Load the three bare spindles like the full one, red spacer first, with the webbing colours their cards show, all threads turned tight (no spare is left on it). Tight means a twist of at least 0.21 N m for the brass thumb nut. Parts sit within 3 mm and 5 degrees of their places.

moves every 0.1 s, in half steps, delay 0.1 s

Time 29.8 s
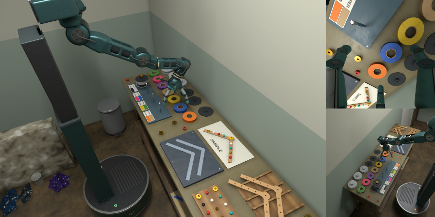C540 R502724539500600500586500551148t500416653i573542653m427542653e459643530

hold
R508502491506498498500t500506500i495497500m505497500
R518504478512494493500t500512500i490494500m510494500
R529504459521490491500t500511500i490494500m510494500
R541504439527486489500t500509500i491495500m509495500
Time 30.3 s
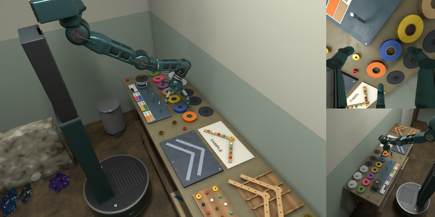C540 R506725535504600509584492554130t500427653i563537653m437537653e457646524

R546504417530480486500t500506500i491495500m509495500
R545502402530476483500t500505500i491495500m509495500
R539498392526476482500t500505500i491495500m509495500
R531496388521474478500t500507500i491495500m509495500
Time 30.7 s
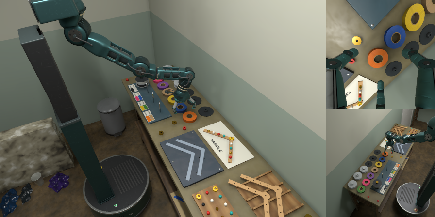C540 R516725515512594532571469563109t500434653i553531653m447531653e458647508

R518496388515474477500t500508500i490494500m510494500
R508494386511474478500t500508500i490494500m510494500
R500494385507474479500t500508500i490494500m510494500
R491496387503476482500t500508500i490494500m510494500
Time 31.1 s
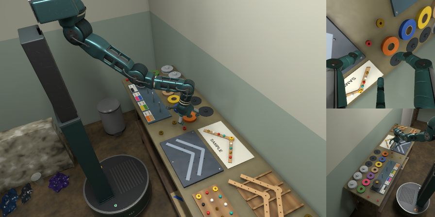C540 R519724493518588543554454571087t500443653i543525653m457525653e456649496

R484496387499476483500t500508500i489494500m511494500
R478496389496476483500t500509500i489494500m511494500
R470496393493476485500t500512500i490494500m510494500
R465496392490478488500t500512500i495497500m505497500
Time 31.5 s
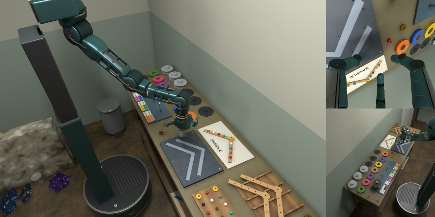C540 R514723465521586547531449580057t500456653i529517653m471517653e449650481

R459498394488480489500t500513499i497498499m503498499
R455498395487480490500t500504499i494497498m506497498
R450498399487480493500t500512496i483490493m517490493
R447500402485480494500t500504500i500500501m500500501
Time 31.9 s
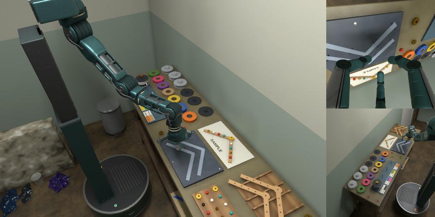C540 R504722442520588542514455588036t500468651i520512651m480512651e443651472

R442500405483482495500t500508499i494496498m506496498
R439498408482482497500t500499502i509505503m491505503
R435498409483484498500
R433498410482484499500
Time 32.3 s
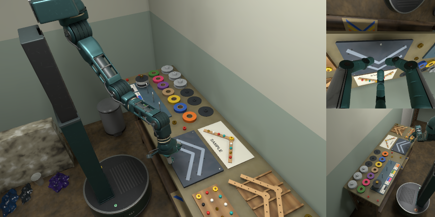C540 R492722423518592535502464593033t500473652i521512651m479512651e437653466

R430498413480484501500
R427496415480486503500
R423496420479488506500
R420496423479488506500
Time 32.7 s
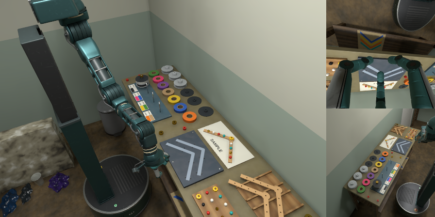C540 R474722401513597521490480597041t500471653i525515652m475515652e427654460

R417494425481488508500
R416492427479488509500
R421492433482488509500
R427492444485492510500
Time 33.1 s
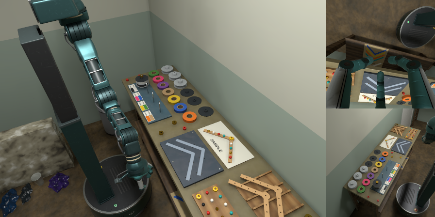C540 R456720385505600508482493598041t500471653i525515652m475515652e419655456

R442492457486494508500
R459494471489496506500
R475496484493498503500
hold
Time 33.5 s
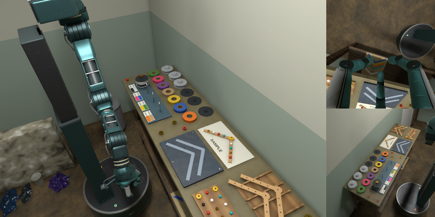C540 R446719378500600500479500598041t500471653i525515652m475515652e415656455

hold
hold
hold
hold
R500500500 B497500504
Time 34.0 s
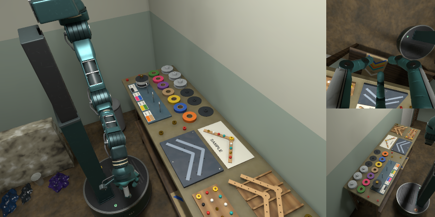C540 R446719378500600500479500598041t500471653i525515652m475515652e415656455

B491500514
B482500529
R497500500 B473499544
R497500500 B465498556
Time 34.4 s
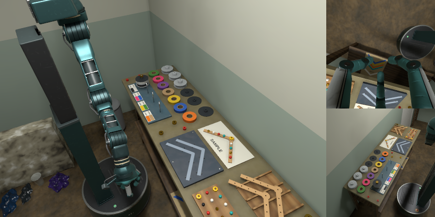C540 R449719379500600499474500596041t500471653i525515652m475515652e413656455

B459498563
R499500498500498500500 B455497568
B454497573
B454497572
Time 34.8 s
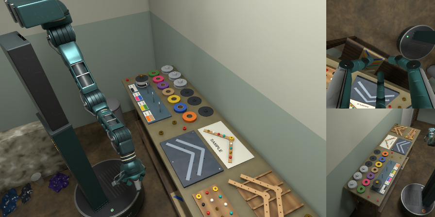C540 R456719386500600500454500589041t500471653i525515652m475515652e406656453

B455497569
B459497564
B465498555
B472498542
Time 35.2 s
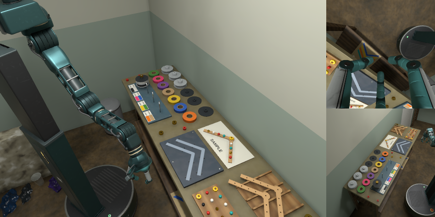C540 R462719394500600500437500577041t500471653i525515652m475515652e400656449

B480499530
B489499516
R500500500 B498499505
B508499501
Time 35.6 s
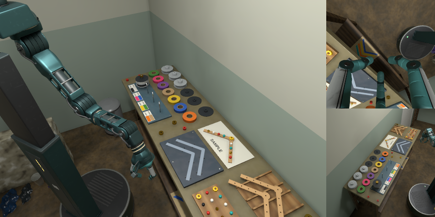C540 R464719396500600500431500572041t500471653i525515652m475515652e398656447

B518499502
B528500505
B536500507
B544500508
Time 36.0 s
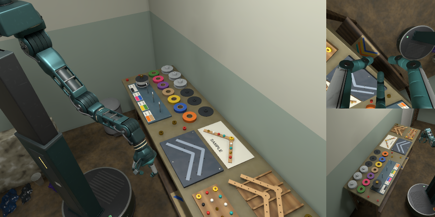C540 R468719404501600500431500572041t500471653i525515652m475515652e403656457

B551500508
B557500508
B562500507
B565501508
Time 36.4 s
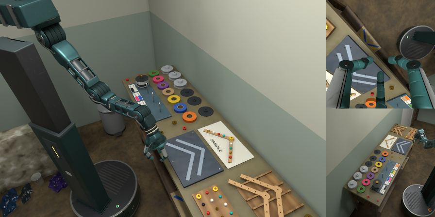C540 R480719427500600500430500571041t500471653i525515652m475515652e415656480

B567501509
B568501507
B568501506
B565501506
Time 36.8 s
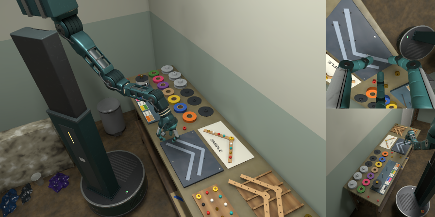C540 R495719457500600500428500569041t500471653i525515652m475515652e428656508

B562501506
B557500505
B551500504
B543500504
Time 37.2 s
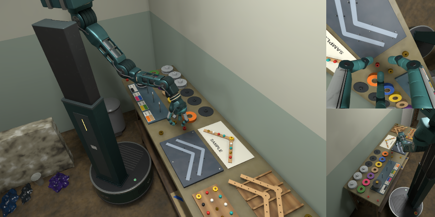C540 R507719483500600499427500568041t500471653i525515652m475515652e439656532

B535500504
B526500502
B517500502
B508500501
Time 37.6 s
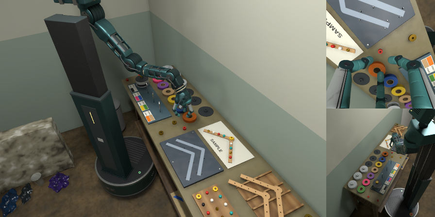C540 R514719498500600499426501567041t500471653i525515652m475515652e444656544

hold
hold
hold
hold
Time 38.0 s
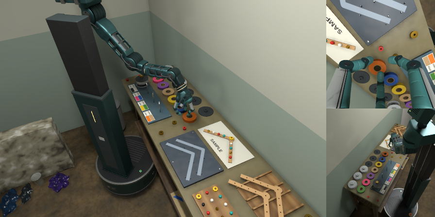C540 R514719498500600500426500567041t500471653i525515652m475515652e444656544

hold
R500518500500498500500 B500500500
R499536498500496500500
R497536497500496500500
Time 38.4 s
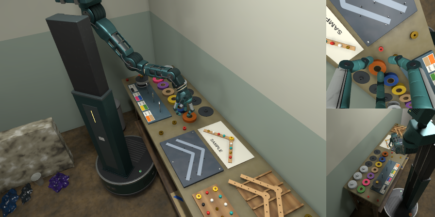C540 R514722498500600500425500566041t500471653i525515652m475515652e445655544

R499528496500496500500
R499516498
hold
hold
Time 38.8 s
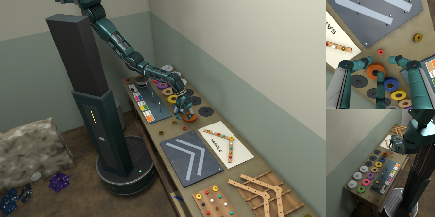C540 R514727498500600500424500565041t500471653i525515652m475515652e445654543

R500500500
hold
hold
R500500500
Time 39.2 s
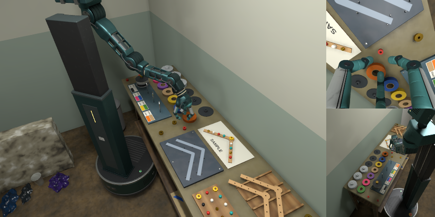C540 R514727498500600500424500565041t500471653i525515652m475515652e445654543

R500508500e500510500
R500524500e500526500
R500540500e500538500
R500550500e502540499
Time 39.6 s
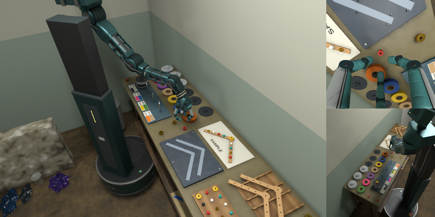C540 R514731498500600500424500565041t500471653i525515652m475515652e445657543

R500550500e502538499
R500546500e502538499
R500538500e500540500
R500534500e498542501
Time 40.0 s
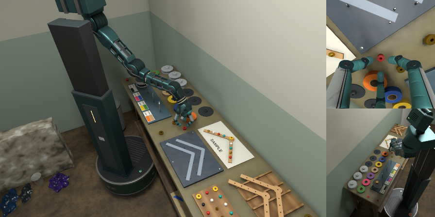C540 R514743498500600500424500565041t500471653i525515652m475515652e446668543

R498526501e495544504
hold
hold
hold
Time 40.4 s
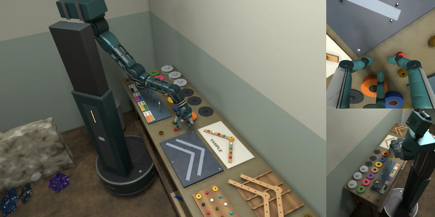C540 R514746498500600500424500565041t500471653i525515652m475515652e445673543

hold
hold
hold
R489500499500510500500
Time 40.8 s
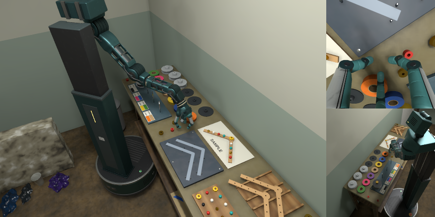C540 R514746498500600500424500565041t500471653i525515652m475515652e445673543

R473500498500520500500
R460500499500528500500
R452500498500534500500
R452500498500534500500
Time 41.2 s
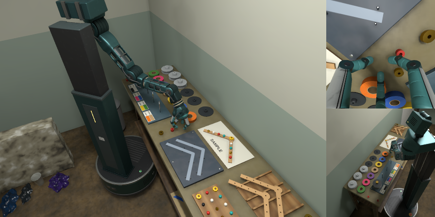C540 R506746497500600500438500579041t500471653i525515652m475515652e439679546

R459502497500530500500
R470502498500522500500
R479500499500514503500
R489500499500508503500
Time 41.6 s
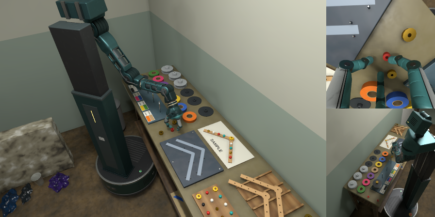C540 R499746497500600500453500588041t500471653i525515652m475515652e435683548

hold
R500500500500500500500
R500500500
hold
R490500500500508500500
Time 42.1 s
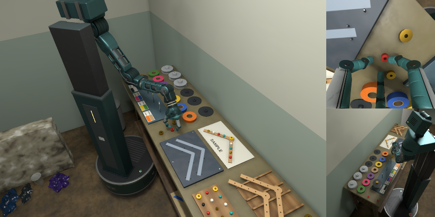C540 R498746497500600500454500589041t500471653i525515652m475515652e435683548

R483500498500516500500
R482500497500516500500
R486500498500514500500
R490500500500508500500
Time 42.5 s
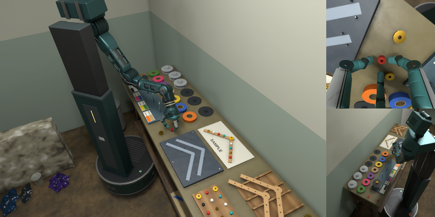C540 R495746496500600500465500594041t500471653i525515652m475515652e433684549

hold
hold
hold
R500512500t500505500i496498500m504498500
R500522500
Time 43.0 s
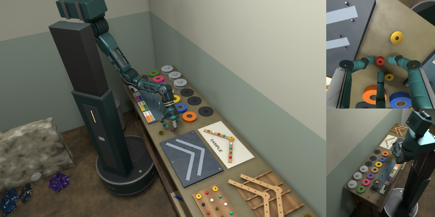C540 R494746496500600500466500594041t500471653i525515652m475515652e433684549

R500524500t500505500i496498500m504498500
R500518500t500505500i496498500m504498500
R500512500t500505500i496498500m504498500
R500506500t500505500i496498500m504498500
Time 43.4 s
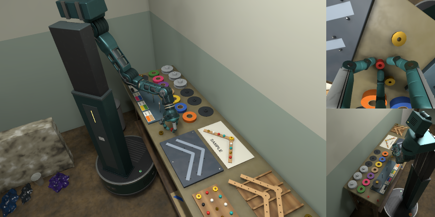C540 R494751496500600500465500594029t500478653i520512652m480512652e433684549

Rt500505500i496498500m504498500
Rt500505500i496498500m504498500
Rt500505500i496498500m504497500
Rt500505500i496497500m504497500
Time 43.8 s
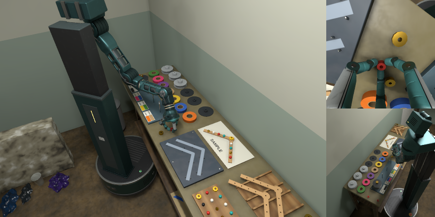C540 R494751496500600500466500594019t500484653i516510653m483510653e434684549

Rt500503498i496498498m504498498
R498500501t500507496i490494495m510494495
R498480504t500512493i484491490m516491490
R496456508i484491490m516491490
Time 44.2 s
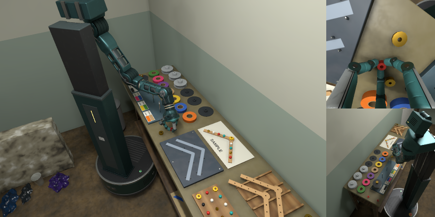C540 R494751496500600500466500594016t500486652i515509652m485509652e433684549

R485440530500502500500t500512494
R474434554m515491491
R468438569501502502500i485491491
R466444576
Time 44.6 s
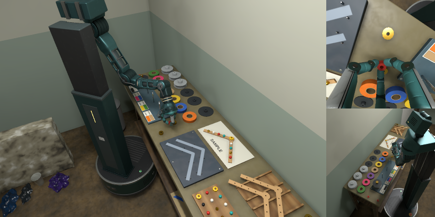C540 R490738505501600499467501594015t500487652i515509652m485508652e427689556

R466446579
R463446578
R465446577
R465446577
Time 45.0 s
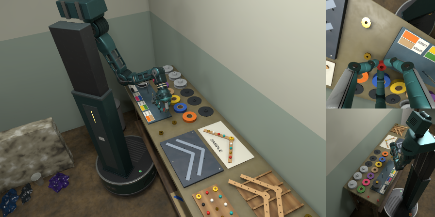C540 R483725522501600499467501594015t500487652i515509652m485508652e420693564

R468452569501498502500
R474462560
R481480543
R488496527
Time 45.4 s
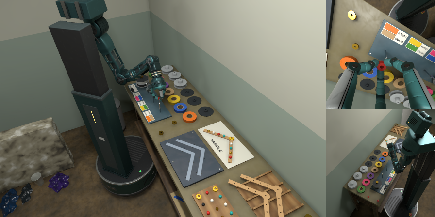C540 R476716536501600499466501594015t500487652i515509652m485508652e416695568

R494502512
R498500504
hold
hold
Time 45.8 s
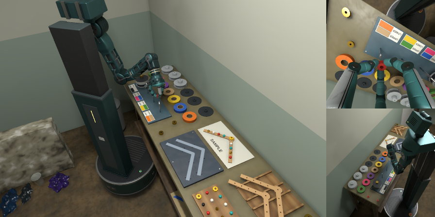C540 R475716539500600500466500594015t500487652i515509652m485508652e416695569

hold
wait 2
R502516496
R502532493
R502536496
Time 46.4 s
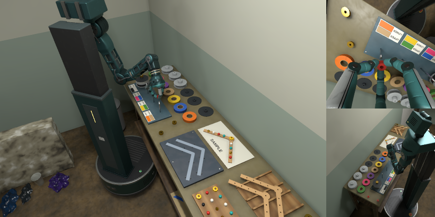C540 R475719538500600500466500594015t500487652i515509652m485508652e415695569

R500530500
R500520500
R500512500
R500508500
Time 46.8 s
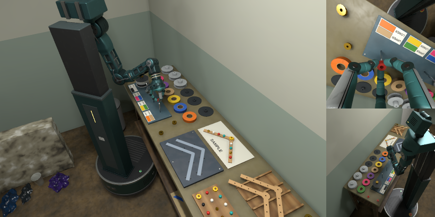C540 R475724538500600500466500594015t500487652i515509652m485508652e412696570

R500508500
R500508500
R500506500
R500504500
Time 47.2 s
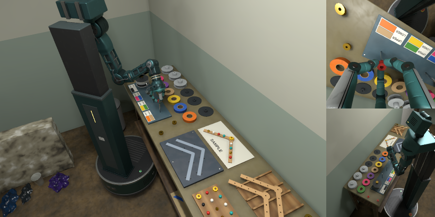C540 R475726538500600500466500594015t500487652i515509652m485508652e412696570

hold
hold
hold
R500510500
R498520501
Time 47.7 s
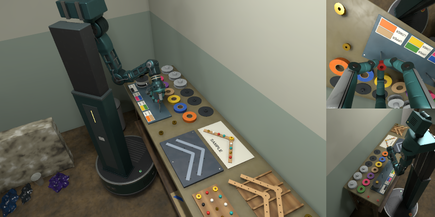C540 R476726537500600500466500594015t500487652i515509652m485508652e411696570

R498522501
R500520500
R500512500
R500504500
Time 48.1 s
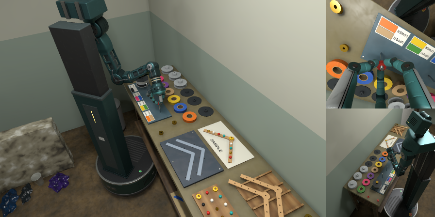C540 R475731538500600500466500594015t500487652i515509652m485508652e410696570

hold
hold
R500518500
R500538500
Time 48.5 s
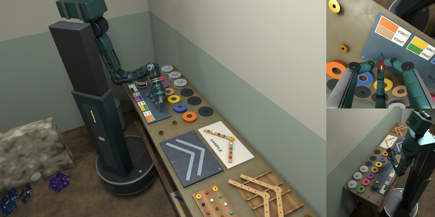C540 R475733538500600500466500594015t500487652i515509652m485508652e409696571

R500552500
R500556500
R498550501
R498540501
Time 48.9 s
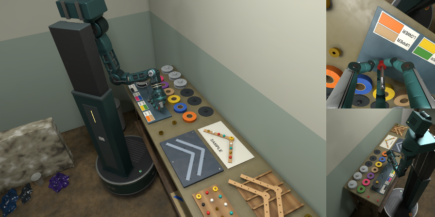C540 R475744538500600500466500594015t500487652i515509652m485508652e407697571

R500528500
R500518500
R500508500
hold
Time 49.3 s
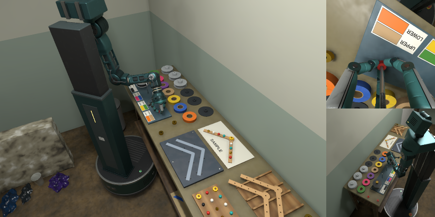C540 R475748538500600500466500594015t500487652i515509652m485508652e406697571

hold
Rt500506497i492495496m508496496
Rt500500499i499500500m501500500
Rt500499500i501500500m499500500
Rt500499500i501501500m499501500
Rt500498500i502501500m498501500
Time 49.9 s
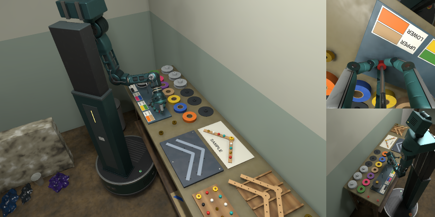C540 R475748538500600500466500594018t500485652i516509652m484509652e406697571

Rt500497500i502501500m498501500
Rt500488500i508505500m492505500
Rt500484500i512507500m488507500
Rt500484500i513507500m487507500
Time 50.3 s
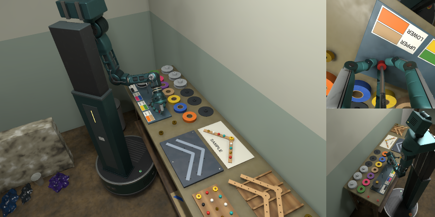C540 R475748538500600500466500594035t500474652i522513652m478513652e406697571

Rt500489500i510506500m490506500
Rt500497501i503502501m497502501
Rt500505499i494496499m506496499
R500488500t500512497i486492496m514492496
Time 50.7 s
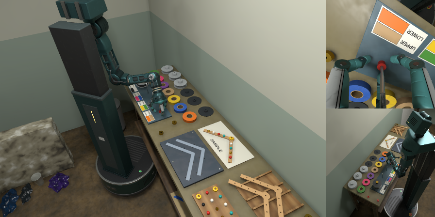C540 R475748538500600500466500594050t500467652i529517652m471516652e406697571

R500464500t500515496i482490494m518490494
R502434499
R502410499t500495503i507504504m492504504
R498398504500498500500t500491504
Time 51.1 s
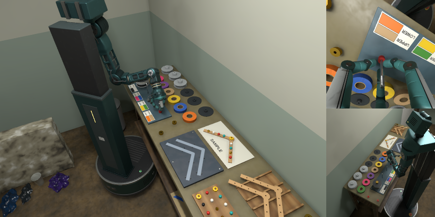C540 R476735538500600500466500594020t500479649i515508648m485508648e408696571

R494400515
R487422538501496502500
R474460573501492502500
R464488593500490500500
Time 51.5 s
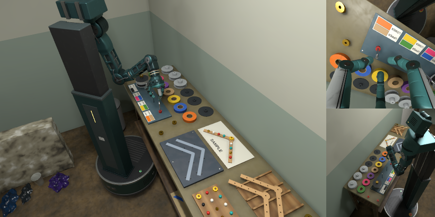C540 R472719546500600500463500593041t500471652i525514652m475514652e410696572

R460498601500488500500
R460500601501484502500
R462502600501480502500
R465504600501478502500
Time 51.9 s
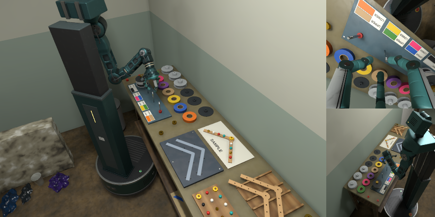C540 R464718568501600499452501588041t500471653i525514652m475515652e401697576

R465504600501478502500
R466504589501476502500
R474504570501472502500
R480502555503472500500
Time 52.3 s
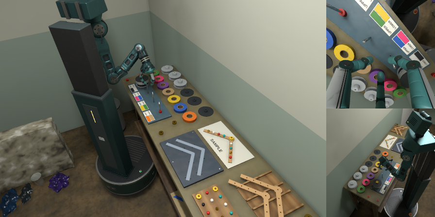C540 R457719587500600499436501577041t500471653i525514652m475515652e397698576

R483502549503472500500
R483502549501472502500
R482502551501474502500
R482502551500476500500
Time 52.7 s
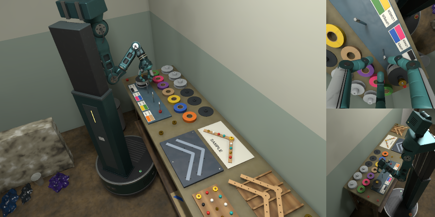C540 R453719598500600500422500562041t500471653i525514652m475515652e395698576

R480500549500478500500
R480500549503478500500
R482502551503478500500
R482502551501478502500
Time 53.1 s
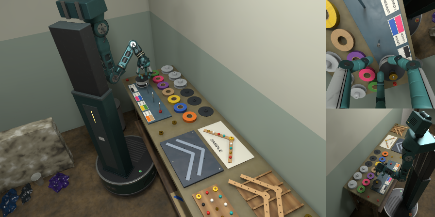C540 R449719609500600500412500548041t500471653i525514652m475515652e396698577

R483500549500478500500
R478502562500478500500
R470506581501478502500
R464514593501482502500
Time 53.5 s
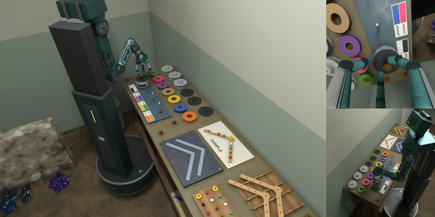C540 R443720623500600499405500532041t500471653i525514652m475515652e398697581

R464524596501488502500
R465534594
R467542590502502499500
R468550588502512499500
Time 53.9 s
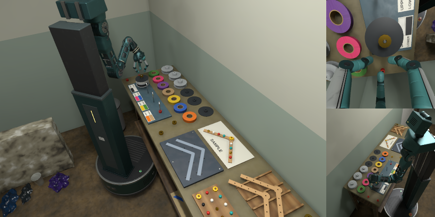C540 R436727644500600499404501528041t500471653i525514652m475515652e400696592

R470558583503522500500
R472558577501520502500
R477556564
R484550547
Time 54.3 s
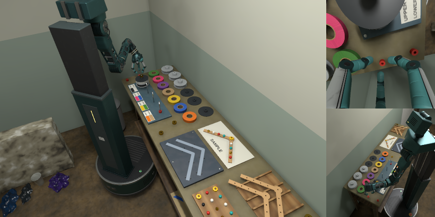C540 R429740661500600499408500539041t500471653i525514652m475515652e400692604

R490540523
R496526508
R498512501
hold
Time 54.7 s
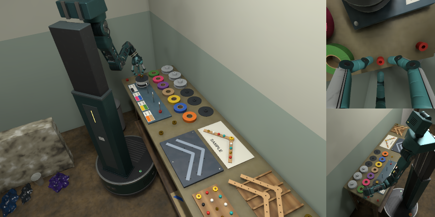C540 R428746664500600499408500539041t500471653i525514652m475515652e400691607

hold
R499512498t500503500i498499500m502499500
R499522498t500505500i496498500m504498500
R499524498t500505500
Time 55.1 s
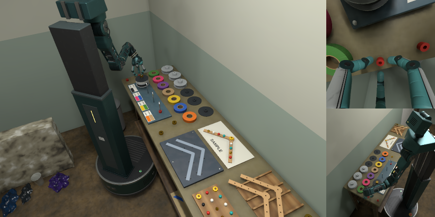C540 R428749664500600500408500539037t500474653i523513652m476514652e400691606

R500520500502498499500t500505500i496498500m504498500
R500512500t500505500i496498500m504498500
R500506500500500500500t500505500i496498500m504498500
Rt500505500i496498500m504498500
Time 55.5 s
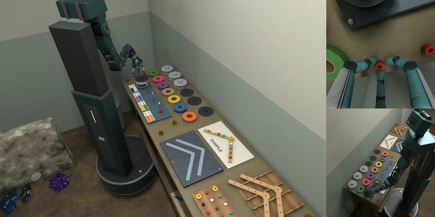C540 R428751664500600500408500538026t500480653i519511652m481511652e400692606

Rt500505500i496498500m504498500
Rt500505500i496498500m504498500
Rt500505500i496498500m504498500
Rt500500499i496497500m500500499
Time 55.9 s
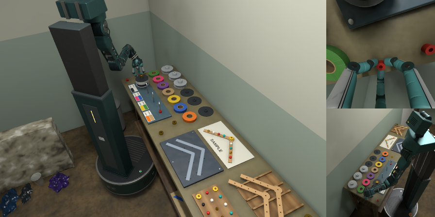C540 R428751664500600500408500539018t500484653i516509653m484509653e400691606

R499500498t500503498i497498498m504498498
R501480494t500508496i491495495m510494495
R506454488t500513494i487492492m516491492
R514436466500498500500t500510496i490494494m512493494
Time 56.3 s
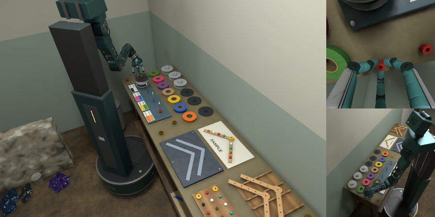C540 R428746663500600500408500539016t500486652i514508652m484509652e400692605

R519430441500494500500i489494494m513492493
R524432424t500511495i488493493m515491492
R526434420500494500500t500512494i486492492m516490491
R527440419498484501500t500513494m517490491
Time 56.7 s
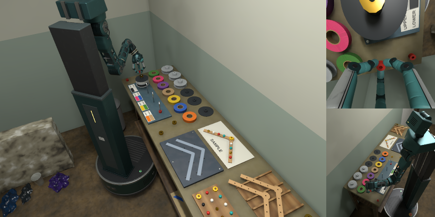C540 R433731648500600501406500535015t500486652i514508651m484509652e400695594

R529444418497478500500
R531450414499482498500
R530456409
R530466407498504501500
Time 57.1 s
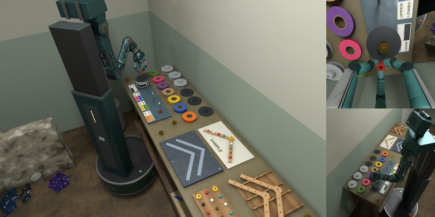C540 R440720629500600501403500523015t500486652i514508651m484509652e398697582

R532474405497512500500
R533480404499518498500
R533484407499522498500
R531486414497528500500
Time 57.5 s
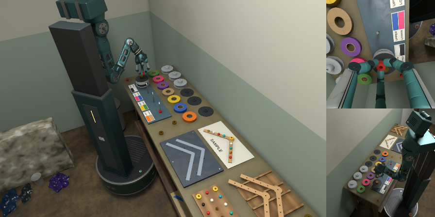C540 R447715608500600501406500535015t500486652i514508651m484509652e395698575

R525492426498528501500
R518506449500520500500
R512516473499510498500
R504512489
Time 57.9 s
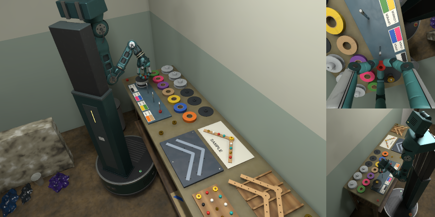C540 R451716596500600501413499549015t500486652i514508651m484509652e393698574

hold
hold
hold
hold
hold
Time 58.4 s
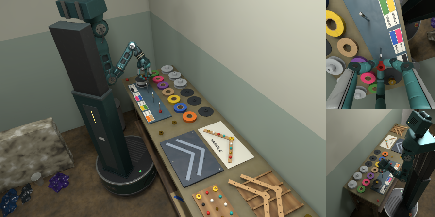C540 R451716596500600500413500549015t500486652i514508651m484509652e392698573

hold
R502516499i485493492m517489490
R502532496i485493493m517489490
R500534497i486493493m517489490
R499528498i486493492m517489490
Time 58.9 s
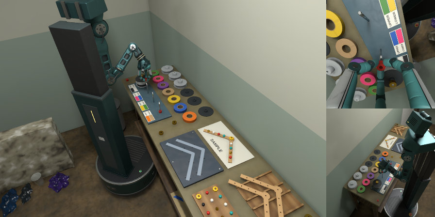C540 R451721595500600500413500549015t500486652i513508652m485509652e389698571

R500518500i485493492m517489490
R500510500i485493492m517489490
R500508500i485493492m517489490
R500508500i485493492m517489490
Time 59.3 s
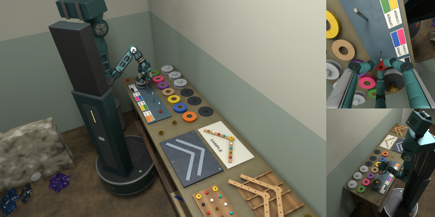C540 R451724595500600500413500549015t500486652i513508652m484509652e388697570

R500508500i485494492m517489490
R500508500t499512494i485494492m517489490
Rt499512494i485494492m517489490
Rt499512494i485494492m517489490
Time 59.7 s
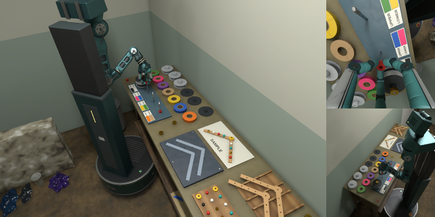C540 R451726595500600500413500549015t500486652i513508652m485509652e387697570

Rt499512494i485494492m517489490
Rt499512494i485494492m517489490
R500502500t499512494i485494493m517489490
R500510500t499512494i485494493m517489490
R500520500t499512494i485494492m517489490
R500524500t499512494i485494492m517489490
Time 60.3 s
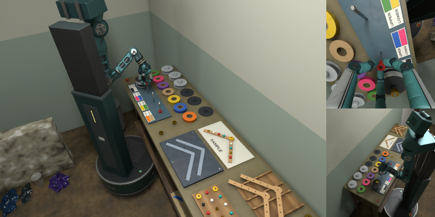C540 R451728595500600500413500549015t500486652i513508652m485509652e386697569

R500520500t499512494i485494492m517489490
R500512500t499512494i485494492m516489490
Rt499512494i485494492m516489490
R500500500t499512494i485494492m516489490
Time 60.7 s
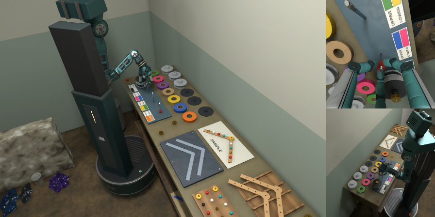C540 R451731595500600500413500549015t500486652i513508652m484509652e385697568

Rt499512494i485494492m516489490
R500502500t499512494i485494492m516489490
R500518500t499512494i485494492m516489490
R500536500t499512494i485494492m516489490
R500550500t499512493i485494492m516489490
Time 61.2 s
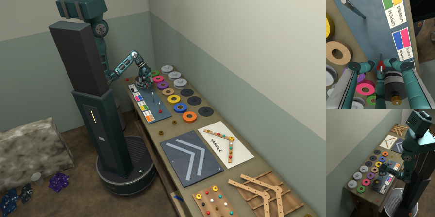C540 R451735595500600500413500549015t500486652i513508652m485509652e384697568

R500558500t499512493i485494492m516489490
R500550500t499512494i485495492m516488490
R500538500t499512494i485495492m516488490
R500528500t499512494i485495492m516488490
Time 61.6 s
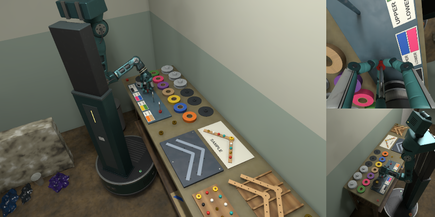C540 R451746595500600500413500549015t500486652i513508652m485509652e382696566

R500520500t499512494i485495492m516488490
Rt499512494i485495492m516488490
R500502500t499512494i485495492m516488490
Rt499512494i485495492m516488490
Rt499512494i485495492m516488490
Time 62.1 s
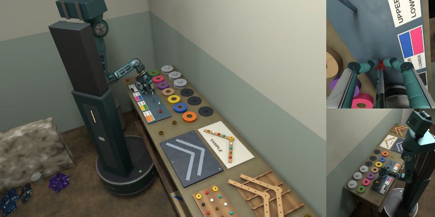C540 R451748595500600500413500549016t500485652i514508652m484509652e382696566

Rt499509496i489496495m512491493
Rt500503499i496499499m504497498
Rt500499500i501500500m499500500
Rt500499500
Rt500498500i502501500m499501500
Rt500498500i502501500m498501500
Rt500493500i505503500m495503500
Rt500485500i511507500m489506500
Rt500484500i513507500m488507500
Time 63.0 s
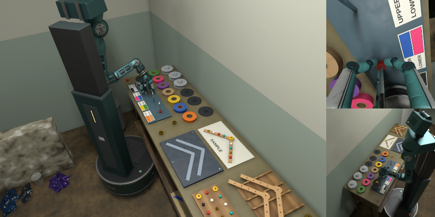C540 R451748595500600500413500549024t500481652i517510652m481511652e382696566

Rt500486500i512507500m489506500
Ri508505501m492505501
R500500500t500499500i501500500m499500500
R500496500t500508499i491495498m509495498
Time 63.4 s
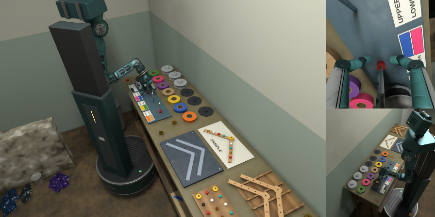C540 R451748595500600500413500549052t500465652i529517651m470517652e382696566

R500476500t500514497i484491495m516490495
R500448500t500514496i484491494m517490494
R500422500t500510497i488493496m512493496
R500404500t500493504i510506505m491505505
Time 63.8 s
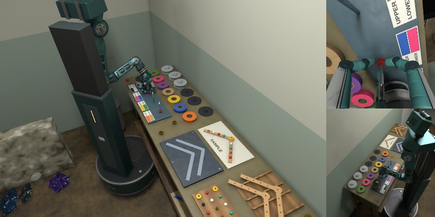C540 R451741595500600500413500549019t500479648i514508647m486508647e383697567

R498398507498498501500t500490504
R492406519498496501500i512507505
R479440550498488501500
R467472578498482501500
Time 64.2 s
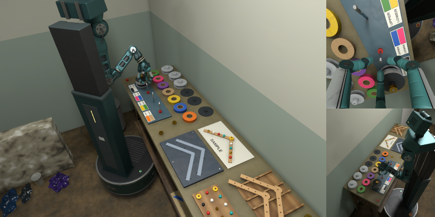C540 R450720599501600500412501547040t500471652i525514652m476514652e391698572

R465492572501480502500
R466500553501480502500
R468502543501478502500
R470500542501480502500
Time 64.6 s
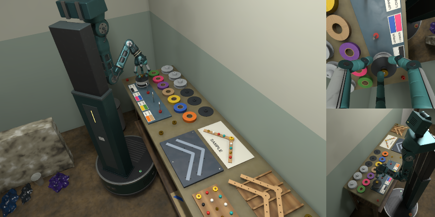C540 R442718613500600499405500532042t500471652i525515653m475514653e394698574

R469504541501480502500
R467506539500480500500
R464508539500480500500
R461510541501480502500
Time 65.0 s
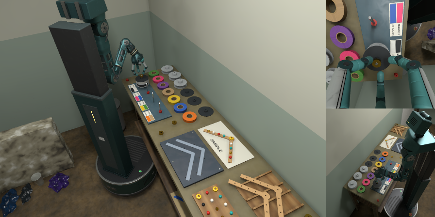C540 R435719622500600499402501517042t500471652i525515653m475514653e394698575

R452518552501480502500
R439530564500482500500
R433542567
R432550565
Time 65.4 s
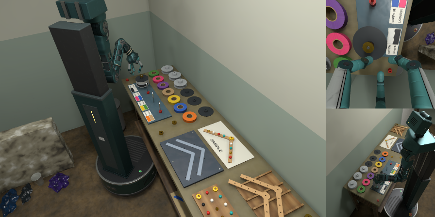C540 R423724634501600499400501504042t500471652i525515653m475514653e395698579

R434556558501504502500
R437560553
R445560544501498502500
R455554536503494500500
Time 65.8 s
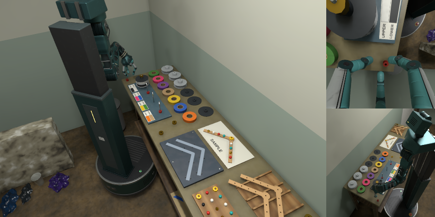C540 R409737646501600499400501505042t500471652i525515653m475514653e394697585

R472544523
R486536508501498502500
R497520503
R500506500
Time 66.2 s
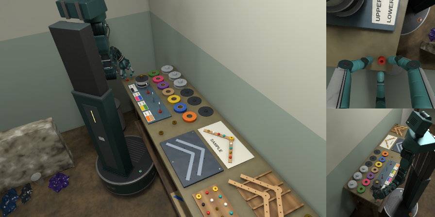C540 R403746650501600500400501502042t500471652i525515653m475514653e393697586

hold
hold
R499510498t500504501i495497500m505497500
R497522497
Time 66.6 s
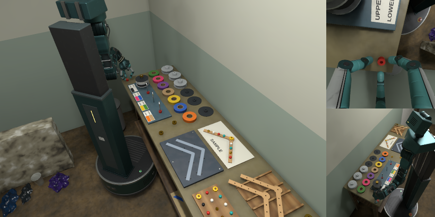C540 R403747650500600500400500502040t500471652i525514653m476514653e393697586

R499524498t500505500m505497500
R500520500t500506500i495497500m505497500
R500512500t500506500i495497500m505497500
R500506500t500505500i495497500m505497500
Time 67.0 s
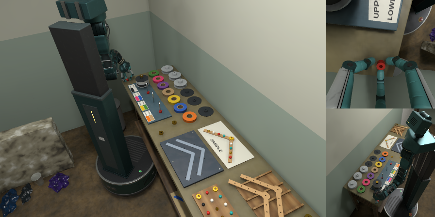C540 R403751650500600500400500502026t500479653i518511653m482510653e393697585

Rt500506500i495497500m505497500
Rt500506500i495497500m505497500
Rt500506500i495497500m505497500
Rt500503498i495497497m506497497
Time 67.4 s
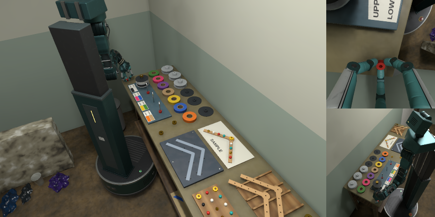C540 R403751650500600500400500502018t500484654i515509654m485509654e393697585

Rt500508495i489494493m512493493
R502502499t500513493i483491490m518490489
R505480496t500513493i484491490
R511454491500502500500i484491491
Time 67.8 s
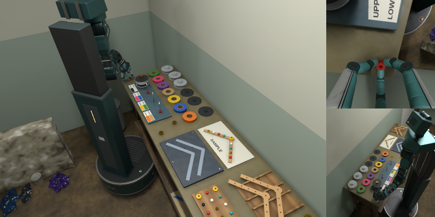C540 R404749650500600500400500502015t500485652i514508652m486508653e393697585

R529436479500506500500
R549430466500510500500
R560430457
R565434453
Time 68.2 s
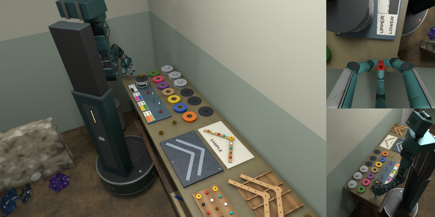C540 R413735643500600501400500507015t500485652i514508652m485508653e394697582

R567440449
R567446443499502498500
R566454439499510498500
R567462433499518498500
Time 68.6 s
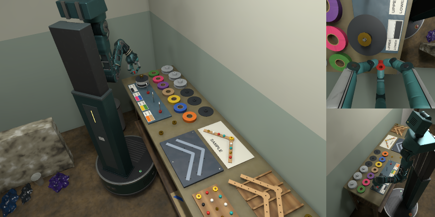C540 R428723631500600501401500510015t500485652i514508652m485508653e395698577

R568470428499522498500
R567476423497524500500
R563482421499528498500
R557486421499532498500
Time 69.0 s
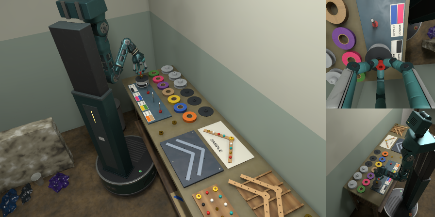C540 R442717614500600501404499528015t500485652i514508652m485508653e395698575

R544490434499530498500t500511494i484492491m518490489
R533494448499528498500i484492491
R528496455499528498500i484492492
R526496453497528500500i484492492m517491490
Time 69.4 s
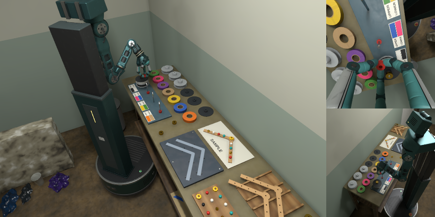C540 R450715602500600501412500548015t500485652i514508652m486508652e395698576

R533494435498526501500i484492491
R539490417500524500500t500511495i484492491
R539490405499524498500i484492491
R535494403499522498500i484493491
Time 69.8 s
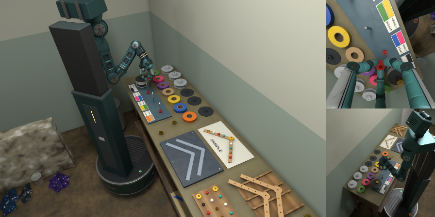C540 R458713584499600501424499564015t500484652i514508652m486508652e398698576

R530498412499520498500i484493491
R522504426499518498500i484493491
R515514452497512500500i484493491
R508520475497506500500i484493491
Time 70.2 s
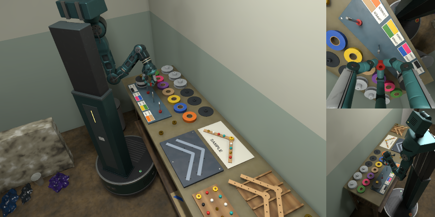C540 R463714568500600501433499574015t500484652i514508652m486508652e400698575

R502516493i484493491m517490490
R500506500i484493491
Ri484493491
Ri484493491
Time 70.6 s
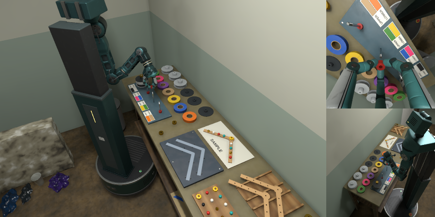C540 R463716567500600500433500574015t500484652i514508652m486508652e398698575

Ri484493491
Ri484493491
Ri484493491
Ri484493491
Ri484493491
Ri484493491
R499502498i484493491
R499514498i484493491
R497528497i484493491
R496532498i484493491
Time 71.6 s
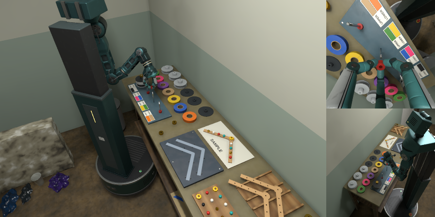C540 R463718567500600500433500574015t500484652i514508652m486508652e396698575

R497528500i484493491
R500520500i484493491
R501512502i484493491
R500508500i484493491
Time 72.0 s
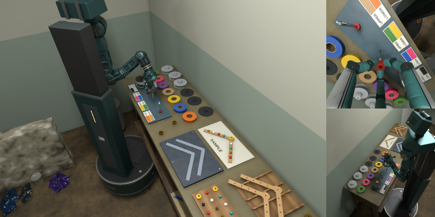C540 R463724567500600500433500574015t500484652i514508652m486508652e393698575

R500508500i484493491
R500508500i484494491
R500506500i484494491
R500504500i484494491
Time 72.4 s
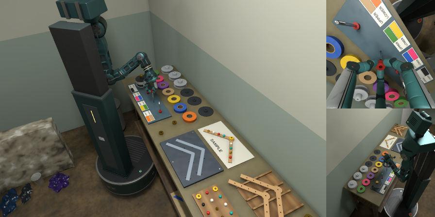C540 R463726567500600500433500574015t500484652i514508652m486508652e392698574

Ri484494491
Ri484494491
Ri484494491m518490489
R500502500i484494491
R500510500i484494492
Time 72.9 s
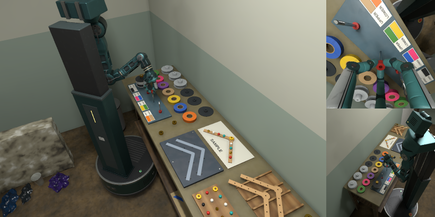C540 R463726567500600500433500574015t500484652i514508652m486508652e392698574

R500520500i484494492
R500522500i484494492
R500520500i484494491
R500512500i483494491
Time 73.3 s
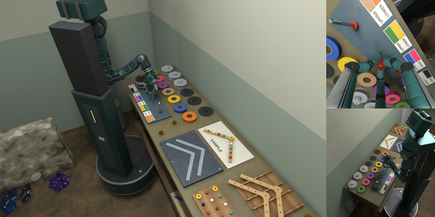C540 R463730567500600500433500574015t500484652i514508652m486508652e390698574

Ri483494491
Ri484494492
Ri484494492
R500502500i484494492
R500518500i483494491
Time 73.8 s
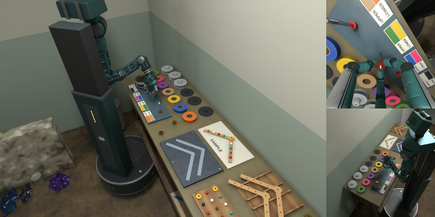C540 R463731567500600500433500574015t500484652i514508652m486508652e390698574

R500536500t499511495i483494491
R499550498t499511495i483494491
R500556500t499511495i483494492
R500550500t499511495i483494492
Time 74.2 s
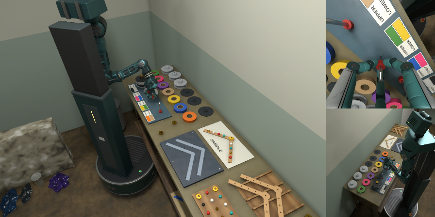C540 R463740567500600500433500574015t500484652i514508652m486508652e388697574

R498540501t499511495i483494492
R500528500t499511495i483494491
R500518500t499511495i483494491
R500510500t499511495i483494491
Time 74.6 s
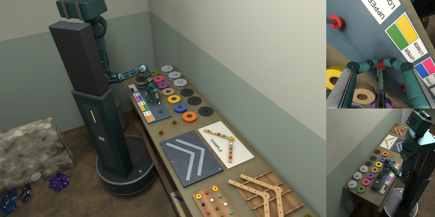C540 R463748567500600500433500574015t500484652i514508652m486508652e386697574

Rt499511495i483494491
Rt499511495i483494491
Rt499511495i483494491
Rt500508497i487496494m513492493
Rt500503499i496498498m505497498
Rt500499500i501500500m499500500
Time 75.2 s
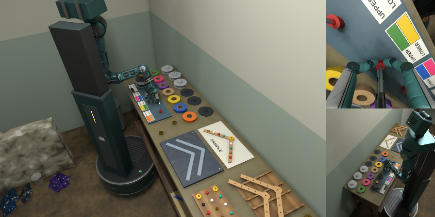C540 R463748567500600500433500574016t500484652i514508652m485508652e386697574

Rt500499500
R500502500t500498500i501501500m499501500
Rt500498500i502501500m498501500
Rt500494500i506503500m495503500
Rt500486500i512507500m489507500
Rt500479500i518510500m482510500
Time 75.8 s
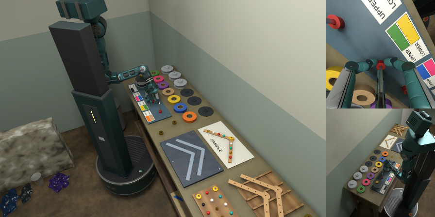C540 R463748567500600500433500574024t500479652i518510652m482510652e386697574

Rt500480500i518510500m482510500
Rt500485499i515508499m485508499
Rt500499500
Rt500505501i505503500m495503500
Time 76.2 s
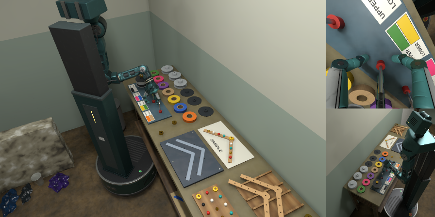C540 R463748567500600500433500574068t500457652i537521651m464521651e386697574

Rt500507501i496498501m500500501
Rt500502499m504498500
Rt500507498i487492498m514492498
Rt500512496i482489495m520488495
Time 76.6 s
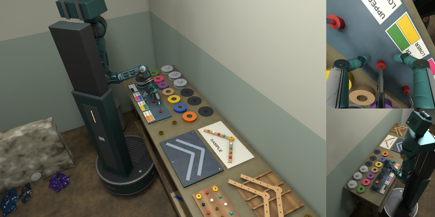C540 R463748567500600500433500574064t500463652i535520652m464521651e386697574

Rt500512497i484491495m517490496
Rt500510498i488493497m512493497
Rt500491503i510506504m490506504
R500494500t500489504i513507505
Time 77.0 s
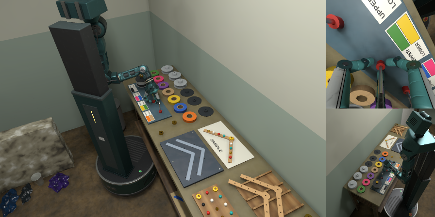C540 R463749567500600500433500574026t500476649i518510647m482510647e386697574

R500472500m488507504
R500446500
R500420500
R501404502
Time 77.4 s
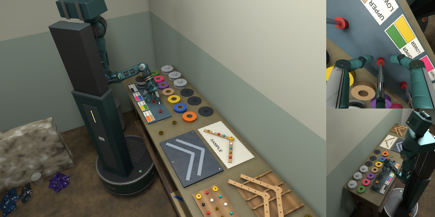C540 R463740567500600500433500574054t500465653i531518652m469518652e388697574

R513404513501498502500
R527420527501496502500
R547460549498492501500
R565500568498490501500
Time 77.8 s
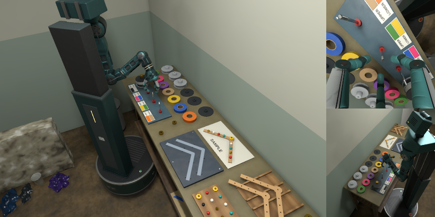C540 R467721571501600500432500573054t500465653i531518652m469518652e400697576

R573518578501492502500
R574520579502494499500
R574520579
R573520578
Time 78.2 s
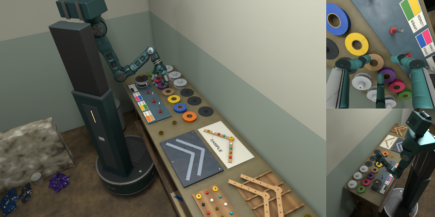C540 R483725588500600500427500569055t500465653i531518652m469518652e415695582

R573520578
R573522578502502499500
R573522578502504499500
R570520575500504500500
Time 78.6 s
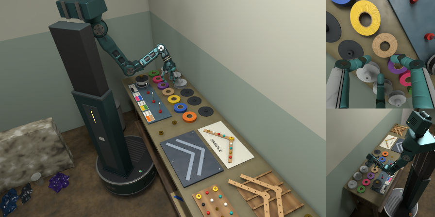C540 R499730605500600500428500570055t500465653i531518652m469518652e430688592

R565518568500506500500
R556520560502506499500
R537524540
R519526521502502499500
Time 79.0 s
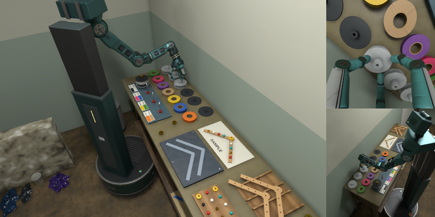C540 R512734620500600500431500572055t500465653i531518652m469518652e443677601

R506516508
hold
hold
R499502498
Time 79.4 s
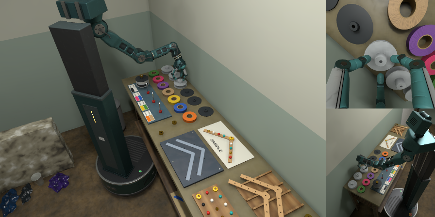C540 R514737621500600500431500573055t500465653i531518652m469518652e444676602

R499504498t500503500i498499500m502499500
R500514500t500505500i496498500m504498500
R500526500t500505500
R500528500t500505500i496498500m504498500
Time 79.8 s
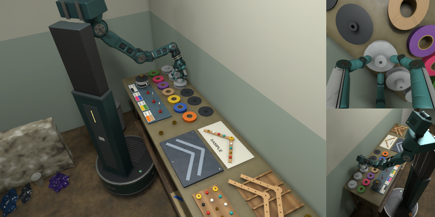C540 R514739621500600500431500573049t500468653i529516652m471517652e444676602

R500524500t500505500i496498500m504498500
R500514500t500505500m504498500
R500506500t500505500i496498500m504498500
R500502500t500505500i496498500m504498500
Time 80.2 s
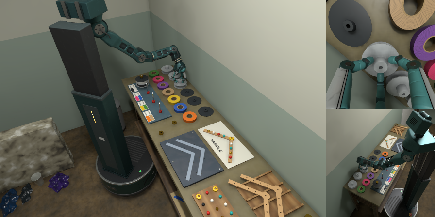C540 R514743621500600500431500573038t500474653i525514652m476514652e445675602

Rt500505500m504498500
Rt500500499i499500500m499500500
Rt500505498i494497498m506496498
Rt500510495i488493494m513493494
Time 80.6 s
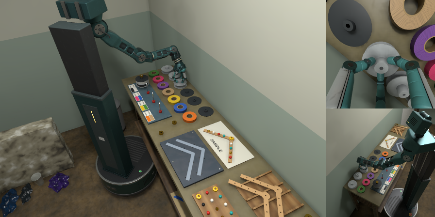C540 R514744621500600500431500573034t500477652i522513652m477513653e445675602

R499496498t500514494i484491492m517490491
R495480494m516491492
R487462487
R467456465500498500500
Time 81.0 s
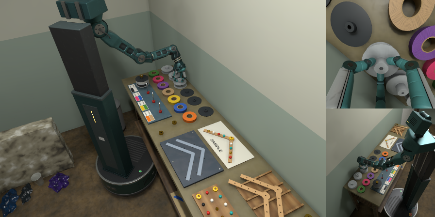C540 R513739620500600500431500573031t500478652i521512651m478512652e442678601

R448458444500496500500
R436464433
R434468430498498501500
R434470430
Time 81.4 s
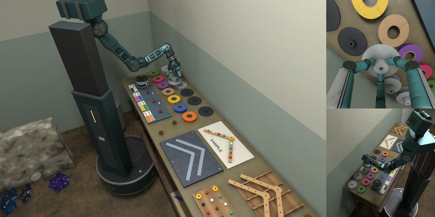C540 R500731606501600500430500571031t500478652i521512651m478512652e429688591

R435472432
R436472430
R436470430498502501500
R435470432500504500500
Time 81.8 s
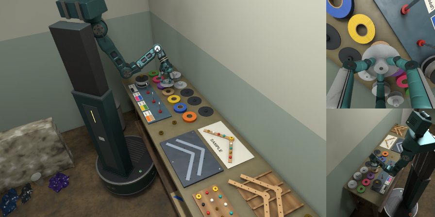C540 R486725591501600500430500572031t500478652i521512651m478512652e417694583

R434472430500506500500
R434478430500508503500
R436482430500510503500
R443488438498510501500
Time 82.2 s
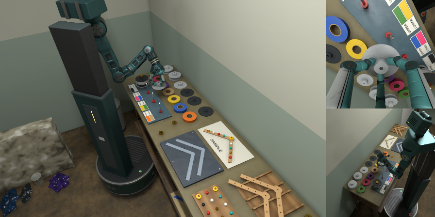C540 R471719576500600501434499576031t500478652i521512651m478512652e405697577

R450494448498508501500
R466506464498506501500
R481512479
R492510491500502500500
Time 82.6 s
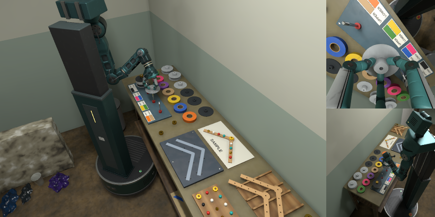C540 R463720567500600500438500578031t500478652i521512651m478512652e397698575

hold
R500500500
R500498500498500501500
hold
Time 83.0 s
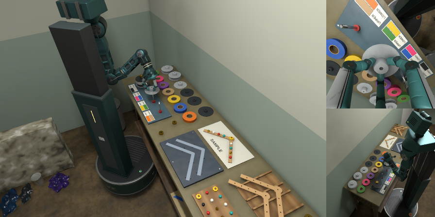C540 R463720567500600500438500579031t500478652i521512651m478512652e397698575

hold
R502508499
R502514499
R502512499
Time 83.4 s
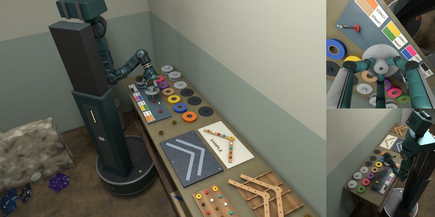C540 R463722567499600500438500579031t500478652i521512651m478512652e396698575

R502508499
R500508500
R500510500
R500516500
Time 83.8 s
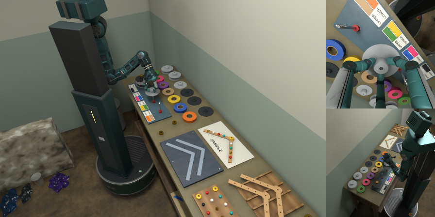C540 R463724567499600500438500579031t500478652i521512651m478512652e395698575

R498522501
R498526501
R500524500
R500516500
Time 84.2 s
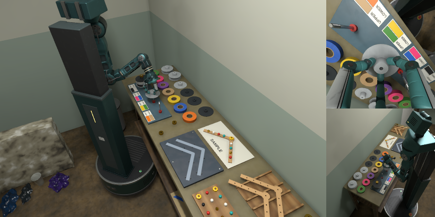C540 R463729567499600500438500579031t500478652i521512651m478512652e392698574

hold
hold
hold
R500522500
R500546500
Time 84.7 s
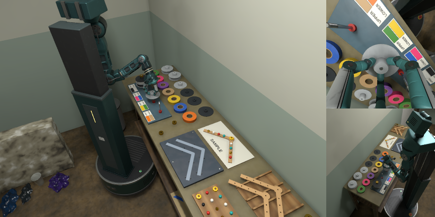C540 R463730567500600500438500579031t500478652i521512651m478512652e391698574

R500554500
R500548500
R500536500
R500524500
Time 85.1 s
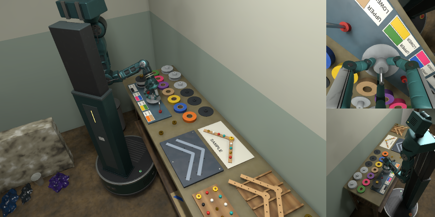C540 R463742567499600500438499579031t500478652i521512651m478512652e388697574

R500512500
hold
hold
Rt500506498i492496497m508495497
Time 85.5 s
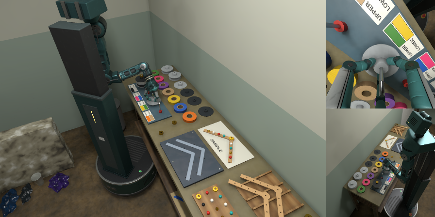C540 R463744567500600500438500579031t500478652i521512651m478513652e388697574

Rt500501500i499500500m501500500
Rt500499500i501500500m499500500
Rt500498500i501501500m499501500
R500502500500500500500t500498500i502501500m499501500
Rt500497500i502501500m498501500
Rt500490500i508504500m493504500
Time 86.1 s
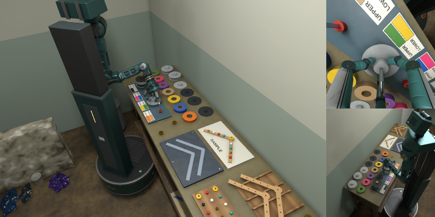C540 R463744567500600500438500579036t500475652i524514652m476514652e388697574

Rt500490500m492505500
hold
Rt500497500
hold
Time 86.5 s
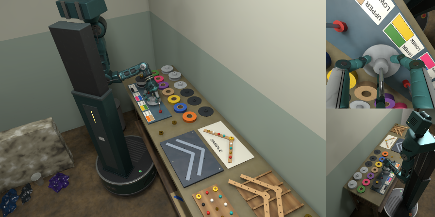C540 R463744567500600500438500579055t500465652i531518652m468518652e388697574

Rm501500500
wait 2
R500484500
R500458500
R500432500
R500408500
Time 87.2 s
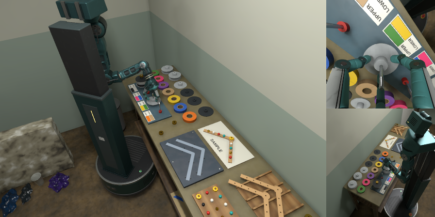C540 R463738567500600500438500579054t500465652i531518652m469518652e390698574

R509414518500494500500
R526442551500482500500
R539474577498474501500
R545500592501470502500
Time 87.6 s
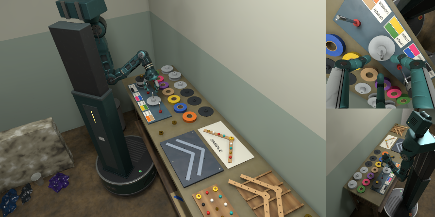C540 R467722574501600500432501573054t500465652i531518652m469518652e400698576

R548514598501470502500
R546516599500472500500
R546516599502474499500
R548516598503476500500
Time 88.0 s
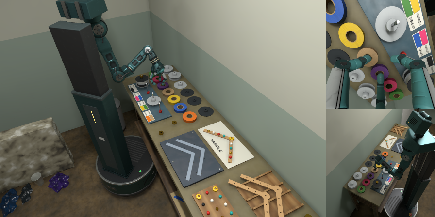C540 R477725595500600499417500557054t500465652i531518652m469518652e410696582

R549516599503478500500
R549516599502482499500
R548518598502484499500
R548516598502484499500
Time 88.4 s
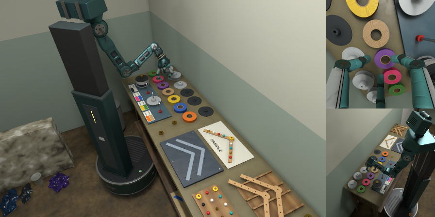C540 R488728617499600499410500543054t500465652i531518652m469518652e421691593

R548516598502486499500
R549516596502488499500
R547516591502490499500
R541514583502492499500
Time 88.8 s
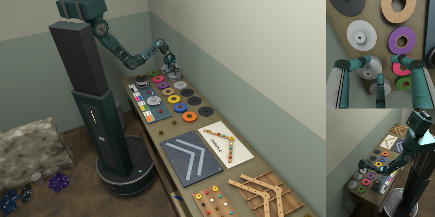C540 R498732639499600499406499533054t500465652i531518652m469518652e432682606

R531518565502494499500
R520522538
R509520518
hold
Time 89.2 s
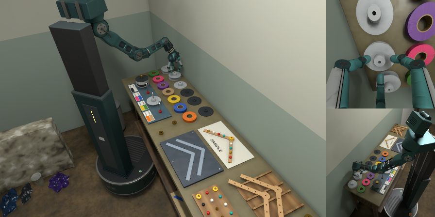C540 R504736651499600499405499530054t500465652i531518652m469518652e438675613

hold
hold
hold
R500514500t500505500i497498500m504498500
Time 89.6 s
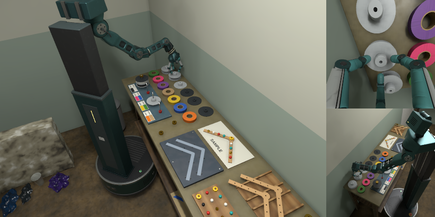C540 R504737651500600500405500530054t500465652i531518652m469518652e438675613

R500528500
R500530500t500505500m504498500
R500524500t500505500i497498500m504498500
R500514500t500505500m504498500
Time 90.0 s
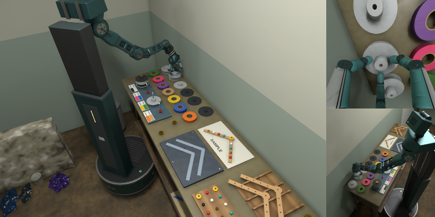C540 R504742651500600500405500530046t500470652i528516652m473516652e439674613

R500506500t500505500i497498500m504498500
R500502500t500505500i497498500m504498500
Rt500505500m504498500
Rt500505500i497498501m504498500
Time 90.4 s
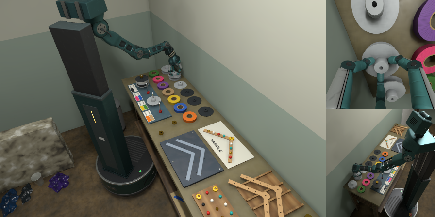C540 R504744651500600500405500530035t500476652i524514652m477513652e439674614

Rt500499500i497498501m499500500
Rt500503499i498499499m504498499
R499498498t500508497i492495496m510494496
R493480495t500511496i490494495m513492494
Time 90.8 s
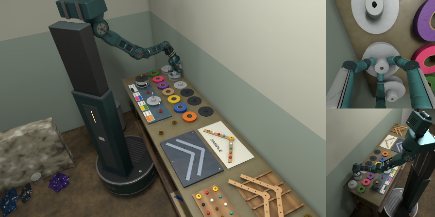C540 R504744651500600500405500530032t500478652i523513652m478512652e438674613

R487460487t500509496
R467454465502502499500m511493495
R445460441500504500500t500509496i489494495m512493495
R432466431500506500500t500510496i487493495m513492494
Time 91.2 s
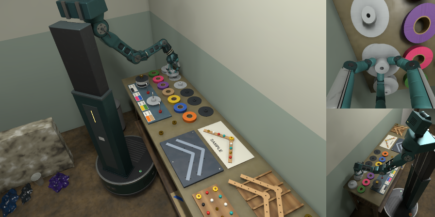C540 R497735644500600500405500531031t500479652i523513652m479512652e430683606

R431468430500508500500t500512495i486492494m515491493
R432470429498508501500i485492493m516491492
R434470430498508501500
R431470430498508501500
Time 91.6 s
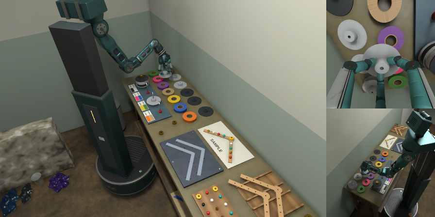C540 R482728628501600501407501537031t500479652i522513652m479512652e418692594

R431472430498508501500
R432472429498510501500
R432474429498512501500
R432478429500514503500
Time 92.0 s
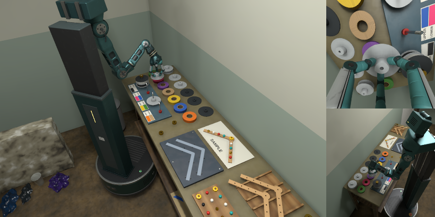C540 R467722613501600501410501543031t500479652i522513652m479512652e406696584

R432482429500514503500
R437488435498514501500
R448494444498514501500
R464504462498510501500
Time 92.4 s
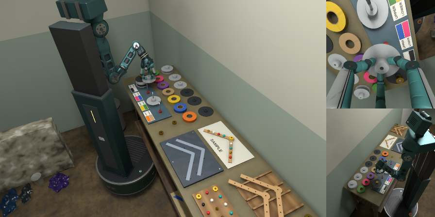C540 R454719599501600501415500553031t500479652i522513652m479512652e394698575

R480514478
R492512491498502501500t500508496i490495496m511493495
R499504498
R500500500
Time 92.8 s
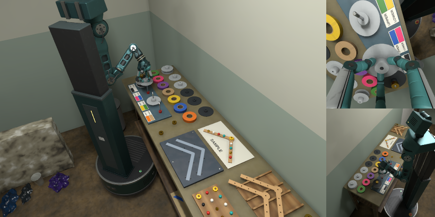C540 R451721596500600500416500555031t500479652i523513652m479512652e391698572

Rt500508497m511493495
R500500500
R503506500
R504510499
R502510499
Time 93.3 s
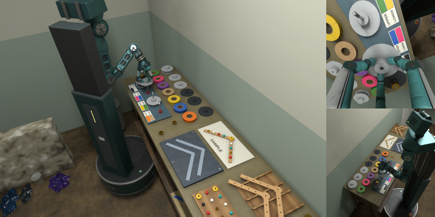C540 R451722596500600500416500555031t500479652i523513652m479512652e391698572

R500508500
R500508500
R500510500
R500516500
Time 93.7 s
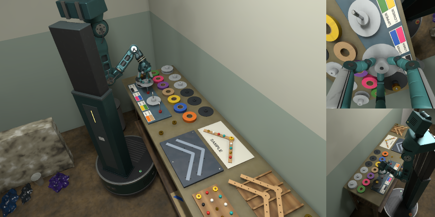C540 R451724596500600500416500555031t500479652i523513652m479512652e390698571

R500522500
R500526500
R500526500
R500516500
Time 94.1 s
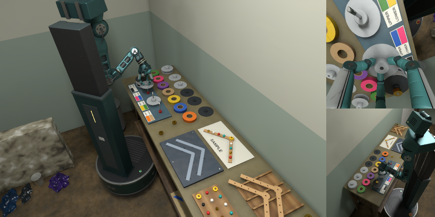C540 R451729596500600500416500555031t500479652i523513652m479512652e387697570

hold
hold
hold
hold
R500522500
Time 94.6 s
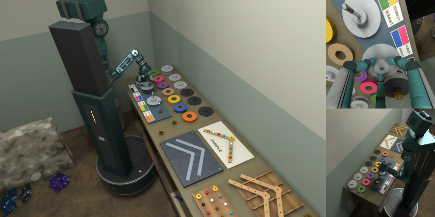C540 R451730596500600500416500555031t500479652i523513652m479512652e387697570

R500546500
R500554500
R500550500t500510496i488493495m512492494
R500538500t500511496i487492494m514491494
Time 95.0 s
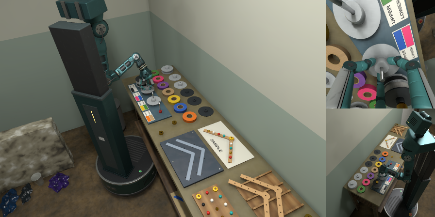C540 R452741596500600500416500555031t500479652i523513652m479512652e385697568

R500524500t500512495i485491493m515490493
Rt500510496i488492494m513491494
R500502500t500508497i490494496m510493495
Rt500509496i488493495m512492494
Ri489493496m511492495
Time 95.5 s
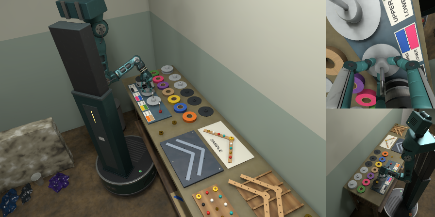C540 R452744596500600500416500555031t500479652i523513652m479512652e384697567

Rt500507497i491495496m509494496
Rt500502499i497498499m503498499
Rt500499500i501500500m499500500
Rt500499500m499501500
Rt500498500i501501500m499501500
Rt500498500i502501500m498501500
Rt500493500i505503500m495503500
Rt500488500i509505500m492505500
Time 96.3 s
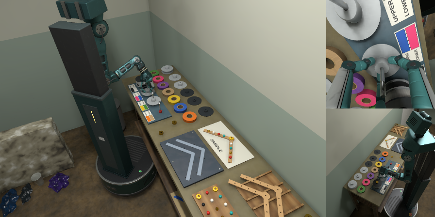C540 R452744596500600500416500555039t500474652i526515652m476514652e384697567

Ri506504500
Ri503502500
Ri499500500
hold
R500496500
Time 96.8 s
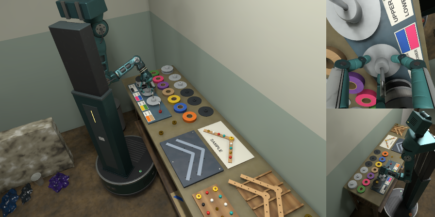C540 R452744596500600500416500555055t500464652i531518652m469518652e384697567

R500474500
R500446500
R500420500
R502406506500498500500
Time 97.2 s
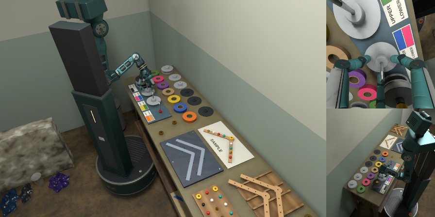C540 R452733596500600500416500555055t500464652i531518652m469518652e386697569

R515424532500488500500
R529456561498476501500
R536486584498470501500
R542506597500468500500
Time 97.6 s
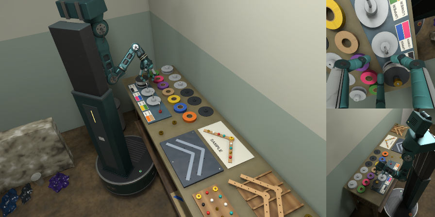C540 R457722607500600500409501542055t500464652i531518652m469518652e398698578

R543516599501468502500
R542518597501470502500
R543518599502472499500
R545516597502476499500
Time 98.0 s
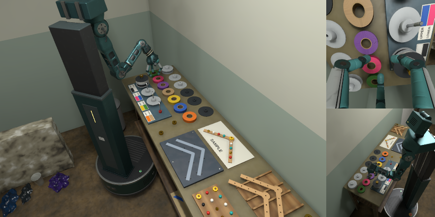C540 R466725629500600499402500520055t500464652i531518652m469518652e408695589

R545516597502478499500
R543518599502478499500
R543518599502480499500
R545518597502482499500
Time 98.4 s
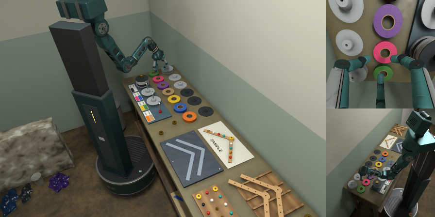C540 R476729651500600499400500503055t500464652i531518652m469518652e418689603

R545518597503482500500
R543518599504482499500
R540516588503486497500
R536518576502488499500
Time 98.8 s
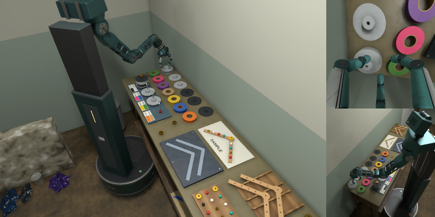C540 R485733671500600499400500490055t500464652i531518652m469518652e427678618

R523522551502492499500
R511524527
R505516509
R503506503
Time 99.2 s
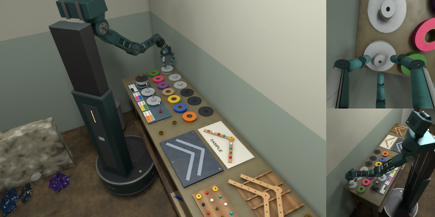C540 R488737679500600499401500487055t500464652i531518652m469518652e432671624

hold
hold
R500514500t500502500i498499500m502499500
R500528500500498500500t500504500i497498500m504498500
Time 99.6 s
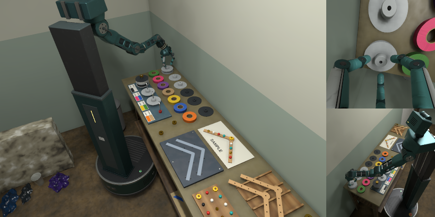C540 R488738679500600500401500487054t500465652i530518652m469518652e432671625

R500528500t500504500
R500524500t500504500i497498500m504498500
R500516500t500504500i497498500m504498500
Rt500504500i497498500m504498500
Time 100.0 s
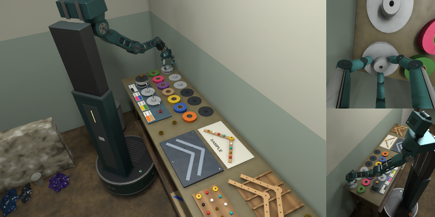C540 R488744679500600500401500486044t500470652i527515652m474515652e432669626

R500502500t500504500i497498500m504498500
Rt500504500i497498500m504498500
Rt500504500i497498500m504498500
Rt500504500i497498500m504498500
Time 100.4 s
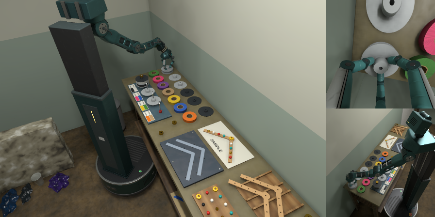C540 R488744679500600500401500486034t500475652i523513652m478513653e433669626

Rt500499500i497498500m501500500
R500496497t500502500i498499500m503498499
R500478490500502500500t500507497i492496497m509495496
R498460476t500512495i487493494m515491493
R495460443500504500500t500509496i489494495m512493494
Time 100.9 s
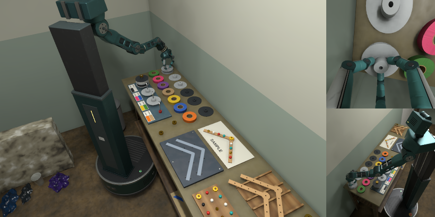C540 R488741678500600500401500487032t500476652i522513652m479512652e431673622

R490470411500508500500t500509496i488493494m513492494
R489478396501510502500t500510496i487492494m514492493
R490480395501510502500t500512495i485491493m516491492
R492482394498510501500
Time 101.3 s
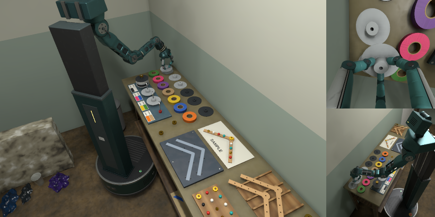C540 R486734659500600501400500492031t500477652i521512652m480512652e424686606

R491484397498512501500
R491484397498514501500
R490482395497516500500
R490482395497516500500
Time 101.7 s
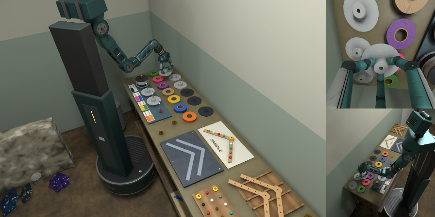C540 R484730636500600501400500502031t500477652i521512652m480512652e417692593

R491482397500518500500
R491482397500520500500
R490482395498520501500
R491482397498522501500
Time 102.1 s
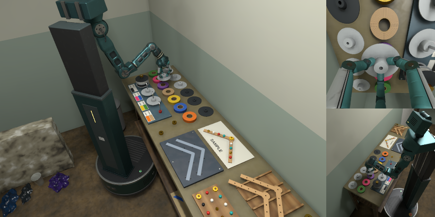C540 R482726612501600501401500516031t500477652i521512652m480512652e411695584

R491482397498524501500
R490482398497526500500
R490482398497526500500
R491484397498528501500
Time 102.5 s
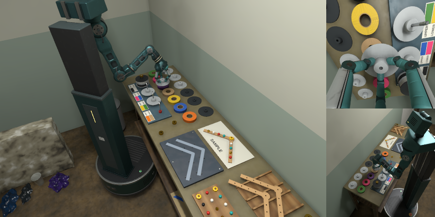C540 R480722590500600501406500534031t500477652i521512652m480512652e408697578

R490488395498528501500
R490490395498528501500
R490490395499530498500
R492492394499530498500
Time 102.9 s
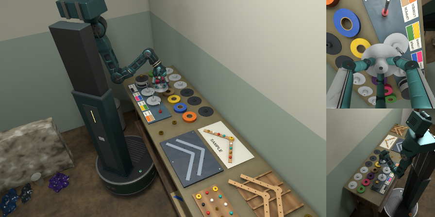C540 R478719567500600501416499554031t500477652i521512652m480512652e407697574

R491496397498528501500
R492496407498526501500
R493500418497522500500
R496508444497516500500
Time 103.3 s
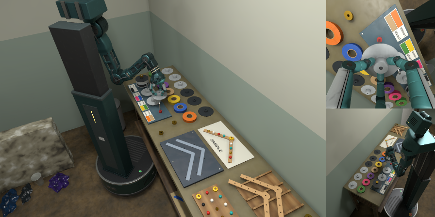C540 R476718545500600501429499570031t500477652i521512652m480512652e409696570

R498514468498508501500t500509496i488493494m513492494
R499510486t500508497i489494495m511493495
R500502497499502498500i490494495m511493495
Rm511493495
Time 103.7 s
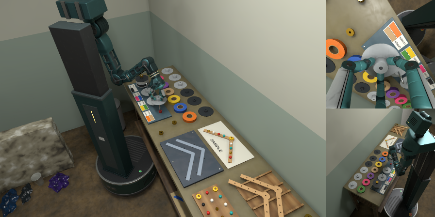C540 R475721538500600500433500574031t500477652i521512652m480512652e409696569

Rt500508497m511493495
R500502500
R500508500
R500512500
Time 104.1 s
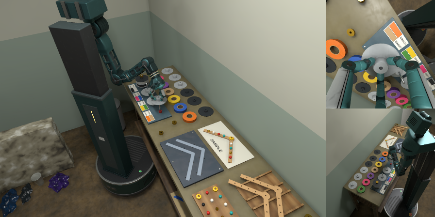C540 R475721538501600500433500574031t500477652i521512651m480512652e409696570

R500512500
R500508500
R498508501
R498510501
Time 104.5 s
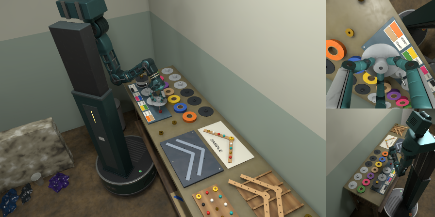C540 R476723538501600500433500574031t500477652i521512651m480512652e408696570

R500516500
R500522500
R500526500
R500524500
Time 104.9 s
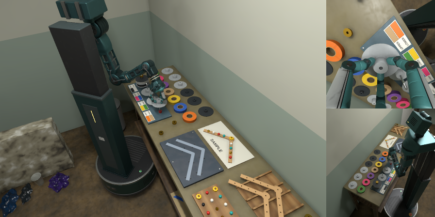C540 R475727538500600500433500574031t500477652i521512651m480512652e406697571

R500514500
hold
hold
R500500500
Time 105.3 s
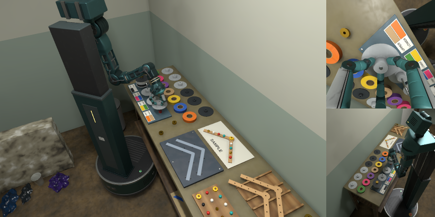C540 R475730538500600500433500574031t500477652i521512651m480512652e405697571

R500504500
R500524500
R500544500
R500552500
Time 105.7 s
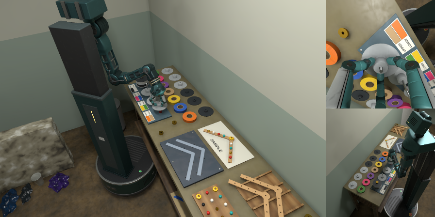C540 R475735538500600500433500574031t500477652i521512651m480512652e404697571

R500548500i489493495m511493495
R500538500i490494495m510493495
R500526500m510493495
R500512500m510493495
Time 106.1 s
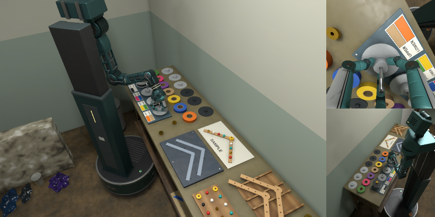C540 R475744538500600500433500574031t500477652i521512651m479512652e402697572

hold
Rt500509496i488493495m512492494
Rt500510496i487492494m514491493
Rt500508497i489493496m511493495
Rt500503499i496498499m504498499
Rt500499500i501500500m499500500
Rt500498500i501501500m499501500
Rt500498500i502501500m498501500
Rt500498500i502501500m498501500
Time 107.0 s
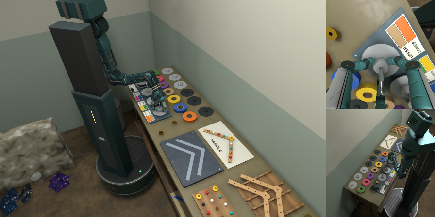C540 R475744538501600500433500574035t500475652i523513652m478513652e402697572

Rt500494500i505503500m494503500
Rt500488500i510506500m488507500
Rt500484501i514508501m481511500
Rt500482501i517510501m477514499
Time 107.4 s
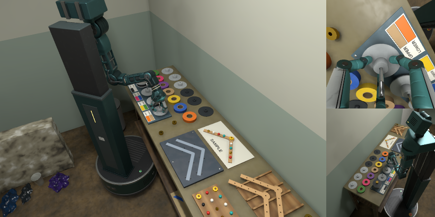C540 R475744538501600500433500574058t500463652i532519652m467519652e402697572

Rt500482501i520511501m474515498
Rt500481500i523513499m474515496
Rt500484499i518510499m487508499
Ri507504499m499501501
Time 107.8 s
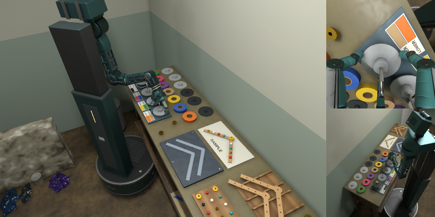C540 R475744538500600500433500574114t500440653i556533652m439535650e402697572

Rt500496500i499500501m505497503
Ri497498500m505497502
hold
hold
R500494500
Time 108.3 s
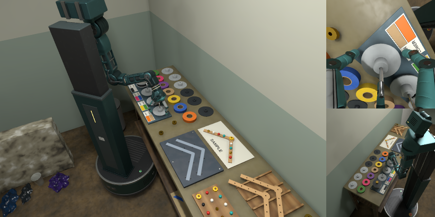C540 R475744538500600500433500574112t500436653i555532652m443533652e402697572

R500472500
R500446500
R500420500
R504406499501498502500
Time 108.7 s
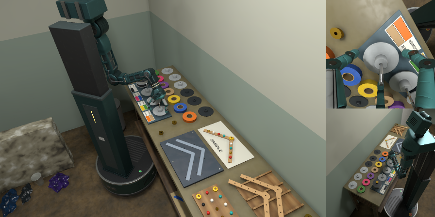C540 R475736538501600500433500574112t500436653i555532652m444533652e404697571

R532424489500494503500
R562460478500490503500
R584496474501488502500
R595524468500486500500
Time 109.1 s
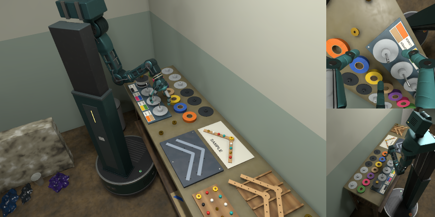C540 R485723535500600500429500571112t500436653i555532652m444533652e419694566

R597538468499486498500
R593544469500486497500
R591548470500486497500
R593550469499488498500
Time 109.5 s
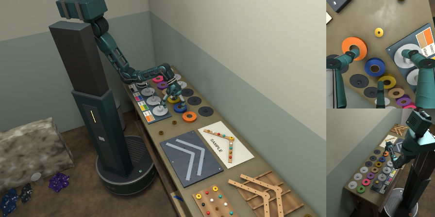C540 R505731528499600501422499563112t500436653i555532652m444533652e434687560

R584548474499490498500
R571546476500490497500
R544542485
R521534494499498496500
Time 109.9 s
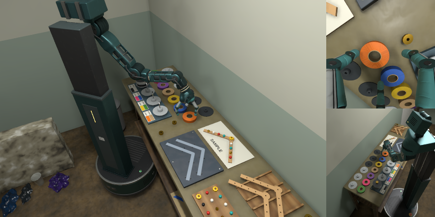C540 R522741523499600501417498556112t500436653i555532652m444533652e447676555

R506520498
R500508500499498498500
hold
hold
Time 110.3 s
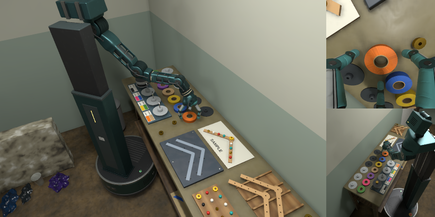C540 R524745522500600500417500555112t500436653i555532652m444533652e448676555

hold
hold
R500514500t500503500i495497500m505497500
R500526500
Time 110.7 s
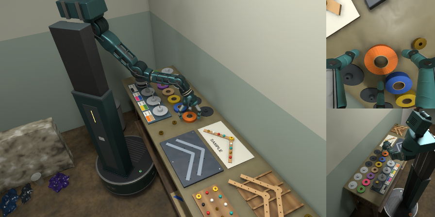C540 R524745522500600500417500555112t500436653i555532652m444532652e448675555

R500526500i495497500m505497500
R500522500t500502499i495497500m505497500
R500514500t500503499i495497500m505497500
R500506500t500503500i495497500m505497500
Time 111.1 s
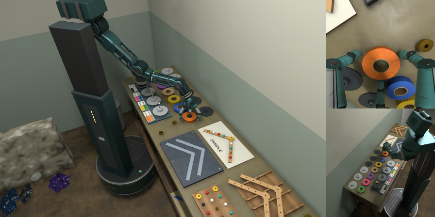C540 R524751522500600500417500555099t500439652i549528652m450529652e450674554

Rt500504500i495497500m505497500
Rt500504500i495497500m505497500
Rt500504500i500500501m501500500
Rt500505500
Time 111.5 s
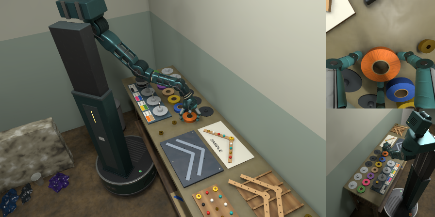C540 R524751522500600500417500555090t500444652i545526652m454526652e450674554

Rt500505500
R498496501t500505500
R498474501500502500500t500505500
R494450502i493496499m507496500
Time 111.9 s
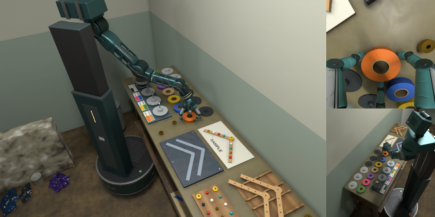C540 R524750522500600500417500556088t500449652i546527653m454527652e449675554

R473438508500506500500t500508499i486492498m514492498
R448434516500512500500t500513498i481489496m520489496
R429436524500516500500i482490497m519489497
R417442528501518502500
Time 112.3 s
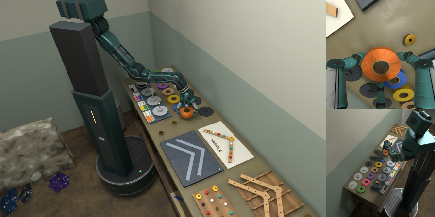C540 R516736525501600500421501561084t500451652i544526652m456526652e438684559

R409444530501520502500
R407446528500520503500
R406454530500522503500
R403462532501524502500
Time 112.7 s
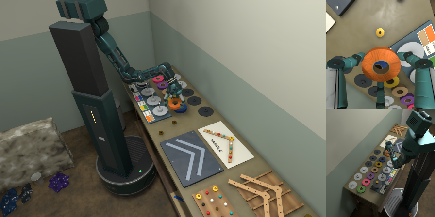C540 R497724531501600500430501572084t500451652i544526652m456526652e424692565

R404482534501522502500
R409508530500522503500
R437542520500516503500
R473570508
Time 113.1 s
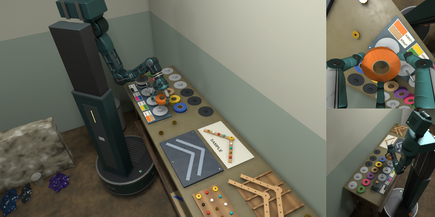C540 R477723538501600499443501582084t500451652i544526652m456526652e409696570

R496570501
R502552499501500502500
R502528499
hold
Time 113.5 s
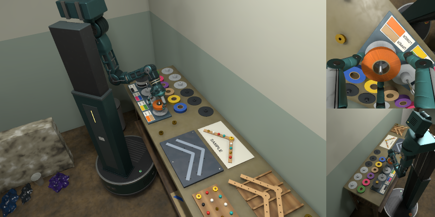C540 R475736538500600500444500583084t500451652i544526652m456526652e405697571

R498500501i482491497m519490497
Ri482491497m519490497
R500500500i482491497m519490497
R500508500i482491497m519490497
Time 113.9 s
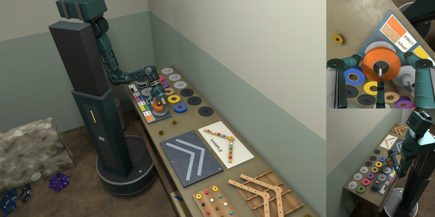C540 R475736538500600500444500583084t500451652i544526652m456526652e405697571

R500516497i482492497m519490497
R500522497i482492497m519490497
R500524500i482492497m519490497
R500522500i482492497m519490497
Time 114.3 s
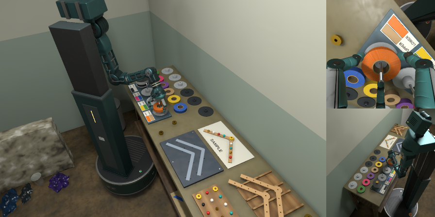C540 R475740538500600500444500583084t500451652i544526652m456526652e404697572

R500520500i482492497m519490497
R500514500i482492497m519490497
Ri482492497m519490497
Ri482492497m519490497
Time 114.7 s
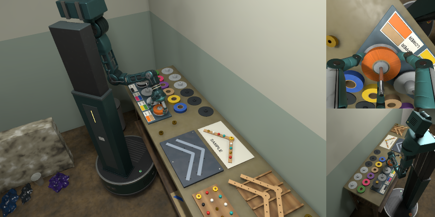C540 R475744538500600500444500583084t500451652i544526652m456526652e403697572

Ri482492497m519491497
Rt500511499i484493498m517491498
Rt500505500i493497500m508496500
Rt500499500i500500501m500500501
Ri501500500m499500500
Rt500498500i501501500m499501500
Rt500498500i502501500m499501500
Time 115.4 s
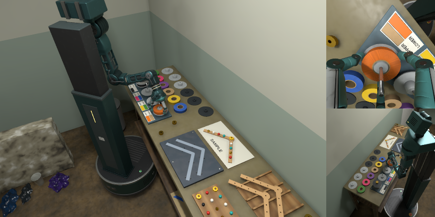C540 R475744538500600500444500583088t500449652i546527653m454527653e403697572

Rt500496500i503502500m497502500
Rt500491500i508504500m493504500
Rt500489500i509505500m491505500
hold
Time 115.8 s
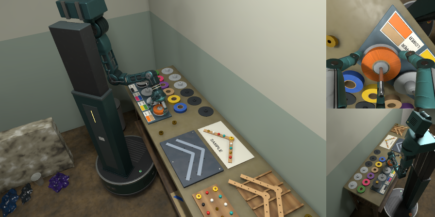C540 R475744538500600500444500583104t500440652i553530653m448530653e403697572

hold
hold
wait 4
R500498500
R500482500
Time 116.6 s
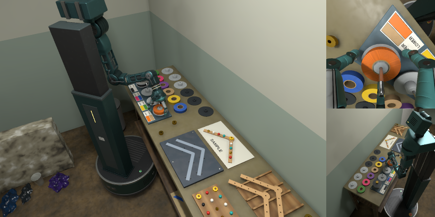C540 R475744538500600500444500583112t500436652i556532653m444532653e403697572

R503460503
R517456525500492500500
R539466551500484500500
R552484571500480500500
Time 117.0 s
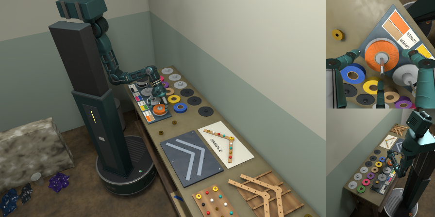C540 R479736544500600500439500579112t500436652i556532653m444532653e407697572

R558500579500476500500
R558514582501476502500
R559520580503480500500
R553524573502482499500
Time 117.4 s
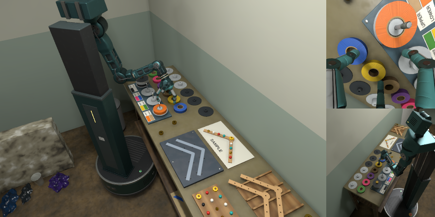C540 R492738561499600500427500568112t500436652i556532653m444532653e415695574

R544524562502484499500
R532526543502488499500
R516528523
R506520508500498500500
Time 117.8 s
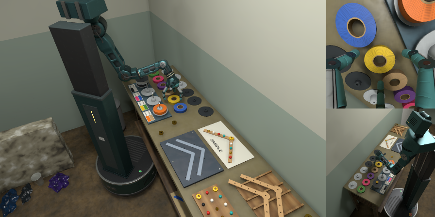C540 R499744571500600500421500561112t500436652i556532653m444532653e420694577

R501508502
hold
hold
R500512500t500504500
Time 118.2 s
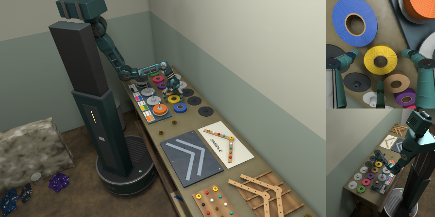C540 R500745571499600500421500561112t500436652i556532653m444532653e420694577

R500526500t500508500i496498500m504498500
R498528501t500506500
R500522500t500502500
R500514500i496498500m504498500
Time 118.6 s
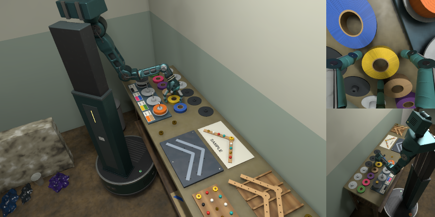C540 R500750572499600500421499561102t500443652i553530653m447530653e420694577

R500506500i496498500m504498500
R500502500t500501500i496498500m504498500
Rt500503500i496498500m504498500
Ri496498500m504498500
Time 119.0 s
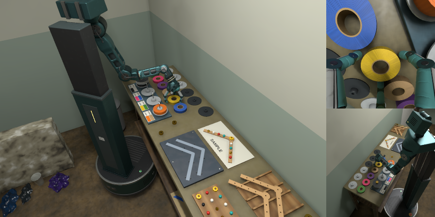C540 R500751572499600500421500561095t500443652i548528653m452528653e420694577

Rt500503500i496498500m504498500
Rt500504500i496498500m504498500
R500496500t500505500i500500499m504498500
R500472500t500500501m501500500
R494446499t500505500i492496499m507496499
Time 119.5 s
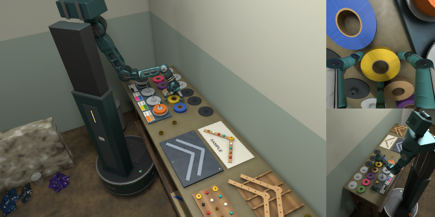C540 R500750571499600500421499561090t500447652i547527652m454526653e420694577

R478424498499502498500t500510499i485491499m514492498
R455414495500504500500t500515498i481489498m519489497
R435414493500504500500m518490497
R421422491500506500500
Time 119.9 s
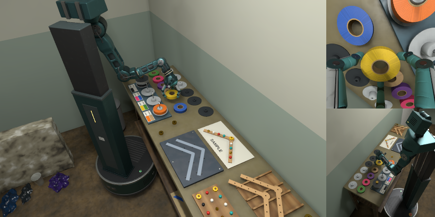C540 R493733571501600500422501563086t500448653i544526652m456525652e415695576

R410438490501508502500
R402454489500508503500
R399482486500510503500
R408512487500510503500
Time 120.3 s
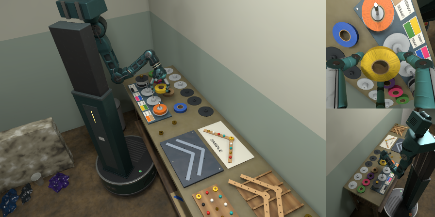C540 R473721569501600500426501567086t500448653i544526652m456525652e401697575

R443548492
R480572498
R498568501
R501546502
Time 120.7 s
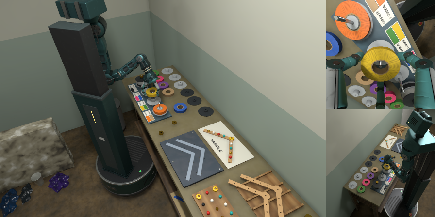C540 R463732567500600500428500569086t500448653i544526652m456525652e388698574

R500522500
hold
hold
R500500500
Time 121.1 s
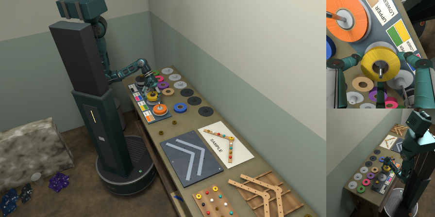C540 R463736567500600500428500569086t500448653i544526652m456525652e387697574

R500502500
R501510502
R498520501
R498524501
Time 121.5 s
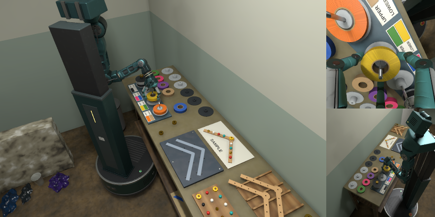C540 R463738567500600500428500569086t500448653i544526652m456525652e387697574

R500524500
R500522500
R500518500
R500510500
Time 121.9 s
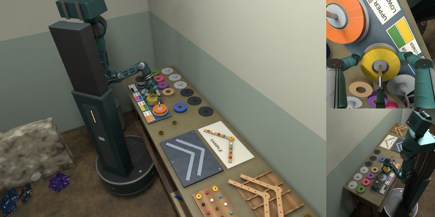C540 R463743567500600500428500569086t500448653i544526652m456525652e385697574

R500504500
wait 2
Rt500507499i491495499m509495499
Rt500501500i500500501m500500501
Rt500499500i501500500m499500500
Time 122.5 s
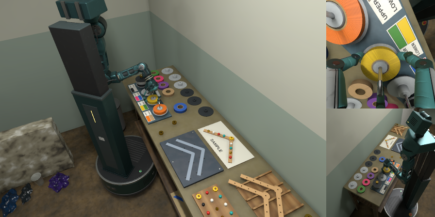C540 R463744567500600500428500569088t500447652i545526653m455526653e385697574

Rt500498500i501501500m499501500
Rt500498500i501501500m499501500
Rt500498500i502501500m498501500
Rt500493500i507504500m493504500
Rt500491500i509505500m491505500
hold
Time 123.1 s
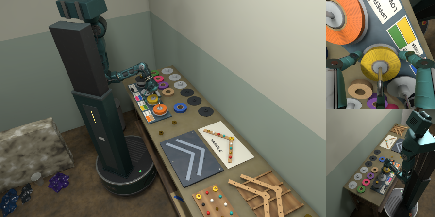C540 R463744567500600500428500569104t500439653i552530653m448530653e385697574

hold
hold
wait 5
R500484500
R500458500
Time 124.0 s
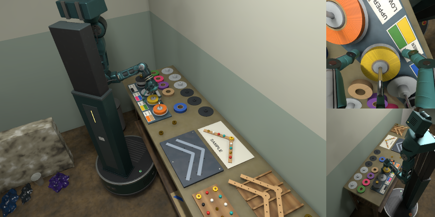C540 R463744567500600500428500569111t500436653i555532653m445532653e385697574

R502440519502498499500
R506434552500494500500
R507440579500490500500
R508448593501488502500
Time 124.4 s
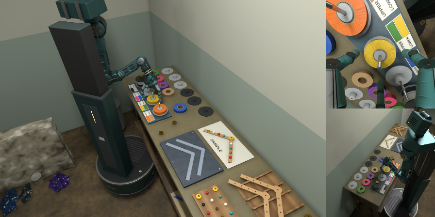C540 R464730575501600500426501567111t500436653i556532653m445532653e391698574

R509458601501488502500
R510466605501490502500
R510476608501492502500
R511486609501492502500
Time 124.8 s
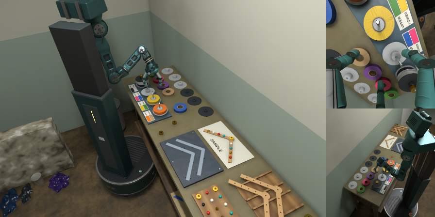C540 R465722597500600500421501561111t500436653i556532653m445532653e403697580

R510496608
R510506608
R510514608
R510516608502502499500
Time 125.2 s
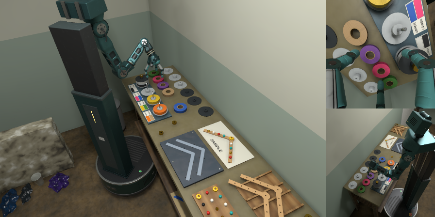C540 R468722621500600500419500559111t500436653i556532653m445532653e412694593

R509528601502504499500
R509546588
R506562562503502500500
R503576526503502500500
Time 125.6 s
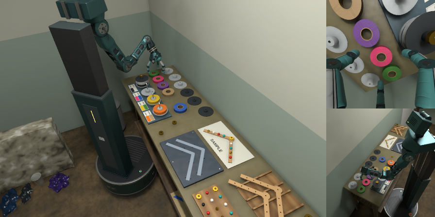C540 R469730642500600499420501560111t500436653i556532653m445532653e416690603

R501574502
R499556496
R499532498
R500512500
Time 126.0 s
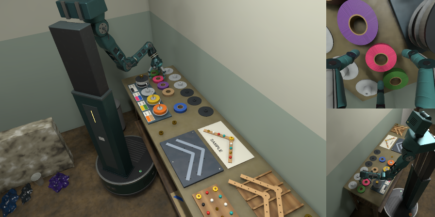C540 R469744643500600500421500561111t500436653i556532653m445532653e415690602

R500504500
hold
hold
R500512497t500508500i496498500m503498500
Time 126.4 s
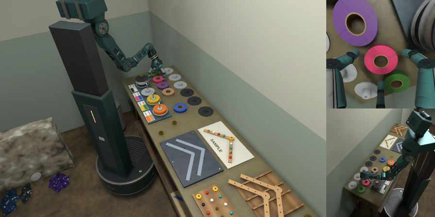C540 R470745643500600500421500561111t500436653i556532653m445532653e415691602

R499526498
R500528500t500506500i496498500m504498500
R501522502t500501500i496498500m504498500
R501514502i496498500m504498500
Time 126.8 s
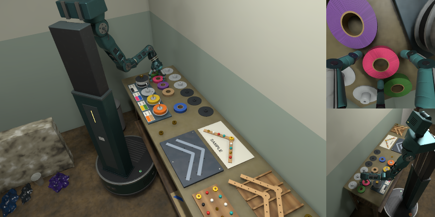C540 R470750643500600500421500561101t500443653i552530653m448530653e415691602

R500506500i496498500m504498500
Rt500502500i496498500m504498500
Rt500503500i496498500m504498500
Rt500503500i496498500m504498500
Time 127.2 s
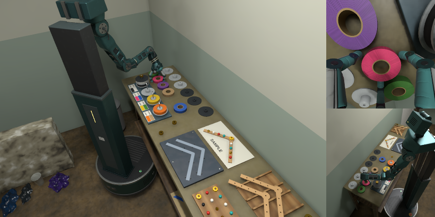C540 R470751643500600500421500561094t500444653i547527653m453527653e415691602

Rt500503500i496498500m504498500
Rt500504500i501500500m500500499
R500496500t500505500m499500500
R500476500t500502500i496498500m504498500
R500450500t500506499i487493498m512493499
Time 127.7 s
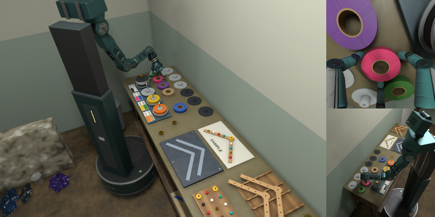C540 R470750643500600500421500561090t500449653i547527653m453527652e415691602

R500422500t500511498i480489496m518490497
R496406495t500513498i480489496m518490497
R489412473498498501500m518490497
R479432448498496501500i481489497m518490497
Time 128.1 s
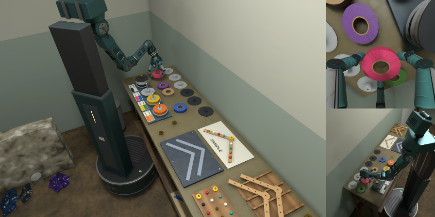C540 R469732642501600501421500561086t500450652i545526652m455526652e415691601

R470456424498494501500m518490497
R465474408498492501500m518491497
R462480402500494500500
R461482403500496500500
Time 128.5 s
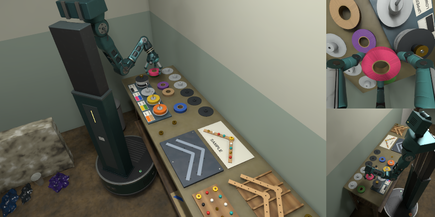C540 R462723625500600500418500557086t500450652i545526652m455526652e407696589

R462484405
R462488405m518491497
R465506412498504501500m518491497
R470526424m518491497
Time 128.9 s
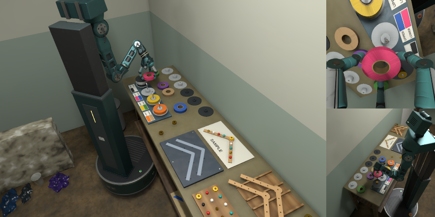C540 R454720604500600501417500556086t500450652i545526652m455526652e395698575

R482552455m518491497
R494568487499502498500m519492497
R500560500m519492497
R501542502m519492497
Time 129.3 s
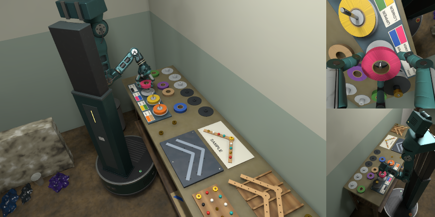C540 R450732596500600500418500558086t500450652i545526652m455526652e386697569

R501520502m519492497
Rm519492497
Rm519492497
Rm519492497
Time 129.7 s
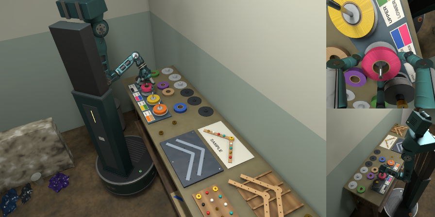C540 R451736596500600500419500558086t500450652i545526652m455526652e385697568

R500502500m519492497
R500510500m519492497
R500518500m519493497
R500522500m519493497
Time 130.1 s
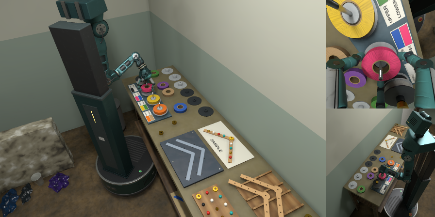C540 R451738596500600500419500558086t500450652i545526652m455526652e385697568

R500524500m519493497
R500522500m519493497
R500520500m519493497
R500512500m519493497
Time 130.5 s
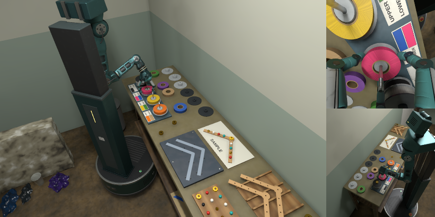C540 R451743596500600500419500558086t500450652i545526652m455526652e384697567

Rm520493497
Rm519494497
Rm519494497
Rt500509499i485492498m515495498
Rt500503500i495497500m505498500
Rt500499500i501500500m499500500
Rt500499500
Rt500498500i501501500m499501500
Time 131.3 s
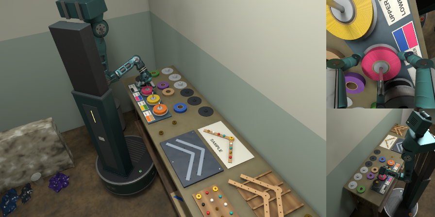C540 R451743596500600500419500558089t500448652i547527652m454526652e384697567

Rt500498500i502501500m498501500
Rt500494500i505503500m495503500
Rt500493500i505503500m494503500
Ri503502500m496502500
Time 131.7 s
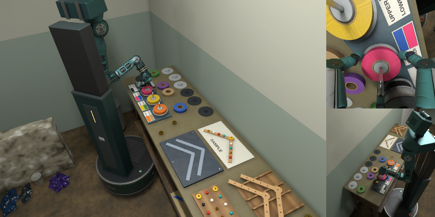C540 R451744596500600500419500558097t500444652i550529652m451528652e384697567

hold
hold
hold
R501496502
R500484500
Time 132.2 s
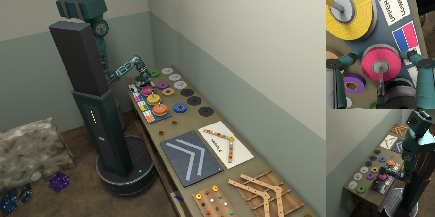C540 R451743596500600500419500558103t500440652i552530652m448530652e384697567

R500474500
R500472500
R500478500
R500488500
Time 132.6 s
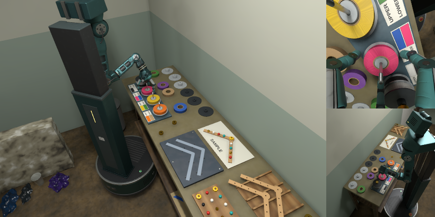C540 R451738596500600500419500558103t500440652i552530652m448530652e385697568

hold
hold
hold
R500474500t500507500i495497500m505497500
R501448502t500513500i490494500m510494500
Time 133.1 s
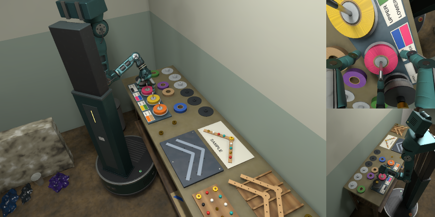C540 R451737596500600500419500558102t500440652i552530652m449530652e386697568

R505426509500496500500t500512500i489494500m511494500
R510420522498490501500t500510500i489494500m511494500
R523454551498480501500t500511500i490494500m510494500
R536494576500470500500t500507500i494496500m506496500
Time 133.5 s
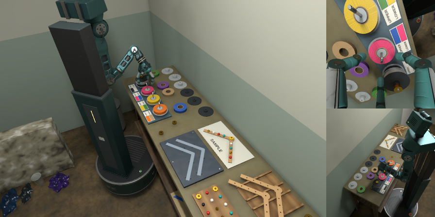C540 R453722600501600500416501554074t500455652i539523652m461523652e394698575

R541516590501466502500t500504499i495497499m505497499
R542520594501466502500t500502500i499499500m501499500
R542522594500468500500t500501500
R542524594502470499500t500505499i493496499m507496499
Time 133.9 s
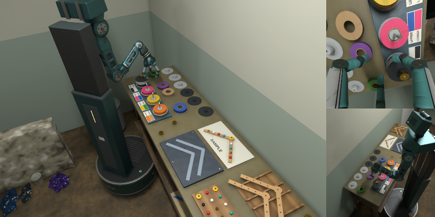C540 R462725619500600499405500531061t500461652i534520652m466520652e404696585

R542524594502474499500t500501500i499499500m501499500
R542524594502476499500t500502500i498499500m502499500
R543524591502476499500t500507499i492496498m508496498
R543524591502478499500t500501500i498499500m502499500
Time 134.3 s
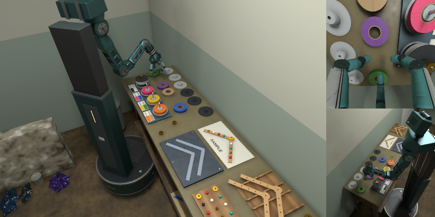C540 R471730640500600499401500511055t500464652i531518652m469518652e413693597

R544524593502480499500i501501501m499501501
R542524594503480500500t500496501
R542524594503480500500t500498501
R543526591502482499500
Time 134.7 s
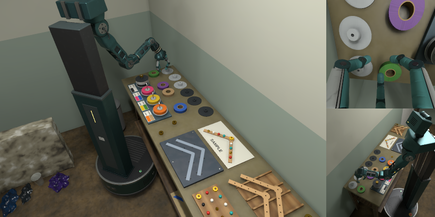C540 R480735660499600499400499495053t500465652i530517652m470517652e423684611

R538526582503484497500
R534524571503488497500
R522524547502492499500
R512526524
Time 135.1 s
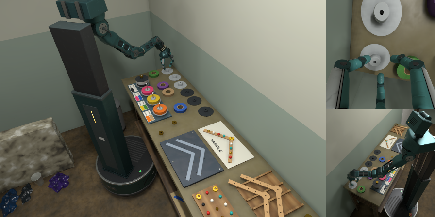C540 R488740677500600499401500484054t500464653i531518653m470518652e432671624

R505518509
hold
hold
hold
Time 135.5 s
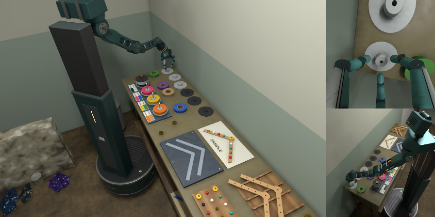C540 R489743679500600500401500483054t500464653i531518653m470518652e433669626

R499516498t500503500i498499500m502499500
R500528500t500505500i496497500m504497500
R501530502t500505500
R500524500t500505500i496497500m504497500
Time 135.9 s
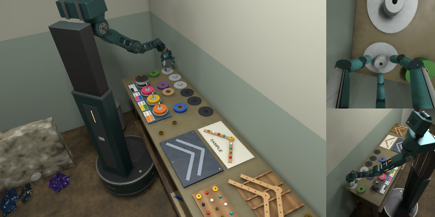C540 R489747679500600500401500483048t500468653i528516653m472516652e434667627

R500514500t500505500i496497500m504497500
R500506500t500505500i496497500m504497500
R500502500t500505500i496497500m504497500
R499502498500498500500t500505500i496497500m504497500
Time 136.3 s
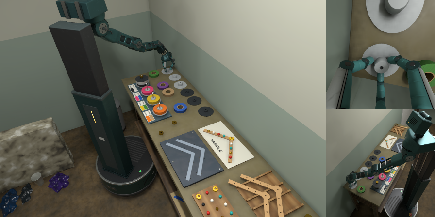C540 R489750679500600500401500483036t500474653i523513653m477513653e435664629

Rt500505500i499500500m502499500
Rt500502499i497498499m503498499
R500500500t500506497i490494496m510494496
R500496500t500511494i484491492m516491492
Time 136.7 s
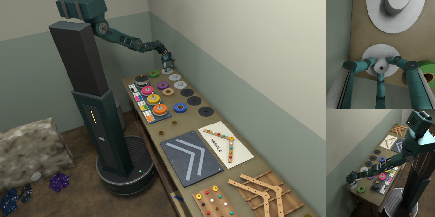C540 R489750679500600500402500482033t500476653i522513653m478513653e435665628

R502474499t500513494i483490491m517490491
R498452494500502500500t500512495
R487450474500506500500
R478456453500508500500
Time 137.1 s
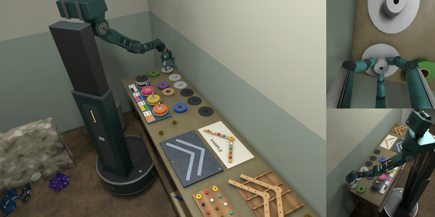C540 R488743678500600500401500484030t500478652i521512652m479512652e431673622

R473462437500508500500
R466466422500512500500
R459470410500516500500
R456472404498518501500
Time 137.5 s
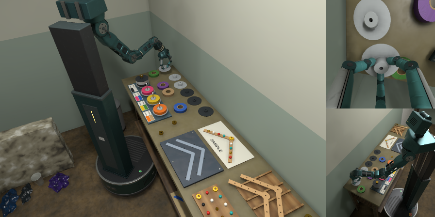C540 R481735663501600501400501492030t500478652i521512652m479512652e421686608

R456472404498518501500
R458472403498520501500
R458472403498520501500
R458472403498522501500
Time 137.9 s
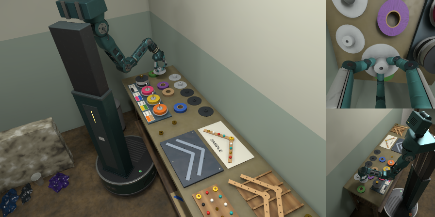C540 R472729642500600501400500506030t500478652i521512652m479512652e412694594

R458472403498524501500
R456472404498526501500
R459472404498528501500
R459476404498530501500
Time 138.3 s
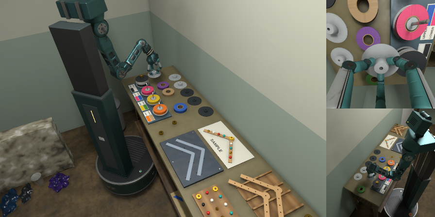C540 R462722621500600501403500523030t500478652i521512652m479512652e403697583

R458482406497532500500
R461488413497532500500
R468496425498528501500
R480506449500520500500
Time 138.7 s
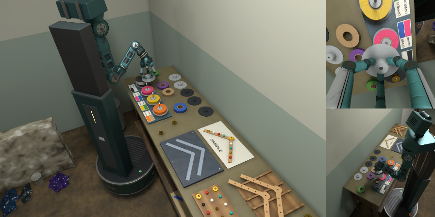C540 R453719601500600501411500545030t500478652i521512652m479512652e393698574

R490512472500512500500
R496508488
R500502497497502500500
R500500500
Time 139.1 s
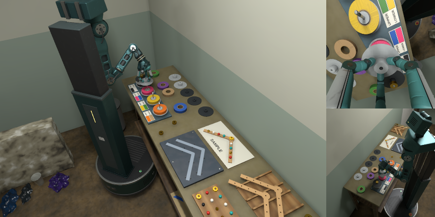C540 R451720596500600501414500552030t500478652i521512652m479512652e390698572

hold
R500502500
R501508502
R501512502
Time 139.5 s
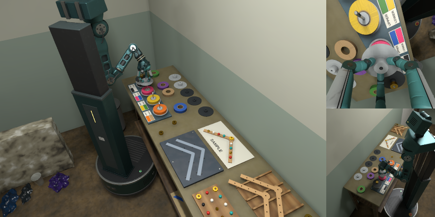C540 R451721596500600500415500552030t500478652i521512652m479512652e390698572

R502512499
R502510499
R500508500
R500510500
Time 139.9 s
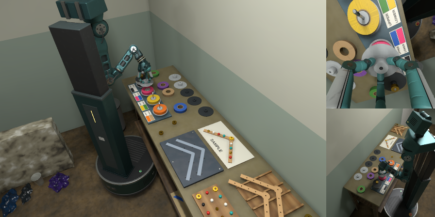C540 R451723596500600500415500552030t500478652i521512652m479512652e389697571

R500516500
R500522500
R498526501i483491492m517492492
R498524501i483491492m517492492
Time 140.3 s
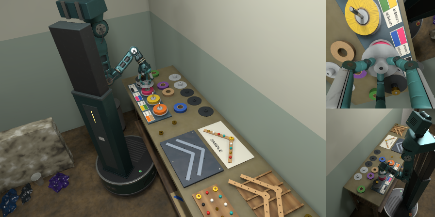C540 R451727596500600500415500552030t500478652i521512652m479512652e387697569

R500514500i483491492m517492492
Ri483491492m517492492
Ri483491492m517492492
Ri483491492m517492492
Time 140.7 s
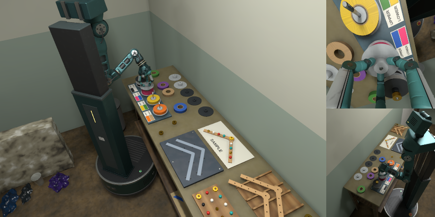C540 R451730596500600500415500552030t500478652i521512652m479512652e386697569

R500502500i483491492m517492492
R500514500i483492492m517492492
R500526500i483492492m517492492
R500528500i483492492m517492492
R500524500i483492492m517492492
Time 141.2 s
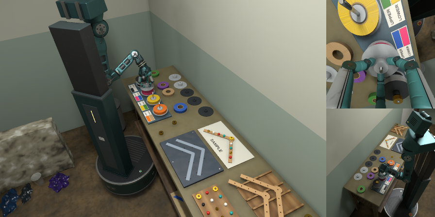C540 R451734596500600500415500552030t500478652i521512652m479512652e385697568

R500518500i483492492m518492492
R500512500t500511496i483492492m518492492
R500506500i483492492m518492492
R500502500i483492492m517492492
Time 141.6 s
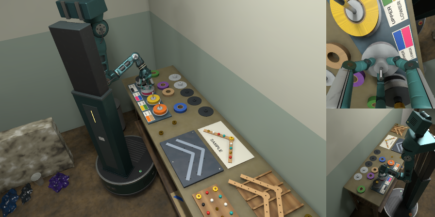C540 R451737596500600500415500552030t500478652i521512652m479512652e384697567

Ri483492492m518492492
Ri483492492m518492491
Rt500507497i488495495m512495495
Rt500502499i497499499m503499499
Rt500499500i501500500m499500500
Rt500499500i501501500m499501500
Rt500498500i501501500m499501500
Rt500497500i502501500m498501500
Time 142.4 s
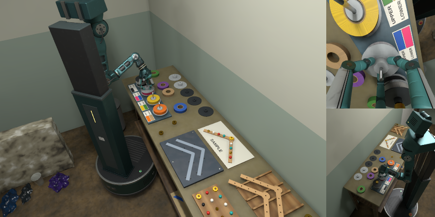C540 R451738596500600500415500552035t500475652i523513652m477513652e384697567

Rt500493500i506503500m494503500
Rt500490500i510506500m490506500
Ri510506500m490506500
Ri509505500m491505500
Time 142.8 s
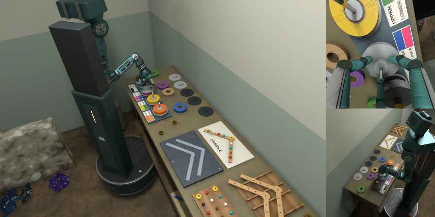C540 R451738596500600500415500552053t500466652i531518652m469518652e384697567

hold
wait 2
Ri499499500m501500500
Ri496498500m502499500
hold
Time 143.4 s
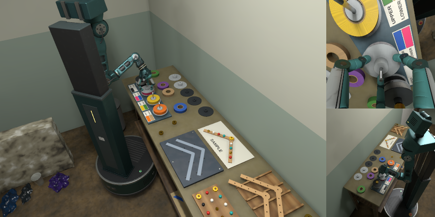C540 R451738596500600500415500552061t500465652i536521652m465520652e384697567

Ri496498500m503498500
Ri497498500
Rm503498500
Ri500500501
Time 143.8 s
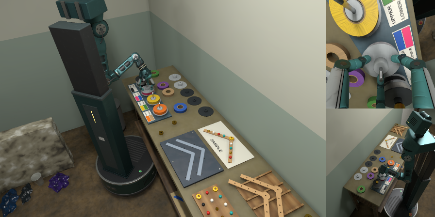C540 R451738596500600500415500552056t500465652i531518652m467519652e384697567

Ri501500500
hold
R500492500
R500472500
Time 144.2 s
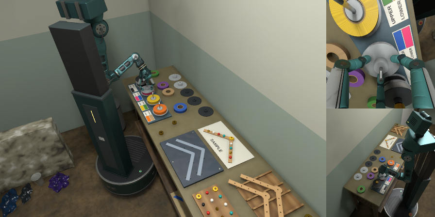C540 R451738596500600500415500552055t500465652i531518652m469518652e384697567

R501448502
R507424505500498500500
R518422519501496502500
R542458543501490502500
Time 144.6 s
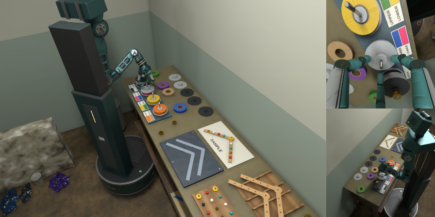C540 R452725597501600500414500551055t500465652i532518652m469518652e391698572

R563496565498486501500
R569514573498486501500
R570520575500488500500
R569526570502490499500
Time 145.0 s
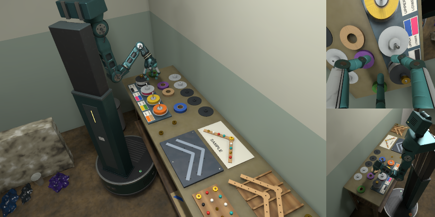C540 R465723611499600499410500543055t500465652i532518652m469518652e406696584

R569528570502490499500
R568528571502490499500
R568528571502492499500
R568530571502494499500
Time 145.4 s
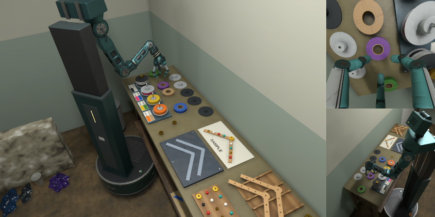C540 R480729626499600500407499536055t500465652i532518652m469518652e418692594

R568530571502494499500
R569530570500494497500
R567530567500494497500
R559530560
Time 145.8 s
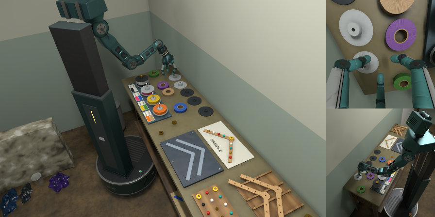C540 R495736642499600499405500532055t500465652i532518652m469518652e431683606

R546530548503498497500
R527530530503498497500
R511526514
R504514505
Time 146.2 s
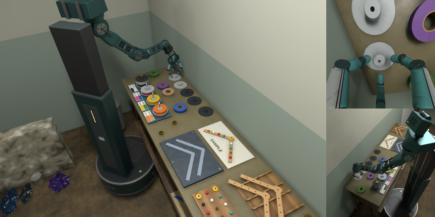C540 R504742651500600500405500530055t500465652i532518652m469518652e438675613

hold
hold
R500500500500500500500
hold
R500504500t500503500i497498500m503498500
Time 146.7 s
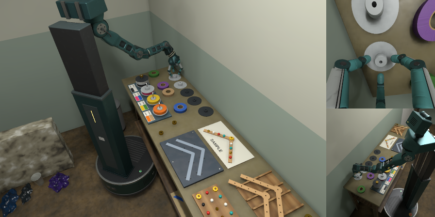C540 R504743651500600500404500530055t500465652i532518652m469518652e438675613

R500516500t500504500i496498500
R500526500t500504500m504498500
R499528498t500504500i496498500m504498500
R499522498t500504500i496498500
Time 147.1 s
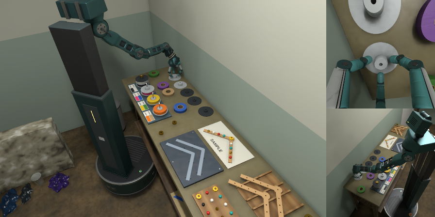C540 R504748651500600500404500530045t500469652i528516652m473515652e439673614

R500512500t500504500i496498500m504498500
R501506502t500504500i496498500m504498500
Rt500504500i496498500
R500500500t500504500i496498500m504498500
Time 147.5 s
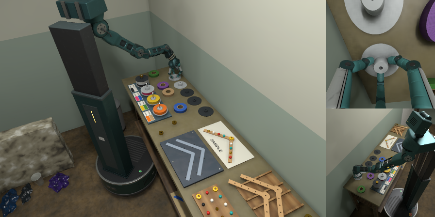C540 R504750651500600500404500530035t500474652i523513652m477513652e440672615

Rt500504500i496498500
Rt500500501i499500500m501500500
Rt500505498i493496497m506496497
R497494497t500510496i487492494m512493494
R495474491t500513494i483490492m516491492
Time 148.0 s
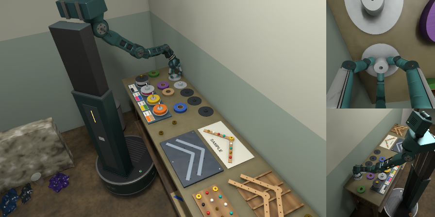C540 R504749651500600500405500530032t500476652i522512652m479512652e439673614

R490456475500502500500
R475454446500504500500
R460460422500506500500
R456464410498506501500
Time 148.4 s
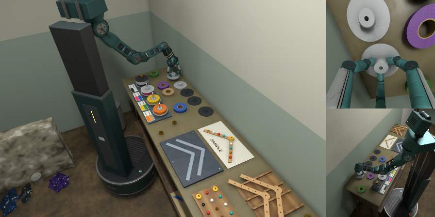C540 R499740640501600500405501532031t500477652i521512652m480512651e430684604

R455468408498508501500
R455468408500510500500
R455468408498512501500
R456468407498512501500
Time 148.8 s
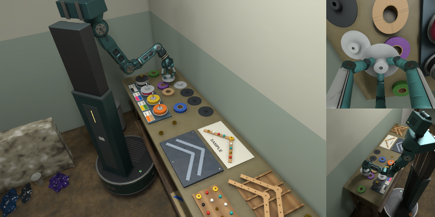C540 R489733620501600500408500539031t500477652i521512652m480512651e419692591

R456468407498514501500
R456468407500516503500
R455468408498518501500
R455468408498520501500
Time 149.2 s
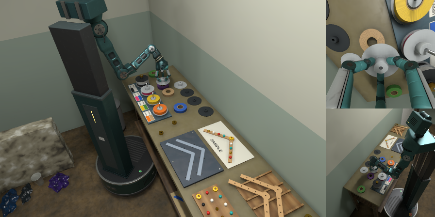C540 R479726600500600501413500550031t500477652i521512652m480512651e410696582

R456468407498522501500
R456472407498524501500
R456478407498526501500
R460486414498526501500
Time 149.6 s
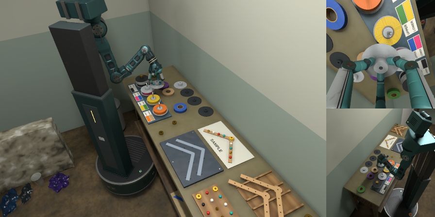C540 R469719579500600501423500564031t500477652i521512652m480512651e402697577

R465494428498524501500
R477506449497518500500
R486512470497510500500
R494510487
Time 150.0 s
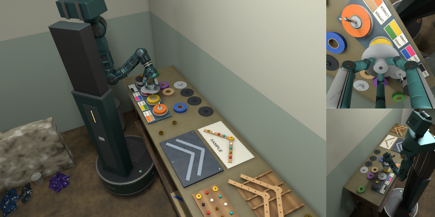C540 R463720568500600500433500574031t500477652i521512652m480512651e396698575

R500504497500502500500
R500500500
hold
R500500500
R500506500
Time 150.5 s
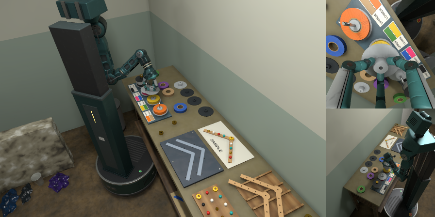C540 R463720567500600500433500575031t500477652i521512652m480512651e395698575

R500512500m514492494
R500512500
R500510500
R500508500
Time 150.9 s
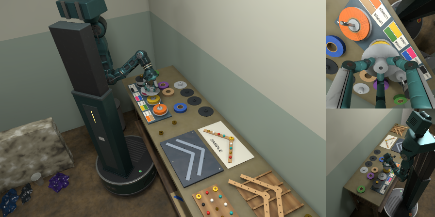C540 R463723567500600500433500575031t500477652i521512652m480512652e394698575

R500510500
R500516500
R500522500
R500524500
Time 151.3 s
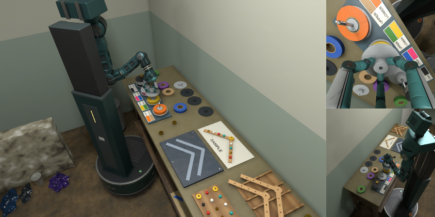C540 R463726567500600500433500575031t500477652i521512652m480512652e392698574

R500524500
R500516500
hold
hold
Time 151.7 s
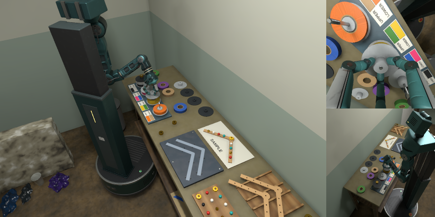C540 R463730567500600500433500575031t500477652i521512652m480512652e391698574

R500500500
R500512500
R500524500
R500528500
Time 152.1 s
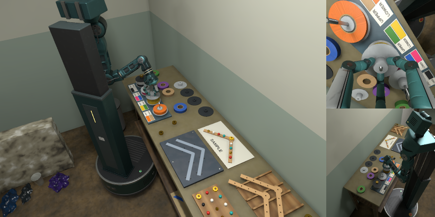C540 R463733567500600500433500575031t500477652i521512652m480512652e390698574

R500526500
R500520500
R500514500
hold
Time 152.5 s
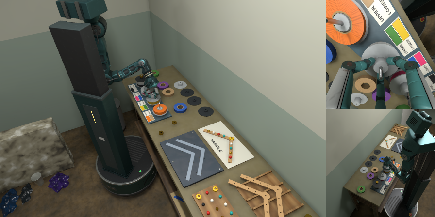C540 R463737567500600500433500575031t500477652i521512652m480512652e388697574

hold
Ri485490492
R500502500t500509496i488492494m510494495
Rt500503499i496497499m504498499
Rt500499500i501500500m499500500
Rt500499500i501501500
Rt500498500i501501500m498501500
Rt500498500i502501500m498501500
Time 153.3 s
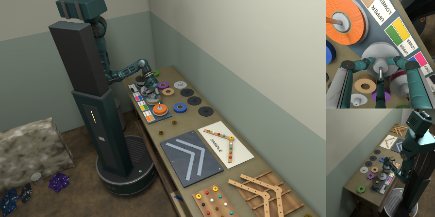C540 R463738567500600500433500575035t500475652i523513652m478513652e388697574

R500500500t500494500i505503500m495503500
Rt500491500i508504500m492504500
hold
hold
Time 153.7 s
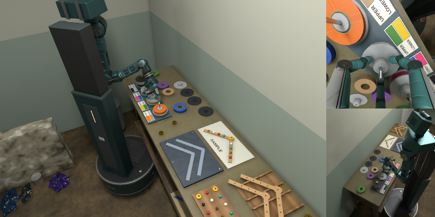C540 R463738567500600500433500575051t500466652i529517652m471517652e388697574

Rt500498500
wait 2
Rm499500500
R500494500
R500472500
R501446502
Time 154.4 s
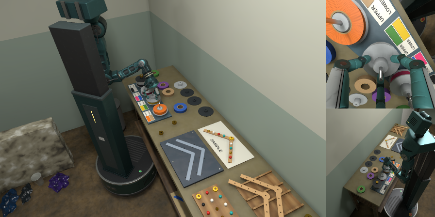C540 R463736567500600500433500575055t500464652i531518652m469518652e389698574

R512426511500496500500
R523424525500492500500
R544458549500488503500
R564502570500484503500
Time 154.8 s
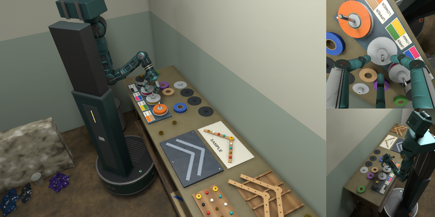C540 R467722571501600500431501572055t500464652i531518652m469518652e400697576

R575524581500482500500
R575528581502484499500
R574530579502488499500
R573532578502490499500
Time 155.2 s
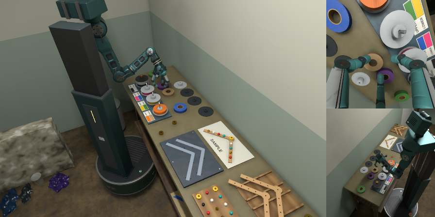C540 R483726588500600500422500563055t500464652i531518652m469518652e414695581

R573532578502492499500
R575532578502494499500
R575532578502496499500
R571532576502496499500
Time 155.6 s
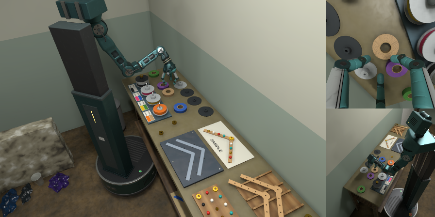C540 R499733605499600500419499558055t500464652i531518652m469518652e428689591

R565532571
R557532562500498497500
R540530540
R521528519
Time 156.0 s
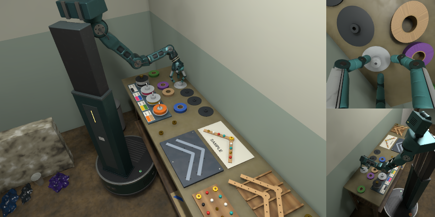C540 R512740620499600499418500557055t500464652i531518652m469518652e441680600

R506518508502500499500
hold
hold
hold
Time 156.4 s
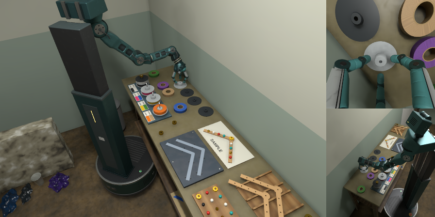C540 R514743622500600500418500557055t500464652i531518652m469518652e442679600

R500516500t500502500i498499500m502499500
R500530500t500504500i496498500m504498500
R500530500t500504500i496498500
R500522500t500504500i496498500m504498500
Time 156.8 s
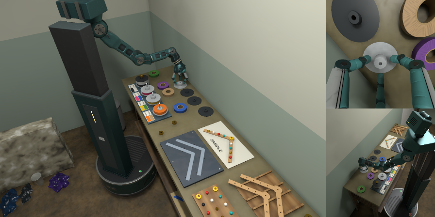C540 R514747622500600500418500557049t500467652i529517652m471516652e442678601

R500514500t500504500i496498500m503498500
R500506500t500504500i496498500m503498500
R500502500t500504500i496498500m503498500
Rt500504500i496498500m503498500
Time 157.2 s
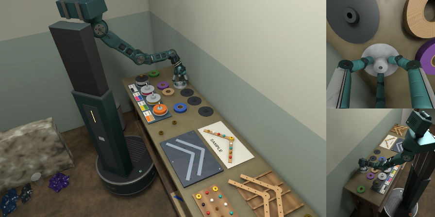C540 R514750622500600500418500557040t500472652i524514652m475514652e443678601

Rt500504500i496498500m503498500
R500500500t500504500i496497500m503498500
Rt500499500i500500499m503498500
R499498498t500502499i496498498m503498499
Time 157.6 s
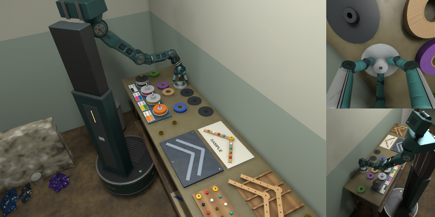C540 R514750621500600500418500557034t500475653i522513653m478513652e443678601

R497478493t500508497i490494495m509495496
R491458479500502500500t500510496i487492495m511494495
R478454451500504500500i488493495
R464458424500504500500t500509497i488493495m511494495
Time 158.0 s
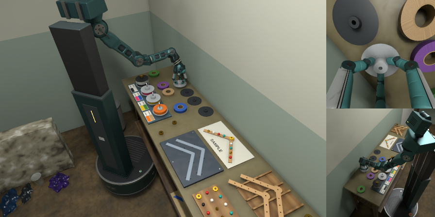C540 R512743616500600500419500558031t500476652i521512652m479512652e438682597

R457462411500506500500t500510496i486492494m513493494
R456464407500508500500t500512495i485491492m514492493
R457468409498508501500i484490492m515491493
R457468409498508501500
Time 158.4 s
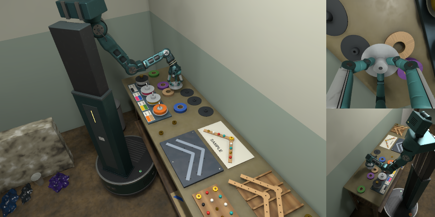C540 R502735596500600500422500562031t500476652i520512652m479512652e427691586

R459466410498510501500
R459466410500512500500
R460468409500514500500
R459468407498514501500
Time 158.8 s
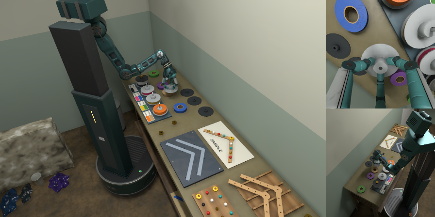C540 R493728576501600501427500569031t500476652i520512652m479512652e419694578

R457466409498514501500
R457468409498516501500
R457474409498518501500
R457478409498520501500
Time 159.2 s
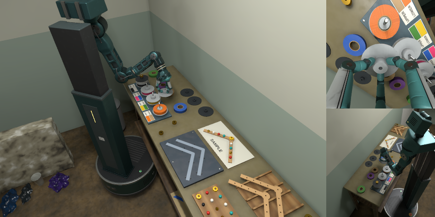C540 R483721556500600500436500577031t500476652i520512652m479512652e414695573

R461484416498518501500
R465492428498516501500
R477504449500512500500t500510496i487492494m512493494
R488512469500506500500t500508497i489493495m510494495
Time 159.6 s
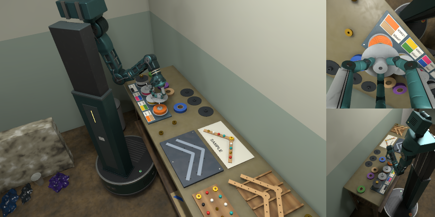C540 R476719540500600501446500584031t500476652i520512652m479512652e412696570

R494510487498502501500
hold
hold
Rm510494496
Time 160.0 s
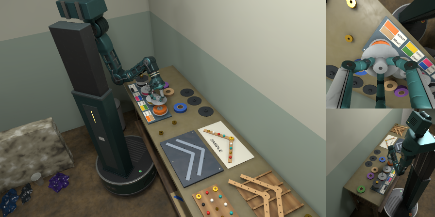C540 R475721538500600500447500585031t500476652i521512652m479512652e411696570

hold
R500504500
R500510500
R500512503
R500510503
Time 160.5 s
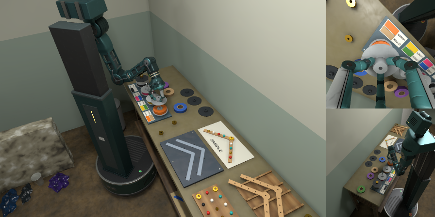C540 R475722538500600500447500585031t500476652i521512652m479512652e410696570

R500508500
R499508498
R500512500
R500518500
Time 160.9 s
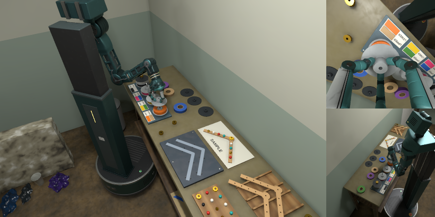C540 R475724538500600500447500585031t500476652i521512652m479512652e409696570

R500524500
R500526500
R500520500
R498510501
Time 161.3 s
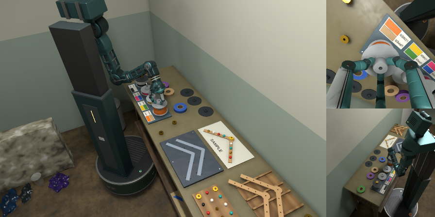C540 R475729538500600500447500585031t500476652i521512652m479512652e407697571

hold
R500500500
hold
R500506500i490493496m510493495
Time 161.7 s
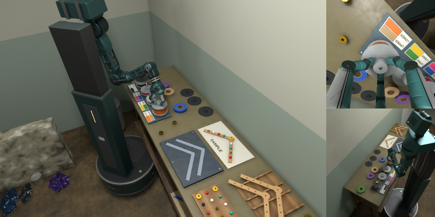C540 R475730538500600500447500585031t500476652i521512652m479512652e407697571

R500518500
R500526500
R500526500
R500524500
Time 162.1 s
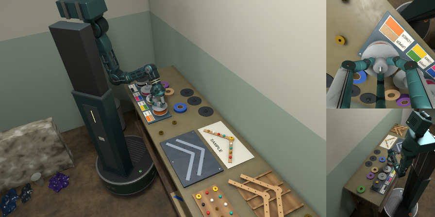C540 R475735538500600500447500585031t500476652i521512652m479512652e405697571

R500518500
R500512500
hold
Rt500509497i488492495m511493495
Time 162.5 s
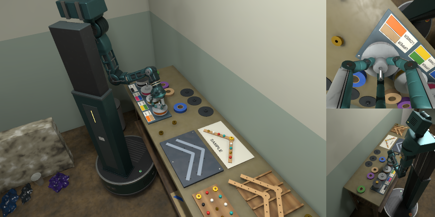C540 R475737538500600500447500585031t500476652i521512652m479512651e405697571

Rt500510496i487491494m512492494
Rt500512495i485490492m514491493
Rt500506498i492495497m507496497
Rt500499500i500500501m500500501
Ri501501500m499500500
Rt500498500i501501500m499501500
Rt500498500i502501500m498501500
Rt500497500i502501500m498501500
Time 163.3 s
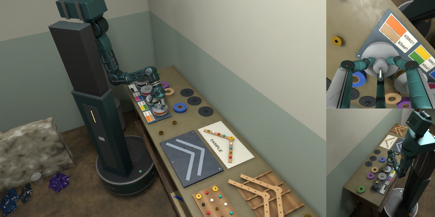C540 R475738538500600500447500585035t500474652i522513653m477513652e405697572

Rt500492500i509505500m492504500
Rt500487500i516509499m488507500
Rt500483501i522512499m484509501
Rt500482500i525514497m483510500
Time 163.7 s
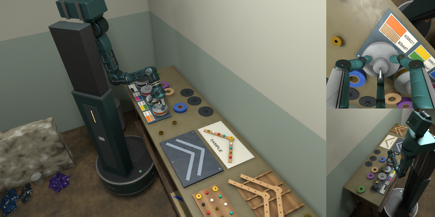C540 R475738538500600500447500585064t500460652i537521652m466519652e405697572

Rt500482500i516509500m481511500
Rt500482500i512507501m477513499
Rt500487500m481511498
Rm494504500
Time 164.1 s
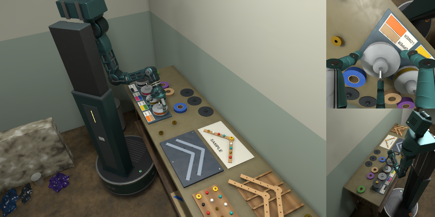C540 R475738538500600500447500585112t500438653i555532652m442534652e405697572

Rm502499500
hold
R500498500
hold
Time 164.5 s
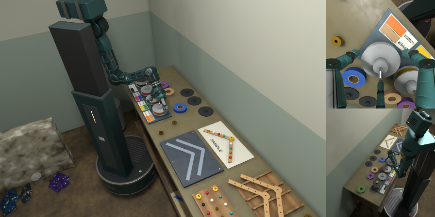C540 R475738538500600500447500585113t500436653i556532652m443533652e405697572

R500486500
R500460500
R504434502
R512414503500496500500
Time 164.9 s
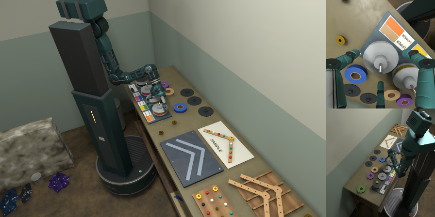C540 R475729539500600500447500585113t500436653i556532652m443533652e407697571

R537426508500486500500
R572464519501472502500
R592504526501466502500
R598528526500466500500
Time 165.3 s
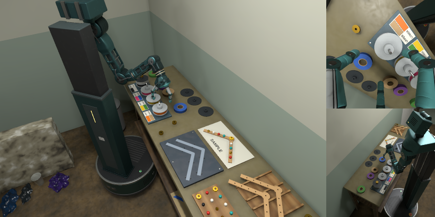C540 R489721542500600500433500574113t500436653i556532652m443533652e420693569

R594544525500466500500
R587556522500468497500
R568568517500476497500
R540578511500488497500
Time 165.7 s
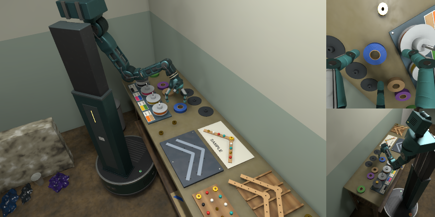C540 R507732547499600500418499557113t500436653i556532652m443533652e430690568

R519572505500494497500
R504556502
R497534500
hold
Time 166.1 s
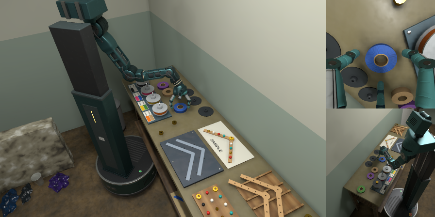C540 R510744548500600500416500555113t500436653i556532652m443533652e430689568

hold
R500500500
hold
hold
R500500500
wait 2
R500514500t500505500i496498500m505497501
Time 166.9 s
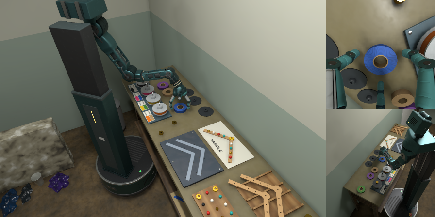C540 R510745547500600500416500555113t500436653i556532652m443533652e430690568

R500526500
R500528500i496498500m505497500
R500522500i496497500m504498500
R500514500t500501500i496497500m504498500
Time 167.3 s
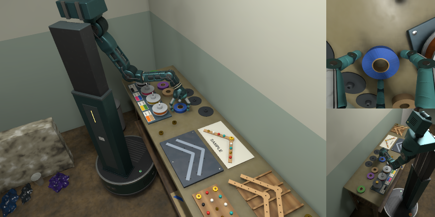C540 R510750547500600500416500555102t500441653i552530652m449529652e430690568

Rt500502500i496497500m504497500
R500502500t500503500i496497500m504498500
Rt500503500i496497500m504498500
Rt500503500i496497500m504498500
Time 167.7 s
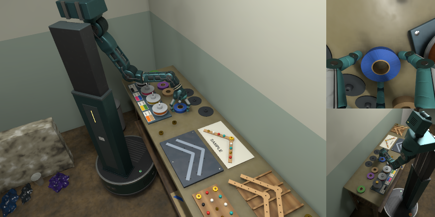C540 R510751547500600500416500555093t500443652i546527652m453527653e430690568

Rt500503500i496497500m504498500
Rt500504500i499500500m500500499
R500496500t500505500m499500500
R500474500t500505500
R498448501t500502500i496498500m505497500
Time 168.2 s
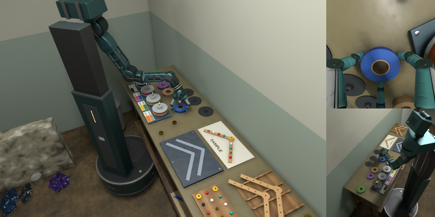C540 R510750547500600500416500555089t500448653i546526652m453527652e430690568

R489424509500502500500t500506499i488493499m513493499
R475414520t500511498i482490497m519489497
R453428540501506502500t500513498i481490496m519489496
R431450558501508502500m519490497
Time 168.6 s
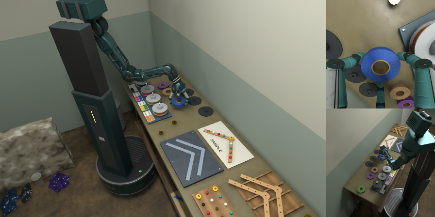C540 R506734550501600500417501556085t500449652i544525652m455526652e426691570

R420462564498508501500i482490497
R420464564500508503500i482490497
R420466564501508502500i482490497
R420470567
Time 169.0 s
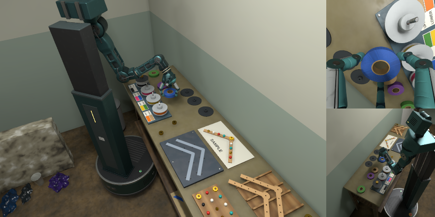C540 R489725564501600500421501561085t500449652i544525652m456526652e414695575

R419478568
R417484566
R416488568500498503500
R417492569500496503500
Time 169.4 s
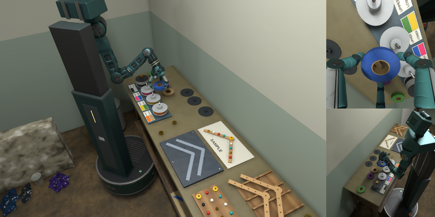C540 R472720579501600500421501562085t500449652i544525652m456526652e401697577

R417496569501492502500
R419502565501488502500
R439524549501490502500
R461548531503494503500i482491497m519490497
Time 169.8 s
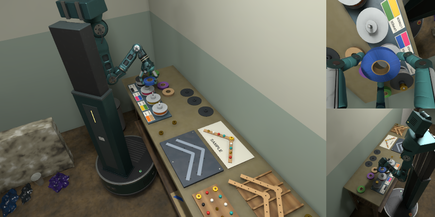C540 R454720593501600499417501556085t500449652i544525652m456526652e391698573

R481552515i482491497m519490497
R494540505i482491497m519490497
R500522500500500500500i482491497m519490497
Ri481491497m519490497
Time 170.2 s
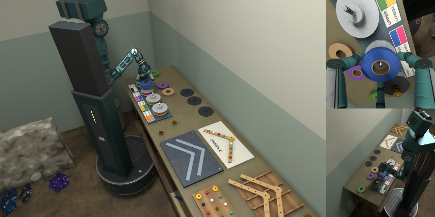C540 R451730596500600500417500555085t500449652i544525652m456526652e387697569

Ri481491497m519491497
Ri481491497m519491497
R501502502i481491497m519491497
R500510500i481491497m519491497
R500520500i481491497m519491497
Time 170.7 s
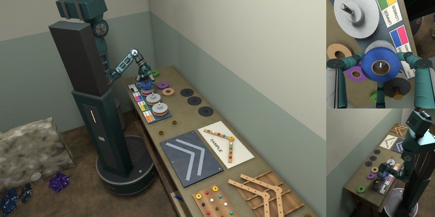C540 R451730596500600500417500555085t500449652i544525652m456526652e387697569

R500524500i481491497m519491497
R500524500i481492497m519491497
R499522498i481492497m519491497
R500520500i481492497m519491497
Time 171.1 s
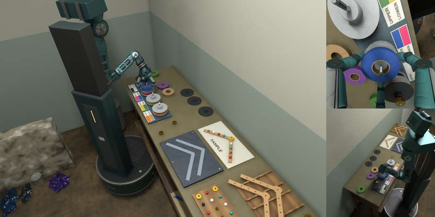C540 R451736596500600500416500555085t500449652i544525652m456526652e385697568

R500512500i481492497m519491497
Ri481492497m519491497
Ri481492497m519491497
Ri481492497m519491497
Rt500509499i486494498m515493498
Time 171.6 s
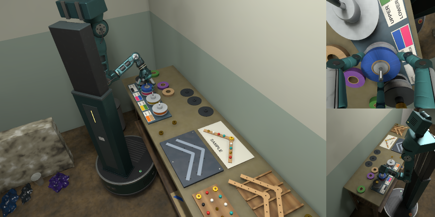C540 R451738596500600500417500555087t500448652i545526652m454526652e385697568

Rt500503500i495498500m505498500
Rt500499500i501500500m499500500
Rt500499500m499501500
Rt500498500i501501500m499501500
Rt500498500i502501500m498501500
Rt500494500i505503500m495503500
Rt500490500i509505500m491505500
Rt500490500i509505500
Rt500494500
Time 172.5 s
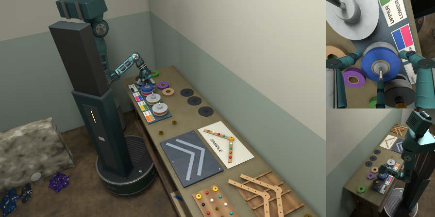C540 R451738596500600500417500555107t500438652i553531653m446531653e385697568

hold
hold
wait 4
R500494500
R500474500
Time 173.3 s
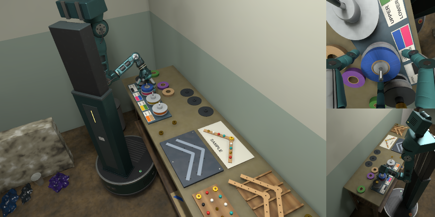C540 R451737596500600500417500555112t500436652i556532652m445532652e385697568

R501450507
R503440533500496500500
R507442563500490500500
R510456587500490500500
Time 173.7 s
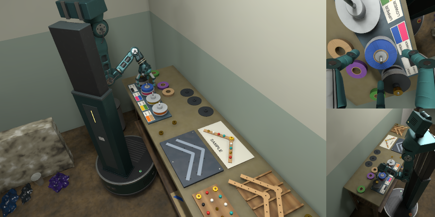C540 R452725603501600500415501552112t500436652i556532652m445532652e392698573

R512470601501490502500
R514482607500492503500
R514488607
R513500605
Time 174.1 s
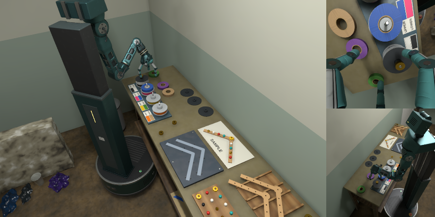C540 R454721626500600499412500548112t500436652i556532652m445532652e405696589

R513514605
R512530601502504499500
R512542598502506499500
R513552592502506499500
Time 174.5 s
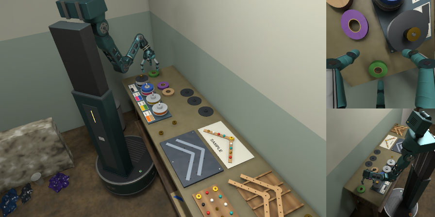C540 R457727648500600499413500550112t500436652i556532652m445532652e411691604

R510558587503508500500
R509560575503508500500
R508558561502506499500
R504550537
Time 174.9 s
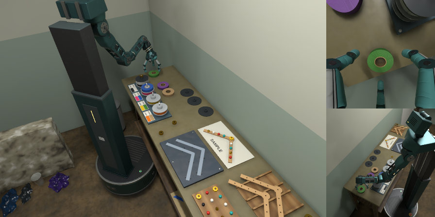C540 R459739665500600499416500554112t500436652i556532652m445532652e415684616

R503538516
R500520503
R500506500
hold
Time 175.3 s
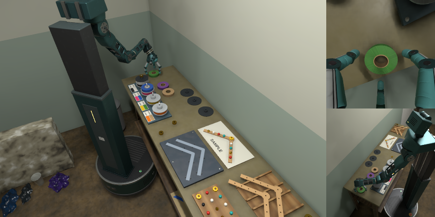C540 R459744667500600500416500554112t500436652i556532652m445532652e415683618

hold
R500514500t500507500i498499500m502499500
R499526498t500509500i496497500m504497500
R500526500t500507500
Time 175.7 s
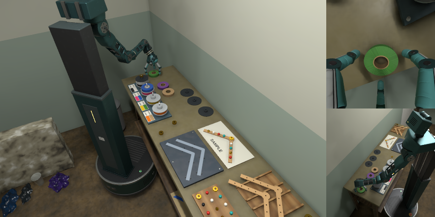C540 R459747667500600500416500554106t500441652i554531652m446531652e415683618

R500522500t500501500i496497500m504497500
R500514500i496497500m504497500
R500508500t500499500i496497500m504497500
Rt500501500i496497500m504497500
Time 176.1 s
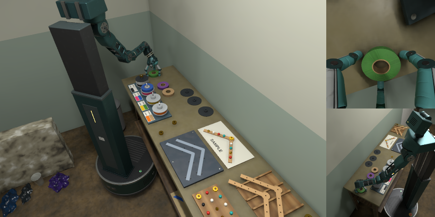C540 R459751667500600500416500554097t500443653i549528652m451528652e416682618

Rt500503500i496497500m504497500
Rt500503500i496497500m504497500
Rt500504500i496497500m504497500
Rt500504500i500500501m501500500
R500496500t500505500i501500500
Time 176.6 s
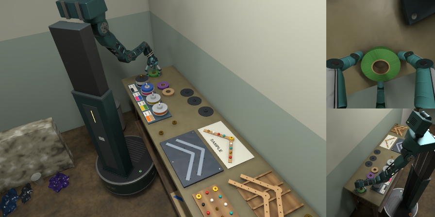C540 R459751667500600500416500554089t500447652i546526652m455526652e416682618

R500476500t500501500i499499500m501499500
R500450500t500505500i491495499m509495500
R499422498t500510499i484491498m516491498
R499406498t500514498i480489496m519489496
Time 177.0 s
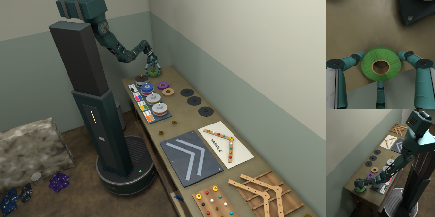C540 R459743667500600500416500554087t500448653i545526653m456526653e415683617

R500408500
R501418502
R501440502i482490497m518490497
R500460500m518490497
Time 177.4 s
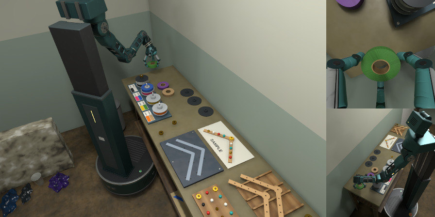C540 R459724667501600500416500554085t500449652i544526652m456525652e416682619

R500480500m518490497
hold
hold
R500500500
B494500494
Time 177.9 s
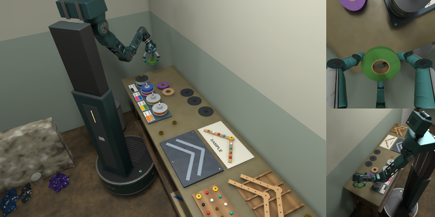C540 R459721667500600500416500554085t500449652i544526652m456525652e416681620

B485500483
B474501471
R500494490503502500500 B463501460
B454502451
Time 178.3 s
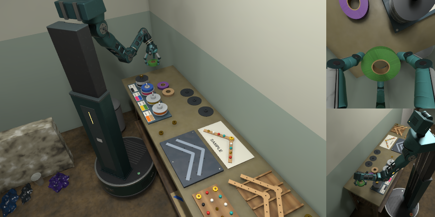C540 R463721656500600499420500560085t500449652i544526652m456525652e417681608

B447503443
B442503437
R500500500 B437504433
B434504429
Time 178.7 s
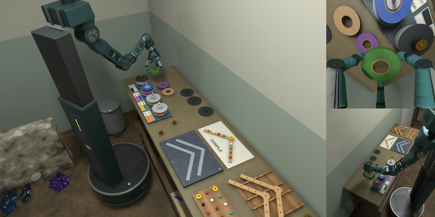C540 R468721619500600500432500573085t500449652i544526652m456525652e414681579

B434504429
B435504431
Ri481490497m518491497 B438504433
Ri481490497m518491497 B443504439
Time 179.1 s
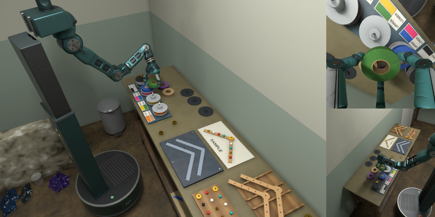C540 R465720574500600501450499586085t500449652i544526652m456525652e404681547

Ri481491497m519491497 B450503446
Ri481491497m519491497 B458502456
R501502504i481491497m519491497 B467502466
R502502506498500501500i481491497m519491497 B477501476
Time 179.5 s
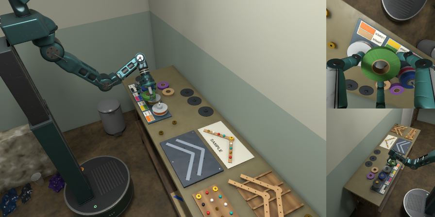C540 R456720543500600501464499593085t500449652i544526652m456525652e393681528

Ri481491497m519491497 B488501489
Ri481491497m519491497 B500501494
R504502505i481491497m519491497 B512501487
Ri481491497m519491497 B524500473
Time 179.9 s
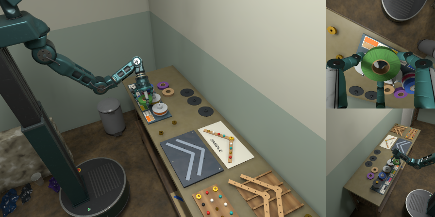C540 R454720537500600500467500594085t500449652i544526652m456525652e393681526

R506504501i481491497m519491497 B535499457
Ri481491497m519491497 B545498446
Ri481491497m519491497 B553498439
R504502499i481491497m519491497 B559497433
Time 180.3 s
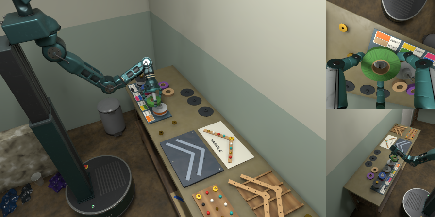C540 R474720528500600500479500598085t500449652i544526652m456525652e414681525

Ri481491497m519491497 B562496427
Ri481491497m519491497 B564495426
Ri481491497m519492497 B563495429
R499500496i481491497m519492497 B559496435
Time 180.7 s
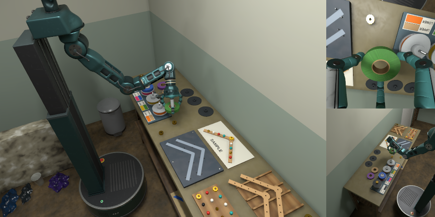C540 R504721508500600500500500600085t500449652i544526652m456525652e444681516

Ri481491497m519492497 B553496442
Ri481491497m519492497 B546497450
R496496501i481491497m519492497 B536498462
Ri481491497m519492497 B524498475
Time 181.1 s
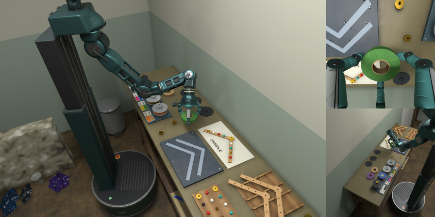C540 R524721487500600500517500598085t500449652i544526652m456525652e465681507

Ri481491497m519492497 B512499488
R494496505i481491497m519492497
Ri481491497m519492497
Ri481491497m519492497
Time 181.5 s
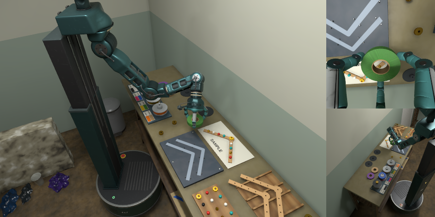C540 R528721483500600500521500598085t500449652i544526652m456525652e468681505

Ri481491497m519492497
R503502497i481491497m519492497
Ri481491497m519492497
Ri481491497m519492497
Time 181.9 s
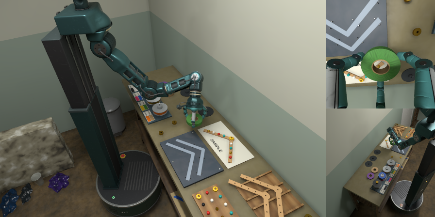C540 R528721483500600500520500598085t500449652i544526652m456525652e468681505

Ri481491497m519492497
Ri481492497m519492497
Ri481492497m519492497 B500500500
R492500512500494500500i481492497m519492497
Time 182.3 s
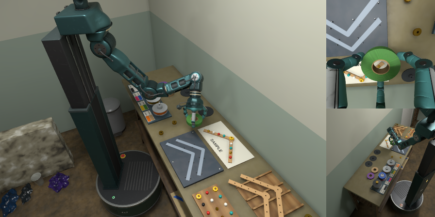C540 R527721483500600500521500598085t500449652i544526652m456525652e468681505

R477500529500486500500i481492497m519492497
R462498551500478500500i481492497m519492497
R447496568500470500500i481492497m519492497
R450498566500466500500i481492497m519492497
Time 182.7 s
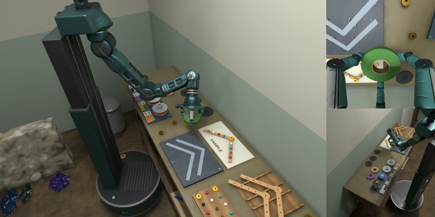C540 R521720491500600500508500600085t500449652i544526652m456525652e459687510

R462500548500470500500i481492497m519492497
R472500538501472502500i481492497m519492497
R474500534501472502500i481492497m519493497
R468500543500470500500i481492497m520493497
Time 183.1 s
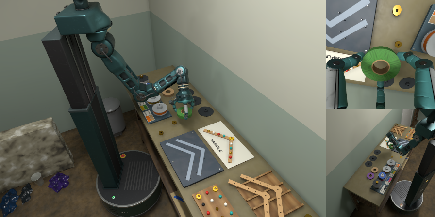C540 R513720502500600500484500599085t500449652i544526652m456525652e450691513

R457498558500468500500i481492497m520493497
R450498566500470500500i481492497m520493497
R449498564500476500500i481492497m520493497
R452498562501476502500i481492497m520493497
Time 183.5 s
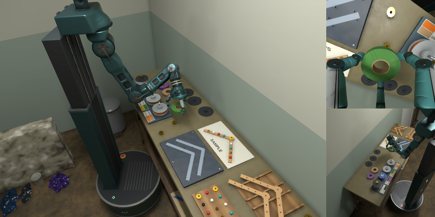C540 R504720514500600499463501593085t500449652i544526652m456525652e440694516

R455500559501470502500i481492497m520493497
R457500558501466502500i481492497m520493497
R458498557501464502500i481492497m520493497
R458498557501464502500i480492497m520493497
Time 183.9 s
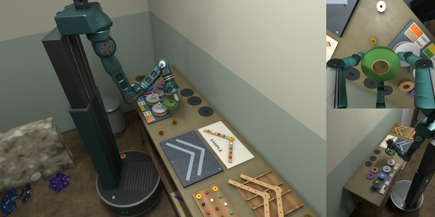C540 R494720527500600500442500582085t500449652i544526652m456525652e432696517

R459498554502464499500i480492497m520493496
R460498553502464499500i480492497m520493496
R460500550501464502500i480492497m520493497
R462500551501464502500i480492497m520493497
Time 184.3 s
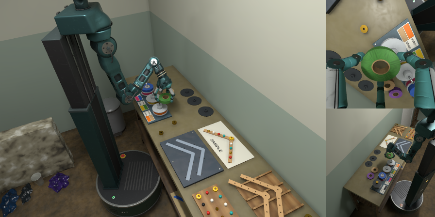C540 R485719539501600500422501563085t500449652i544526652m456525652e426697516

R462498551501464502500i480492497m520493497
R462498551501464502500i480492497m520493497
R462498551501464502500i480492497m520493497
R462500548500464500500i480492497m520493497
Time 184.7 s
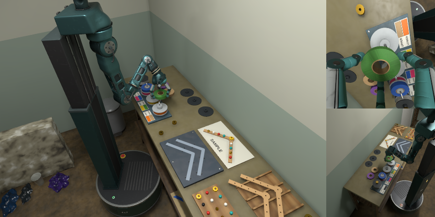C540 R476719551500600500408500539085t500449652i544526652m456525652e423697516

R462500548502464499500i480492497m520493496
R462500548501464502500i480492497m520493496
R463500550501464502500i480492497m520493497
R468516543501470502500i480492497m520493497
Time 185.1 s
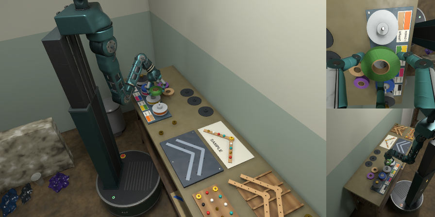C540 R468719562500600500401500512085t500449652i544526652m456525652e422697516

R477542532501478502500i480492497m520493497
R487550516500488500500i480492497m520493497
R495542504502496499500i480492497m520493496
R498528501i480492497m520493496
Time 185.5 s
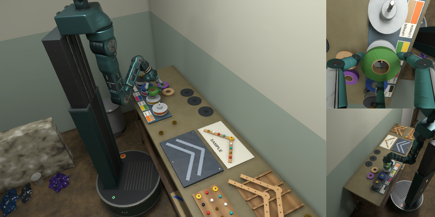C540 R463727567500600499400500497085t500449652i544526652m456525652e419698513

Ri480492497m520493497
Ri480492497m520493497
Ri480492497m520493497
Ri480492497m520493496
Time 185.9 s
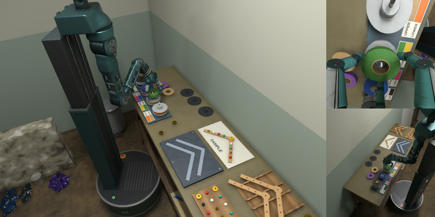C540 R463730568500600500400500497085t500449652i544526652m456525652e419698512

R502506499i480492497m520493496
R500516497i480492497m520493497
R499522498i480492497m520494497
R500524500i480492497m520494497
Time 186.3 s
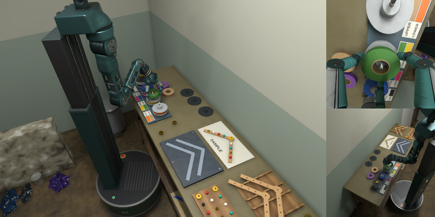C540 R463732567500600500400500497085t500449652i544526652m456525652e418698511

R500522500i480492497m520494496
R500522500i480492497m520494496
R500514500i480492497m520494497
R500506500i480492497m520494497
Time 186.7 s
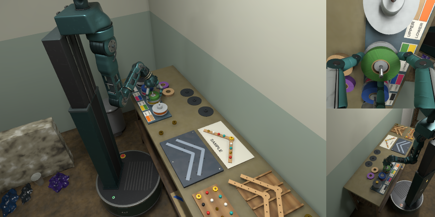C540 R463737567500600500400500497085t500449652i544526652m456525652e418698510

Ri480492497m520494497
Rt500512498i480492497m520494497
Ri480492497m520494497
Ri481493497m519493497
Rt500506499i491497499m509497499
Rt500500501i500500501m500500501
Rt500499500i501500500m499500500
Rt500499500i501501500m499501500
Rt500498500i501501500m499501500
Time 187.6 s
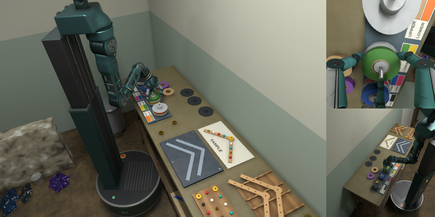C540 R463737567500600500400500497090t500447652i547527653m454526653e418698510

Rt500497500i502501500m498501500
Rt500492500i507504500m493504500
Rt500490500i509505500m490506500
hold
hold
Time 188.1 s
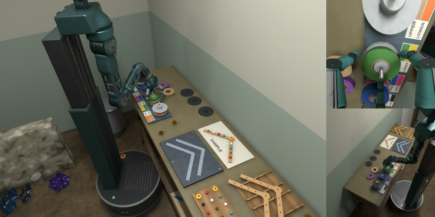C540 R463737567500600500400500497109t500437653i554531653m446531653e418698510

Rm499501500
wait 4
R500498500
R500486500
R500464500
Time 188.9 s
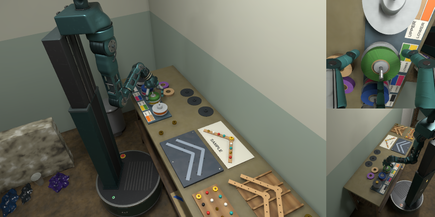C540 R463737567500600500400500497111t500436653i556532653m444532653e418698510

R512452511498492501500
R528450529498482501500
R542466546500474500500
R551488554500470500500
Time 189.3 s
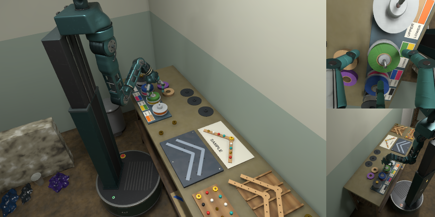C540 R467727572500600500401500488112t500436653i556532653m444532653e422697518

R556508557500468500500
R556520557502468499500
R555532559502466499500
R554544557502466499500
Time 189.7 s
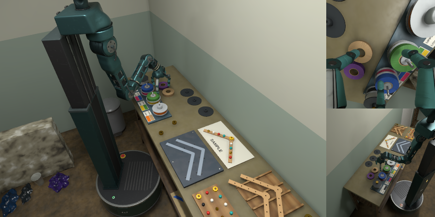C540 R479730584500600500406500465112t500436653i556532653m444532653e430695528

R548552551503470500500
R538552541503476500500
R524546527502484499500
R512536511
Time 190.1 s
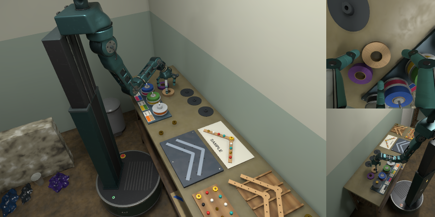C540 R489740595499600500416499446112t500436653i556532653m444532653e435692533

R503524503502498499500
hold
hold
hold
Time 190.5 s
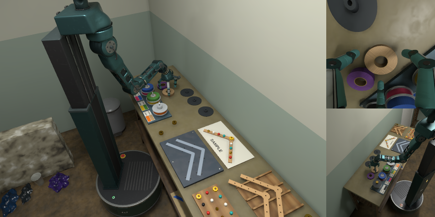C540 R490744595500600500417500444112t500436653i556532653m444532653e435692533

R500514500t500504500i498499500m502499500
R500528500t500506500i496498500m504498500
R499530498
R499522498i496498500m504498500
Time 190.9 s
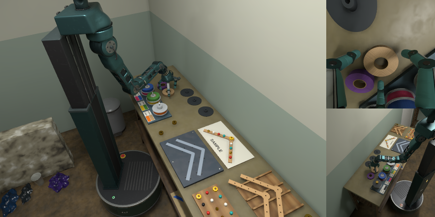C540 R490748596500600500417500444105t500440653i553531653m447531653e435692533

R500514500i496498500m504498500
R500508500i496498500m504498500
Rt500502500i496498500m504498500
Rt500503500i496498500m504498500
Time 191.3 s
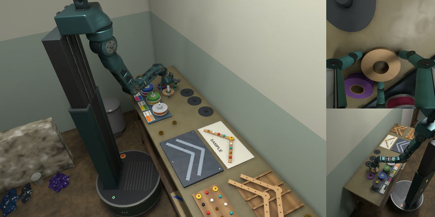C540 R490751595500600500417500444098t500442653i549528653m451528653e435693533

Rt500503500i496498500m504498500
Rt500503500i496498500m504498500
Rt500504500i496498500m504498500
R500496500t500504500i500500499m500500499
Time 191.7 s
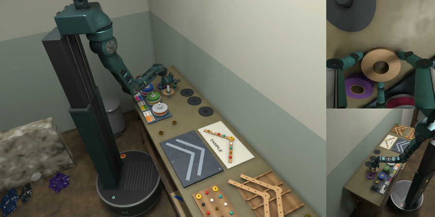C540 R490751595500600500417500444089t500446653i545526653m455526653e435693533

R499474496500502500500t500505500i501500500m499500500
R498450488500506500500t500505500
R492432465500516500500t500501500i499499500m501499500
R485424440500526500500t500504499i491495499m510495499
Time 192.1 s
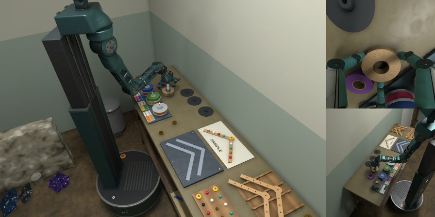C540 R489745594500600500416500446088t500450653i546527652m454527653e435693532

R480424427498532501500t500509499i484491498m517490498
R480430424498536501500t500514498i481489497m520489497
R481442423498536501500i482490497
R481454423498538501500
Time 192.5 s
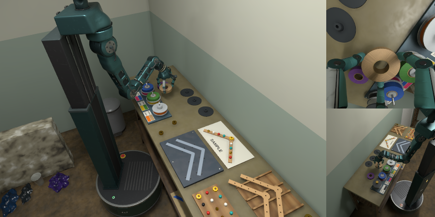C540 R485728578500600501405501469084t500451652i544525652m456526652e429696524

R481466425498538501500
R482476427498538501500
R482482430498538501500
R483486431497538500500
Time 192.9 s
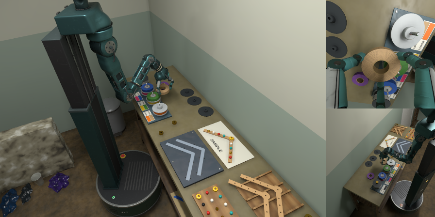C540 R481721561500600501400500498084t500451652i544525652m456526652e425697518

R484490436497536500500
R486492437498536501500
R484496438498538501500
R485504440498536501500
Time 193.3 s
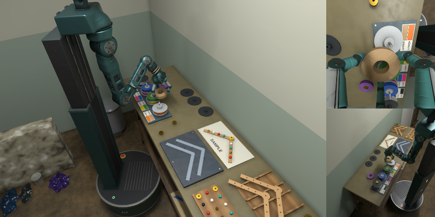C540 R478718547500600501403500526084t500451652i544525652m456526652e421698512

R489530455498526501500
R493552472498516501500
R496554488500508500500
R497542497i482491497
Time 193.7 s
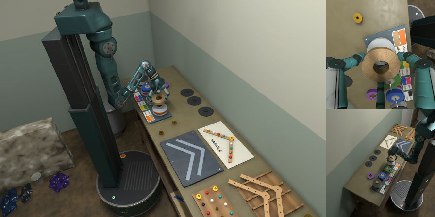C540 R475726539499600500409499542084t500451652i544525652m456526652e414698507

R500522500i482491497
Ri482491497
Ri482491497
Ri482491497
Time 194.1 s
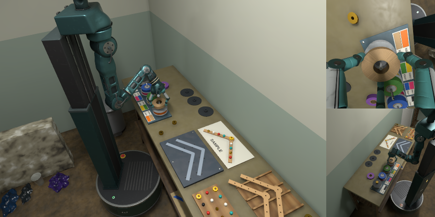C540 R475730538500600501410500543084t500451652i544525652m456526652e413698506

R500500500i482491497
R502508499i482492497
R500516497i482492497
R499522498i482492497
R499522498i482492497
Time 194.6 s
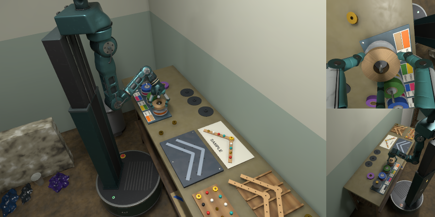C540 R475733538500600501410500543084t500451652i544525652m456526652e412697505

R500522500i482492497
R500520500i482492497
Ri482492497
Ri482492497
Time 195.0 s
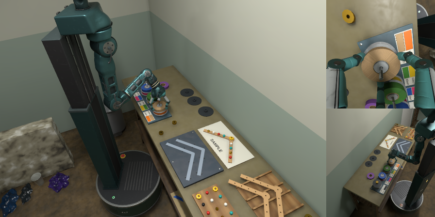C540 R475737538500600500410500543083t500451652i544525652m456526652e411697504

R500502500i482492498
Ri482492498
Rt500509499i486494499m514491498
Rt500503500i495498500m505497500
R500502500499500498500t500499500i501500500m499500500
Rt500499500m499501500
Rt500498500i501501500m499501500
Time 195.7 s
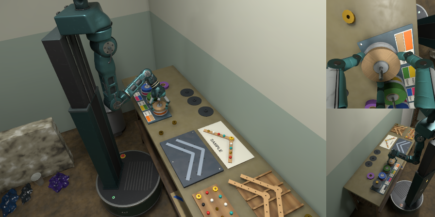C540 R475737538500600500410500543087t500450653i545526652m454527653e411697504

Rt500498500i502501500m498501500
Rt500493500i505503500m495503500
Rt500492500i506504500m493504500
Rm496502500
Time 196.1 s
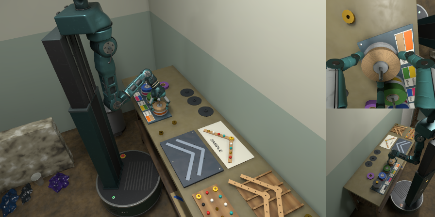C540 R475737538500600500410500543098t500443653i549528652m449529653e411697504

hold
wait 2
R500496500
R500484500
R500474500
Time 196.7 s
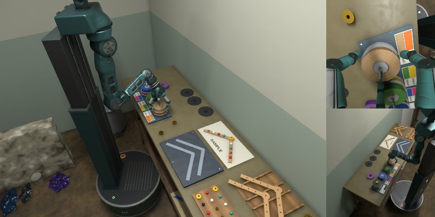C540 R475736538500600500410500543103t500441653i552530652m448530653e412697504

R500474500
R500478500
R500488500
R500496500
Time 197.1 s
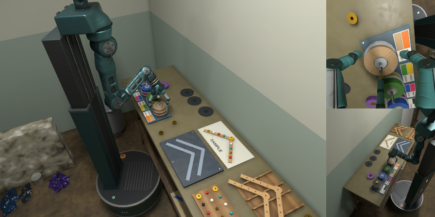C540 R475731538500600500410500543103t500441653i552530652m448530653e413697505

hold
hold
R500476500t500507500i495497500m504497500
R504454502t500512500i490494500m509495500
R528450513500496500500t500511500i489494500m510494500
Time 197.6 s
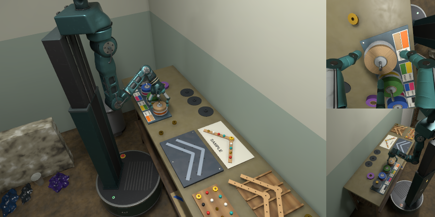C540 R475727538500600500410501543097t500444653i549528652m450529653e415698507

R554460526501490502500t500509500i489494500m510494500
R576484537501486502500t500511500i490494500m510494500
R585506542500484500500t500512500i490494500m510494500
R588520542499482498500t500512500i490494500m511494500
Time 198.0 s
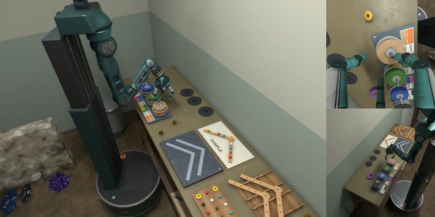C540 R488721544500600500406500535067t500459653i536521652m463522653e428697517

R588526542499482498500t500506500i491495500m510494500
R585532542502484499500t500505500i496498500m505497500
R583538543502484499500t500503499m502499499
R584542540502484499500t500508498i494496498m507496497
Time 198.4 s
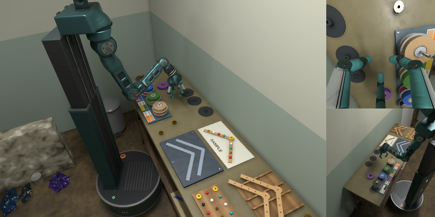C540 R507727553499600500403499523047t500468653i527516652m472516653e441693525

R584542540502484499500t500502499i498499499m503498499
R582542542500484497500t500504499i494496498m507496498
R579542541500484497500t500497501i502501501m498501501
R570540536502486499500
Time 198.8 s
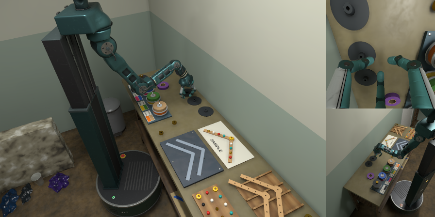C540 R525736562499600499401499511036t500473651i523513651m478513651e454686532

R559538529503488497500m496502502
R538534518
R518530509500496497500
R504520505
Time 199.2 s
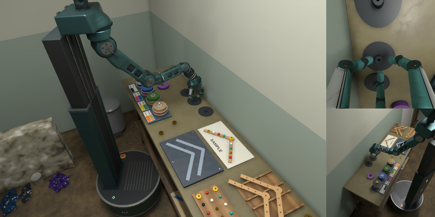C540 R536744568499600500400499504043t500470652i526515652m474515653e462680535

hold
R500500500
hold
R500502500t500502500i498499500m503498500
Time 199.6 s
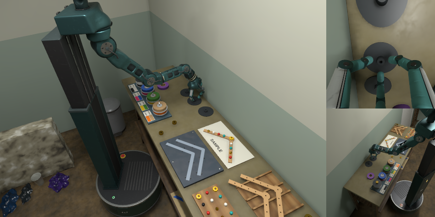C540 R537746568500600500400500503043t500470652i526515652m474515653e462680536

R500510500t500505500i497498500m505497500
R499520498i496498500
R499522498t500505500i496498500m505497500
R500518500t500505500i496498500m505497500
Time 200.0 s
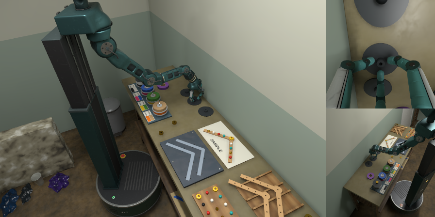C540 R536749568500600500400500503033t500475652i522513652m479512653e463680536

R501510502t500504500i496498500m505497500
R500506500t500505500i496498500m505497499
Rt500504500i496498500m505497500
Rt500499500i496498500
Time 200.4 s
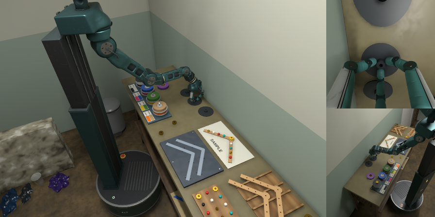C540 R537750568501600500400501503023t500480653i518511653m484509653e463680536

Rt500503498i497498498m503498498
R499504498t500508496i491495495m509495494
Rt500513494i485491492m514492491
R498498501t500513495i485491492m515491492
R491480502
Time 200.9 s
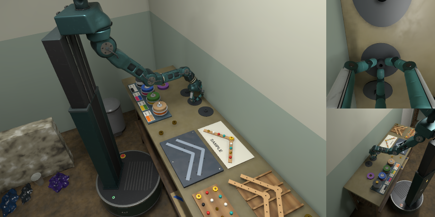C540 R537751568500600500400500503020t500481652i517510652m485508651e463680536

R479458506t500512495
R450452517
R420458525500502500500
R407464528
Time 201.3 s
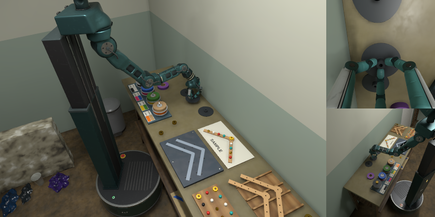C540 R529743571501600500400501503020t500481652i517510652m486508652e454685534

R404464531
R405466532500498503500
R407468531500496503500
R405468532500496503500
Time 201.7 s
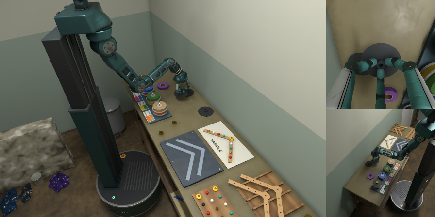C540 R508735577501600500400501503020t500481652i517510652m486508652e442691533

R404468531498496501500
R404466531500494500500
R405466532501492502500
R405468532500492503500
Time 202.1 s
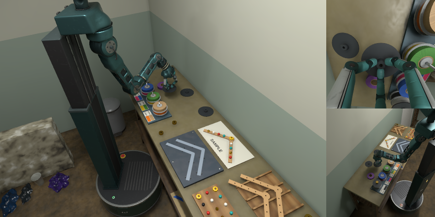C540 R487727584501600500400501499020t500481652i517510652m486508652e433693533

R405468532500490503500
R405474532498490501500
R405478532498490501500
R413484529501488502500
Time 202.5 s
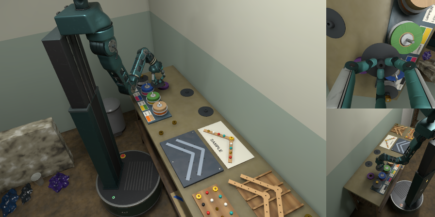C540 R466721591501600500400501492020t500481652i517510652m486508652e426693535

R425492524501490502500
R447504517498494501500
R470512511498496501500
R487510506
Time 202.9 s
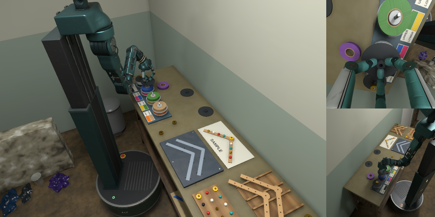C540 R452720596501600500401501486020t500481652i517510652m486508652e423693536

R496504501
R500500500501500502500i486490492m514492492
Ri486490492
Ri486490492
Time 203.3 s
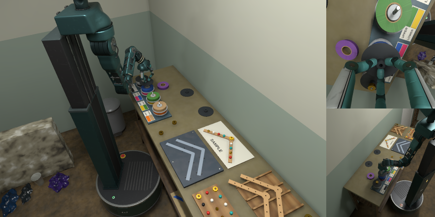C540 R451721596500600500401500485020t500481652i517510652m486508652e422693536

Ri486490492
Ri486490492
Ri486490492
Ri486490492
Ri486490492
Ri486490492
R498504501i486490492
R500510503i486490492
R500510503i486490492
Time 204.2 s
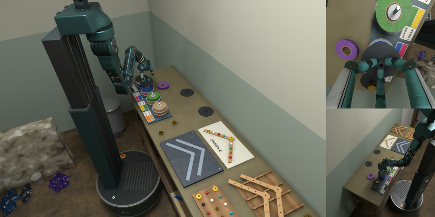C540 R451722596500600500401500485020t500481652i517510652m486508652e422693535

R500508500i486490492
R499508498i486490492m513491492
R500510500i486490492m513491492
R500508500i486490492m513491492
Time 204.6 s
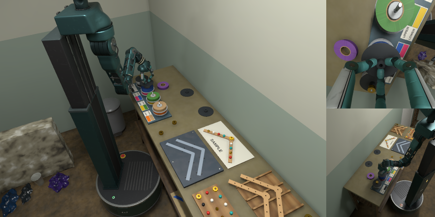C540 R451724596500600500401500485020t500481652i517510652m486508652e422694535

R500506500i486490492m513491492
R500504500i486490492m513491492
Ri486490492m513491492
Ri486490492m513491492
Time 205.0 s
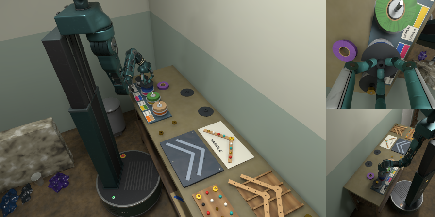C540 R451725596500600500401500485020t500481652i517510652m486508651e422694534

Ri486489492m513491492
R500502500i486489492m513491492
R500516500i486489492m513491492
R500530500t500513494i487489492m513491492
R500530500i487489492m513491492
R500522500i487489492m513491492
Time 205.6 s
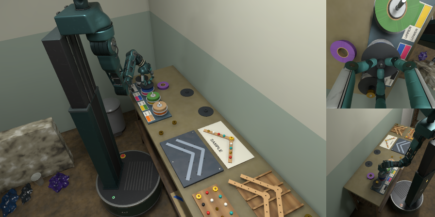C540 R451730597500600500401500485020t500481652i517510652m486508651e422694533

R500512500i487489492m513491492
Ri486489492m513491492
Rt500512494i486489492m513491492
Ri487489492m513491492
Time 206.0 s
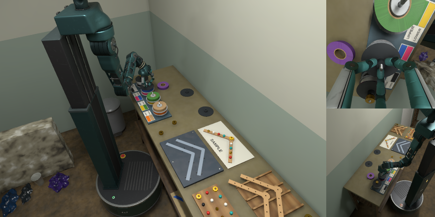C540 R451732597500600500401500485020t500482652i517510652m486508651e422694532

Rt500509496i490492495m510493495
Rt500503499i496497499m503498499
Rt500499500i501500500m499500500
Rt500499500
Rt500498500i502501500m499501500
Rt500498500i502501500m498501500
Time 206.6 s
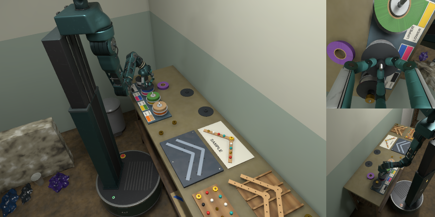C540 R451732597500600500401500485024t500479652i519511652m484509652e422694532

Rt500494500i505503500m493504500
Rt500489500i509505500m489507500
Rt500488500i510506500m488507500
Rt500490501i509505501m490506501
Ri507504501m493504501
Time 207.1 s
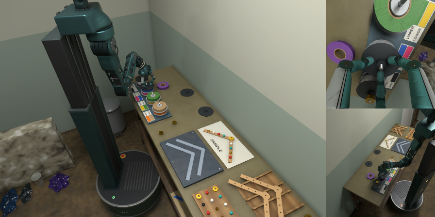C540 R451732597500600500401500485045t500468652i527516652m474515652e422694532

R500500500t500499500i500500501m499500500
R500496500t500507499i491495498m509495498
R500476500t500513497i484491495m516491495
R506454501t500513496i484491494m516490494
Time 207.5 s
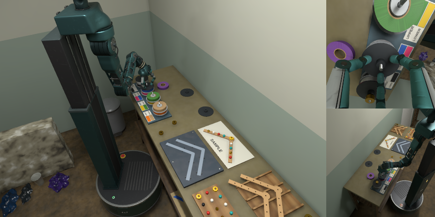C540 R451731596500600500401500485042t500470652i525515651m475514651e422694533

R533454499500498500500t500510497i488493496m512493496
R564470497500496500500t500492503i509505504m490506504
R588496498500494500500
R598518498500492500500t500491503
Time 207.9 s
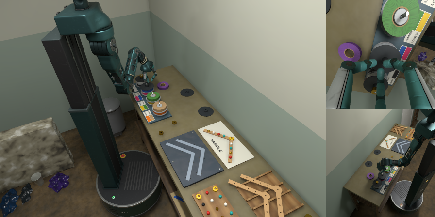C540 R460723596500600500401500483027t500475651i518510650m482510650e427693536

R601528498500492497500i505503502m495503502
R603532497500492497500
R600532497502490499500
R601532498502488499500
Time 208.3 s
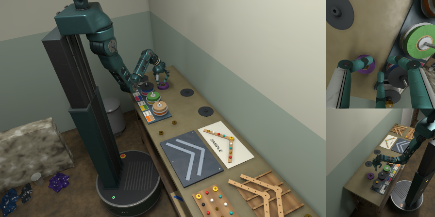C540 R483729596500600500403499477043t500470652i526515653m474515653e435691538

R601532498502486499500
R601532498502486499500
R601532498500484497500
R600532497500484497500
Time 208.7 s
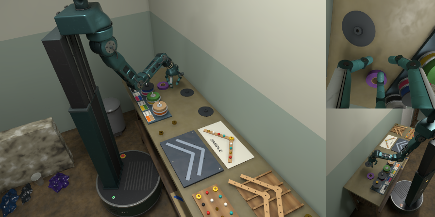C540 R505736595499600500406499467043t500470652i526515653m474515653e447686541

R590532497502484499500
R576530498502486499500
R551530500502492499500
R526528500502496499500
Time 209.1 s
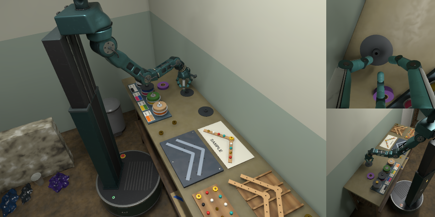C540 R523743595499600500410499457043t500470652i526515653m474515653e458679544

R508516501
R501504502
hold
hold
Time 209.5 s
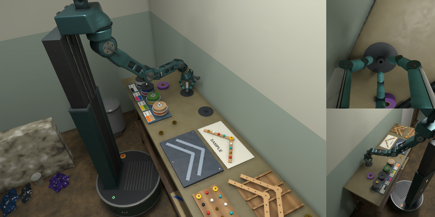C540 R525746595500600500410500456043t500470652i526515653m474515653e459678545

R499512498t500503500i497498500m503498500
R499522498t500505500i495497500m505497500
R500522500
R501516502t500505500i495497500m505497500
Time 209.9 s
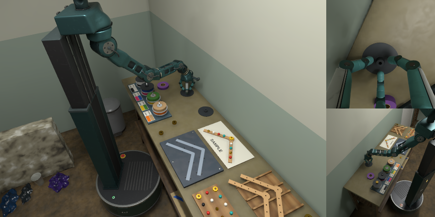C540 R525749594500600500410500456036t500474652i523513653m477513653e460677545

R500510500t500505500i495497500m505497500
R500506500t500505500i495497500m505497500
Rt500505500i495497500m505497500
Rt500505500i495497500m505497500
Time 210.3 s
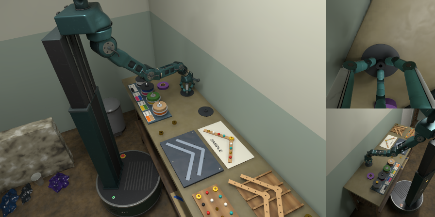C540 R525750595500600500410500456024t500479652i518510653m482510653e460677545

Rt500501500i498499499m502499499
Rt500505497i492495495m508495495
Rt500510495i486492492m514492492
R497500500t500513493i483490490m517490490
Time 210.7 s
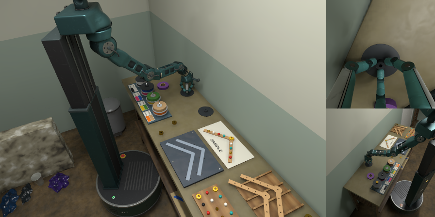C540 R525750595500600500410500456021t500481652i516509652m483510652e460677545

R492478496t500512494i484491491m516491491
R482454494500504500500
R455442479499510498500
R428442468500516500500
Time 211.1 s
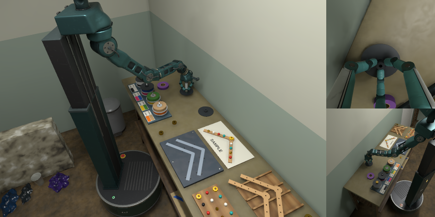C540 R522744594500600500409500458020t500481652i516509652m484509652e454682542

R413446462498520501500
R409450460498522501500
R411452459498520501500
R412454460498518501500
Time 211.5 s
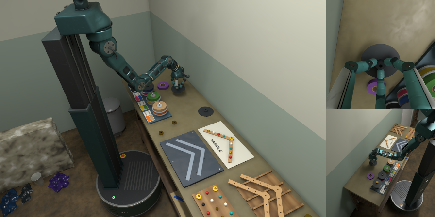C540 R503732585501600501404501472020t500481652i516509652m484509652e440691533

R410456462500518503500
R406458460500520503500
R405466458498518501500
R405474458498516501500
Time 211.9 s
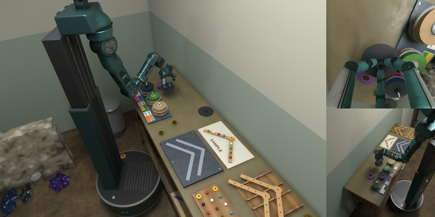C540 R484723576501600501401501486020t500481652i516509652m484509652e429696525

R412482460497514503500
R424490466497512503500
R446504477500508503500
R469514487500504503500
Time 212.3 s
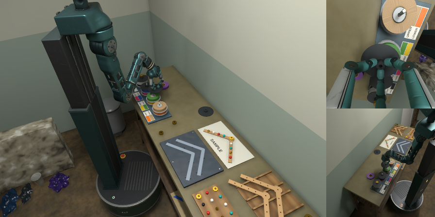C540 R466719568501600500400501495020t500481652i516509652m484509652e421697517

R487512493498502501500
hold
hold
hold
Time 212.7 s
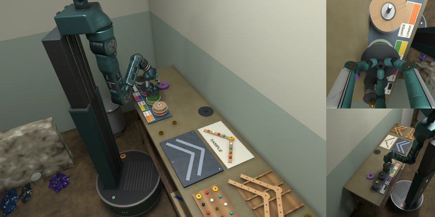C540 R463721567500600500400500497020t500481652i516509652m484509652e420697515

hold
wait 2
R501506502
R501510502
R500510500
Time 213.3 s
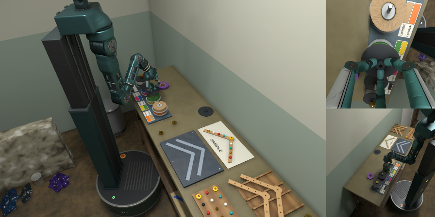C540 R463722567500600500400500497020t500481652i516509652m484509652e420697515

R500508500
R500508500
R500510500
R500508500
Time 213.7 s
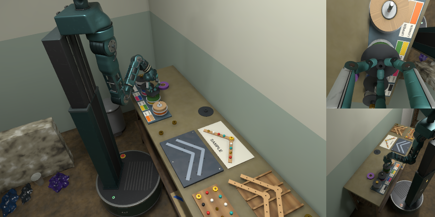C540 R463724567500600500400500497020t500481652i516509652m484509652e420698514

R500506500
R500504500
hold
hold
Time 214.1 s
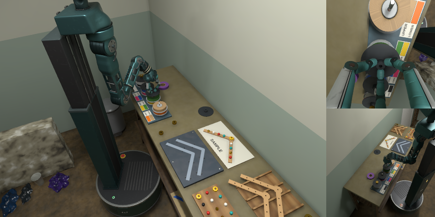C540 R463725567500600500400500497020t500481652i516509652m484509652e420698514

R500516500
R500532500
R500530500
R499522498
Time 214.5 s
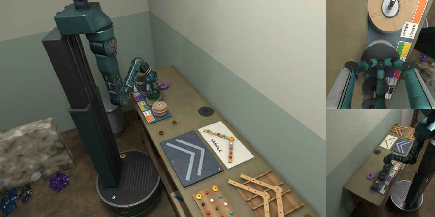C540 R463729567500600500400500497020t500482651i516509651m484509652e419698512

R499524498
hold
hold
R500510500
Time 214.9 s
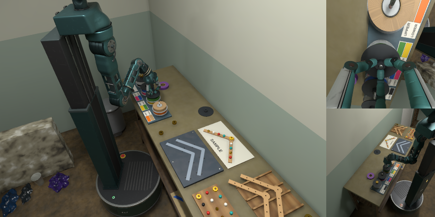C540 R463729567501600501400501497020t500481651i516509651m484509651e419698512

R500500500
hold
R501502502
hold
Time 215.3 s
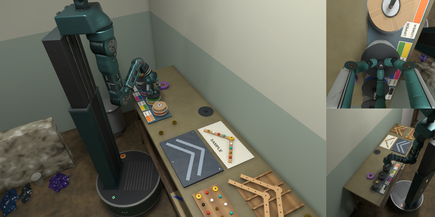C540 R463729567500600500400500497020t500481651i516509651m484509651e419698512

R498504501
hold
R497504500
hold
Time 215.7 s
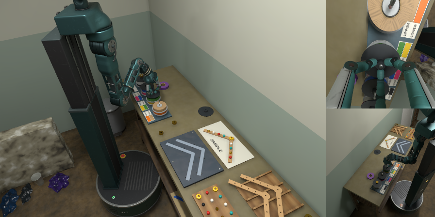C540 R463729567500600500400500497020t500481651i516509651m484509651e419698512

R497506497
hold
R500506497
hold
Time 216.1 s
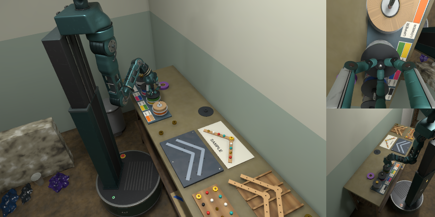C540 R463730567500600500400500497020t500481651i516509651m484509651e419698512

R503500500
R501502502
R500504503
hold
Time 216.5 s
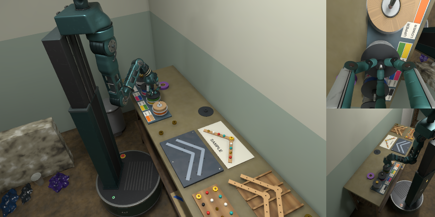C540 R463730567500600500400500497020t500481651i516509651m484509651e419698512

hold
R500500500
hold
R500502500
R500506500
R500508500
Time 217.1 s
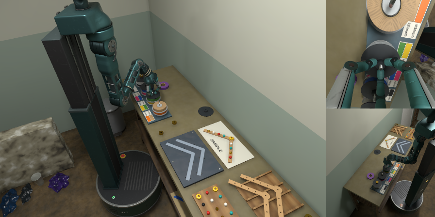C540 R463731567500600500400500497020t500481651i516509651m484509651e418698511

R500506500
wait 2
Rt500509497i487493494m512493495
Rt500503499i496497498m504498498
Rt500499500i501500500m499500500
hold
Rt500498500i501501500m499501500
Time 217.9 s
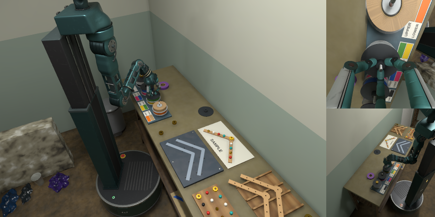C540 R463732567500600500400500497024t500479652i517510652m483510652e418698511

Rt500498500i502501500m498501500
Rt500494500i506503500m494503500
Rt500490500i509505500m491505500
Rt500489500i510506500m490506500
Rt500491501i509505501m492505501
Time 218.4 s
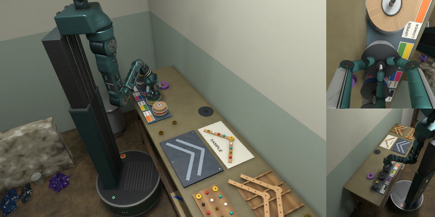C540 R463732567500600500400500497042t500470652i525514652m475514652e418698511

Rm494504501
Rt500500501i500500501m500500501
R500498500t500507498i491495498m509495498
R500478500t500513496i484491495m516491495
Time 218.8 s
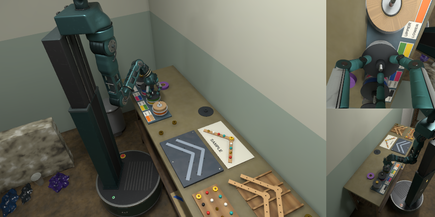C540 R463731567500600500400500497045t500468652i527515652m473515652e418698511

R504456499500502500500t500514495i483490493m517490493
R528452490500506500500t500497502i505503502m495503502
R558464479500512500500
R581490473500518500500
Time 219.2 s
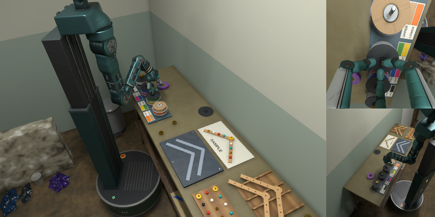C540 R469722565500600500400500502034t500473652i521512651m479512651e422697516

R591512470500520500500
R596522469500518500500
R596524469499516498500
R593524469499514498500
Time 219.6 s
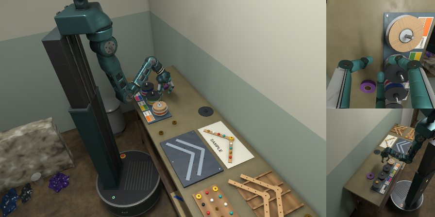C540 R490726558499600500401499516043t500470653i526515652m474515652e429696520

R593524469499512498500
R595524468499510498500
R596526469500510497500
R594526470500508497500
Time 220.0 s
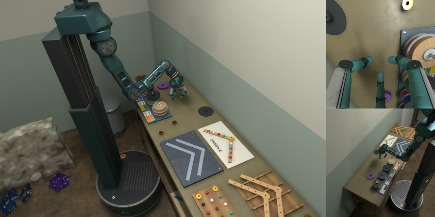C540 R511732551499600500403499524043t500470653i526515652m474515652e440694523

R594524470500506497500
R594524470500504497500
R595524468500504500500
R596524469
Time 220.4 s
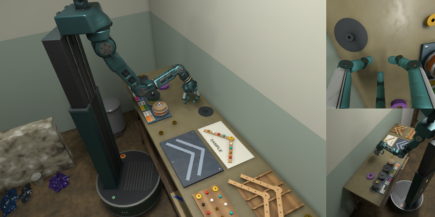C540 R531737544499600500404499528043t500470653i526515652m474515652e454688524

R593524472
R582524475500500497500
R569524478
R546524486
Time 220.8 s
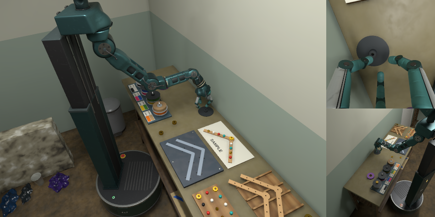C540 R548742539499600500404499528043t500470653i526515652m474515652e467681525

R523524494
R507516499
R501506502
hold
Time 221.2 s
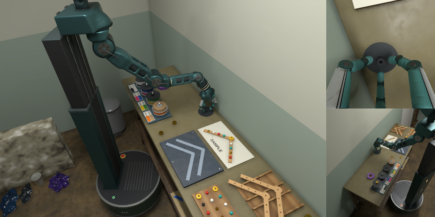C540 R553746537500600500404500528043t500470653i526515652m474515652e474675525

hold
R500510500t500503500i498499500m502499500
R500520500t500505500i496498500m504498500
R500522500t500505500
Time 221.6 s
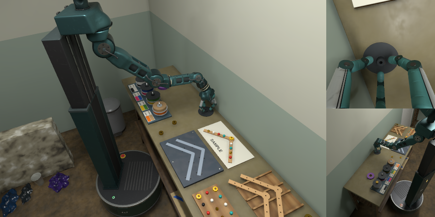C540 R553748537500600500404500528039t500473653i524514652m476514652e474674525

R500518500t500505500i496498500m504498500
R500512500t500505500i496498500m504498500
Rt500505500i496498500m504498500
Rt500505500i496498500m504498500
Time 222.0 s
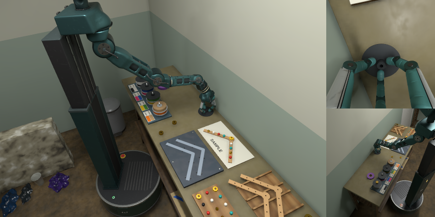C540 R553750537500600500404500528027t500479653i520511652m480511652e475673525

Rt500505500i496498500m504498500
Rt500505500i501500500m504498500
Rt500503500i501500500m499500500
Rt500504498i493496497m506496497
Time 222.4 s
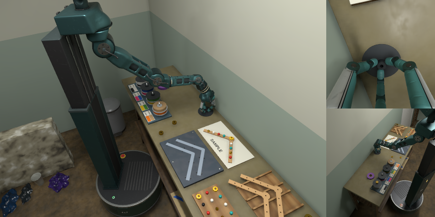C540 R553750537500600500404500528023t500483653i519511653m482510653e475674525

R497500500t500509495i486492494m513493493
R492480499t500512493i482490491m518490490
R483458501500502500500i484491492
R456452502500504500500
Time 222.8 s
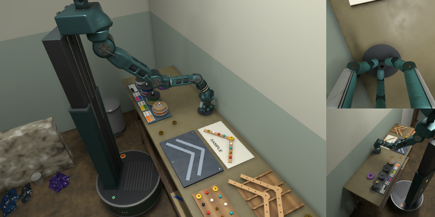C540 R551746537500600500404500529020t500485651i517510652m483510652e471677525

R427454502500506500500
R410456500500506500500
R403458501500506500500
R403462501498506501500
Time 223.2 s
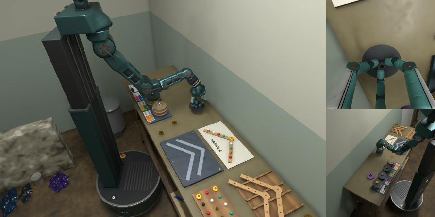C540 R533736538501600500406501533020t500485651i517510652m483510652e454689522

R403462501500506503500
R403462501500506503500
R403462501
R402462502498504501500
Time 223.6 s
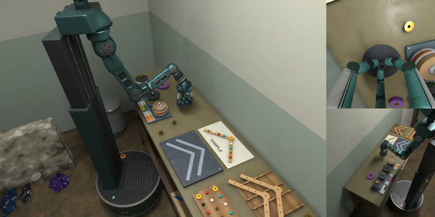C540 R512728538501600500407501536020t500485651i517510652m483510652e439695519

R400462500
R400468500t500510495i484492491
R400476500i484492491
R407484503i483492491
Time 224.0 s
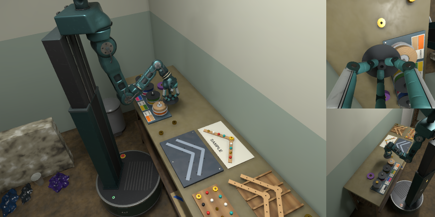C540 R489721538501600500407501537020t500485651i517510652m483510652e425697514

R417490502500498503500i484492492
R439502500i484492492
R464512500i484492492
R483512501i484492492
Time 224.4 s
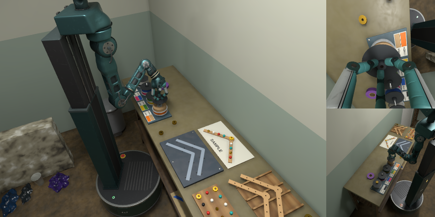C540 R476721538501600500407501537020t500485651i517510652m483510652e416698508

Ri484492492
Ri484493492
Ri483493492
Ri483493492
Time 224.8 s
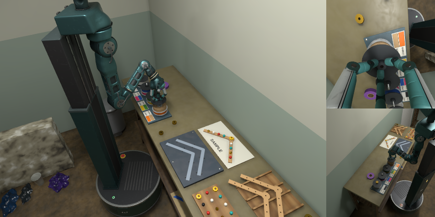C540 R475721538500600500407500537020t500485651i517510652m483510652e416698508

Ri483493492
Ri483493492
Ri483493492
Ri483493492
Ri483493492
Ri483493492
R503504500i483493492
R504510499i483493492
R504510499i483493492
R502508499i483493492
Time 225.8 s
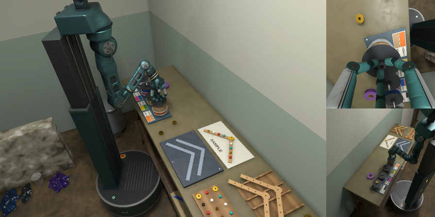C540 R476723538500600499407500537020t500485651i517510652m483510652e416698508

R500508500i483493492
R500508500i483493492m517490491
R500508500i483493492
R500508500i483494492
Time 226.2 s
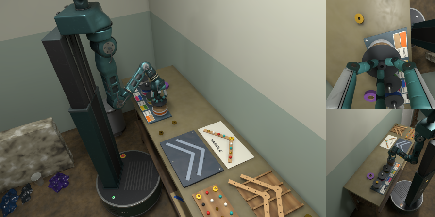C540 R476724538500600500407500537020t500485651i517510652m483510652e415698507

Ri483494492
Rt499510496i483494492
R500500500t499510496i483494492
Rt499510495i483494491
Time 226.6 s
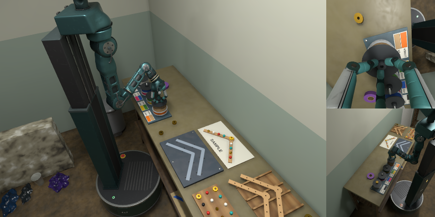C540 R476725538500600500407500537020t500485652i517510652m483510652e415698507

R500502500t499510495i483494492m516490491
R500514500t499510495i483494492m517489491
R500528500t499510495i483494492m517489491
R500530500t499510495i483494492m516489491
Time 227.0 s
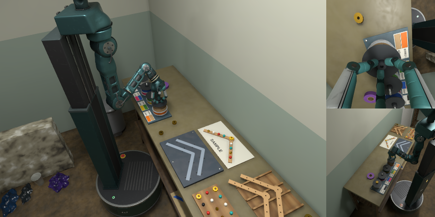C540 R476727538500600499407500537020t500485652i517510652m483510652e414698506

R500524500t499510495i483494492m516490491
R500524500t500511495i484491492m516491492
hold
hold
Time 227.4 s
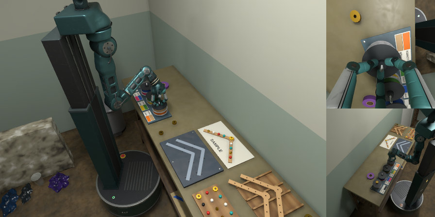C540 R476732538500600500407500537020t500485652i517510652m483510652e412697505

Rt500509495i486492493m513492493
Rt500504498i494497497m506497497
Rt500499500i501500500m499500500
Rt500499500
Rt500498500i501501500m499501500
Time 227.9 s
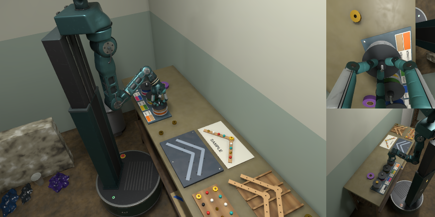C540 R476732538500600500407500537023t500483652i519511652m482510652e412697505

Rt500498500i502501500m498501500
Rt500495500i504502500m496502500
Rt500486501i510506501m490506501
Rt500481501i514508501m486508501
Rt500482501i514508501m486508501
Rt500487499i512507500m488507500
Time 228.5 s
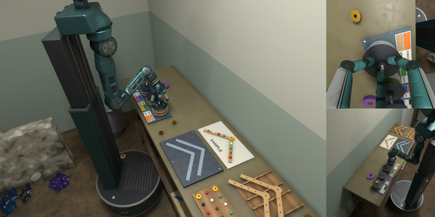C540 R476732538500600500407500537047t500468652i528516652m473516652e412697505

Rt500494500i505503501m495503501
Rt500504499i496498499m504498499
Rt500512498i487492497m513493497
Rt500517496i481489494m519489494
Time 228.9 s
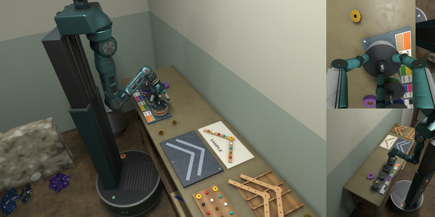C540 R476732538500600500407500537057t500462652i532519652m469518652e412697505

Ri485491495
Rt500509498i490494497m510494497
R500498500t500492504i511506505m488507505
R500496500i514508506m485509506
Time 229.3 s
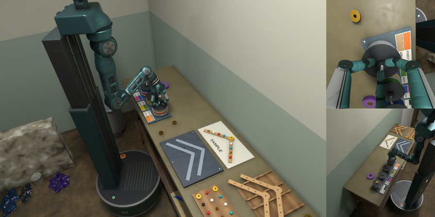C540 R476732538500600500407500537025t500478648i518510648m483510648e412697505

R500482500t500491503i514508505m485509505
R502462499i504503501m495503501
R513452484500498500500i499500500m501500500
R528454467500496500500i498499499
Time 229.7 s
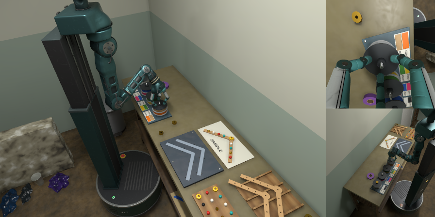C540 R476726538500600500407500536052t500467652i531518653m469518653e415698507

R542480451500494500500
R554512436500490500500
R559532430500488500500
R557538431500488500500
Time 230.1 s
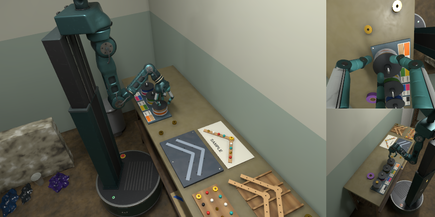C540 R486724526500600500405500531050t500467652i529517652m471517653e416698509

R554546436499488498500
R549556443499488498500
R534562462500492497500
R515566483500496497500
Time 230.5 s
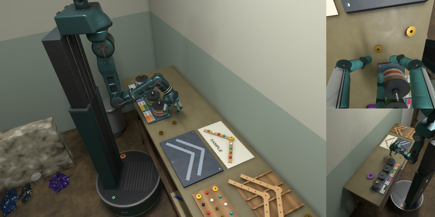C540 R497735513499600500403499522050t500467652i529517652m471517653e418698509

R502556496
R498540501
R498522501
R500508500
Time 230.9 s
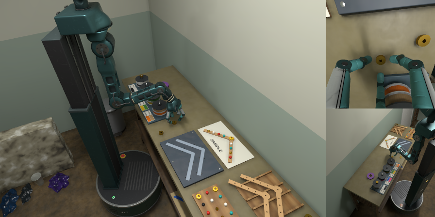C540 R498746512500600500402500521050t500467652i529517652m471517653e416698509

hold
hold
R500512500t500501500i499499500m502499500
R498522501t500504500i496498500m505497500
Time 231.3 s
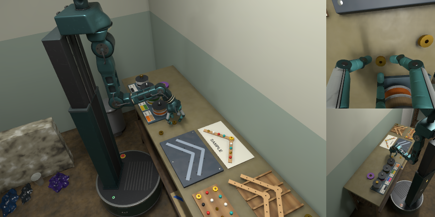C540 R498746512501600500402501521050t500467652i529517652m471517653e416698509

R498524501
R500520500t500504500i496498500m505497500
R500512500t500504500i496498500m505497500
R500506500t500504500i496498500m505497500
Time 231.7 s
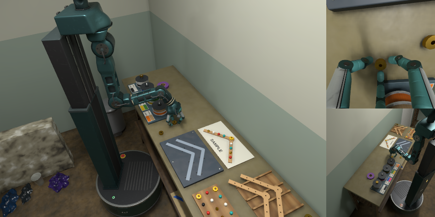C540 R498751512500600500402500521039t500472652i525514652m477514653e415698509

Rt500504500i496498500m505497500
Rt500504500i496498500m505497500
Rt500504500i496498500m505497499
Rt500504500i496498500m505497500
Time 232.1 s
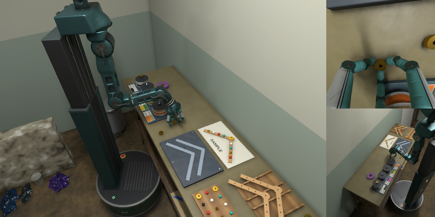C540 R498751512501600501402500521029t500477652i520512652m481511653e415698509

Rt500502500i500500501m505497500
R502498499t500502499i496498498m504498498
R502476499t500507497i490494495m510494495
R500446500t500512494i484491491m515491491
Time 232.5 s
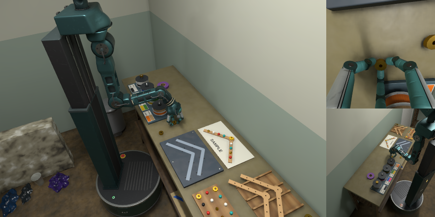C540 R498750512500600500402500521026t500478652i519511653m483510653e415698509

R495420509500496500500t500513494i484491492m515491491
R485406523498490501500
R469416548498480501500
R455438572501470502500
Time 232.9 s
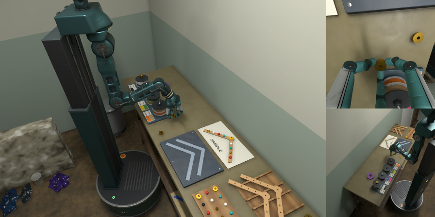C540 R496733515501600500401501516023t500479652i518510652m484509652e417698509

R448452583501464502500
R447456584500462500500
R447464581501460502500
R449470580501460502500
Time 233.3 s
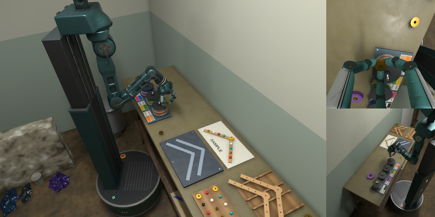C540 R485722533501600499401501489023t500480652i518510652m484509652e415698508

R450474578501462502500
R450476578501462502500
R451478580501462502500
R450480578501462502500
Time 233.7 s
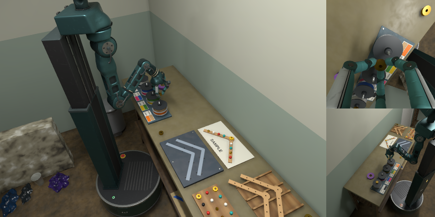C540 R474716550501600500408501461023t500480652i518510652m484509652e417698509

R455484572501464502500
R460488563501468502500
R471500547501478502500
R483510529501486502500
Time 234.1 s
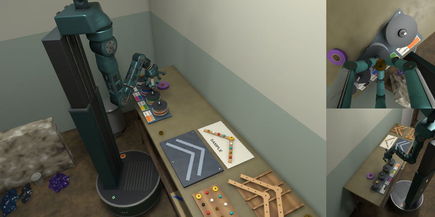C540 R464713565501600500421500439023t500480652i518510652m484509652e420698513

R493510513
hold
hold
hold
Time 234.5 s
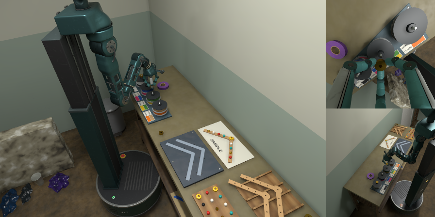C540 R463715567500600500423500436023t500480652i518510652m484509652e420698513

hold
hold
hold
R499516498
R499534498
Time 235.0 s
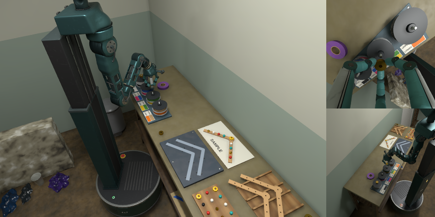C540 R463716567500600500423500436023t500480652i518510652m484509652e419698512

R499538498
R500532500
R500522500
R500512500
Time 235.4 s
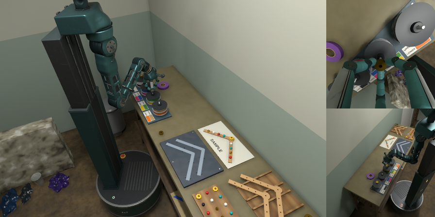C540 R463723567500600500423500436023t500480652i518510652m484509652e417698508

R500508500
R500508500
R500508500
R500508500
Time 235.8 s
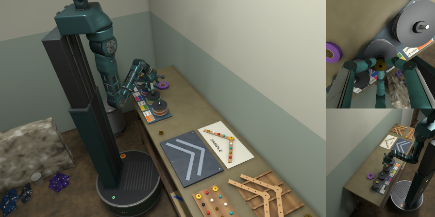C540 R463725567500600500423500436023t500480652i518510652m484509652e416698507

hold
hold
hold
R500504500
R500508500i486490493m515491492
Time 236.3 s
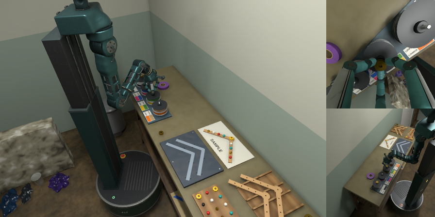C540 R463726567500600500423500436023t500480652i518510652m484509652e416698507

R500508500
R500506500500504500500i486490493
R500504500500524500500i486490492m515491491
R500504500500548500500i486490492m515491491
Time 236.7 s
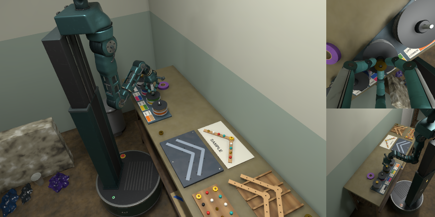C540 R463727567500600500421500439023t500480652i518510652m484509652e416698507

R500504500498566501500i486490492m515491491
R500504500498576501500i486490493m515491492
R500504500500582500500i486490493m515491492
R500504500499582498500i486490493m515491492
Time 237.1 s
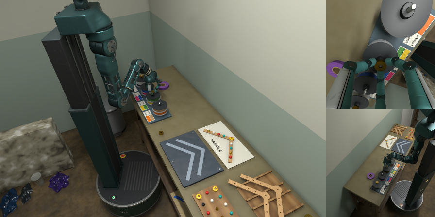C540 R463728567500600501401500484023t500480652i518510652m484509652e419698512

R500504500497572500500i486490493m515491492
R500504500498558501500i486490493m515491492
R500504500500536500500i486490493m515491492
Ri486490493m515491492
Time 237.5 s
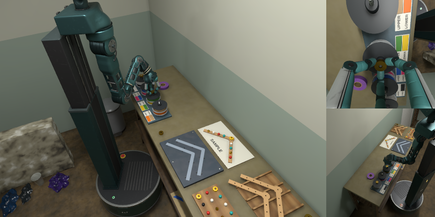C540 R463728567501600500405500532023t500480652i518510652m484509652e421697518

R500502500498502501500i486490493m515491492
Ri486490493m515491492
Ri486490493m515491492
R500504500t500509496i489492494m511493494
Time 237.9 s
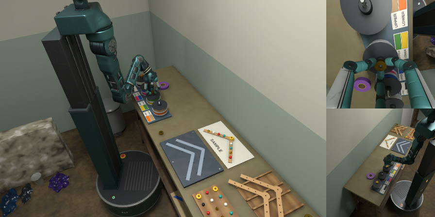C540 R463728567500600500406500534023t500480652i518510652m484509652e422697519

Rt500503499i496497498m504497498
Rt500499500i501500500m499500500
Rt500499500
Rt500498500i501501500m499501500
R500502500t500498500i502501500m498501500
Rt500494500i505503500m493504500
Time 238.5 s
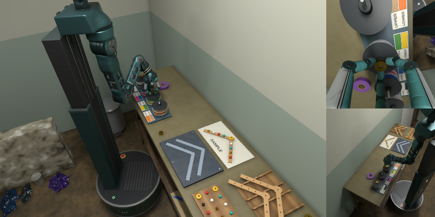C540 R463728567500600500406500534028t500477652i520512652m482510652e422697518

Rt500491500i509505500m490506500
Ri507504500
hold
Rt500498500
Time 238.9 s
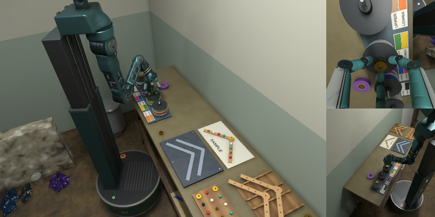C540 R463728567500600500406500534046t500468652i528516652m473516652e422697518

hold
R500494500500498500500
R502472496500490500500
R507454487500484500500
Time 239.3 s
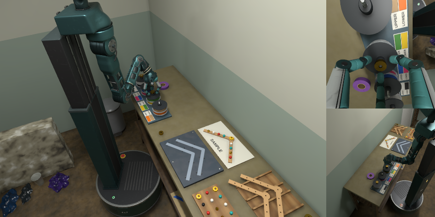C540 R463725567500600500405500531049t500467652i528516652m472516652e422697519

R522462454500496500500
R537480419500516500500
R542494399500528500500
R541502395500534500500
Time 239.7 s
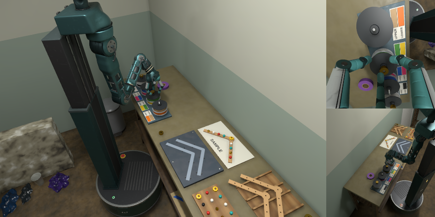C540 R470720552500600500408500538049t500467652i528516652m472516652e421698514

R536506394500530500500
R530508394499522498500
R524518393497520500500
R519530395497520500500
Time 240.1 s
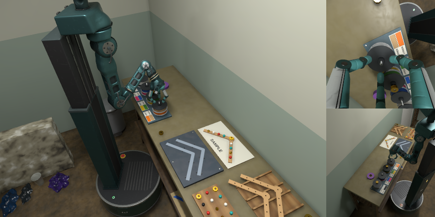C540 R477722529499600501417499555049t500467652i528516652m472516652e414698507

R515542398499518498500
R511552402499518498500
R502556403499518498500
R495558407497518500500
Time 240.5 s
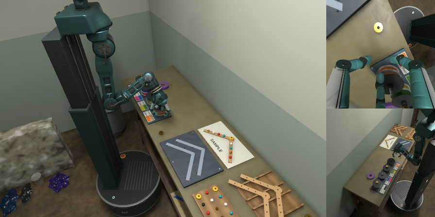C540 R479732507500600501425499566049t500467652i528516652m472516652e405697507

R491556415497516500500
R490552426499514498500
R491546451499510498500
R496538475
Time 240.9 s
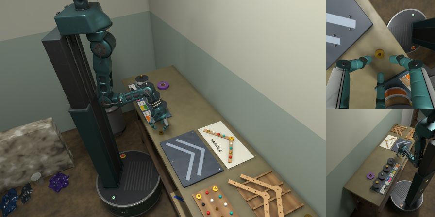C540 R477743491500600501433499574049t500467652i528516652m472516652e400696511

R498522491
hold
hold
hold
R499512496t500504500i497498500m503498500
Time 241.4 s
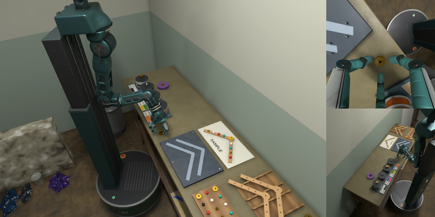C540 R477746490500600500433500574049t500467652i528516652m472516652e400696512

R499522493
R501524494i497498500m503498500
R500520497t500504500i497498500m503498500
R500512500t500504501i497498501m503498501
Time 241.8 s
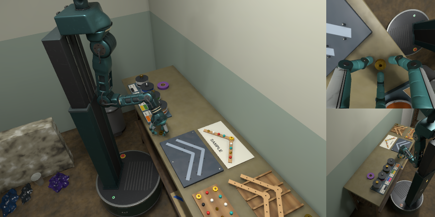C540 R477750489500600500433500574042t500471652i525515652m475515652e400696512

R500506500i497498501m503498501
Rt500504500i496498500m504498500
Rt500505500i495497500m505497500
Rt500505500i495497500m505497500
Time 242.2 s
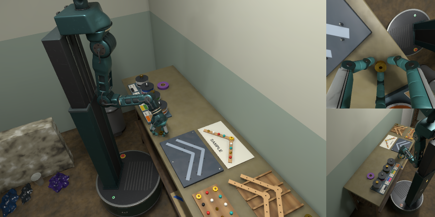C540 R477751489500600500433500574033t500476653i522513653m478513653e400696512

Rt500505500i495497500m505497500
Rt500505500i495497500m505497500
R500498500t500500499i498499500m501500500
R501480504498498501500t500505497i493496496m508496496
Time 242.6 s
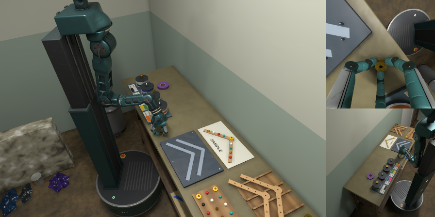C540 R477751489500600500433500574025t500480653i518510653m480511654e400696512

R503456513500492500500t500511495i487493493m514492493
R506444533500480500500t500514494i483490491m518489490
R508444555500470500500i484491491
R511448565500466500500
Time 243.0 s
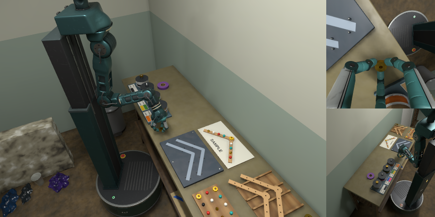C540 R477743493500600500427500569023t500481652i516509652m481511653e400696511

R510454567500464500500
R506458565501464502500
R503458564501464502500
R499458565503464500500
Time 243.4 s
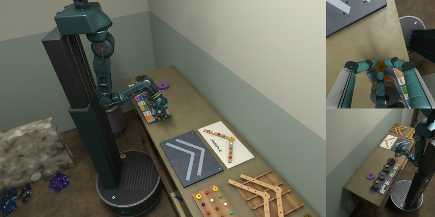C540 R479732509500600499410500544022t500482652i516509652m481511653e403696506

R494462566503464500500
R490466564500464500500
R487468564500464500500
R484474564501464502500
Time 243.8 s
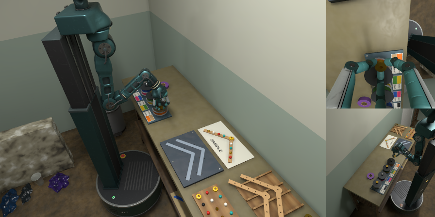C540 R478723523500600499402501517022t500482652i516509652m481511653e407697505

R483478565501464502500
R484480567501464502500
R483484568501464502500
R484486569503464500500
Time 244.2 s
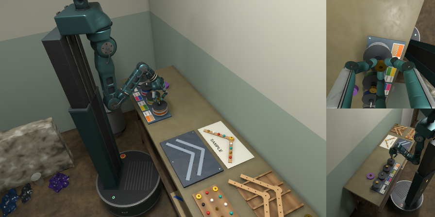C540 R474718538500600499401500490022t500482652i516509652m481511653e412697505

R484488572503464500500
R483488575500464500500
R480490577500464500500
R477490580501464502500
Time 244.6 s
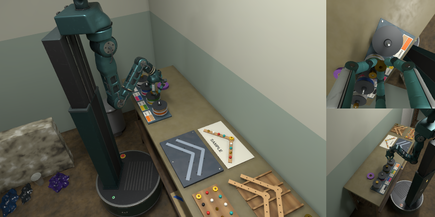C540 R470716554501600499407500463022t500482652i516509652m481511653e418698510

R473490581501464502500
R468490585501464502500i485492492m518489490
R464490586501464502500
R458490588503464500500
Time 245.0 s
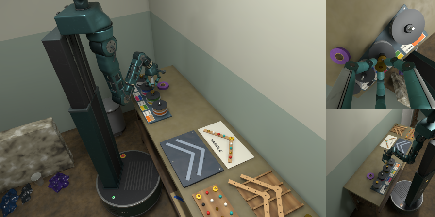C540 R464714573500600499421500439022t500481652i516509652m481511653e423697519

R452492587503464500500
R453494582500466500500
R460498571500472500500
R474508547501482502500
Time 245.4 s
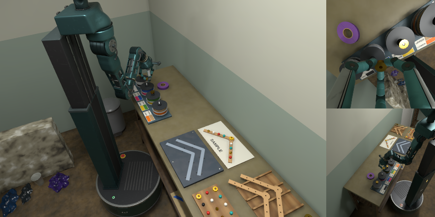C540 R455712589501600499438500422022t500481652i516509652m481511653e425695527

R486516524501490502500
R495514509
hold
R500500497503500500500i485493492m518488490
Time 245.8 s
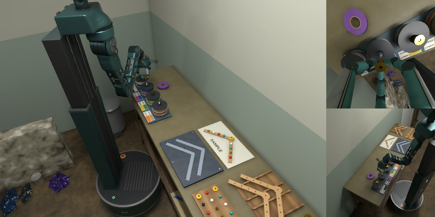C540 R451715596500600499445499416022t500481652i516509652m481511653e424695530

Ri485493492m518488490
R500500500i485493492m517488490
Ri485493492m517488490
Ri485493492m518488490
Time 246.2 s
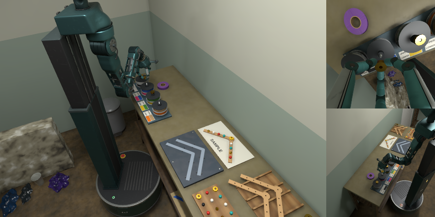C540 R451715596500600500445500416022t500481652i516509652m481511653e424695530

Ri484493492m517488490
Ri484493492m517488490
Ri484493492m517488490
R500502500i484493492m517488490
R502516499i484493492m517488490
R503534497i484493492m517488490
R502538499i484493492m517488490
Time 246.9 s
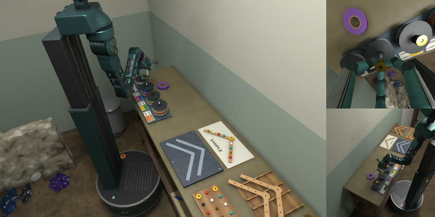C540 R451718596500600500445500416022t500481652i516509652m481511653e424695529

R500532500i484493492m517488490
R500520500t499512495i484493492m517488490
R500512500t499512495i484493492m517488490
R500508500t499512495i484493492m517488490
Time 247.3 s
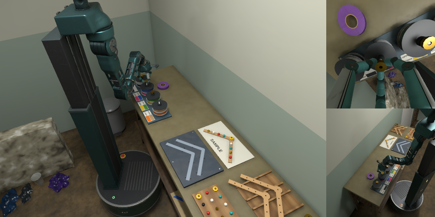C540 R451724596500600500445500416022t500481652i516509652m481511653e423696525

R500508500t499512495i484493492m517488490
R500508500i484493492m517488490
R500508500i484493492m517488490
Rt499512494i484493492m517488490
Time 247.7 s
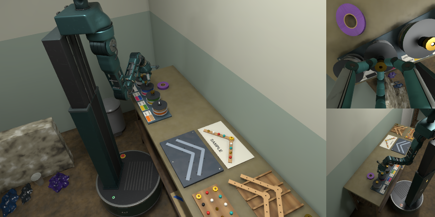C540 R451726596500600500445500416022t500481652i516509652m481511653e423696525

Rt499512494i484493492m517488490
Rt499512494i484493492m517488490
Rt499512495i484493492m517488490
R500500500t499512495i484493492m517488490
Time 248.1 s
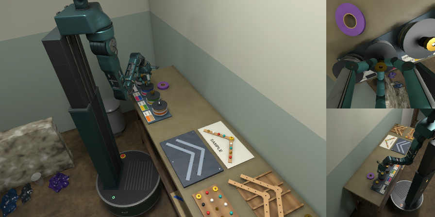C540 R451726596500600500445500416022t500482652i516509652m481511653e423696524

R500504500t499512495i484493492m517488490
R500508500t499512495i484494492m517488490
R500508500t499512494i484494492m517488490
R500506500500504500500t499512494i485494492m517488490
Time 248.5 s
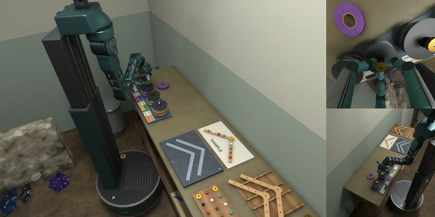C540 R451727596500600500445500416022t500482652i516509652m482511652e422696524

R499504498500528500500t499512494i484494492m517488490
R499504498499554498500t499512495i484493492m517488490
R499504498497574500500i485494492m517488490
R499504498498586501500i485494492m517488490
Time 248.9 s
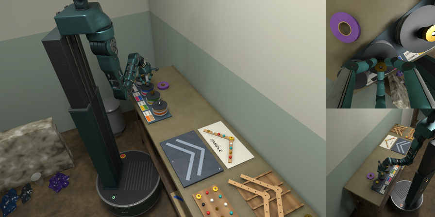C540 R451727596500600500420500440022t500481652i516509652m482511652e422696527

R499504498500592500500t499512494i485494492m517488490
R499504498500592500500i484494492m517488490
R499504498499582498500t499512495i485494493m517488491
R499504498497568500500t499512495i485494493m517488490
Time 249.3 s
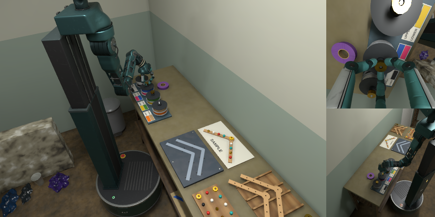C540 R451728596500600501400500502022t500482652i516509652m482511652e422694535

R500504500498540501500t499512495i485494493m517488490
Rt499512495i485494493m517488490
Rt499512495i485494493m517488491
Rt499512495i485494493m517488491
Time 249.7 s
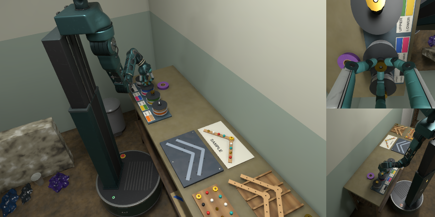C540 R451728596500600500402500519022t500482652i516510652m482511652e423693538

Rt499509496i488495495m513491493
Rt500503499i496498499m505497498
Rt500499500i501500500m499500500
Rt500499500
Rt500498500i501501500m499501500
Rt500498500i502501500m498501500
Rt500494500i505503500m495503500
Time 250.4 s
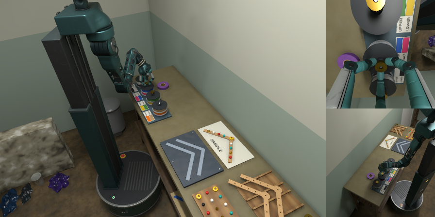C540 R451728596500600500402500519027t500479652i519511652m480512653e423693538

R499500498t500493500i506504500m495503500
Rm497502500
hold
hold
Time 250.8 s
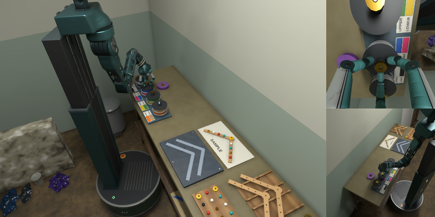C540 R451728595500600500402500519040t500472652i524514652m475514653e423693538

hold
R500496500
R500486500500496500500
R500474500500492500500
R500474500500484500500
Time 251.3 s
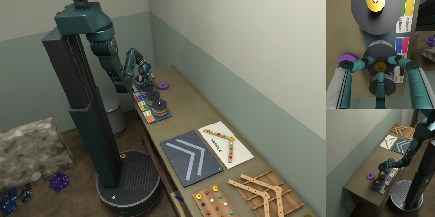C540 R451726595500600500401500517040t500472652i525514652m475514653e423693538

R500482500500476500500
R500488500500476500500
R500490500500480500500
R500494500500486500500
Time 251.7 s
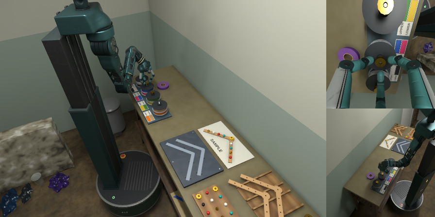C540 R451722596500600500400500501040t500472652i525514652m475514653e423693537

R500496500500490500500
hold
hold
hold
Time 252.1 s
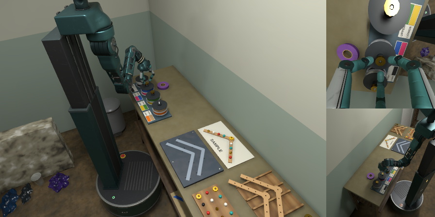C540 R451721596500600500400500495040t500472652i525514652m475514653e423693537

B499500498
B497500492
B494500482
B491500473
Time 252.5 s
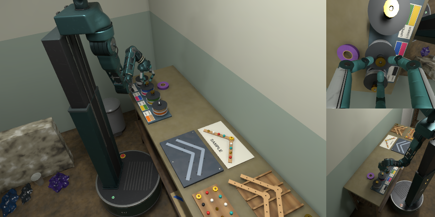C540 R452721594500600500400500497040t500472652i525514652m475514653e422693536

R499500498 B488500464
B485501456
R502500499 B483501448
B480501442
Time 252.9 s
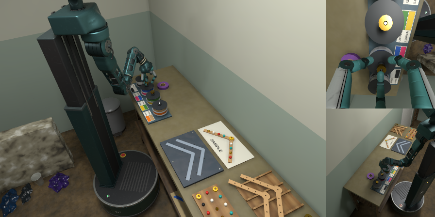C540 R456721587500600500401500510040t500472652i525514652m475514653e419693533

B478501436
B476502430
B475502426
B474502425
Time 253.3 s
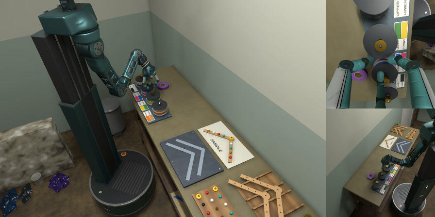C540 R461721574500600500405500531040t500472652i525514652m475514653e413693530

R500500500 B473502423
B473502421
B473502420
B473502421
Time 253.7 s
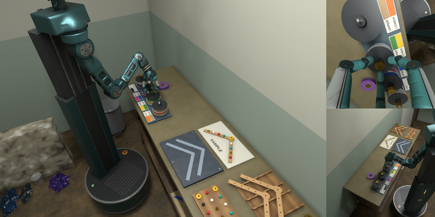C540 R463721559500600500415500553040t500472652i525514652m475514653e405693527

B473502422
B474502425
B476502430
B478502435
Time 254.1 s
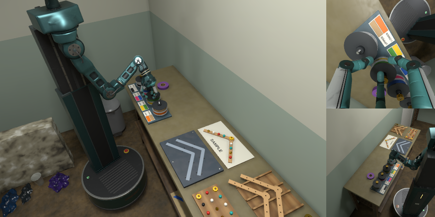C540 R461721544500600500430500571040t500472652i525514652m475514653e398693527

B480502441
B482501447
B484501455
B487501462
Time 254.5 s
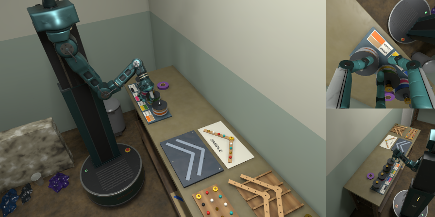C540 R457721535500600500442500582040t500472652i525514652m475514653e392693527

B490501470
R501500502 B493501479
B496501488
B500501495
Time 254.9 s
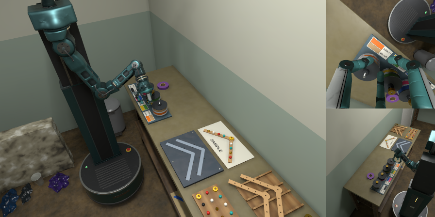C540 R456721531500600500448500585040t500472652i525514652m475514653e390693528

B509501496
B521501493
B533500487
B543500480
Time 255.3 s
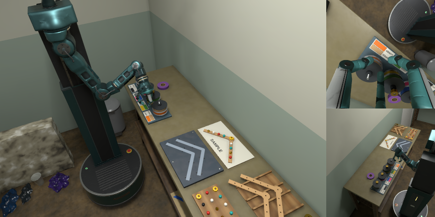C540 R459721524500600499449500586040t500472652i525514652m475514653e394693521

B551499478
B558499477
B562498477
B564498476
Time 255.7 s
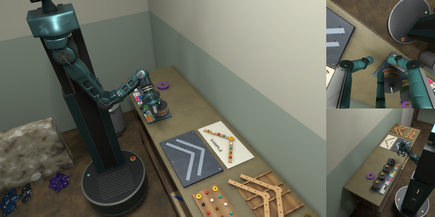C540 R469721494500600500454500589040t500472652i525514652m475514653e403693496

B564498477
B561498479
B556498481
B549499484
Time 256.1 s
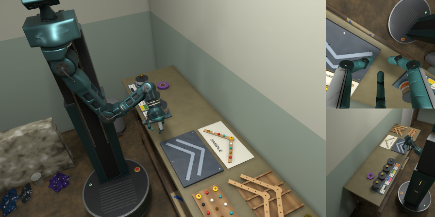C540 R477722462500600500460499592040t500472652i525514652m475514653e412693468

B541499488
B530499491
B518499494
B507499500
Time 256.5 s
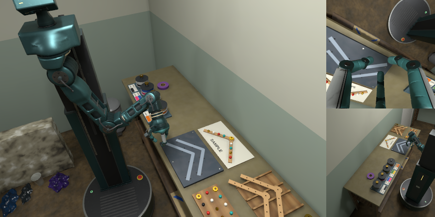C540 R480722445500600501463499593040t500472652i525514652m475514653e415693454

R498498507 B504499507
B508499515
B514500523
R502502493500498500500 B520500532
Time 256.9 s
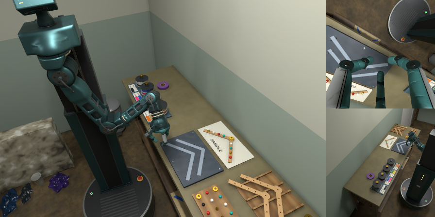C540 R482721447500600500460500592040t500472652i525514652m475514653e417693452

R502502493 B526500539
B531501547
B536501555
R500500503 B540502560
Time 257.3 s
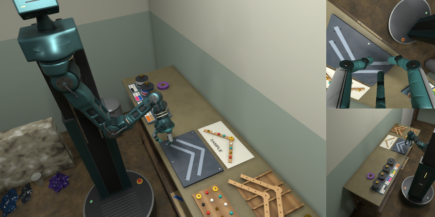C540 R488721447500600500447500585040t500472652i525514652m475514653e423693444

B544502566
B547503571
B550503575
B552504578
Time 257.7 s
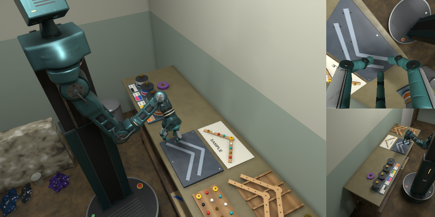C540 R498721451500600500431500572040t500472652i525514652m475514653e435693434

R503500503 B554504582
B555504582
B555505582
B555505582
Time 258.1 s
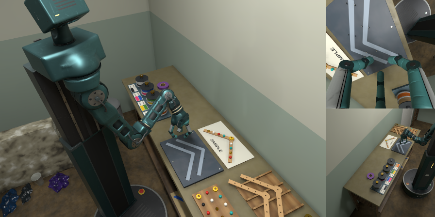C540 R509721458500600500415500552040t500472652i525514652m475514653e452693426

B554505579
B553504576
B551504574
B549504570
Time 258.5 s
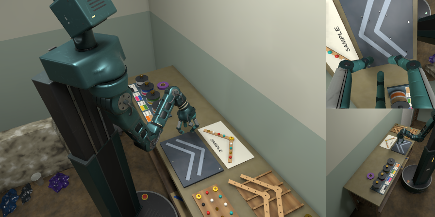C540 R517721467500600500405500530040t500472652i525514652m475514653e469693423

B546504565
B542503559
B537503553
R497500500 B533502547
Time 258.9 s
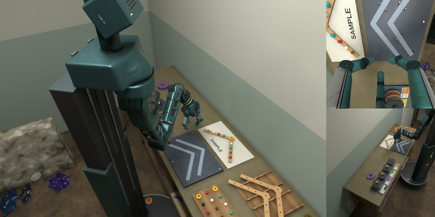C540 R522721476500600500401500512040t500472652i525514652m475514653e483693423

B528502539
R500500500 B522502531
B517502524
B512501516
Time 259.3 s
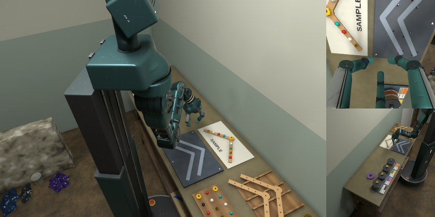C540 R524721481500600500400500501040t500472652i525514652m475514653e491693424

R499500498 B506501508
hold
hold
R497498500
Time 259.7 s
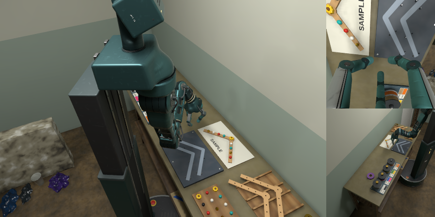C540 R525721481500600500400500500040t500472652i525514652m475514653e493693424

hold
hold
hold
hold
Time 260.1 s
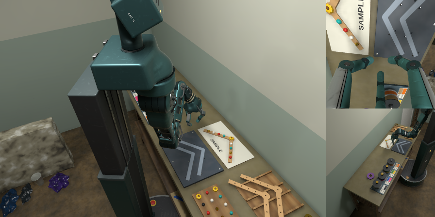C540 R524721481500600500400500500040t500472652i525514652m475514653e492693424

R502500496t500499500 B500500500
R517500479500504500500t500495500i504502500m496502500
R536500458500508500500
R555500438500512500500
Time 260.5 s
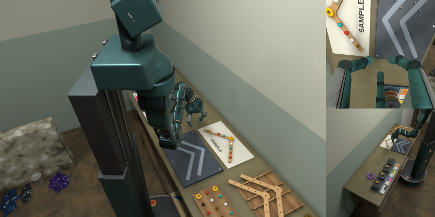C540 R528721477500600500400500503047t500468652i527516652m473516653e493694421

R570500424500516500500
R575502417500518500500
R572502417499518498500
R572502417499520498500
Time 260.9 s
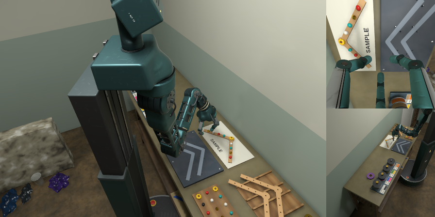C540 R544722459500600500401500516049t500467652i529517652m471516653e496696413

R573502418499520498500
R575500417499518498500
R573500418499518498500
R572500417499518498500
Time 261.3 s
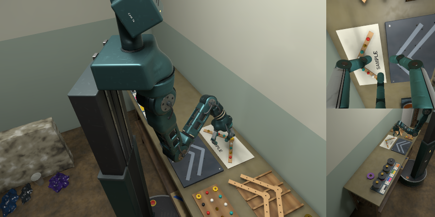C540 R560722441500600500405500530049t500467652i529517652m471517653e499696409

R573500418499516498500
R573502418499516498500
R573502418499514498500
R573500418500512500500
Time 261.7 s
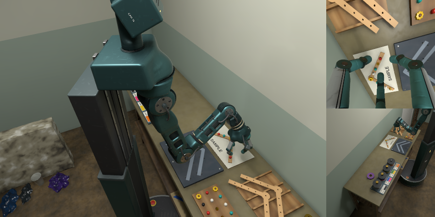C540 R576722423500600500409500541049t500467652i529517652m471517653e506695406

R575500417500512500500
R575500417499510498500
R573500418499508498500
R573500418
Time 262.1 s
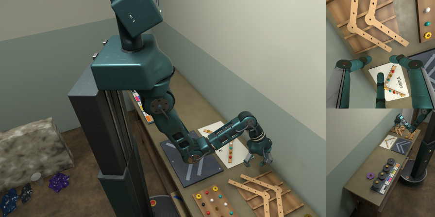C540 R592722404499600500412499548050t500467652i529517652m471517653e518691403

R572502417499504498500
R572502417
R573500418
R573500418
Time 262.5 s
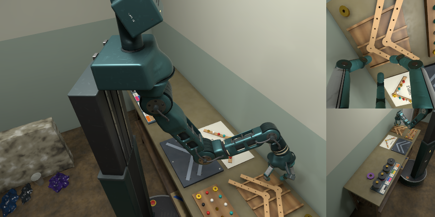C540 R608723386499600500413499550050t500467652i529517652m471517653e531685396

R573500418
R573500418500498497500
R571500420500496497500
R568500425499496498500
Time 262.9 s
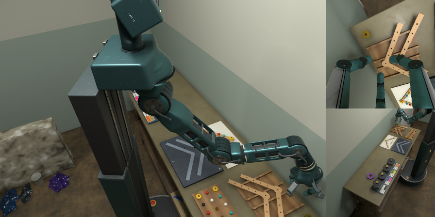C540 R624723368499600501413499548050t500467652i529517652m471517653e545673387

R561500436499496498500
R545500454
R529500469499498498500
R516500487
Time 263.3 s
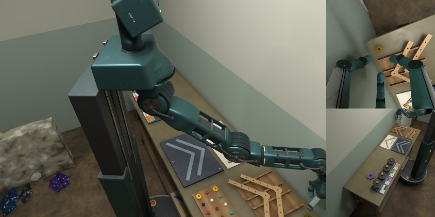C540 R634723356499600500412499547050t500467652i529517652m471517653e555659380

hold
R501500502
R500500500
hold
R500508500e497512500
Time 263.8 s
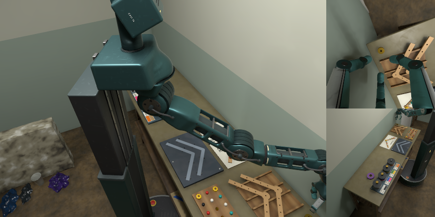C540 R635723356500600500411500546050t500467652i529517652m471517653e556658380

R500524500e498526501
R500538500e498540501
R501548502e500544500
R501556502e500544500
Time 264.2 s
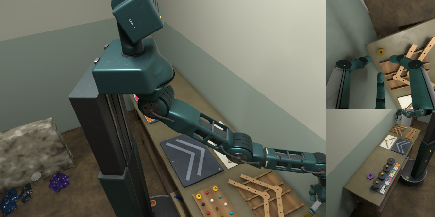C540 R635729356500600500411500546050t500467652i529517652m471517653e556666380

R502552499e500542500
R500546500e500544500
R500542500e497546500
R500538500e497548500
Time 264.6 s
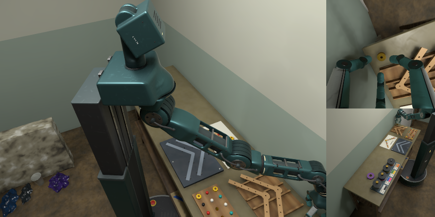C540 R635741356500600500411500547050t500467652i529517652m471517653e556675380

R500528500e497546500
R500514500e496524501
Re498504501
hold
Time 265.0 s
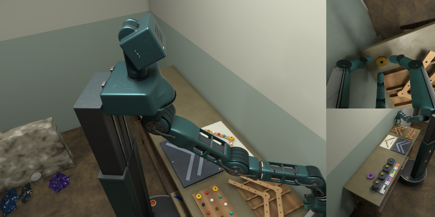C540 R635746356500600500411500546050t500467652i529517652m471517653e556681380

hold
hold
R496512501t500502500i498499500m502499500
R494524502t500505500i496498500m505497500
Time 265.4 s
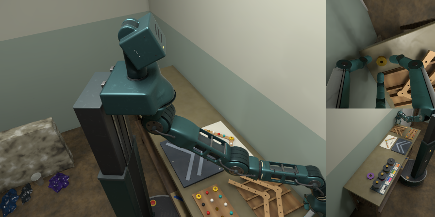C540 R635746356500600500411500546049t500467652i529517652m471516653e555682380

R496526501i496498500
R498522501t500505500i496498500m505497500
R500514500t500505500i496498500m505497500
R500506500t500505500i496498500m505497500
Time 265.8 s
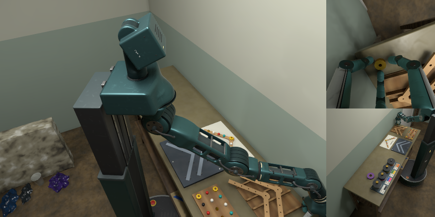C540 R634751356500600500412500547038t500473652i524514652m477513653e556681380

Rt500505500i496498500m505497500
Rt500505500i496498500m505497500
Rt500505500i496498500m505497500
Rt500502500i496497500m505497500
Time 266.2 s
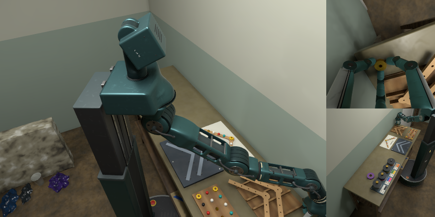C540 R634751356500600500411500546027t500479653i520512653m482511653e556681380

Rt500502499i497498499m504498498
R499500498t500507496i491495495m510494494
R497478500t500513494i485491492m515491491
R495452507499498498500t500514494i484491491m516491491
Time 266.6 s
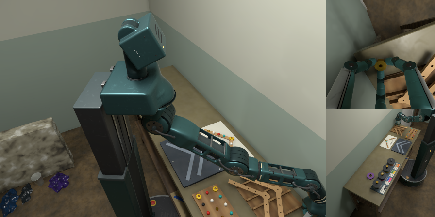C540 R634749356500600500411500547023t500480652i518510652m483510652e555683380

R475452530499494498500i485491492
R454466555500492500500
R438476570501490502500
R432482578501488502500
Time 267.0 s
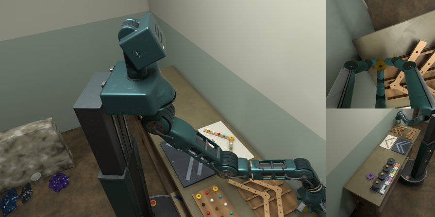C540 R625741366501600500409501542023t500480652i518510652m484509652e545696386

R428488583501486502500
R427488584501484502500
R427486584500482503500
R427488584500482503500
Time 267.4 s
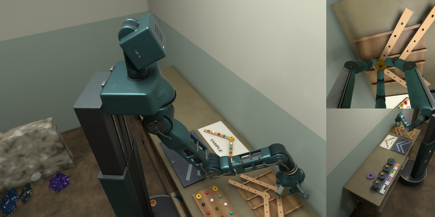C540 R609738384501600499405501531023t500480652i518510652m484509652e532707394

R427488584501480502500
R427488584501478502500
R427488584501478502500
R428488583501478502500
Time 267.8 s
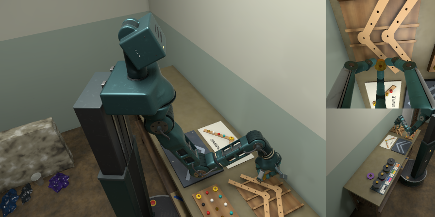C540 R595735400501600499402501517023t500480652i518510652m484509652e523712399

R430488585501474502500
R430486585501472502500
R427486584501472502500
R427488584500470503500i486491492m514490492
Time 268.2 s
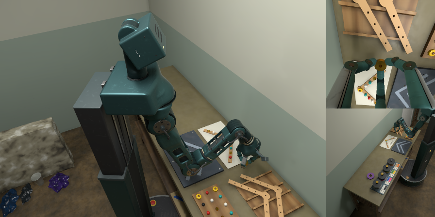C540 R578732420501600500400501496023t500480652i518510652m484509652e511717405

R427488584500468503500i486491492m514490492
R428488583501468502500i486491493m514490492
R428488583501466502500i486491493m514490492
R430486585501464502500i486491493m514490492
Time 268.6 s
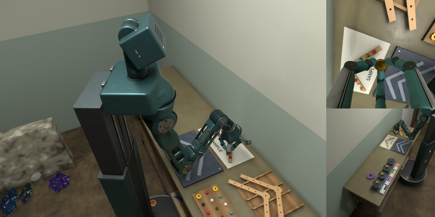C540 R562729438501600499404501471023t500480652i518510652m484509652e504718409

R428486586501464502500i486490493m514490492
R427488584501464502500i486490493m514490492
R427488584501464502500i486490492m514490492
R427486584501468502500i486490492m514490492
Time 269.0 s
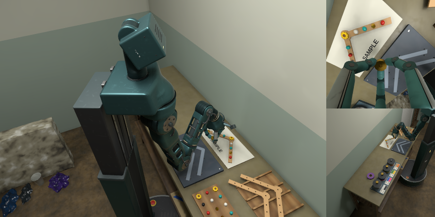C540 R546726456501600499415500447023t500480652i518510652m484509652e501718414

R428486586501470502500i486490492m514490492
R430486585501468502500i486490492m514490492
R428486583501466502500i486490492m514490492
R428486583501468502500i486490492m514489492
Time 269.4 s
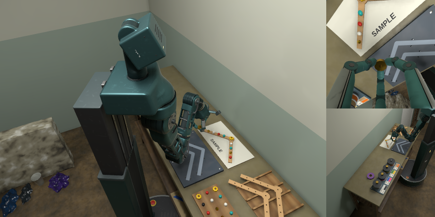C540 R530723475501600499431500428023t500480652i518510652m484509652e498715424

R428486583501470502500i487490492m514489492
R427486582501470502500i487490492m514489492
R427486582501470502500i487490492m514489492
R428486583501468502500i487490493m514489493
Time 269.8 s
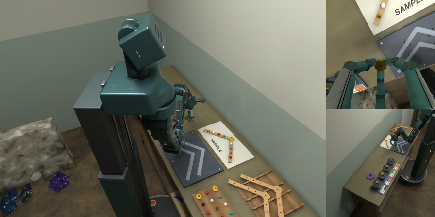C540 R516721491500600499447500415023t500480652i518510652m484509652e496713432

R428486583501468502500i487490493m514489493
R429486580501474502500i487490493m514489492
R430486582502478499500t500514494i487490493m514489492
R428486583502480499500i487490493m514489492
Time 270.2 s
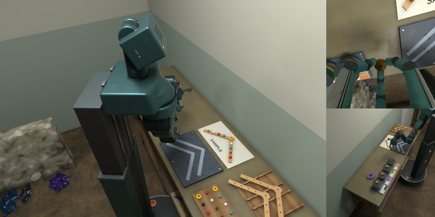C540 R498717511501600499468499405023t500480652i518510652m484509652e489705447

R427486582501482502500i487490493m514489492
R429484580501482502500i487490493m514489492
R433486577503484500500i487490493m514489492
R440488572503488500500i487490493m513489492
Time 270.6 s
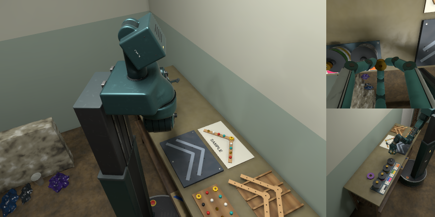C540 R482714529501600499482499402023t500480652i518510652m484509652e482695458

R453496556501490502500i487490493m513488492
R469506535501494502500i487489493m513488492
R487510518i487489493m513488492
Ri487489493m513488492
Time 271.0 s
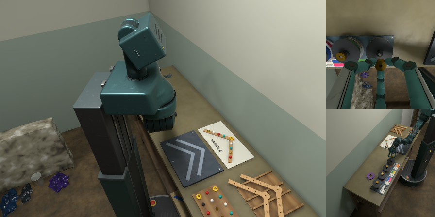C540 R474715538500600499486499401023t500480652i518510652m484509652e478689463

Ri487489493m513488492
Ri487489493m513488492
Ri487489493m513488492
Ri487489493m513488492
Ri487489492m513488491
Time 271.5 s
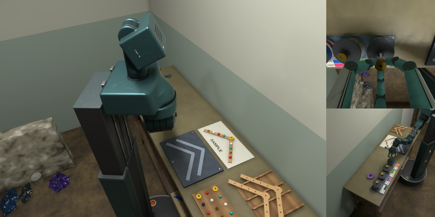C540 R474715538500600500486500401023t500480652i518510652m484509652e478689463

Ri487489492m513488491
Ri487489493m513488492
Ri487489493m513488492
Ri488489493m513488492
R500512500i487489493m513488492
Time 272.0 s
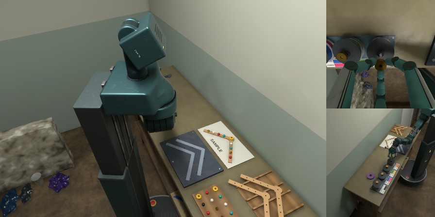C540 R475715538500600500486500401023t500480652i518510652m484509652e478689463

R500528500500498500500i487489493m513488492
R500536500i488489493m513488492
R503534500i488489493m513488492
R502526499i488489493m513488492
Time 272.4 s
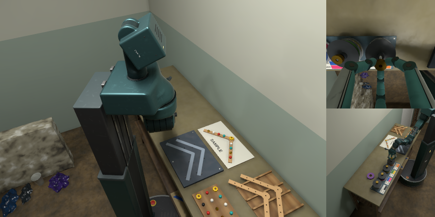C540 R475722538500600500487500401023t500480652i518510652m484509652e479692461

R500514500i488489493m513488492
R500508500i488489493m512488492
R500508500t500514493i488489493m512488492
R500508500i488489493m512488492
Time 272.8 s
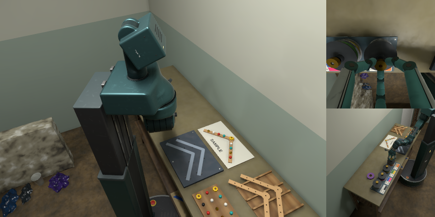C540 R475725538500600500487500401023t500480652i518510652m484509652e479693460

R500508500i488489493m512488492
Ri488489493m513488492
Ri488489493m513488492
R499500498i488489493m512488492
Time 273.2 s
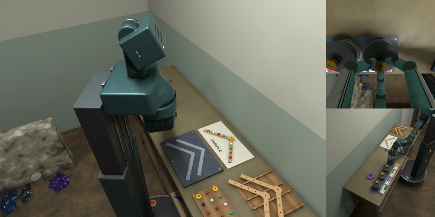C540 R475726538500600500487500401023t500480652i518510652m484509652e479693460

Ri488489493m512488492
Ri488489493m512488492
R500502500i488489493m512488492
R500506500i488489493m512488492
R502508499i488489493m512488492
R502508499i488489493m512488493
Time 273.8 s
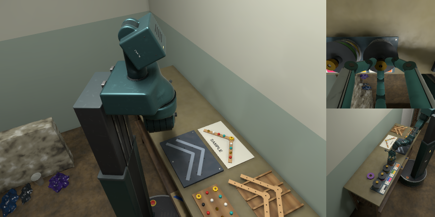C540 R475727538500600500487500401023t500480652i518510652m484509652e479693460

R499506498500518500500i488489493m512488493
R499504498500544500500i488489493m512488492
R500506500500566500500i488489493m512488492
R500506500500582500500i488489493m512488492
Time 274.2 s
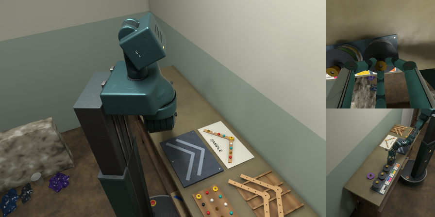C540 R475728538500600500459500409023t500480652i518510652m484509652e477692460

R500504500499590498500i488489493m512488493
R498504501497592500500i488489493m512488493
R498506501500592500500i489489493m512488493
R500506500500592500500i488489493m512488493
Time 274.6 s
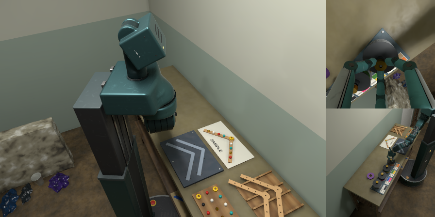C540 R475728539500600500411500454023t500480652i518510652m484509652e472683467

R500504500499586498500i488489493m512488493
R498504501499574498500i489489494m512488493
R500504500499550498500i489489494m512488493
R500504500500522500500i489489494m512488493
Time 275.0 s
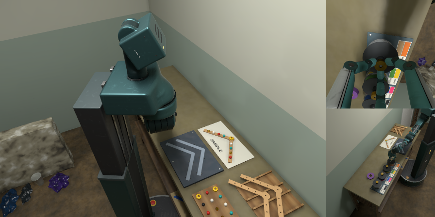C540 R475728539500600500400500505023t500480652i518510652m484509652e470668475

Ri489489493m512488493
Ri489489493m512488493
Rt500513494i489490494m512490493
Rt500506497i495495497m505494497
Rt500499500i500500501m500500501
Ri501500500m499500500
Rt500499500i501501500m499501500
Rt500498500i502501500m498501500
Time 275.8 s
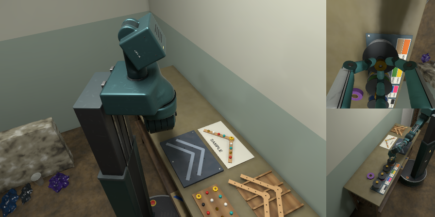C540 R475728539500600501400500508026t500478652i519511652m483510653e470667475

Rt500497500i503502500m497502500
Rt500491500i507504500m491505500
hold
Rt500495500
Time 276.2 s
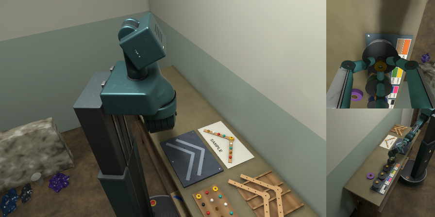C540 R475728539500600500400500508038t500472652i524514652m477513652e470667475

hold
hold
hold
R500494500
R500486500
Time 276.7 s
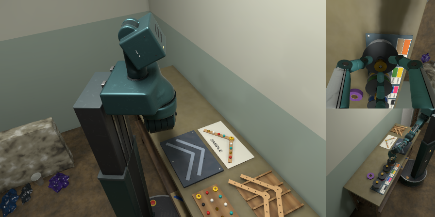C540 R475728539500600500400500508045t500469652i527515652m473516652e470667475

R500482500
R500484500
R500490500
hold
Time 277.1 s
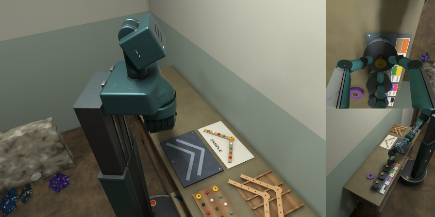C540 R475725539500600500400500508045t500469652i527516652m473516652e470667475

hold
hold
R502496499
R502486499e501482502
R500474500e501466502
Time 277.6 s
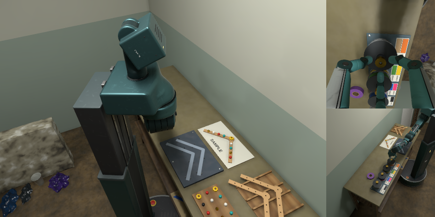C540 R475723539500600500400500508045t500469652i527516652m473516652e470666475

R500462500e498458501
R499454498e500456500
R499446498e500454500
R499444498e500454500
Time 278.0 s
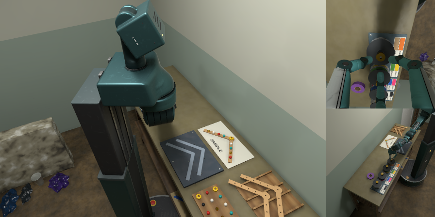C540 R475713539500600500400500508045t500469652i527516652m473516652e470656475

R500450500e501454502
R500456500e501454502
R502456499e501454502
R502456499e501454502
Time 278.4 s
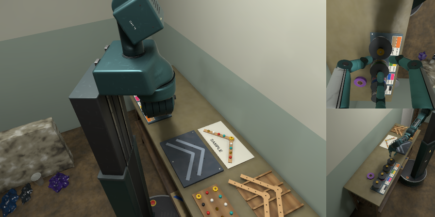C540 R475702539500600500400500508045t500469652i527516652m473516652e470646475

R500456500e501454502
R500456500e500454500
R500454500e500456500
R500456500e500456500
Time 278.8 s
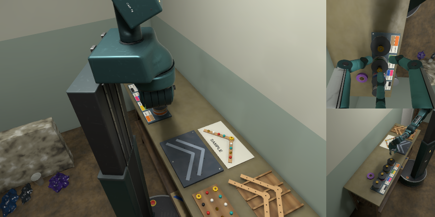C540 R475692539500600500400500508045t500469652i527516652m473516652e470636475

R499456498e500454500
R499464498e500456500
R500474500e500462500
R502488499
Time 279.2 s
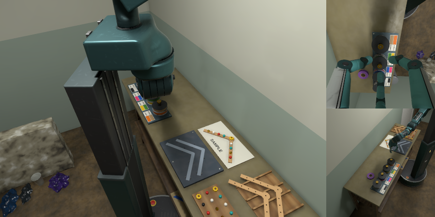C540 R475685539500600500400500508045t500469652i527516652m473516652e470627475

hold
hold
hold
hold
B498500497
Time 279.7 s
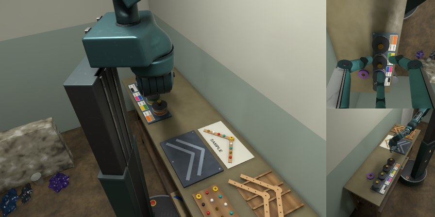C540 R475684539500600500400500508045t500469652i527516652m473516652e470627475

B492500491
B484500482
B477501473
B470501464
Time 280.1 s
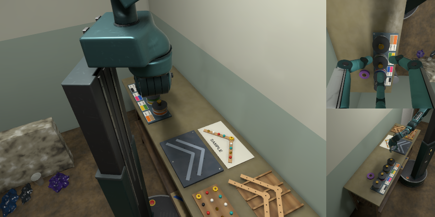C540 R476684539500600500401500511045t500469652i527516652m473516652e468627475

R497500500 B463501458
B458502452
B452503443
B447503439
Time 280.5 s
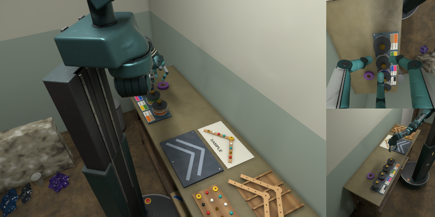C540 R478684539500600500403500523045t500469652i527516652m473516652e463627477

B442503435
B438504429
B436505424
R501500502 B433505422
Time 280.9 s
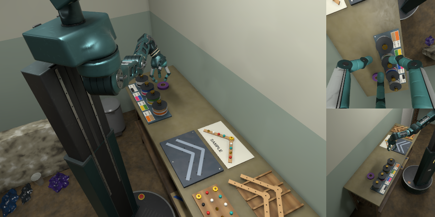C540 R482684538500600500411500545045t500469652i527516652m473516652e452627482

R503500500498502501500 B431505422
B430505420
R500500503500500500500 B430506420
R501502502 B431506420
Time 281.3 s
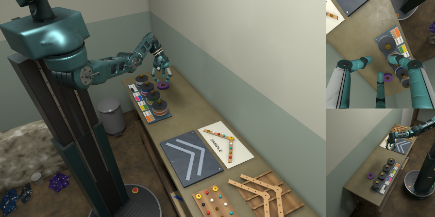C540 R486684537500600500425500566045t500469652i527516652m473516652e443626490

R501502502 B433505424
B435505427
B438505429
B441505432
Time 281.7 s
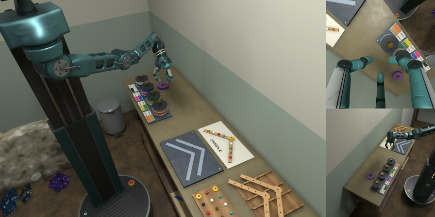C540 R489684535500600500443500582045t500469652i527516652m473516652e437626499

B445504439
B451503446
R500500500 B456503451
R502500499 B462503457
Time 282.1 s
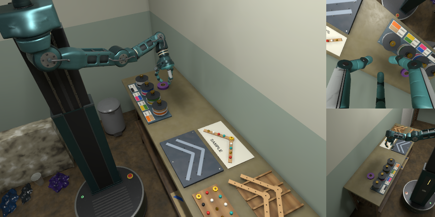C540 R491684533500600500459500591045t500469652i527516652m473516652e433626507

B469502465
B476502475
R500500497 B483501484
R500500500 B490501492
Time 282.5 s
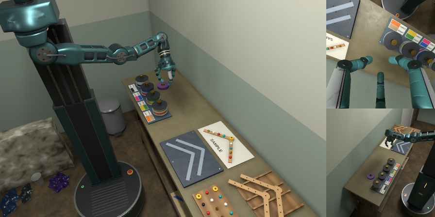C540 R492684531500600500469500595045t500469652i527516652m473516652e432626511

B495501499
R500498497 B490501508
B478501521
R498500504 B464500539
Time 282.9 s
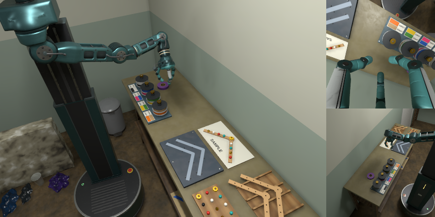C540 R491684535500600500469499595045t500469652i527516652m473516652e430626517

B453498556
R493500521497498500500 B445497565
B440496567
R496498501 B440496566
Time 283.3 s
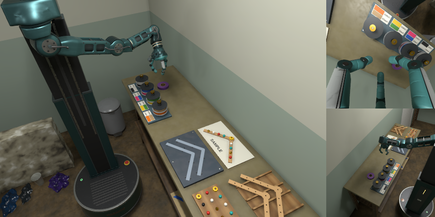C540 R478684569500600500457500590045t500469652i527516652m473516652e421626541

B444496562
B452496554
B463497543
R503500495 B475498528
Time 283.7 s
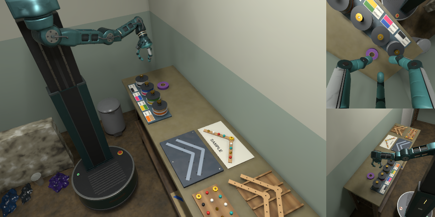C540 R450684615500600499440501580045t500469652i527516652m473516652e398625579

R507500492
R508500488
hold
hold
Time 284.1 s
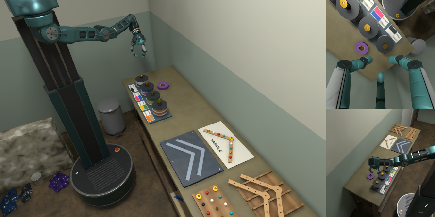C540 R445684622500600499438500578045t500469652i527516652m473516652e396626582

hold
hold
hold
hold
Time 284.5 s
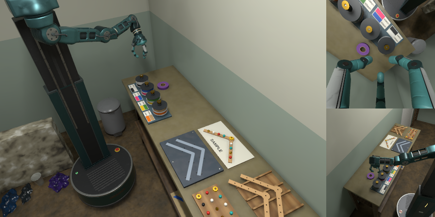C540 R446684621500600500438500578045t500469652i527516652m473516652e396626582

hold
R510510474500492500500 B500500500
R517520451500484500500t500503499i496498499m505497498
R524532427500478500500t500499500i501500500m501500500
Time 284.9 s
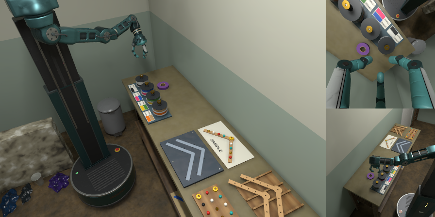C540 R447686618500600500435500576045t500469652i527515652m473516652e396634577

R531536411500472500500t500502499i497498499m504498499
R535540403500470500500t500499501i501501501m498501501
R535540403501470502500
R535540403504470505500
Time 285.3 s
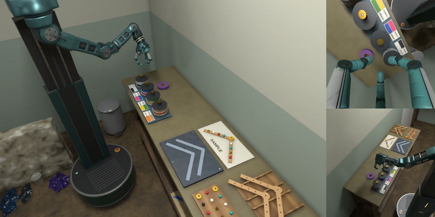C540 R454694599499600500420500561042t500470652i526515652m475514652e395652561

R535540403505470506500
R536540404506472511500
R538540403506472513500
R538538403507472515500
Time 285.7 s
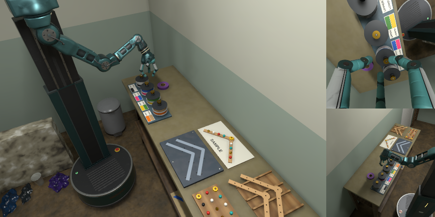C540 R462703577492600503409491541044t500469653i526515653m474515652e397659546

R538540403507474518500
R538540403504474517500
R537538406504472515500
R536538407503472513500
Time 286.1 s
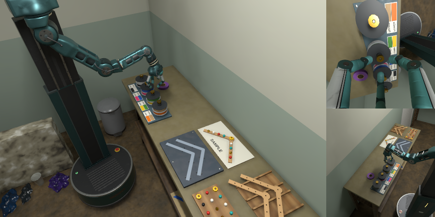C540 R469711556478597504405478521044t500469653i526515653m474515652e404658535

R533542410500474510500
R526548430501478504500
R515554457501482502500
R506548482500488500500
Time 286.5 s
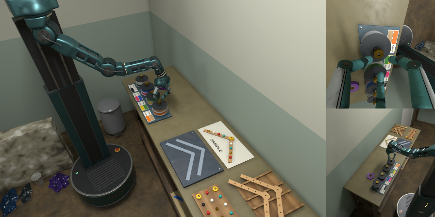C540 R476722539471596501404471503044t500469653i526515653m474515652e412652527

R502536496499494498500
R500518500
hold
hold
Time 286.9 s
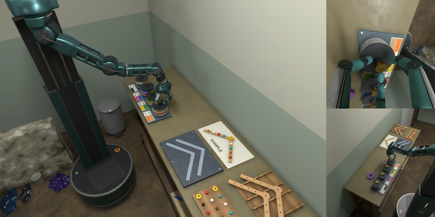C540 R476728538471596499404471499044t500469653i526515653m474515652e413651527

R497502503t500503500i497499500m502499500
R497502505500502500500t500505500i496497500m504498500
R498500504500504500500t500505500
R498500501t500505500i495497500m504498500
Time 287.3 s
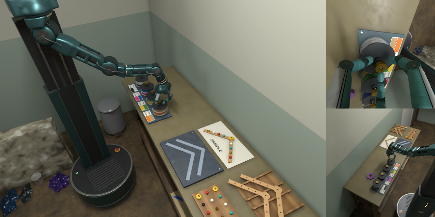C540 R476728538471596500404471500038t500473653i524514653m476514652e412651528

R497500500500502500500t500505500i496497500m504498500
R499500498500504500500t500505500i495497500m504498500
R502500499500514500500t500505500i495497500m504498500
R502500499500528500500t500505500i495497500m504498500
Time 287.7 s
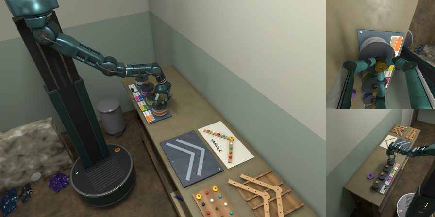C540 R475728538471596501404471504027t500479653i519511653m480511652e412652528

R499500498500562500500t500501499i498499499m502499499
R497500497500596500500t500508496i488493494m512493494
R497500497500610500500t500517492i479488487m521488488
R497498497499614498500t500522488i474485482m526485483
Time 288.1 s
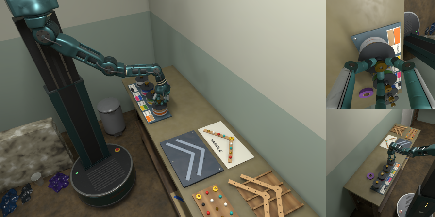C540 R475729538475596516420471553023t500480652i517510652m482510652e412652528

R497498497499614498500t500521489
R497496497500614500500i475486484m524486484
R497496497500614500500m524486485
R497496497498614501500
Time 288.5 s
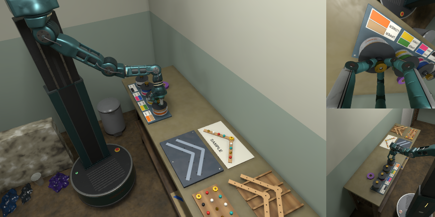C540 R475729538497596529488471595021t500482652i516509652m483510651e411653528

R497496500498614501500
R497496500500616500500
R497496500500614500500
R496496501501614502500
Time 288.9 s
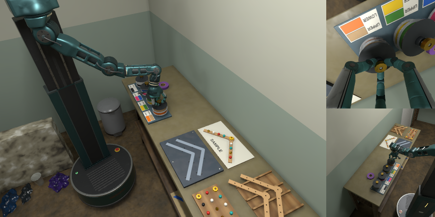C540 R475729538520596521564471571021t500482652i516509652m483510651e412652528

R497496503501614502500
R497496503503614500500
R497496503502614499500
R500496503503616500500
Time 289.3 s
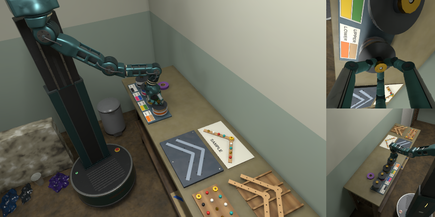C540 R475729538529596498596471497021t500482652i516509652m483510651e412652528

R500496503503616500500
R500496503503614500500
R503496503502614499500
R503496503502614499500
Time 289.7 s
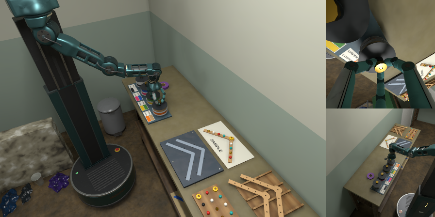C540 R475729538518596477560471426021t500481652i516509652m483510651e412652528

R503496503502616499500
R504496502503616497500
R504496502503616497500
R504496499500616497500
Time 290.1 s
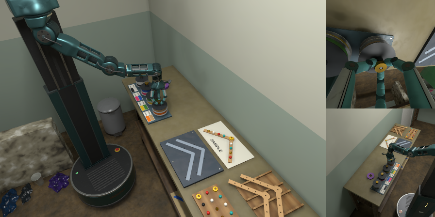C540 R475729538494595471482470406021t500481652i516509652m483510651e412651528

R504496499500616497500
R504496499500610497500
R504496499500590497500
R504496499500566497500
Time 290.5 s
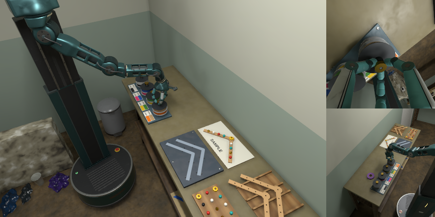C540 R475729538474595485419470450021t500482652i516509652m483510651e412651528

R503496500500536497500t500515493i483489490m516489491
Rt500514493i484489490m516490491
Rt500515492i482488489m517489490
Rt500518491i480487487m520487488
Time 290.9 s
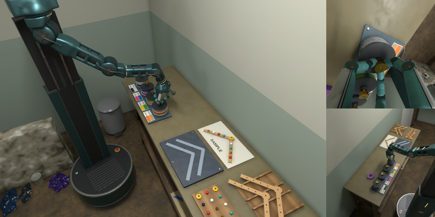C540 R475729538472596491409471469021t500481652i516509652m483510652e412652528

Rt500514493i483489490m516490491
Rt500505498i494496497m506496497
R503496500500498500500t500499500i501500500m499500500
R501496502500494500500t500499500i501501500m499501500
R501498502500482500500t500498500i501501500m499501500
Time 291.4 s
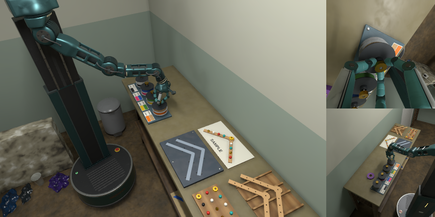C540 R475729538473596490410471468026t500479653i518510653m481511652e412652528

R500498503500444500500i501501500m499501500
R497498503500406500500t500495499i505503499m496502499
R495500504500388500500t500495500m496502500
R494502502500384500500t500496500i504502500
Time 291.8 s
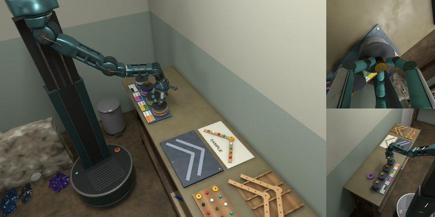C540 R475728539483596476444471422034t500475652i522513652m478513652e412652528

R496500501501384502500
R496500501501384502500
R497500500500384500500
R496500498500384500500
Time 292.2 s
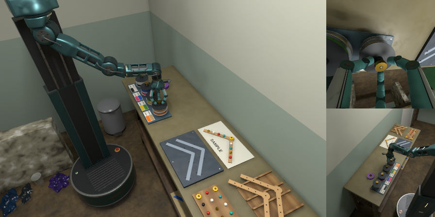C540 R475728539508596472525471408037t500473652i523514652m477514652e412652528

R496500495501384502500
R496500495501384502500
R497500497500386500500
R499500496500386500500
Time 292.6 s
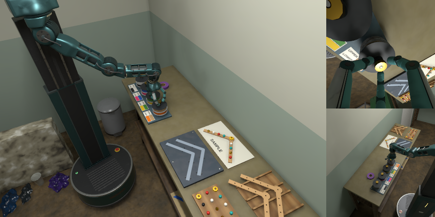C540 R475728538527596488587471460037t500473652i523514652m477514652e412652527

R499500496498384501500
R500498497498384501500
R502498499500384500500
R503500497500384500500
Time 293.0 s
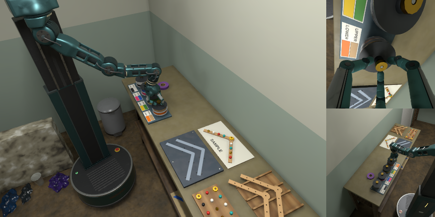C540 R475728538526596513586471541038t500473652i523514652m477514652e412652527

R503500497500386500500
R503498500500384500500
R503500500500384500500
R503500500499384498500
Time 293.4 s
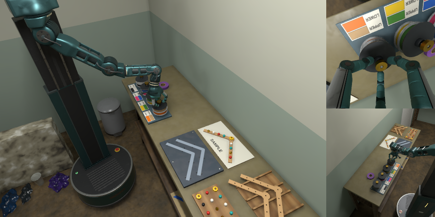C540 R475728538507596528524471593038t500473652i523514652m477514652e412652527

R503500500499386498500
R503500503500384500500
R503500503500384500500
R504500502499384498500
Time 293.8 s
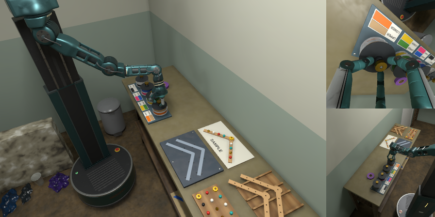C540 R475728538483596524444471577038t500473652i523514652m477514652e412652528

R503500503500386500500
R501498504500390500500
R501500502499410498500
R500500500499434498500
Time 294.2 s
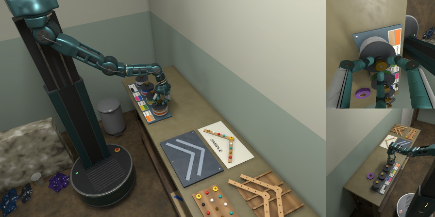C540 R476728538471596504405471514038t500473652i523514652m477514652e412652528

R500500500502464499500
hold
R499500498
hold
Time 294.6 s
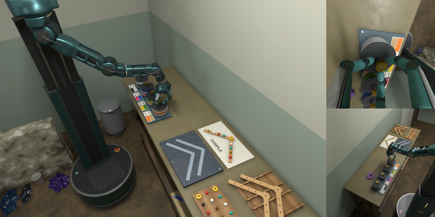C540 R476728538472596500404472499038t500473652i523514652m477514652e412652528

Rt500502500i498499500m502499500
Rt500505500i496498500m504498500
R499502498498502501500
R499502498498504501500t500505500i496498500m504498500
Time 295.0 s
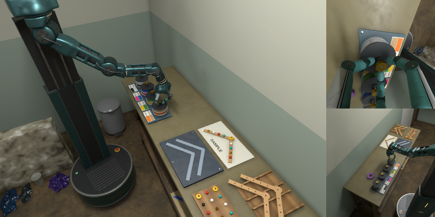C540 R475729538471596500404471500030t500477652i521512652m479512652e412652528

R499500498500508500500t500505500i496498500m504498500
R499498498500520500500t500505500i496498500m504498500
R499498498500538500500t500499500i496498500m500500499
R497500497500568500500t500505498i495497498m506497498
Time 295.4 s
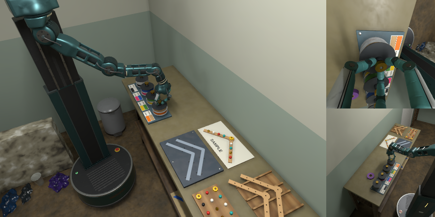C540 R475728538471596504405471515026t500479653i518510653m481511653e412652528

R497500497500598500500t500514494i485492492m516491492
R497500497500610500500t500520490i478487486m524486486
R497498497500614500500t500522488i475486483m527484482
R497496497499614498500i476486484
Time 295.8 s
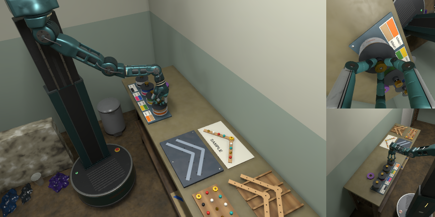C540 R475729538483596524444471578021t500482652i516509651m482510652e412652527

R497496500499612498500t500520489
R497496500500612500500
R497496500500614500500
R497496500498614501500
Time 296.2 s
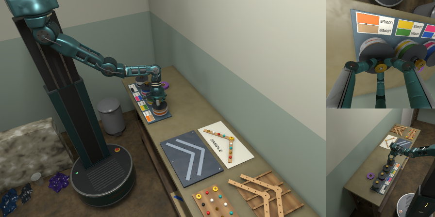C540 R475729538507596528522471593021t500482652i516509651m482510652e411653528

R498496501498614501500
R498496501500612500500
R498496501500612500500
R498496501500614500500
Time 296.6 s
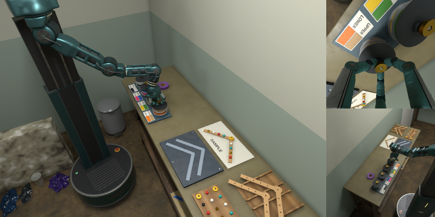C540 R475729539526596513585471545021t500482652i516509651m482510652e411652528

R500496500501614502500
R500496500503614500500
R500496500502614499500
R500496500502614499500
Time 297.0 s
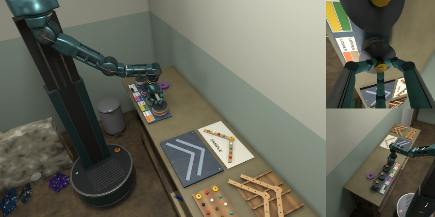C540 R475729539528596492592471475021t500482652i516509651m483510652e412652528

R500496500503614500500
R502496499503614500500
R502496499502614499500
R502496499502614499500
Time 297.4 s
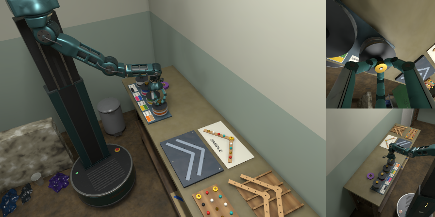C540 R475729539509596472532470410021t500482652i516509651m483510652e412652528

R502496499502614499500
R500496497502614499500
R500496497502614499500
R500496497500614497500
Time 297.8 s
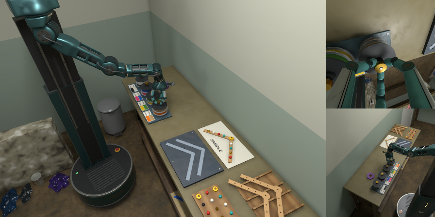C540 R475729538485595475453470417021t500482652i516509651m483510652e412651528

R500496497500610497500
R500496497500590497500
R500496497500566497500
R500496500500534497500
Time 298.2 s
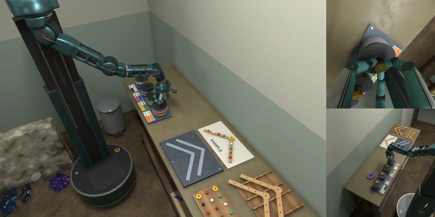C540 R475729538472596490411471465021t500482652i516509651m483510652e412652527

R500496500500512497500
hold
hold
hold
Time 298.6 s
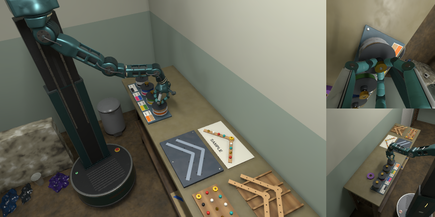C540 R475729538472596491409471470021t500482652i516509651m483510652e412652527

hold
R500496503499498498500t500514493i482491490m519489489
R498496501500496500500t500504499i495497498m506496498
R498496501500492500500t500499500i501500500m499500500
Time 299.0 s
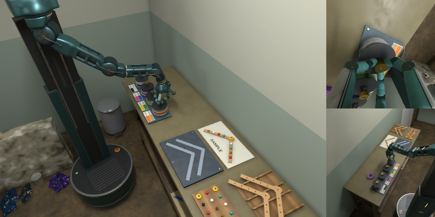C540 R475729538472596491410471469022t500481652i516509652m482510652e412652528

R500496503502482499500t500499500
R498498504502444499500t500499499i501501499m499501499
R495498504500406500500t500499499i501501499m498501499
R495498504500388500500t500496499i505503500m495503500
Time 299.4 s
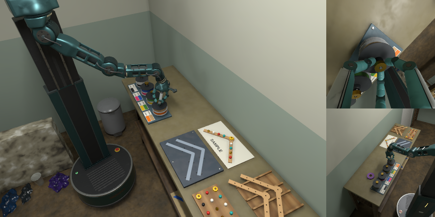C540 R475729538478596480429471436028t500477653i518510651m480511652e412652528

R497498503502384499500t500495499
R498500501502384499500i504502501m497501501
R497500500500384500500t500498500
R497500500500384500500
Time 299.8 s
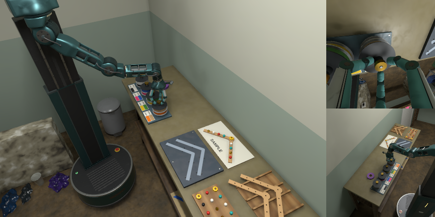C540 R475729538501596471504471404038t500472652i523513652m476514653e411652528

R496500498501384502500
R496500498501386502500t500501501
R497500497500386500500
R499500496500384500500
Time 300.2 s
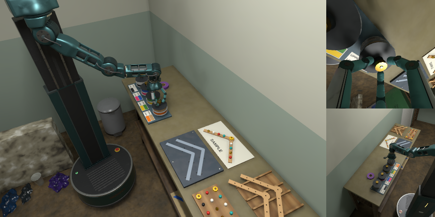C540 R475729538523596483576471442037t500473653i523513652m476514653e411652527

R499500496498384501500
R499498496498386501500
R500498497500386500500
R502498499500384500500
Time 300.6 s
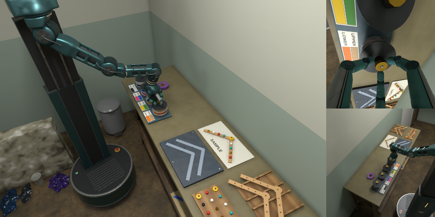C540 R475729538528596506593471521037t500473653i523513652m476514653e412652527

R502500499500384500500
R503500497500384500500
R503500497500384500500
R503500500500384500500
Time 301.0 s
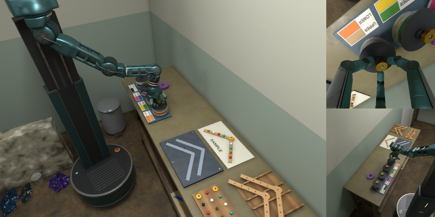C540 R475729538513596526543471585037t500473653i523513652m476514653e412652527

R503500500500386500500
R504498502499386498500
R504498502499386498500
R503500503500384500500
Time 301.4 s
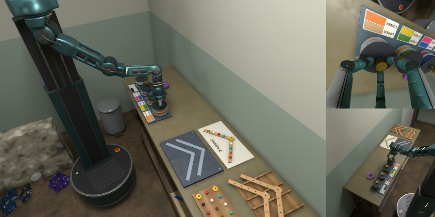C540 R475728538489596527462471588037t500473653i523513652m476514653e412652528

R503500503500384500500
R503500503500386500500
R500500503500388500500
R501500502500408497500
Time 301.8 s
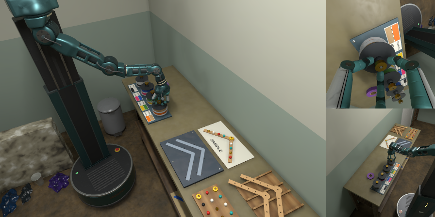C540 R475728538472596508409470528037t500473653i523513652m476514653e412651528

R501500502500434497500
R500500500500464500500
hold
hold
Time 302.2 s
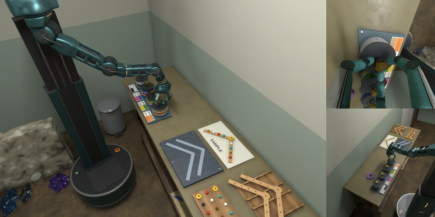C540 R475728538471596499404471498037t500473653i523513652m476514653e412652528

hold
R499500498500502500500t500504500i498499500m503498500
Rt500506500i496498500m505497500
R500500500500504500500t500506500
R500500500500508500500t500506500i496498500m505497500
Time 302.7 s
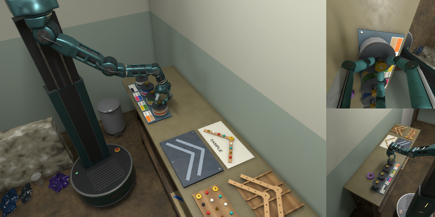C540 R475729538471596500404471499030t500478653i521512652m479512653e412652528

R499500498500520500500t500501500i496498500m501499500
R499500498500538500500i496498500
R497500497500570500500t500504499i499499500m503498499
R496500495500598500500t500512495i490494495m513492494
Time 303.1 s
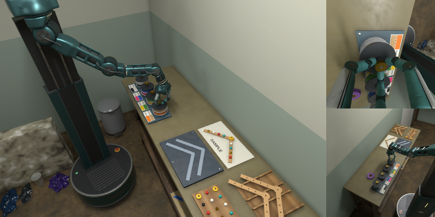C540 R475729538472596506407471522027t500478653i518510653m480511653e412652528

R496500495500610500500t500519491i481489489m521488488
R497500497500612500500t500524487i475485483m528484482
R496498498500612500500
R496496498500614500500t500521489
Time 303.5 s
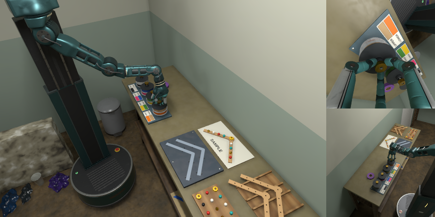C540 R475729538485596525452471583021t500482652i516509652m482510652e411652527

R497496500498614501500
R497496500498612501500
R497496500500614500500
R498496501500614500500
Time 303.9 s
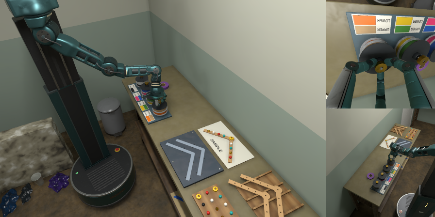C540 R475729538510596527532471590021t500482652i516509652m482510652e411653527

R498496501500614500500
R498496501500614500500
R500496503501612502500
R501496502501612502500
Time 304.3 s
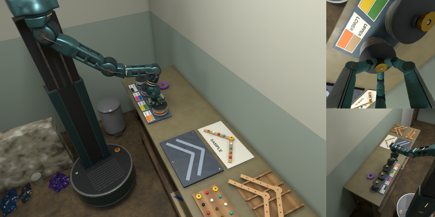C540 R475729538527596510589471535021t500482652i516509652m483510652e412652528

R501496502500614500500
R501496502502614499500
R501496502502614499500
R503496500503614500500
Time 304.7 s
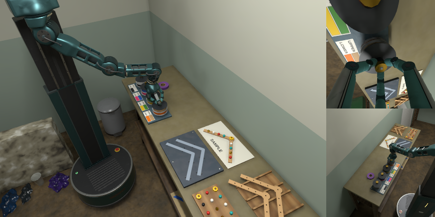C540 R475729539526596486585471456021t500482652i516509652m483510652e412652528

R503496500502614499500
R502496499502614499500
R503496497503616497500
R503496497503616497500
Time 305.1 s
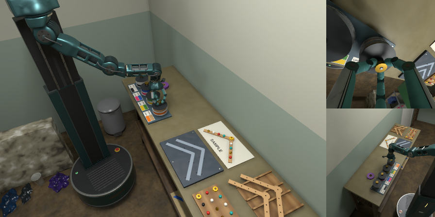C540 R475729539506596471523471407021t500482652i516509652m483510652e412651528

R502496496500614497500
R502496496500614497500
R502496496500614497500
R502496496500610497500
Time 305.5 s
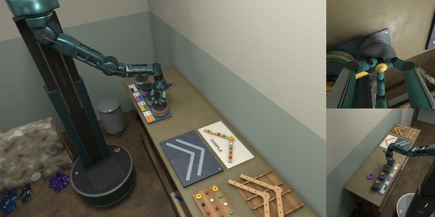C540 R475729538482595476444470423021t500482652i516509652m483510652e412652528

R500496497500590497500
R500496497500564497500
R499496498500534497500
R500496500499512498500
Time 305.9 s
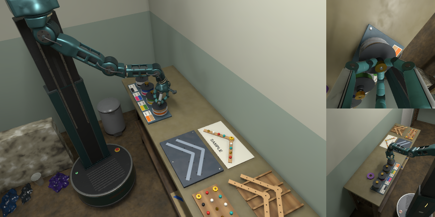C540 R475729538472596490410471467021t500482652i516509652m483510652e412652527

hold
hold
Rt500516492i481489489m520488488
R500496500502496499500t500506498i493496497m507496497
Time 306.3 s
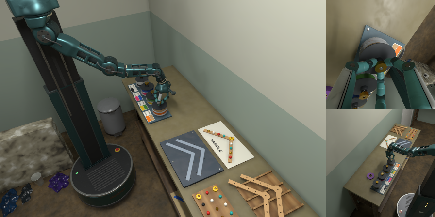C540 R475729538472596491409471470021t500482652i516509652m483510652e412652528

R498496501502492499500t500499500i501500500m499500500
R498498501499482498500t500499500
R497498503499444498500t500499499i501501499m499501499
R497498505500406500500t500499499i502501499m499501499
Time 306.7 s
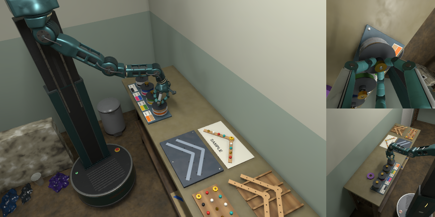C540 R475729538474596487414471459026t500478653i518510652m481511653e412652528

R497500505500388500500t500496499i505503500m496503500
R497498503502384499500t500495499i506503501
R497498500503384500500i504502501
R497500500501384502500t500498500
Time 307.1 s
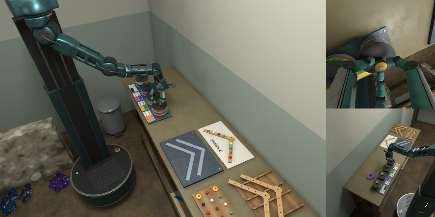C540 R475729539492596472473471408036t500473652i522513652m477513652e412652528

R497500500500384500500
R497500500500384500500
R497500497500386500500
R497500497500386500500
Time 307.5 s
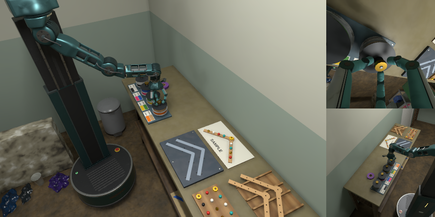C540 R475729538516596476553471421038t500472652i523513652m477513653e412652528

R497500497500384500500
R499498496498384501500
R499498496498386501500
R500500497498384501500
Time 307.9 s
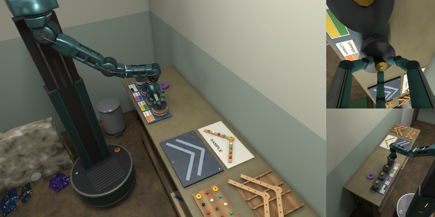C540 R475729538529596497595471490038t500472652i523513652m477513653e412652527

R500500497500384500500
R503498497500384500500
R503500497498386501500
R503500500498384501500
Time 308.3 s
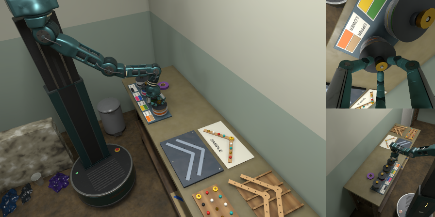C540 R475729538521596520569471567038t500472652i523513652m477513653e412652527

R503500500500384500500
R503500500500384500500
R503500500500384500500
R504498502500384500500
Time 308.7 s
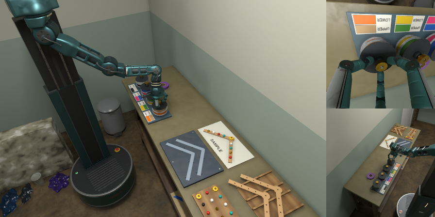C540 R475729538497596529492471595038t500472652i523513652m477513653e412651528

R504498502500386500500
R503500503500386500500
R501500504500384500500
R501500504500388497500
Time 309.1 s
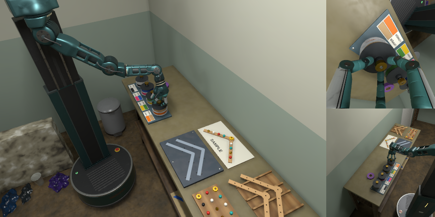C540 R475729538476596516422471555038t500472652i523513652m477513653e413651528

R501500502500410497500
R500500500500436500500
R500500500500464500500
hold
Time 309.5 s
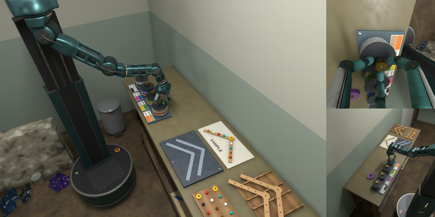C540 R475729538471596500404471501038t500472652i523513652m477513653e412652528

hold
hold
Rt500504500i496498500m504497500
R499500498500502500500
R499500498500504500500t500504500i496498500m505497500
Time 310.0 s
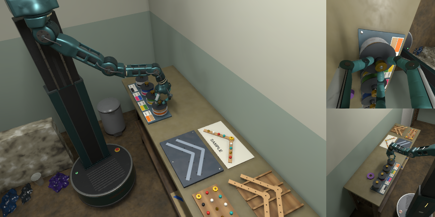C540 R475729538472596499404471499034t500474652i522512652m478512653e412652528

R500500500500508500500t500504500i496498500m505497500
R502500499500520500500t500504500i496498500m501500500
R500500497500538500500t500502500i496498500
R499500496500570500500t500503499i495497498m507496497
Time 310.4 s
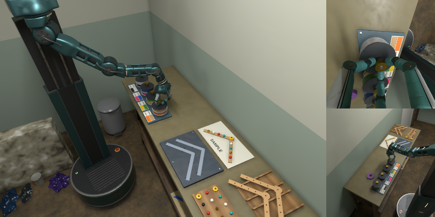C540 R476729538472596503405472510027t500478653i518510653m481511653e412652528

R496500495500598500500t500510495i487493493m516491492
R497500497500610500500t500515492i481489488m523487487
R497500497500612500500t500517492i479488487m525486485
R499498498500614500500t500518491i477487485m527484483
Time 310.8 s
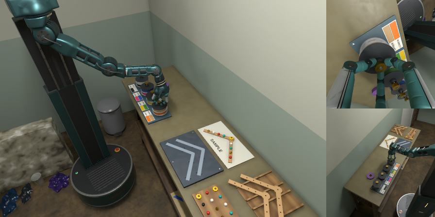C540 R475729538480596521436471571022t500481651i516509651m482510652e412652527

R497498500500614500500t500518491i476487484m528484482
R497496500500614500500
R497496500498614501500
R498496501498614501500
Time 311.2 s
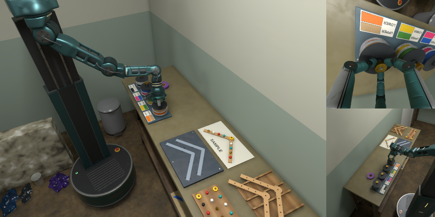C540 R475729538504596529512471595022t500481651i516509651m482510652e412652528

R498496501500612500500
R498496501500612500500
R500496500500614500500
R500496500501614502500
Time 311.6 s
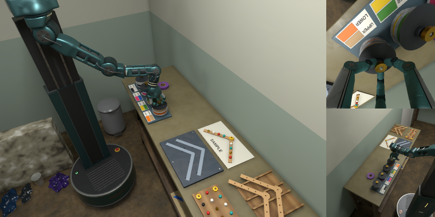C540 R475729538524596515579471554022t500481651i516509651m482510652e412652528

R500496500503614500500
R500496500503614500500i475487485
R501496502501614502500i475487485
R503496500501614502500i475487484
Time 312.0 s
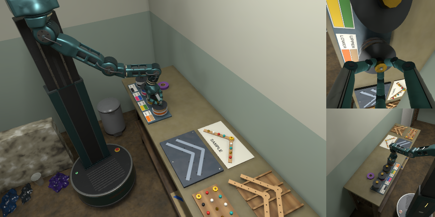C540 R475729539528596492592471475022t500481651i516509651m483510652e412652528

R502496499502614499500i475487484
R502496499502614499500i475488484
R502496499502614499500i475488484
R502496499502616499500i475488484
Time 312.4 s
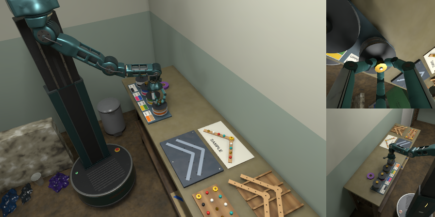C540 R475729539512595473542470414022t500481651i516509651m483510652e413651528

R502496499502616499500i475488484
R502496496503614497500i475488484
R502496496502614496500i475488484
R500496497500614497500i475488484
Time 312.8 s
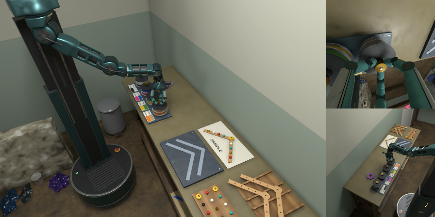C540 R475730538488596473462471412022t500481651i516509651m483510652e412651528

R500496497500610497500i476488485
R500496497502590499500i475488484
R500496497500564497500i475488485
R500496500500534497500i476488485
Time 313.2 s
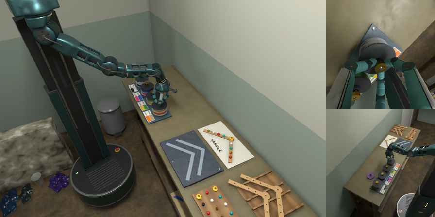C540 R475730538473596488413470461022t500481651i516509651m483510652e412651527

Ri476489485
R500496500499502498500i476489485
Ri476489485
Ri476489485
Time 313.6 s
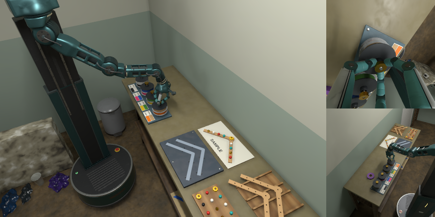C540 R475730538472596491409471470022t500481651i516509651m483510652e412652528

Rt500514493i481491489m521488488
R501496502502498499500t500505498i493497497m508496497
R501496502502496499500t500499500i501500500m499500500
R498496501502492499500t500499500
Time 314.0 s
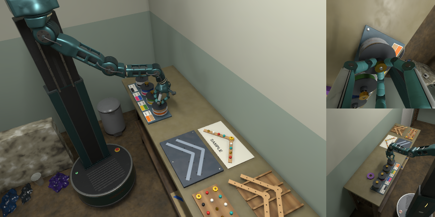C540 R475729538473596491410471469024t500479652i517510652m481511653e412651528

R498498501500484500500t500499500i501501500m499501500
R498500504500446500500t500499499i501501499m499501499
R497498505500406500500t500496500i505503500m496502500
R495498504500386500500t500495500m496502500
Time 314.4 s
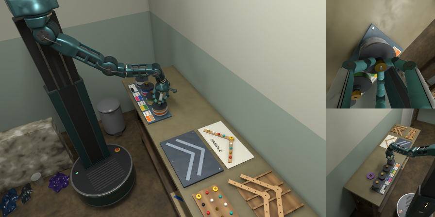C540 R475729538478596480429471436030t500476652i519511651m479512652e412652528

R497500503500384500500i504502501m497502500
R497500500500384500500t500499501
R497500500500384500500
R496500498501384502500i501501500
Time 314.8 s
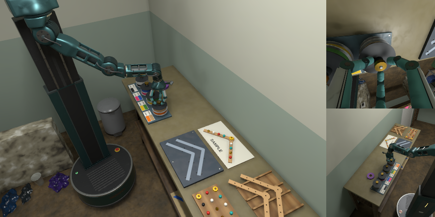C540 R475729538498596471494470405037t500473653i523513652m476514653e412652528

R496500498501386502500
R497498497500386500500
R497500497500386500500
R497500497501386502500
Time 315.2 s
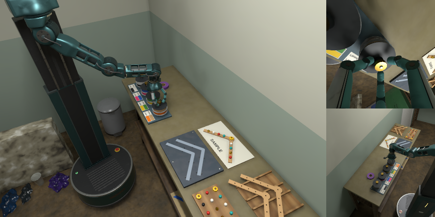C540 R475729538523596482576471442037t500473653i523514652m476514652e412652528

R499500496500384503500
R500498497500384500500
R500498497500386500500
R500500497500384500500
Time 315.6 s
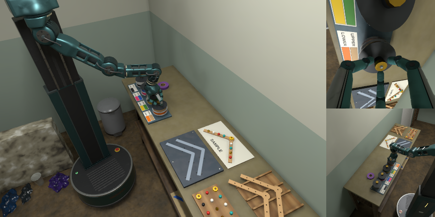C540 R475729538528596507593471521038t500473653i524514652m476514652e412652527

R503500497500384500500
R503500497500384500500
R502498499500384500500
R503498500499384498500
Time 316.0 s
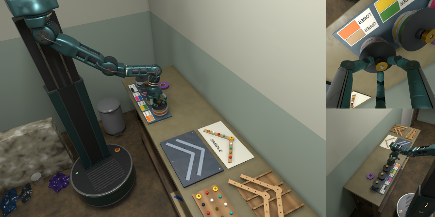C540 R475729538513596526543471585038t500473653i524514652m476514652e412652527

R503500500499386498500
R503500500498386501500
R504500502500384500500
R504500505500384500500
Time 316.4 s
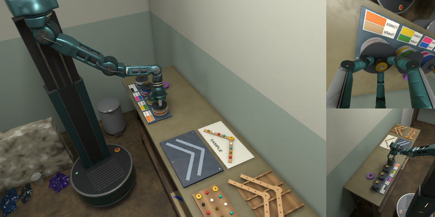C540 R475729538488596527462471588038t500473653i524514652m476514652e413651528

R503500503499386498500
R503500503502386499500
R500500503500388500500
R501498502499408498500
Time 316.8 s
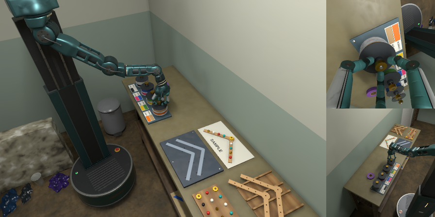C540 R475729538472596508409471528038t500473653i524514652m476514652e413651528

R501500502502434499500
R500502500502464499500
hold
R499500498
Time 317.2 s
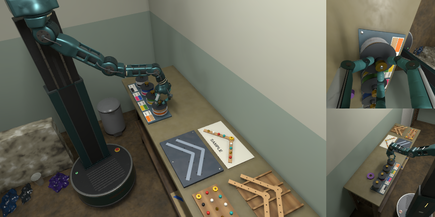C540 R476729538472596499404472498038t500473653i524514652m476514652e412652528

hold
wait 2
Rt500506499i496498500m504497500
R498502501498502501500
R498502501498504501500t500506500m504497500
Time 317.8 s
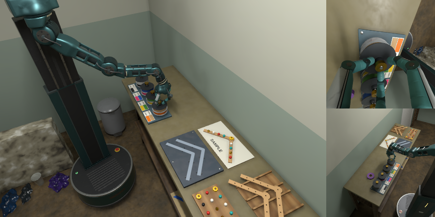C540 R475729538471596500404471499031t500477652i521512652m479512653e412652528

R500500500500508500500t500505500i496498500m505497500
R500500497500520500500t500499500i496498500
R499500498500538500500i496498500m500500499
R497500497500566500500t500507497i495497497m508496496
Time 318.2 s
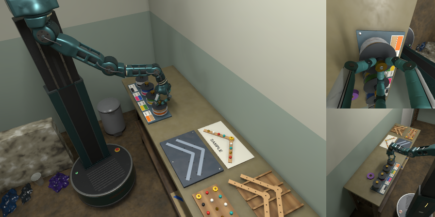C540 R475729538471596504405471515027t500478653i518510653m481511653e412652528

R499500496500594500500t500518492i482490489m521488488
R499498496500606500500t500523489i477487485m525485485
R496498495500608500500t500522489i476486485m525485484
R496496495499608498500t500524488i473485482m528484482
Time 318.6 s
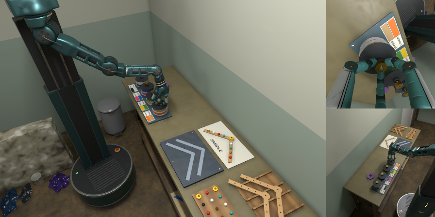C540 R475730538482596523441471576022t500481652i517510651m484509652e412652528

R495496497498608501500t500519490i477487486m523487486
R495496497498608501500t500522488i474485483m526486483
R493496498500608500500t500524486i471484480m529484480
R494496499500610500500t500527485i469482477m531482477
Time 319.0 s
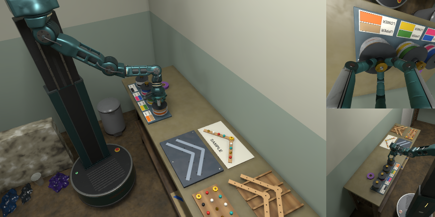C540 R475730538505596528515471595021t500481652i517510651m484509652e412652528

R493496501500610500500t500524486i471483480m529484480
R494496502500608500500t500525486i470483479m530484479
R495496504501608502500t500526485i468482477m531483478
R495496504501610502500m531483478
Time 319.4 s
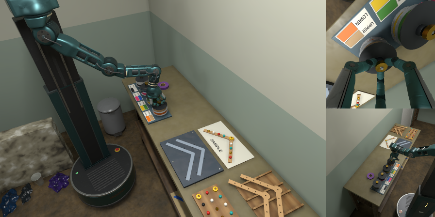C540 R475730538523596518574471561021t500482652i517510651m484509652e411652528

R498496504501610502500m532483477
R500496503500610500500m533483476
R501496502500606500500i470483478m534482475
R503496500502590499500m534482475
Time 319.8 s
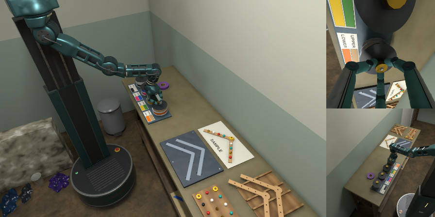C540 R474730539528596493594471481021t500483651i516509651m482510653e412652528

R502496499502566499500i470484479m534482475
R500496497502536499500i470484479m534483475
Ri471484480m536482475
Ri471485480m536482474
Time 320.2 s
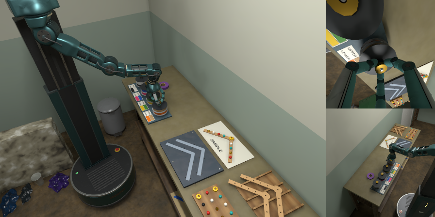C540 R475730539525596486584471455021t500484651i515509650m481511653e412652528

R498494494500506500500i471485480m536482474
Ri471486480m537482473
Ri471486480m537482473
R498494491502504499500i471486480m537482473
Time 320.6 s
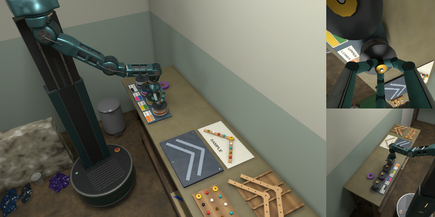C540 R475730539525596486584472454021t500484651i515509650m481511653e412651528

Ri471487480m537482473
Ri471487481m537482473
Ri471487481m537482473
Ri471488481m537482473
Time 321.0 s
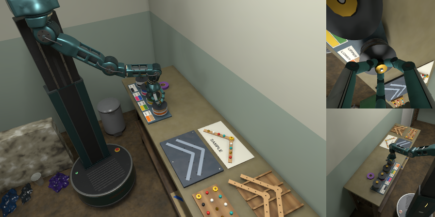C540 R475730539525596486584472454021t500484651i515509650m481511653e412652528

Ri470488481m537483473
Ri470488481m538483473
Ri470488481m538483473
R499494493500514500500t500523486i470489481m538483472
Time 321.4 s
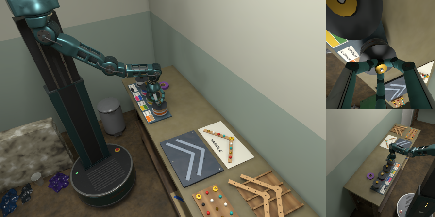C540 R475730539525596486584472454021t500484651i515509650m481511653e412652528

R499494493500530500500i470489481m538483472
R501494494499560498500i470489481m538483472
R501494494499592498500i470489481m538483472
R500496500502596499500i470489481m536483473
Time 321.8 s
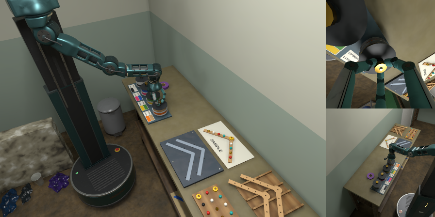C540 R475730538516596477559472424021t500482652i517510652m484509652e413651528

R504496502500578497500i468487479m535484473
R506494501500550497500i466486478m533486475
Ri465486477m534485475
Ri465486477m535485474
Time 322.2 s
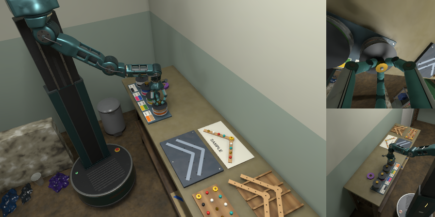C540 R475730539507596472527472408021t500482651i518510652m483510652e413651528

Ri466486477m535485474
Rt500524487i466487478m536485474
Ri467487478m536485474
Ri467487478m536485474
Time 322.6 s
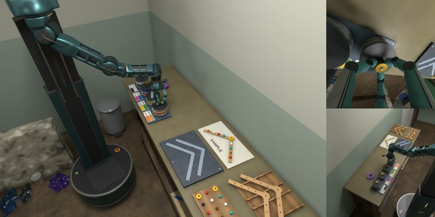C540 R475730539507596473527472408021t500482651i517510652m483510652e413651528

Ri466487478m536485474
Ri466487478m536485474
Ri467488478m536485473
Rt500523487i468488479m537485473
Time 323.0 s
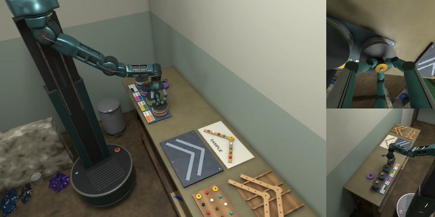C540 R475730539508596473527472408021t500483651i517510651m482510652e413651528

Ri467488478m537485473
R497496497499506498500i467488477m537485473
R497496497499518498500i467488477m537485473
R497496497500536500500i467488478m537485473
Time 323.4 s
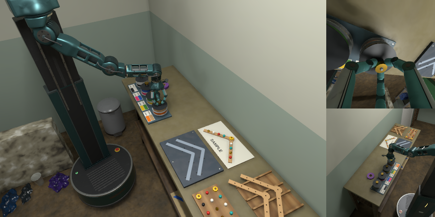C540 R475730539507596472522471407021t500483651i516509651m482510652e412651528

R499496498500568500500i467488478m537485473
R499496498499596498500i467488478m537485473
R501496502499590498500i469489479m536485473
R503496500499570498500i468489480m536485473
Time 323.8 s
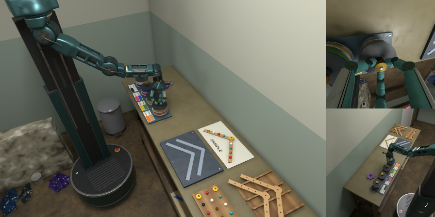C540 R475730539490596473469471409021t500481652i517510651m485509651e412651528

R504496499499542498500i467488479m535486473
Ri467488479m535486473
Ri467488479m535486474
Ri466487477m536486473
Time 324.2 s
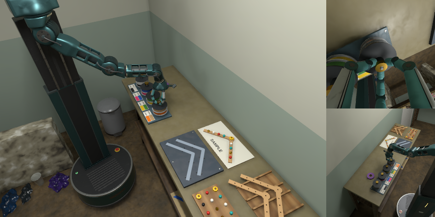C540 R475730539485596475453471416021t500481652i517510651m484509651e412651528

Ri465487477m535486474
Ri466487477m535487474
Ri466487477m535487475
Ri466487477m535487475
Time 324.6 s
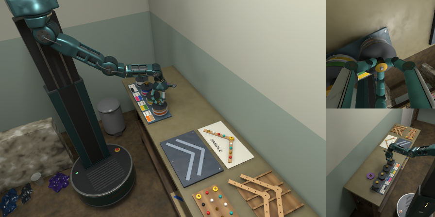C540 R475730539486596475453471417021t500481652i517510651m484509651e412652528

Ri466487477m535487475
Ri466487477m535487475
Ri466487477m535487475
Ri466487477m535487475
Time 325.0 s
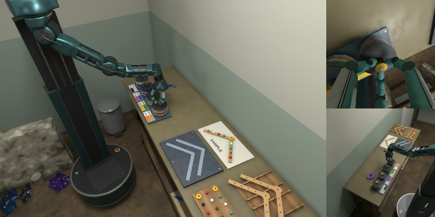C540 R475730539486596475453471417021t500481652i517510651m484509651e412652528

Rt500519491i474488485m528490483
Rt500507497i490496496m511496495
Rt500499500i501500500m500500501
R500496500m499500500
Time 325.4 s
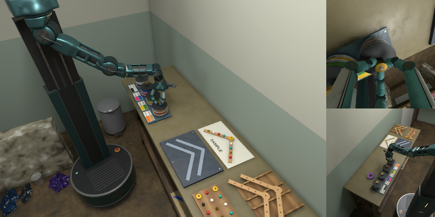C540 R475730539486596475453471417024t500479653i518510652m482510652e412651528

Rt500499499i501501499m499500499
Rt500499499i502501499m499500498
Rt500495499i505503500m496502499
Rt500491500i508505501m492505500
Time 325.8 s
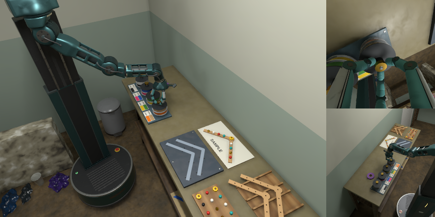C540 R475729539486596475452471417030t500476652i520512651m480512652e412651528

Ri506504501
Rt500496501m496502501
hold
hold
R500498500500496500500
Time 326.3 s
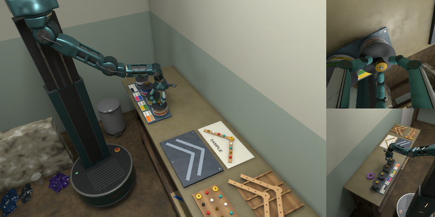C540 R475729539486596475453471417044t500469653i526515652m473515653e412652528

R497488500500476500500
R497478500502450499500
R496468501504424499500
R493462501506404501500
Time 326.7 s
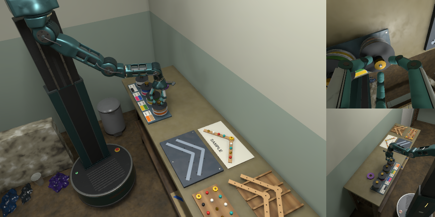C540 R475726539493596473476472407044t500469653i526515652m473515653e410654527

R494466505507394502500
R492478509508392504500
R491488515508392507500
R491494518506390508500
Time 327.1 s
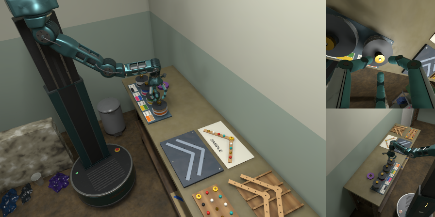C540 R474720540512597481551477417044t500469653i526515652m473515653e412652527

R491496520505390506500
R489498522503390507500
R489500522502388509500
R490498523500388510500
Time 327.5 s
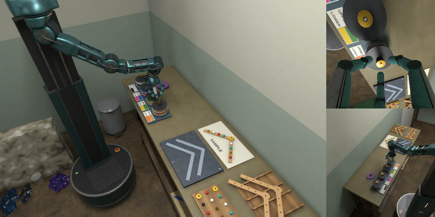C540 R472719545516599497597483482044t500469653i526515652m473515653e417645532

R490498523498390507500
R492498525498388504500
R489500524501388502500
R489500522505388496500
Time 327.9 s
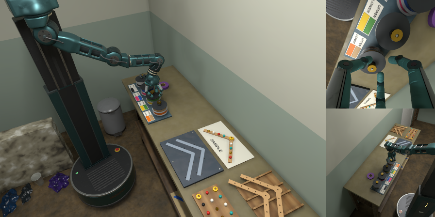C540 R470719550510599508578488561044t500469653i526515652m473515653e416644538

R489502522506388495500
R489500522506390498500
R490500523507388499500
R493500523508388501500
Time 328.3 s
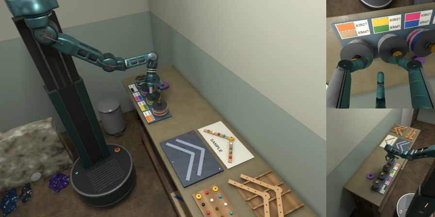C540 R468719555501598518506482598044t500469653i526515652m473515653e406655539

R493500523507388502500
R492500525508388504500
R490500523507390505500
R490502523505390506500
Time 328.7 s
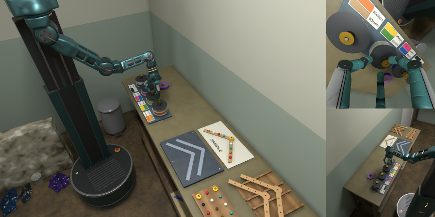C540 R466719561483597517431476568044t500469653i526515652m473515653e402658539

R490504526503388507500
R493508526502394506500
R493522521501414502500
R496534514500436500500
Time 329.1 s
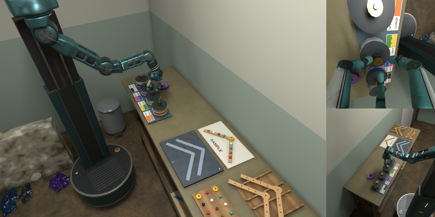C540 R464721566471596499404471497044t500469653i526515652m473515653e403657540

R497536505500464500500
R500530500
R499518498502498499500
R499506498
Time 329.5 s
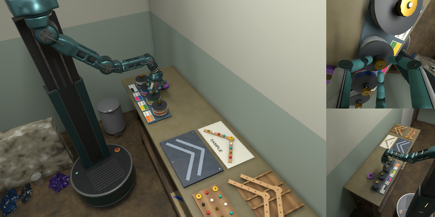C540 R463728567472596492408471475044t500469653i526515652m473515653e403657541

R499502498500500500500
hold
hold
R503498500500502500500t500503500i498499501m503498500
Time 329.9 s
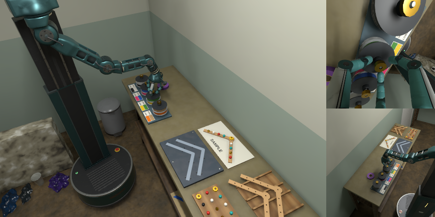C540 R463728567472596492408471475044t500469653i526515652m473515653e403657541

Rt500506500i496498501m505497500
R503498500500502500500i496498500
R500500500500504500500t500506500i495497500m505497500
Rt500506500i495497500m505497500
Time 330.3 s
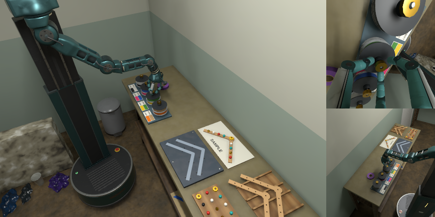C540 R464728567472596493407471477035t500475653i523513653m478513653e404656541

R499500498500504500500t500506500i495497500m505497500
R499500498500512500500t500506500i495497500m505497500
R499500498500528500500t500502499i498499499m502499499
R499500496500562500500t500509496i489493494m512493494
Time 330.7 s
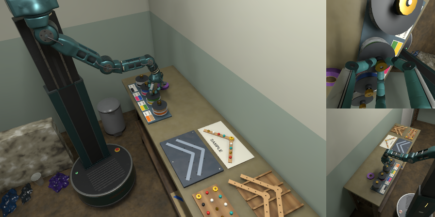C540 R463728567472596496405471488026t500480653i519511653m481511654e403656541

R498500494500596500500t500517491i479488487m521488487
R499500496500612500500t500522488i474485483m527484482
R499498496500614500500t500522488
R499496496500614500500i476486485m525485484
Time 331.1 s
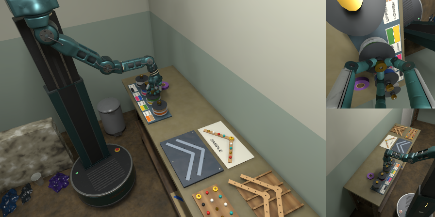C540 R463729567477596518424471558021t500481652i516509651m483510652e403657541

R499496496497614500500
R497496497497614500500m525485484
R497496497500614500500
R496496498500614500500
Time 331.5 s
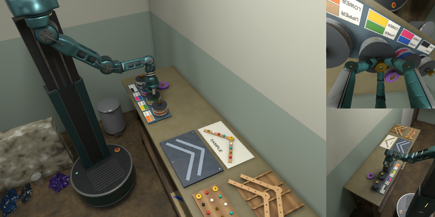C540 R463729567499596529495471596021t500481652i516509651m483510652e403657541

R496496498500614500500
R497496500500614500500
R496496501501614502500
R497496503501614502500
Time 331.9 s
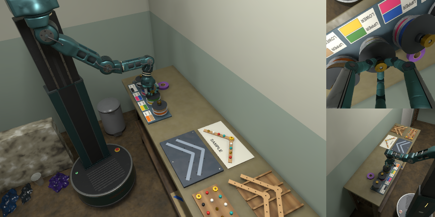C540 R463729567522596519569471566021t500481652i516509652m483510652e403657541

R497496503501614502500
R497496503501614502500
R498496504503616500500
R500496503503616500500m524485484
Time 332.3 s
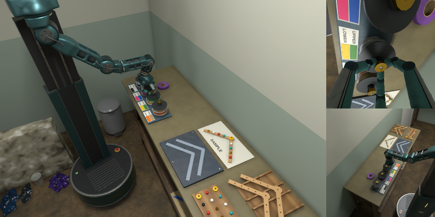C540 R463729567529596496595471490021t500481652i516509652m483510652e403656541

R501496504503614500500i477486485m524485484
R501496504502614499500i477486485m524485484
R503496503502616499500i477486485m524485484
R503496503503616500500i477485485m523485484
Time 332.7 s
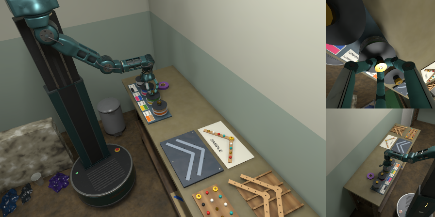C540 R463729567516595475554470421021t500481652i516509651m484510652e404656541

R504496502504614499500i477485485m523485484
R504496502503614497500i477485485m523484484
R506496501500616497500i477485485m523484484
R506496501500616497500i477485485m523484484
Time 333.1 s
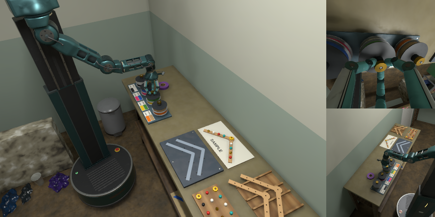C540 R463729567491595471475470408021t500481652i516509651m484510652e404656541

R504496499502610496500i477485485m523484484
R504496499502590496500i477485485m523484484
R504496499500564497500t500519490i480487488m520486487
R503496500502536499500t500515493i485489492m516488491
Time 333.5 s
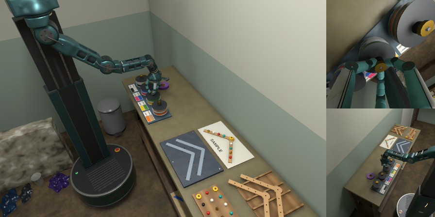C540 R463729567476596483423471444021t500481652i516509652m483510652e404656541

Rt500516492i485489492m516488491
R503496500i485489491m516487490
Rt500517491i483488490m518486489
Rt500514493i486490492m515489491
R503496500499498498500t500505498i495497498m505496498
R503496500499496498500t500499500i501500500m499500500
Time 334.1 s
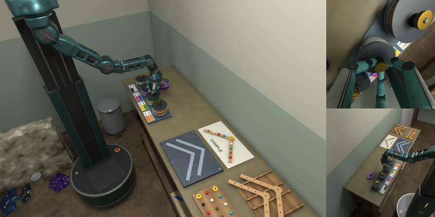C540 R463729567475596484420471448022t500481652i517510652m483510652e403656541

R501496502500494500500t500499500i501501500
R501498502502484499500t500499500i501501500m499501500
R498500501500444500500t500498499i501501499m499501499
R496500501500406500500t500495499i504502499m496502499
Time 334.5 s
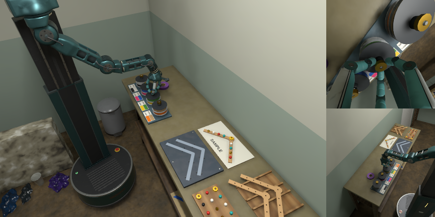C540 R463728567478596482426471439028t500478653i519511653m480512653e403656541

R494500502501388502500t500495500
R494500502501384502500m497502500
R496500501500384500500i502501501
R496500498500384500500
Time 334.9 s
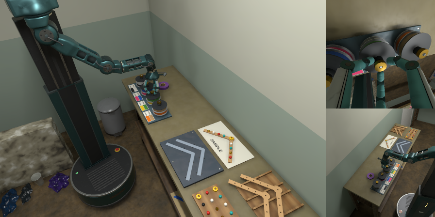C540 R463728567499596471496471404036t500473652i523513652m477513652e403657541

R496500498500384500500
R499500498500386500500
R497500497500386503500
R499498496498386501500
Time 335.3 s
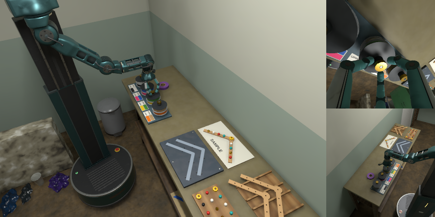C540 R463728567522596481571471436037t500473653i524514653m476514652e403657541

R499498496500384500500
R500500497500384500500
R500500497500384500500
R500500497498386501500
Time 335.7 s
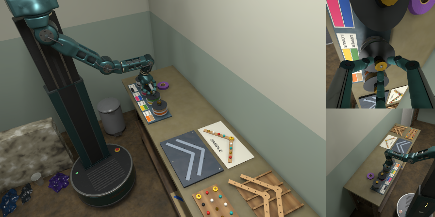C540 R463728567529596504595471514037t500473653i524514653m476514652e403657541

R503500497498384501500
R504498499500384500500
R502500499500386500500
R502500499500384500500
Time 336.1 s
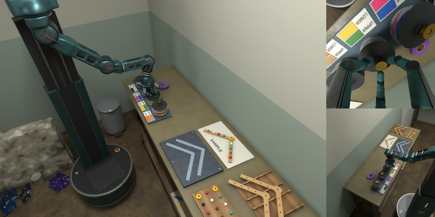C540 R463728567518596523559471576037t500473653i523514653m476514652e404656541

R503500500500384500500
R503500500500384500500
R501500502499384498500
R503500503499384498500
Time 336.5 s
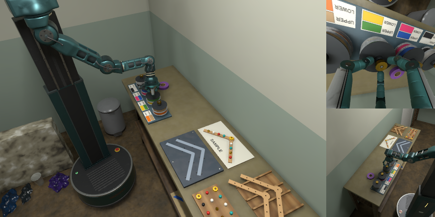C540 R463728567493596529479471593037t500473653i523514653m476514652e404656541

R503500503500384500500
R503498503500386500500
R500500503500386500500
R501500504500388500500
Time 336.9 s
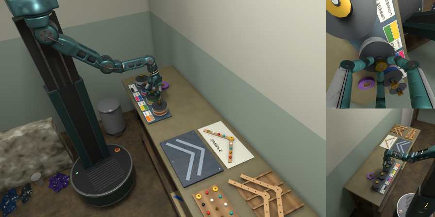C540 R463728567472596510411471534037t500473653i523514653m476514652e404656541

R500500503500408497500
R501498502500436497500
R499500498500466500500
hold
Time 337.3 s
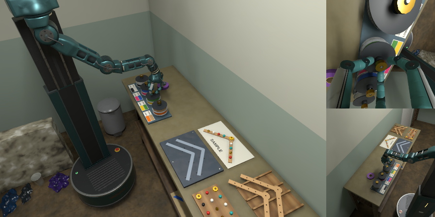C540 R464728567472596493407472477037t500473653i523514653m476514652e404656541

hold
R500500500500500500500
hold
Rt500503500i497498500m502499500
Rt500505500i495497500m503498500
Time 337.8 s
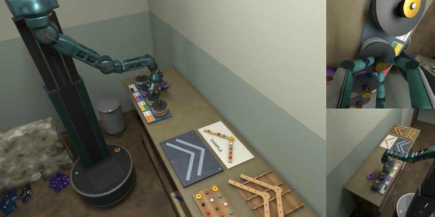C540 R463728567472596492407471475037t500474653i523513653m477513652e404656541

R497502500500502500500t500505500
R497502500500504500500t500505500i495497500m504498500
R500500500500508500500t500505500i495497500
R500500500500520500500t500500499i498499500m504498501
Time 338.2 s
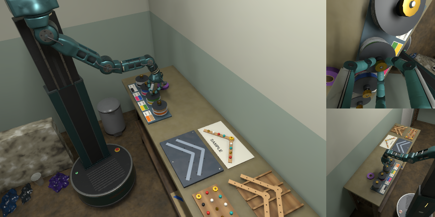C540 R463728567472596493407471478027t500479653i518511653m481511652e403656541

R499500498500538500500t500499499i500500499m504498500
R497500497500570500500t500506498i492496497m505497498
R499500496500598500500t500515494i482490490m514492491
R499500496500610500500t500522490i474485484m522487485
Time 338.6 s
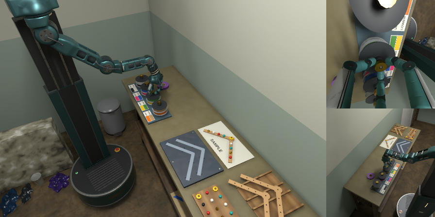C540 R463729567472596508408471526024t500480652i517510653m482510652e403657541

R499498496500612500500t500523488i473484482m525486483
R500498497500614500500m524486484
R499496498499614498500
R497496497499614498500
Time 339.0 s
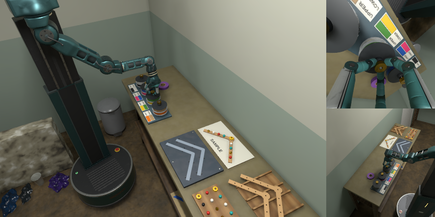C540 R463729567487596526459471586021t500481652i516509652m483510651e403657541

R499496498500614500500m524486485
R499496498500614500500
R497496500500612500500
R497496500500614500500
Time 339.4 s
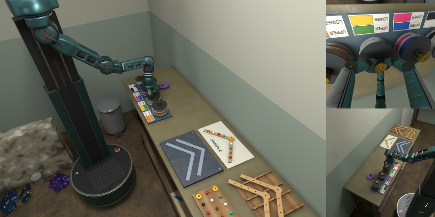C540 R463729567512596526538471588021t500481652i516509652m483510651e403657541

R497496500501614502500
R497496500501614502500
R497496503501614502500
R497496503501614502500
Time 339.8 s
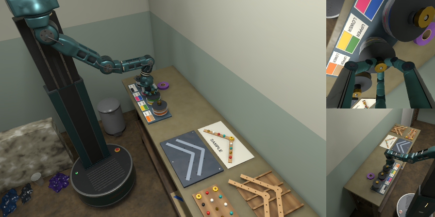C540 R463729567528596508591471528021t500481652i516509652m483510651e403656541

R497496503501612502500
R498496501502614499500
R500496503502614499500
R500496503503614500500i473486483m522487486
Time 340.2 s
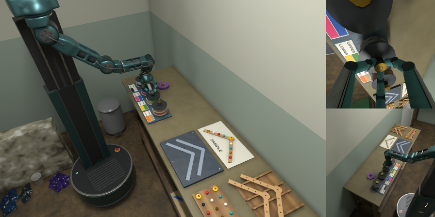C540 R463729567525595484581470450021t500481652i516509652m484509651e403656541

R500496503503614500500
R503496503502614499500
R503496503502614499500
R501496502503614497500
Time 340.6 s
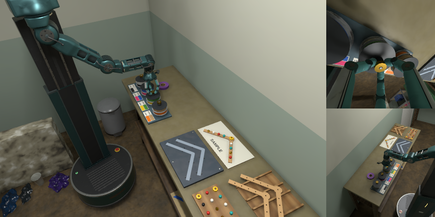C540 R463729567504595470515470406021t500481652i516509652m484509651e404656541

R503496500503614497500t500523488i473486483
R503496500502614499500i473486483
R503496500500610497500i473486483
R503496500500590497500i473486483
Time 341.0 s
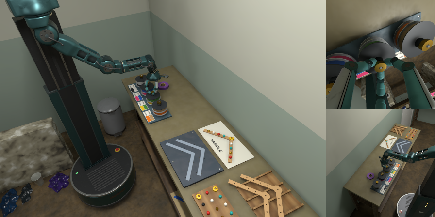C540 R463729567481595477440470426021t500481652i516509652m484509651e404656541

R503496500500564497500i473486483
R503496500500536497500t500520490i476488486m519489489
Rt500517492i480491490m515491492
Rt500518491i479490488m516491491
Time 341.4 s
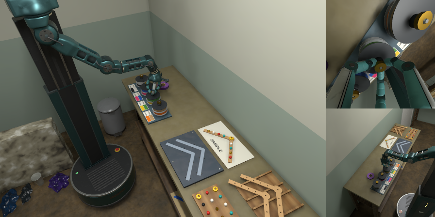C540 R463729567476596484420471448022t500481652i516509652m483510652e403657541

Rt500520490i476488486m519489489
Rt500517492i480491489m516491492
Rt500518491i479490488m517490490
Rt500515493i482492491m514492493
Rt500505498i494497498m505497498
R501496502500498500500t500499500i501500500m499500500
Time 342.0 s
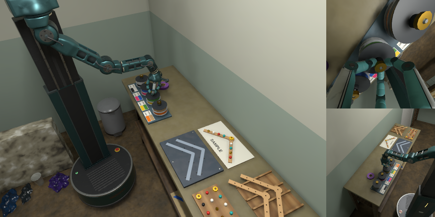C540 R463729567476596484420471448022t500480652i517510652m483510652e403657541

R500498503500494500500t500499500
R500498503500484500500t500499499i501501499m499501499
R497500503501446502500t500498499i501501499m499501499
R497500503501406502500t500495500i505503500m495503500
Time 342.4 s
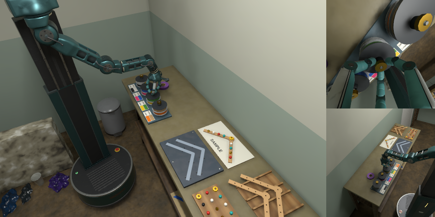C540 R463728567478596481426471439028t500478652i519511653m481511652e404656541

R496500501500388500500t500494500i505503500
R494500499500384500500t500496500m497502501
R494502499500384500500t500499500i501501500
R496500498501384502500
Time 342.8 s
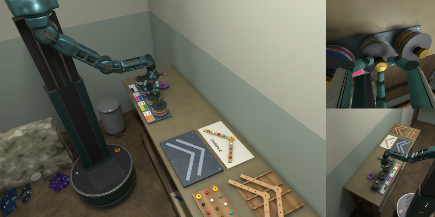C540 R463729567499596471496471404038t500472652i524514653m477514652e403657541

R496500498501384502500
R497500497500384500500
R497500497500386500500
R499498496500384500500
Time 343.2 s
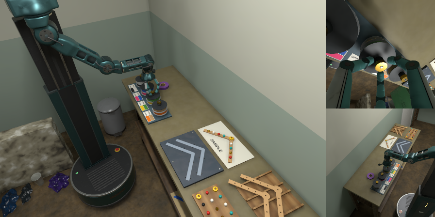C540 R462729567522596481571471436038t500473652i524514653m476514653e403657541

R499498496500384500500
R500500497498386501500
R503500497498386501500
R503498497500384500500
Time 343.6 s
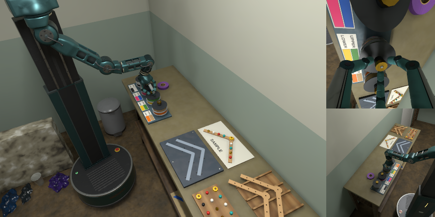C540 R462729567529596501596471503038t500473652i524514653m476514653e403657541

R500500497500384500500
R500500497498384501500
R502500499500386500500
R503500500500384500500
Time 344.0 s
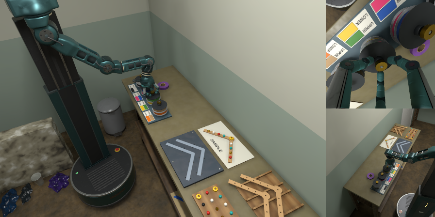C540 R463728567518596523559471576038t500473652i524514653m476514653e404656541

R503500500500384500500
R504500502500384500500
R504500502499386498500
R503498503499384498500
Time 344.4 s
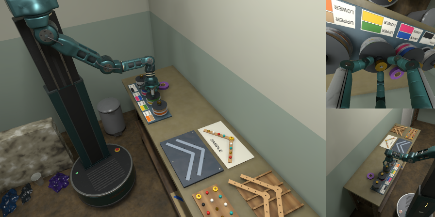C540 R463729567490596528469471591038t500473652i524514653m476514653e404656541

R501500502500384500500
R500500503500386500500
R501500504500386500500
R501500504502388499500
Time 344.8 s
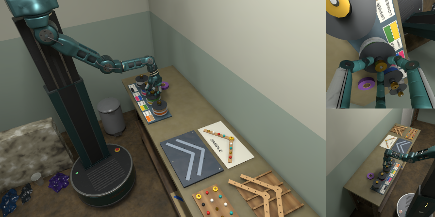C540 R463728567473596510411471535038t500473652i524514653m476514653e404656541

R501500502502408499500
R500500500499434498500
R500500500500466500500
R500500500500488500500
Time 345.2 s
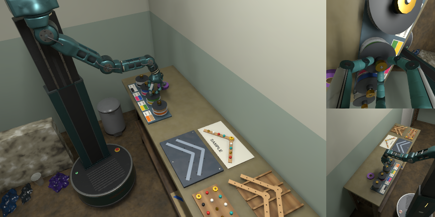C540 R463728567472596492407471477038t500473652i524514653m476514653e404656541

hold
hold
R499500498500502500500t500502500i497498500m503498500
R497500497500504500500t500505500i495497500m505497500
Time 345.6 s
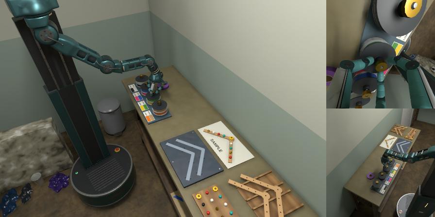C540 R464729567472596492408471475038t500473652i524514653m476514653e404656541

R497500497500504500500
R499500498500508500500t500505500i495497500m505497500
R500500500500520500500t500505500i495497500m501499500
R499500498500538500500t500499500i495497500
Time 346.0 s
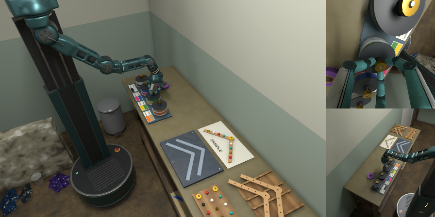C540 R463729567472596494406471480027t500478653i518511653m481511653e403656541

R499500496501570502500t500504498i495497497m506496497
R498502494500598500500t500511495i487492492m515491492
R497500497500610500500t500517492i481489488m521488488
R499498498500612500500t500518491i479488486m525486485
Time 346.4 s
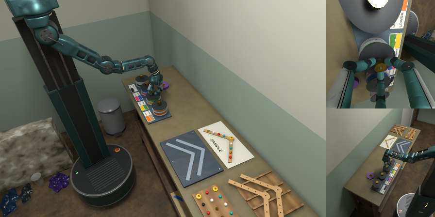C540 R463729567473596510411471535023t500480652i516509652m482511652e403657541

R499498498499614498500t500520490i477487485m526485484
R499496498499614498500t500520490i476486484m527484483
R499496498500612500500
R499496498500614500500
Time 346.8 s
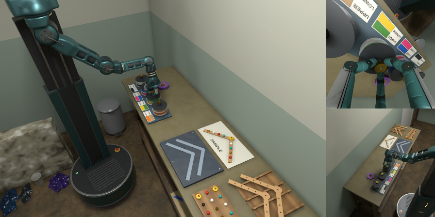C540 R462729567491596527468471590021t500481651i515509651m482510652e403657541

R499496498498614501500
R499496498498612501500
R497496500500612500500
R497496500500614500500
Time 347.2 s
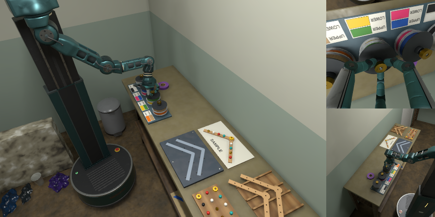C540 R462729567514596525547471583021t500481651i515509651m482510652e403657541

R497496500501614502500
R498496501501614502500
R500496500501614502500
R500496500501614502500
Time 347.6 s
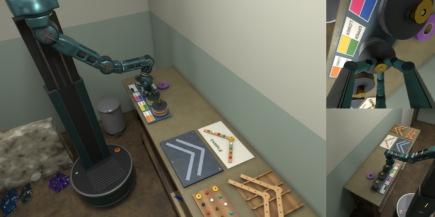C540 R463729568529596505594471519021t500481651i515509651m483510652e403656541

R500496500501614502500
R500496500502614499500
R500496500502614499500
R500496500503614500500
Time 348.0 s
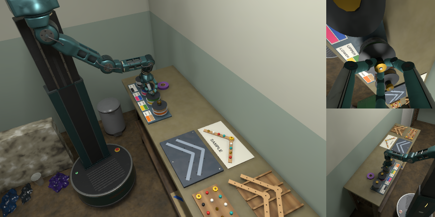C540 R463729567523595481576470442021t500481652i515509651m483510652e404656541

R500496500503614500500
R500496500502614499500
R502496499502614499500
R500496497503614497500
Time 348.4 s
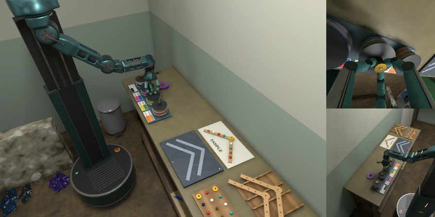C540 R463729567501595470505470405021t500481652i515509651m483510652e404656541

R500496497502614496500
R500496497500610497500
R500496500502590499500
R500496500502566499500
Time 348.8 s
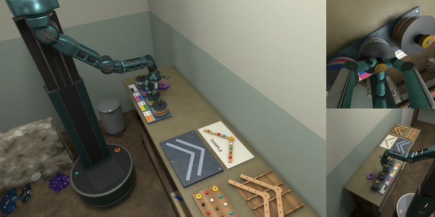C540 R463729567479595479434470431021t500481652i515509651m483510652e404656541

R500496500500536497500
hold
hold
Rt500515493i481490489m521487488
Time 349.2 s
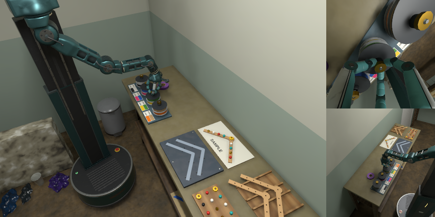C540 R463729567476596484420471448021t500481652i515509651m483510652e403656541

R500496503502496499500t500505498i493496497m507495497
R500496503500494500500t500499500i501500500m499500500
R500496503500484500500t500499500
R497498503500446500500t500499499i501501499m499501499
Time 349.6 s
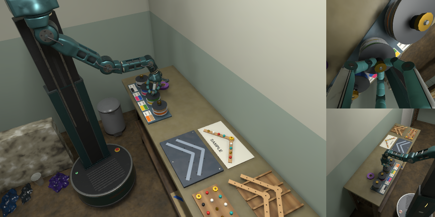C540 R463729567476596483422471445025t500478652i517510652m481511653e404656541

R495498504500406500500t500499499i501501499m499501499
R494498502500388500500t500496500i505503500m496502500
R496500501500384500500t500495500i506503500m496502500
R496500501501384502500i506503500
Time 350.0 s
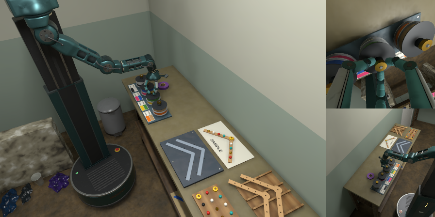C540 R463729567493596471475471408032t500475652i521512652m479512652e403657541

R496500498501384502500t500499500i503502500
R497500497501384502500i501500500
R497500497500384500500
R499498496500386500500
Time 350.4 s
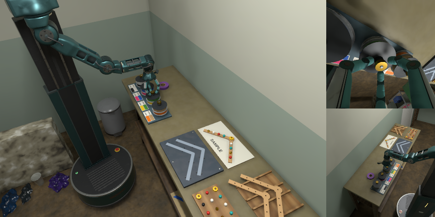C540 R462729567514596475547471417038t500473652i524514652m477514652e403657541

R497500497500384500500
R500500497500384500500
R500500497498386501500
R502498496498386501500
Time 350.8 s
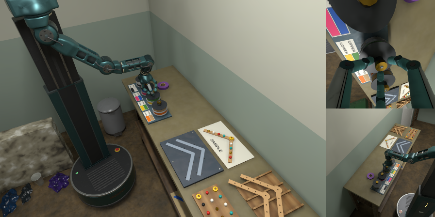C540 R462729567529596498595471493038t500473652i524514652m476514652e403657541

R500500497500384500500
R500500497500384500500
R502500499498384501500
R504498499500384500500
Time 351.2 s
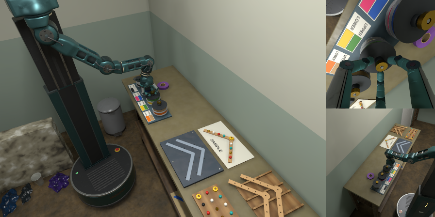C540 R463729567520596521567471569038t500473652i524514652m476514652e403656541

R504500499500384500500
R503500500500384500500
R501500502500386500500
R501500502499386498500
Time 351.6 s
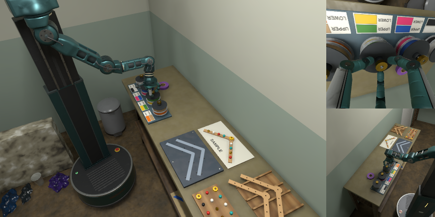C540 R463729567497596529489471595038t500473652i524514652m476514652e404656541

R503500503499384498500
R503500503500384500500
R503500503500384500500
R500498503500386500500
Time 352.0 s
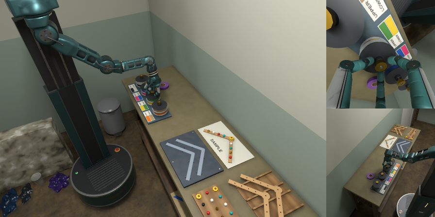C540 R463729567475596516420471552038t500473652i524514652m476514652e404656541

R500498503500390500500
R500500503502408499500
R501500502502434499500
R500500500500466500500
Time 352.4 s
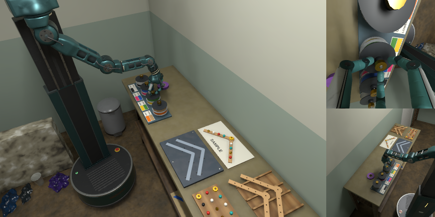C540 R463729567471596495406471484038t500473652i524514652m476514652e404656541

R499500498500490500500
hold
R499500498500500500500
Rt500502500i499499500m502499500
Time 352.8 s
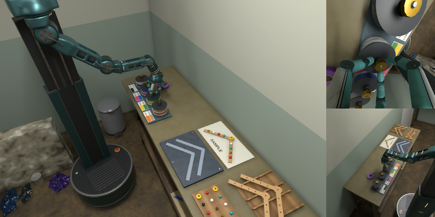C540 R463729567472596492408471475038t500473652i524514652m476514652e403656541

R500502500t500504500i497498500m504498500
R500502500500502500500
R502500499500504500500t500504500i497498500m504498500
R502500499500508500500t500504500i497498500m504498500
R499500498500520500500t500504500m499500500
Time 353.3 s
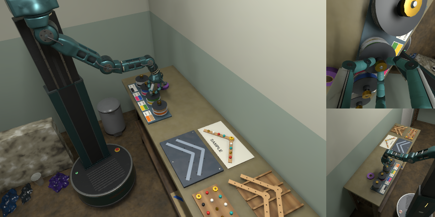C540 R463729567472596493407471477029t500478652i521512652m480512652e404656541

R500500497500538500500t500499501i497498501
R499500496500570500500t500499500i497498501
R498500494500598500500i496498500
R497500497500610500500i495497499
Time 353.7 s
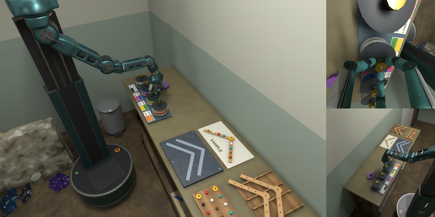C540 R463729567471596505406471515028t500478653i518510653m479512652e403657541

R499500498500614500500t500506498i494496497m506497498
R499498498499614498500t500514494i484491491m516491492
R499498498498612501500t500520490i476486484m525486486
R497498500500612500500t500520489i474485482m526485484
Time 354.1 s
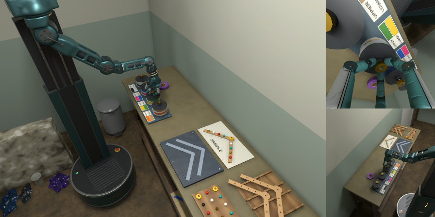C540 R463729567485596525450471582023t500480652i516509652m481511652e403657541

R497496500500614500500m525486485
R497496500500614500500t500519490
R498496501500612500500
R498496501498612501500
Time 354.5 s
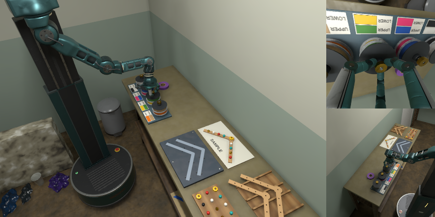C540 R462730567509596528528471591022t500481651i516509652m482511651e403657541

R498496501498614501500
R498496501500614500500
R500496503501614502500
R501496502501614502500
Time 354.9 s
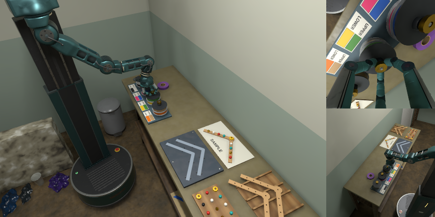C540 R462730567527596511588471538022t500481651i516509652m482510651e403656541

R501496502503612500500
R501496502502614499500i475486483m524488485
R501496502503616500500m524488485
R503496500503614500500m524488486
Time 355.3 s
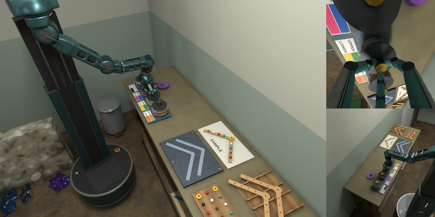C540 R463730567528596489590470469022t500481651i516509652m482510651e403656541

R503496500503614500500m524488486
R503496500502614499500m524488486
R504496499502614499500i474485483m524488486
R503496497502614499500m524489486
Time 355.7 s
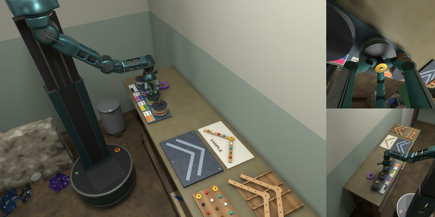C540 R463730567507595471526470408022t500481651i516509652m482510651e404656541

R503496497502614499500m524489486
R503496497502614499500m524489486
R502496496502610496500m524489486
R502494496502590496500m524489486
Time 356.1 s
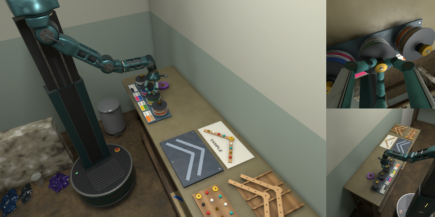C540 R463730567483595475447470420022t500481651i516509652m482510651e404656541

R500494497500564497500m524489486
R502496499500536497500m524489486
Rm524489486
Rm524489486
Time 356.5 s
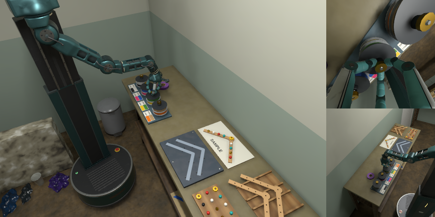C540 R463730567475596484420471448022t500481651i516509652m482510651e404656541

Rt501517491i477486485m522491488
Rt500514494i481489489m518492491
Rt500505498i493496497m506497498
R500494500500498500500t500499500i501500500m499500500
R500496500500494500500
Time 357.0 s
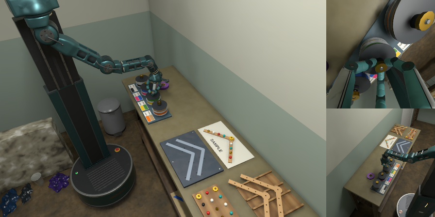C540 R463730567476596484420471448024t500480652i516510652m481511652e404656541

R498498501500482500500t500499499i501501499m499500499
R496498501500444500500t500499499i501501499m499501499
R496498501500406500500t500496500i503502500m497502500
R496500501500388500500t500497500i503502500
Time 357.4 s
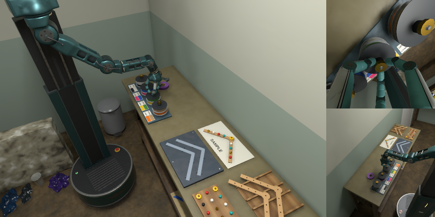C540 R463729567482596477439471426029t500477652i519511652m479512651e404656541

R496500501501386502500i502501500m499500500
R496500501501384502500i502501500
R497500500500384500500t500499500i502501500m500500501
R496500498500384500500
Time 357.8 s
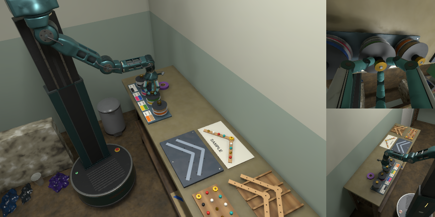C540 R463729567505596471518471406034t500475652i522512652m478513651e403657541

R497500497501386502500t500499501m499501501
R497500497501386502500i501501500
R499498496500384500500t500499500
R499500496500384500500
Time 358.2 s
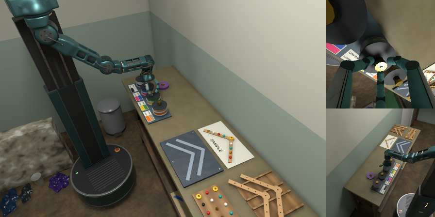C540 R463729567525596486583471453036t500473653i523513652m477513652e403657541

R500500497498384501500
R500498497498386501500
R500498497500386500500
R503500497500384500500
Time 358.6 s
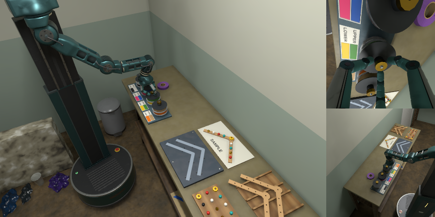C540 R463729567528596507593471524037t500473652i523514652m477513652e403656541

R503500497500384500500
R503500500500384500500
R503500500500384500500
R503500500500384500500
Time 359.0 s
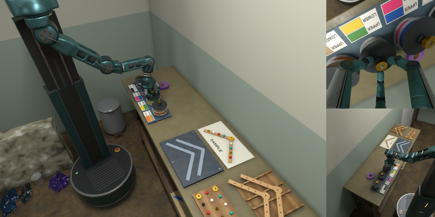C540 R463729567509596528531471590037t500473652i523514652m477513652e404656541

R503500500499384498500
R503500500499384498500
R503498503500384500500
R503498503500386500500
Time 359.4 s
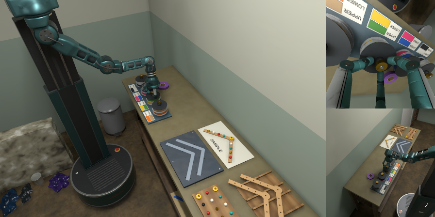C540 R463729567485596525450471582037t500473652i523514652m477513652e404656541

R501500504499386498500
R500500503500386500500
R500500503500388500500
R501500502502410499500
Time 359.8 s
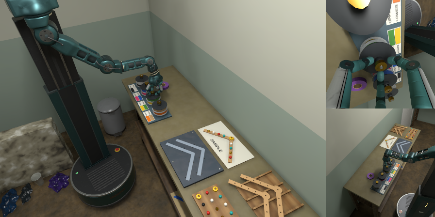C540 R463729567471596504406471515037t500473652i523514652m477513652e404656541

R500500503502434499500
R500500500500464500500
hold
hold
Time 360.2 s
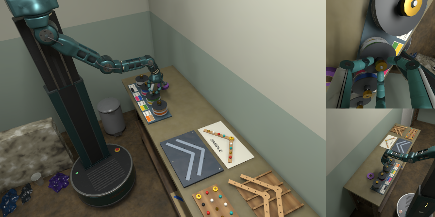C540 R463729567472596492408471475037t500473652i523514652m477513652e404656541

R499500498500502500500t500502500i498499500m502499500
R499502498500504500500t500504500i497498500m504498500
R499502498500504500500t500504500m504497500
R500500500500508500500t500504500i496498500m504497500
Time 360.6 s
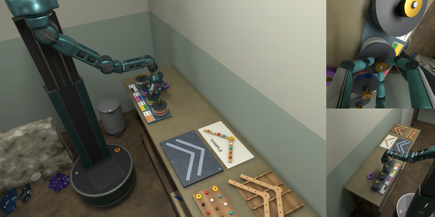C540 R463729567472596493407471476032t500475652i522512652m479512653e404656541

R500498500500520500500t500504500m504497500
R500498497500538500500t500504500i496498500m502499500
R499500496500570500500t500499500i499499500m500500499
R499500496500598500500t500509496i488493494m514492493
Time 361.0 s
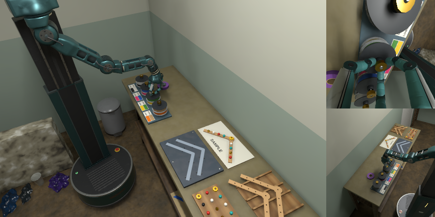C540 R463729567471596499404471498026t500479653i519511652m481511653e404656541

R499500496500612500500t500520490i477487486m526485484
R499500496499616498500t500527485i470482478m534480475
R499498496499616498500
R499498496498616501500m532481476
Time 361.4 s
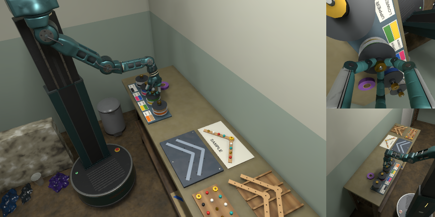C540 R463730567481596521434471570021t500480652i516509651m483510652e403657541

R498496494498616501500
R496496495500614500500
R497496497500614500500
R496496498501616502500
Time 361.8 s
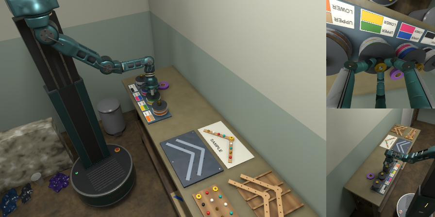C540 R463730567504596529510471595021t500480652i516509651m484509652e403657541

R496496498501616502500
R496496498501614502500
R496496501501616502500
R496496501501616502500
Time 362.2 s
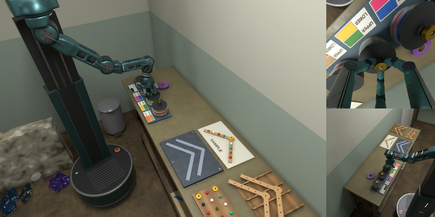C540 R463730567525596515579471553021t500480652i516509651m484509652e403657541

R497496503503616503500
R497496503504616502500
R501496504504618499500m530483478
R502496506502614499500
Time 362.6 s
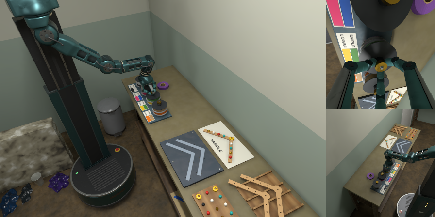C540 R463730567528596491592471474021t500481651i518510652m486508651e404656541

R502496506502594499500
R504496505503568500500i468481477m528484479
R505494503504540499500
Ri466479474m525486481
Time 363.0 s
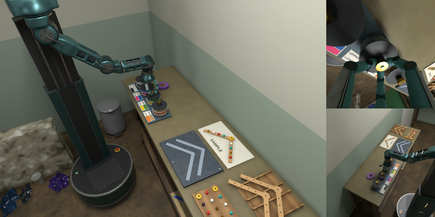C540 R462730566517596477561471426020t500481651i519511652m488507651e404656541

Ri466479475m524487482
R506494508500502497500i466479474m524487482
Rt500520490i473483483m519490488
Rt500507497i490494495m507496496
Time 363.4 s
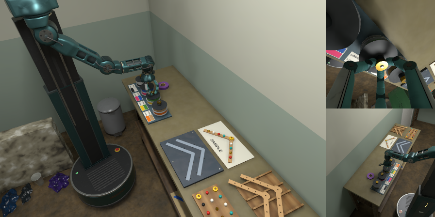C540 R462730566516596477560472425021t500480651i519511652m488507651e404656541

Rt500499500i501500500m499500500
Rt500499500
R503496507t500499499i502501500m500500499
Rt500499499i502501500m500500499
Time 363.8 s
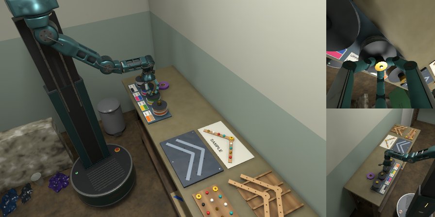C540 R463729567517596477559471424027t500477652i520512652m484509652e404656541

Rt500495500i505503500m496502499
Rt500492501i506503500m490505499
Rt500494501m489506499
Rm492504500
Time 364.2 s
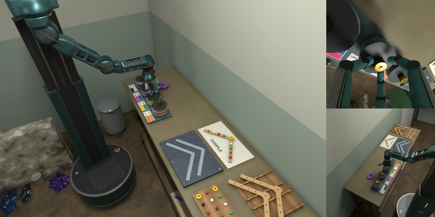C540 R463729567518596477559471424042t500470652i526515652m476514651e404656541

Rm497501501
hold
R499498498501496502500
R500486497510476510500
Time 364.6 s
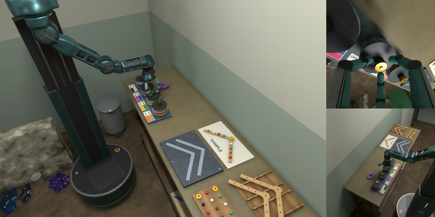C540 R463729567517596478560472425045t500470652i527515652m473516652e404656541

R502474496518452519500
R502462496515426519500
R500458500507408512500
R496468511502396509500
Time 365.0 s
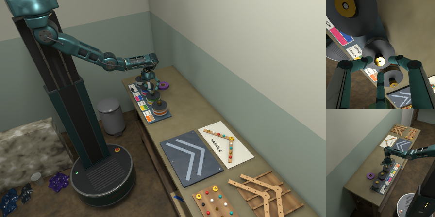C540 R463722567513599495592486463045t500470652i527515652m473516652e411649541

R491480520501392507500
R488490523500392503500
R487496526499390498500
R488498527500390497500
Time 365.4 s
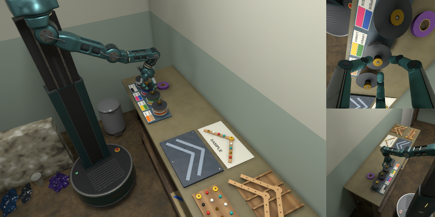C540 R461719572511599505589488543045t500470652i527515652m473516652e413642549

R487498526503390497500
R486500527505390496500
R487500528507390497500
R488500527507390499500
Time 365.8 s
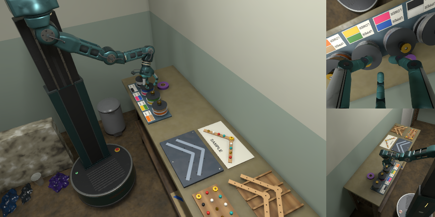C540 R458719578504599516528484595045t500470652i527515652m473516652e405650552

R490502526507390499500
R490502526508388501500
R488500527507390502500
R490500529505390503500
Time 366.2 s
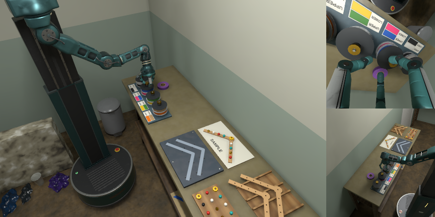C540 R456719584488598518449478583045t500470652i527515652m473516652e399655551

R491500530507390505500
R489500532505390506500
R489500532503390507500
R488502530502392506500
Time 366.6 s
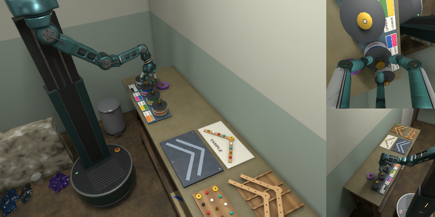C540 R453719591473596504405472517045t500470652i527515652m473516652e399655553

R490508529500398503500
R490522523500416500500
R494534515502442499500
R495538504500468500500
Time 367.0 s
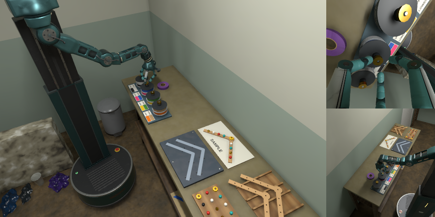C540 R451724596474596487414471458045t500470652i527515652m473516652e399652556

R499532498500488500500
R502518499
R500506500502500499500
R500500500
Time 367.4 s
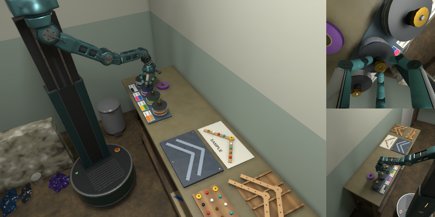C540 R451728596475596486416471453045t500470652i527515652m473516652e400651557

hold
Rt500503500i498499500m502499500
Rt500505500i496498500m504498500
R501500502500502500500t500505500i496498500m504498500
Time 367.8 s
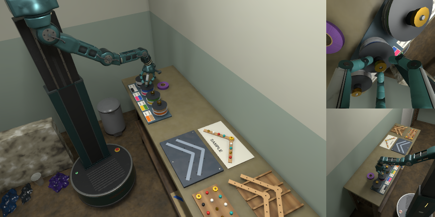C540 R451728596475596486416472453041t500472652i525515652m474515652e400651556

R501500502500504500500t500505500i496498500m504498500
R500498500t500505500i496498500m504498500
R499498498500502500500t500505500i496498500m504498500
R499500498500504500500t500505500i496498500m504498500
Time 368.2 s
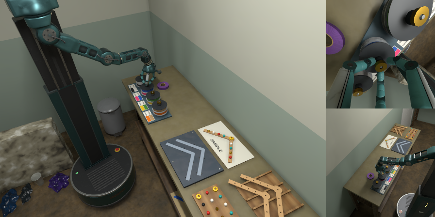C540 R451728596475596487415472455030t500478653i521512652m479512652e400651557

R500500500500514500500t500500499i496498500m504498500
R499500498500528500500t500499500i496498500m504498500
R499500496500562500500t500502499i499499499m501499499
R499500496500596500500t500511496i489494494m511494494
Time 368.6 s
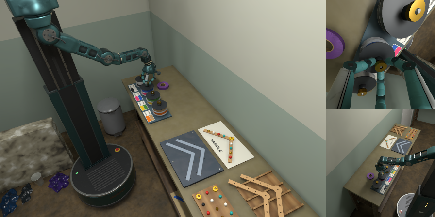C540 R451728596472596494407471478026t500478653i518510653m481511653e400651556

R502500496500610500500t500518492i482489489m519489489
R500498497500614500500t500523488i476486484m526485483
R499496496500616500500
R499496496500614500500i477487486
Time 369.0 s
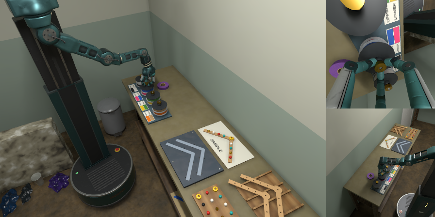C540 R450729596476596517422471556021t500481652i515509651m483510651e400651556

R499496496500614500500
R499496496500614500500
R499496496498614501500
R497496497498614501500
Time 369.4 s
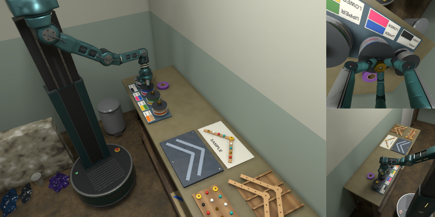C540 R451729596498596529491471595021t500481652i516509651m483510651e400651557

R497496497498616501500
R496496498500616500500
R496496498500614500500
R496496498501614502500
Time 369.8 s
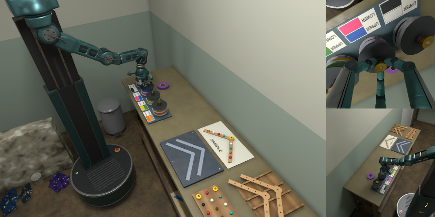C540 R451729596521596520567471568021t500481652i516509651m483510651e400651557

R497496500501614502500
R496496501501616502500
R496496501501616502500t500522489m523486485
R497496503503614500500
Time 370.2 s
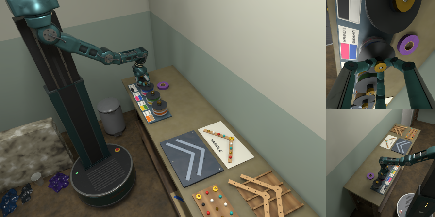C540 R451729596529596497595470493021t500481652i516509651m484510651e400650557

R498496501503614500500
R500496503503616500500
R500496503503616500500
R501496502503614500500
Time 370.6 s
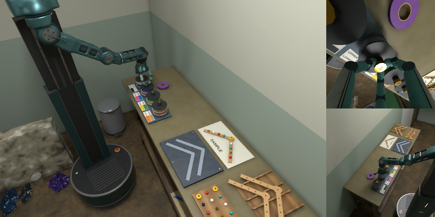C540 R451729596517595475556470423021t500481652i516509651m484509651e401650557

R501496502503614500500
R501496502502616499500
R503496500500616497500t500523488i478488487m523486485
R503496500502610496500
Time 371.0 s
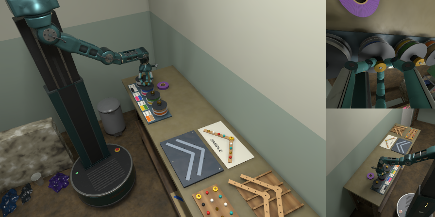C540 R451729596492595471478470407021t500480652i515509651m484509651e401650557

R503496500503590497500
R503496500503566497500
R503496503502536499500t500517492i485492492m516489491
R503496503i486492493m516490491
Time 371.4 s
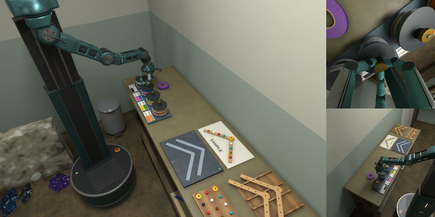C540 R451729596480596479435471430021t500481652i516509651m483510651e400651557

Rm516489491
Rt500519490i483490490m519488488
Rt500521489i480489488m521486487
Rt500517492i484491491m517489490
Rt500506498i494497498m506496498
R501496502502496499500t500499500i501500500m499500500
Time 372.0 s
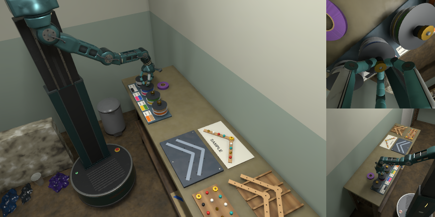C540 R451729596480596479435471430022t500480652i516509651m483510652e401650557

R501496502500492500500t500499500i501501500m499501500
R500498503500484500500t500499499i501501499m499501499
R497498503500446500500t500499499i502501499m499501499
R496500501500406500500t500495500i504502500m496502500
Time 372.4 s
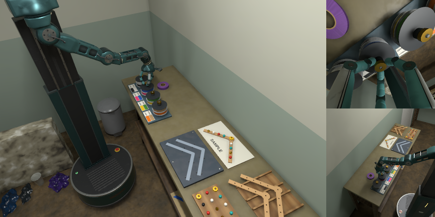C540 R451728596483596477443471423027t500478652i519511652m481511652e400651557

R494500502500388500500t500495500i505503500
R494500499500384500500t500496500i504502501
R496500498500384500500t500499500
R496500498501384502500
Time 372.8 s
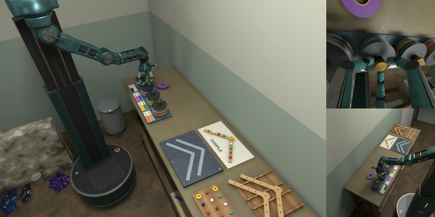C540 R450728596506596471519471406037t500472652i523513652m477513652e400651557

R497500497501384502500
R499500496500384500500
R499500496500384500500
R497498497498384501500
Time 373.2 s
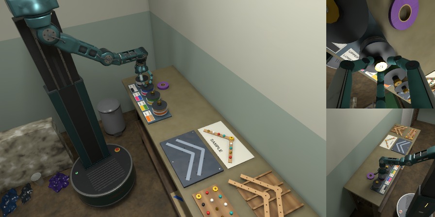C540 R451728596526596487585471456037t500473652i524514652m477513652e400651556

R499498496498386501500
R500500497500384500500
R502500496500386500500
R502500496498386501500
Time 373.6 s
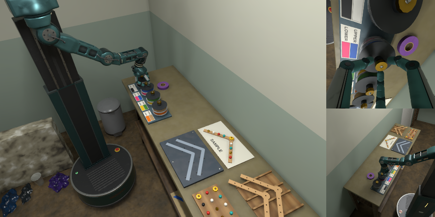C540 R450728595527596511588471537037t500473652i524514652m477513652e400651556

R503498497500384500500
R503498500500384500500
R503500500500386500500
R503500500500384500500
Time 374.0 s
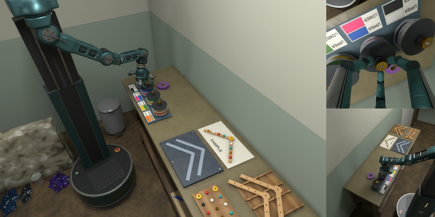C540 R451728595509596528529471591037t500473652i524514652m477513652e401651557

R503500500499384498500
R501500502499384498500
R501500504500386500500
R503500503500386500500
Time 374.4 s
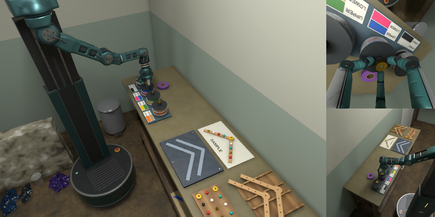C540 R451728595484596524448471580037t500473652i524514652m477513652e401650557

R503500503500384500500
R500500503500384500500
R500500503500384500500
R500500503502390499500
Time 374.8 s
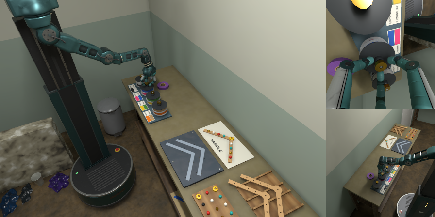C540 R451728596471596503405471511037t500473652i524514652m477513652e401650557

R500500503502410499500
R498500501500434500500
R500500500500464500500
hold
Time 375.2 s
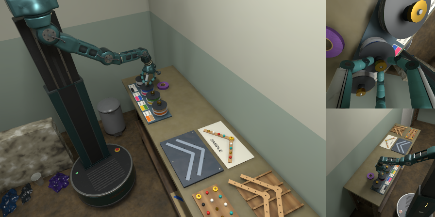C540 R451728596474596486416471455037t500473652i524514652m477513652e401650557

hold
hold
hold
R499500498500502500500t500503500i498499500m502499500
Rt500505500i496498500m504498500
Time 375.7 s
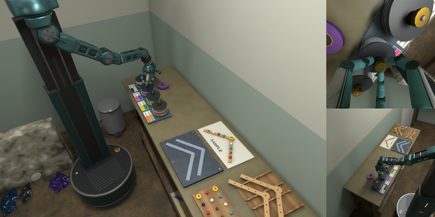C540 R451728596475596486416471453037t500473652i523514652m477513652e400651557

R500500500500504500500t500505500i496498500
R500500500500508500500t500505500i496498500m504498500
R500500500500520500500t500500499i496497500m504498500
R499500498500538500500t500499500i496497500m504498500
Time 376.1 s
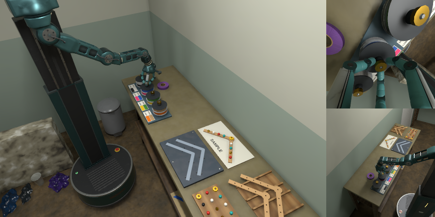C540 R451728596474596487414471458028t500478653i519511652m481511653e400651557

R499500496500568500500t500501500i499500500m501500500
R499500496500598500500t500510497i490494495m510494495
R500500497499610498500t500518492i480489488m520489488
R500498497499614498500t500522488i475486483m527485482
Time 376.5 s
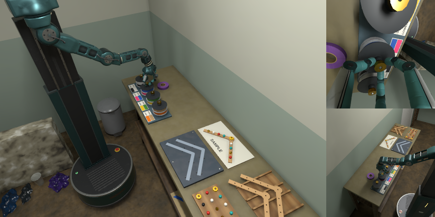C540 R451729596471596504405471512023t500479652i516509652m482510652e400651557

R500496497500614500500t500521489
R501496494500614500500i477487485m525486484
R501496494500612500500
R499496496500614500500
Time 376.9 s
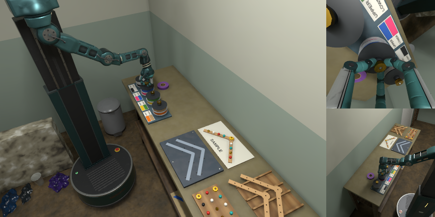C540 R450729596484596524447471580021t500480652i515509651m484509652e400651556

R499496496498614501500
R496496495498612501500
R496496495498614501500
R495496497501614502500
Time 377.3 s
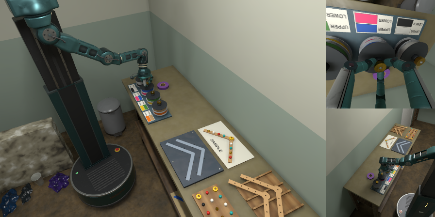C540 R451729596509596528525471592021t500480652i515509651m484509652e400651557

R495496497501614502500
R496496498501612502500
R494496499500614503500
R494496499501614502500
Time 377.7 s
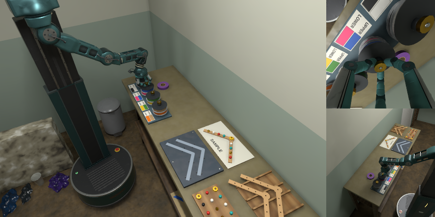C540 R451729596527596512586470542021t500480652i515509651m484509652e400650557

R496496501501614502500
R496496501503614500500
R497496503503614500500
R497496503503614500500
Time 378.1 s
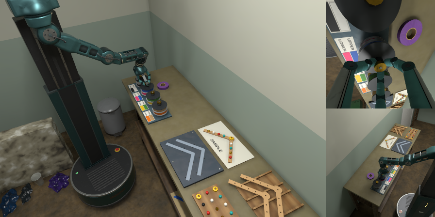C540 R451729596527595487588470462021t500480652i515509651m484509651e401650557

R500496503503614500500
R500496503503616500500
R500496503502616499500
R501496502503614497500
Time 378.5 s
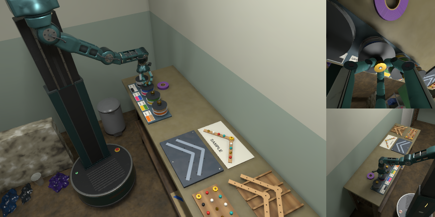C540 R451729596508595471528470409021t500480652i515509651m484509651e401650557

R501496502503614497500
R504496502502610499500
R504496502502590499500
R503496503500564497500
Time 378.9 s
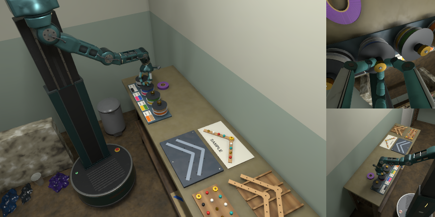C540 R451729596484595475452470418021t500480652i515509651m484509652e401650557

R503496503500534497500t500515493i484491491m517490490
Ri485491492m516490491
R503496503502502499500t500517492i482490490m519489489
Rt500519490i480488487m522487486
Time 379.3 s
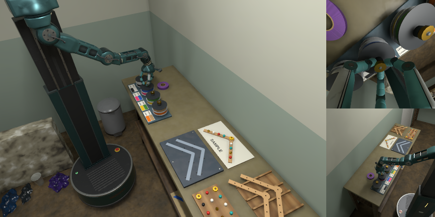C540 R451729596480596479435471430021t500480652i516509651m484510652e400651557

Rt500521489i477487485m524486484
Rt500516492i482490490m519489489
Rt500505498i494497497m507496497
R501496504500496500500t500499500i501500500m499500500
R501496504500492500500t500499500i501501500m499501500
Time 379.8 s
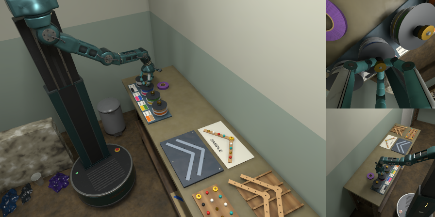C540 R451729596480596479435471430024t500478652i517510652m483510652e401650557

R500498503500482500500t500499500i501501500m499501500
R498498504500446500500t500498500i501501500m499501500
R495498504500406500500t500495500i504502500m496502500
R493500501500388500500t500495500i505503500m496503500
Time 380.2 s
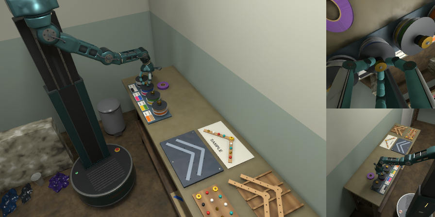C540 R451728596490596472468471410030t500475652i519511652m480511653e400650557

R494500499501384502500t500497500
R496500498501384502500
R497500497500384500500
R497500497500384500500
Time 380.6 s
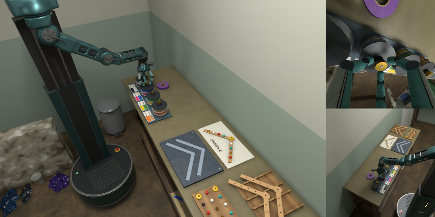C540 R450729596512596473539471413038t500472652i524514652m477513653e400651557

R499498498501386502500
R499500496500384500500
R499500496500384500500
R499500496498384501500
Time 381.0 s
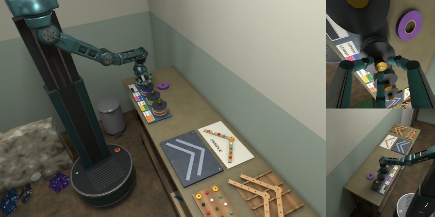C540 R450729596529596496595471485038t500472652i524514652m477513653e400651556

R502498496498386501500
R502498496500384500500
R500500497500386500500
R500500497498384501500
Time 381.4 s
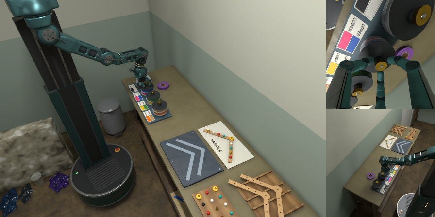C540 R451729595522596519572471563038t500472652i524514652m477513653e400651556

R503498500500384500500
R503500500500384500500
R503502500499386498500
R504500502500384500500
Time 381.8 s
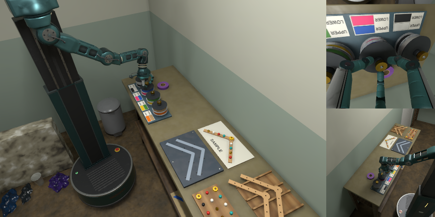C540 R451728595499596529498471596038t500472652i524514652m477513653e401651557

R501500502500384500500
R501498502499384498500
R503500503499386498500
R501500504500386500500
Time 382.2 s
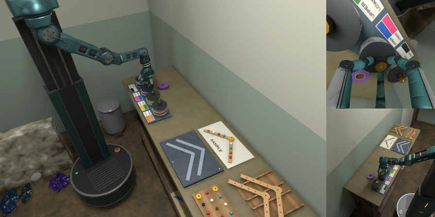C540 R451728596477596517425471559038t500472652i524514652m477513653e401650557

R500500503500386500500
R500500503500384500500
R500500503500388500500
R500500503502410499500
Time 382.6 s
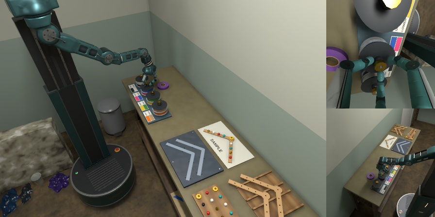C540 R451728596472596494406471481038t500472652i524514652m477513653e401650557

R501500502502434499500
R500500500500464500500
hold
hold
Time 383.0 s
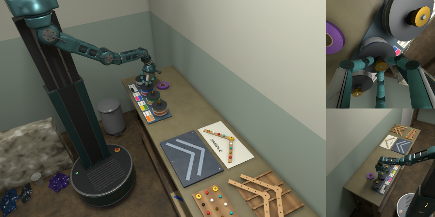C540 R451728596475596486416471453038t500472652i524514652m477513653e400651557

Rt500503500i498499500m503498500
R500502497500504500500t500505500i496498500m505497500
Rt500505500
R499502498500508500500t500505500i496498500m505497500
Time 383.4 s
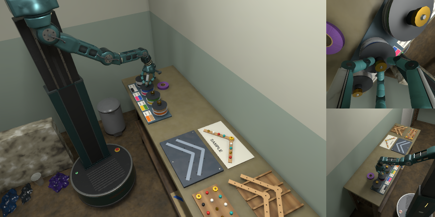C540 R451729596475596486416471455030t500477652i521512652m480511653e400651557

R499500498500520500500t500505500i496498500m501500500
R500500497500538500500t500499500i496498500
R501500494500570500500t500499499i496498500
R499498496500598500500t500506498i495497498m508496497
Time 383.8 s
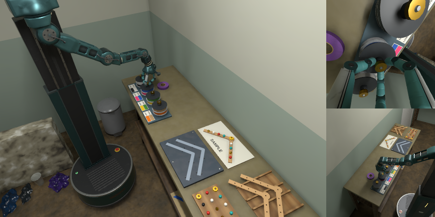C540 R451729596472596495406471483027t500477653i518510653m481511653e400651556

R500498497500610500500t500515495i485492492m518490491
R500498497500612500500t500522490i478487485m527485484
R500498497500614500500t500522489i476486484m528484482
R500498497499614498500
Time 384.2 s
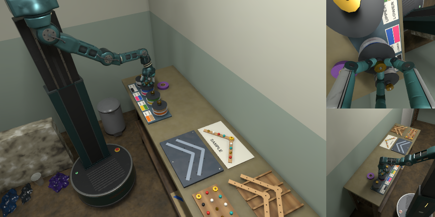C540 R450729596477596518425471559021t500481652i515509651m483510652e400651556

R499496496499614498500t500521489
R499496496500614500500
R499496496500612503500
R497496497500612503500
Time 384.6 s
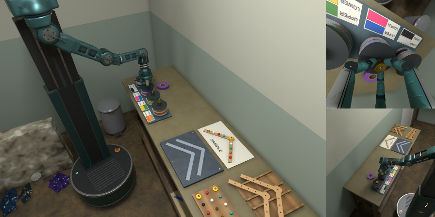C540 R450729596499596529495471596021t500481652i515509651m483510652e400651557

R497496497500614500500
R497496497500614500500
R496496498501614502500
R496496498501614502500
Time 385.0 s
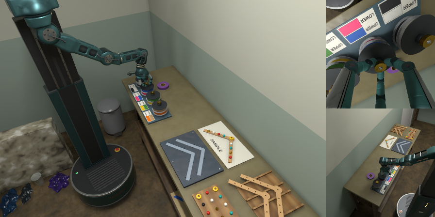C540 R451729596522596519569471567021t500480652i515509651m483510652e400651557

R497496500501614502500
R497496500501614502500
R497496500503614500500
R497498500503616500500
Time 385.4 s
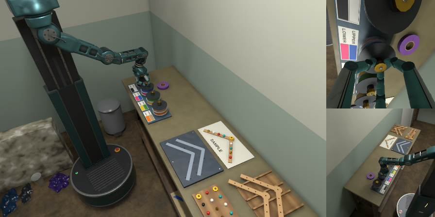C540 R451729596529596496595470492021t500480652i516509651m483510652e401650557

R498498501503616500500
R498496501503614500500
R500496500503614500500
R500498500502614499500t500522488i477487485m526486483
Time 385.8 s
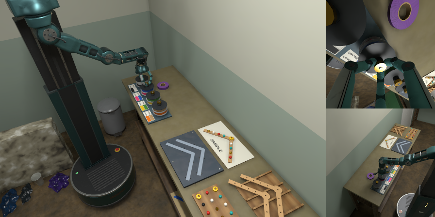C540 R451729596516596476556471422021t500480652i515509651m484509652e401650557

R501498502502614499500
R501498502502614499500
R503496500502614499500
R503496500502610499500
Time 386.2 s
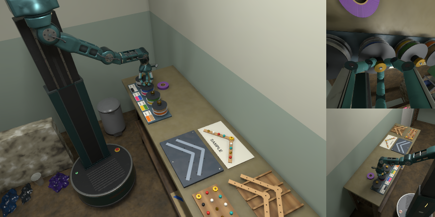C540 R451729596492595471478470407021t500480652i515509651m484510652e401650557

R503496500500590497500
R501496502500566497500
R501496502500536497500t500520490i481488488m524488485
Rt500521489i479487487m525487484
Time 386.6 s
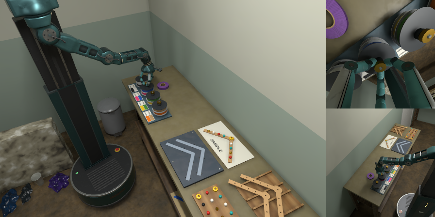C540 R451729596480596479435471430021t500480652i515509651m483510652e401650557

Rt500522488i478487485m526486482
Rm527486482
Rt500517492i483490490m521489488
Rt500506498i494496497m507496497
R500496503500498500500t500499500i501500500m499500500
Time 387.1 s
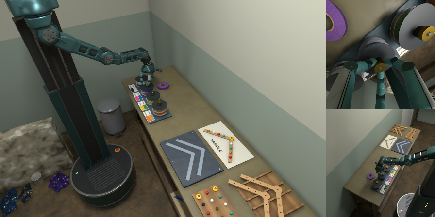C540 R451729596480596479435471430022t500480652i516509652m483510653e401650557

R500498503500494500500t500499500
R500498503500482500500t500499499i501501499m499501499
R497498503500444500500t500498499i501501499m499501499
R496498501500406500500t500495500i505503500m495503500
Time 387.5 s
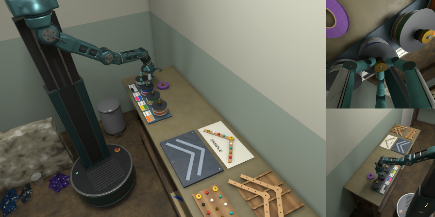C540 R451729596485596475451471418028t500477652i519511652m481511652e401650557

R494502499500388500500t500494500i505503500m495503500
R494502499501386502500m497502500
R496500498501384502500t500499500
R497500497500384500500
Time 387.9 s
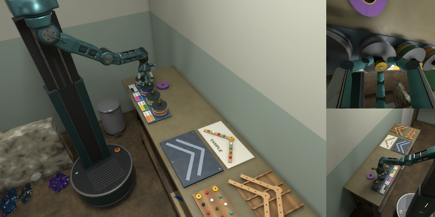C540 R450729596509596473530471409038t500472652i523514652m477514652e400651557

R496500495500384500500
R497500497500384500500
R499500496500384500500
R499498496498384501500
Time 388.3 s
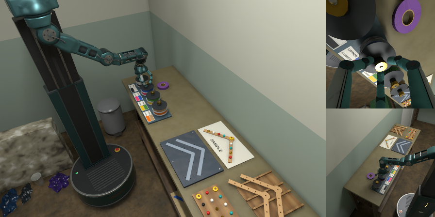C540 R450729596527596490589471465038t500472652i524514652m477514652e400651556

R500498497498386501500
R500498497500386500500
R500500497500384500500
R502500496498384501500
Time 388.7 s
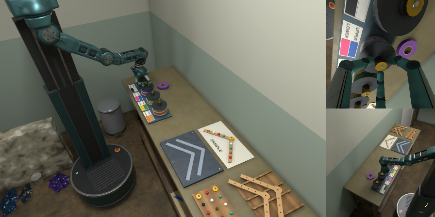C540 R450729595525596514584471546038t500472652i524514652m477514652e400651556

R503498497498384501500
R502500499500384500500
R503500500500386500500
R503500500500384500500
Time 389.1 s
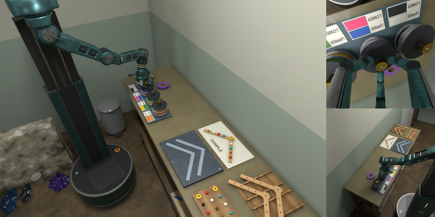C540 R451729595505596528519471594038t500472652i524514652m477514652e401650557

R503500500500384500500
R501500502499386498500
R503500503499386498500
R503500503500384500500
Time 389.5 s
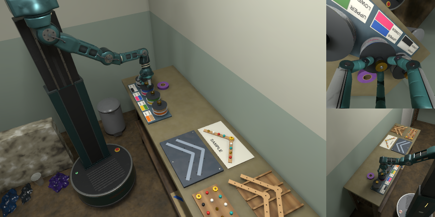C540 R451729595482596522439471574038t500472652i524514652m477514652e401650557

R501500504500384500500
R501500504500384500500
R501500504500386500500
R500498503502390499500
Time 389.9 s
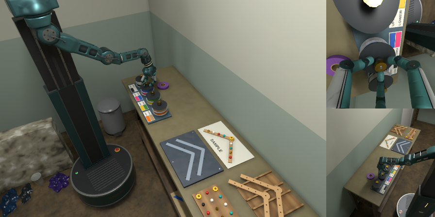C540 R451729596471596500404471501038t500472652i524514652m477514652e401650557

R500500503502408499500
R500500500500434500500
R500500500500466500500
hold
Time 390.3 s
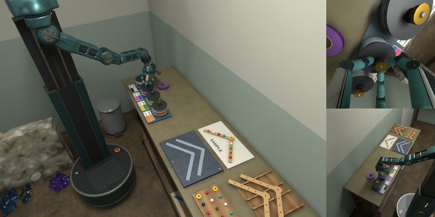C540 R451729596475596486416471454038t500472652i524514652m477514652e401650557

R499500498500498500500
hold
hold
hold
hold
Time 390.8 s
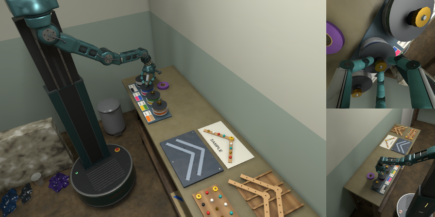C540 R451729596475596486416471453038t500472652i524514652m477514652e400651557

R500502500500502500500t500504500i497498500m504498500
hold
R502500499500504500500t500504500m504497500
R502500499500508500500t500504500i497498500m504497500
R502500499500520500500t500504500i497498500m504497500
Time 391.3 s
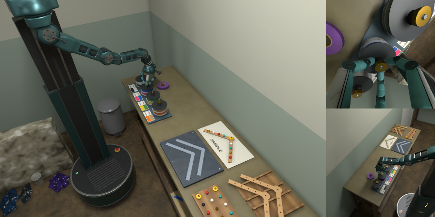C540 R451729596475596486415471455030t500477652i521512652m480511653e401650557

R499500498500538500500t500504501i497498501m501500500
R499500496500570500500t500499500i497498500
R501500494500596500500t500501499i499500500m502499499
R499500496500610500500t500509496i490494495m513493494
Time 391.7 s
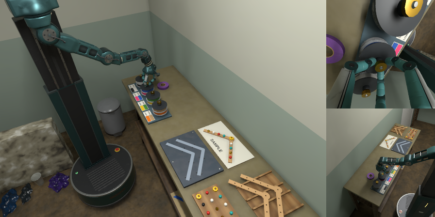C540 R451729596471596498405471492027t500478653i518511653m481511653e400651557

R500498497500614500500t500518492i481489489m522487487
R499498496500614500500t500523489i476486484m529483481
R499498496499614498500
R499496496499612498500t500521489
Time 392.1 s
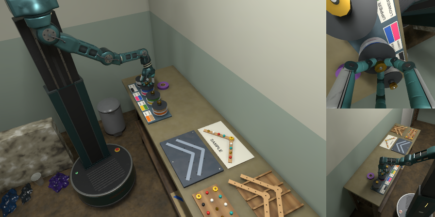C540 R451729596479596520432471567022t500481652i516509651m483510652e400651557

R497496497500612500500m527484482
R497496497501614502500
R497496497501614502500
R496496498501614502500
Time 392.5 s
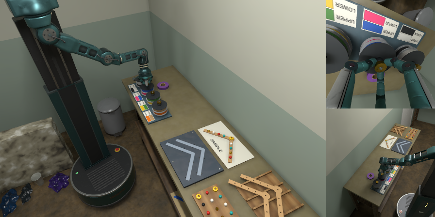C540 R451729596499596529495471596022t500481652i516509651m483510652e400651557

R496496498501614502500
R497496500501612502500
R497496500501614502500
R497496500501614502500
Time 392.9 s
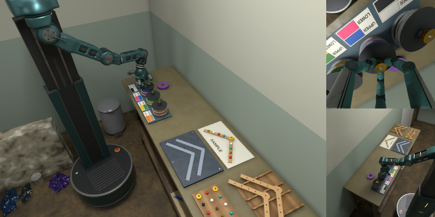C540 R451729596524596517575471559021t500481652i516509651m483510652e400650557

R498496501503614500500
R498496501503614500500
R498496501503616500500
R500496503503616500500
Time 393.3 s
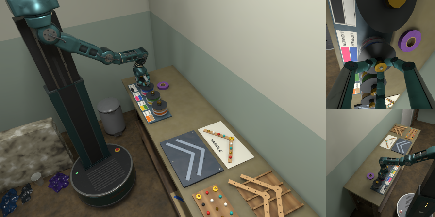C540 R451729596529596496595471492021t500481652i516509651m483510652e401650557

R500496503503614500500
R501496502502614499500
R503496503502616499500
R504498502503614497500
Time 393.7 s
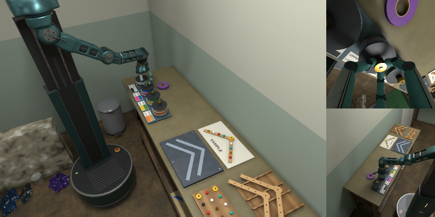C540 R451730596513596474547470417021t500480652i516509651m484509652e401649557

R503498500502614496500
R503496500500614497500
R504498499502610499500
R504498499502590499500
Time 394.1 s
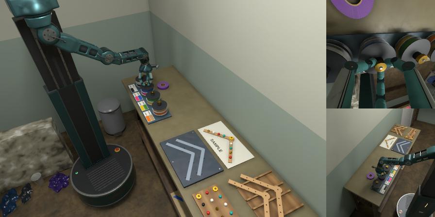C540 R451730596489596472468470410021t500480652i516509651m484509652e401650557

R503496500500566497500
R503496500500536497500
hold
hold
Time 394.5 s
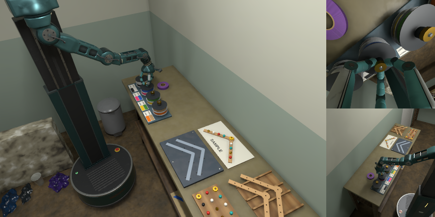C540 R451730596480596479435471430021t500480652i516509651m483510652e400651556

Rt500516492i483489490m520488488
R501496502499498498500t500506498i494496497m507496497
R501496502499494498500t500499500i501500500m499500500
R501496502500484500500t500499500
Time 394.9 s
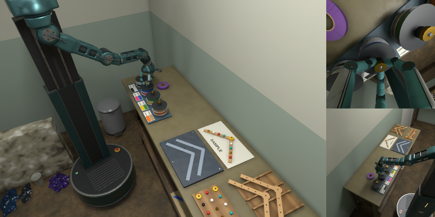C540 R451729596481596479436472428024t500479653i517510652m482511653e400651557

R498498501498446501500t500498499i501501499m499500499
R496500501498406501500t500498499i501501499m499500499
R494500502500388500500t500496500i504503500m495503500
R494500502501384502500t500495500i505503501m495503500
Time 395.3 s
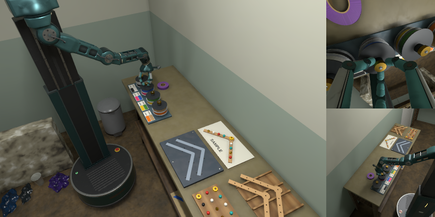C540 R451729596497596471488471405030t500475652i519511651m480512652e400651557

R494500499501384502500
R497500497500384500500t500499500m499501500
R496500495500386500500
R497500497498386501500
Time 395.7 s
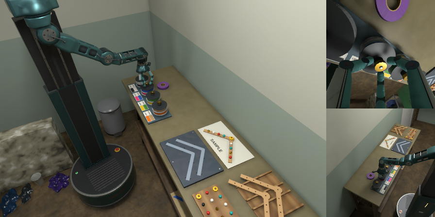C540 R450729596520596479565471430038t500472652i523513652m476514653e400651557

R499500496498386501500
R499498496501386502500
R499500496501386502500
R499500496500386500500
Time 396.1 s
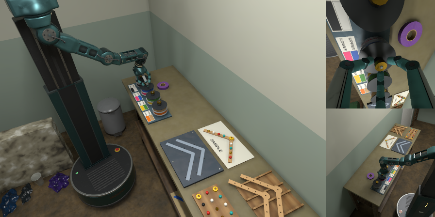C540 R450729596529596502596471505038t500473652i523513652m476514653e400651557

R500498497500386500500
R503500497500386500500
R504500499499384498500
R502500499499384498500
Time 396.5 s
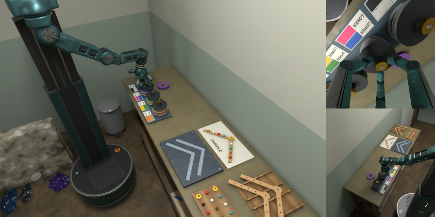C540 R451729595518596523558471576038t500473652i523513652m476514653e401650557

R502498499498386501500
R503498500498386501500
R504500502500386500500
R503500503500386500500
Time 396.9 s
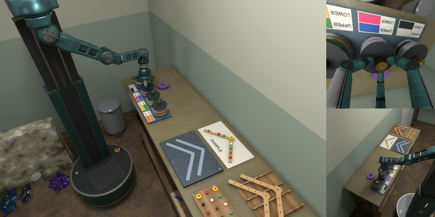C540 R451729595493596528479471593038t500473652i523513652m476514653e401650557

R503500503500386500500
R503500503500386500500
R503498503502386499500
R501498504502388499500
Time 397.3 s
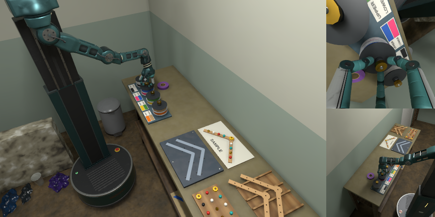C540 R451729596474596513415471544038t500473652i523513652m476514653e401649557

R501500502499410498500
R500500500499436498500
R500500500502466499500
hold
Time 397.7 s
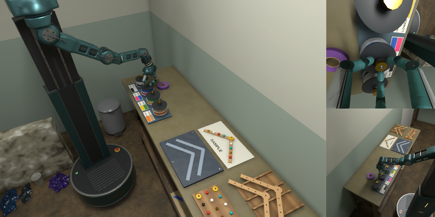C540 R451729596472596499404472497038t500473652i523513652m476514653e401650557

hold
hold
hold
R497502500t500502500i498499500m503498500
R497502500498502501500t500504500i496498500m505497500
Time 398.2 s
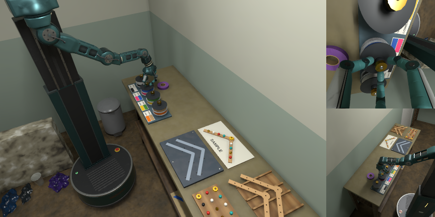C540 R451729596472596499404472497037t500473652i523513652m477513653e400651557

R497502500498504501500t500504500
R500500500500506500500t500504500i496498500m505497500
R499500498500520500500t500504500i496498500m505497499
R500500497500538500500t500504500i496498500m500500499
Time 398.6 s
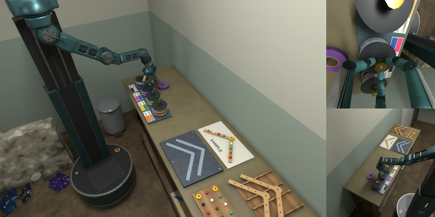C540 R451729596471596501404471505027t500478652i518511652m481511653e401650557

R499500496500566500500t500499500i496498500m500500499
R499500496500594500500t500505498i494496497m509495496
R496500495500606500500t500514493i484491490m520488490
R497498497500608500500t500521489i475486483m528484483
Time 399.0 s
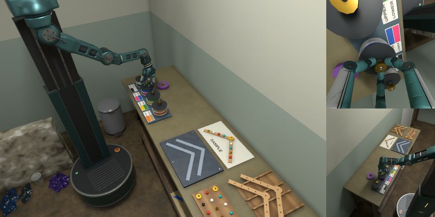C540 R451730595478596518426471561023t500480652i516509652m482510652e400651557

R497498497500608500500t500523487i472484479m531482478
R499496498500608500500t500524486i470483477m534481475
R497496500499610498500
R497496500498608501500i470483478
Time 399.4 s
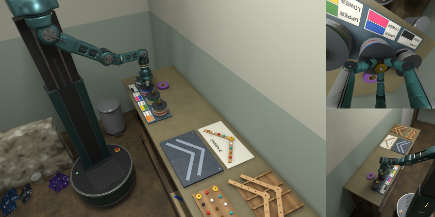C540 R450730596499596529494471596021t500481651i515509651m483510652e400651557

R497496500500608500500
R497496500500608500500
R497496500501608502500
R497496500501610502500
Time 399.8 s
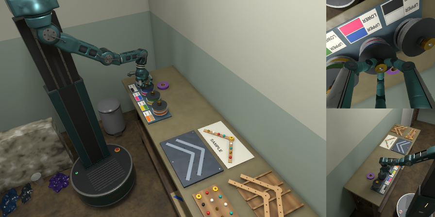C540 R450730596520596521565471570021t500482651i516509651m483510652e400651557

R497496500501610502500
R498496501501610502500
R498496501501610502500
R498496501501610502500
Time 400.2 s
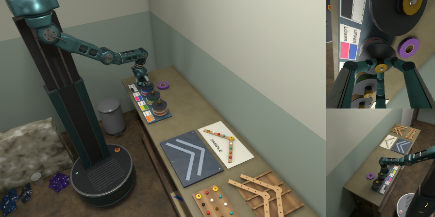C540 R450730596529596499596471500021t500482651i516509651m483510652e401650557

R500496500503610500500
R500496500502612499500
R500496500502614499500t500523488i469483478m534482475
R500496500503610500500i469483478m534482475
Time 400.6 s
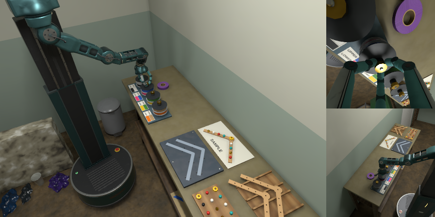C540 R450730595519595477566470431021t500480651i517510652m485509651e401650557

R502496506503590497500t500524487i468482477m531484477
R508496507502564496500i465481475m527486479
R511496507502536496500i464480474m526488481
R512496508i462478471m523490483
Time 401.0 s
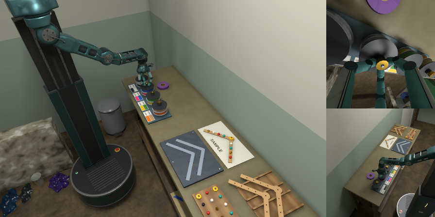C540 R449730595506596471526471408019t500482651i520512653m490506649e401650557

R512496508502504496500m523490483
Rt501523487i463478472m523491484
Rt501518491i471483482m518493489
Rt500506498i489494496m506497497
Rt500499500i501500500m499500500
Rt500499500
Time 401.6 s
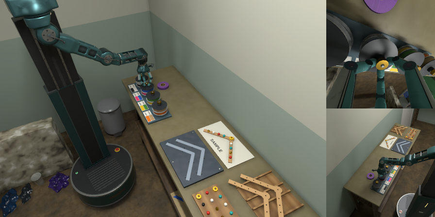C540 R449730595506596472525471408020t500481651i521512654m490506650e400651557

Rt500498499i501500499m499501499
Rt500499499i501501499
Rt500495499i504502499m495503499
Rt500487500i508505499m487508500
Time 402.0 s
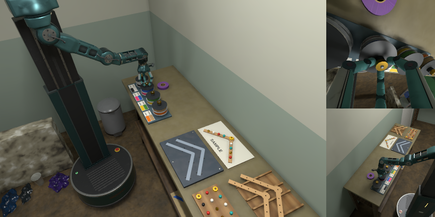C540 R450730596506596472524471407028t500477651i523513653m485509651e400650557

R504498502t500482501i511507499m479512500
Rt500481501i514508500m478512501
R500500500t500483501i513507500m484509501
Rt500484501m492505501
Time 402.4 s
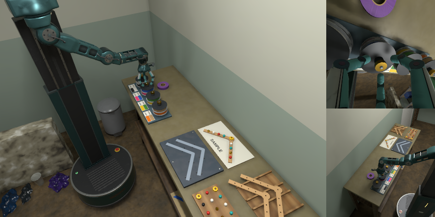C540 R451729596507596472524471407065t500460651i536521652m464521651e401650557

Rt500486501
Rt500487501
Rt500488501
Rt500489501
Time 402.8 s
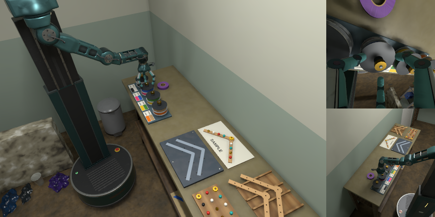C540 R451728596507596473524472407079t500452651i541524652m459524652e401650557

R497504500
R497482500t500490501
R495458497
R482442487t500505500
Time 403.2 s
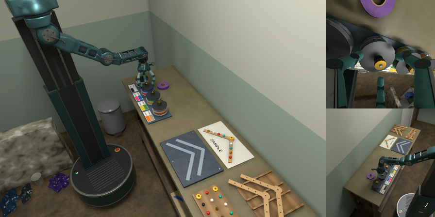C540 R450725596507596472524472407086t500442653i542524652m459524652e399653555

R465438472t500510500
R446440459t500509500
R431446445
R428454442t500502500
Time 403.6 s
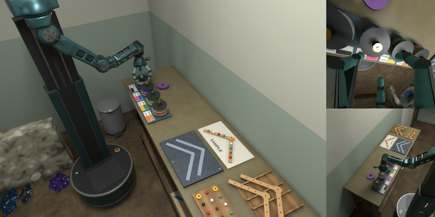C540 R442712589508596473524472407080t500450653i542524652m459524652e388664547

R435460447
R446468459
R462478472
R479488483
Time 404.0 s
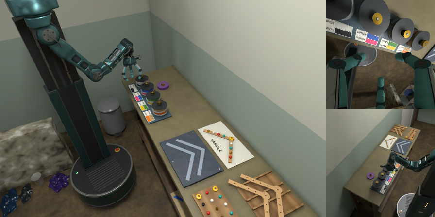C540 R430705580508596473524472407079t500452653i542524652m459524652e381670542

R492496493
hold
hold
R515510490459484487500t500503500i497498500m503498500
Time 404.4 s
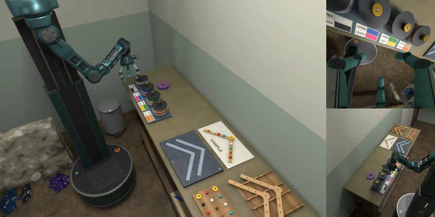C540 R427703578507596472524471407079t500452653i542524652m459524652e380671541

R532520479425464473500t500509500i492496500m508496500
R548522464443442474500t500512500i490494500m510494500
R561522446476426486500t500512500i490494500m510494500
R569524432495420497500t500502500i499499500m501499500
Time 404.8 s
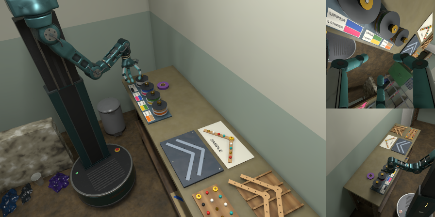C540 R436707571535577447542436436061t500462653i534520652m466519652e378671544

R572526427501420502500t500509497i490494497m510494497
R573526428503418503500t500503500i498499500m502499500
R574524433501416504500t500504501i497498501m503498501
R575524434499414506500t500504499i494497499m505497499
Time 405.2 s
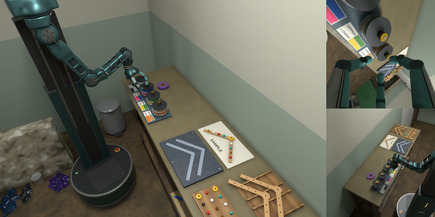C540 R452712556559578477572437471047t500469652i528516652m473516651e377674531

R577526436501414507500t500516494i480488492m520489492
R578526435501414507500t500499500i500500501m500500501
R574528436498418507500i506504503
R551540454496440508500i510506504m490506504
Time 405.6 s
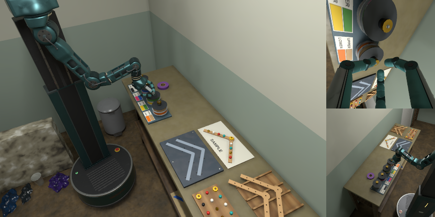C540 R469718542557581516578441521030t500475650i519511650m480511650e389670524

R527550479495464509500t500497501
R510540497490482516500
R504520505485494523500
R502510506484498528500
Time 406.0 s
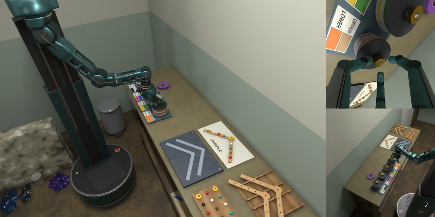C540 R475727538542587524576451543045t500469652i526515653m473515652e400663524

R505512503483500529500
R504508502486500524500
hold
R497500500498500504500
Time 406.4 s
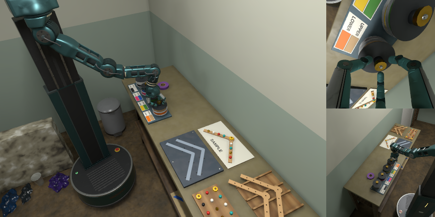C540 R475729538525596515583471547045t500469652i526515653m473515652e412652528

hold
hold
hold
Rt500505500i495497500m504498500
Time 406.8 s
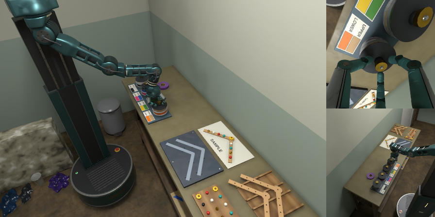C540 R475729538525596514583472548045t500469652i526515653m473515652e413651528

R500502500500502500500
R498502501500504500500t500505500i495497500m504498500
Rt500505500i495497500m504497500
R500498500500502500500t500505500i495497500m504498500
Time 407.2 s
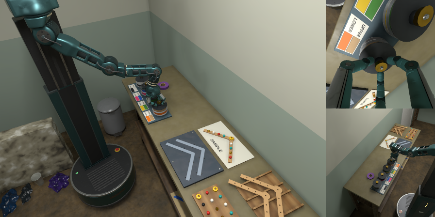C540 R475730538525596514584472546034t500475652i521512653m477513652e413651528

R500498500500504500500t500505500i495497500m504497500
R500500500500514500500t500505500i495497500m504497500
R500500500500526500500t500499500i499500499m504497500
R500500503499554498500t500505498i493496497m506497498
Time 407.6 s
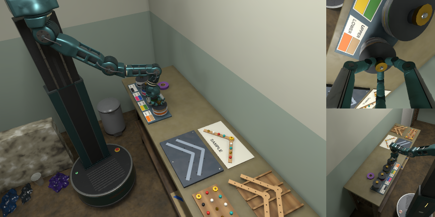C540 R475729538525596512586472542026t500479653i518510653m481511653e412651528

R501500504499582498500t500516492i479488488m518490489
R500500503502592499500t500526486i469482478m528484480
R501500502502596499500t500527485i467481475m533481475
R500498503503598500500t500527485m532482476
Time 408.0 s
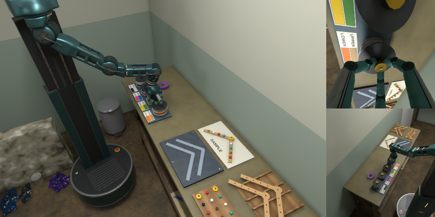C540 R475730538529596495594471484022t500480652i516509652m483510652e412652528

R503496503502594499500
R505496503502578499500t500524486m530483478
R503496500500558500500
R500496497500534500500m533481475
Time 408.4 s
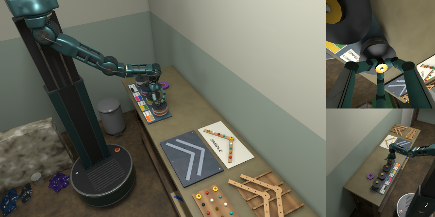C540 R475730539520596480568471433021t500483651i516509652m481511653e413651528

hold
hold
Ri469483477m534481474
hold
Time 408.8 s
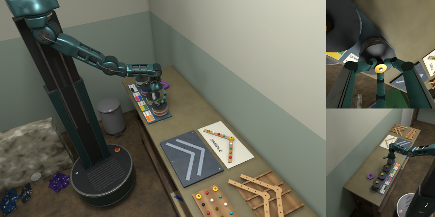C540 R475730539518596478562472427021t500481651i515509652m482511653e413651528

hold
R496496498499504498500
R496496498499506498500
R496496498500508500500
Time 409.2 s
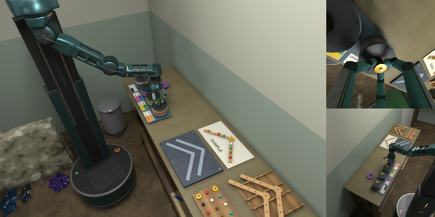C540 R475730539518596478561471426021t500481652i515509652m482510652e413651528

R496496498500528500500
R497496500499546498500
R497496503499546498500i470484478
R498496501499536498500i469483477
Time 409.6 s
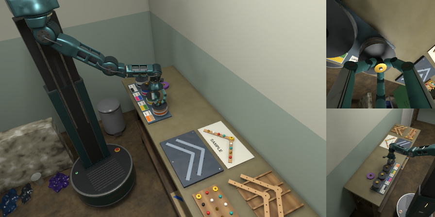C540 R475730539513596475544472415021t500482651i516509652m483510652e412652528

R502496499500520500500i467482476m531482476
R503496500500508500500
hold
hold
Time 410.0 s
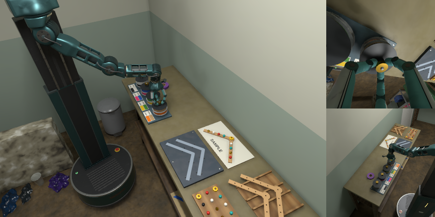C540 R475730539510596473534471410021t500483651i517510652m484509651e412651528

Rt500512494i481490490m517490490
R502494499t500501500i499500500m501500500
Rt500499500i501500500m499500500
Rt500499500i501501500m499501500
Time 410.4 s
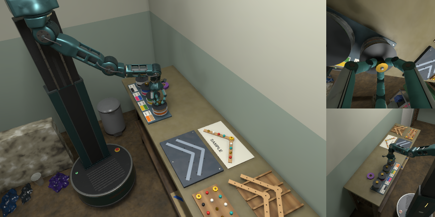C540 R475730539510596473534471410024t500480652i518511653m482510652e412652528

Rt500499499i501501500m499500499
Rt500499499i502501500m499501500
Rt500492499i507504500m493504500
R500500500t500485499i511507499m488507500
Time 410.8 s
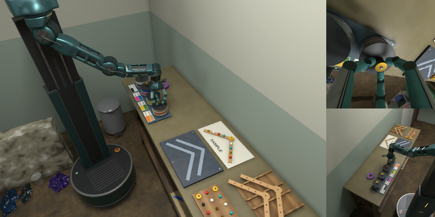C540 R475729539510596473533471410029t500477652i520512653m481511652e412652528

Rt500480500i515508500m484509500
Rt500482501i516509500m483510501
Rt500487501i512507500m488507500
Rt500488501
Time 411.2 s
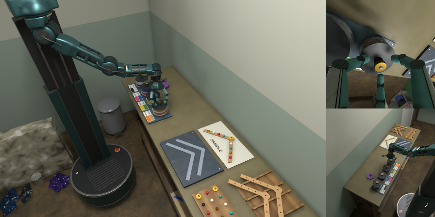C540 R475729539510596473532471410068t500459651i537521653m463521653e412651528

Rt500489501
Rt500490501
Rt500490501
hold
Rt500491501
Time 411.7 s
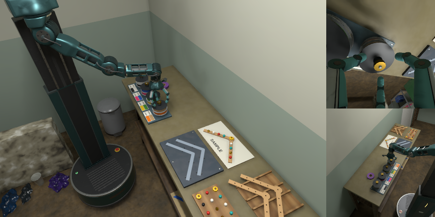C540 R475728538510596474532472410079t500452652i541524652m459524652e413651528

Rt500491501
R496498501498502501500
R496480501498506501500
R493456501499512498500
R484434500499518498500t500505500
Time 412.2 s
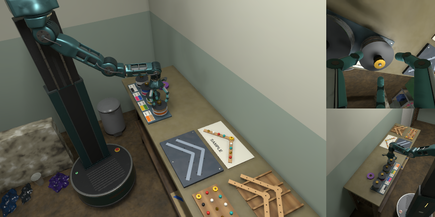C540 R475723539509596473528471408084t500444653i541524652m459524652e410654527

R465428495500522500500t500507500
R447434491498524501500
R442446488498522501500t500503500
R447456489498518501500
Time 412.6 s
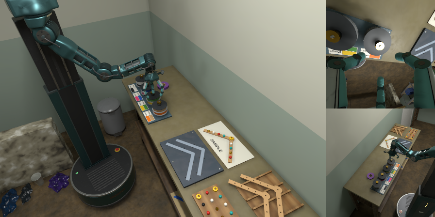C540 R465709537505596472512471405080t500451653i541524652m459524652e401662526

R458466493500516503500
R471476495500512503500
R482486497
R492494499500502500500
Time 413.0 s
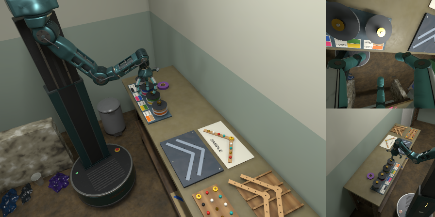C540 R458703536502596471505471404080t500451653i541524652m459524652e397665525

hold
hold
hold
hold
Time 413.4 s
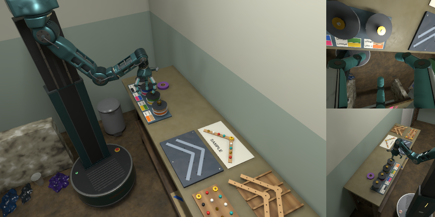C540 R458703536502596471504471404080t500451653i541524652m459524652e396665525

hold
hold
hold
hold
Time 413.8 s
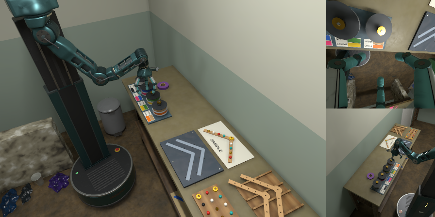C540 R458703536502596471504471404080t500451653i541524652m459524652e396665525

done
